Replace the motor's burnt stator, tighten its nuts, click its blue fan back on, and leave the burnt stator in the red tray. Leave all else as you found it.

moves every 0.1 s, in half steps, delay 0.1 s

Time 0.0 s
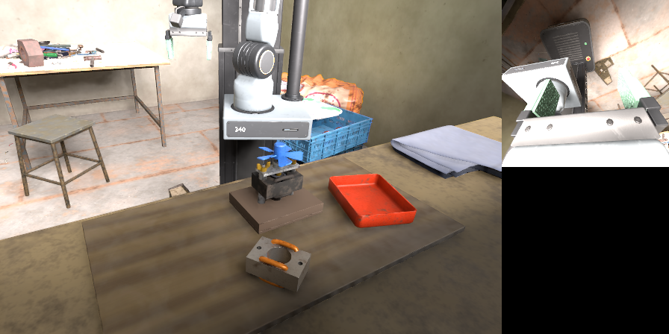C528 R461545493500600501400500495094e516475554

hold
B504500503
B513500511
B527501523
B540501534
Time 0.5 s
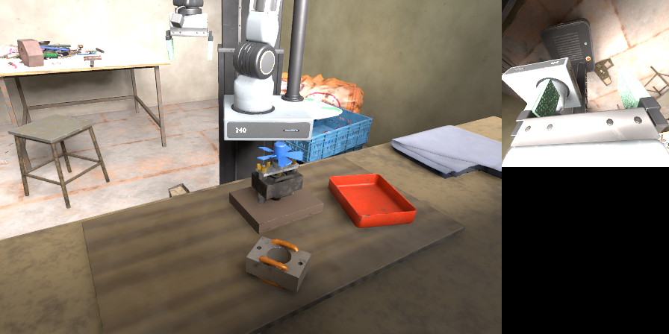C528 R463545487500600500400500492094e517475549

B551502542
B558502547
R501500499 B562503552
B564503552
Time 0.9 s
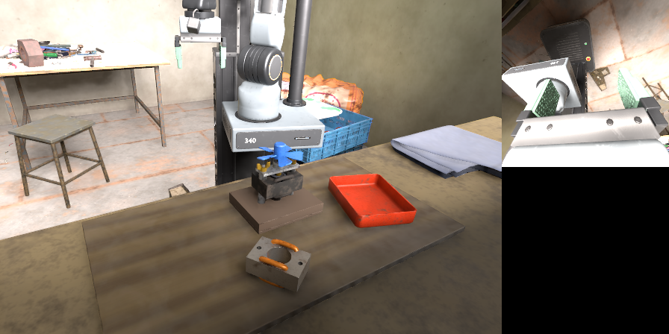C528 R476545458500600501402500478094e521475528

B563503552
R501500499 B559503547
B552501533
B540501529
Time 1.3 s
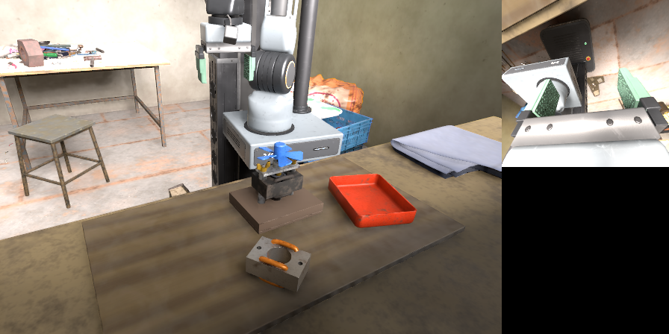C528 R495544431499600500406499465094e529475506

B527501524
B513500515
R500498506
hold
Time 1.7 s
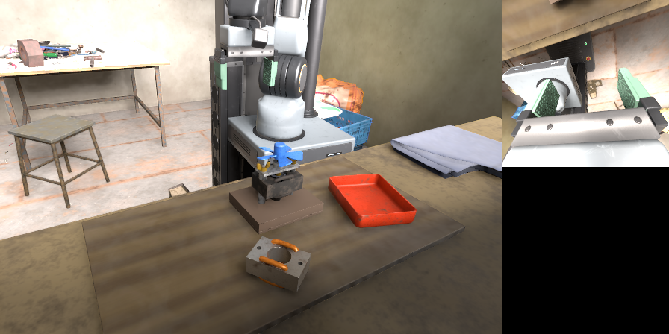C528 R500545422500600501408500461094e531475499

hold
hold
hold
hold
R509502481500504500460
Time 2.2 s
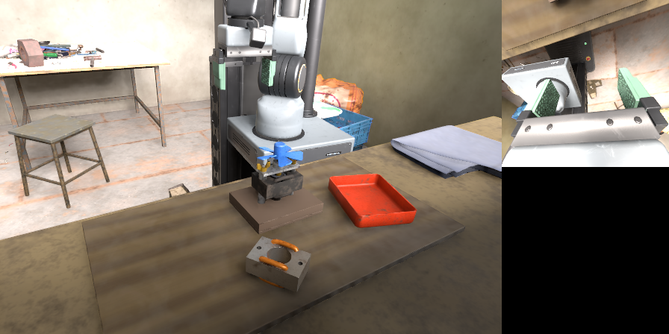C528 R500545423500600501408500461094e531475499

R518504457500512500460
R528506428500522500460
R537508409499532499500
R544510396499538499500
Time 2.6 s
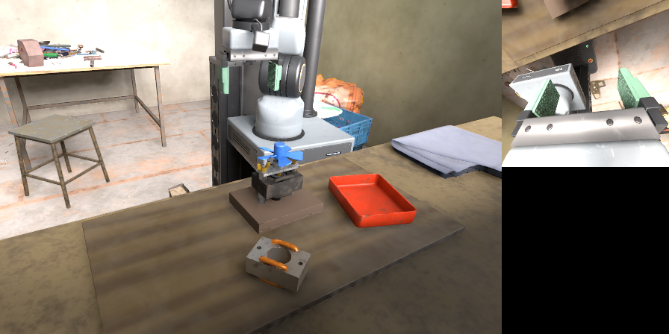C528 R504546412500600501404500472089e526474489

R545512392499540499460
R544512396499538499460
R540512406499536499500
R528516431499524501500
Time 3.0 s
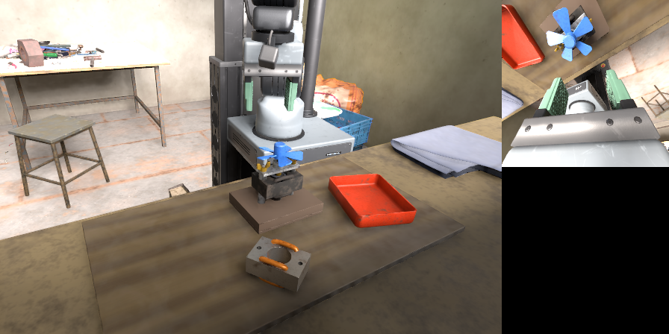C528 R514548390500600501400500499054e524475469

R518520457499512501500
R508512480499506499500
hold
hold
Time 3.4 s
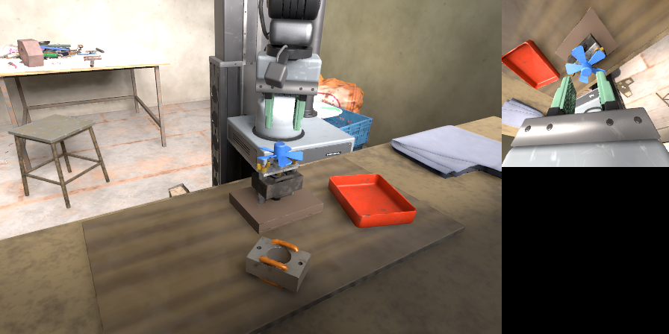C528 R517551382500600500400500509035e524477464

hold
hold
hold
R500522503
R499544504
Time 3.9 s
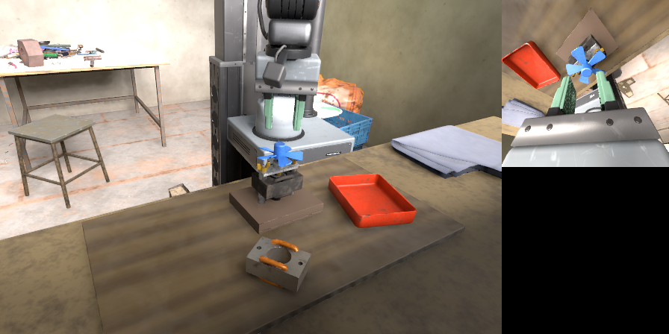C528 R517552382500600500400500509035e524477464

R499554504
R499548504
R500530503
hold
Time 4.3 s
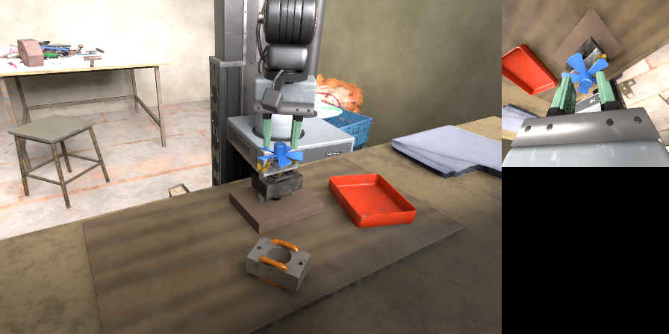C528 R517562384500600500400500509035e523478461

R500502500
R500500500
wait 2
R500502500500500500465
R500504500
R500504500
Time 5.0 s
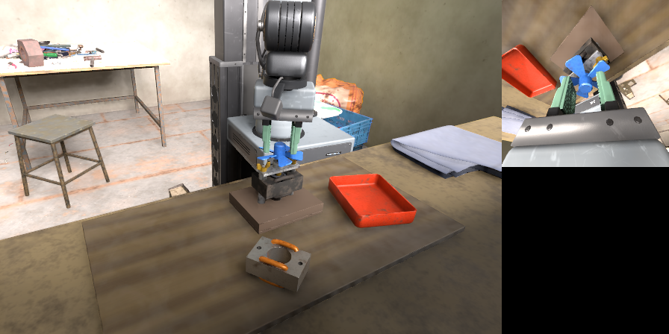C528 R517563384500600500400500509035e523478461

hold
hold
hold
R500490500
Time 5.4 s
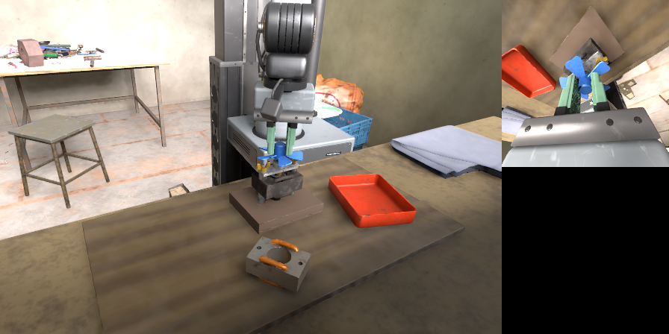C528 R517563384500600500400500509019e523478461

R500480500
R500464500
R500456500
R505458488500504500500
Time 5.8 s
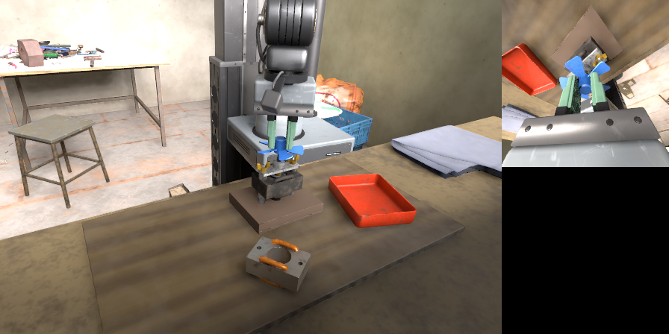C528 R517558384500600500400500509019e524477463

R515466475500508500500
R526496454500516500500
R535524435500522500500
R541550426500526500500
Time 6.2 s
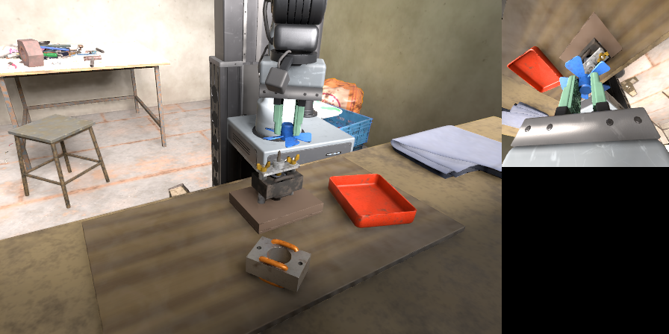C528 R521554377500600500401500517019e525480456

R541566426500530500500
R535580435499532499500
R532588445499530499500
R524594459499530499500
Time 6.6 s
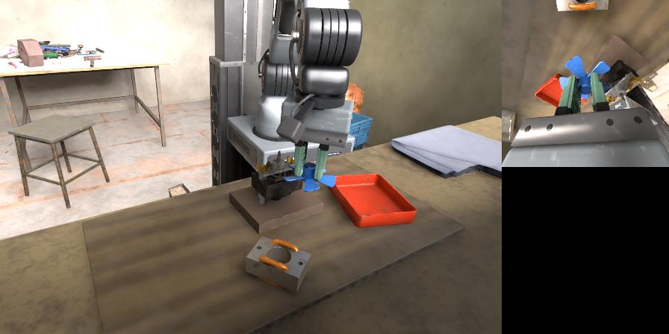C528 R529569362500600501407500538019e527489440

R516596471500528500500
R506582484499520501500
R503562494497512500500
R501536499
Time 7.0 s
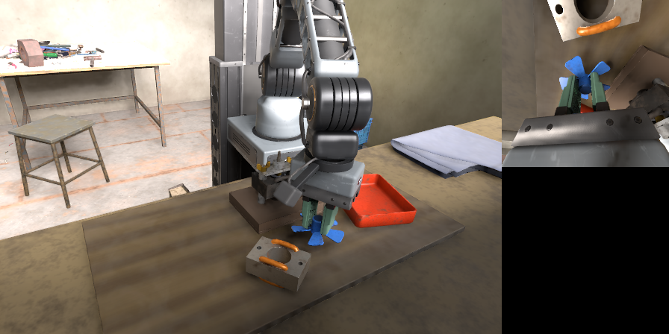C528 R532587357499600500415499553019e528496431

R500518500
R500508500
R499508501
hold
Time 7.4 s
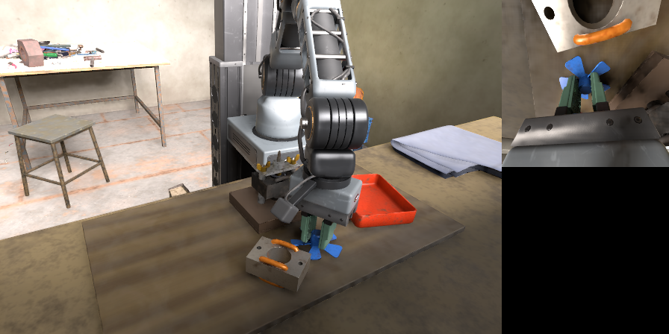C528 R532591357500600499416500554019e528497430

hold
R500500500
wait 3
R500500500500500500512
hold
hold
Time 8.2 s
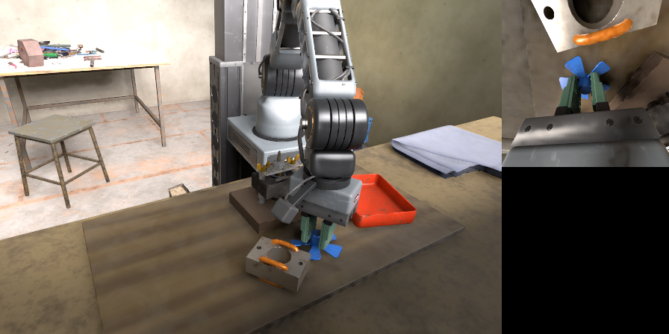C528 R532591357500600500416500554021e528497430

hold
R500494500
R500478500
R496454502500504500500
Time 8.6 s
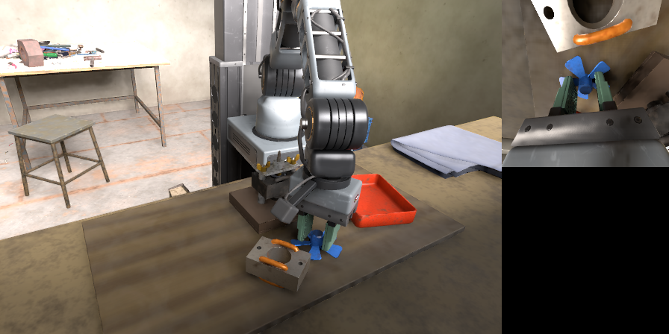C528 R532590357500600500416500554031e528496431

R489428509500514500500
R480414522501524499500
R463414540501532499500
R449422556501536501500
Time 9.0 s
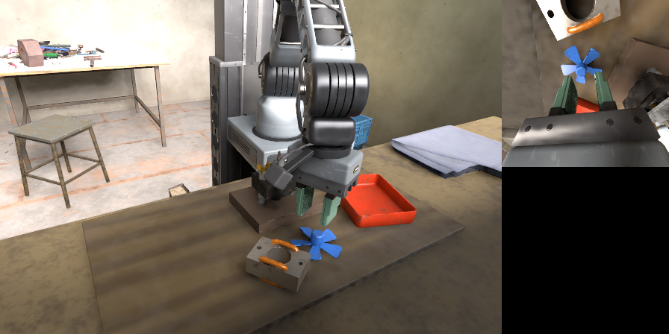C528 R529574360501600500423501564031e526488440

R436436566501536501500
R434454569500536500500
R438476565500532500500
R448498553501524501500
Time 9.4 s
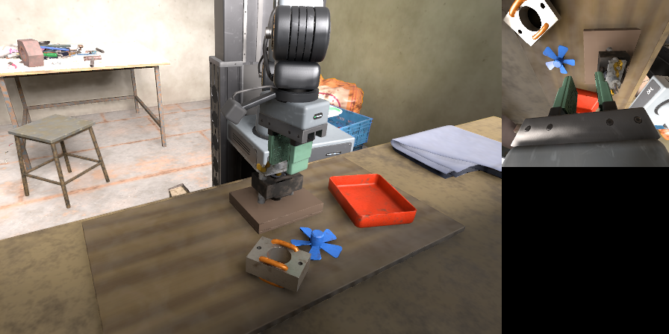C528 R516562374500600499443501582031e522480454

R467520533503516500500
R485526513
R496518504
hold
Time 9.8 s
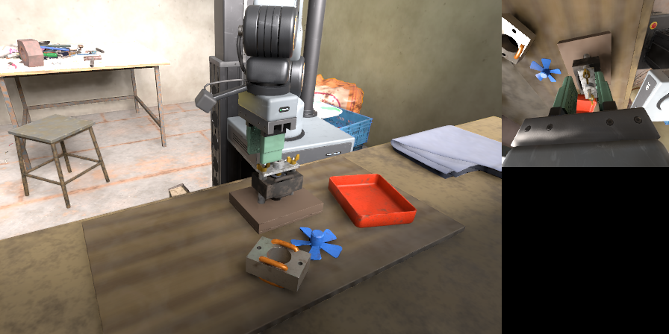C528 R510565380500600500451500587031e521480456

R500500500
hold
R500502500499500501487
R501508501
R501512501500498500500
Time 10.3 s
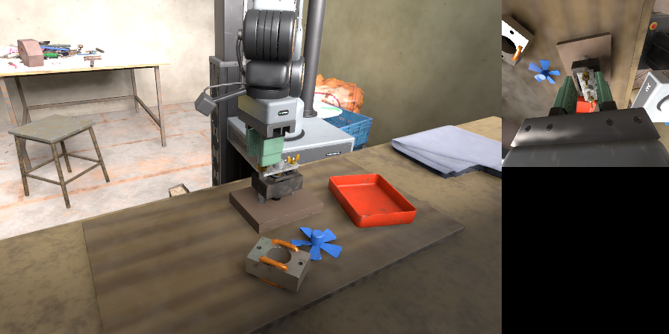C528 R510566380500600500451500587031e521480456

R501512501
R500510500
hold
hold
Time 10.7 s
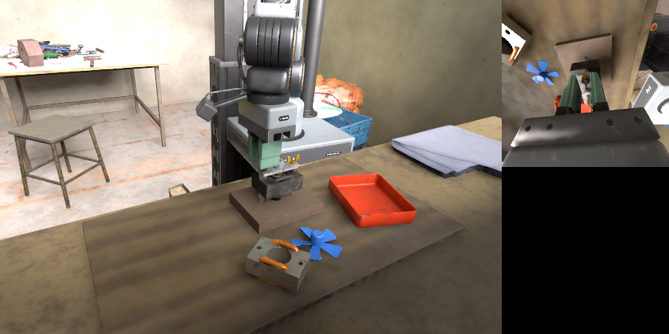C528 R510568380500600500450500587018e521480455

hold
R500500500500500500482
hold
hold
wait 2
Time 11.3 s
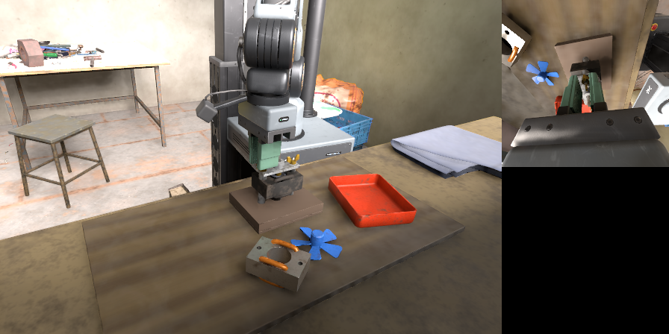C528 R510568380500600500450500587006e521480455

hold
R500500500500484500500
R500498500500446500500
R500498500500412500500
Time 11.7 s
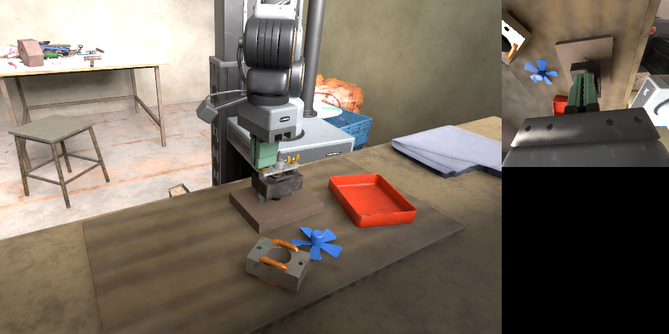C528 R510568380500600500436500577002e521480455

R500498500500396500500
R500498500499394501500
R500498500499396501500
R500498500499396501500
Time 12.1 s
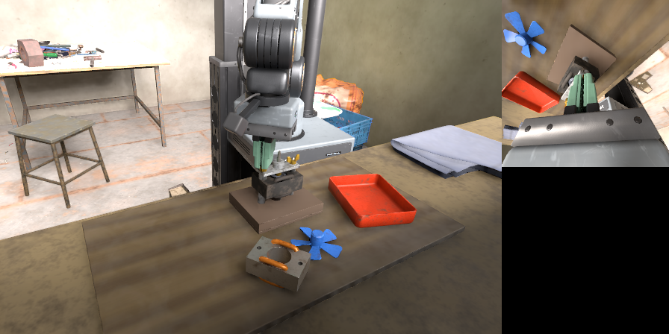C528 R510568380500600500401500512002e521480455

R500498500499394501500
R500498500499394501500
R500498500499396501500
R500498500499394501500
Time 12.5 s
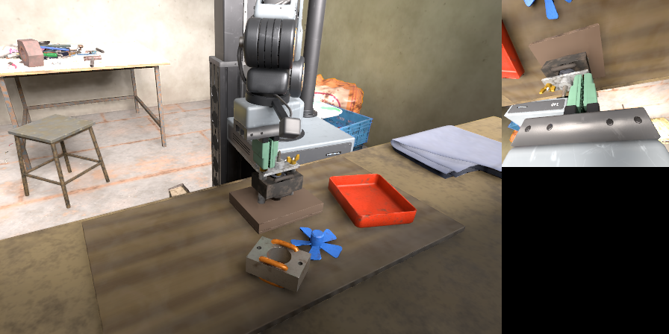C528 R510568380500600500420500440002e521480455

R499498499500394500500
R499498499500394500500
R499498499500396500500
R499498499499396501500
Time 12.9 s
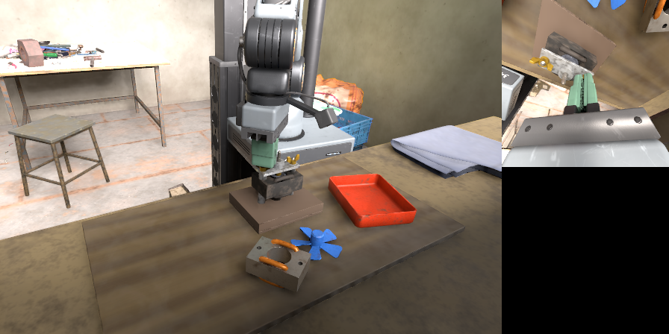C528 R510568380500600500484500401002e521480455

R499498499497396500500
R499498499499394501500
R499498499499394501500
R499498499499394501500
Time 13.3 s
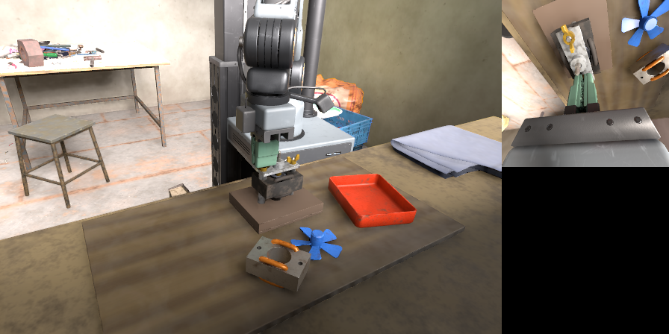C528 R510568380500600500557500418002e521480455

R499498499499394501500
R499498499499412501500
R499498499499450501500
hold
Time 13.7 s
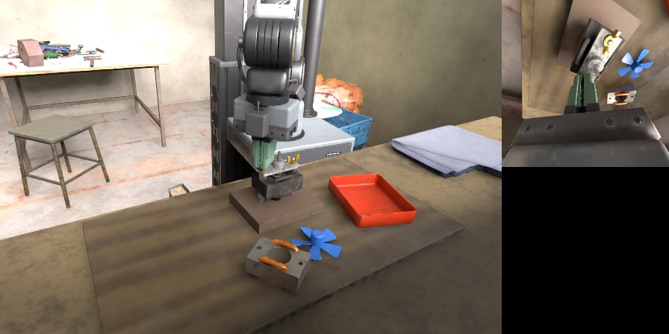C528 R510568380500600500593500464002e521480455

hold
R500498497499500501515
hold
hold
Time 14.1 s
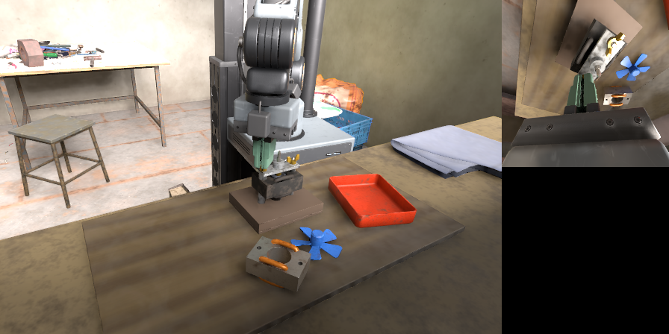C528 R510568380500600500594500466007e521480455

R500500500
R499502501500504500500
R500496500500538500500
R500492500500582500500
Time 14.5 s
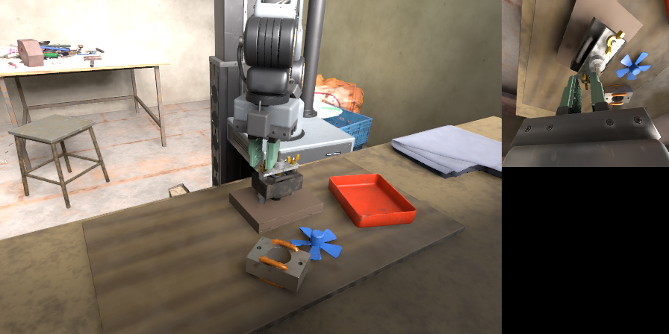C528 R510567380500600500586500449017e521480455

R501492501499608499500
R500496500500616497500
R500498500501616499500
R500500500500614500500
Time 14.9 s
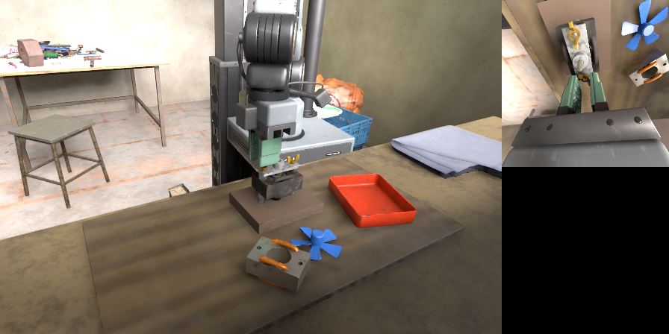C528 R510567380500600500530500405017e521480456

R500500500500614500500
R500500500501614499500
R500500500501616499500
R500500500500616500500
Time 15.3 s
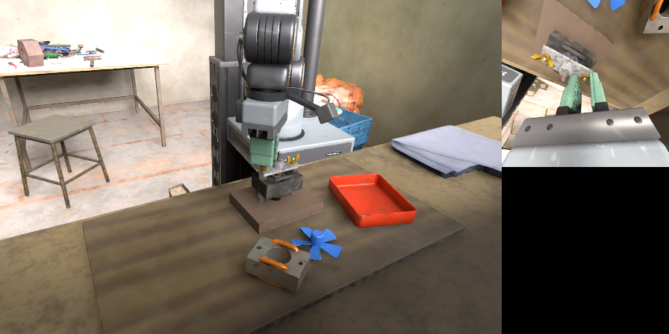C528 R510567380500600500449500414017e521480456

R500500500500614500500
R500500500500614500500
R500500500500616500500
R500500500499616499500
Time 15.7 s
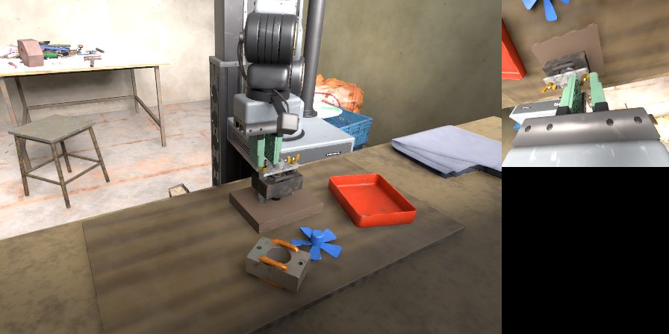C528 R510567380499600500402499480017e521480456

R500500500500614497500
R500500500501614499500
R500500500500614500500
R500500500500616500500
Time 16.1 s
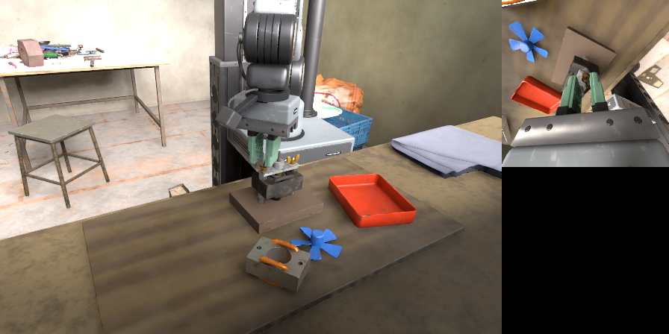C528 R510567380500600500419500559017e521480456

R500500500500616500500
R500500500501614499500
R500500500499614499500
R500500500499616499500
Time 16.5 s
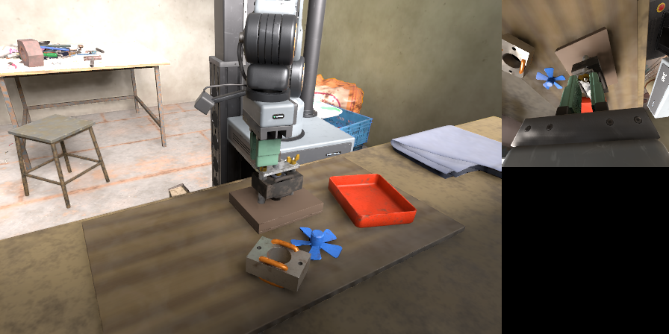C528 R510567380500600500491500600017e521480456

R500500500500614500500
R500500500501614499500
R500500500500616500500
R500500500500616500500
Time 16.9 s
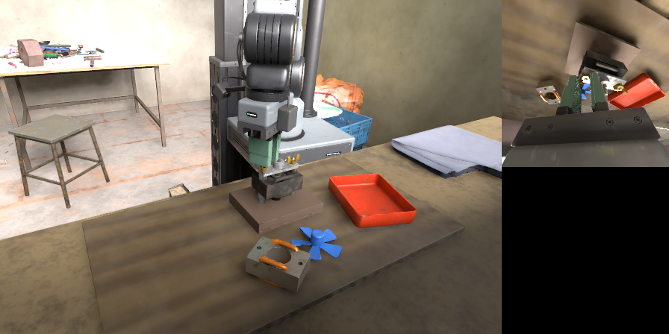C528 R510567380500600500568500574017e521480456

R500500500500614500500
R500500500499612499500
R500502500500578500500
R500504500500534500500
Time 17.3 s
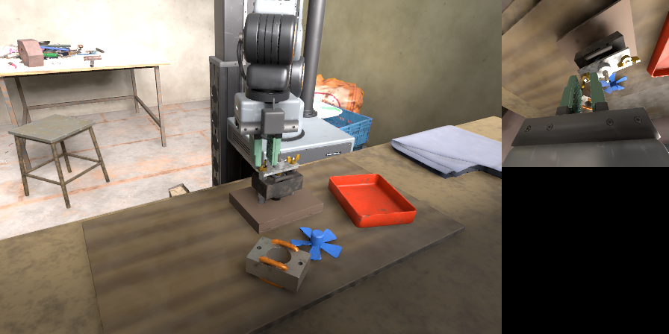C528 R510567380500600500600500509017e521480456

R500506500
R500506500
R500504500
hold
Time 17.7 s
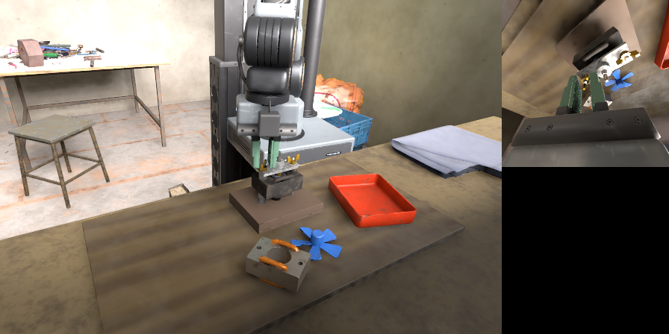C528 R510568380500600500600500506017e521480455

hold
R500500500500452500483
R500500500500406500500
R500500500500388500500
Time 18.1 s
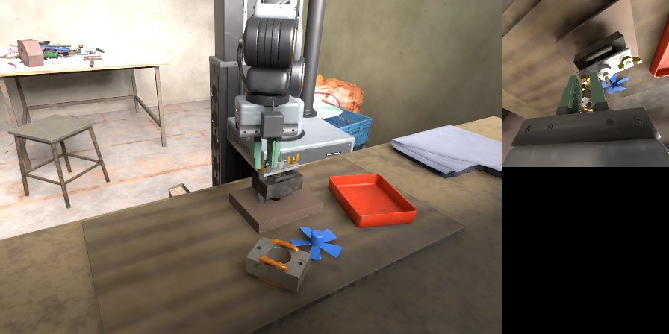C528 R510568380500600500593500538017e521480455

R500500500500386500500
R500500500500386500500
R500500500499384501500
R500500500499384501500
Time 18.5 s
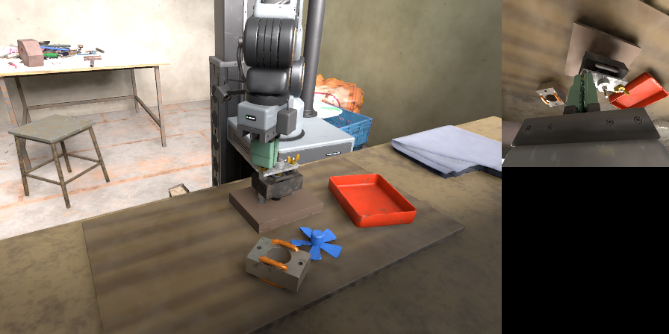C528 R510568380500600500534500594002e521480455

R500500500499384501500
R499500499501386501500
R499500499500386503500
R499500499499384501500
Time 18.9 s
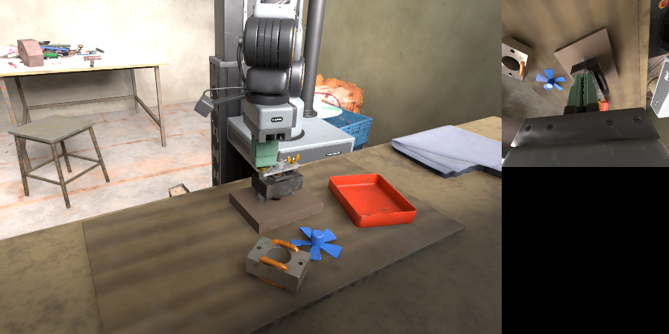C528 R510568380500600500453500588002e521480455

R499500499499384501500
R499500499499386501500
R499500499499386501500
R500500497499384501500
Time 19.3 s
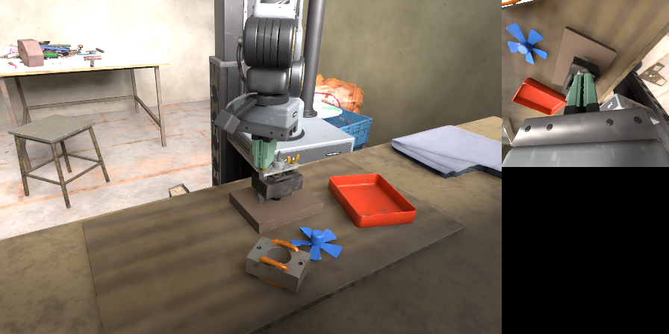C528 R510568380501600501403500525002e521480455

R500500497497384503500
R500500497497386500500
R500500497497384500500
R501500499497384500500
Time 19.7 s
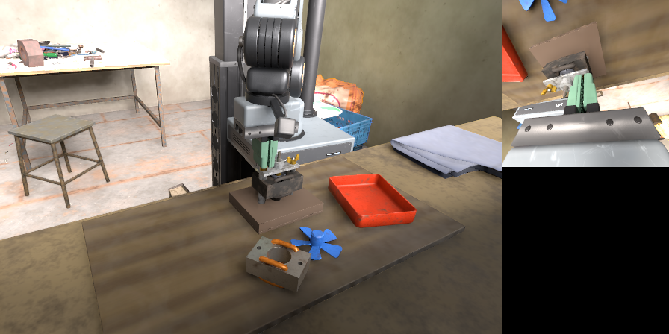C528 R510568380500600501417500444002e521480455

R501500499497384500500
R501500499497386500500
R501500499499386499500
R501500499500386500500
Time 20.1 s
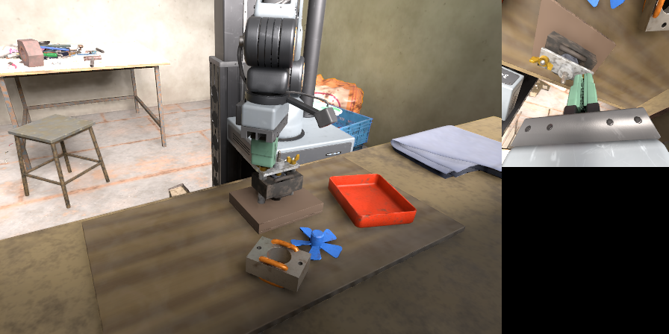C528 R510568380500600500486500401002e521480455

R501500499500384500500
R501500499500384500500
R500500500500386500500
R500500500500384500500
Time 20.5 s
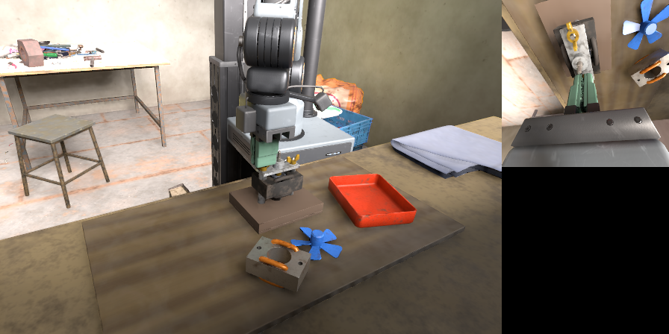C528 R510568380500600500564500423002e521480455

R500500500500392500500
R500500500500432500500
R500500500500474500500
hold
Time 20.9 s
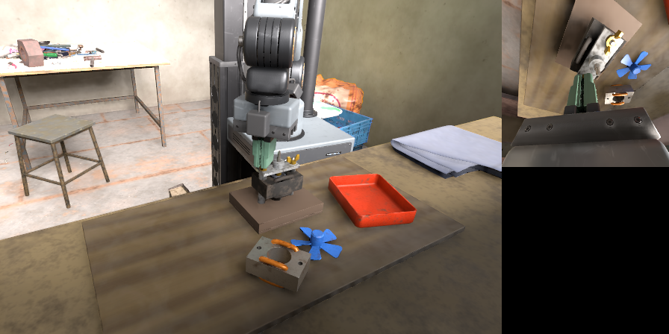C528 R510568380500600500594500465002e521480455

hold
R500500500500500500515
hold
hold
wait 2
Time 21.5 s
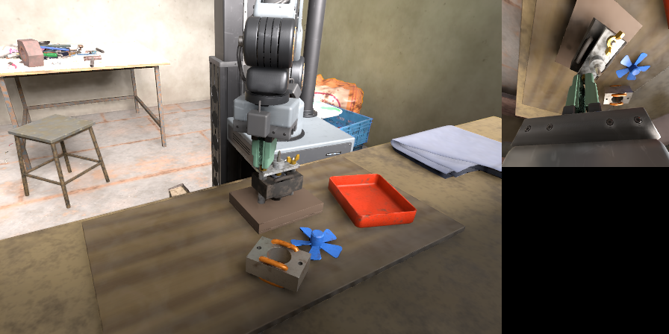C528 R510568380500600500594500465014e521480455

hold
R500500500500508500500
R500494500500546500500
R500490500500588500500
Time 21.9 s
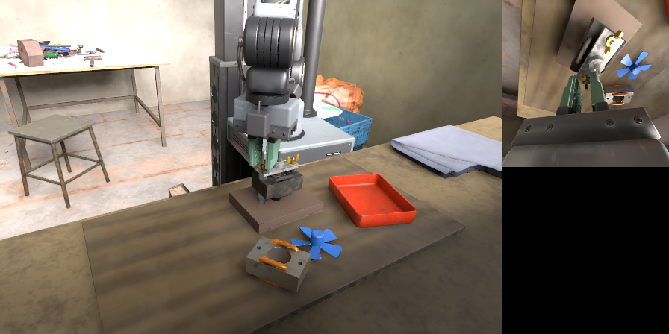C528 R510568380500600500588500453017e521480455

R500490500500610500500
R500496500500616500500
R500500500500614500500
R500500500500614500500
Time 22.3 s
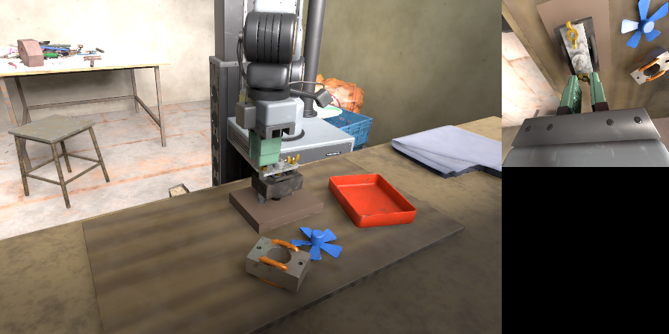C528 R510566380500600500526500403017e521480456

R500500500500616500500
R500500500499616499500
R500500500499614499500
R500500500501614499500
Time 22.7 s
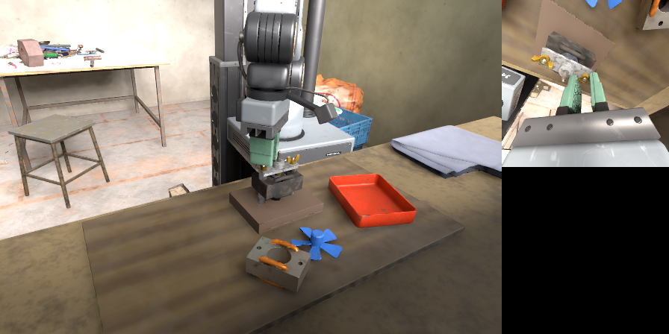C528 R510566380500600499437499422017e521479456

R500500500501616499500
R500500500500616500500
R500500500500616500500
R501500499501616499500
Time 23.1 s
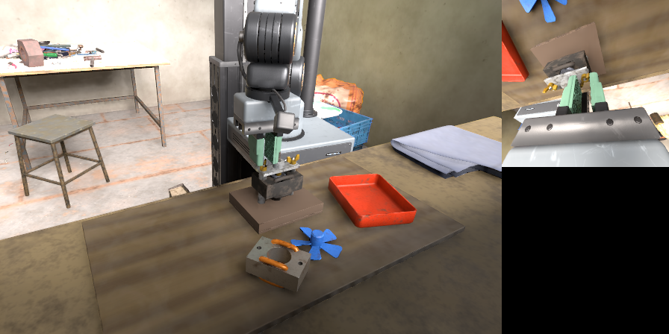C528 R510566380499600500401499485017e521480456

R500500500500614497500
R500500500500614500500
R501500501500616500500
R500500500500616500500
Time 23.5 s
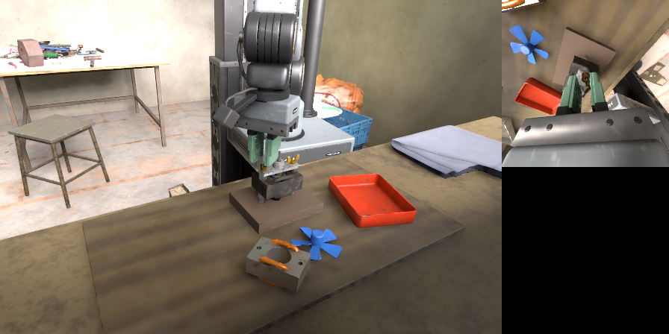C528 R510567380500600500422500563017e521480456

R499500501500614500500
R500500500500614500500
R501500499499616499500
R500500500499616499500
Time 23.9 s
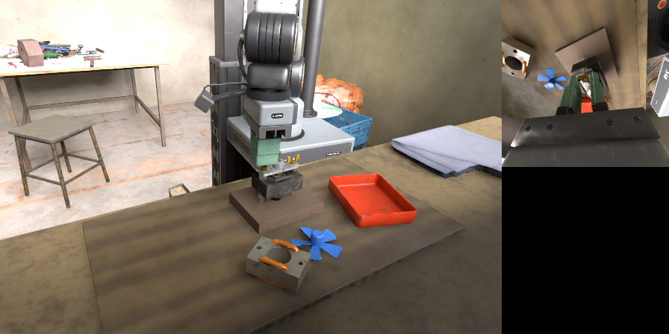C528 R510567380500600500495500600017e521480456

R499500501501614499500
R500500500501616499500
R500500500500614500500
R500500500500614500500
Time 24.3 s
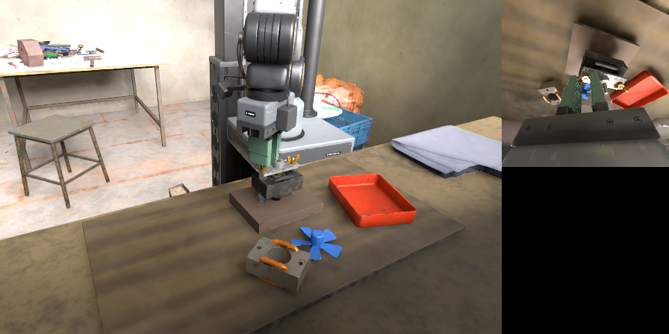C528 R510567380500600500570500571017e521480456

R500498500500616500500
R500500500500608500500
R500504500500568500500
R500508500500526500500
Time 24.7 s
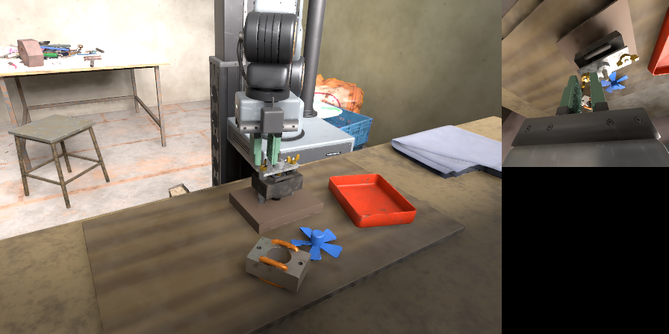C528 R510567380500600500600500507017e521480456

R500508500
R500506500
R501504499
hold
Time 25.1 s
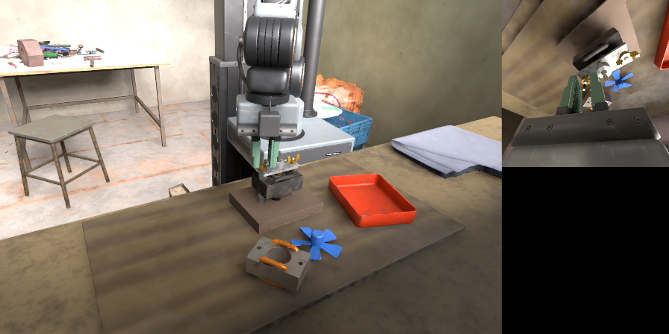C528 R510568380500600500600500506017e521480455

R500500500
hold
R500500500500492500483
R500500500500454500500
R500500500500412500500
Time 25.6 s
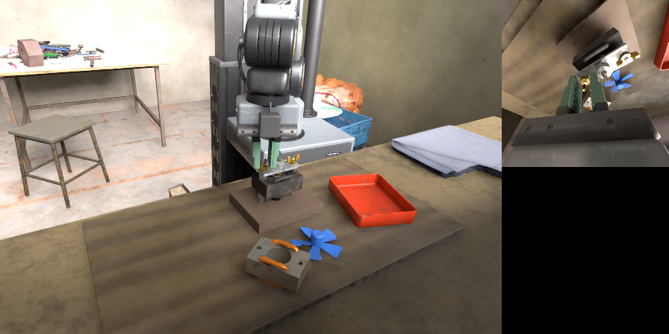C528 R510568380500600500599500512017e521480455

R500500500500390500500
R500500500500386500500
R500500500500384500500
R500500500500384500500
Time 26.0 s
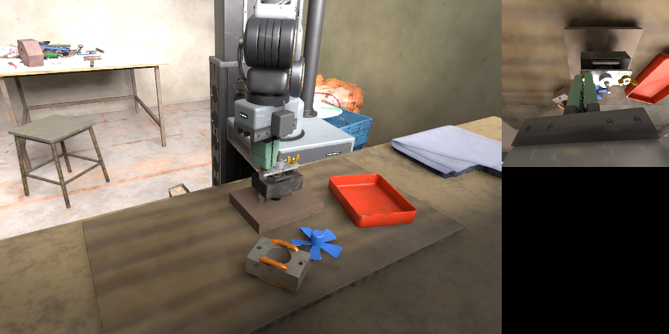C528 R510568380500600500562500579002e521480455

R500500500499384501500
R500500500499384501500
R499500499500386500500
R499500499500386500500
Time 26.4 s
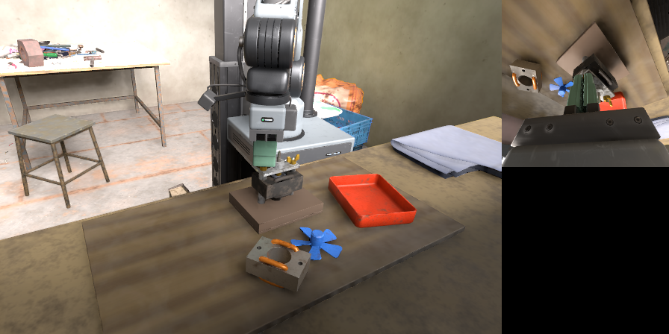C528 R510568380500600500483500598002e521480455

R499500499499384501500
R499500499499384501500
R499500499499384501500
R499500499499386501500
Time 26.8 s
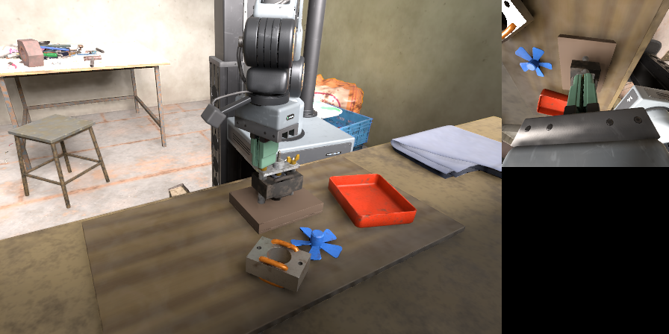C528 R510568380500600500415500553002e521480455

R499500499499386501500
R499500499499384501500
R500500497499384501500
R501500499499384501500
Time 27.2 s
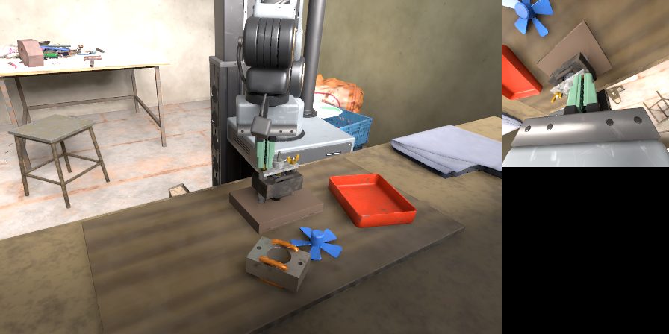C528 R510568380500600501404500473002e521480455

R501500499497384500500
R501500499497384500500
R501500499497386500500
R501500499499386499500
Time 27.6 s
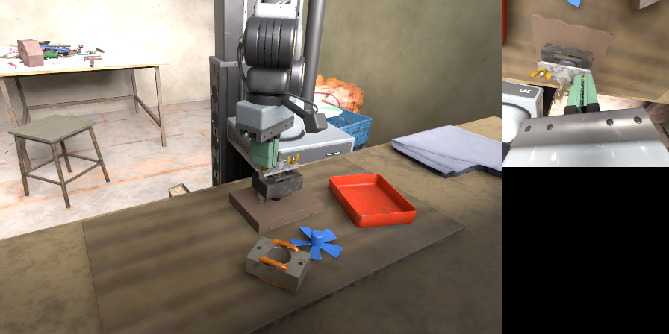C528 R510568380499600500466500406002e521480455

R500500500500384500500
R500500500500384500500
R500500500500386500500
R500500500500384500500
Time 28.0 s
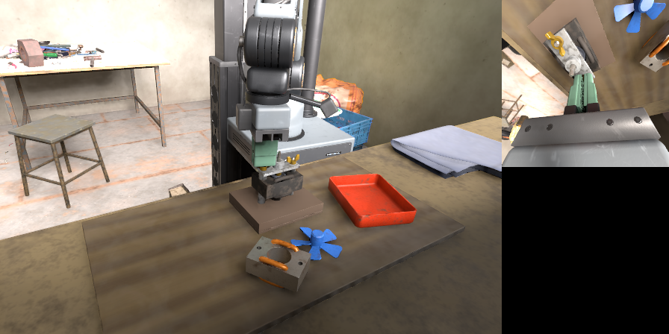C528 R510568380500600500537500407002e521480455

R500500500500384500500
R500500500500394500500
R500498500500430500500
R500494500
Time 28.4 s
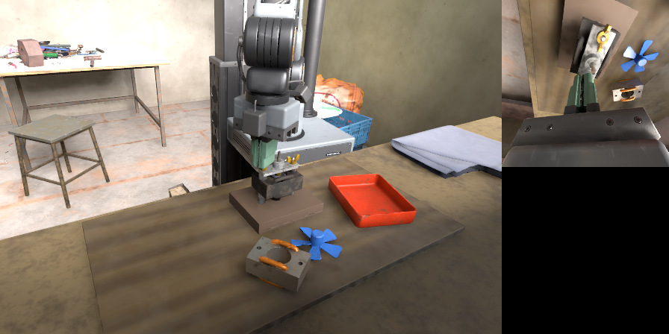C528 R510568380500600500592500460002e521480455

hold
hold
R500500500
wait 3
R500500500500500500515
hold
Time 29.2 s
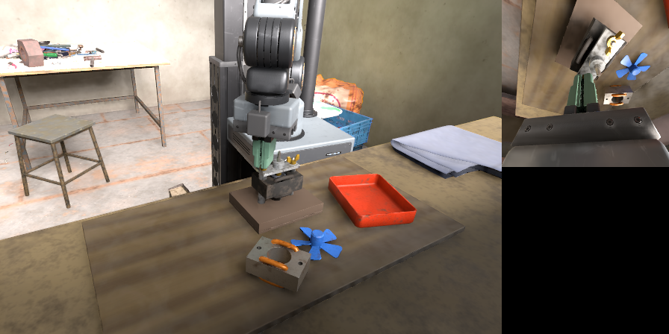C528 R510568380500600500594500465002e521480455

hold
hold
hold
hold
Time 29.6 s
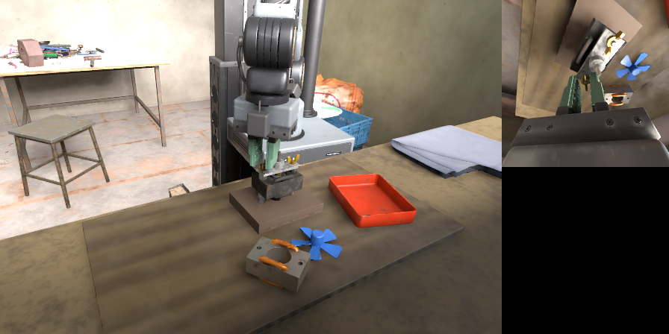C528 R510568380500600500594500465017e521480455

R500498500500516500500
R500490500500556500500
R500486500500590500500
R500492500500604500500
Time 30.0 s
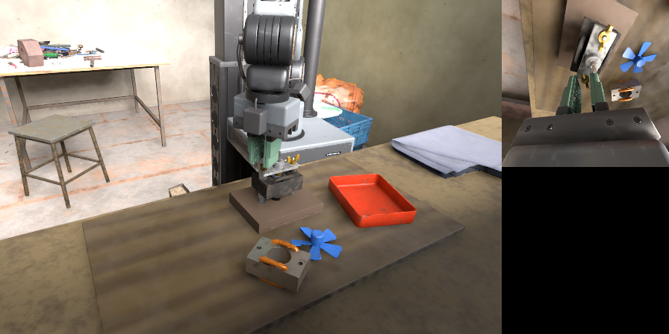C528 R510566380500600500575500434017e521480456

R500498500500606500500
R500500500500608500500
R501500501500606500500
R500500500500606500500
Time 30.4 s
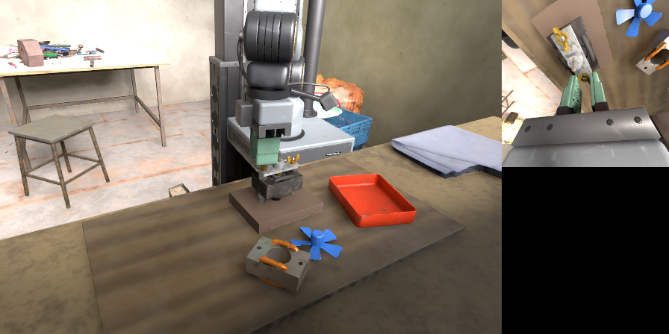C528 R510566380500600500508500400017e521479456

R500500500500606500500
R500500500499606499500
R500500500500606497500
R500500500501608499500
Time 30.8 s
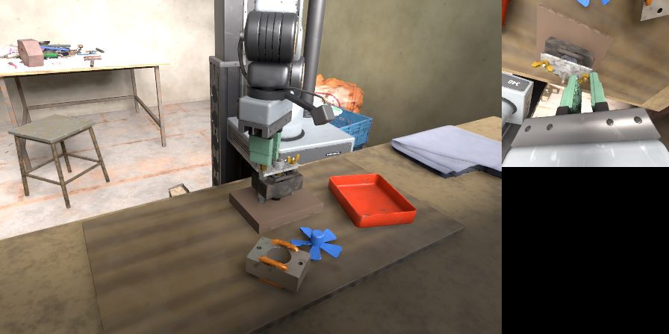C528 R510566380500600500436500423017e521479456

R500500500500606500500
R500500500500608500500
R500502500500592500500
R500508500500550500500
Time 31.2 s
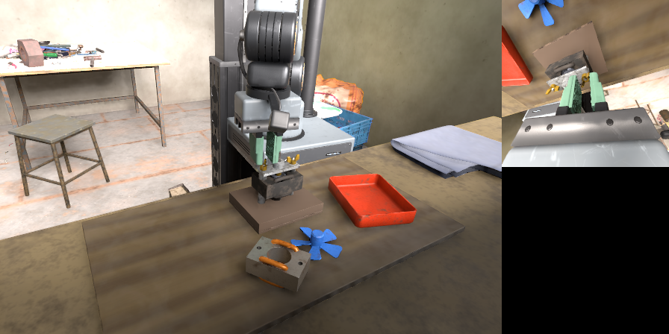C528 R510567380499600500400499492017e521480456

R500510500500516500500
R500508500
R499506499
hold
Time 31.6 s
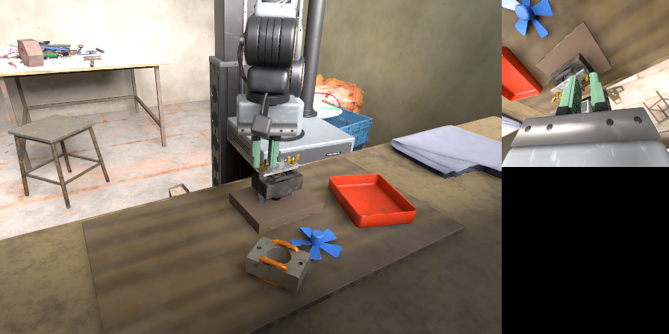C528 R510568380499600500400499494017e521480455

hold
hold
R501500501500456500483
R501500501500414500500
R500500500500394500500
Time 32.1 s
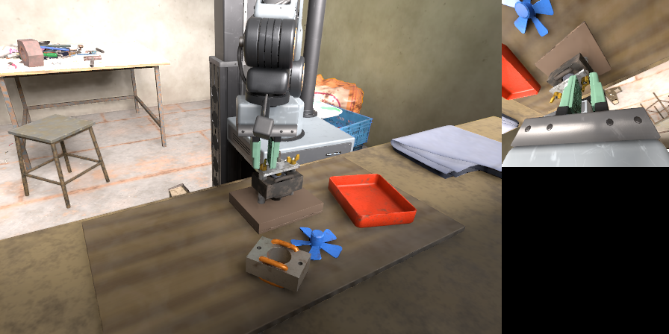C528 R510568380500600500404500474017e521480455

R500500500500394500500
R500500500500392500500
R500500500499394501500
R500500500499394501500
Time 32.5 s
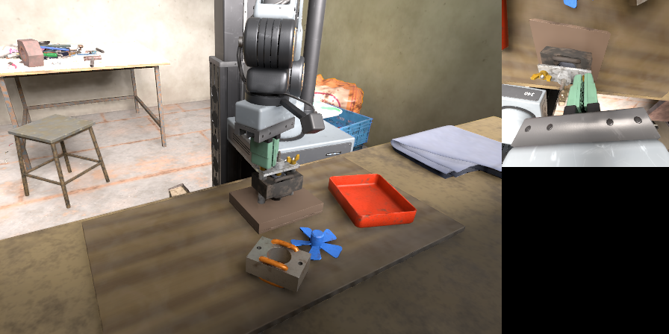C528 R510568380500600500450500414002e521480456

R500500500500394500500
R500500500501394501500
R500500500499392501500
R500500500499392501500
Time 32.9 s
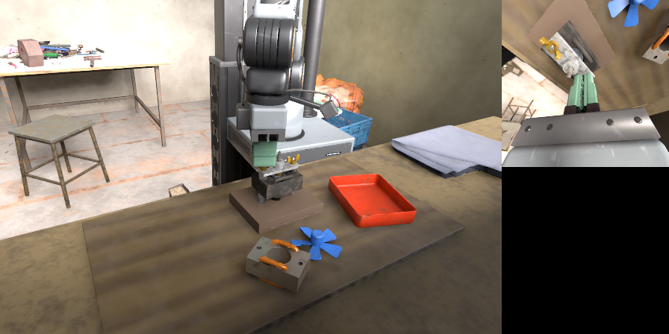C528 R510568380500600500524500403002e521480455

R500500500499394501500
R501500499501394501500
R500500500500400500500
R500496500500436500500
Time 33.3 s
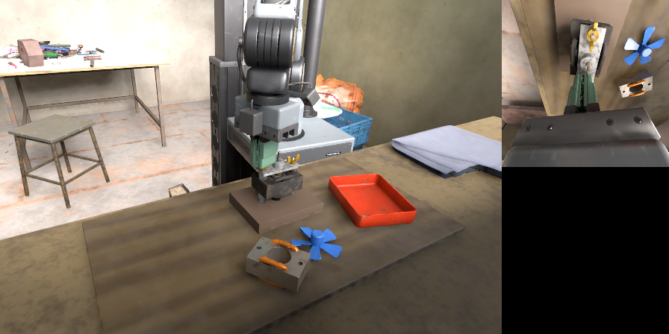C528 R510568380500600500585500448002e521480455

R500494500500476500500
hold
hold
hold
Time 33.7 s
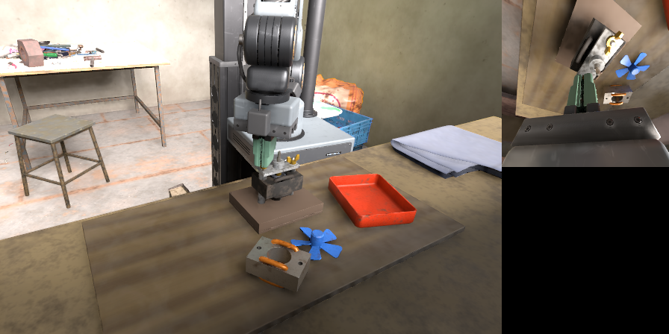C528 R510567380500600500594500465002e521480456

R500478500
R496456499500504500500
R481452491500526500500
R462468482500554500500
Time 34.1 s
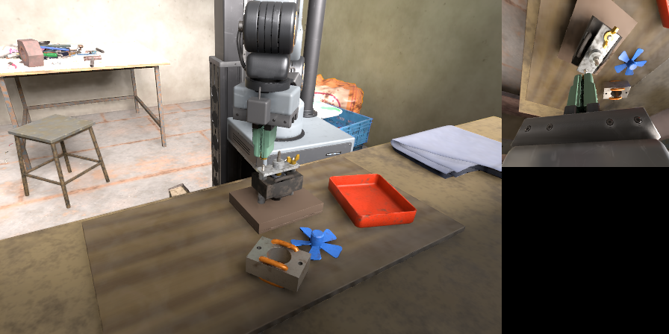C528 R509561379500600500591500458002e521479457

R446492473500580500500
R439512469500594500500
R445536471500600500500
R454554477500602500500
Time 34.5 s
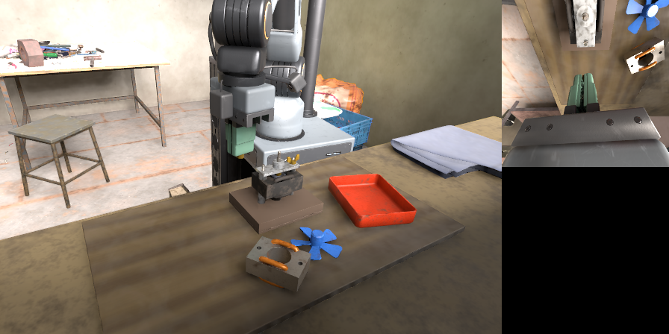C528 R496564372500600500538500408002e516483451

R467566483500602500500
R478572488500602500500
R488576492500602500500
R491576495500598500500
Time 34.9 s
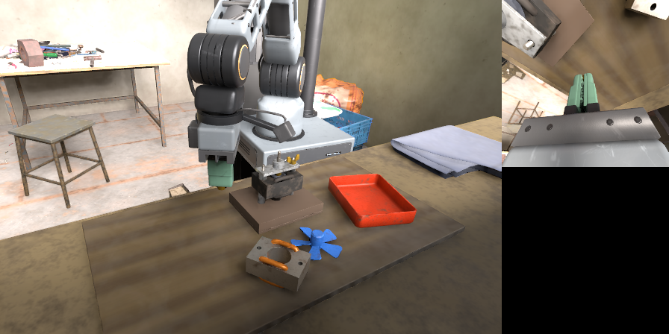C528 R492577370500600500475500403002e513488443

R494570497500582500500
R497560497499558501500
R500540500499530501500
R500520500500510500500
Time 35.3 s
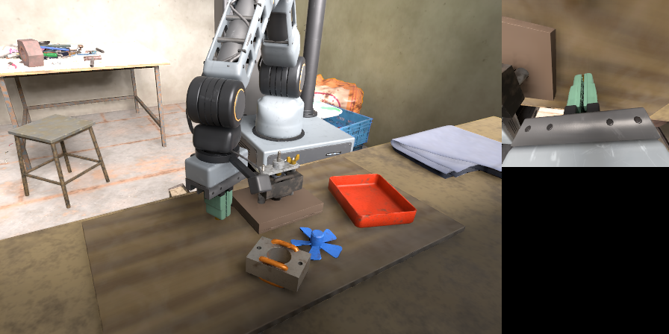C528 R491590370499600500436499423002e511492438

R500508500
R500508500
hold
hold
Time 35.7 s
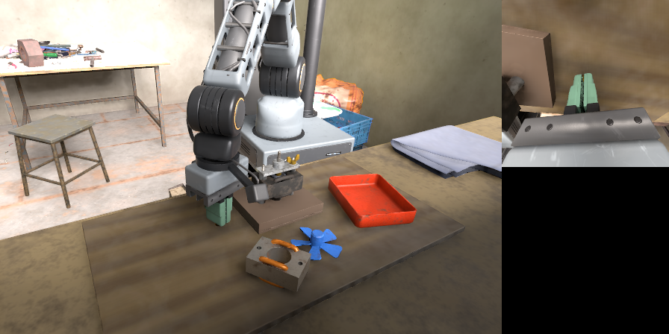C528 R491591370500600500435500424002e511492437

R500502500500500500515
hold
hold
hold
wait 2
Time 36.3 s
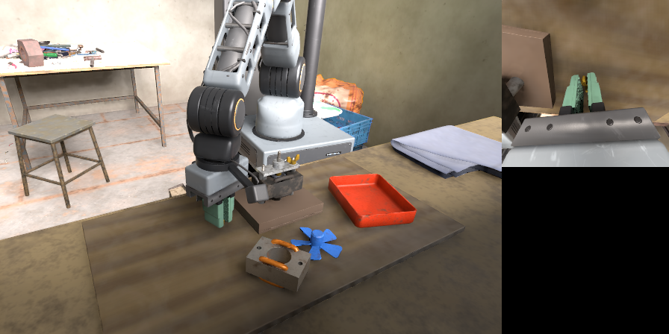C528 R491592370500600500435500424017e511493437

R500496500
R500486500
R501470501500504500500
R503448503500526500500
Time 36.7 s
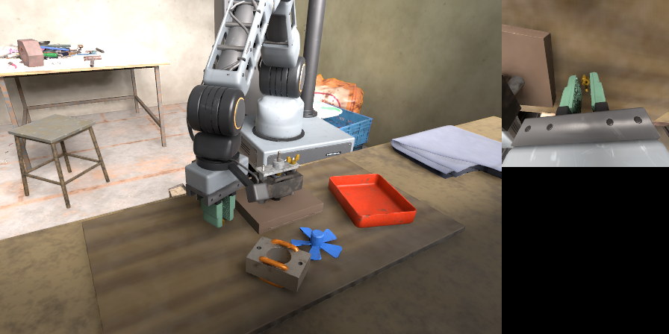C528 R491590370500600500435500424017e511491438

R509430505500552500500
R519420509500574500500
R529424516501586499500
R541434524500590497500
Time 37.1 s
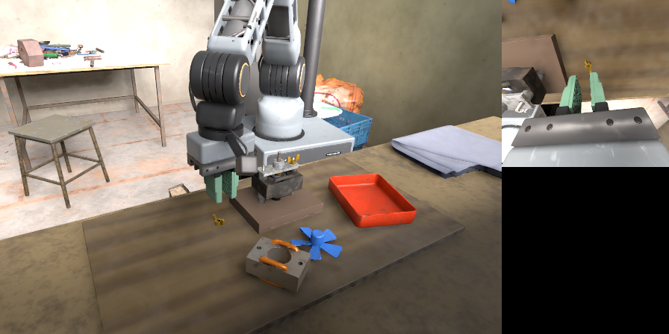C528 R494575371499600500410499457017e515485446

R551442528500590497500
R561454531501590499500
R567464534501592499500
R570474537501592499500
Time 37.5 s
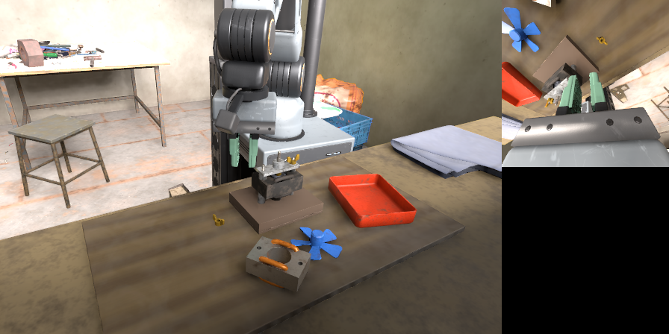C528 R505564377500600500402500521017e520480456

R571480538500592500500
R570496537500588500500
R564508534501578499500
R543522524501554499500
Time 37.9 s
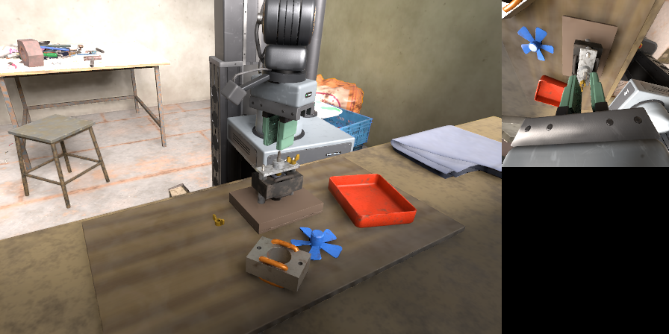C528 R519561385499600500435500576017e525477464

R522528512501530499500
R507520504
R501508501
R500502500499500499500
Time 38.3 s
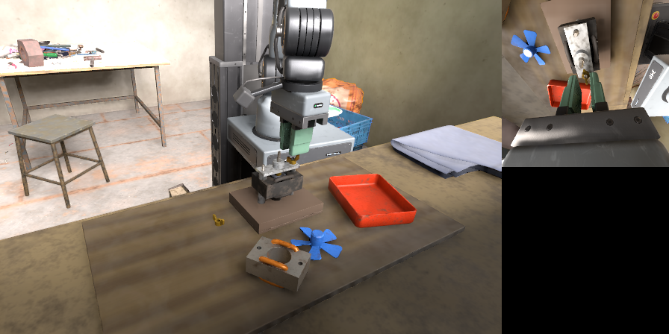C528 R524565388500600500451499587017e525477464

hold
hold
R500504500
R499510499
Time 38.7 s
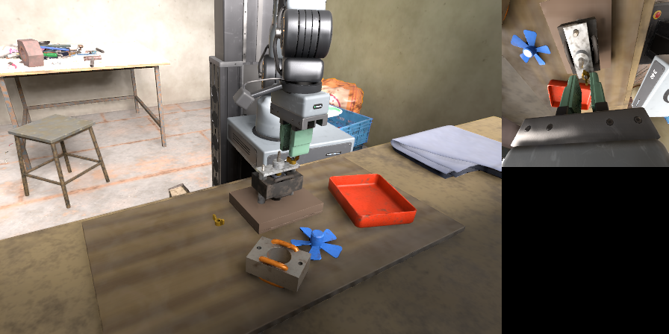C528 R524565388500600500451500587017e525477464

R499510499
R500506500
R500506500
R500508500
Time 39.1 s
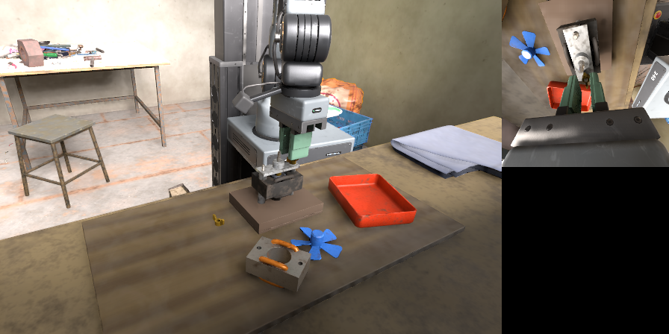C528 R524567388500600500451500587017e525477463

R500508500
hold
hold
hold
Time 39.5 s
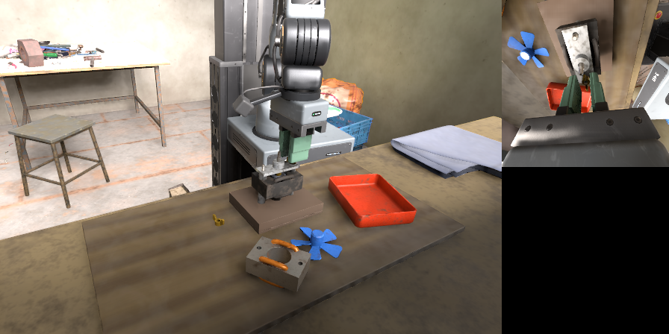C528 R524568388500600500451500587017e525477463

R500498500500500500483
hold
hold
hold
hold
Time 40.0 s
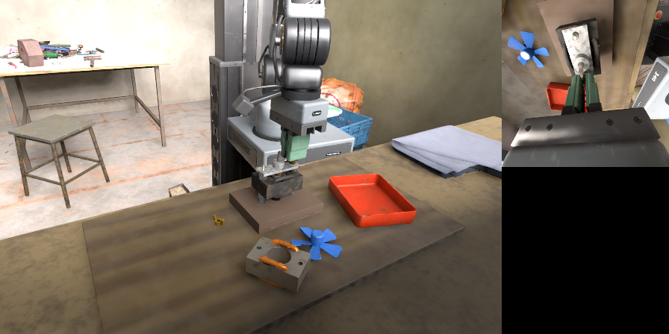C528 R524568388500600500451500587003e525477463

hold
R500500500500476500500
R500500500499434501500
R500500500499402501500
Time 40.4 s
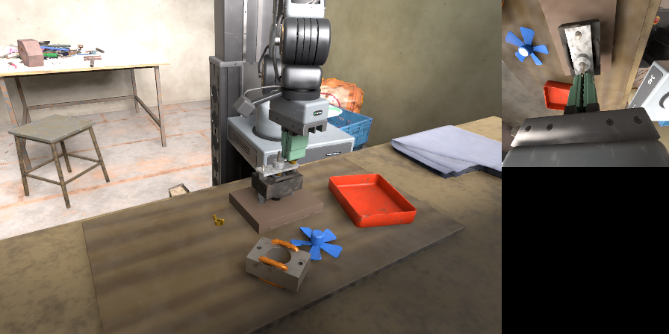C528 R524568388500600500433500575002e525477463

R499500499499392501500
R499500499499390501500
R499500499499392501500
R499500499499392501500
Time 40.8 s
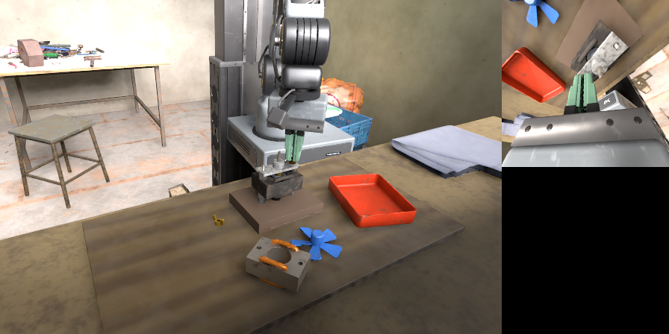C528 R524568388501600501400501506002e525477462

R500500500497390503500
R499500499497390503500
R499500499499392501500
R499500499500392500500
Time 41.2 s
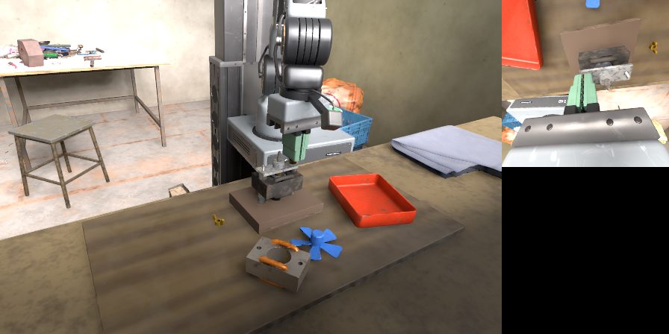C528 R524568388500600500426500433002e525477463

R499500499500392500500
R499500499500390500500
R499500499500392500500
R499500499499390501500
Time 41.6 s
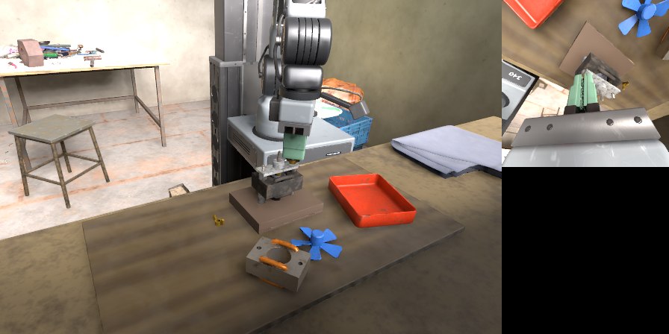C528 R524568388500600500496500400002e525477463

R499500499499392501500
R499500499500392500500
R499500499499392501500
R499500499499392501500
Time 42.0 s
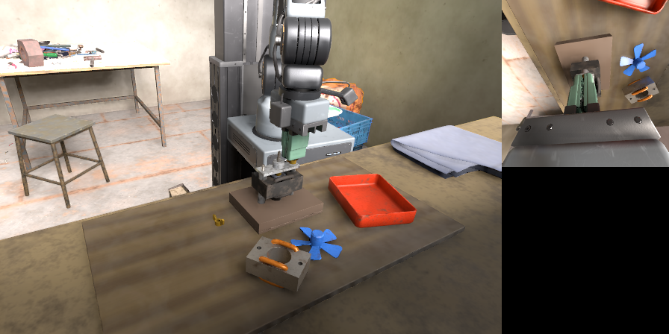C528 R524568388500600500568500427002e525477463

R499500499499392501500
R499500499499414501500
R499500499499456501500
hold
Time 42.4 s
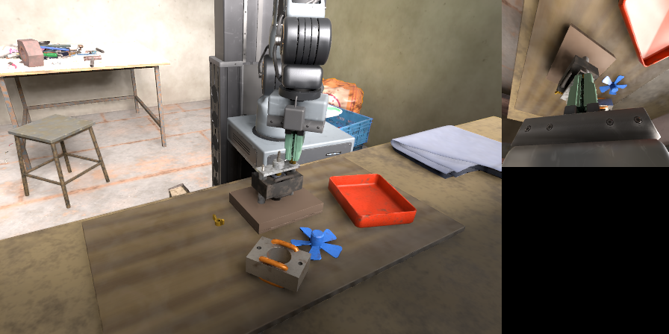C528 R524568388500600500597500477002e525477463

hold
R499500499500500500515
hold
hold
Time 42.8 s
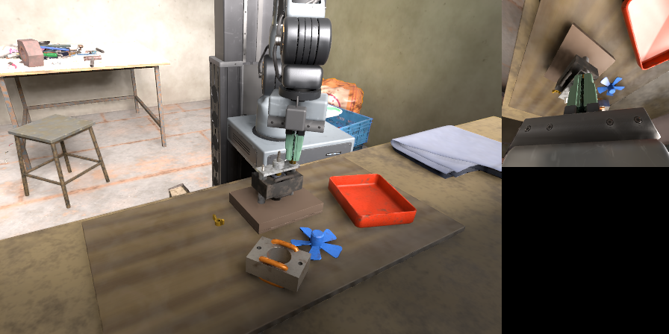C528 R524568388500600500597500478007e525477463

hold
hold
hold
R500500500500508500500
R500496500499548499500
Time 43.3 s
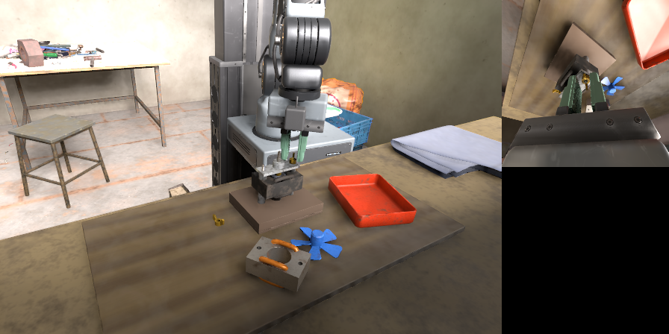C528 R524568388500600500597500477017e525477463

R500490500499590499500
R500492500500610500500
R501498499500614500500
R501500499501616499500
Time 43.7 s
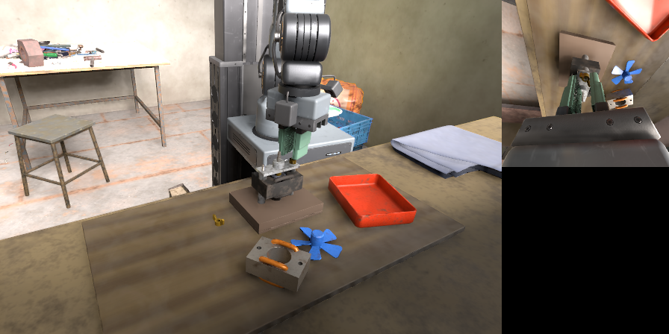C528 R524567388500600500565500424017e525477463

R500500500501616499500
R500500500500614500500
R500500500500614500500
R500500500500614500500
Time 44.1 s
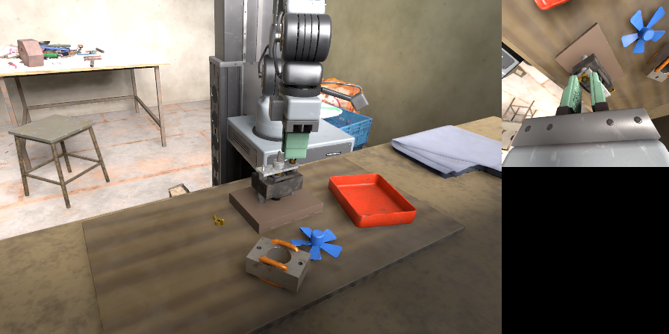C528 R524567388500600500486500401017e525477463

R500500500501614499500
R500500500501616499500
R500500500500616500500
R500500500500614500500
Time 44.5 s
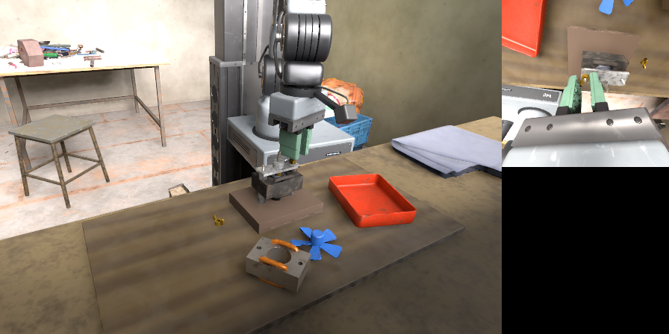C528 R524567388500600500417500444017e525477463

R500500500500614500500
R500500500499616499500
R500500500499616499500
R500500500501616499500
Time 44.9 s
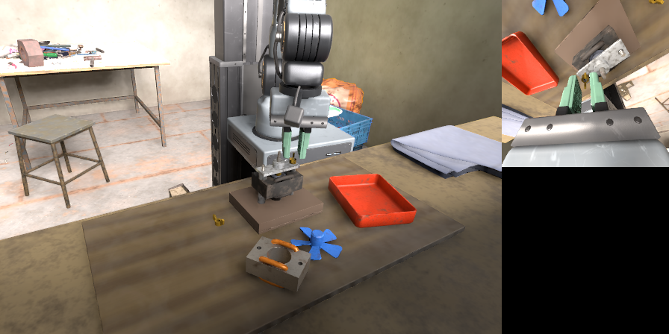C528 R524567388500600499403500524017e525477463

R500500500501614499500
R500500500500614500500
R500498500500614500500
R500500500500616500500
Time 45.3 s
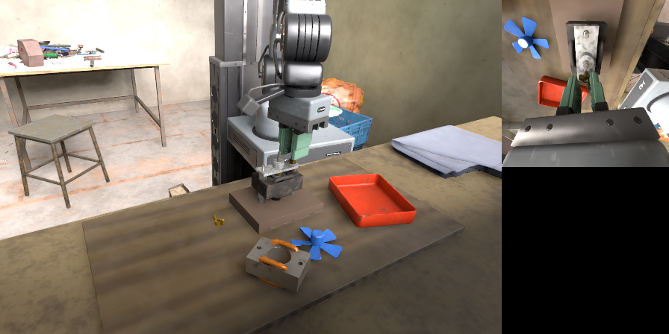C528 R524567388500600500452500588017e525477463

R500500500500616500500
R500500500499616499500
R500500500499614499500
R500500500501614499500
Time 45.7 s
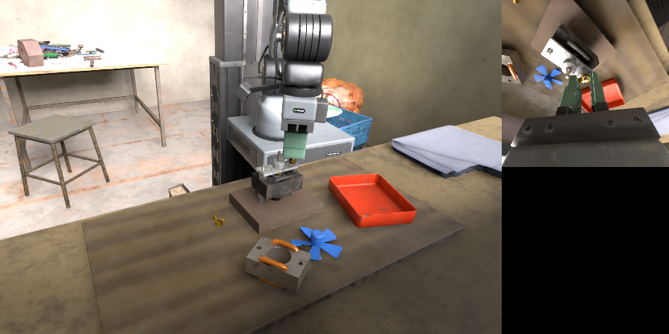C528 R524567388500600500534500594017e525477463

R500500500501616499500
R500500500500616500500
R500500500500608500500
R500502500500568500500
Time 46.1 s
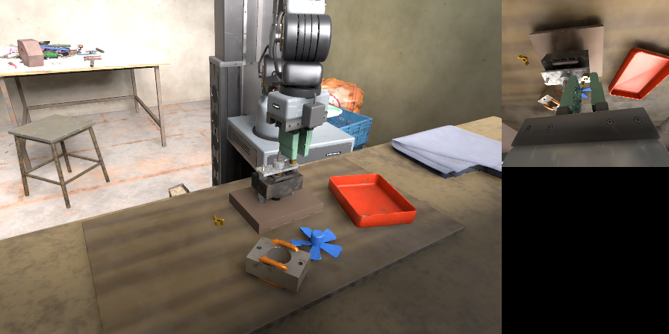C528 R524567388500600500592500538017e525477463

R500506500500526500500
R500508500
R500506500
R500504500
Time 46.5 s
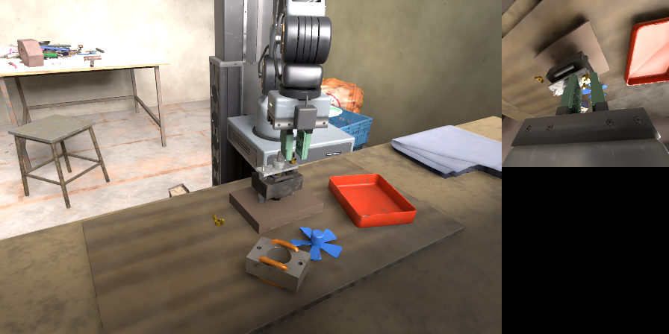C528 R524568388500600500598500518017e525477463

hold
hold
hold
R500500500500454500483
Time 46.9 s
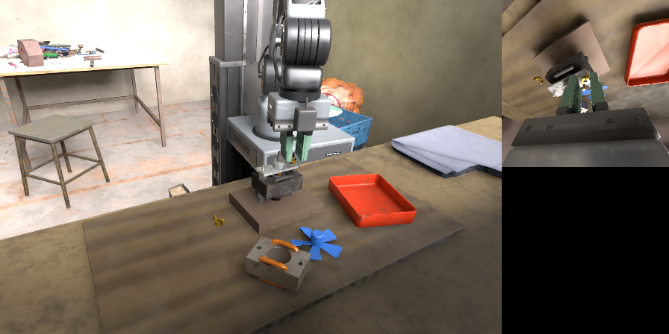C528 R524568388500600500598500522017e525477463

R500500500500406500500
R500500500500386500500
R499500501500386500500
R500500500499384501500
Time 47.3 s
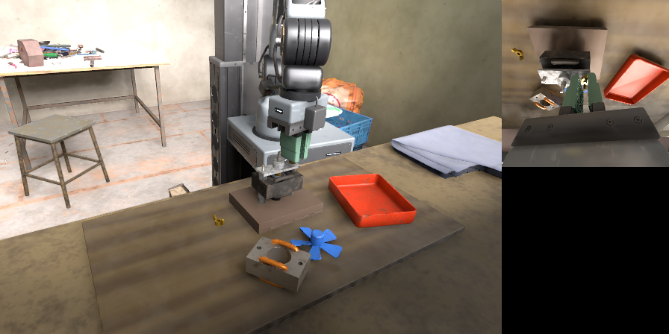C528 R524568388500600500560500580003e525477462

R500500500499384501500
R500500500500386500500
R499500499500386500500
R499500499500386500500
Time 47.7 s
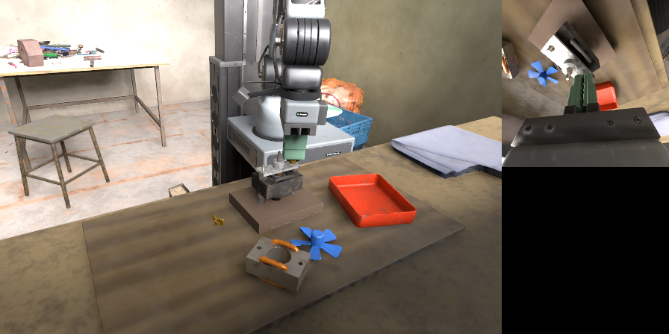C528 R524568388500600500471500596002e525477463

R499500499499384501500
R499500499499384501500
R499500499499384501500
R499500499499386501500
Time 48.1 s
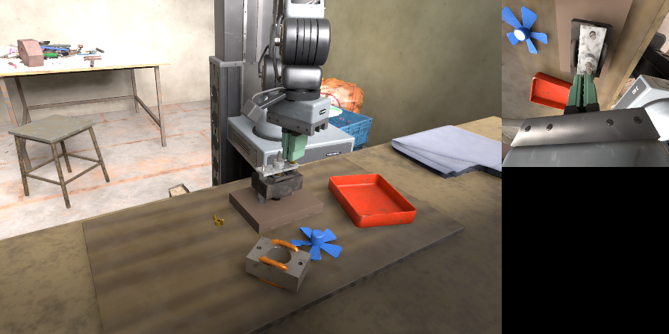C528 R524568388501600500414500551002e525477463

R499500499499386501500
R499500499499386501500
R499500499499384501500
R499500499497384503500
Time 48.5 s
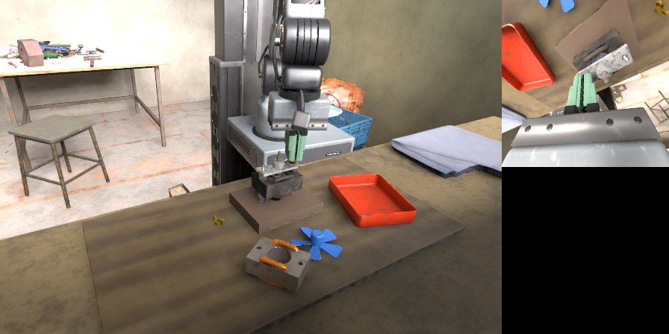C528 R524568388500600501404501471002e525477462

R499500499497384500500
R500500500497384500500
R500500500497386500500
R500500500497386500500
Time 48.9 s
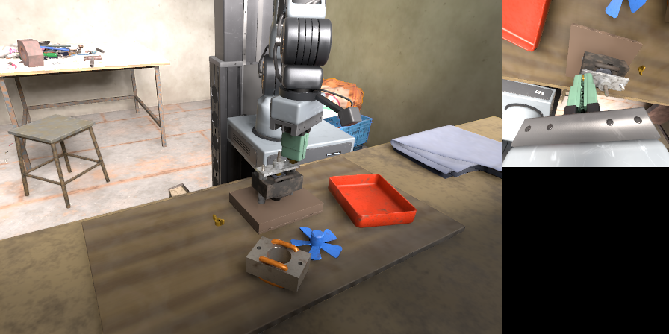C528 R524568388500600500458500409002e525477463

R500500500500384500500
R500500500500384500500
R500500500500386500500
R499500499500386500500
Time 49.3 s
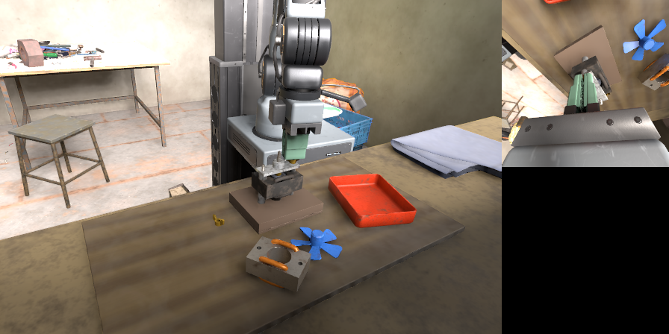C528 R524568388500600500539500408002e525477463

R499500499500384500500
R500500500499384501500
R500500500499392501500
R500500500499432501500
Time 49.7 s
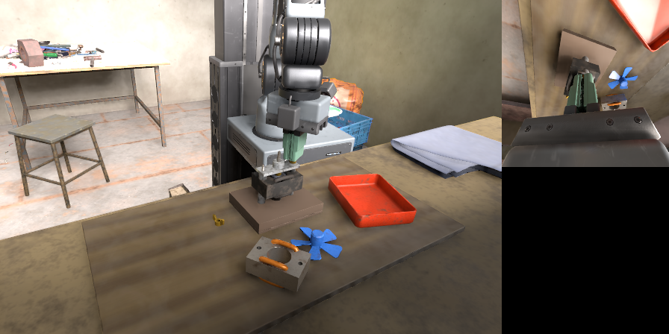C528 R524568388500600500594500466002e525477463

R500500500499474501500
hold
hold
R500500500500500500515
hold
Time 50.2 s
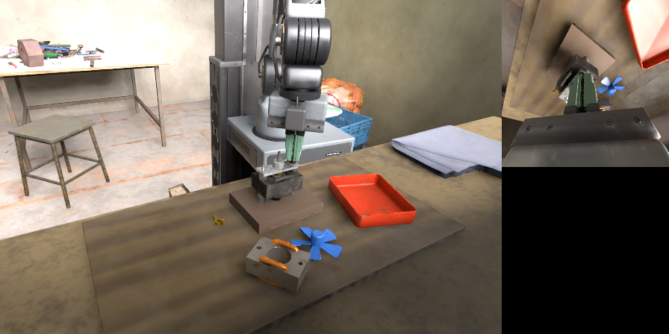C528 R524568388500600500597500477002e525477463

hold
hold
hold
hold
R499498499500508500500
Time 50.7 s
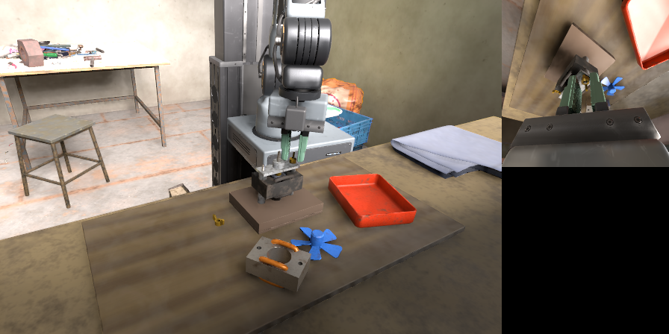C528 R524568388500600500597500477017e525477463

R499494499500546500500
R500490500500588500500
R500490500499610499500
R500496500499614499500
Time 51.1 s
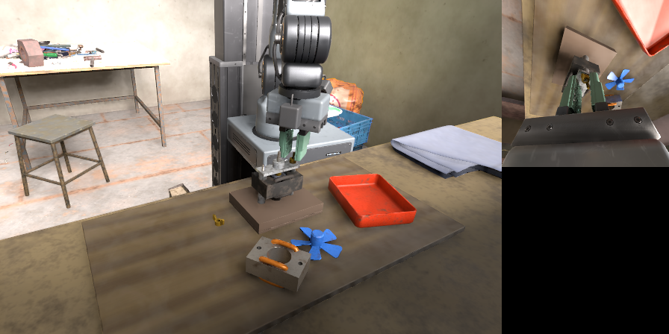C528 R524567388500600500579500439017e525477464

R500500500500614500500
R501500499501616499500
R501500499501616499500
R500500500500616500500
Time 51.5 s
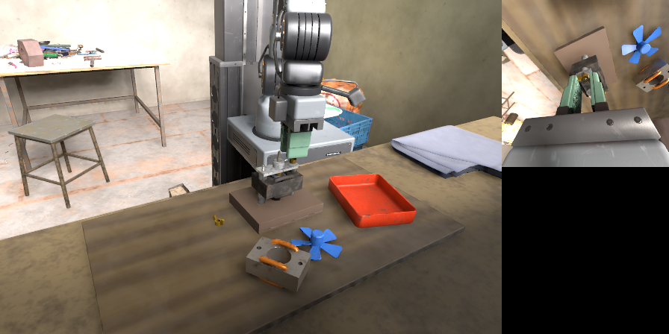C528 R524566388500600500507500400017e525477463

R500500500500614500500
R500500500500614500500
R500500500501616499500
R500500500501616499500
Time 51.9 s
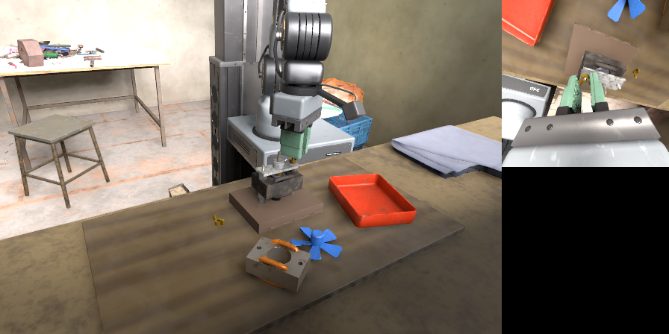C528 R524566388500600500431499428017e525477463

R500500500500614500500
R500500500500616500500
R500500500499616499500
R500500500499616499500
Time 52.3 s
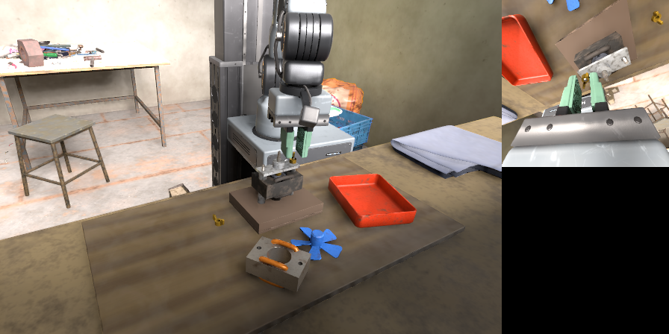C528 R524566388500600500400500503017e525477463

R500500500501614499500
R500500500501614499500
R500500500500614500500
R500500500500616500500
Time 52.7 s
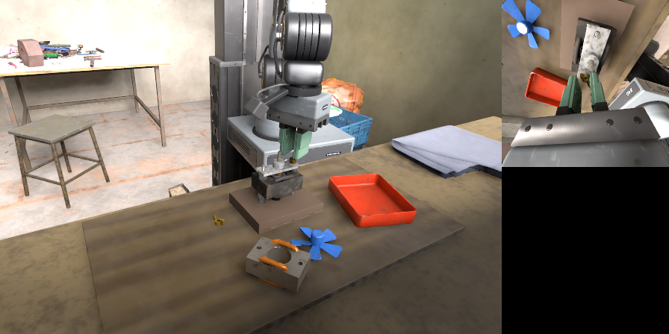C528 R524566388500600500435500576017e525477463

R500500500500616500500
R500500500499616499500
R500500500499614499500
R500500500501614499500
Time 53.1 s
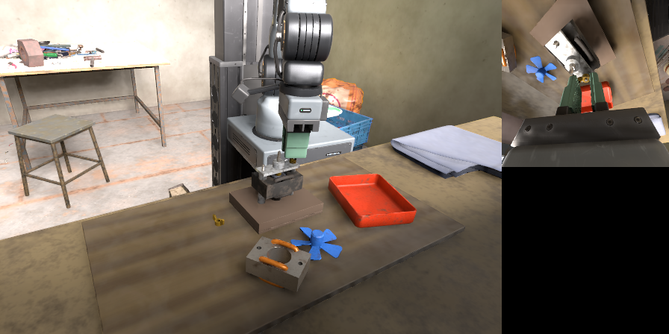C528 R524566388500600500514500599017e525477464

R500500500501614499500
R500500500500616500500
R500498500500616500500
R500500500500608500500
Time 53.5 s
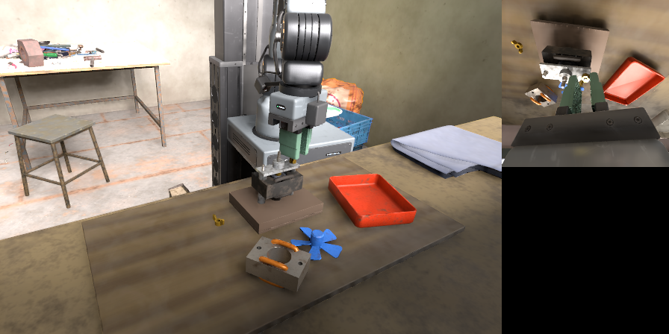C528 R524566388500600500583500557017e525477463

R500504500500568500500
R500508500500526500500
R500510500
hold
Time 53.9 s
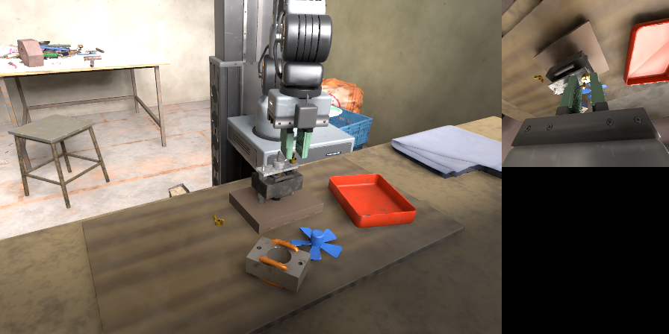C528 R524567388500600500598500518017e525477463

R500504500
hold
R500500500
hold
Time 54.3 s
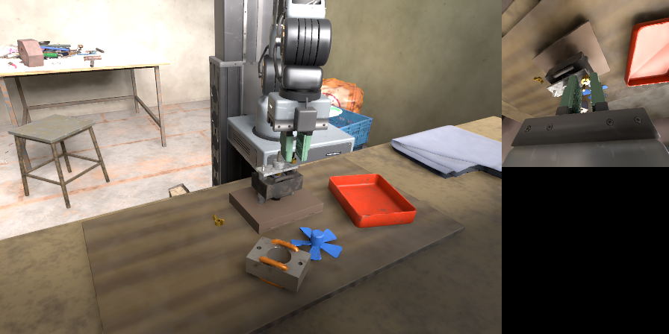C528 R524568388500600500598500518017e525477462

hold
hold
R500500500500452500483
R500500500500406500500
R500500500500388500500
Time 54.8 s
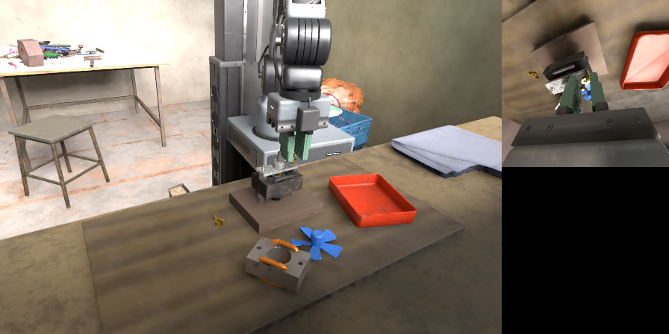C528 R524568388500600500587500549017e525477463

R499500501500386500500
R500500500499384501500
R500500500499384501500
R499500499500386500500
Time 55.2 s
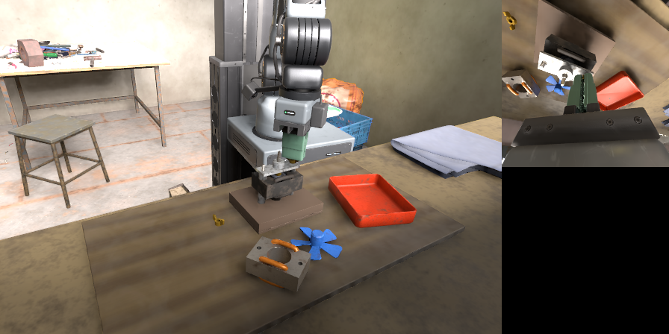C528 R524568388500600500522500598002e525477463

R499500499500386500500
R499500499500384500500
R499500499499384501500
R499500499499386501500
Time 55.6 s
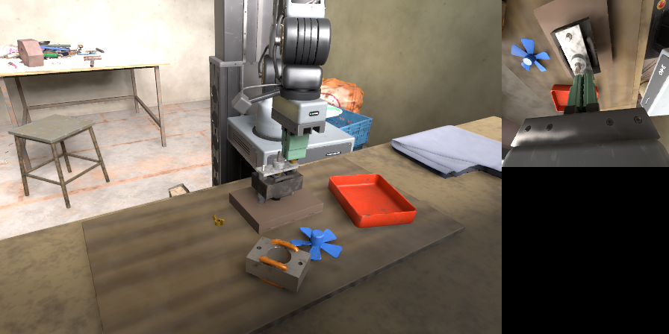C528 R524568388500600500442500582002e525477463

R499500499499386501500
R499500499499384501500
R499500499499384501500
R499500499499384501500
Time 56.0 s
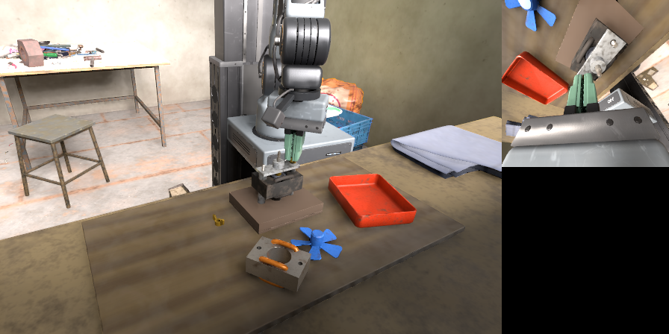C528 R524568388500600501401500512002e525477463

R499500499499384501500
R499500499499386501500
R500500497497386500500
R500500497497384500500
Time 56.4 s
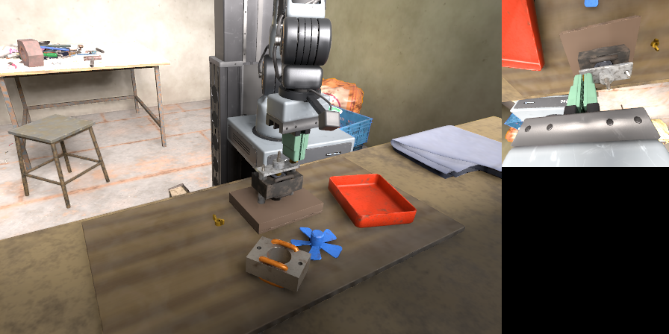C528 R524568388500600501424501434002e525477462

R501500499497384500500
R501500499497386500500
R500500500497386500500
R500500500499386499500
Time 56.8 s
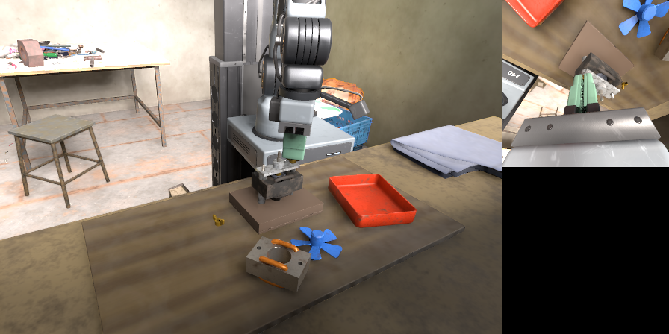C528 R524568388500600500498500400002e525477463

R500500500500384500500
R500500500500384500500
R500500500500384500500
R500500500500386500500
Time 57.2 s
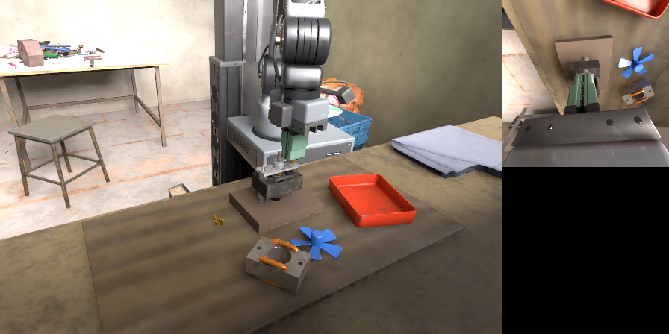C528 R524568388500600500580500440002e525477463

R500500500499392501500
R500498500499430501500
R500496500
R500494500500496500500
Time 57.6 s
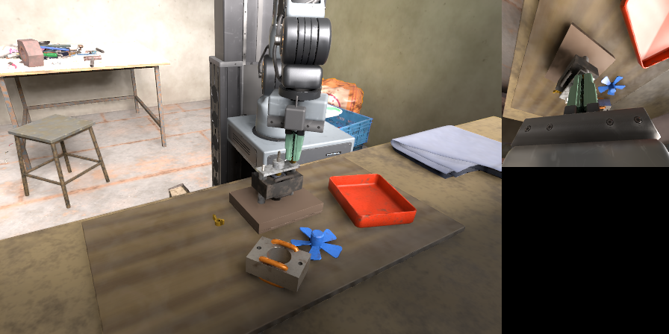C528 R524568388500600500597500477002e525477463

hold
hold
R500500500
hold
hold
hold
R500500500500500500515
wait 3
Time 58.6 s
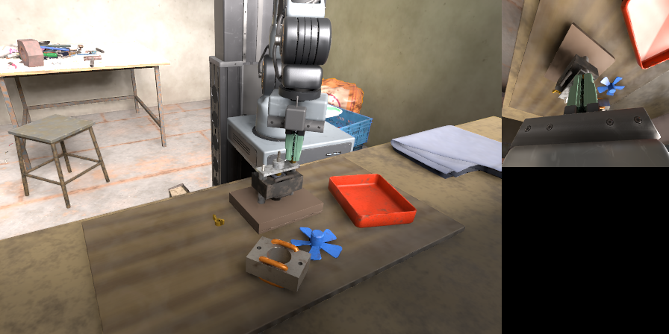C528 R524568388500600500597500477006e525477463

hold
hold
R500500500500502500500
R500494500500534500500
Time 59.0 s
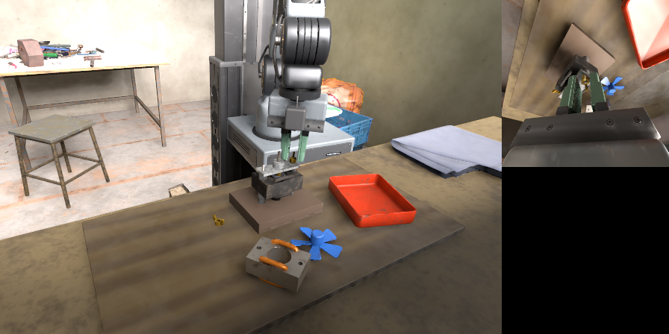C528 R524568388500600500597500476017e525477463

R500488500500576500500
R500490500500600500500
R500496500500606500500
R500500500500608500500
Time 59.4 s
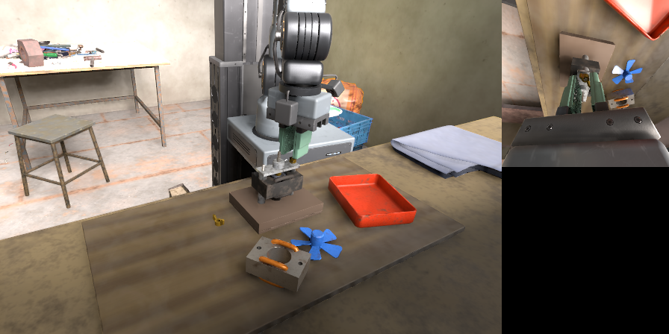C528 R524566388500600500564500423017e525477464

R500500500500608500500
R500500500500606500500
R500500500500606500500
R500500500499608499500
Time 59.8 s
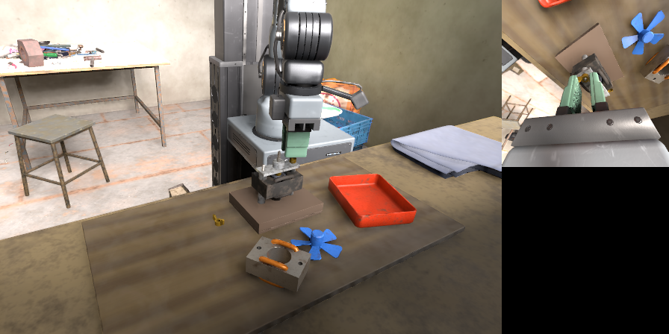C528 R524566388499600500491500400017e525477464

R500500500500606497500
R500500500501606499500
R500500500501606499500
R501500499500606500500
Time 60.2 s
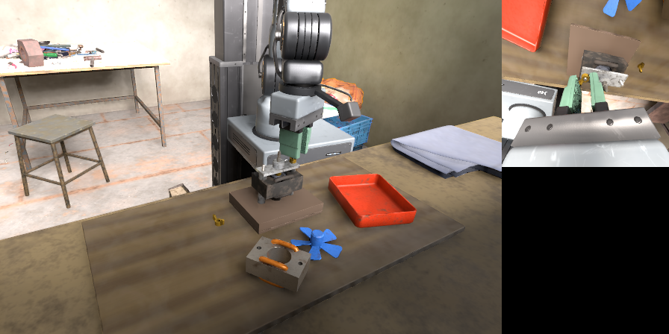C528 R524566388500600500424500435017e525477464

R500500500500604500500
R500504500500572500500
R500508500500532500500
R499510499
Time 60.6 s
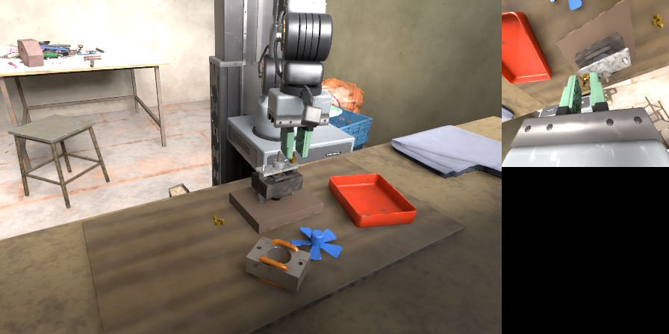C528 R524567388500600500402500481017e525477463

R500508500
R500504500
hold
R500500500
hold
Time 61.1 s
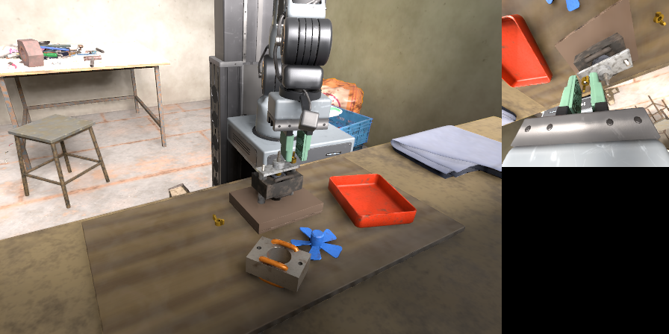C528 R524568388500600500402500481017e525477463

R500500500500496500483
R500500500500464500500
R500500500500424500500
R500500500500400500500
R500500500500394500500
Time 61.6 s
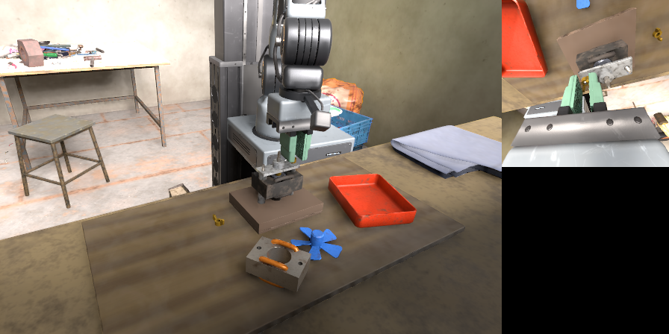C528 R524568388500600500415500448005e525477463

R500500500500394500500
R500500500499394501500
R499500499499394501500
R499500499499392501500
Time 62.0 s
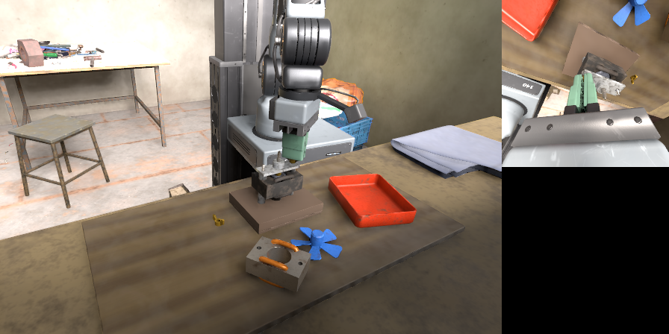C528 R524568388500600500476500403002e525477463

R499500499499394501500
R499500499499394501500
R499500499499394501500
R500500500499392501500
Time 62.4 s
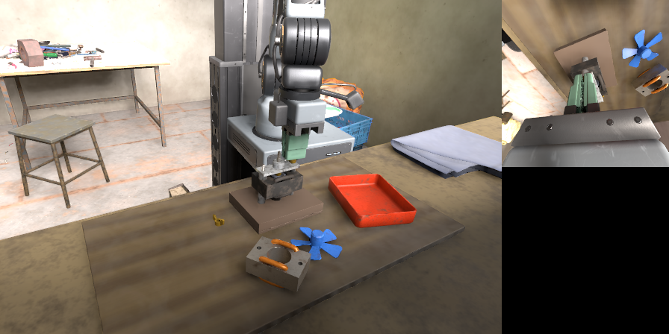C528 R524568388500600500551500414002e525477463

R499500499499394501500
R499500499499396501500
R499498499500428500500
R500496500500470500500
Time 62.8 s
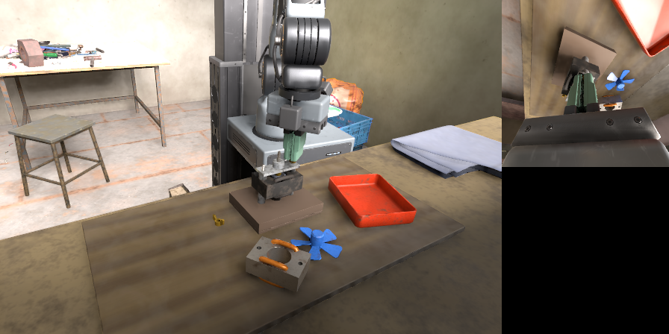C528 R524568388500600500596500471002e525477463

R500496500
hold
hold
R500478500
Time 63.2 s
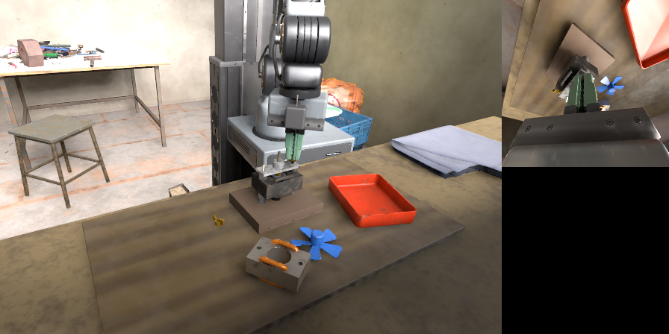C528 R524567388500600500597500477002e525477463

R497456500500502500500
R486450501500510500500
R470462503500522500500
R445490507500540500500
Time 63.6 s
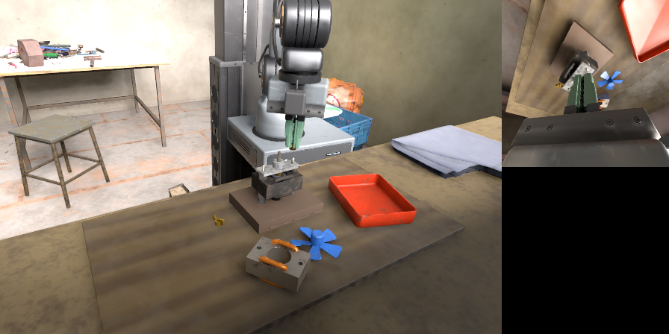C528 R522560388500600500596500472002e525476467

R424518509500556500500
R411542508500568500500
R408554508501574501500
R413564509501574501500
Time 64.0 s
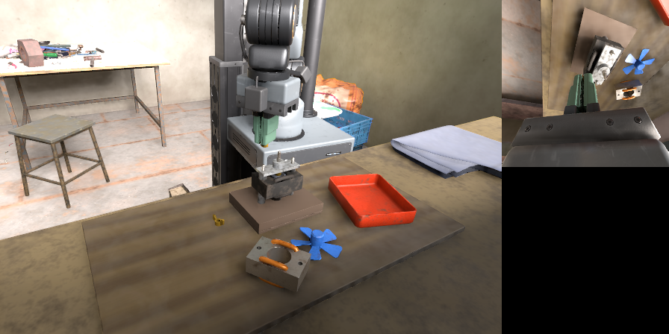C528 R506564390501600500576499435002e520477464

R418572509500574500500
R432580506500572500500
R446584505500568500500
R468574503500548503500
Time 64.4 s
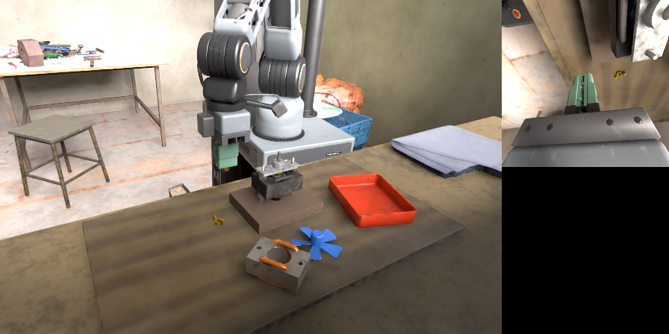C528 R490580391501600500532500405002e513481455

R485558502499528501500
R496536499
R499520499500504500500
R500508500
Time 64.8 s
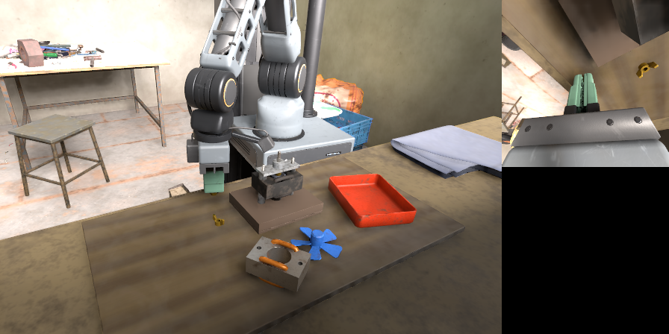C528 R487590391500600499514499401002e511484450

R500506500
R500504500
hold
hold
R500500500
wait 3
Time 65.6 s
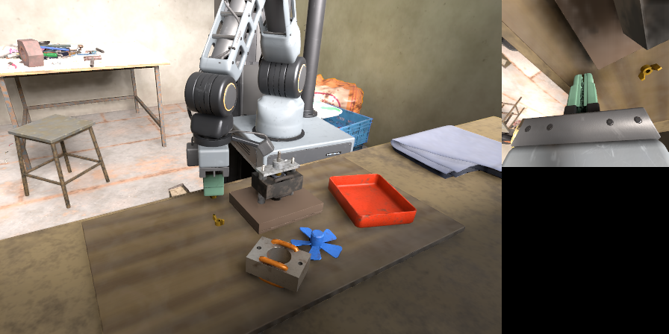C528 R487591392500600500514500401002e511484450

R500500500500500500540
R500502500500500500540
R500502500500500500540
R500502500500500500540
R500502500500500500540
R500500500500500500540
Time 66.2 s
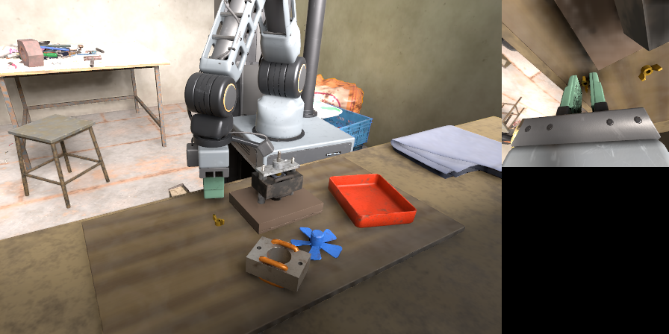C528 R487592392500600500514500401025e511484450

R500500500500500500540
R500500500500500500540
R500500500500500500540
R500500500500500500540
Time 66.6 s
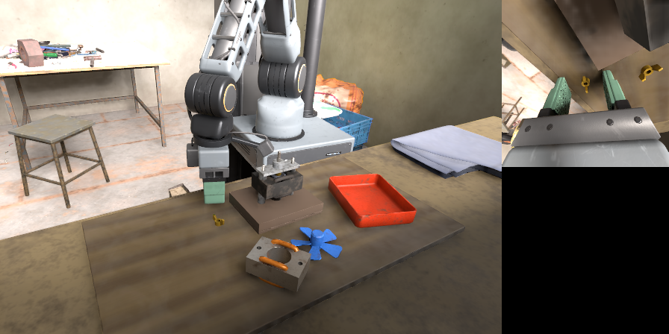C528 R487592392500600500514500401061e511484450

R500500500500500500532
hold
hold
hold
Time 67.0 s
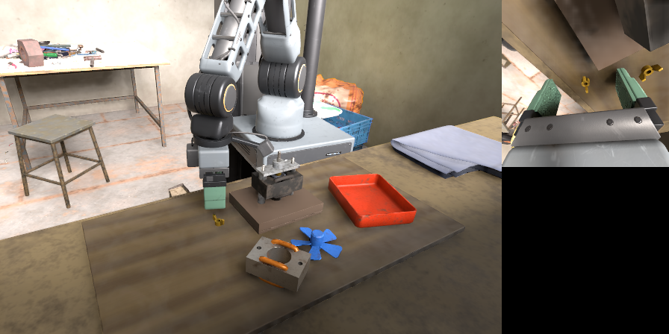C528 R487592392500600500514500401093e511484450

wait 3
R500498500
R500494500
R500482500
R503464500500508500500
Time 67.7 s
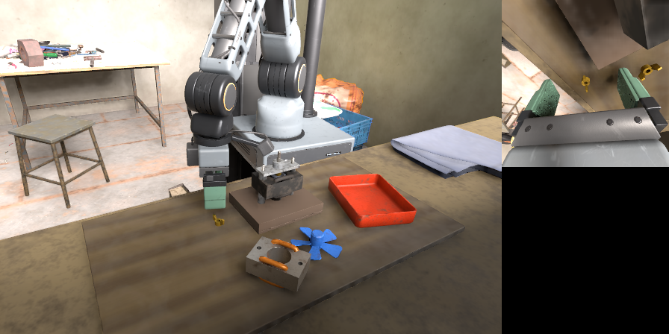C528 R487590392500600500514500401093e511483451

R510440498500530500500
R524422495500552500500
R543416488500572500500
R563420485501582499500
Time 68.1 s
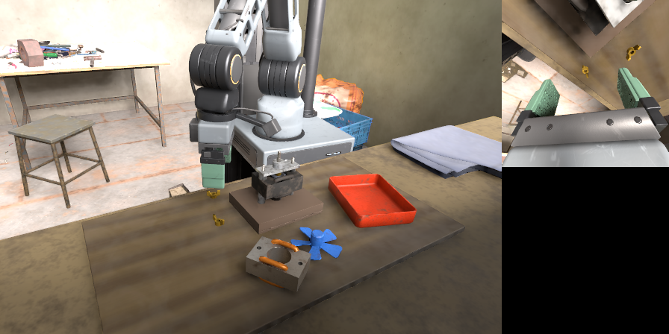C528 R492575390499600500480499402093e516479458

R576430480501586499500
R584442479500586497500
R585450478499582499500
R574466481500568500500
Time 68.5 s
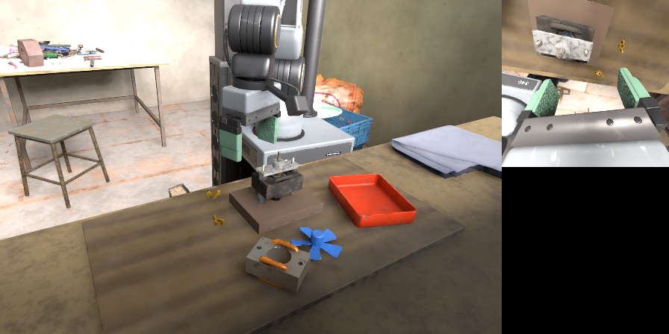C528 R508562386500600500427499432093e522477463

R555492485501546499500
R534518490501526499500
R515532495499512499500
R506532500
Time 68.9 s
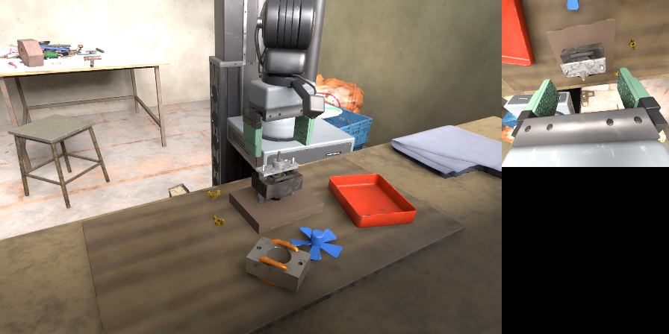C528 R517564384499600500413499451093e523478461

R500520500
hold
hold
R500504500
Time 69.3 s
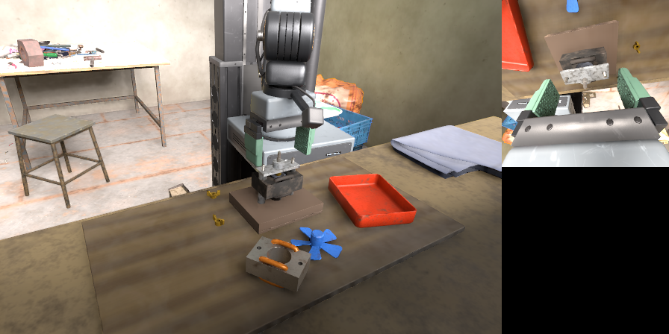C528 R517566384500600499413500451093e523478460

R503512500
R503526500
R500534500
R499530501
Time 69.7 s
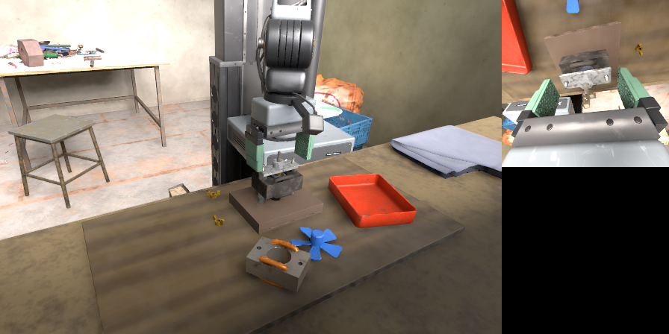C528 R517571384500600500413500451093e523479458

R500516500
R500506500
hold
hold
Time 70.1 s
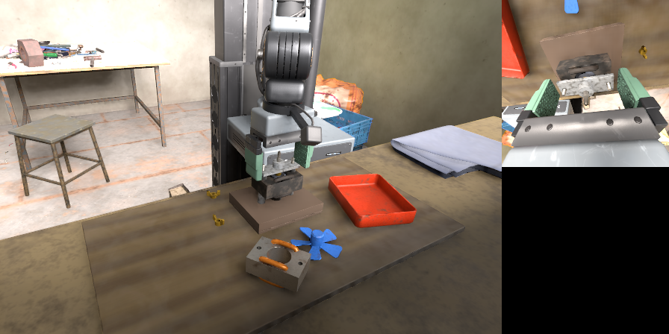C528 R517573384500600499413500451093e523479457

hold
R500500500500502500460
R500500500500502500460
R500500500500500500460
hold
R500500500500500500460
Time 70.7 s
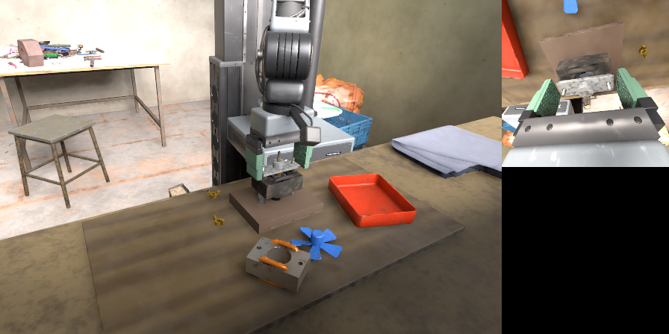C528 R517573384500600499413500451081e523479457

R500500500500500500460
R500500500500500500490
R500500500500500500490
R500488500500500500490
R500466500
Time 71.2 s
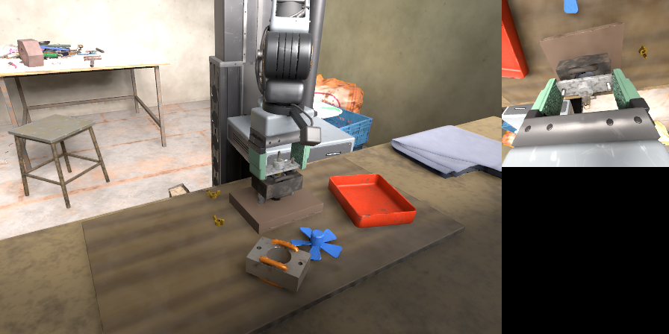C528 R517572384500600499413500451078e523479458

R500444500
R500432500
R494438495
R484454479
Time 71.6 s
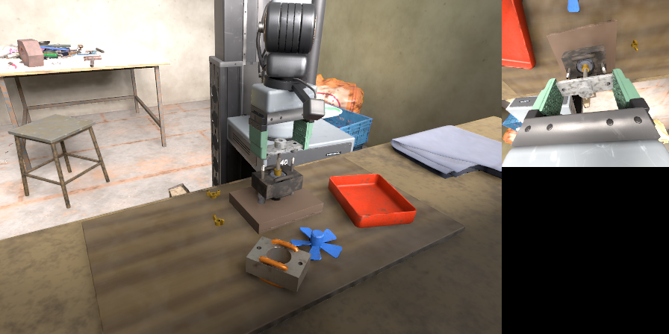C528 R517560384500600499413499451078e524477462

R467484459
R449512440
R437532426
R434540421
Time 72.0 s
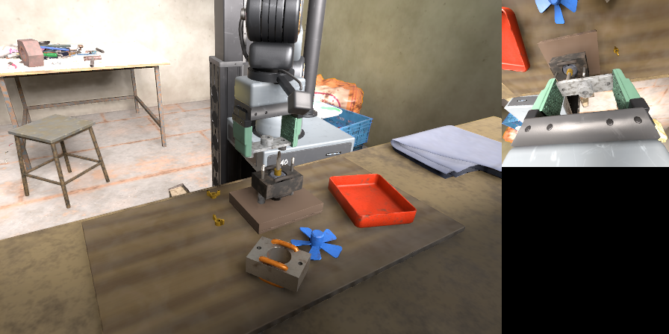C528 R507561372500600500413500451078e520482451

R437552423
R442566430
R451580441
R463590455
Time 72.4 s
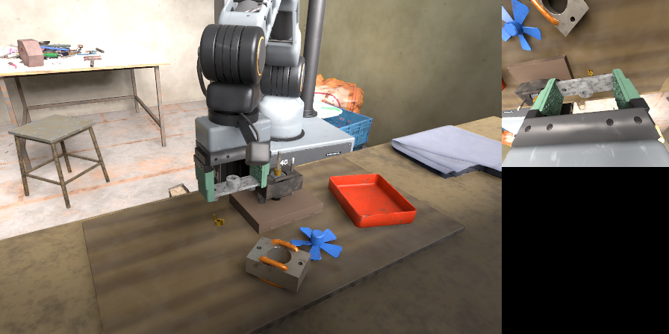C528 R495574357500600500413500451078e513493435

R478588471
R488574486
R497550494
R500528500
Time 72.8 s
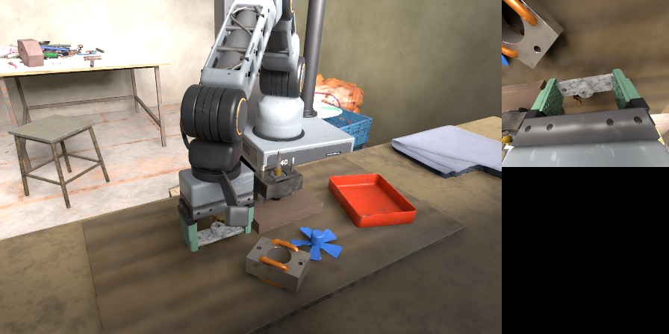C528 R492589354500600500413500451078e510501428

R500514500
R500508500
R500506500
hold
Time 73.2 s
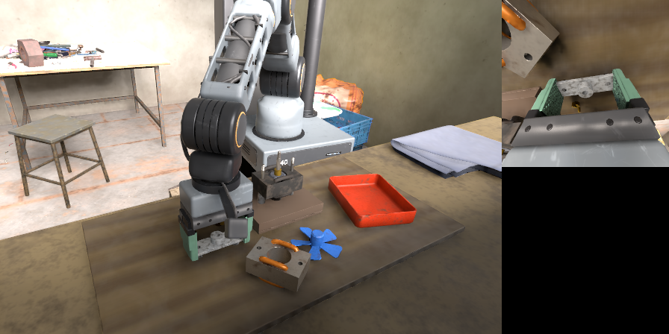C528 R492592353500600499413500451078e510502427

hold
hold
R500500500500500500516
hold
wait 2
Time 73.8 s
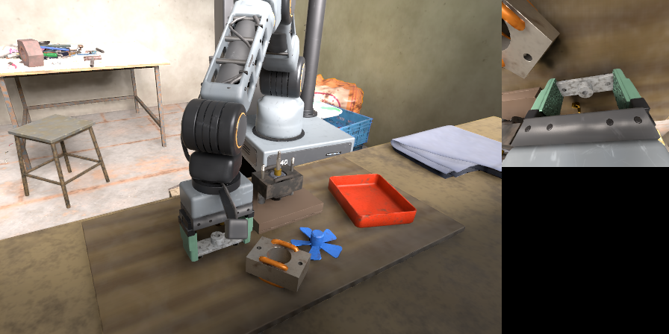C528 R492592354500600499413500451088e510502427

hold
hold
R500492500
R500478500
R504448504
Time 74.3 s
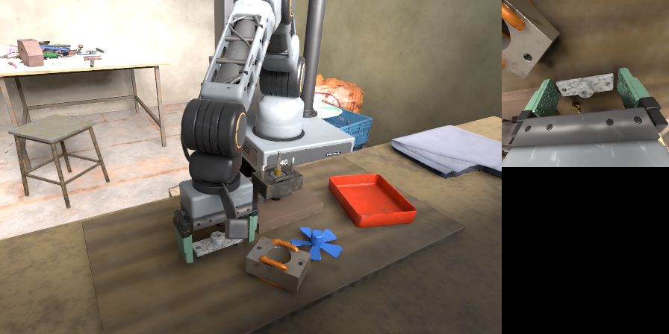C528 R492591354500600499413500451094e510502428

R509416511
R521396525
R536394544
R552408564
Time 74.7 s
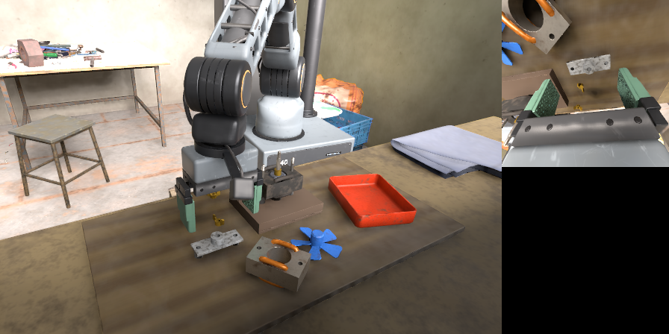C528 R495573357500600499413499451094e514491437

R566428579
R575452587
R575474590
R564508578
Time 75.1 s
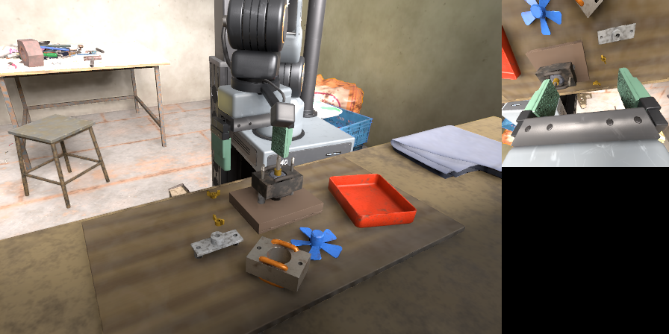C528 R509559374499600499413499451094e521480456

R545546555
R525564529
R510556512
R503536503
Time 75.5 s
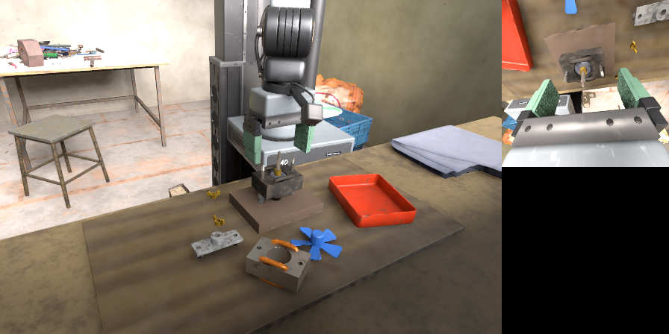C528 R517568384500600499413499451094e523478459

hold
R500504500
hold
hold
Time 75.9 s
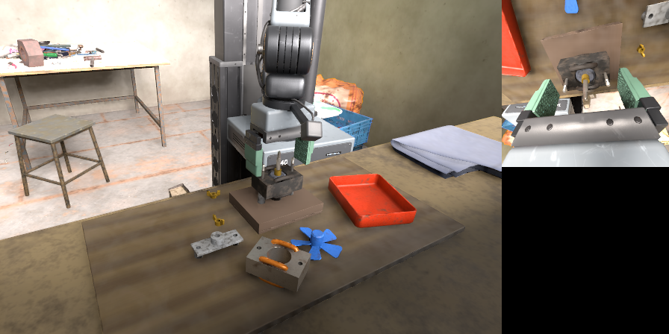C528 R517571384500600499413500451094e523479458

R499506499
R500512500
R500524500
R500530500
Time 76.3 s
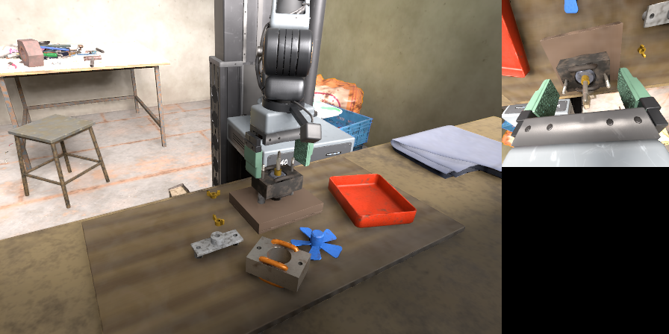C528 R517573384500600499413500451094e523479457

R500526500
R500516500
hold
R500502500
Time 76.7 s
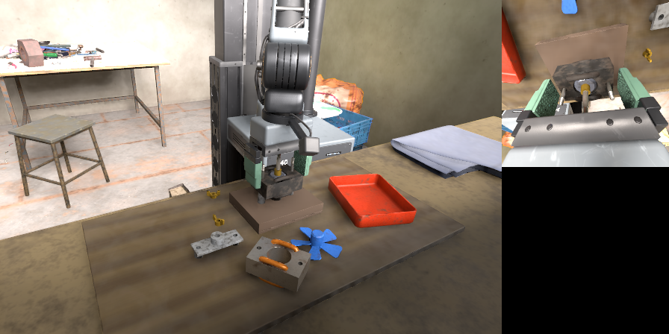C528 R517578384500600499413500451094e523480455

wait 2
R500500500500500500460
R500500500500500500460
R500500500500500500460
hold
R500500500500500500460
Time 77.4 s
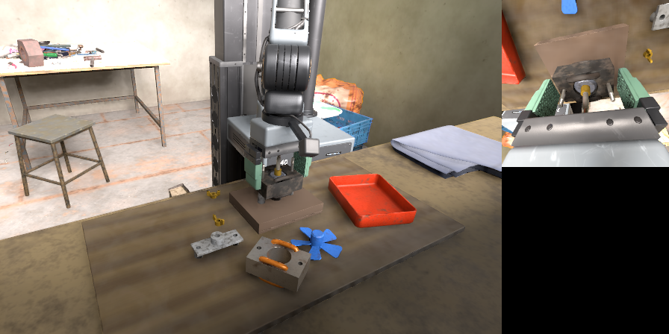C528 R517578384500600499413500451084e523480455

R500500500500500500460
R500500500500500500490
R500500500500500500490
R500490500500500500490
R500476500
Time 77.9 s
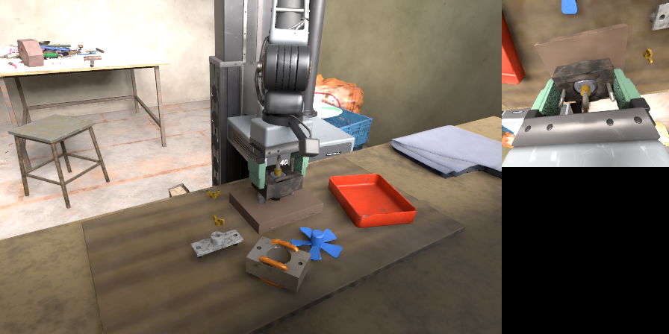C528 R517578384500600499413499451079e523480455

R500456500500500500500
R500444500
R500434500
R500434500
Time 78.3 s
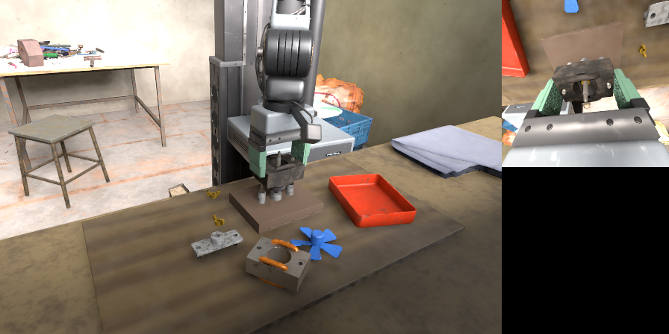C528 R517569384500600500413500451079e523478460

R501436501
R500438500
R510438501500512500500
R524438503500534500500
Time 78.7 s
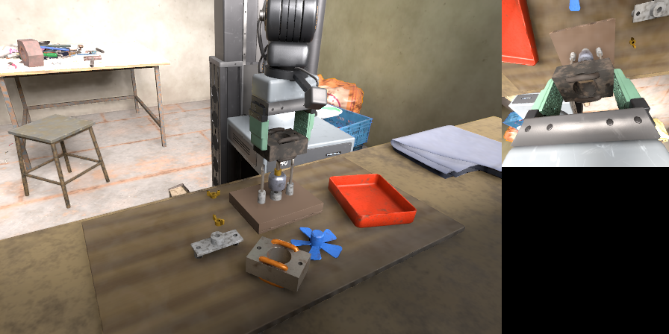C528 R517556384500600500412500452079e524476465

R545456504500558500500
R565488506501576499500
R577520505501584499500
R579536505500588500500
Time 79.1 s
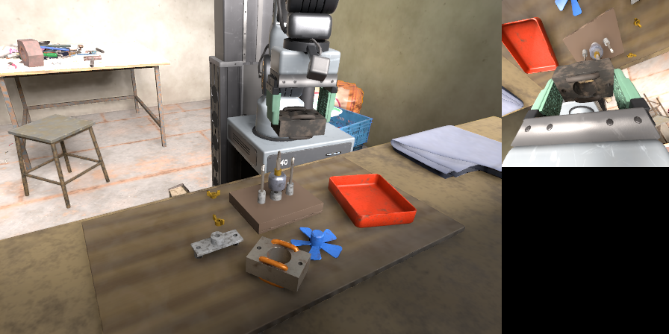C528 R530551385500600500400500503079e526476466

R575542507499590499500
R572544507500590497500
R572546507501590499500
R572546504500590500500
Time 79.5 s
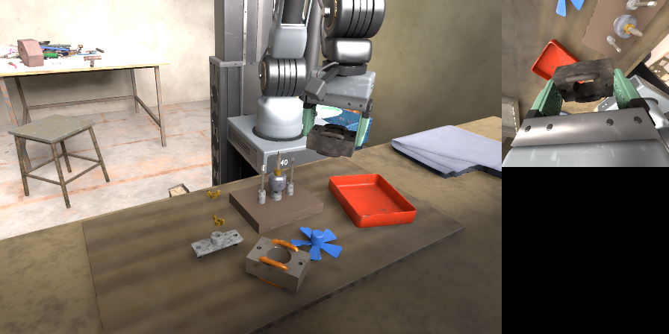C528 R544560386500600500418500557079e530477463

R571548505500588500500
R570548507500588497500
R561546504499574499500
R543540504500548500500
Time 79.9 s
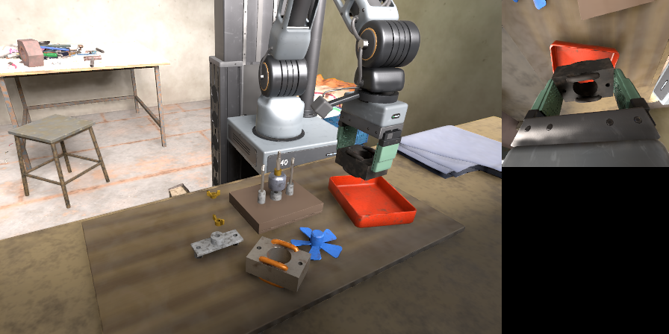C528 R560572388500600500472500596079e535479458

R523528502500522500500
R508512500
R500500500499502499500
hold
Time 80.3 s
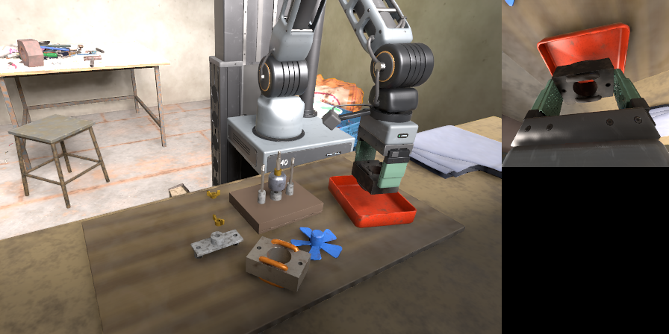C528 R563576388500600500482500598079e537481455

hold
R501502501
R502510504
R502520504
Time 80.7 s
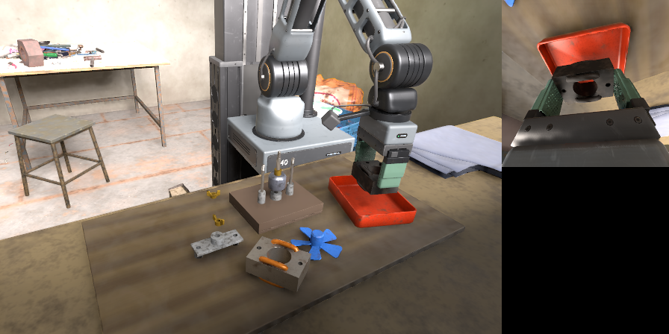C528 R563577388500600500483500598079e537481455

R501528501
R500532500
R500532500
R500522500
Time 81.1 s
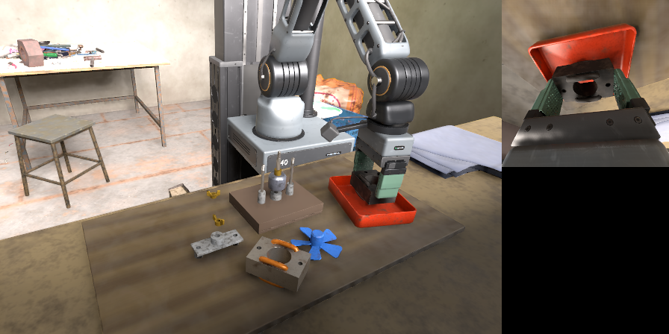C528 R563584389500600500482500598079e539482452

R500512500
R500502500
hold
hold
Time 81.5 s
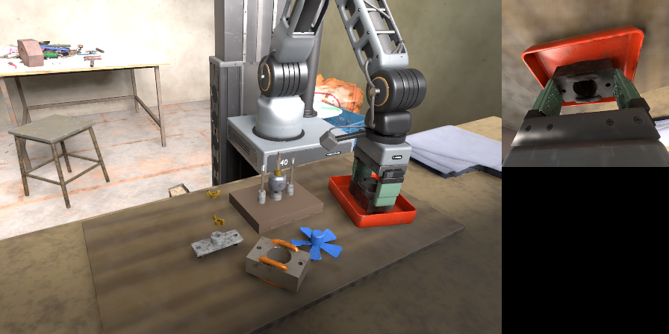C528 R564586389499600500483500598079e539483451

R500496500500500500500
hold
hold
hold
R500500500500500500515
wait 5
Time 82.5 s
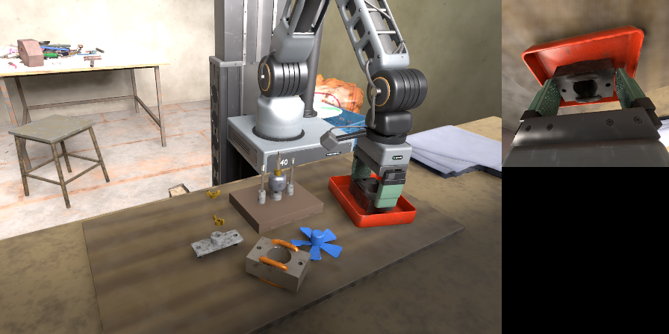C528 R564586389499600500483500598094e539483451

R500490500
R499468501
R493452496500498497500
R479450481500490497500
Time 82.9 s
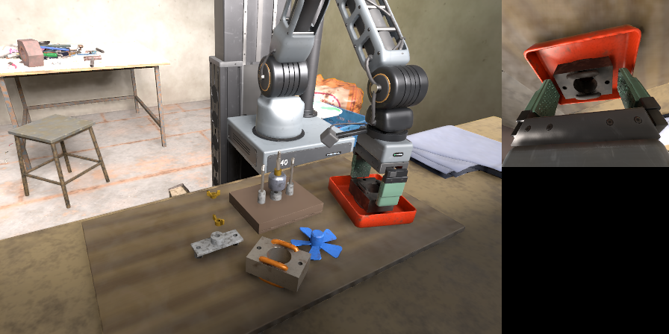C528 R563582389500600500482500598094e538481454

R460462461500480500500
R438482440500468503500
R423498427501458501500
R416504420500454500500
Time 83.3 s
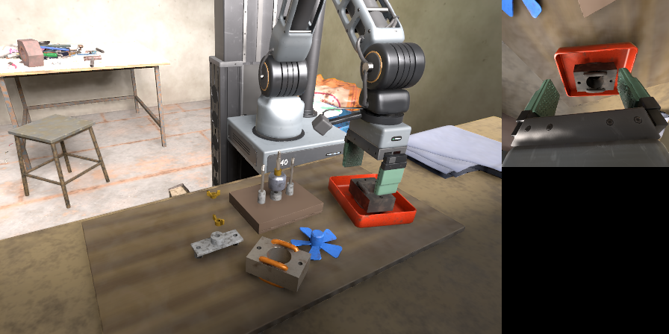C528 R554575379500600500465500594094e534483449

R416504420497454500500
R416504420499452501500
R416504417499452501500
R416504417499452501500
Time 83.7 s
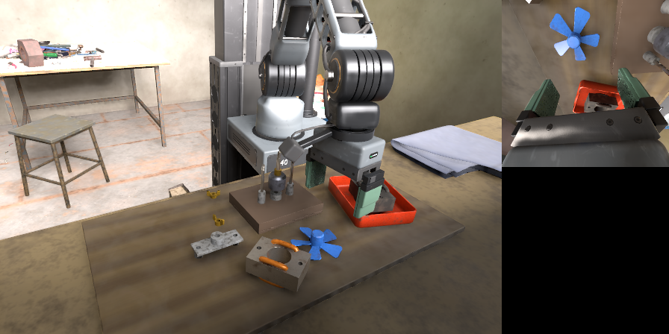C528 R536576362500600500435500576094e528491437

R417504421499454501500
R423506424500458500500
R435510435500466500500
R456516457499480501500
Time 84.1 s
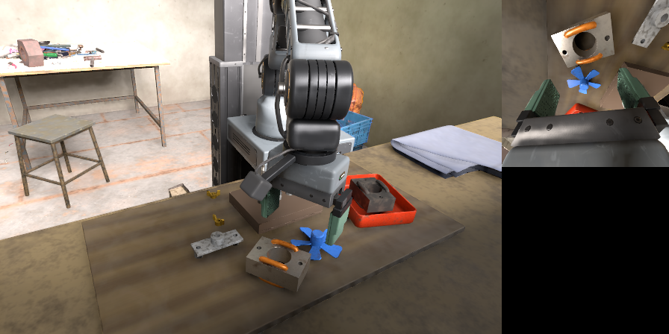C528 R519577345501600501415500552094e522503425

R475516477499492501500
R491510489
hold
hold
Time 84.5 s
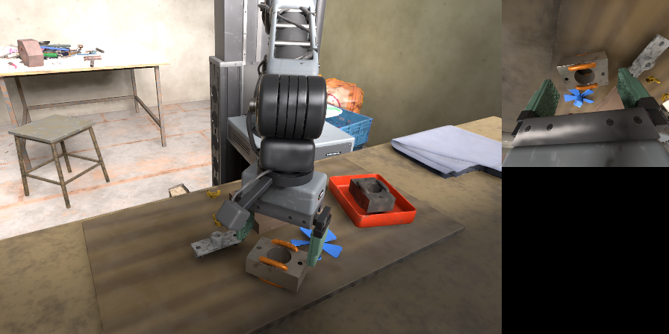C528 R514580340500600500412500547094e520507422

hold
hold
R503506503
R506514505
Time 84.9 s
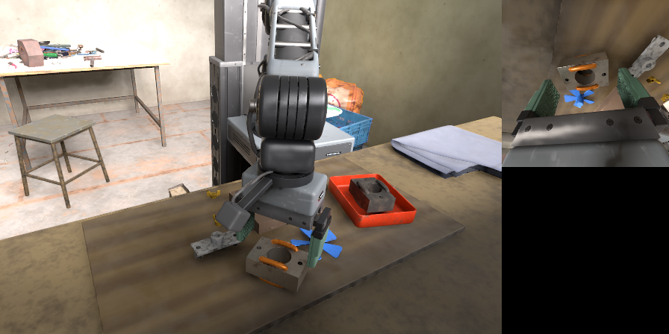C528 R515581341500600500412500547094e520507422

R504526504
R501532501
R500528500
R500516500
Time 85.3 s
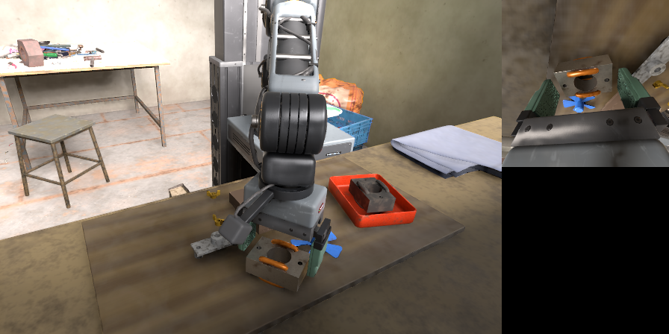C528 R515586341500600500412500547094e521508421

hold
R500502500
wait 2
R500500500500500500460
R500500500500500500460
R500500500500500500460
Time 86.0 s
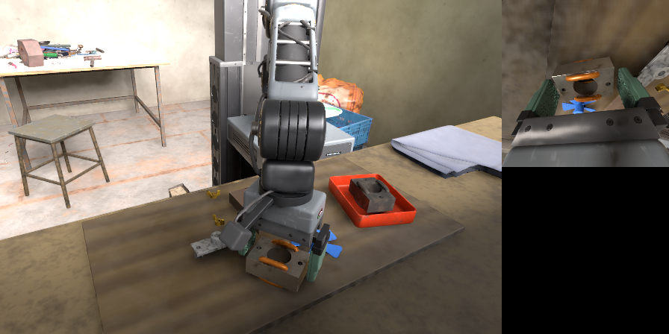C528 R515587341500600500412500547094e521508421

hold
R500500500500500500460
R500500500500500500460
R500500500500500500490
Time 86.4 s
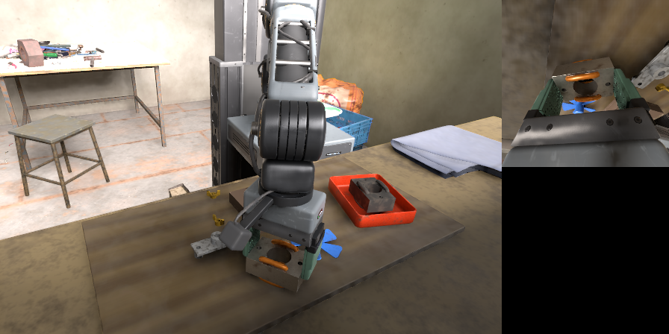C528 R515587341500600500412500547079e521508421

R500500500500500500490
R500494500500500500490
R500486500
R500462506500492500500
R501430514497476500500
R502406537497460500500
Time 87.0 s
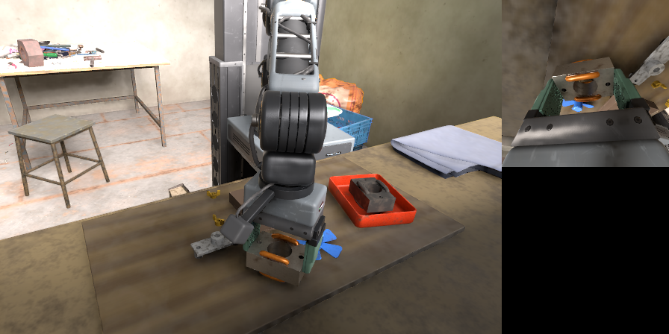C528 R515581342500600500408500540079e521504424

R503402565500446500500
R504412588501436501500
R504424599501432501500
R505434607500432500500
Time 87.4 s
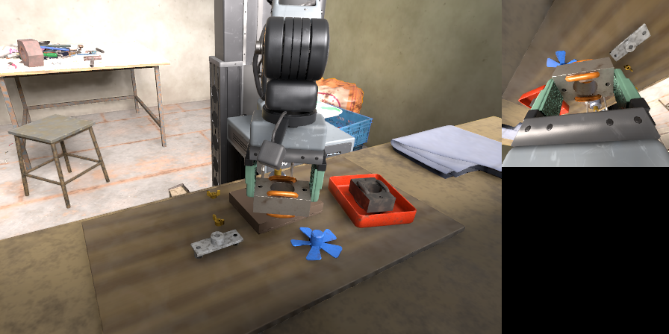C528 R516563359500600500400500497079e522488440

R505440610500434500500
R504452605500442500500
R504470588501454501500
R503490562501470501500
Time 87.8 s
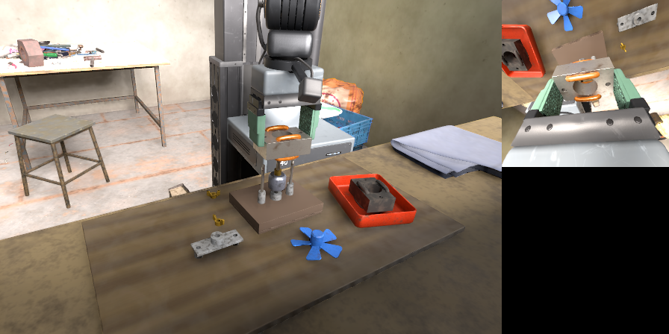C528 R517553380500600499410500457079e523478461

R503504532500486500500
R500508511501494499500
hold
R500498500
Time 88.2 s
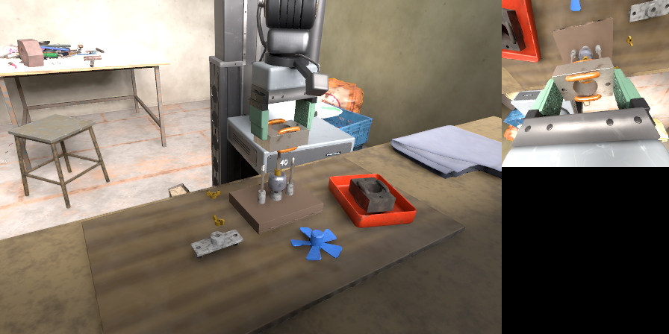C528 R517555384500600500413500450079e524477464

hold
hold
R500506500
R499516501
R499522501
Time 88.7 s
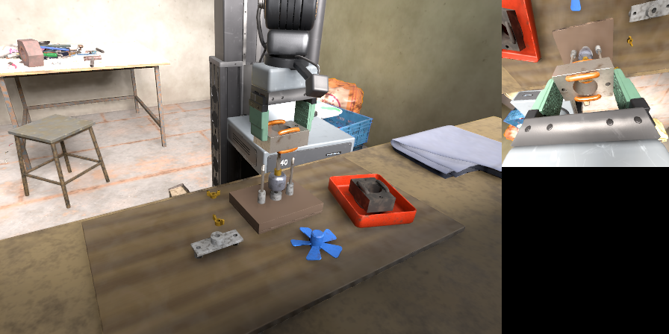C528 R517556384500600500413500450079e524477464

R500520500
R500520500
R500520500
R499514501
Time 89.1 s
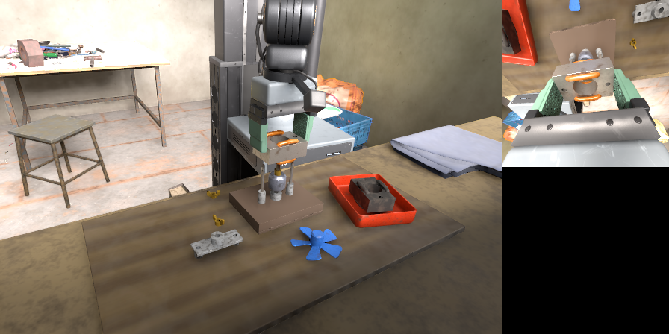C528 R517562384500600500413500450079e523477462

R499508501500502500500
R500504500
R500506500
R501508501
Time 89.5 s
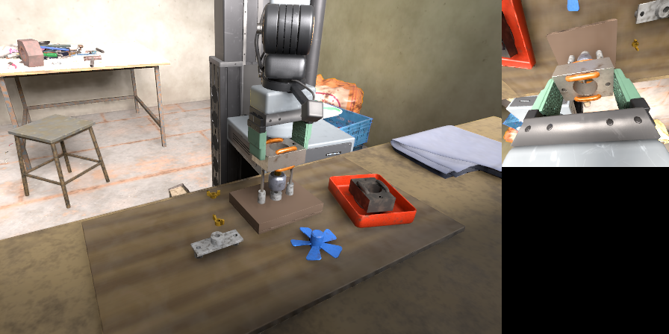C528 R517565384500600500413500451079e523478461

R501510501
R500508500
R500506500
hold
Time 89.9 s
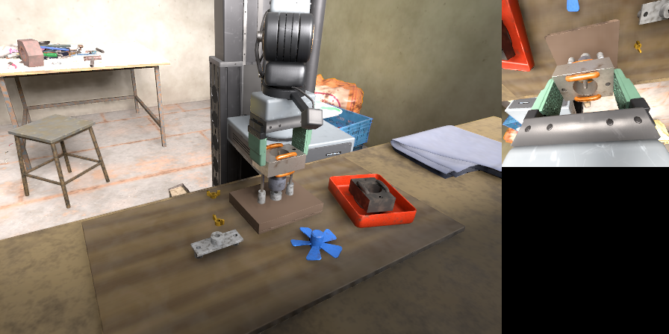C528 R517567384500600500413500451079e523478460

hold
hold
R500508500
R500518500
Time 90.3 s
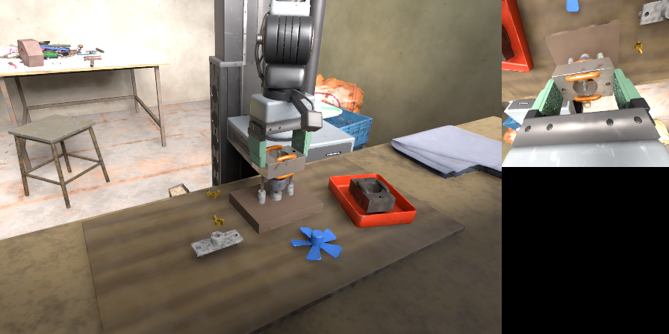C528 R517568384500600500413500451079e523478459

R500526500
R500524500
R500524500
R500522500
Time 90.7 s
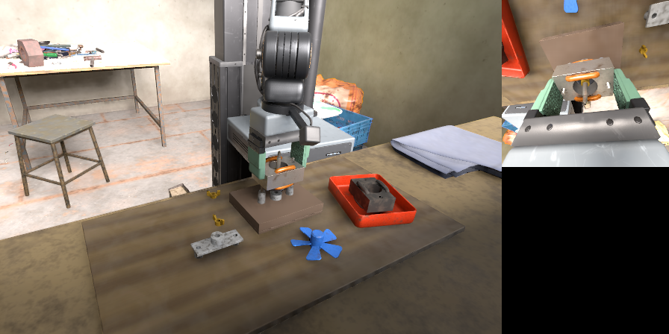C528 R517574384500600500413500451079e523479456

R500516500
R500506500
R500502500
R500502500
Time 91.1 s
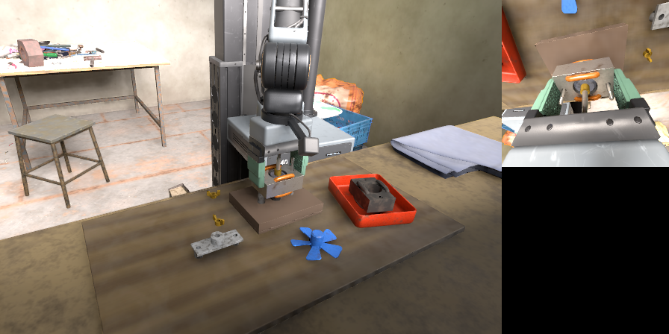C528 R517577384500600500413500451079e523480455

hold
hold
R500496500
hold
hold
hold
R500500500500500500515
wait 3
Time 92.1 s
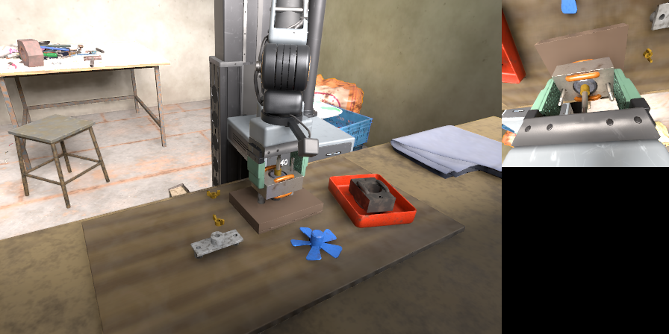C528 R517577384500600500413500451087e523480455

hold
hold
R500494500
R500478500
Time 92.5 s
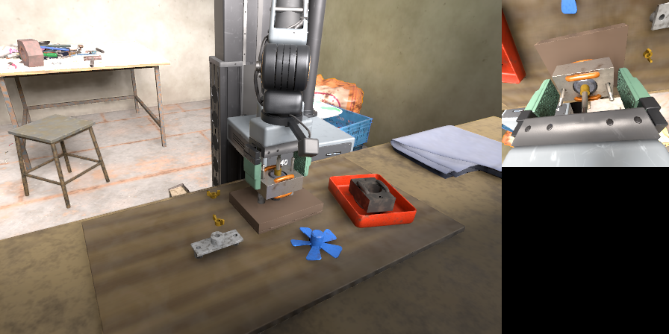C528 R517577384500600500413500451094e523480455

R499462501
R500448503
R496442496
R486440482
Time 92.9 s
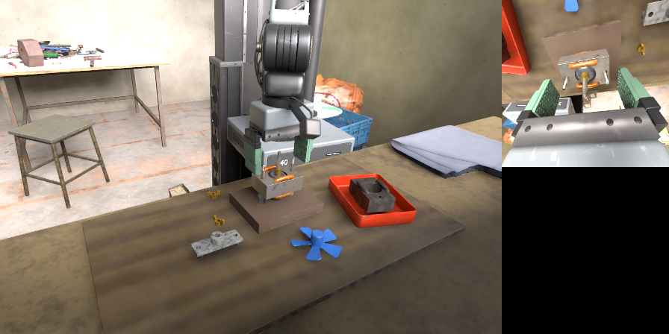C528 R516567384500600500413500451094e523478459

R470452464
R449474440
R436496422
R433514417
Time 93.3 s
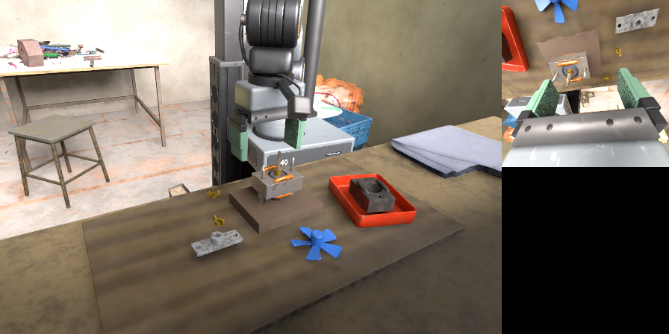C528 R505561370501600501413501451094e520482451

R434530421499500501500
R440550426
R449568437
R464582456
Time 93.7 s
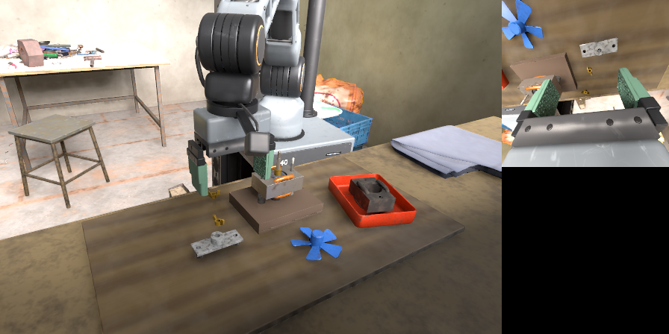C528 R495570357500600500413500451094e513493435

R479582475
R491564489
R498540496
R500518500
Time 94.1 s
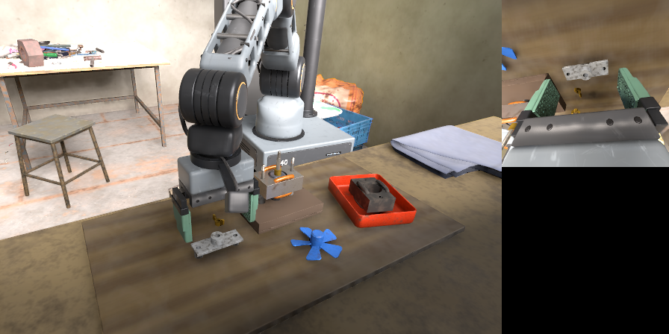C528 R492584354500600500413500451094e511500429

hold
hold
R500504500
R500512500
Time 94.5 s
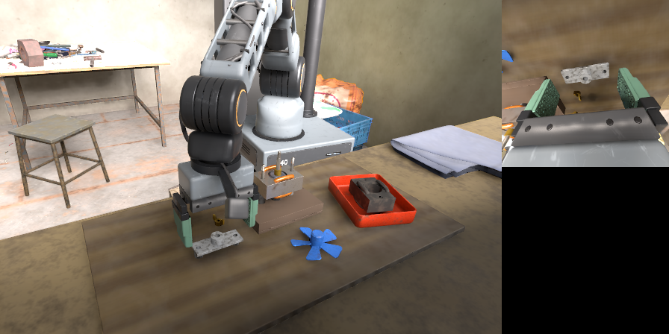C528 R492585354500600500413500451094e511500429

R500518500
R500522500
R500522500
R500522500
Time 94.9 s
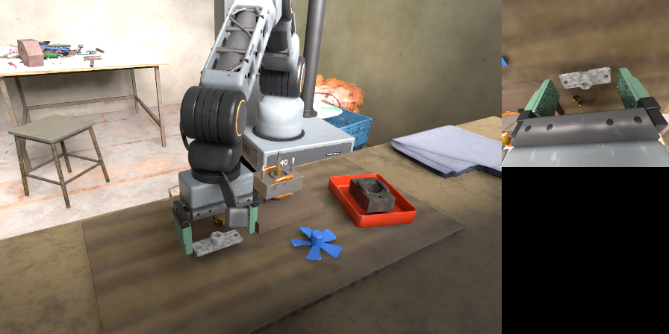C528 R492589354500600500413500451094e511501428

R500516500
R500512500
R500506500
hold
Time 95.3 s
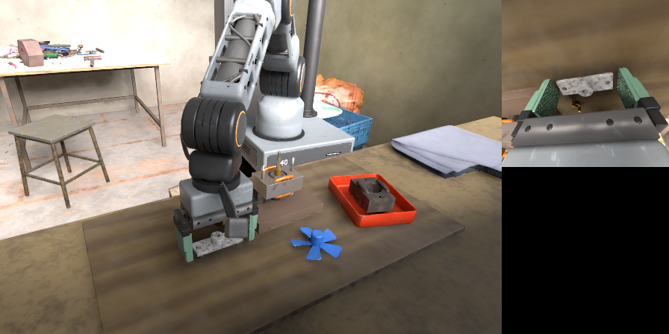C528 R492592354500600500413500451094e510502427

hold
R500500500500500500460
R500500500500500500460
R500500500500500500460
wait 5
R500500500500500500460
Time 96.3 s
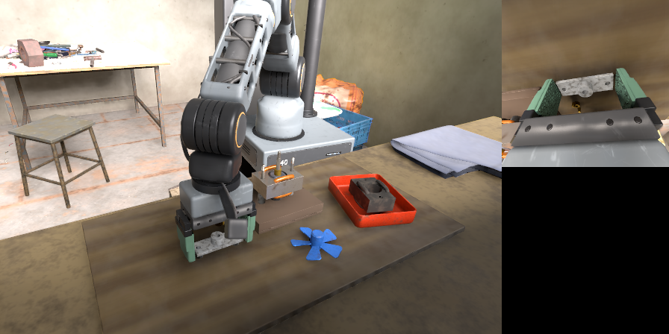C528 R492592354500600500413500451079e510502427

R500500500500500500460
R500498500500500500490
R500492500500500500490
R500480500500500500490
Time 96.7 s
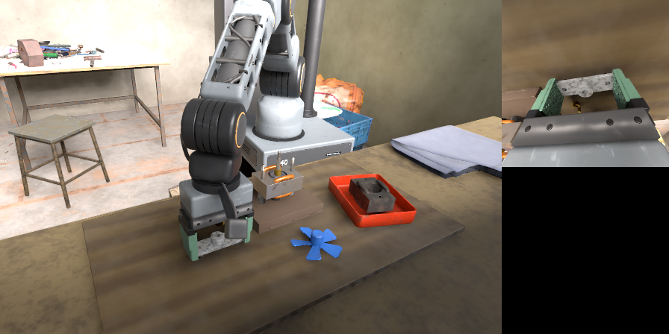C528 R492591354500600500413500451078e510502427

R504452504
R509424511
R522404526
R534400542
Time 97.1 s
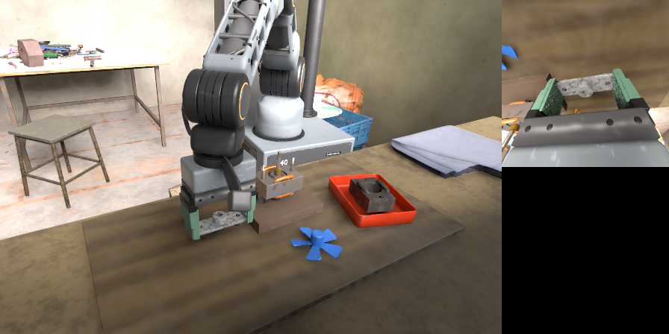C528 R494577356500600500413500451078e513495433

R552412561
R561428575
R570444583
R570456586
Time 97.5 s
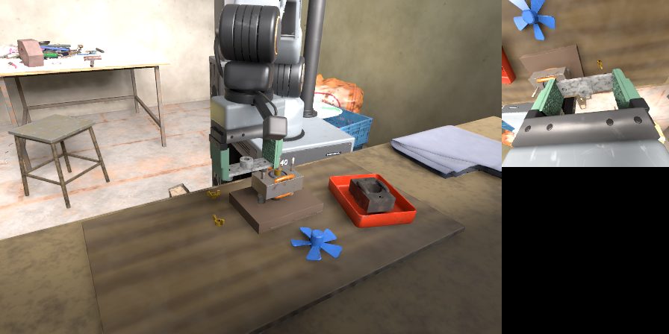C528 R506561371500600499413499451078e519482450

R563474577
R551492560
R530508536
R513514515
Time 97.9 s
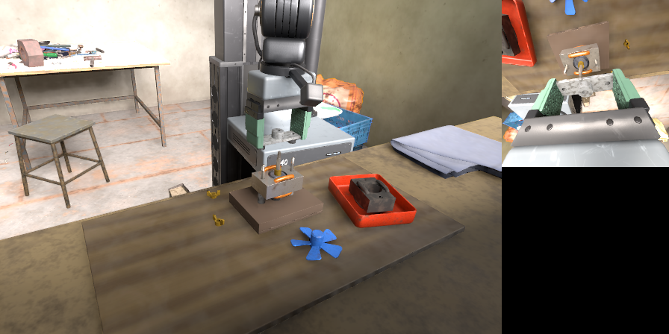C528 R517559384500600500413500451078e524477463

R504510504
R501504501
hold
hold
R499502499
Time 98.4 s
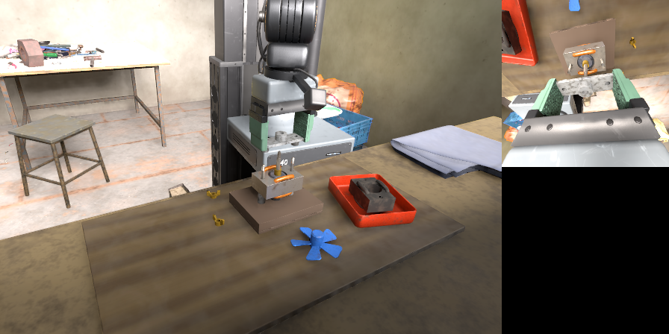C528 R517560384500600500413500451078e524477463

R500506500500498500500
R499510501
R500512500
R500512500
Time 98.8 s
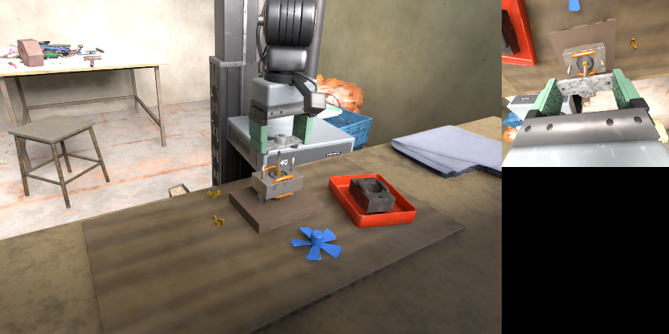C528 R517561384500600500413500451078e523477462

R500512500
R500510500
R500510500
R500512500
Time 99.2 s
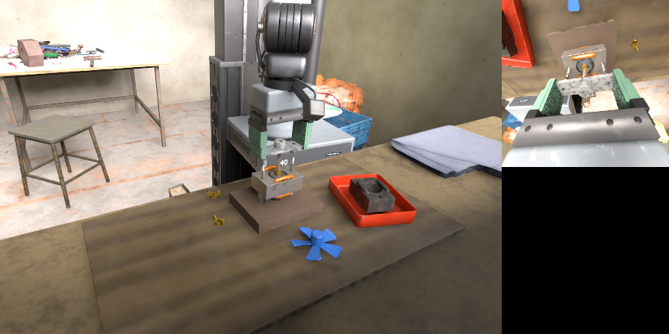C528 R517564384500600500413500450078e523478461

R500512500
R500510500
R500508500
R500506500
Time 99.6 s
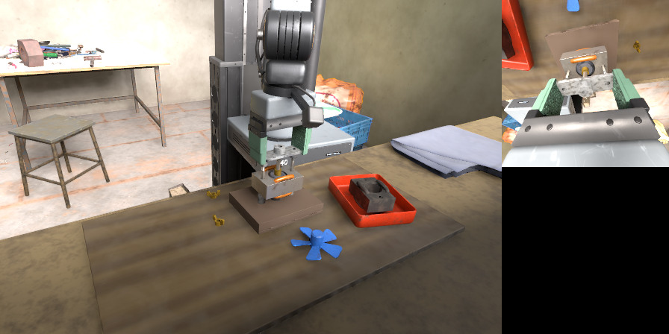C528 R517566384500600500413500450078e523478460

R500508500
R500510500
R500510500
R500510500
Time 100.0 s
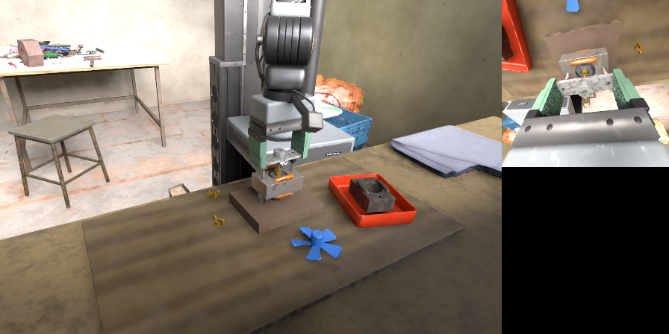C528 R517568384500600500413500450078e523478459

R500508500
R500508500
R500508500
R500508500
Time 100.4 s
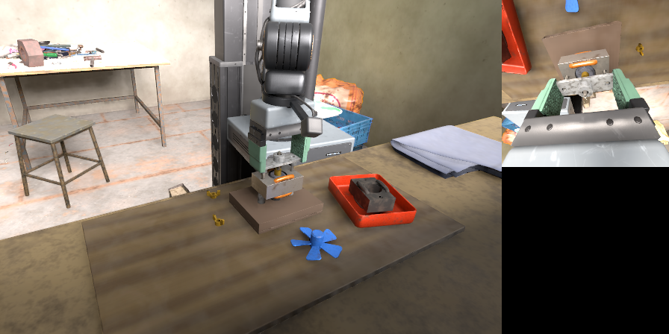C528 R517570384500600500413500450078e523479458

R500508500
R500508500
R500508500
R500508500
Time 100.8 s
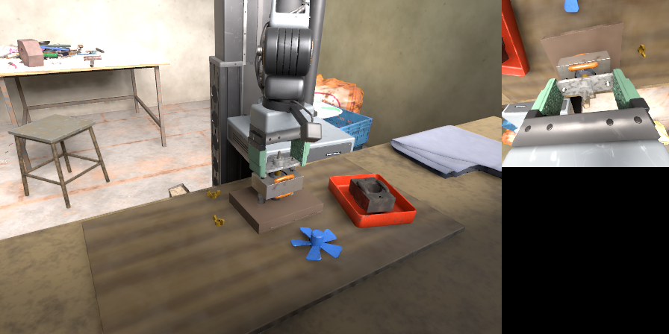C528 R517572384500600500413500450078e523479458

R500508500
hold
hold
R500502500500500500516
hold
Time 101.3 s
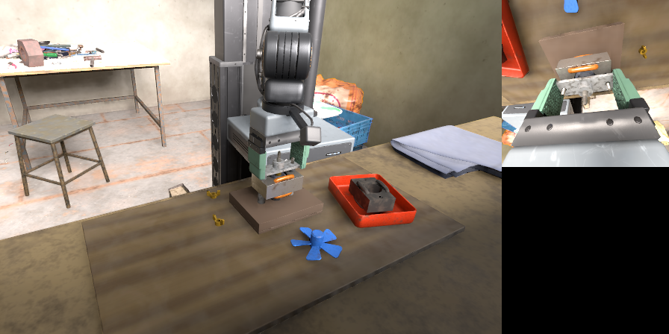C528 R517573384500600500413500450078e523479457

hold
hold
hold
hold
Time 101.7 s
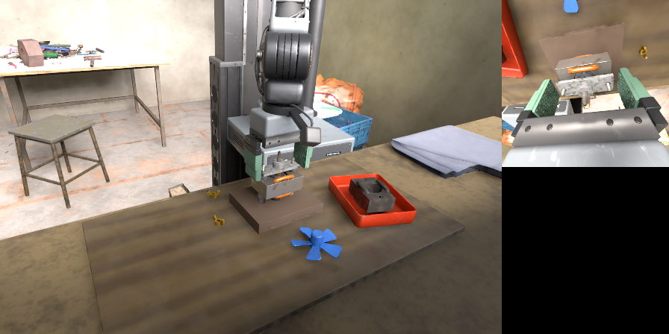C528 R517573384500600500413500450094e523479457

R500496500
R500474500
R497452500500498500500
R485456505500486500500
R468480508500468500500
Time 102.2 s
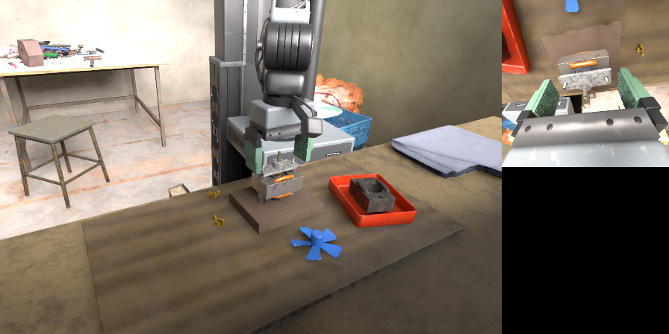C528 R516566384500600500415500447094e523478460

R447514514500444500500
R431542516500422500500
R423558519501410501500
R420560519499406501500
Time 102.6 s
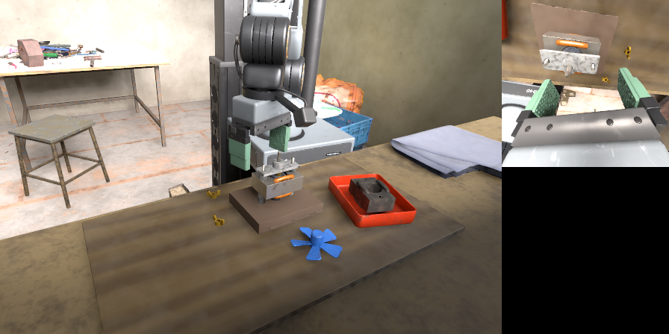C528 R504571387501600500445500417094e519479459

R422560520499408501500
R429558519499414501500
R451550512500440503500
R472538507500466503500
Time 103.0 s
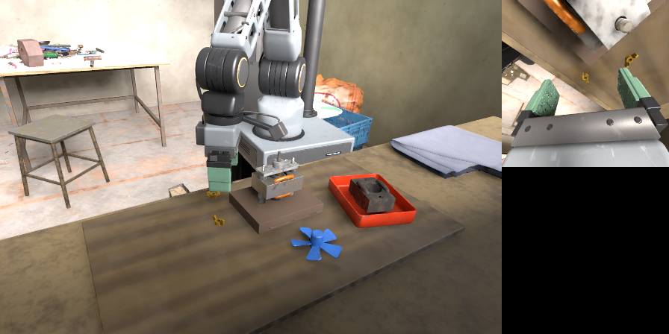C528 R489584391501600500505500400094e513482453

R489520503
hold
R500500500500500500500
hold
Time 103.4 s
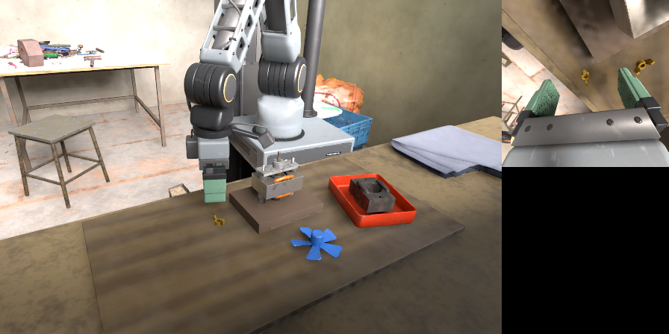C528 R487587392500600500515500401094e512483452

hold
R500504500500500500460
R499510499500500500460
R499512499500500500460
R499508499500500500460
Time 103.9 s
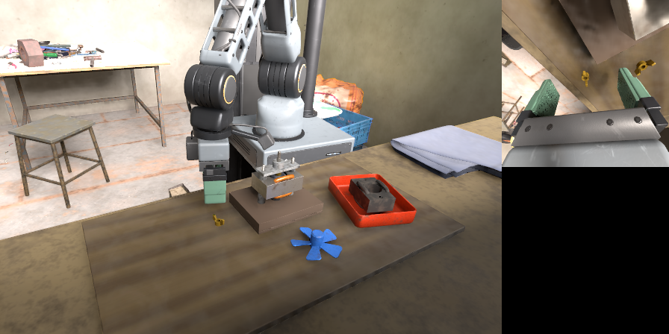C528 R487589391500600500514500401087e511483451

R500508500500500500460
R500508500500500500460
R501506501500500500460
R500502500500500500462
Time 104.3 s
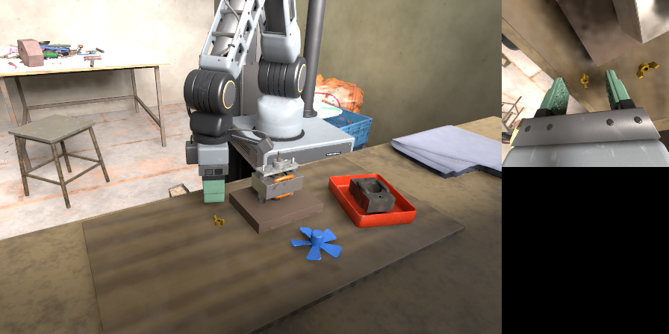C528 R486590391500600500515500401051e511484450

R500500500
hold
hold
hold
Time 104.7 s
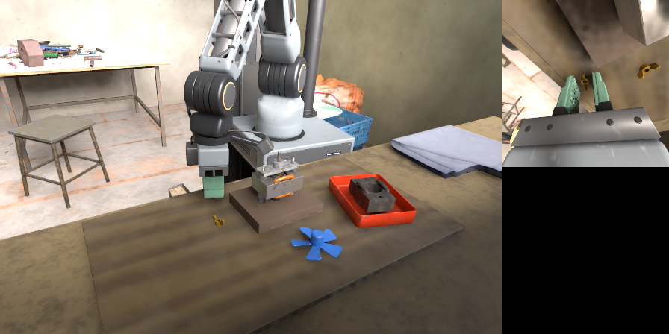C528 R487591391500600500515500401017e511484450

hold
R500500500500500500483
hold
hold
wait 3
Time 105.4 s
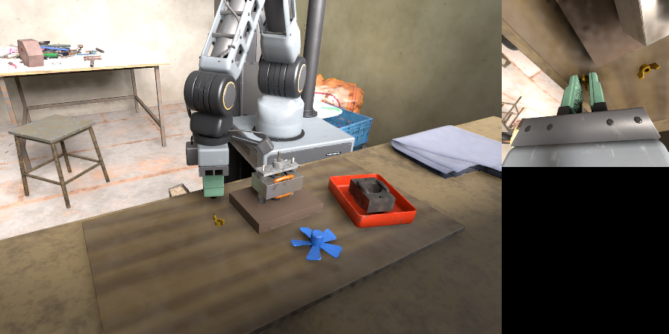C528 R487591391500600500515500401006e511484450

hold
hold
R500496500
R500492500
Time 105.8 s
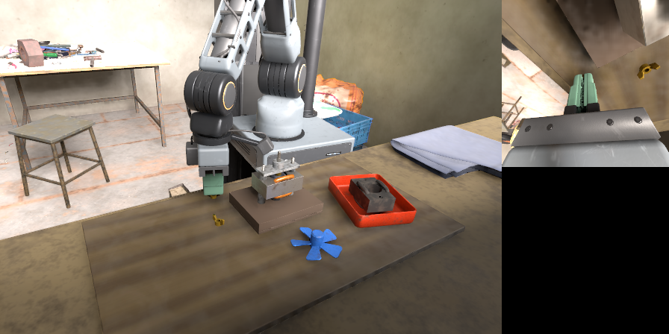C528 R487591391500600500515500401002e511484450

R501474501500494500500
R506448500500480500500
R515424498500460500500
R532410497500440500500
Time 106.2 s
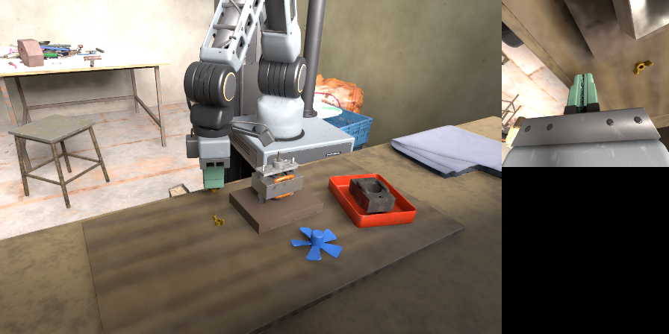C528 R487583391500600500524500403002e513481456

R554410495500428500500
R573420494500426500500
R589436492500426500500
R599448490500424500500
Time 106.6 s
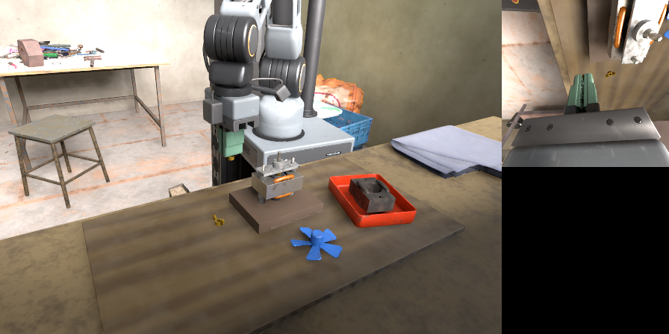C528 R500565390500600500569500427002e520477465

R599462490501428499500
R593474490501436499500
R573490491500452500500
R546508494499472499500
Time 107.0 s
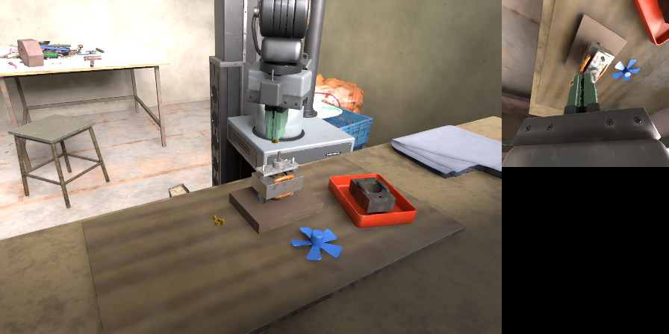C528 R519557388500600500595500469002e525476467

R521518498
R507512498501498499500
hold
R500500500500500500500
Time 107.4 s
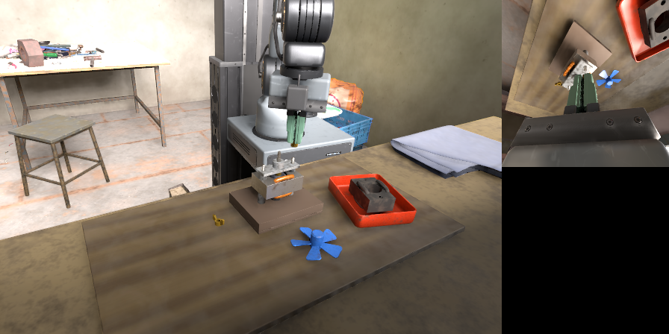C528 R524560388500600500597500477002e525476466

hold
R500502500
R499506499
R499510499
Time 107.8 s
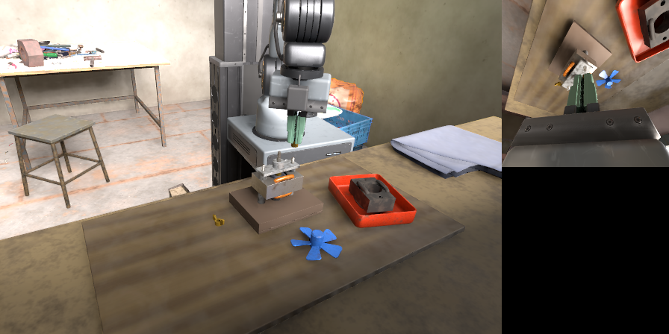C528 R524560388500600500597500477002e525476466

R500510500
R500510500
R500510500
R500510500
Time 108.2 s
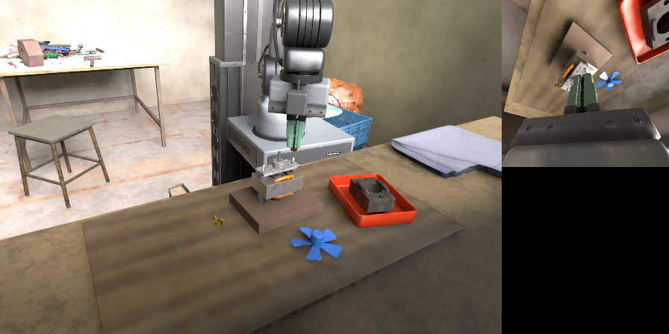C528 R524562388500600500597500477002e525476465

R500510500
R500510500
R500510500
R500510500
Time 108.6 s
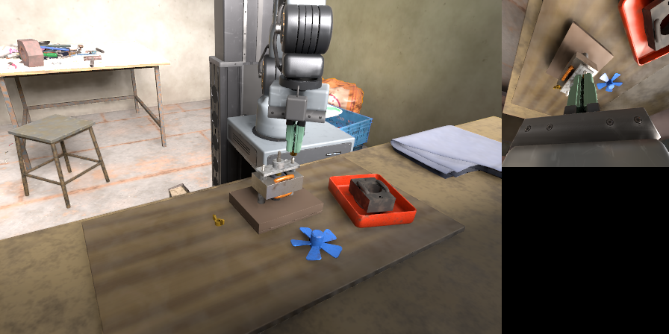C528 R524564388500600500597500477002e525477464

R500508500
R500506500
R500506500
R500508500
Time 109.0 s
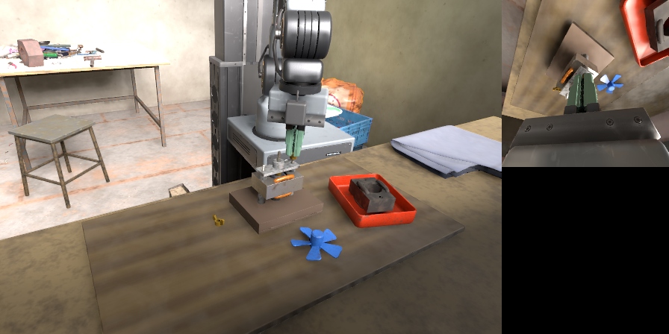C528 R524566388500600500597500477002e525477464

R500508500
R500506500
R500506500
hold
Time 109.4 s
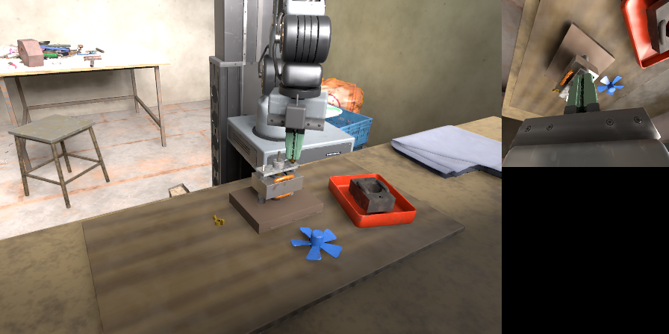C528 R524568388500600500597500477002e525477463

hold
R499504499500544500500
R499504499500586500500
R499504499500606500500
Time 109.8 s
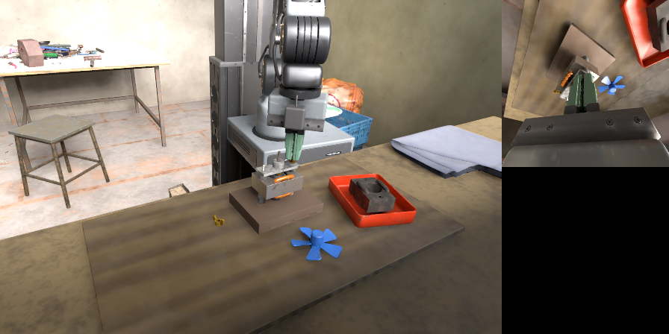C528 R524568388500600500591500458002e525477463

R499504499500608500500
R499504499500610500500
R499504499500608500500
R499504499500608500500
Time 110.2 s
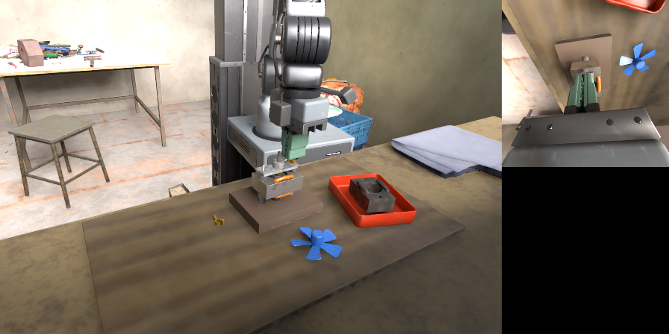C528 R524568388500600500535500406002e525477463

R499504499500610500500
R499504499500610497500
R499504499500610497500
R499504499500608497500
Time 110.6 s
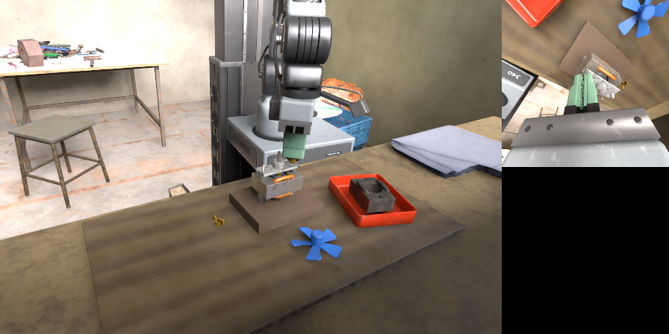C528 R524568388499600500459500409002e525477463

R499504499499608499500
R499504499499610499500
R499504499499610499500
R499504499499608499500
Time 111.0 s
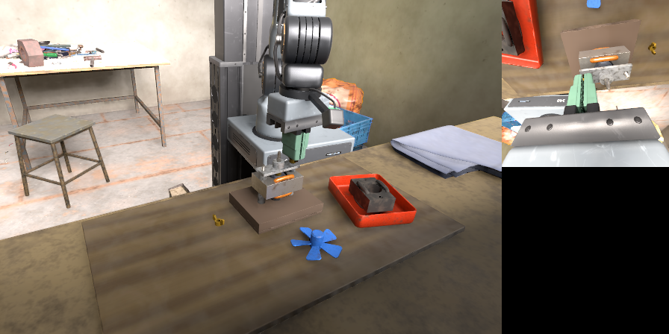C528 R524568388499600500407500464002e525477463

R499504499499608499500
R499504499499610499500
R499504499499608499500
R499504499499610499500
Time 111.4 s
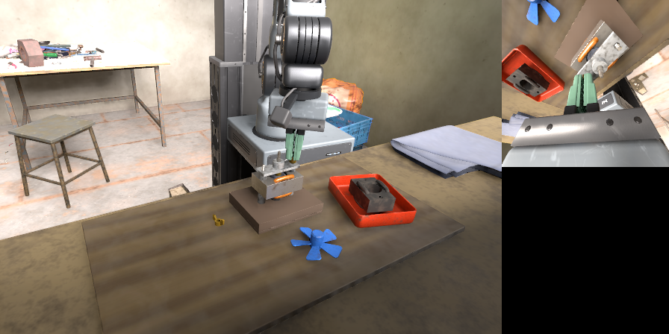C528 R524568388500600500408500540002e525477463

R499504499500610500500
R499504499500608500500
R499504499500608500500
R499504499500610500500
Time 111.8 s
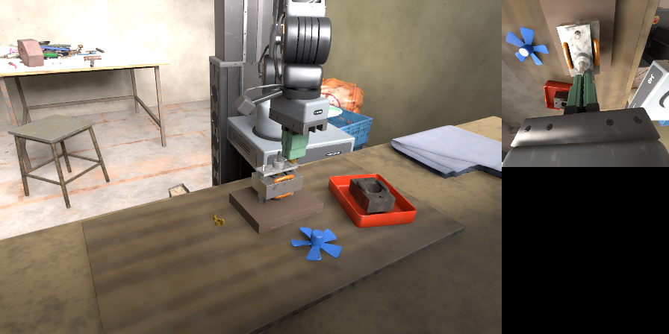C528 R524568388500600500463500593002e525477463

R499504499500608500500
R499504499499608499500
R499504499499608499500
R499504499500610497500
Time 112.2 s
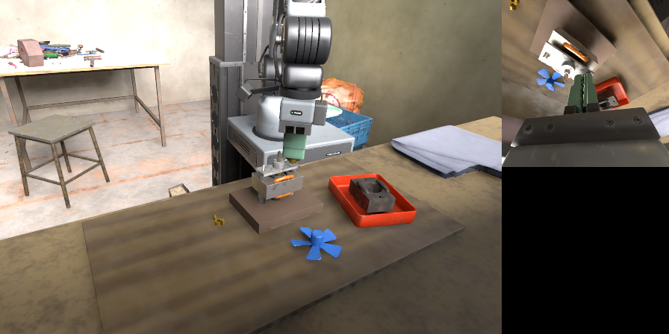C528 R524568388500600500539500592002e525477463

R499504499500610497500
R499504499500610497500
R499504499499602499500
R499504499500566500500
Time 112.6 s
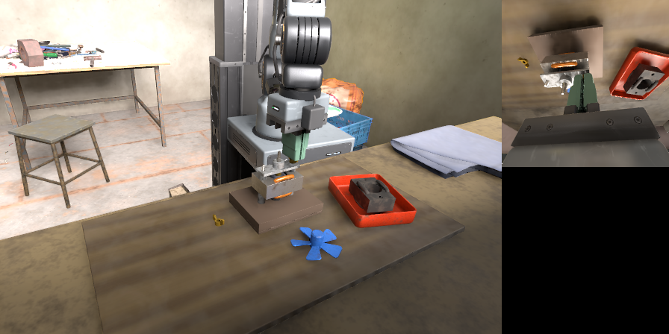C528 R524568388500600500593500538002e525477463

hold
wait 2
R500500500
hold
hold
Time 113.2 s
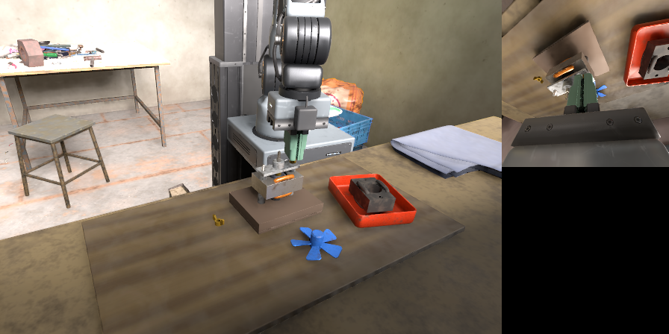C528 R524568388500600500598500519002e525477463

hold
R500500500500500500515
hold
hold
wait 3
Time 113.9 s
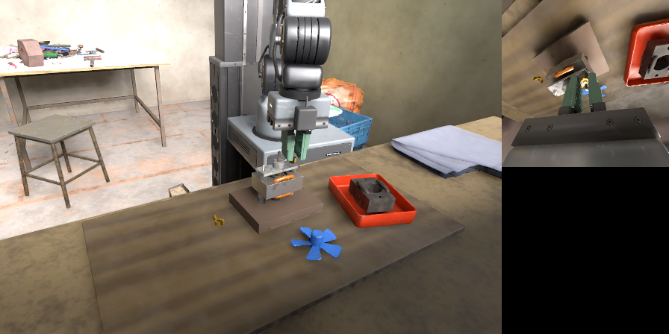C528 R524568388500600500598500519017e525477463

R499498499500484500500
R499492499500442500500
R500488500499404501500
R500492500497388500500
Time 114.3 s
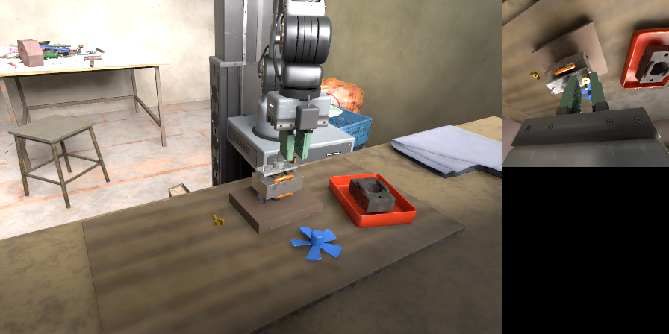C528 R524567388500600500589500545017e525477463

R500498500500384500500
R500500500500384500500
R500500500500384500500
R500500500500386500500
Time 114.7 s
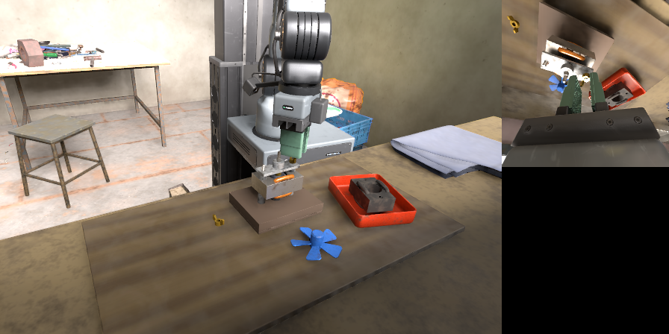C528 R524566388500600500526500597017e525477464

R500500500499386501500
R500500500499386501500
R500500500499384501500
R500500500501384501500
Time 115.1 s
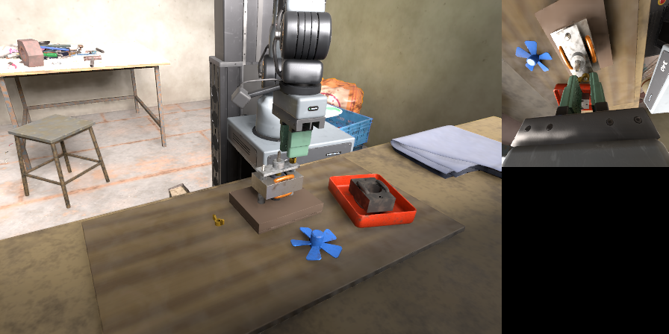C528 R524566388500600500446500584017e525477464

R500500500501384501500
R500500500500386500500
R500500500500386500500
R500500500499386501500
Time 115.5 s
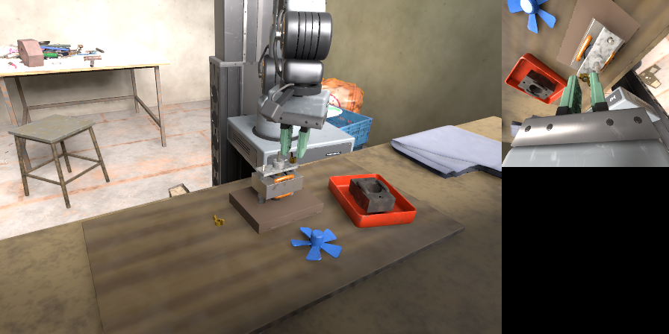C528 R524566388500600500401500516017e525477464

R500500500499386501500
R500500500500386500500
R500500500500384500500
R500500500500384500500
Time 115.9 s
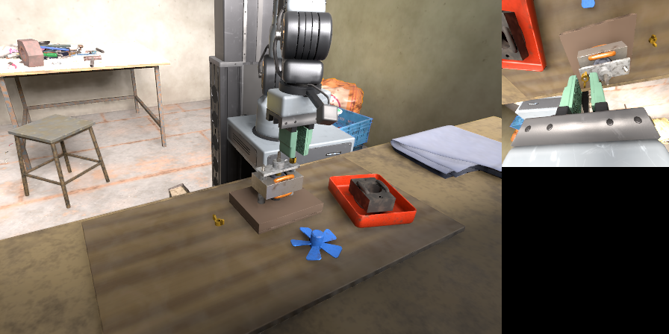C528 R524566388500600500422500438017e525477464

R500500500499384501500
R500500500499386501500
R500500500499386501500
R500500500500386500500
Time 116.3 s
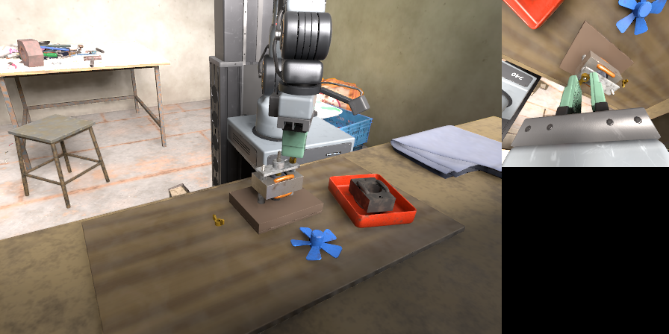C528 R524566388500600500494500400017e525477464

R500500500500386500500
R500500500499384501500
R500500500499384501500
R500500500499384501500
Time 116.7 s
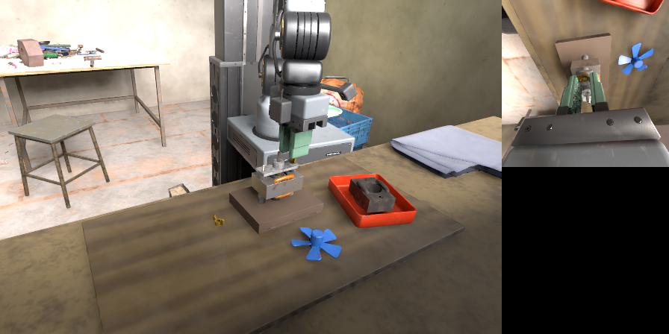C528 R524566388500600499570499429017e525477464

R500502500500404500500
R500506500500446500500
R499508499500482500500
R500508500
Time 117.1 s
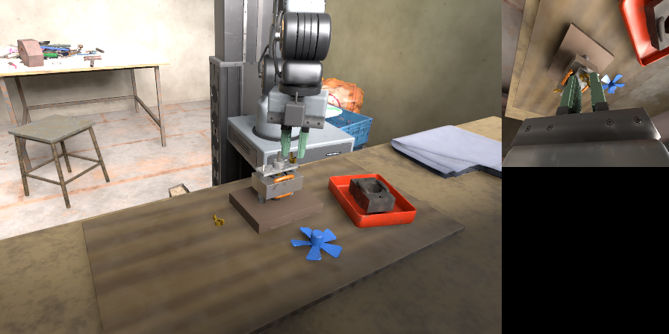C528 R524567388500600500597499477017e525477463

R500506500
hold
hold
hold
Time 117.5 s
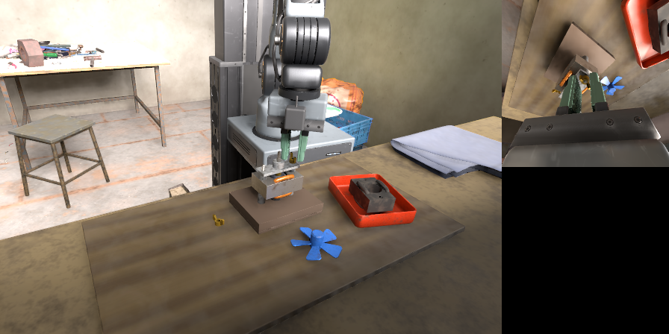C528 R524568388500600500597499477017e525477463

R500500500500546500483
R500500500500594500500
R500500500500614500500
R500500500501614499500
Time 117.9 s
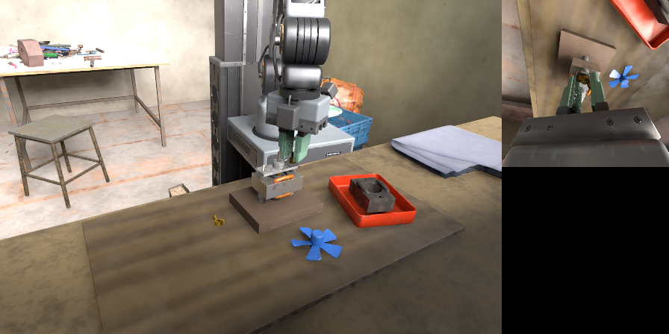C528 R524568388500600499572500431009e525477463

R500500500501614499500
R500500500501616499500
R500500500501616499500
R500500500501616499500
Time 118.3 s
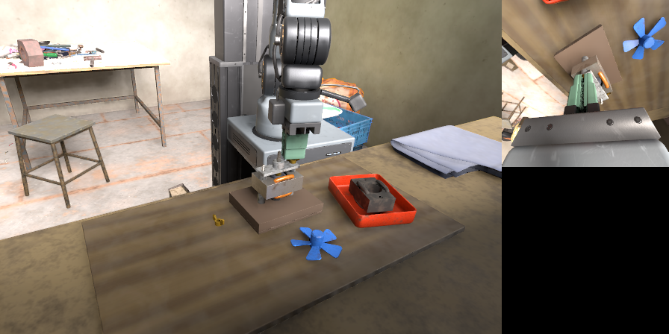C528 R524568388500600500497500400002e525477463

R501500499501614499500
R501500499499614499500
R501500499499616499500
R501500499499616499500
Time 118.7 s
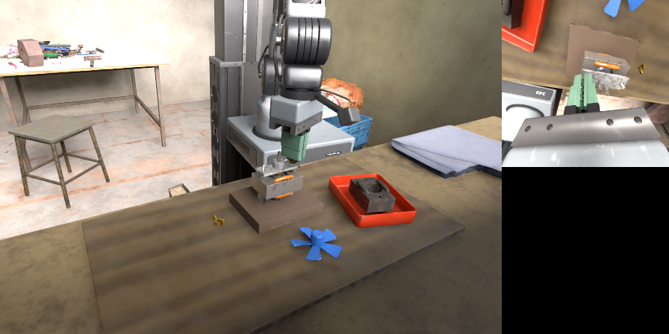C528 R524568388499600500424500435002e525477463

R500500497500616497500
R500500497500614497500
R500500497499614499500
R500500497500616500500
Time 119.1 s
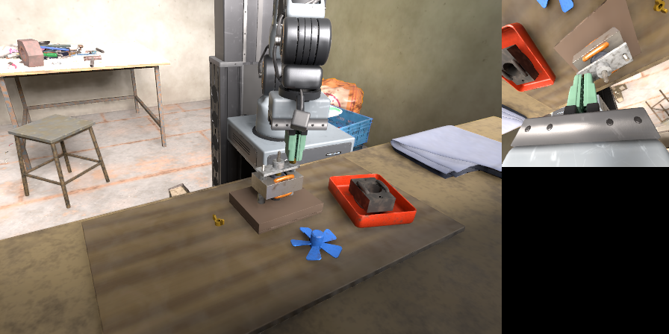C528 R524568388500600500401500513002e525477463

R499500499500616500500
R499500499500616500500
R499500499500614500500
R499500499500616500500
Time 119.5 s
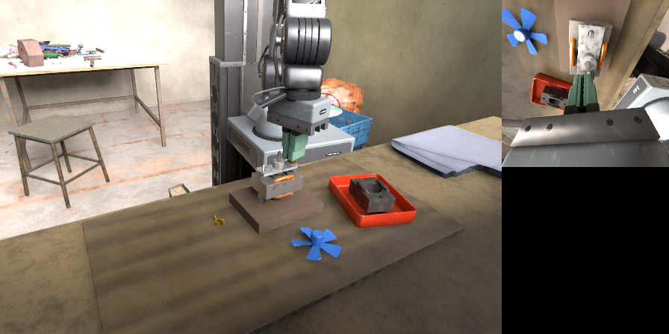C528 R524568388500600500444500583002e525477463

R499500499499616499500
R499500499499616499500
R499500499500616500500
R499500499501614499500
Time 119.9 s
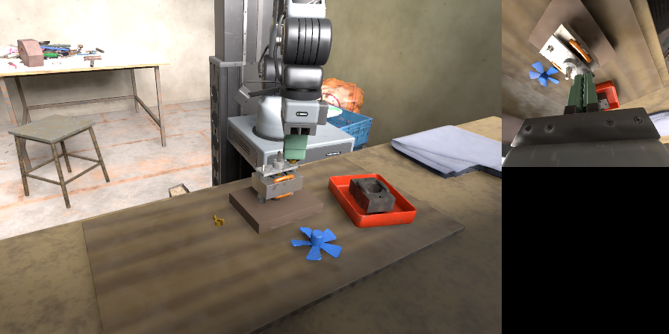C528 R524568388500600500524500597002e525477463

R499500499500614497500
R497500500499614499500
R497500500499616499500
R499500501499608499500
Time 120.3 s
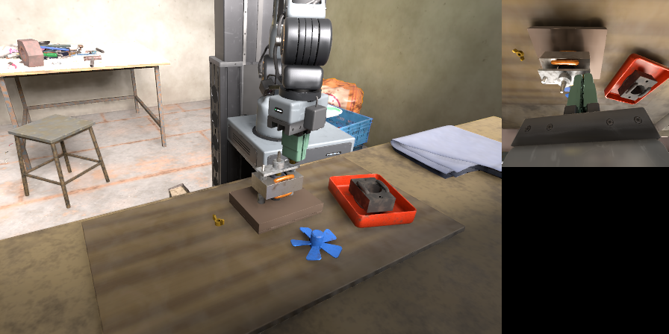C528 R524568388500600500592500539002e525477463

R499500501499570499500
hold
hold
hold
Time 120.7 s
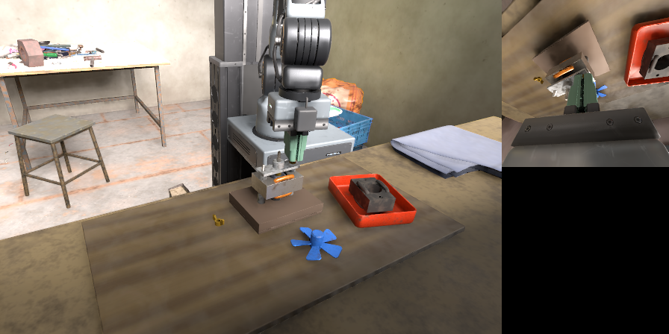C528 R524568388500600500598500518002e525477463

R499500501500500500515
hold
hold
hold
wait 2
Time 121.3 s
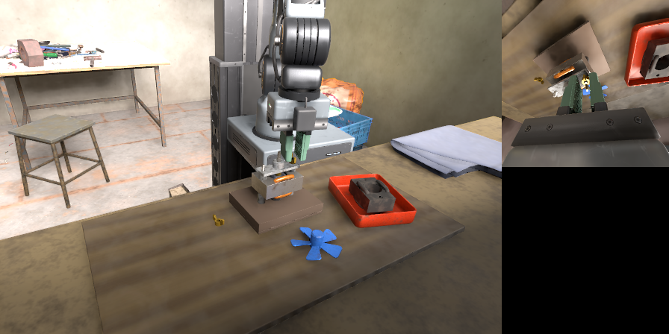C528 R524568388500600500598500518017e525477463

R501496499500474500500
R500490500500430500500
R500490500500398500500
R500494500499386501500
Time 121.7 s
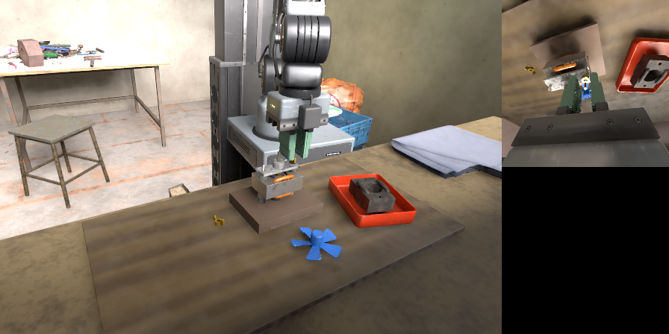C528 R524567388500600500582500557017e525477463

R500498500499384501500
R500500500500384500500
R500500500500384500500
R500500500500386500500
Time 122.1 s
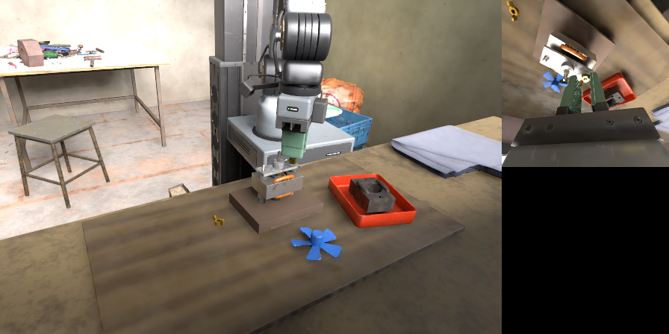C528 R524567388500600500512500599017e525477464

R500500500500386500500
R500500500500386500500
R500500500500384500500
R500500500499384501500
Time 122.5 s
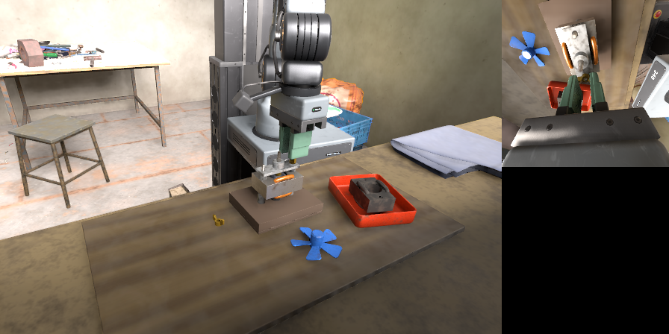C528 R524566388500600500434500575017e525477463

R499500499499386501500
R500500500500386500500
R500500500500384500500
R500500500499384501500
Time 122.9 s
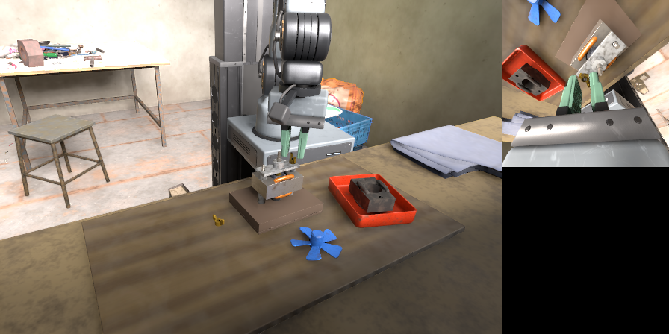C528 R524566388500600500400500501017e525477463

R500500500499386501500
R500500500499386501500
R500500500501386501500
R500500500501384501500
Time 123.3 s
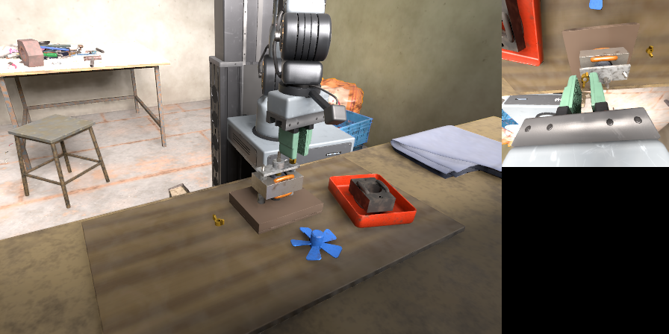C528 R524566388500600500432500427017e525477464

R501500499500384500500
R500500500499384501500
R500500500499386501500
R500500500500386500500
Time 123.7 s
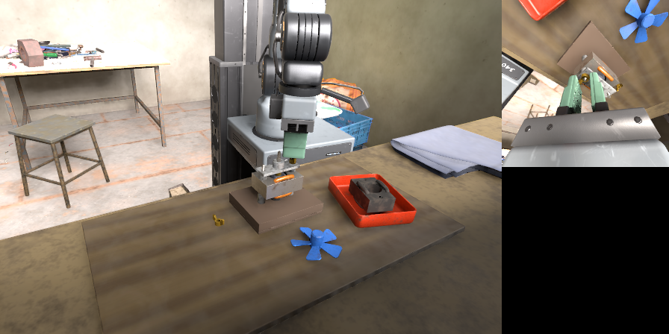C528 R524567388500600500509500400017e525477464

R500500500500384500500
R500500500500384500500
R500500500499386501500
R500500500499384501500
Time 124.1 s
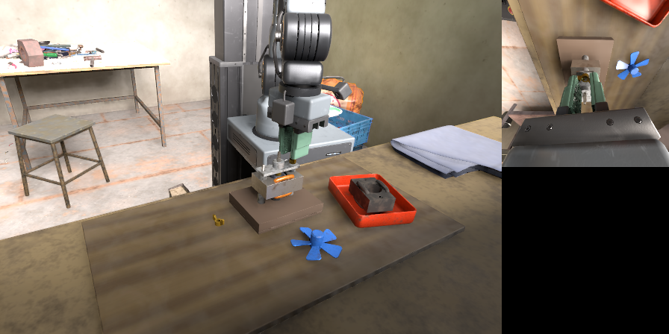C528 R524567388500600500580500440017e525477463

R500502500500410500500
R500504500500454500500
R499506499
R500506500
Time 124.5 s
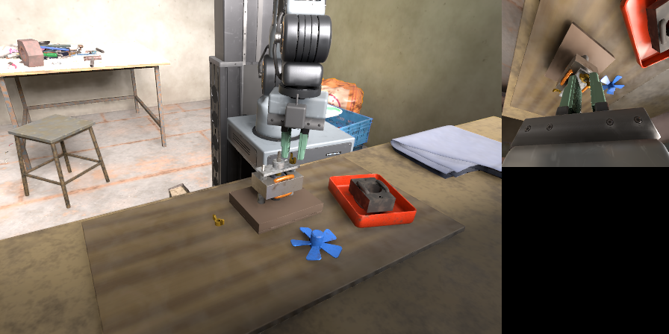C528 R524567388500600500597500477017e525477463

R500506500
hold
hold
hold
R500500500500542500483
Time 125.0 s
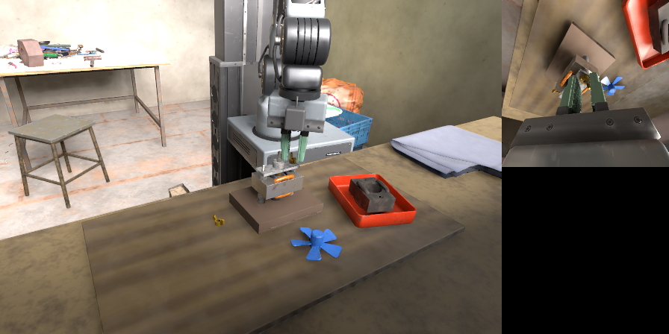C528 R524568388500600500597500477017e525477463

R500500500501584499500
R500500500501602499500
R500500500500604500500
R500500500500604500500
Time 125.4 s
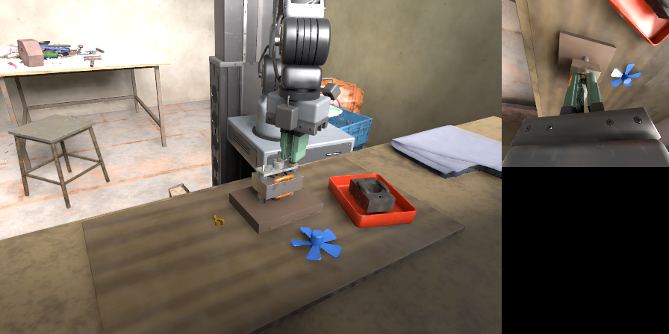C528 R524568388500600500569500427003e525477463

R500500500500604500500
R500500500500604500500
R500500500500604500500
R500500500500604500500
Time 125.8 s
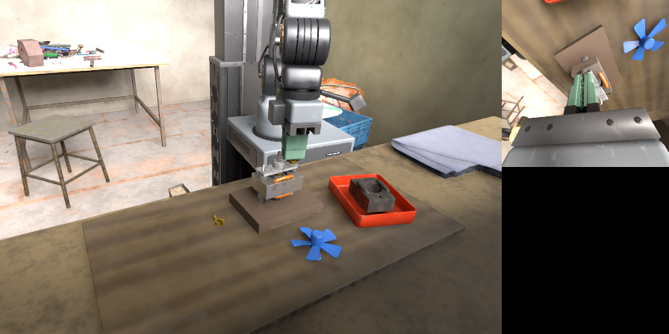C528 R524568388500600500501500400002e525477463

R501500499500604500500
R501500499501604499500
R501500499500604497500
R501500499499604499500
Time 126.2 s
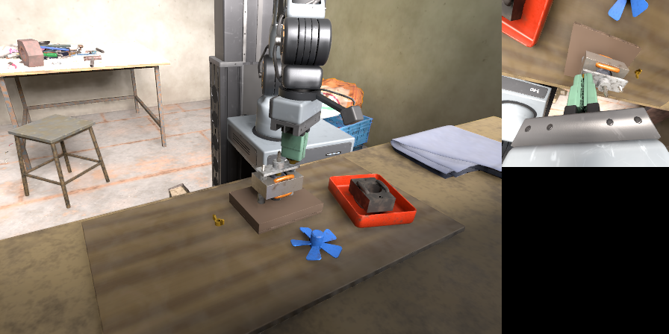C528 R524568388500600500432500427002e525477463

R500500497499604499500
R500500497499604499500
R500500497499604499500
R500500497499604499500
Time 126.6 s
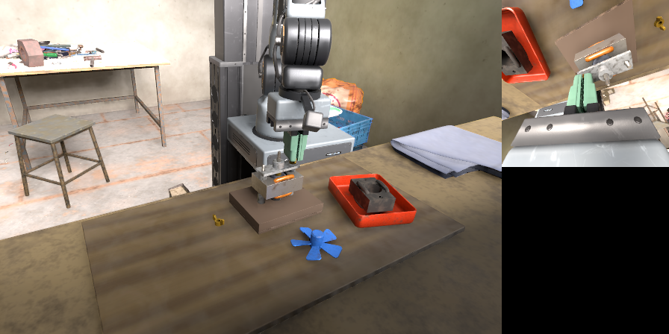C528 R524568388500600500400500494002e525477463

R500500497499604499500
R499500499499604499500
R499500499500602500500
R499500499500588500500
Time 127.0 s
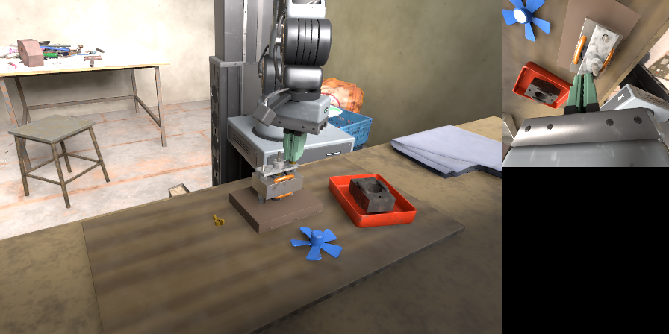C528 R524568388500600500423500564002e525477463

R499500499500574500500
R499500499500566500500
R499500499500566500500
R499500499499564499500
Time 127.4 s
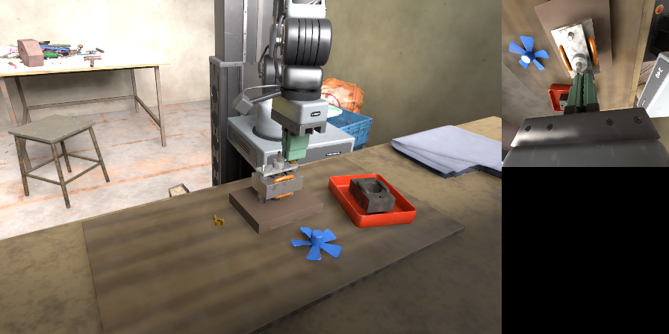C528 R524568388500600500473500596002e525477463

R499500499499564499500
R499500499500564500500
R499500499501566499500
R497500500501566499500
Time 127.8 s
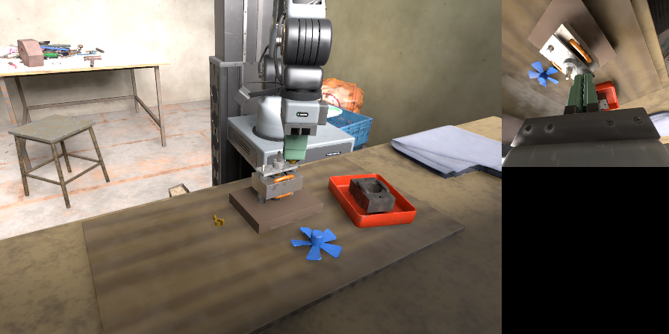C528 R524568388500600500514500599002e525477462

R497500500499564499500
R497500500499564499500
R497500500499564499500
R497500500500564497500
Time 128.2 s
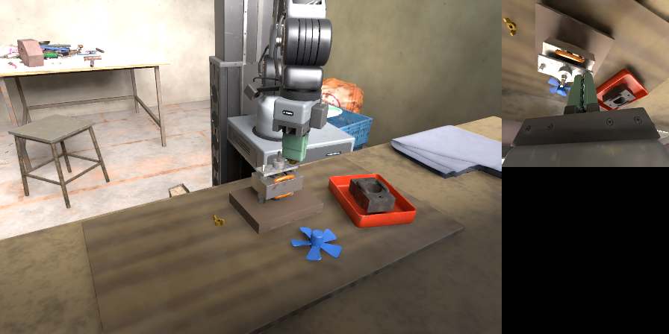C528 R524568388500600500558500582002e525477463

R499500501499564499500
R499500501499566499500
R499500501500566500500
R499500501500566500500
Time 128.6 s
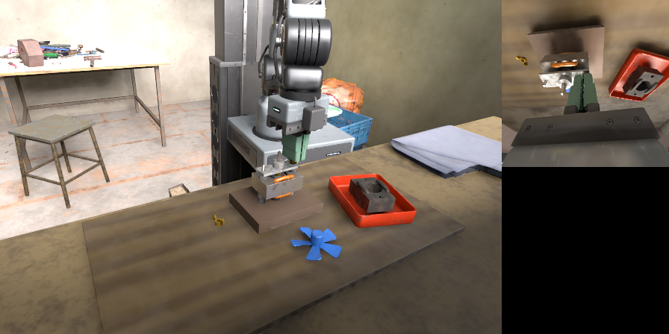C528 R524568388500600500591500541002e525477463

R499500501499560499500
R499500501499538499500
hold
R499500501500502500500
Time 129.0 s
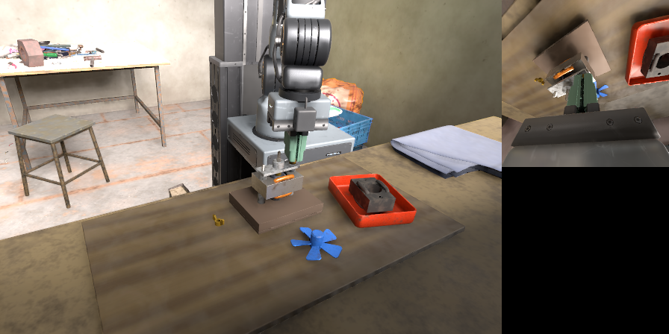C528 R524568388500600500599500513002e525477463

hold
hold
R499500501500500500515
hold
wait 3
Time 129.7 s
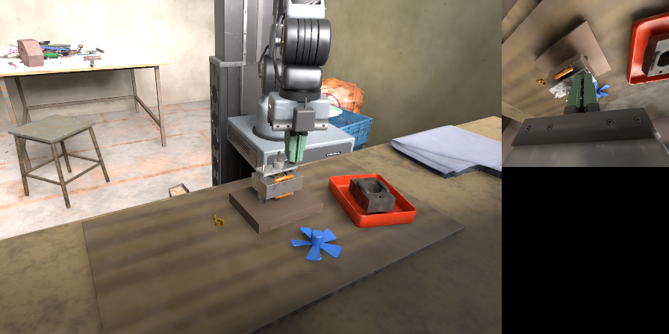C528 R524568388500600500599500513008e525477463

hold
R500498500500492500500
R500492500500452500500
R501488499500410500500
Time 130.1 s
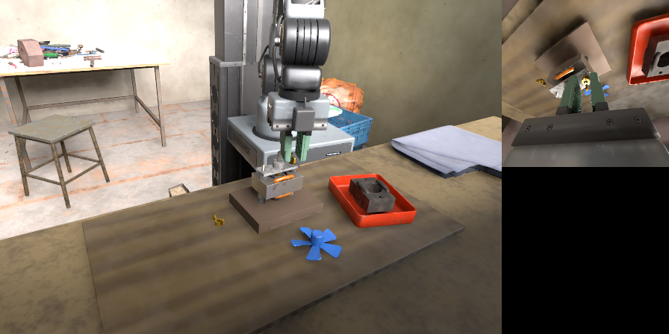C528 R524568388500600500598500519017e525477463

R500492500500390500500
R500498500500386500500
R500500500499384501500
R500500500499386501500
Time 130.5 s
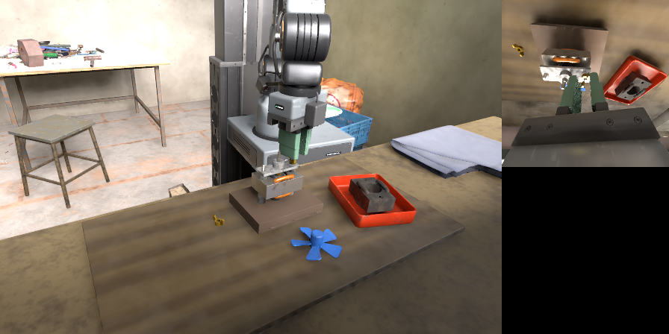C528 R524567388500600500556500583017e525477463

R500500500500386500500
R500500500500384500500
R500500500500384500500
R500500500500386500500
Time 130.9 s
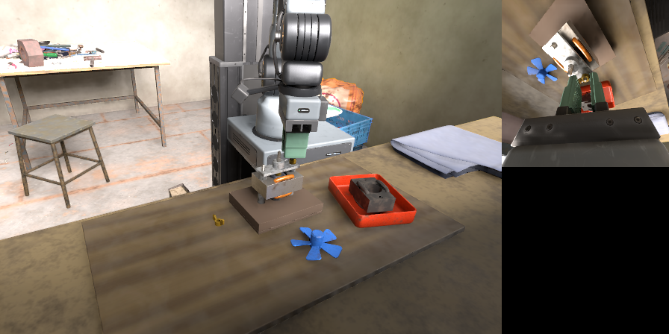C528 R524567388500600500475500597017e525477463

R500500500500386500500
R500500500499384501500
R500500500499384501500
R500500500500384500500
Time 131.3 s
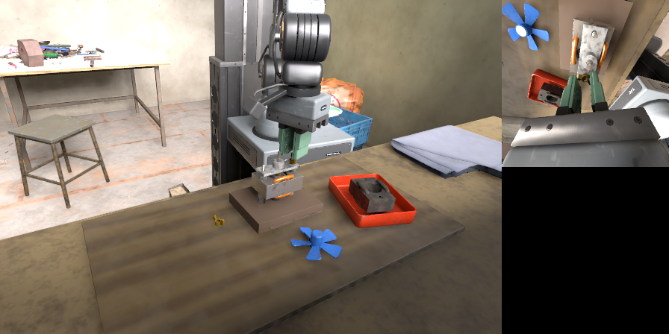C528 R524567388500600500412500547017e525477464

R499500499500386500500
R500500500499386501500
R500500500499386501500
R500500500499386501500
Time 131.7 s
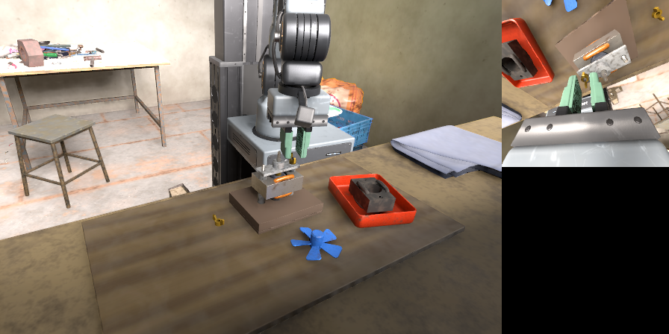C528 R524567388500600500410500456017e525477464

R500500500500384500500
R500500500501384501500
R500500500500386503500
R500500500499386501500
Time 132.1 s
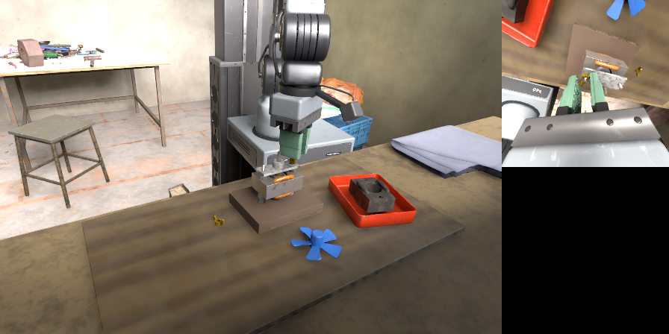C528 R524567388500600500463500407017e525477463

R500498500500384500500
R500500500500386500500
R500500500500386500500
R500500500499384501500
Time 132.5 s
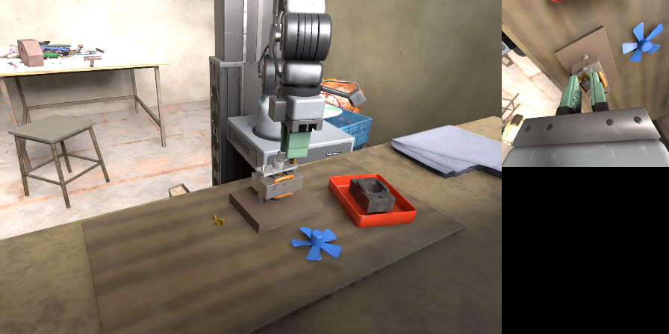C528 R524567388500600500544500410017e525477463

R500500500499384501500
R500500500500392500500
R500502500500432500500
R500506500500474500500
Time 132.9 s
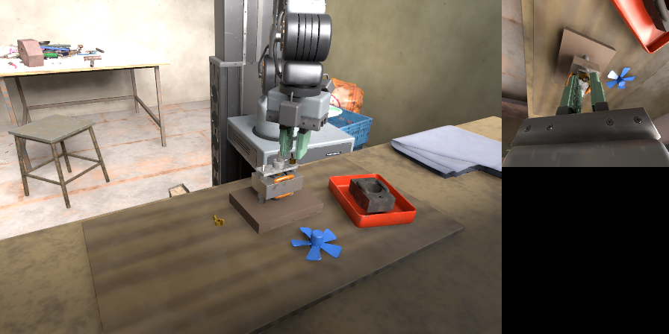C528 R524567388500600500595500467017e525477463

R500508500
R500506500
hold
hold
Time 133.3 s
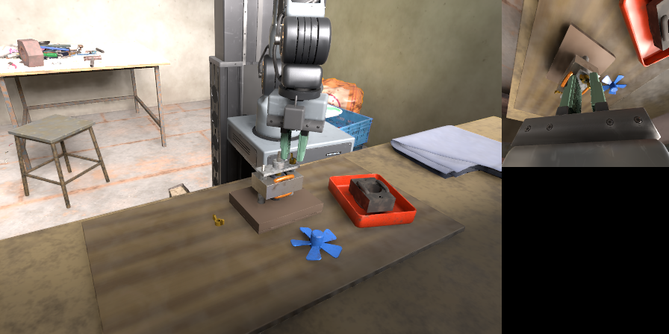C528 R524568388500600500596500472017e525477463

R500500500500542500483
R500502500500584500500
R500502500500602500500
R500500500501604499500
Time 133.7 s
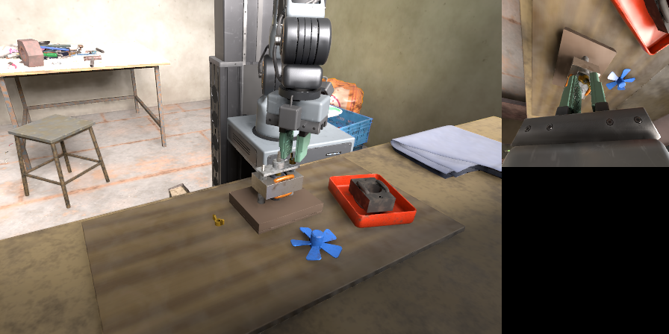C528 R524568388500600500579500438018e525477463

R500500500501604499500
R500500500500600500500
R500500500500488500500
hold
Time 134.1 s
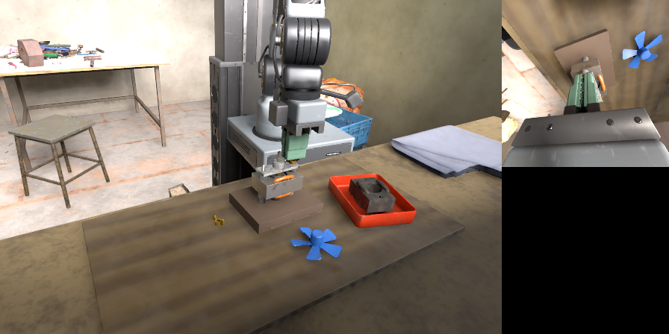C528 R524568388500600500526500403002e525477463

hold
hold
hold
R500500500500498500515
hold
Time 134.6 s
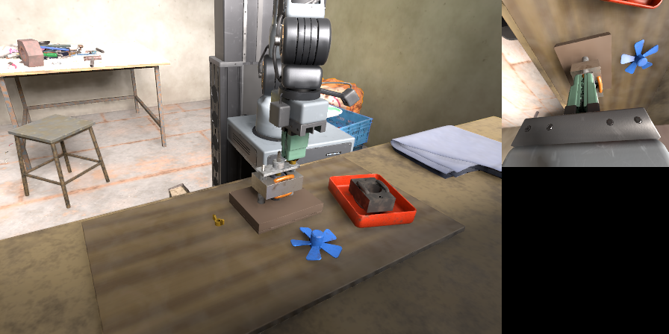C528 R524568388500600500547500412002e525477463

hold
hold
R500498500
R500490500
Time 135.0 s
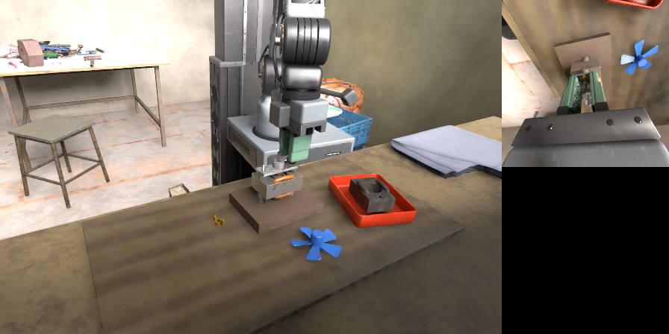C528 R524568388500600500548500412017e525477463

R499480499
R491462495499512501500
R480448490500528500500
R457462476500544500500
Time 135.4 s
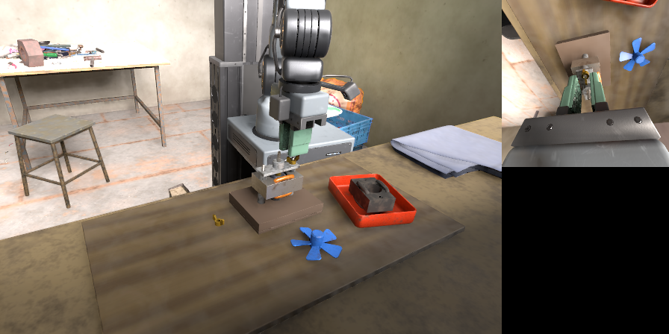C528 R522561387500600500540500408017e525476465

R433492463500556500500
R419526455500566500500
R415546454500574500500
R415562454500578500500
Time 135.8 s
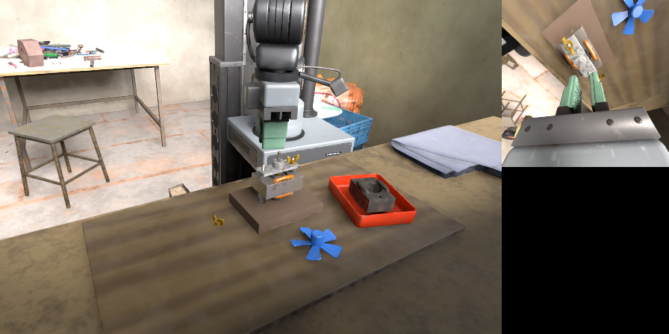C528 R509562380500600500501500400017e520480455

R420574457500578500500
R435582465500572500500
R454586474500566500500
R471574484499546501500
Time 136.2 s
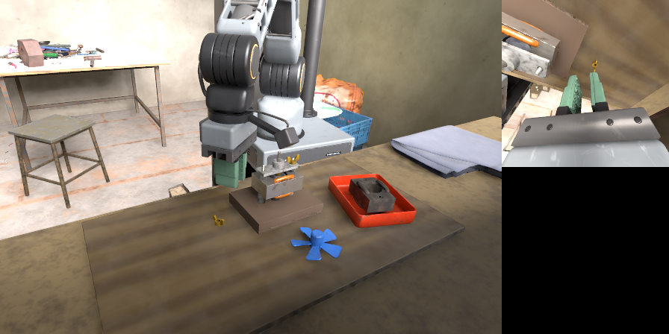C528 R493578371501600501449501414017e513488442

R487552493499522501500
R499526499499508501500
R500510500
hold
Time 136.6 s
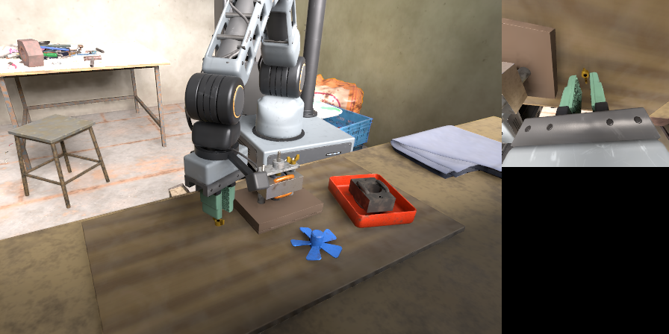C528 R491587370500600500436500424017e511491439

hold
R500506500
R500510500
R500512500
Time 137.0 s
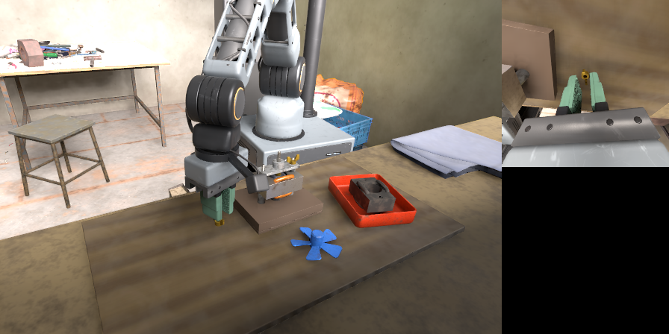C528 R491589370500600500436500423017e511491438

R500508500
R500508500
R500508500
R500506500
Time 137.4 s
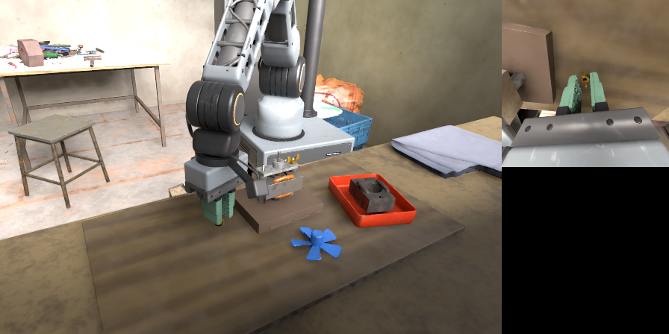C528 R491590370500600500436500423017e511492438

hold
hold
R500500500500500500483
hold
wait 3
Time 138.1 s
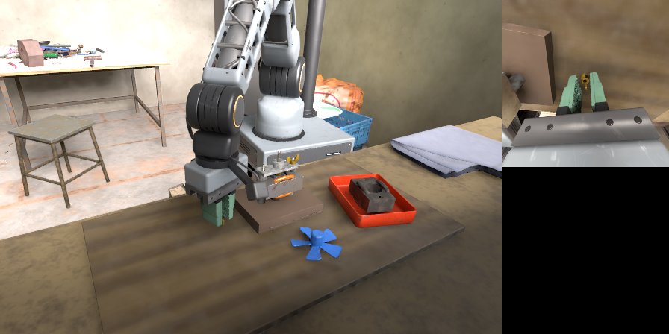C528 R491591370500600500436500423010e511492437

hold
hold
hold
hold
R500494500
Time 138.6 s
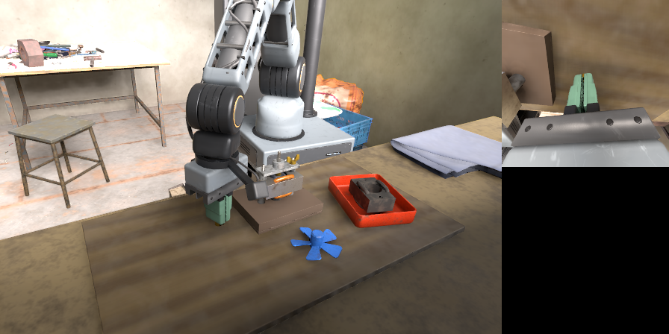C528 R491591370500600500436500423002e511492437

R500484500500494500500
R501462501500468500500
R504442501500438500500
R509430505500414500500
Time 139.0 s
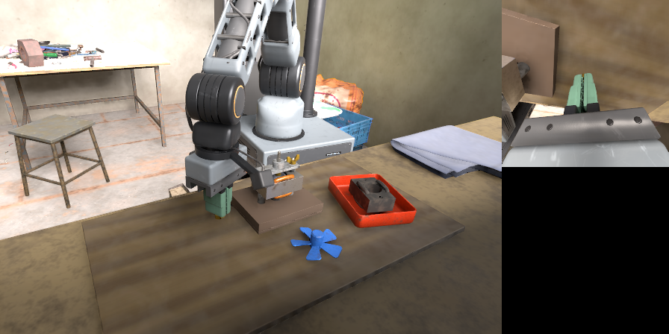C528 R491583370500600500455500411002e512490440

R514432508500402500500
R520434510500398500500
R528438514500396500500
R536444520500396500500
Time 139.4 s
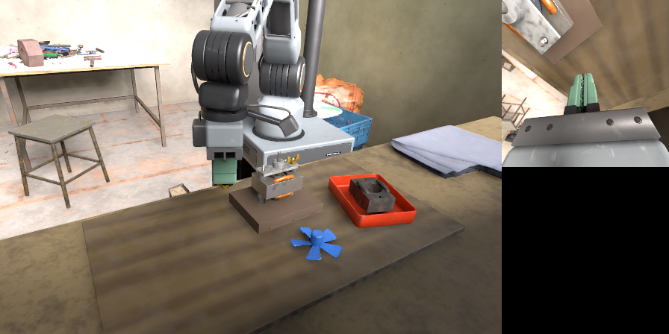C528 R495569372500600500526500404002e515484448

R543452524500398500500
R551460525500398503500
R554468527499400501500
R546482523500424500500
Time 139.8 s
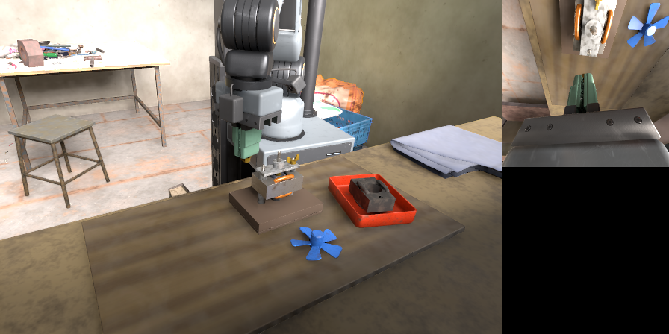C528 R505560377499600499585500447002e520480456

R535496518501454499500
R519502509501480499500
R506500503500494500500
hold
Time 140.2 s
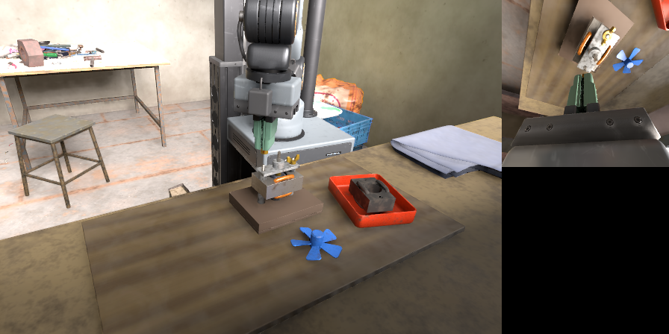C528 R510560380500600500594500466002e522478459

hold
hold
R499504499
R499508499
R499512499
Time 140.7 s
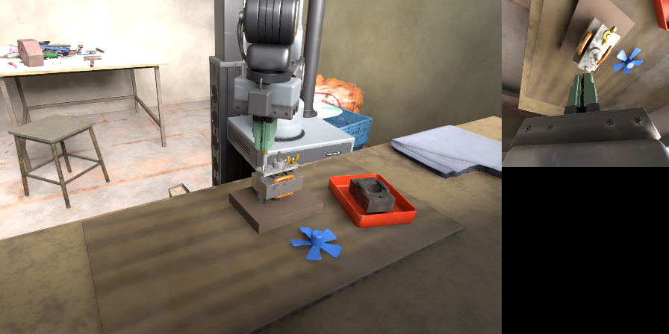C528 R510560380500600500594500466002e521479458

R500512500
R501510499
R501510499
R500510500
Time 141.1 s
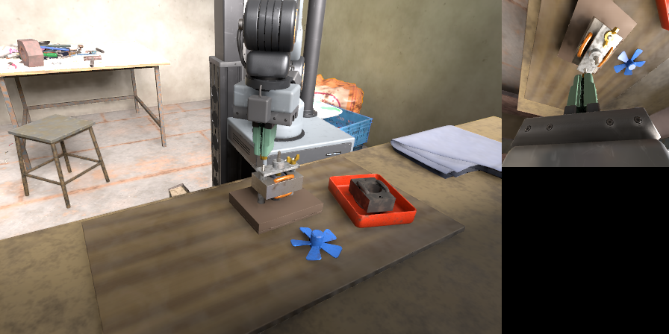C528 R510563380500600500594500466002e521479457

R500510500
R500510500
R500510500
R500508500
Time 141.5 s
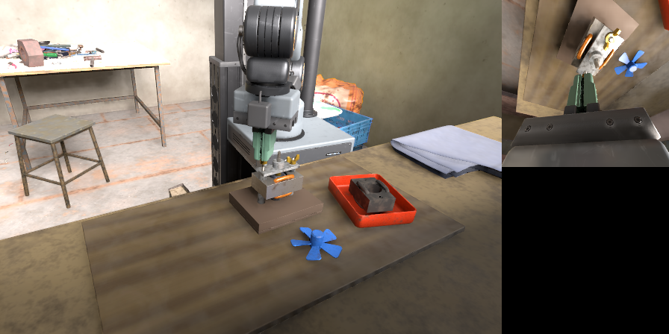C528 R510565380500600500594500466002e521479457

R500508500
R500506500
R500506500
R500506500
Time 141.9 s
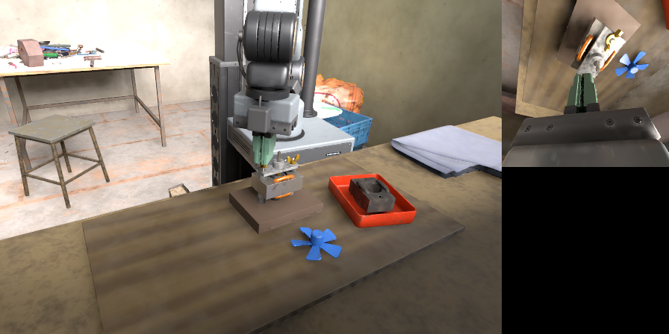C528 R510566380500600500594500466002e521480456

R500506500
R500506500
R500506500
hold
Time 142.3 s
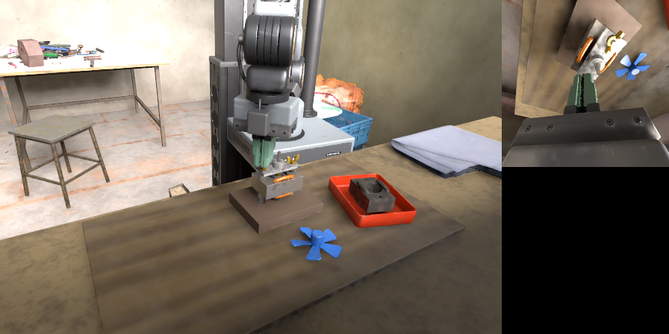C528 R510567380500600500594500466002e521480456

hold
R500504500500544500500
R500504500500586500500
R500504500500606500500
R500504500500608500500
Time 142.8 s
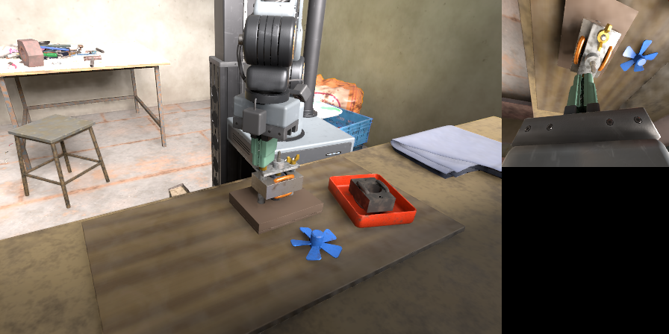C528 R510567380500600500574500433002e521480456

R500504500500608500500
R501504499499608499500
R501504499500610497500
R501504499501610499500
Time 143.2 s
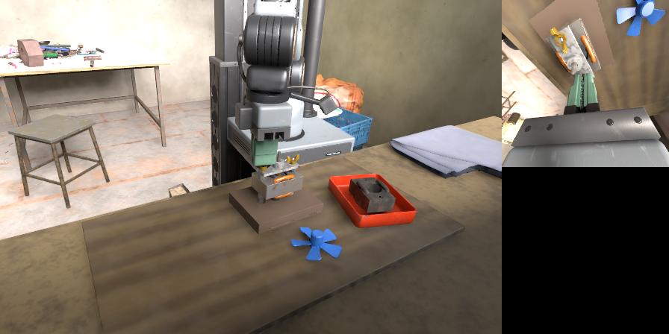C528 R510567380500600500505500400002e521480456

R501504499501608499500
R500504497499608499500
R500504497499610499500
R500504497499608499500
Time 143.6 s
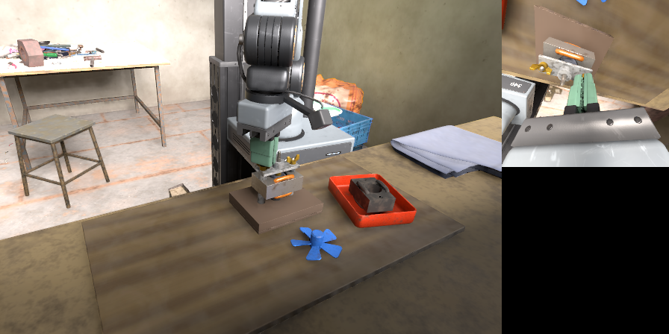C528 R510567380499600500433500426002e521480455

R500504497499608499500
R500504497499608499500
R500504497499608499500
R500504497499610499500
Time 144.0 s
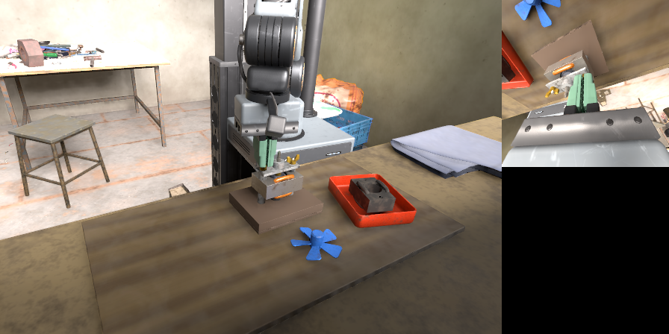C528 R510568380500600501400500494002e521480455

R498504496499610499500
R498504496499610499500
R498504496499608499500
R498504496499608499500
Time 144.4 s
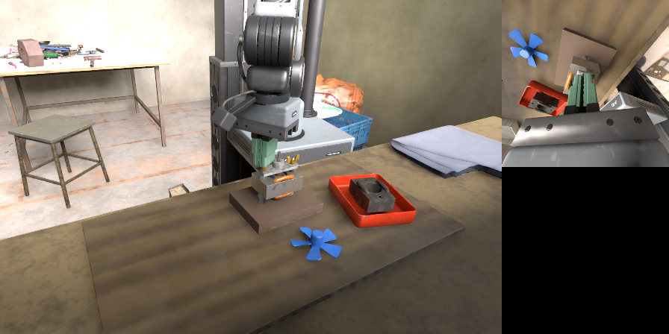C528 R510568380500600501425500567002e521480455

R498504496500610500500
R497504497500610500500
R497504497500608500500
R497504497499608499500
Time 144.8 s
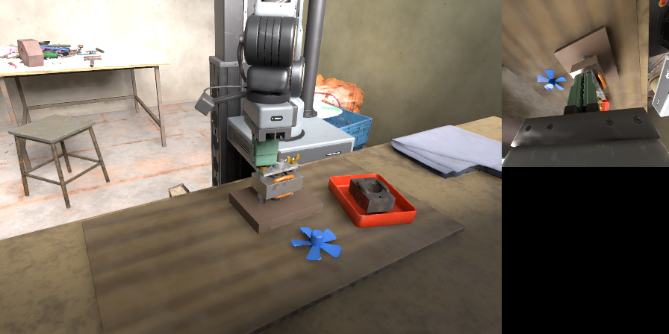C528 R510568380500600500494500600002e521480455

R497504497499610499500
R499504499500610500500
R499504499500610500500
R499504499499608499500
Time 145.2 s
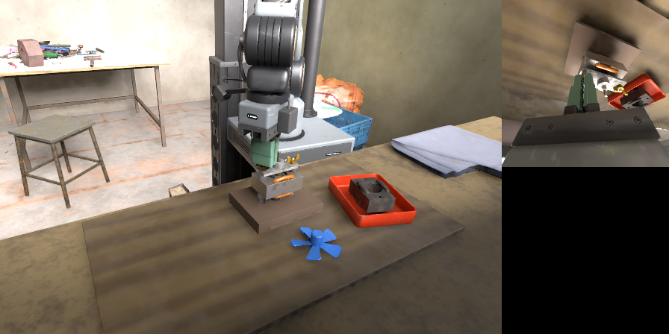C528 R510568380500600500566500575002e521480455

R499504499499608499500
R499504499500602497500
R499504499499566499500
hold
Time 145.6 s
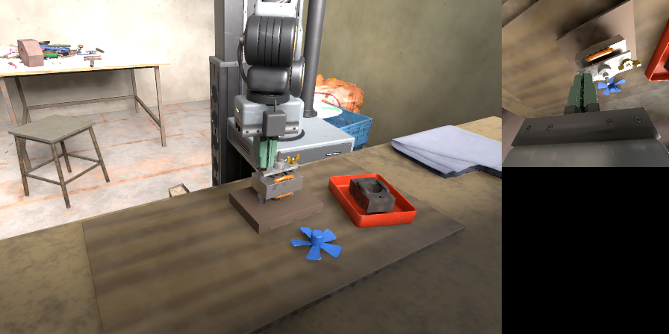C528 R510568380500600500599500512002e521480455

hold
hold
R500500500500500500500
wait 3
R500500500500500500515
hold
hold
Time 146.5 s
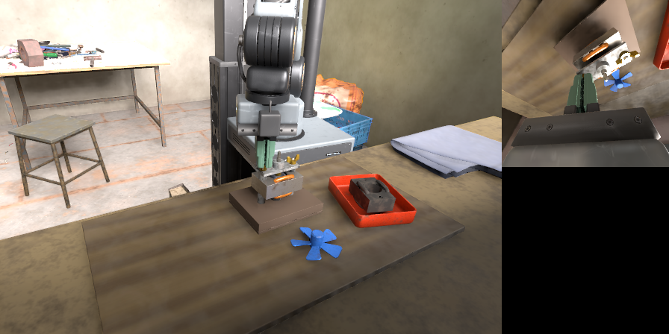C528 R510568380500600500600500507002e521480455

hold
hold
hold
R500498500500484500500
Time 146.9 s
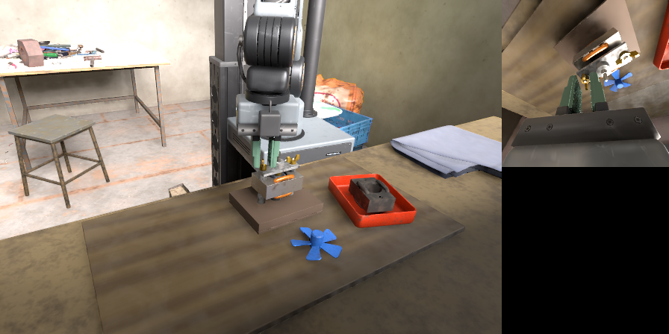C528 R510568380500600500600500508017e521480455

R500492500500440500500
R500488500499404501500
R500492500499388501500
R500498500500384500500
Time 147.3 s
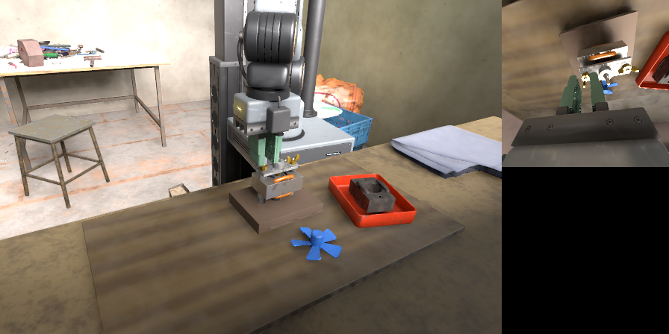C528 R510566380500600499579501561017e521479456

R500500500500384500500
R500500500500386500500
R500500500500386500500
R499502499500384500500
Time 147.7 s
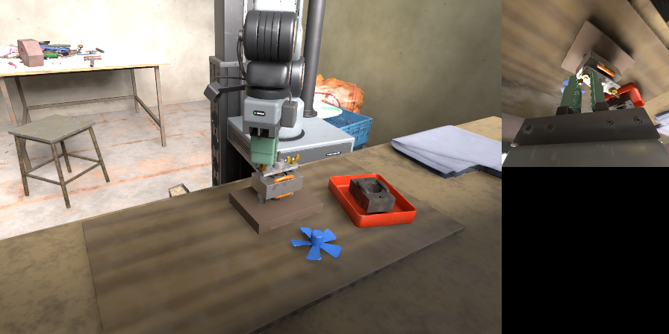C528 R510566380501600500497500600017e521480456

R500500500499384501500
R500500500499384501500
R500500500501386501500
R500500500501386501500
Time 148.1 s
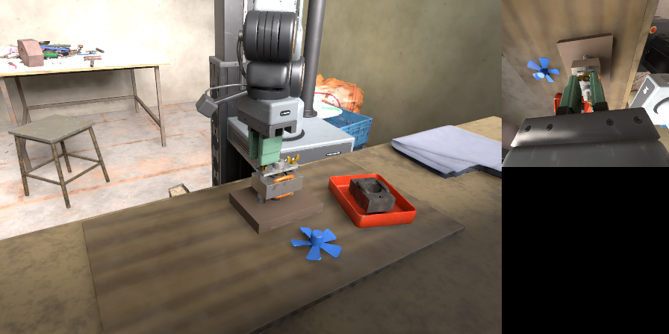C528 R510566380500600500431500572017e521480456

R500500500500384500500
R500500500499384501500
R500500500499384501500
R500500500500386500500
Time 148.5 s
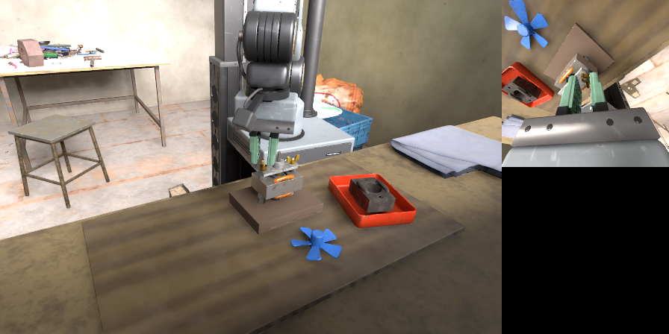C528 R510566379500600500400500496017e521480456

R500500500500386500500
R500500500500386500500
R500500500499384501500
R500500500499384501500
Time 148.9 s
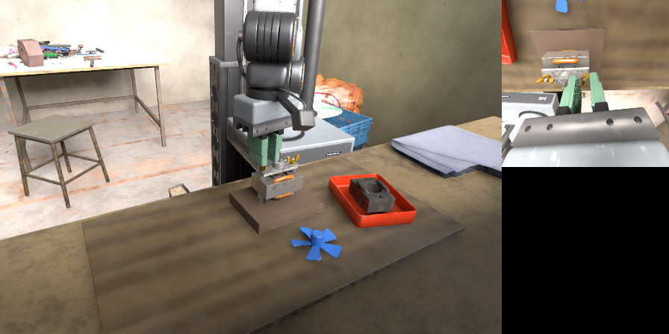C528 R510566380500600500436500423017e521480456

R500500500499384501500
R500500500501386501500
R500500500501386501500
R500500500500384500500
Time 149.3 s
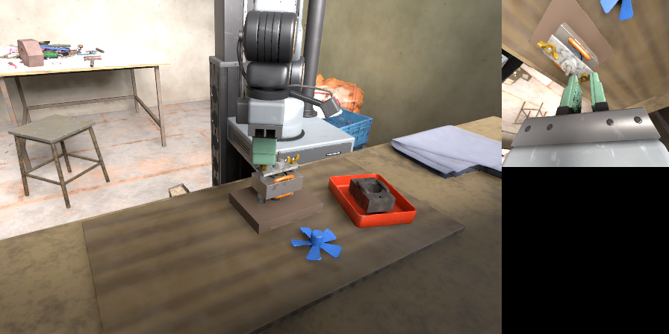C528 R510566379500600500514500401017e521480456

R500498500499386501500
R500500500499384501500
R500500500500384500500
R500502500500402500500
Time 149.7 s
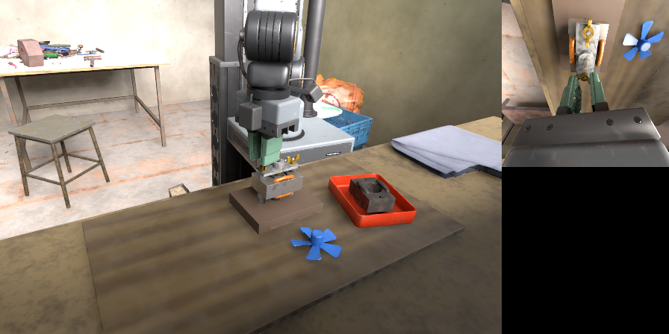C528 R510566379500600500588500452017e521480456

R500506500500446500500
R500510500
R500508500500498500500
R500506500
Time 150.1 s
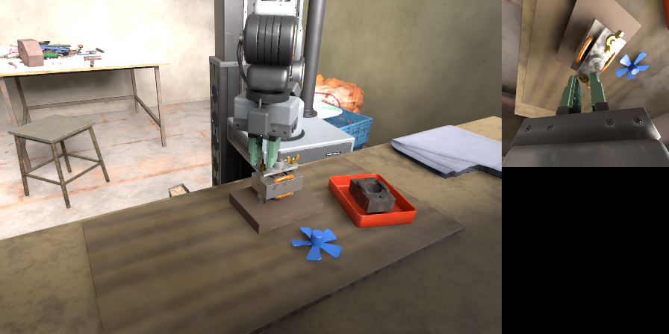C528 R510568380500600500594500466017e521480455

hold
hold
hold
R500500500500546500483
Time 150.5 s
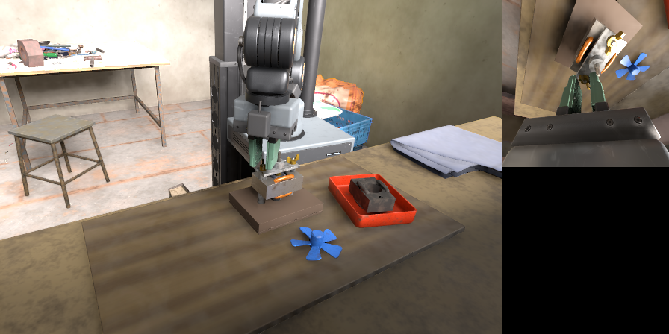C528 R510568380500600500594500466017e521480455

R500500500500594500500
R500500500500614500500
R500500500501614499500
R500500500500616497500
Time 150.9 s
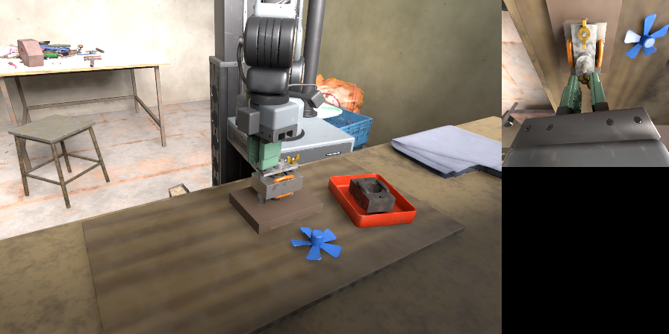C528 R510568380500600500547500412010e521480455

R499500499499616499500
R500500497500614500500
R500500497500616500500
R500500497500616500500
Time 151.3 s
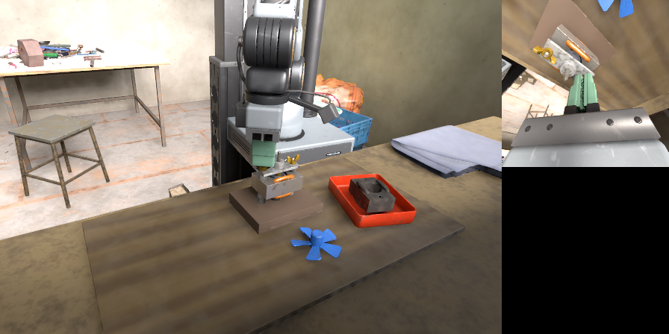C528 R510568380500600500465500406002e521480455

R500500497500614500500
R500500497500616500500
R500500497500616500500
R500500497500614500500
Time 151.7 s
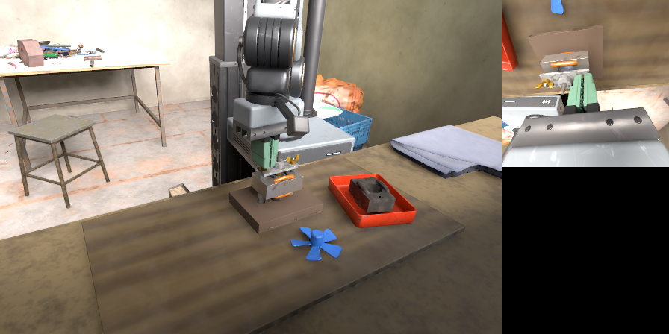C528 R510568380500600500407500463002e521480455

R500500497500614497500
R500500497500614497500
R500500497500616500500
R500500497500616500500
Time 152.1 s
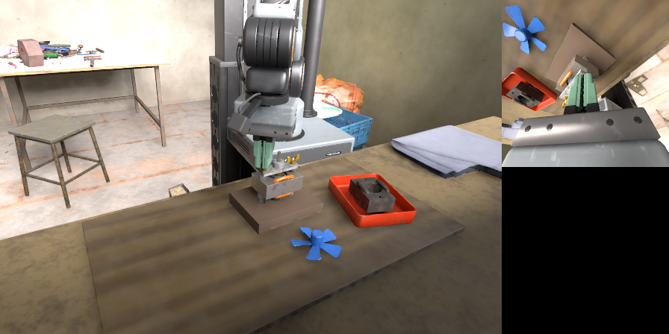C528 R510568380500600500410500544002e521480455

R500500497500616500500
R500500497500614497500
R500500497500616497500
R499500499500616497500
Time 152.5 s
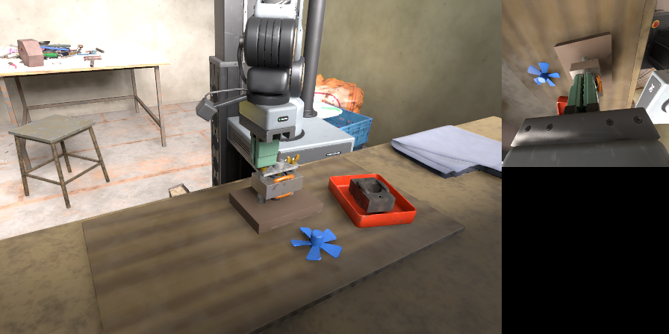C528 R510568380500600500483500599002e521480455

R499500499500616497500
R499500499500616497500
R499500499500614497500
R499500499500614497500
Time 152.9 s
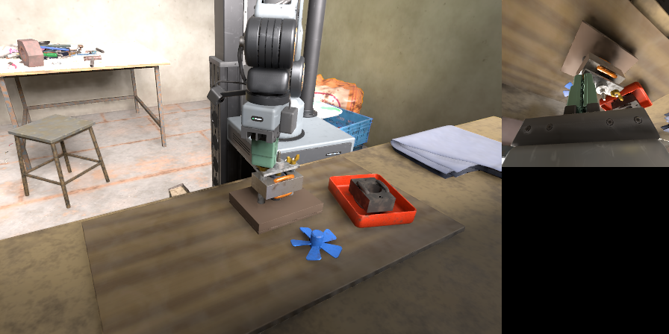C528 R510568380500600500554500584002e521480455

R499500499499616499500
R499500499499616499500
R499500499499608499500
R499500499499568499500
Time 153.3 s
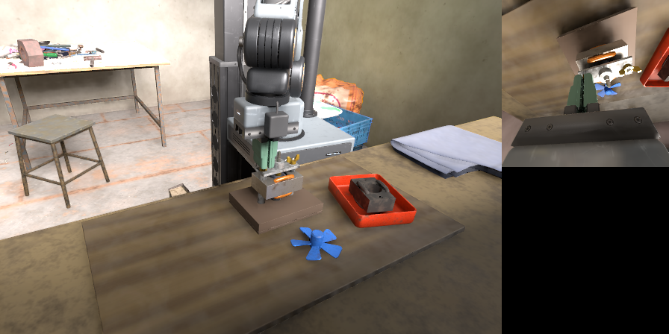C528 R510568380500600500598500518002e521480455

R499500499499526499500
hold
hold
R499500499499500501515
hold
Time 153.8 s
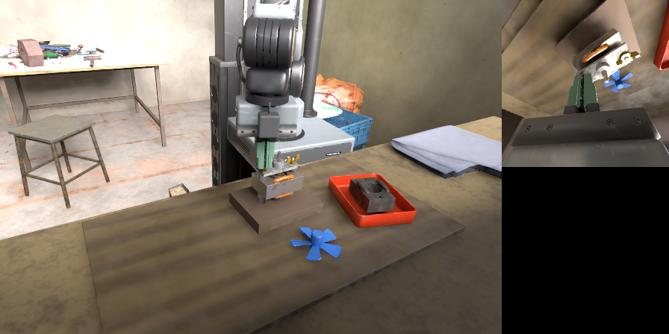C528 R510568380501600500600499506002e521480455

hold
hold
hold
hold
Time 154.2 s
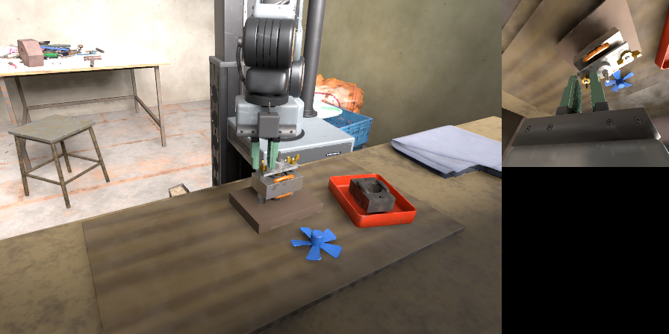C528 R510568380500600500600500506017e521480455

R501498501500490500500
R501492501500452500500
R500488500500412500500
R499490499500390500500
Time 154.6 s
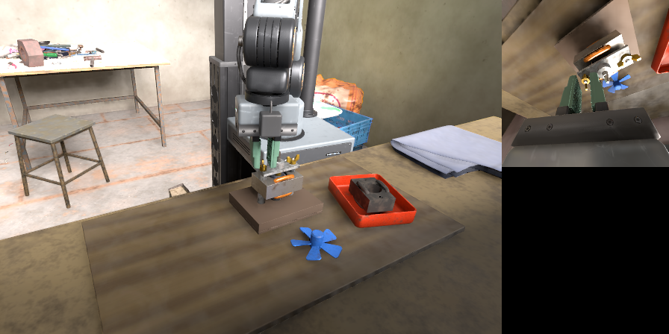C528 R510567380500600500596500529017e521480456

R500496500500384500500
R500500500499384501500
R500500500499386501500
R500500500500386500500
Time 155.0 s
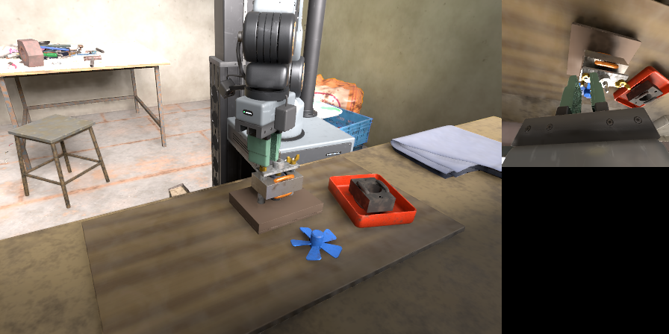C528 R510566380500600500543500590017e521480456

R500500500500384500500
R500500500500384500500
R500500500500386500500
R500500500499386501500
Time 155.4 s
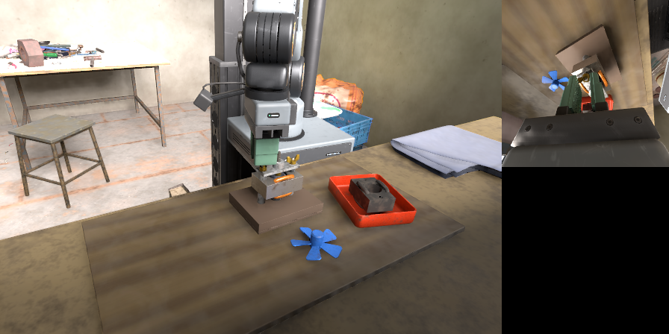C528 R510566380501600500461500592017e521480456

R500500500499386501500
R501500501499384501500
R500500500501384501500
R500500500501384501500
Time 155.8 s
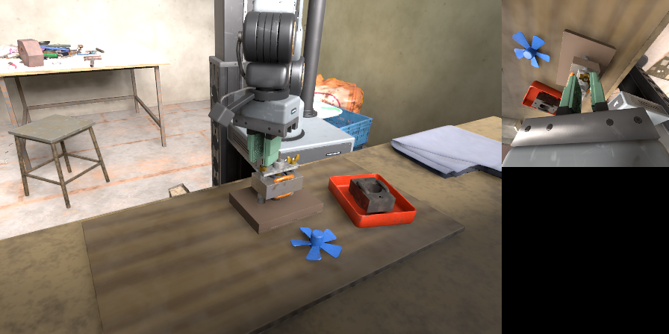C528 R510566380500600500406500533017e521480456

R500500500500386500500
R500500500500386500500
R500500500499384501500
R500500500499384501500
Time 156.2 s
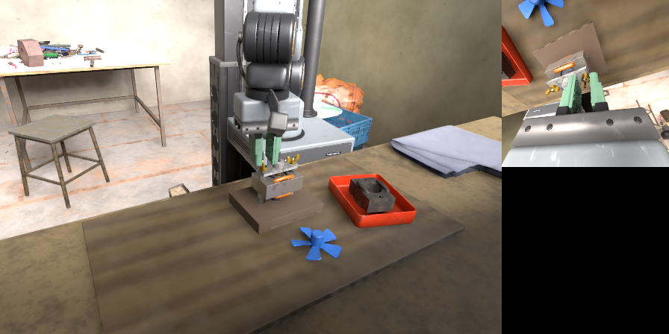C528 R510566380500600500418500443017e521480456

R500500500500386500500
R500500500500386500500
R500500500499384501500
R500500500499384501500
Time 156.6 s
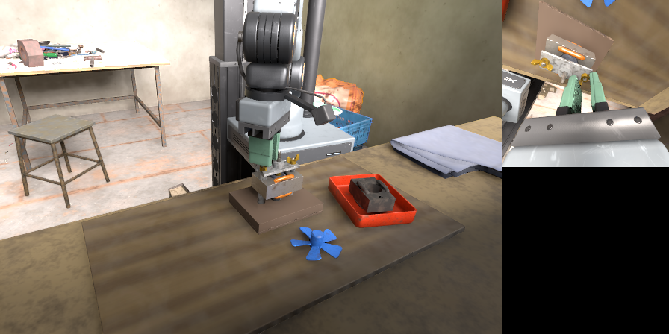C528 R510567380500600500476500403017e521480456

R500500500500386500500
R500500500500386500500
R500500500499384501500
R500500500499384501500
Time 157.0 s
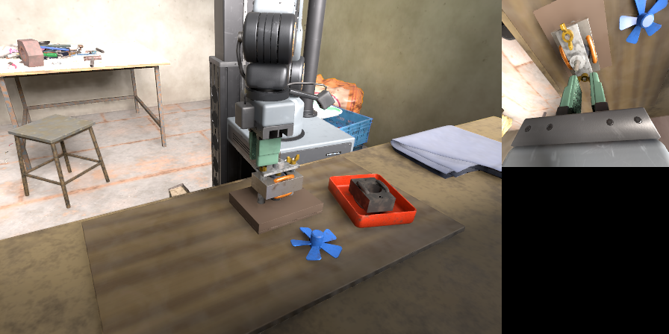C528 R510566380500600500556500417017e521480456

R500500500499392501500
R500504500500432500500
R500506500500474500500
R499508499
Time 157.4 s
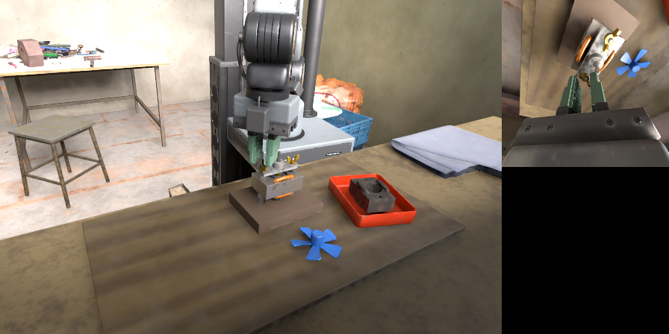C528 R510567380500600500594500465017e521480456

R500506500
hold
hold
R500500500
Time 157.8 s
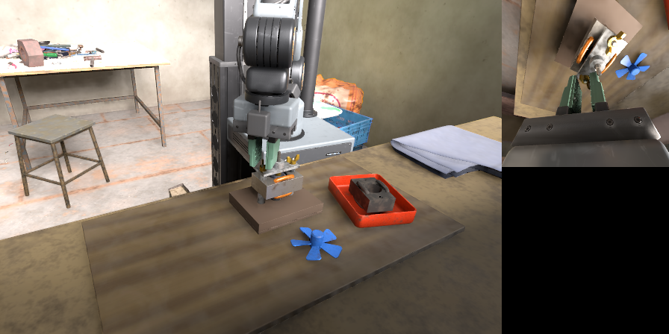C528 R510568380500600499594500466017e521480455

hold
R500500500500508500483
R500500500500546500500
R500500500500588500500
R500500500501612499500
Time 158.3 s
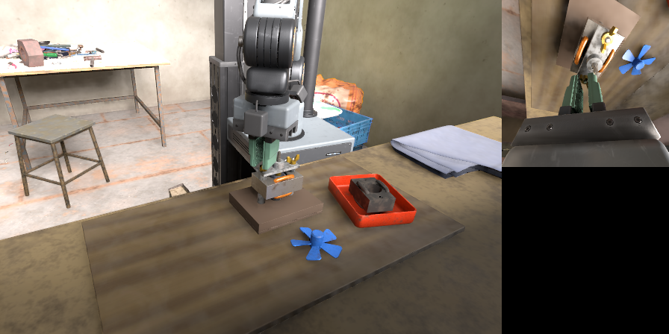C528 R510568380500600500578500438003e521480455

R500500500501616499500
R500500500501616499500
R501500499501614499500
R501500499501614499500
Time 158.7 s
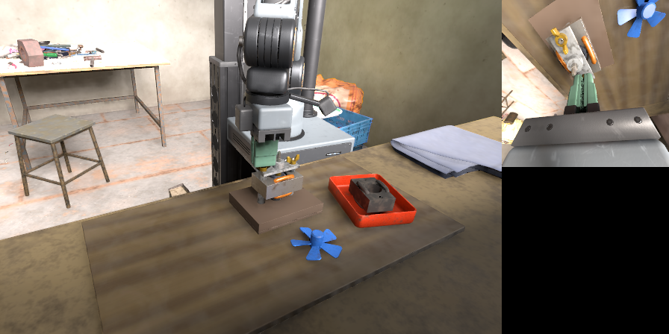C528 R510568380499600500506500400002e521480455

R500500497500616497500
R500500497499616499500
R500500497499616499500
R500500497499614499500
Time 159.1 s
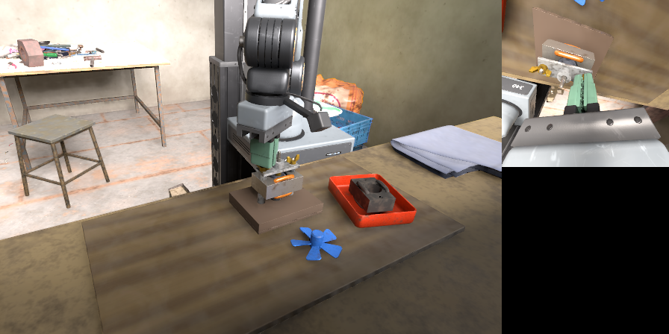C528 R510568380499600501430500429002e521480455

R500500497499614499500
R500500497499616499500
R500500497499616499500
R500500497499616499500
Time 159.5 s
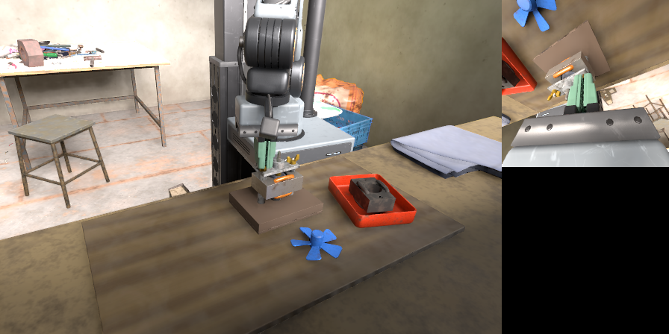C528 R510568380500600501400500504002e521480455

R500500497499614499500
R500500497499614499500
R498500496499616499500
R498500496499616499500
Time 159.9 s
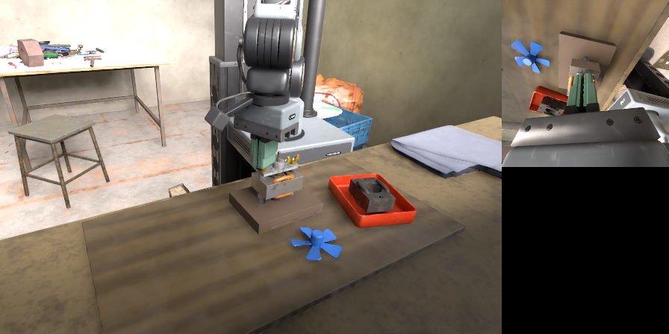C528 R510568380500600501436500577002e521480455

R498500496499614499500
R497500497500616500500
R499500499500616500500
R499500499500616500500
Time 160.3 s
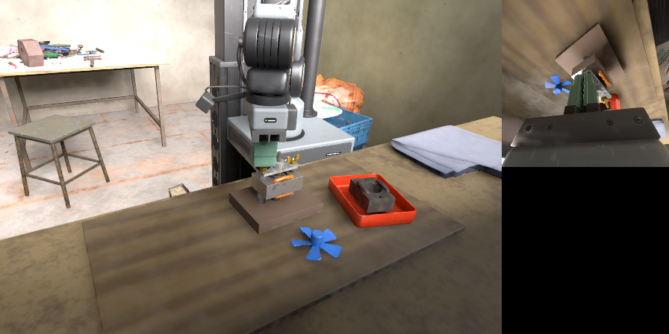C528 R510568380500600500515500599002e521480455

R499500499500614500500
R499500499500616500500
R499500499500616500500
R499500499500614500500
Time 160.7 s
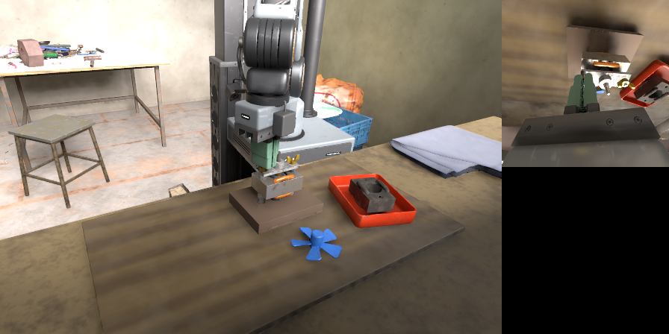C528 R510568380500600500584500555002e521480455

R499500499500606500500
R499500499500570500500
hold
hold
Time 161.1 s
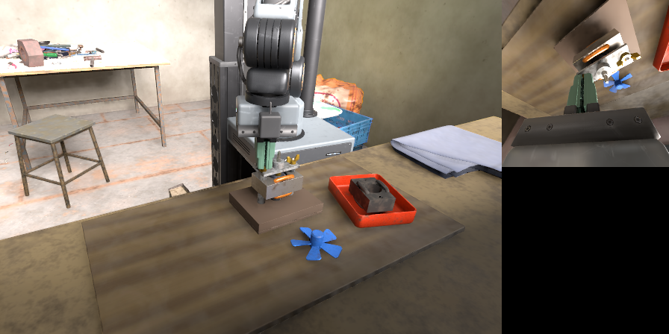C528 R510568380500600500600500507002e521480455

hold
R499500499500500500515
hold
hold
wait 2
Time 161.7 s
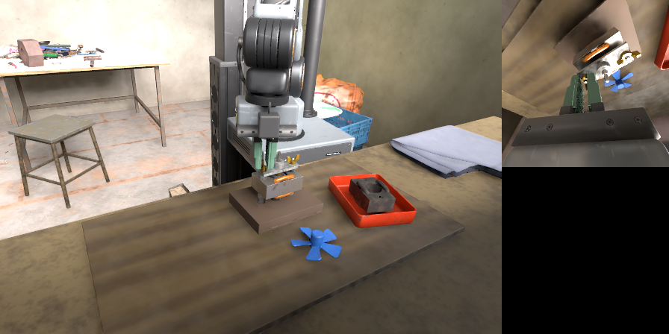C528 R510568379500600500600500507017e521480455

hold
R501496501500476500500
R501490501500434500500
R500490500500404500500
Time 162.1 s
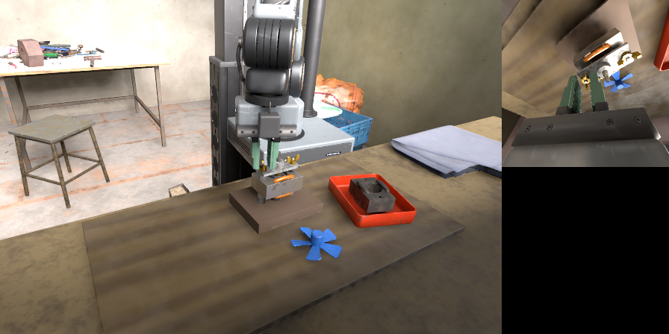C528 R510568380500600500598500519017e521480455

R500494500499394501500
R500498500499394501500
R500500500500392500500
R500500500500392500500
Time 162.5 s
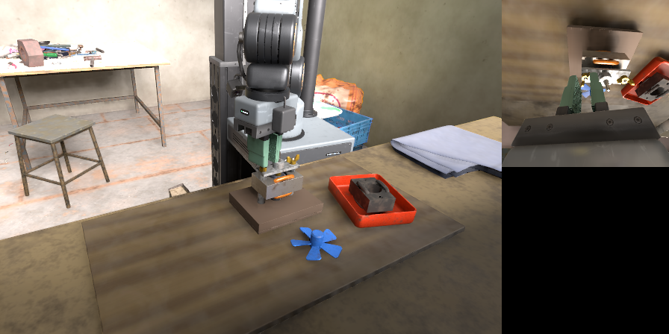C528 R510567380500600500557501582017e521480456

R500500500500392500500
R500500500500392500500
R500500500500392500500
R500500500500392500500
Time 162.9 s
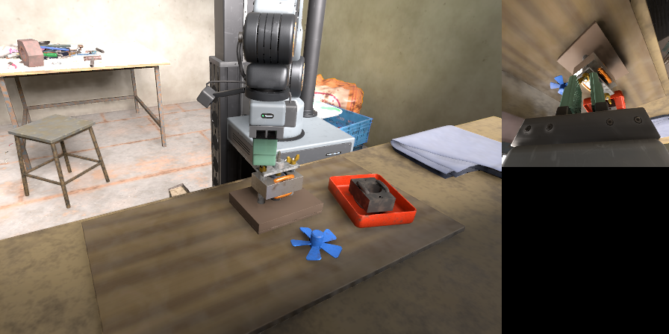C528 R510567380500600500483500599017e521480456

R500500500499392501500
R500500500499392501500
R500500500500392500500
R500500500500392500500
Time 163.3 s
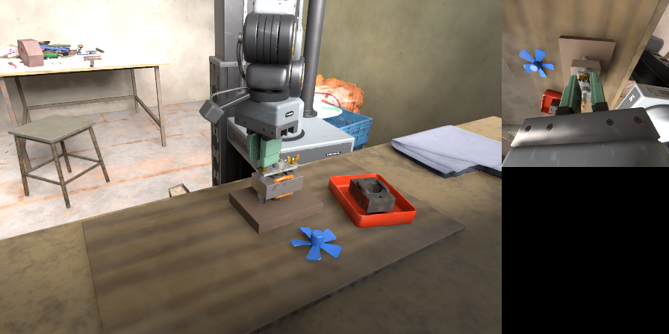C528 R510567380500600500418500557017e521480456

R500500500499392501500
R500502500499416501500
R500504500501458501500
R499506499501488501500
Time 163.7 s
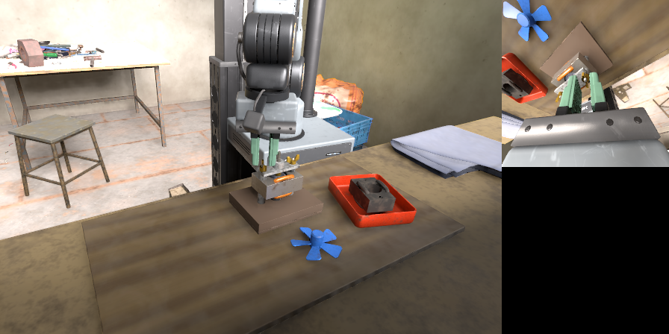C528 R510567380500600500400500495017e521480456

R500506500
hold
R500502500
hold
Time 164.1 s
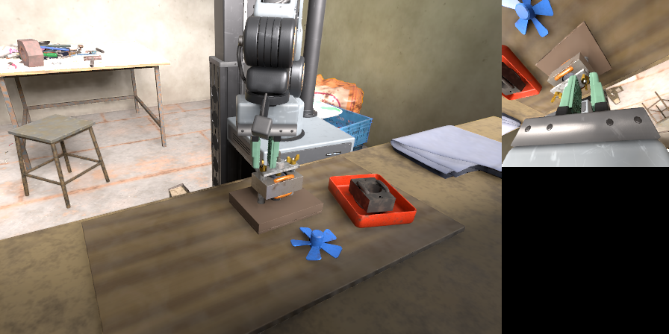C528 R510568380500600500400500493017e521480455

hold
R500500500500526500483
R500500500500550500500
R500500500500562500500
R500500500499562499500
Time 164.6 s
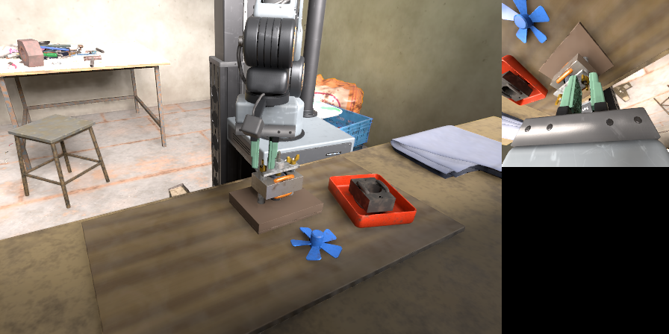C528 R510568380500600500401500516008e521480455

R500500500499564499500
R500500500500568500500
R500500500500570500500
R500500500501566499500
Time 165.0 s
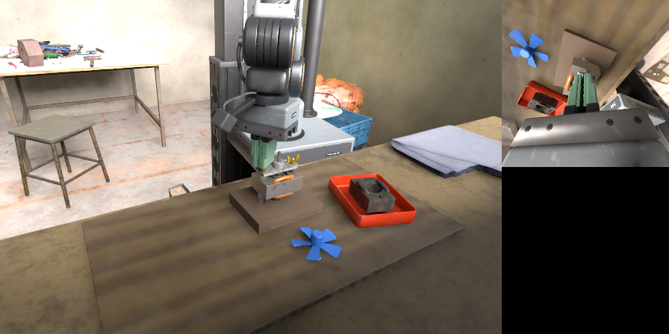C528 R510568380500600500419500559002e521480455

R500500500501552499500
R500500500500492500500
hold
R500500500500486500500
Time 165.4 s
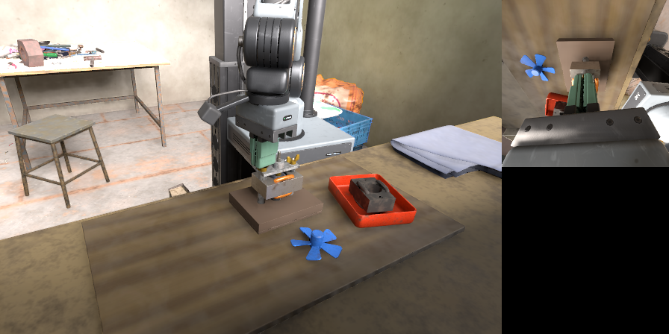C528 R510568380500600500430500571002e521480455

hold
hold
R500500500500498500528
hold
hold
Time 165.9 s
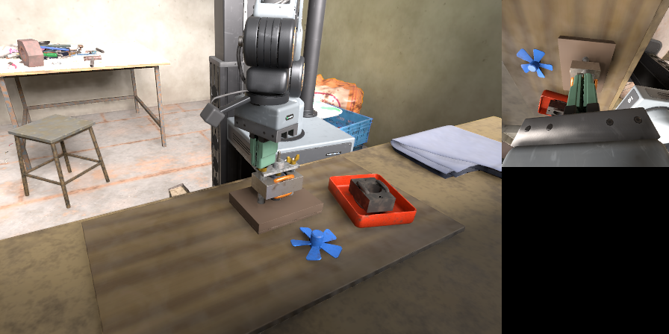C528 R510568380500600500429500570007e521480455

hold
hold
hold
hold
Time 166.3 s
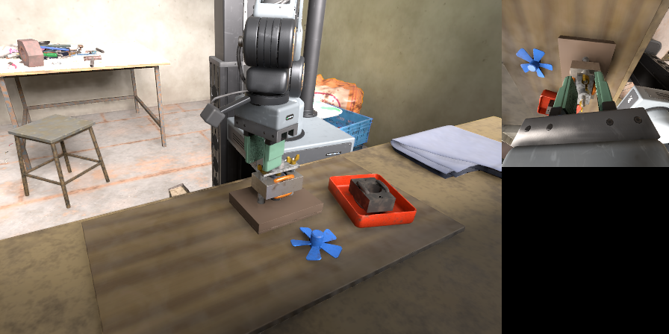C528 R510568380500600500429500570030e521480455

R500492500
R501482499
R509476490
R523478478
R541500459
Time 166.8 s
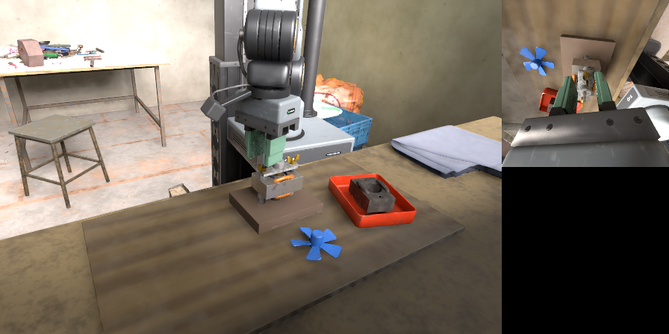C528 R511564378500600500429500570030e522480455

R556524442
R565544432
R566552431
R558562439
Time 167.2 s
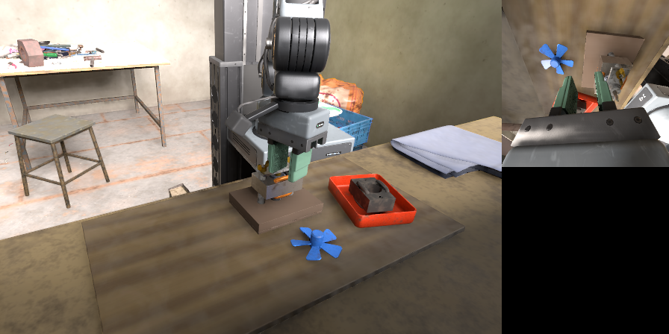C528 R523570366500600500429500570030e525487442

R546566450
R530558468
R515544484
R504524496
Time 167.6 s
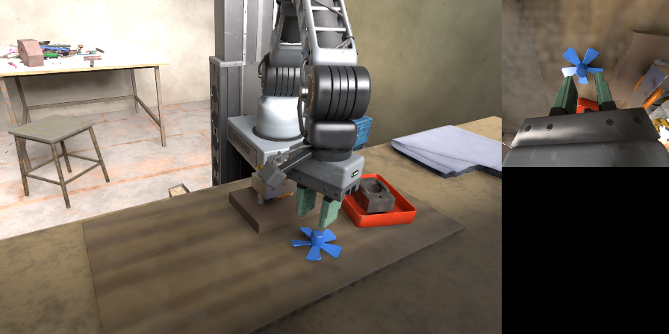C528 R532582357500600500428499570030e528494433

hold
hold
R500500500
hold
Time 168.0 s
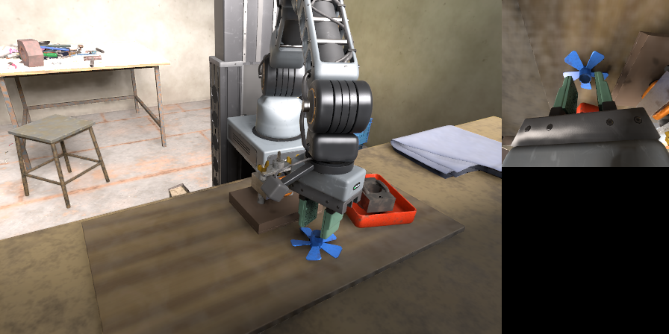C528 R532585357500600500429500570030e528494433

R501506501
R501512501
R501518501
R501522501
R500520500
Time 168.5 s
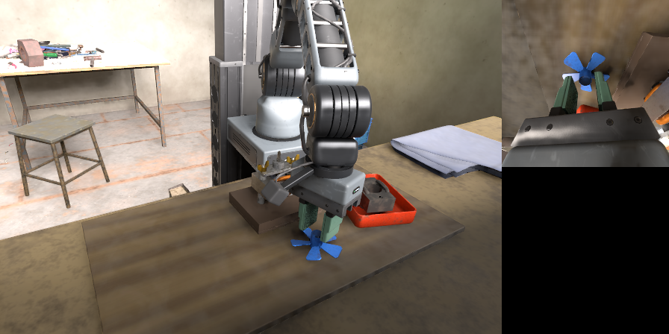C528 R532587357500600500429500570030e528495431

R500514500
R500506500
R500502500
hold
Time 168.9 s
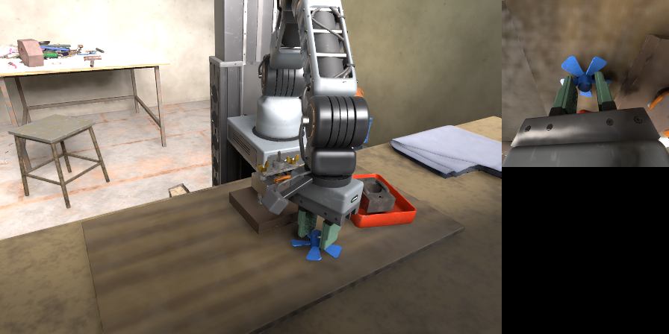C528 R532590357500600500429500570030e528496431

hold
R500500500500500500470
hold
hold
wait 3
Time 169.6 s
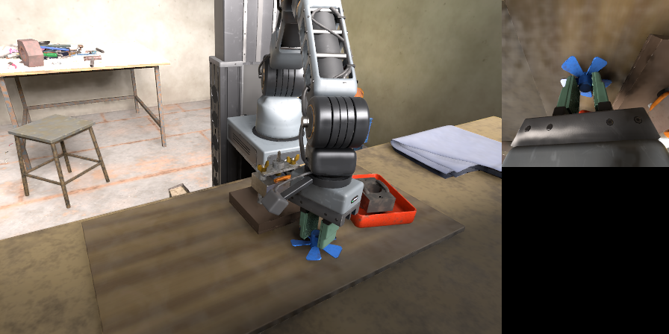C528 R532590357500600500428500570019e528496431

hold
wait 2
R500494500
R500484500
R499454501
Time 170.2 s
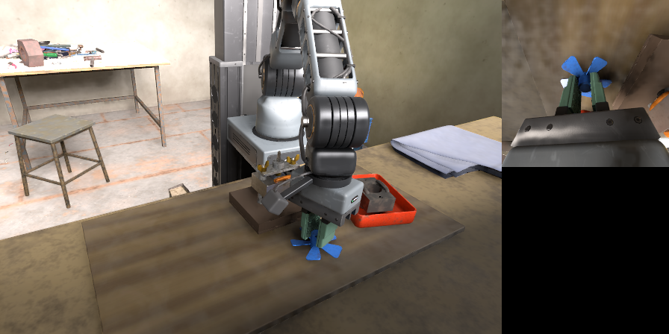C528 R532589357500600500428500570018e528496431

R497424506
R491398516
R483388530
R471398552
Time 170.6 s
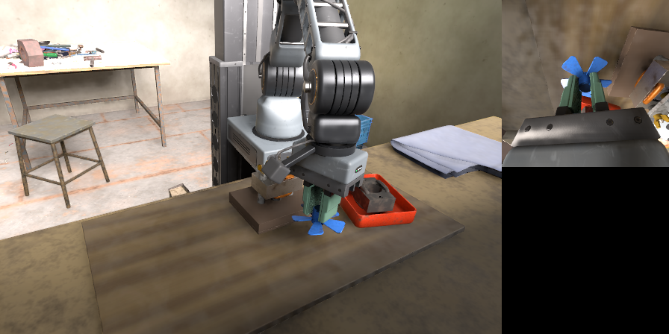C528 R531572359500600499428500570018e527488440

R461420570
R451448586
R446472592
R456494574
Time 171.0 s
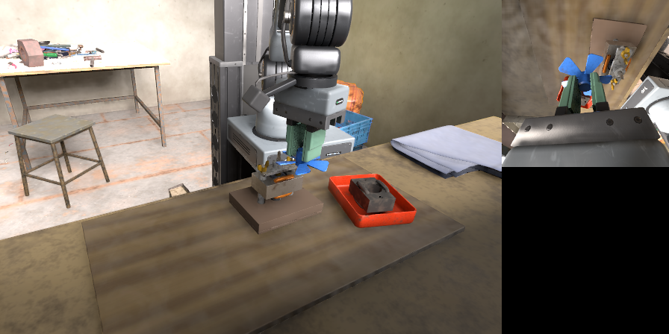C528 R522557375500600499429501570019e524479458

R472508548
R487512523
hold
hold
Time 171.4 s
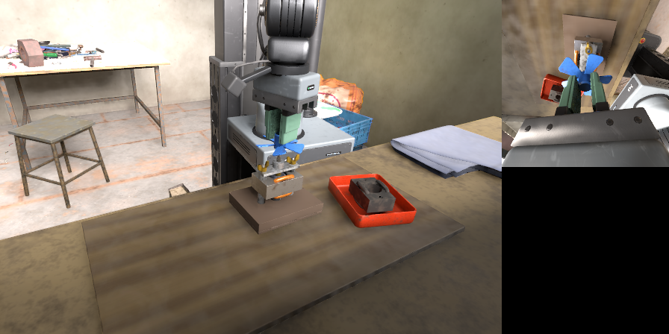C528 R517558384500600500429500570019e524477463

hold
R501502501
R500506503
R500510503
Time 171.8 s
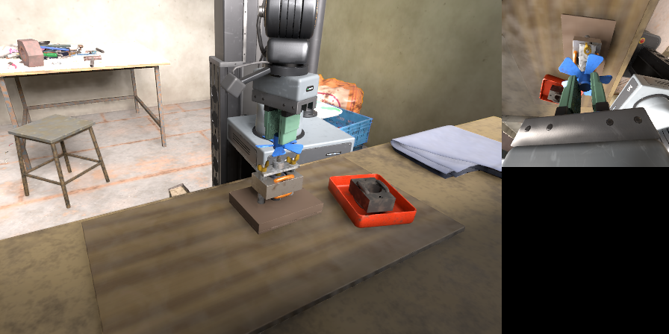C528 R517558384500600500429500570019e524477463

R501512501
R500512500
R500512500
R500510500
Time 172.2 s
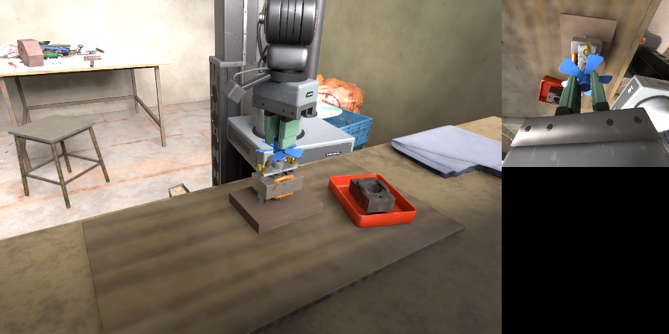C528 R517561384500600500429500570019e524477462

R500510500
R500510500
R500510500
R500510500
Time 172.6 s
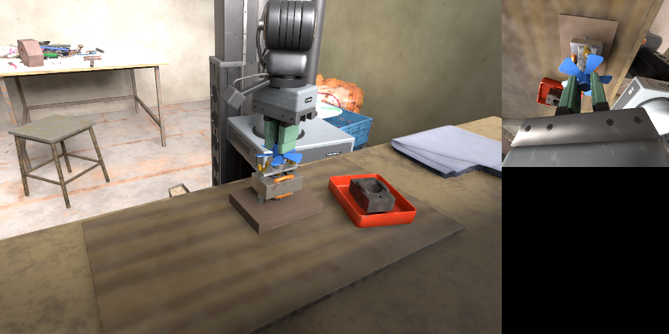C528 R517562384500600500429500570019e523477462

R500514497
R500516500
R500518500
R499522499
R500526497
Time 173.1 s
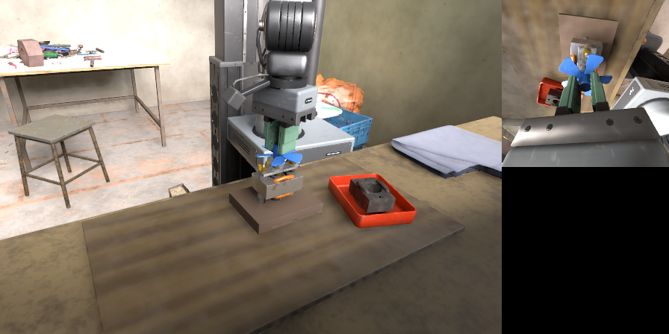C528 R517563384500600500429500570019e523477461

R500528497
R499532499
R499536499
R499540499
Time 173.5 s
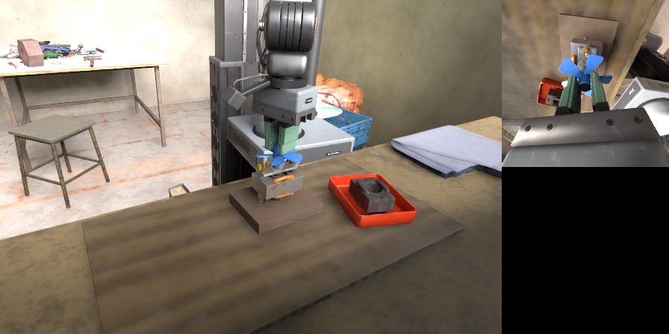C528 R517563384500600499429500570019e523477461

R500502497
hold
hold
hold
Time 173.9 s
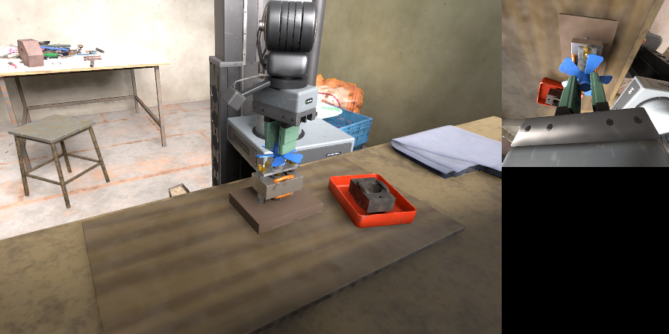C528 R517563384500600500429500570019e524478461

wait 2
R499500499
R497498500
hold
R499498499497500500500
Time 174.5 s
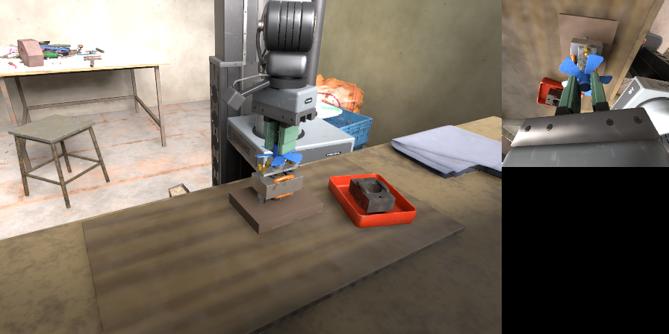C528 R517563384500600500429500570019e523477462

hold
hold
R499498499500500500540
R499498499500500500540
R499498499499500501540
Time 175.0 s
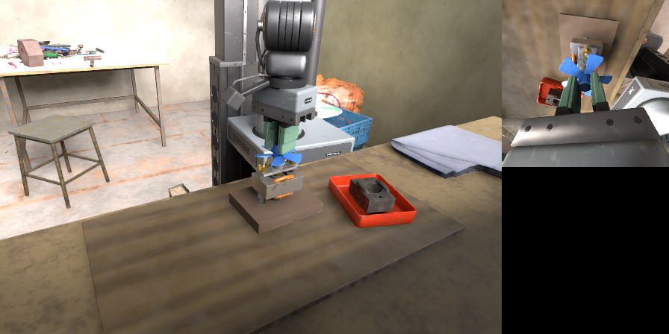C528 R517563384500600500429500570021e523477462

R500498500500500500539
hold
hold
hold
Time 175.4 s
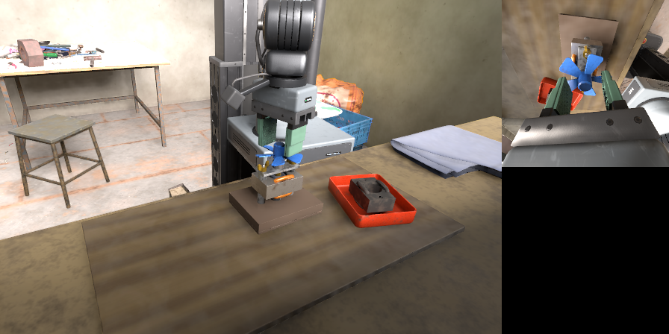C528 R517562384500600500429500570057e523477462

hold
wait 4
R500496500
R500482500
R499466504
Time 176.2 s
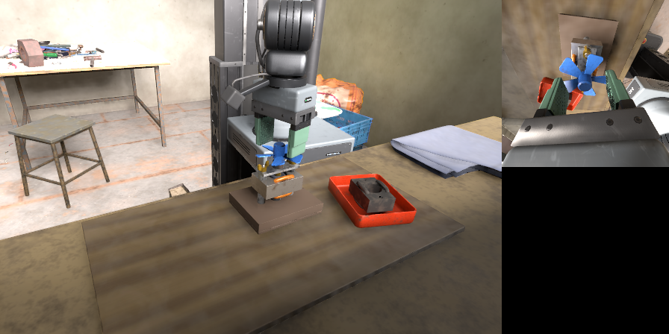C528 R517562384500600500429500570060e523477462

R501448523
R505440542
R507444563
R507456572
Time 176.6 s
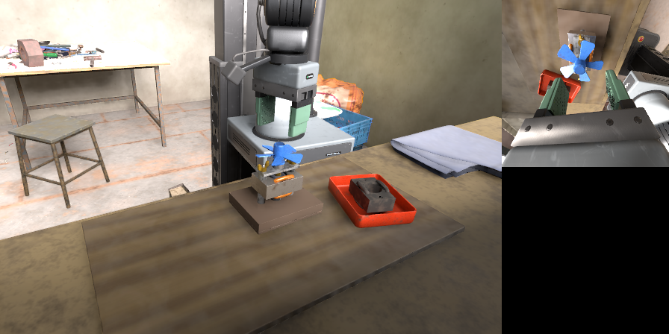C528 R517551390500600499429501570060e525475473

R505470562500500500500
R505482542
R501492520
R500498506
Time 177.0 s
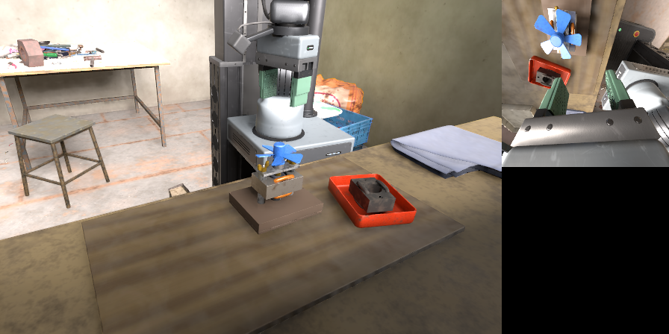C528 R518545401500600499429501570060e526474484

hold
hold
hold
hold
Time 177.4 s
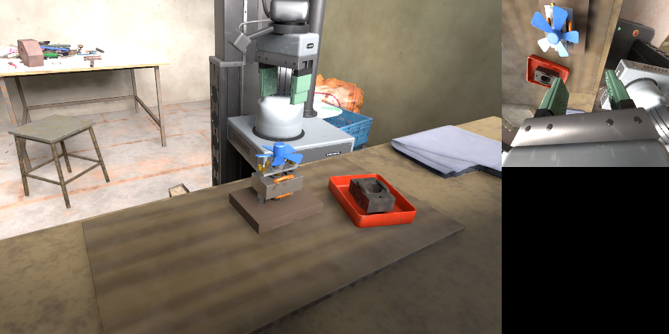C528 R518545402500600499429500570060e526474484

hold
hold
hold
hold
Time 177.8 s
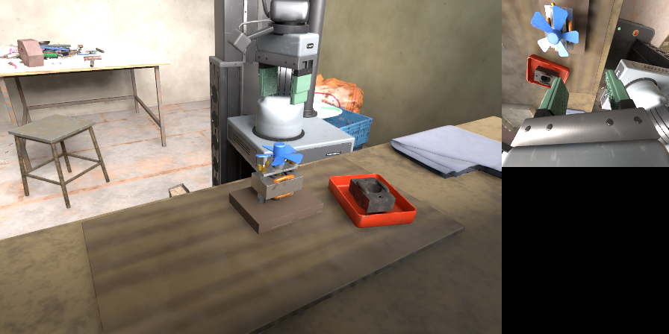C528 R518545401500600500429500570060e526474484

done
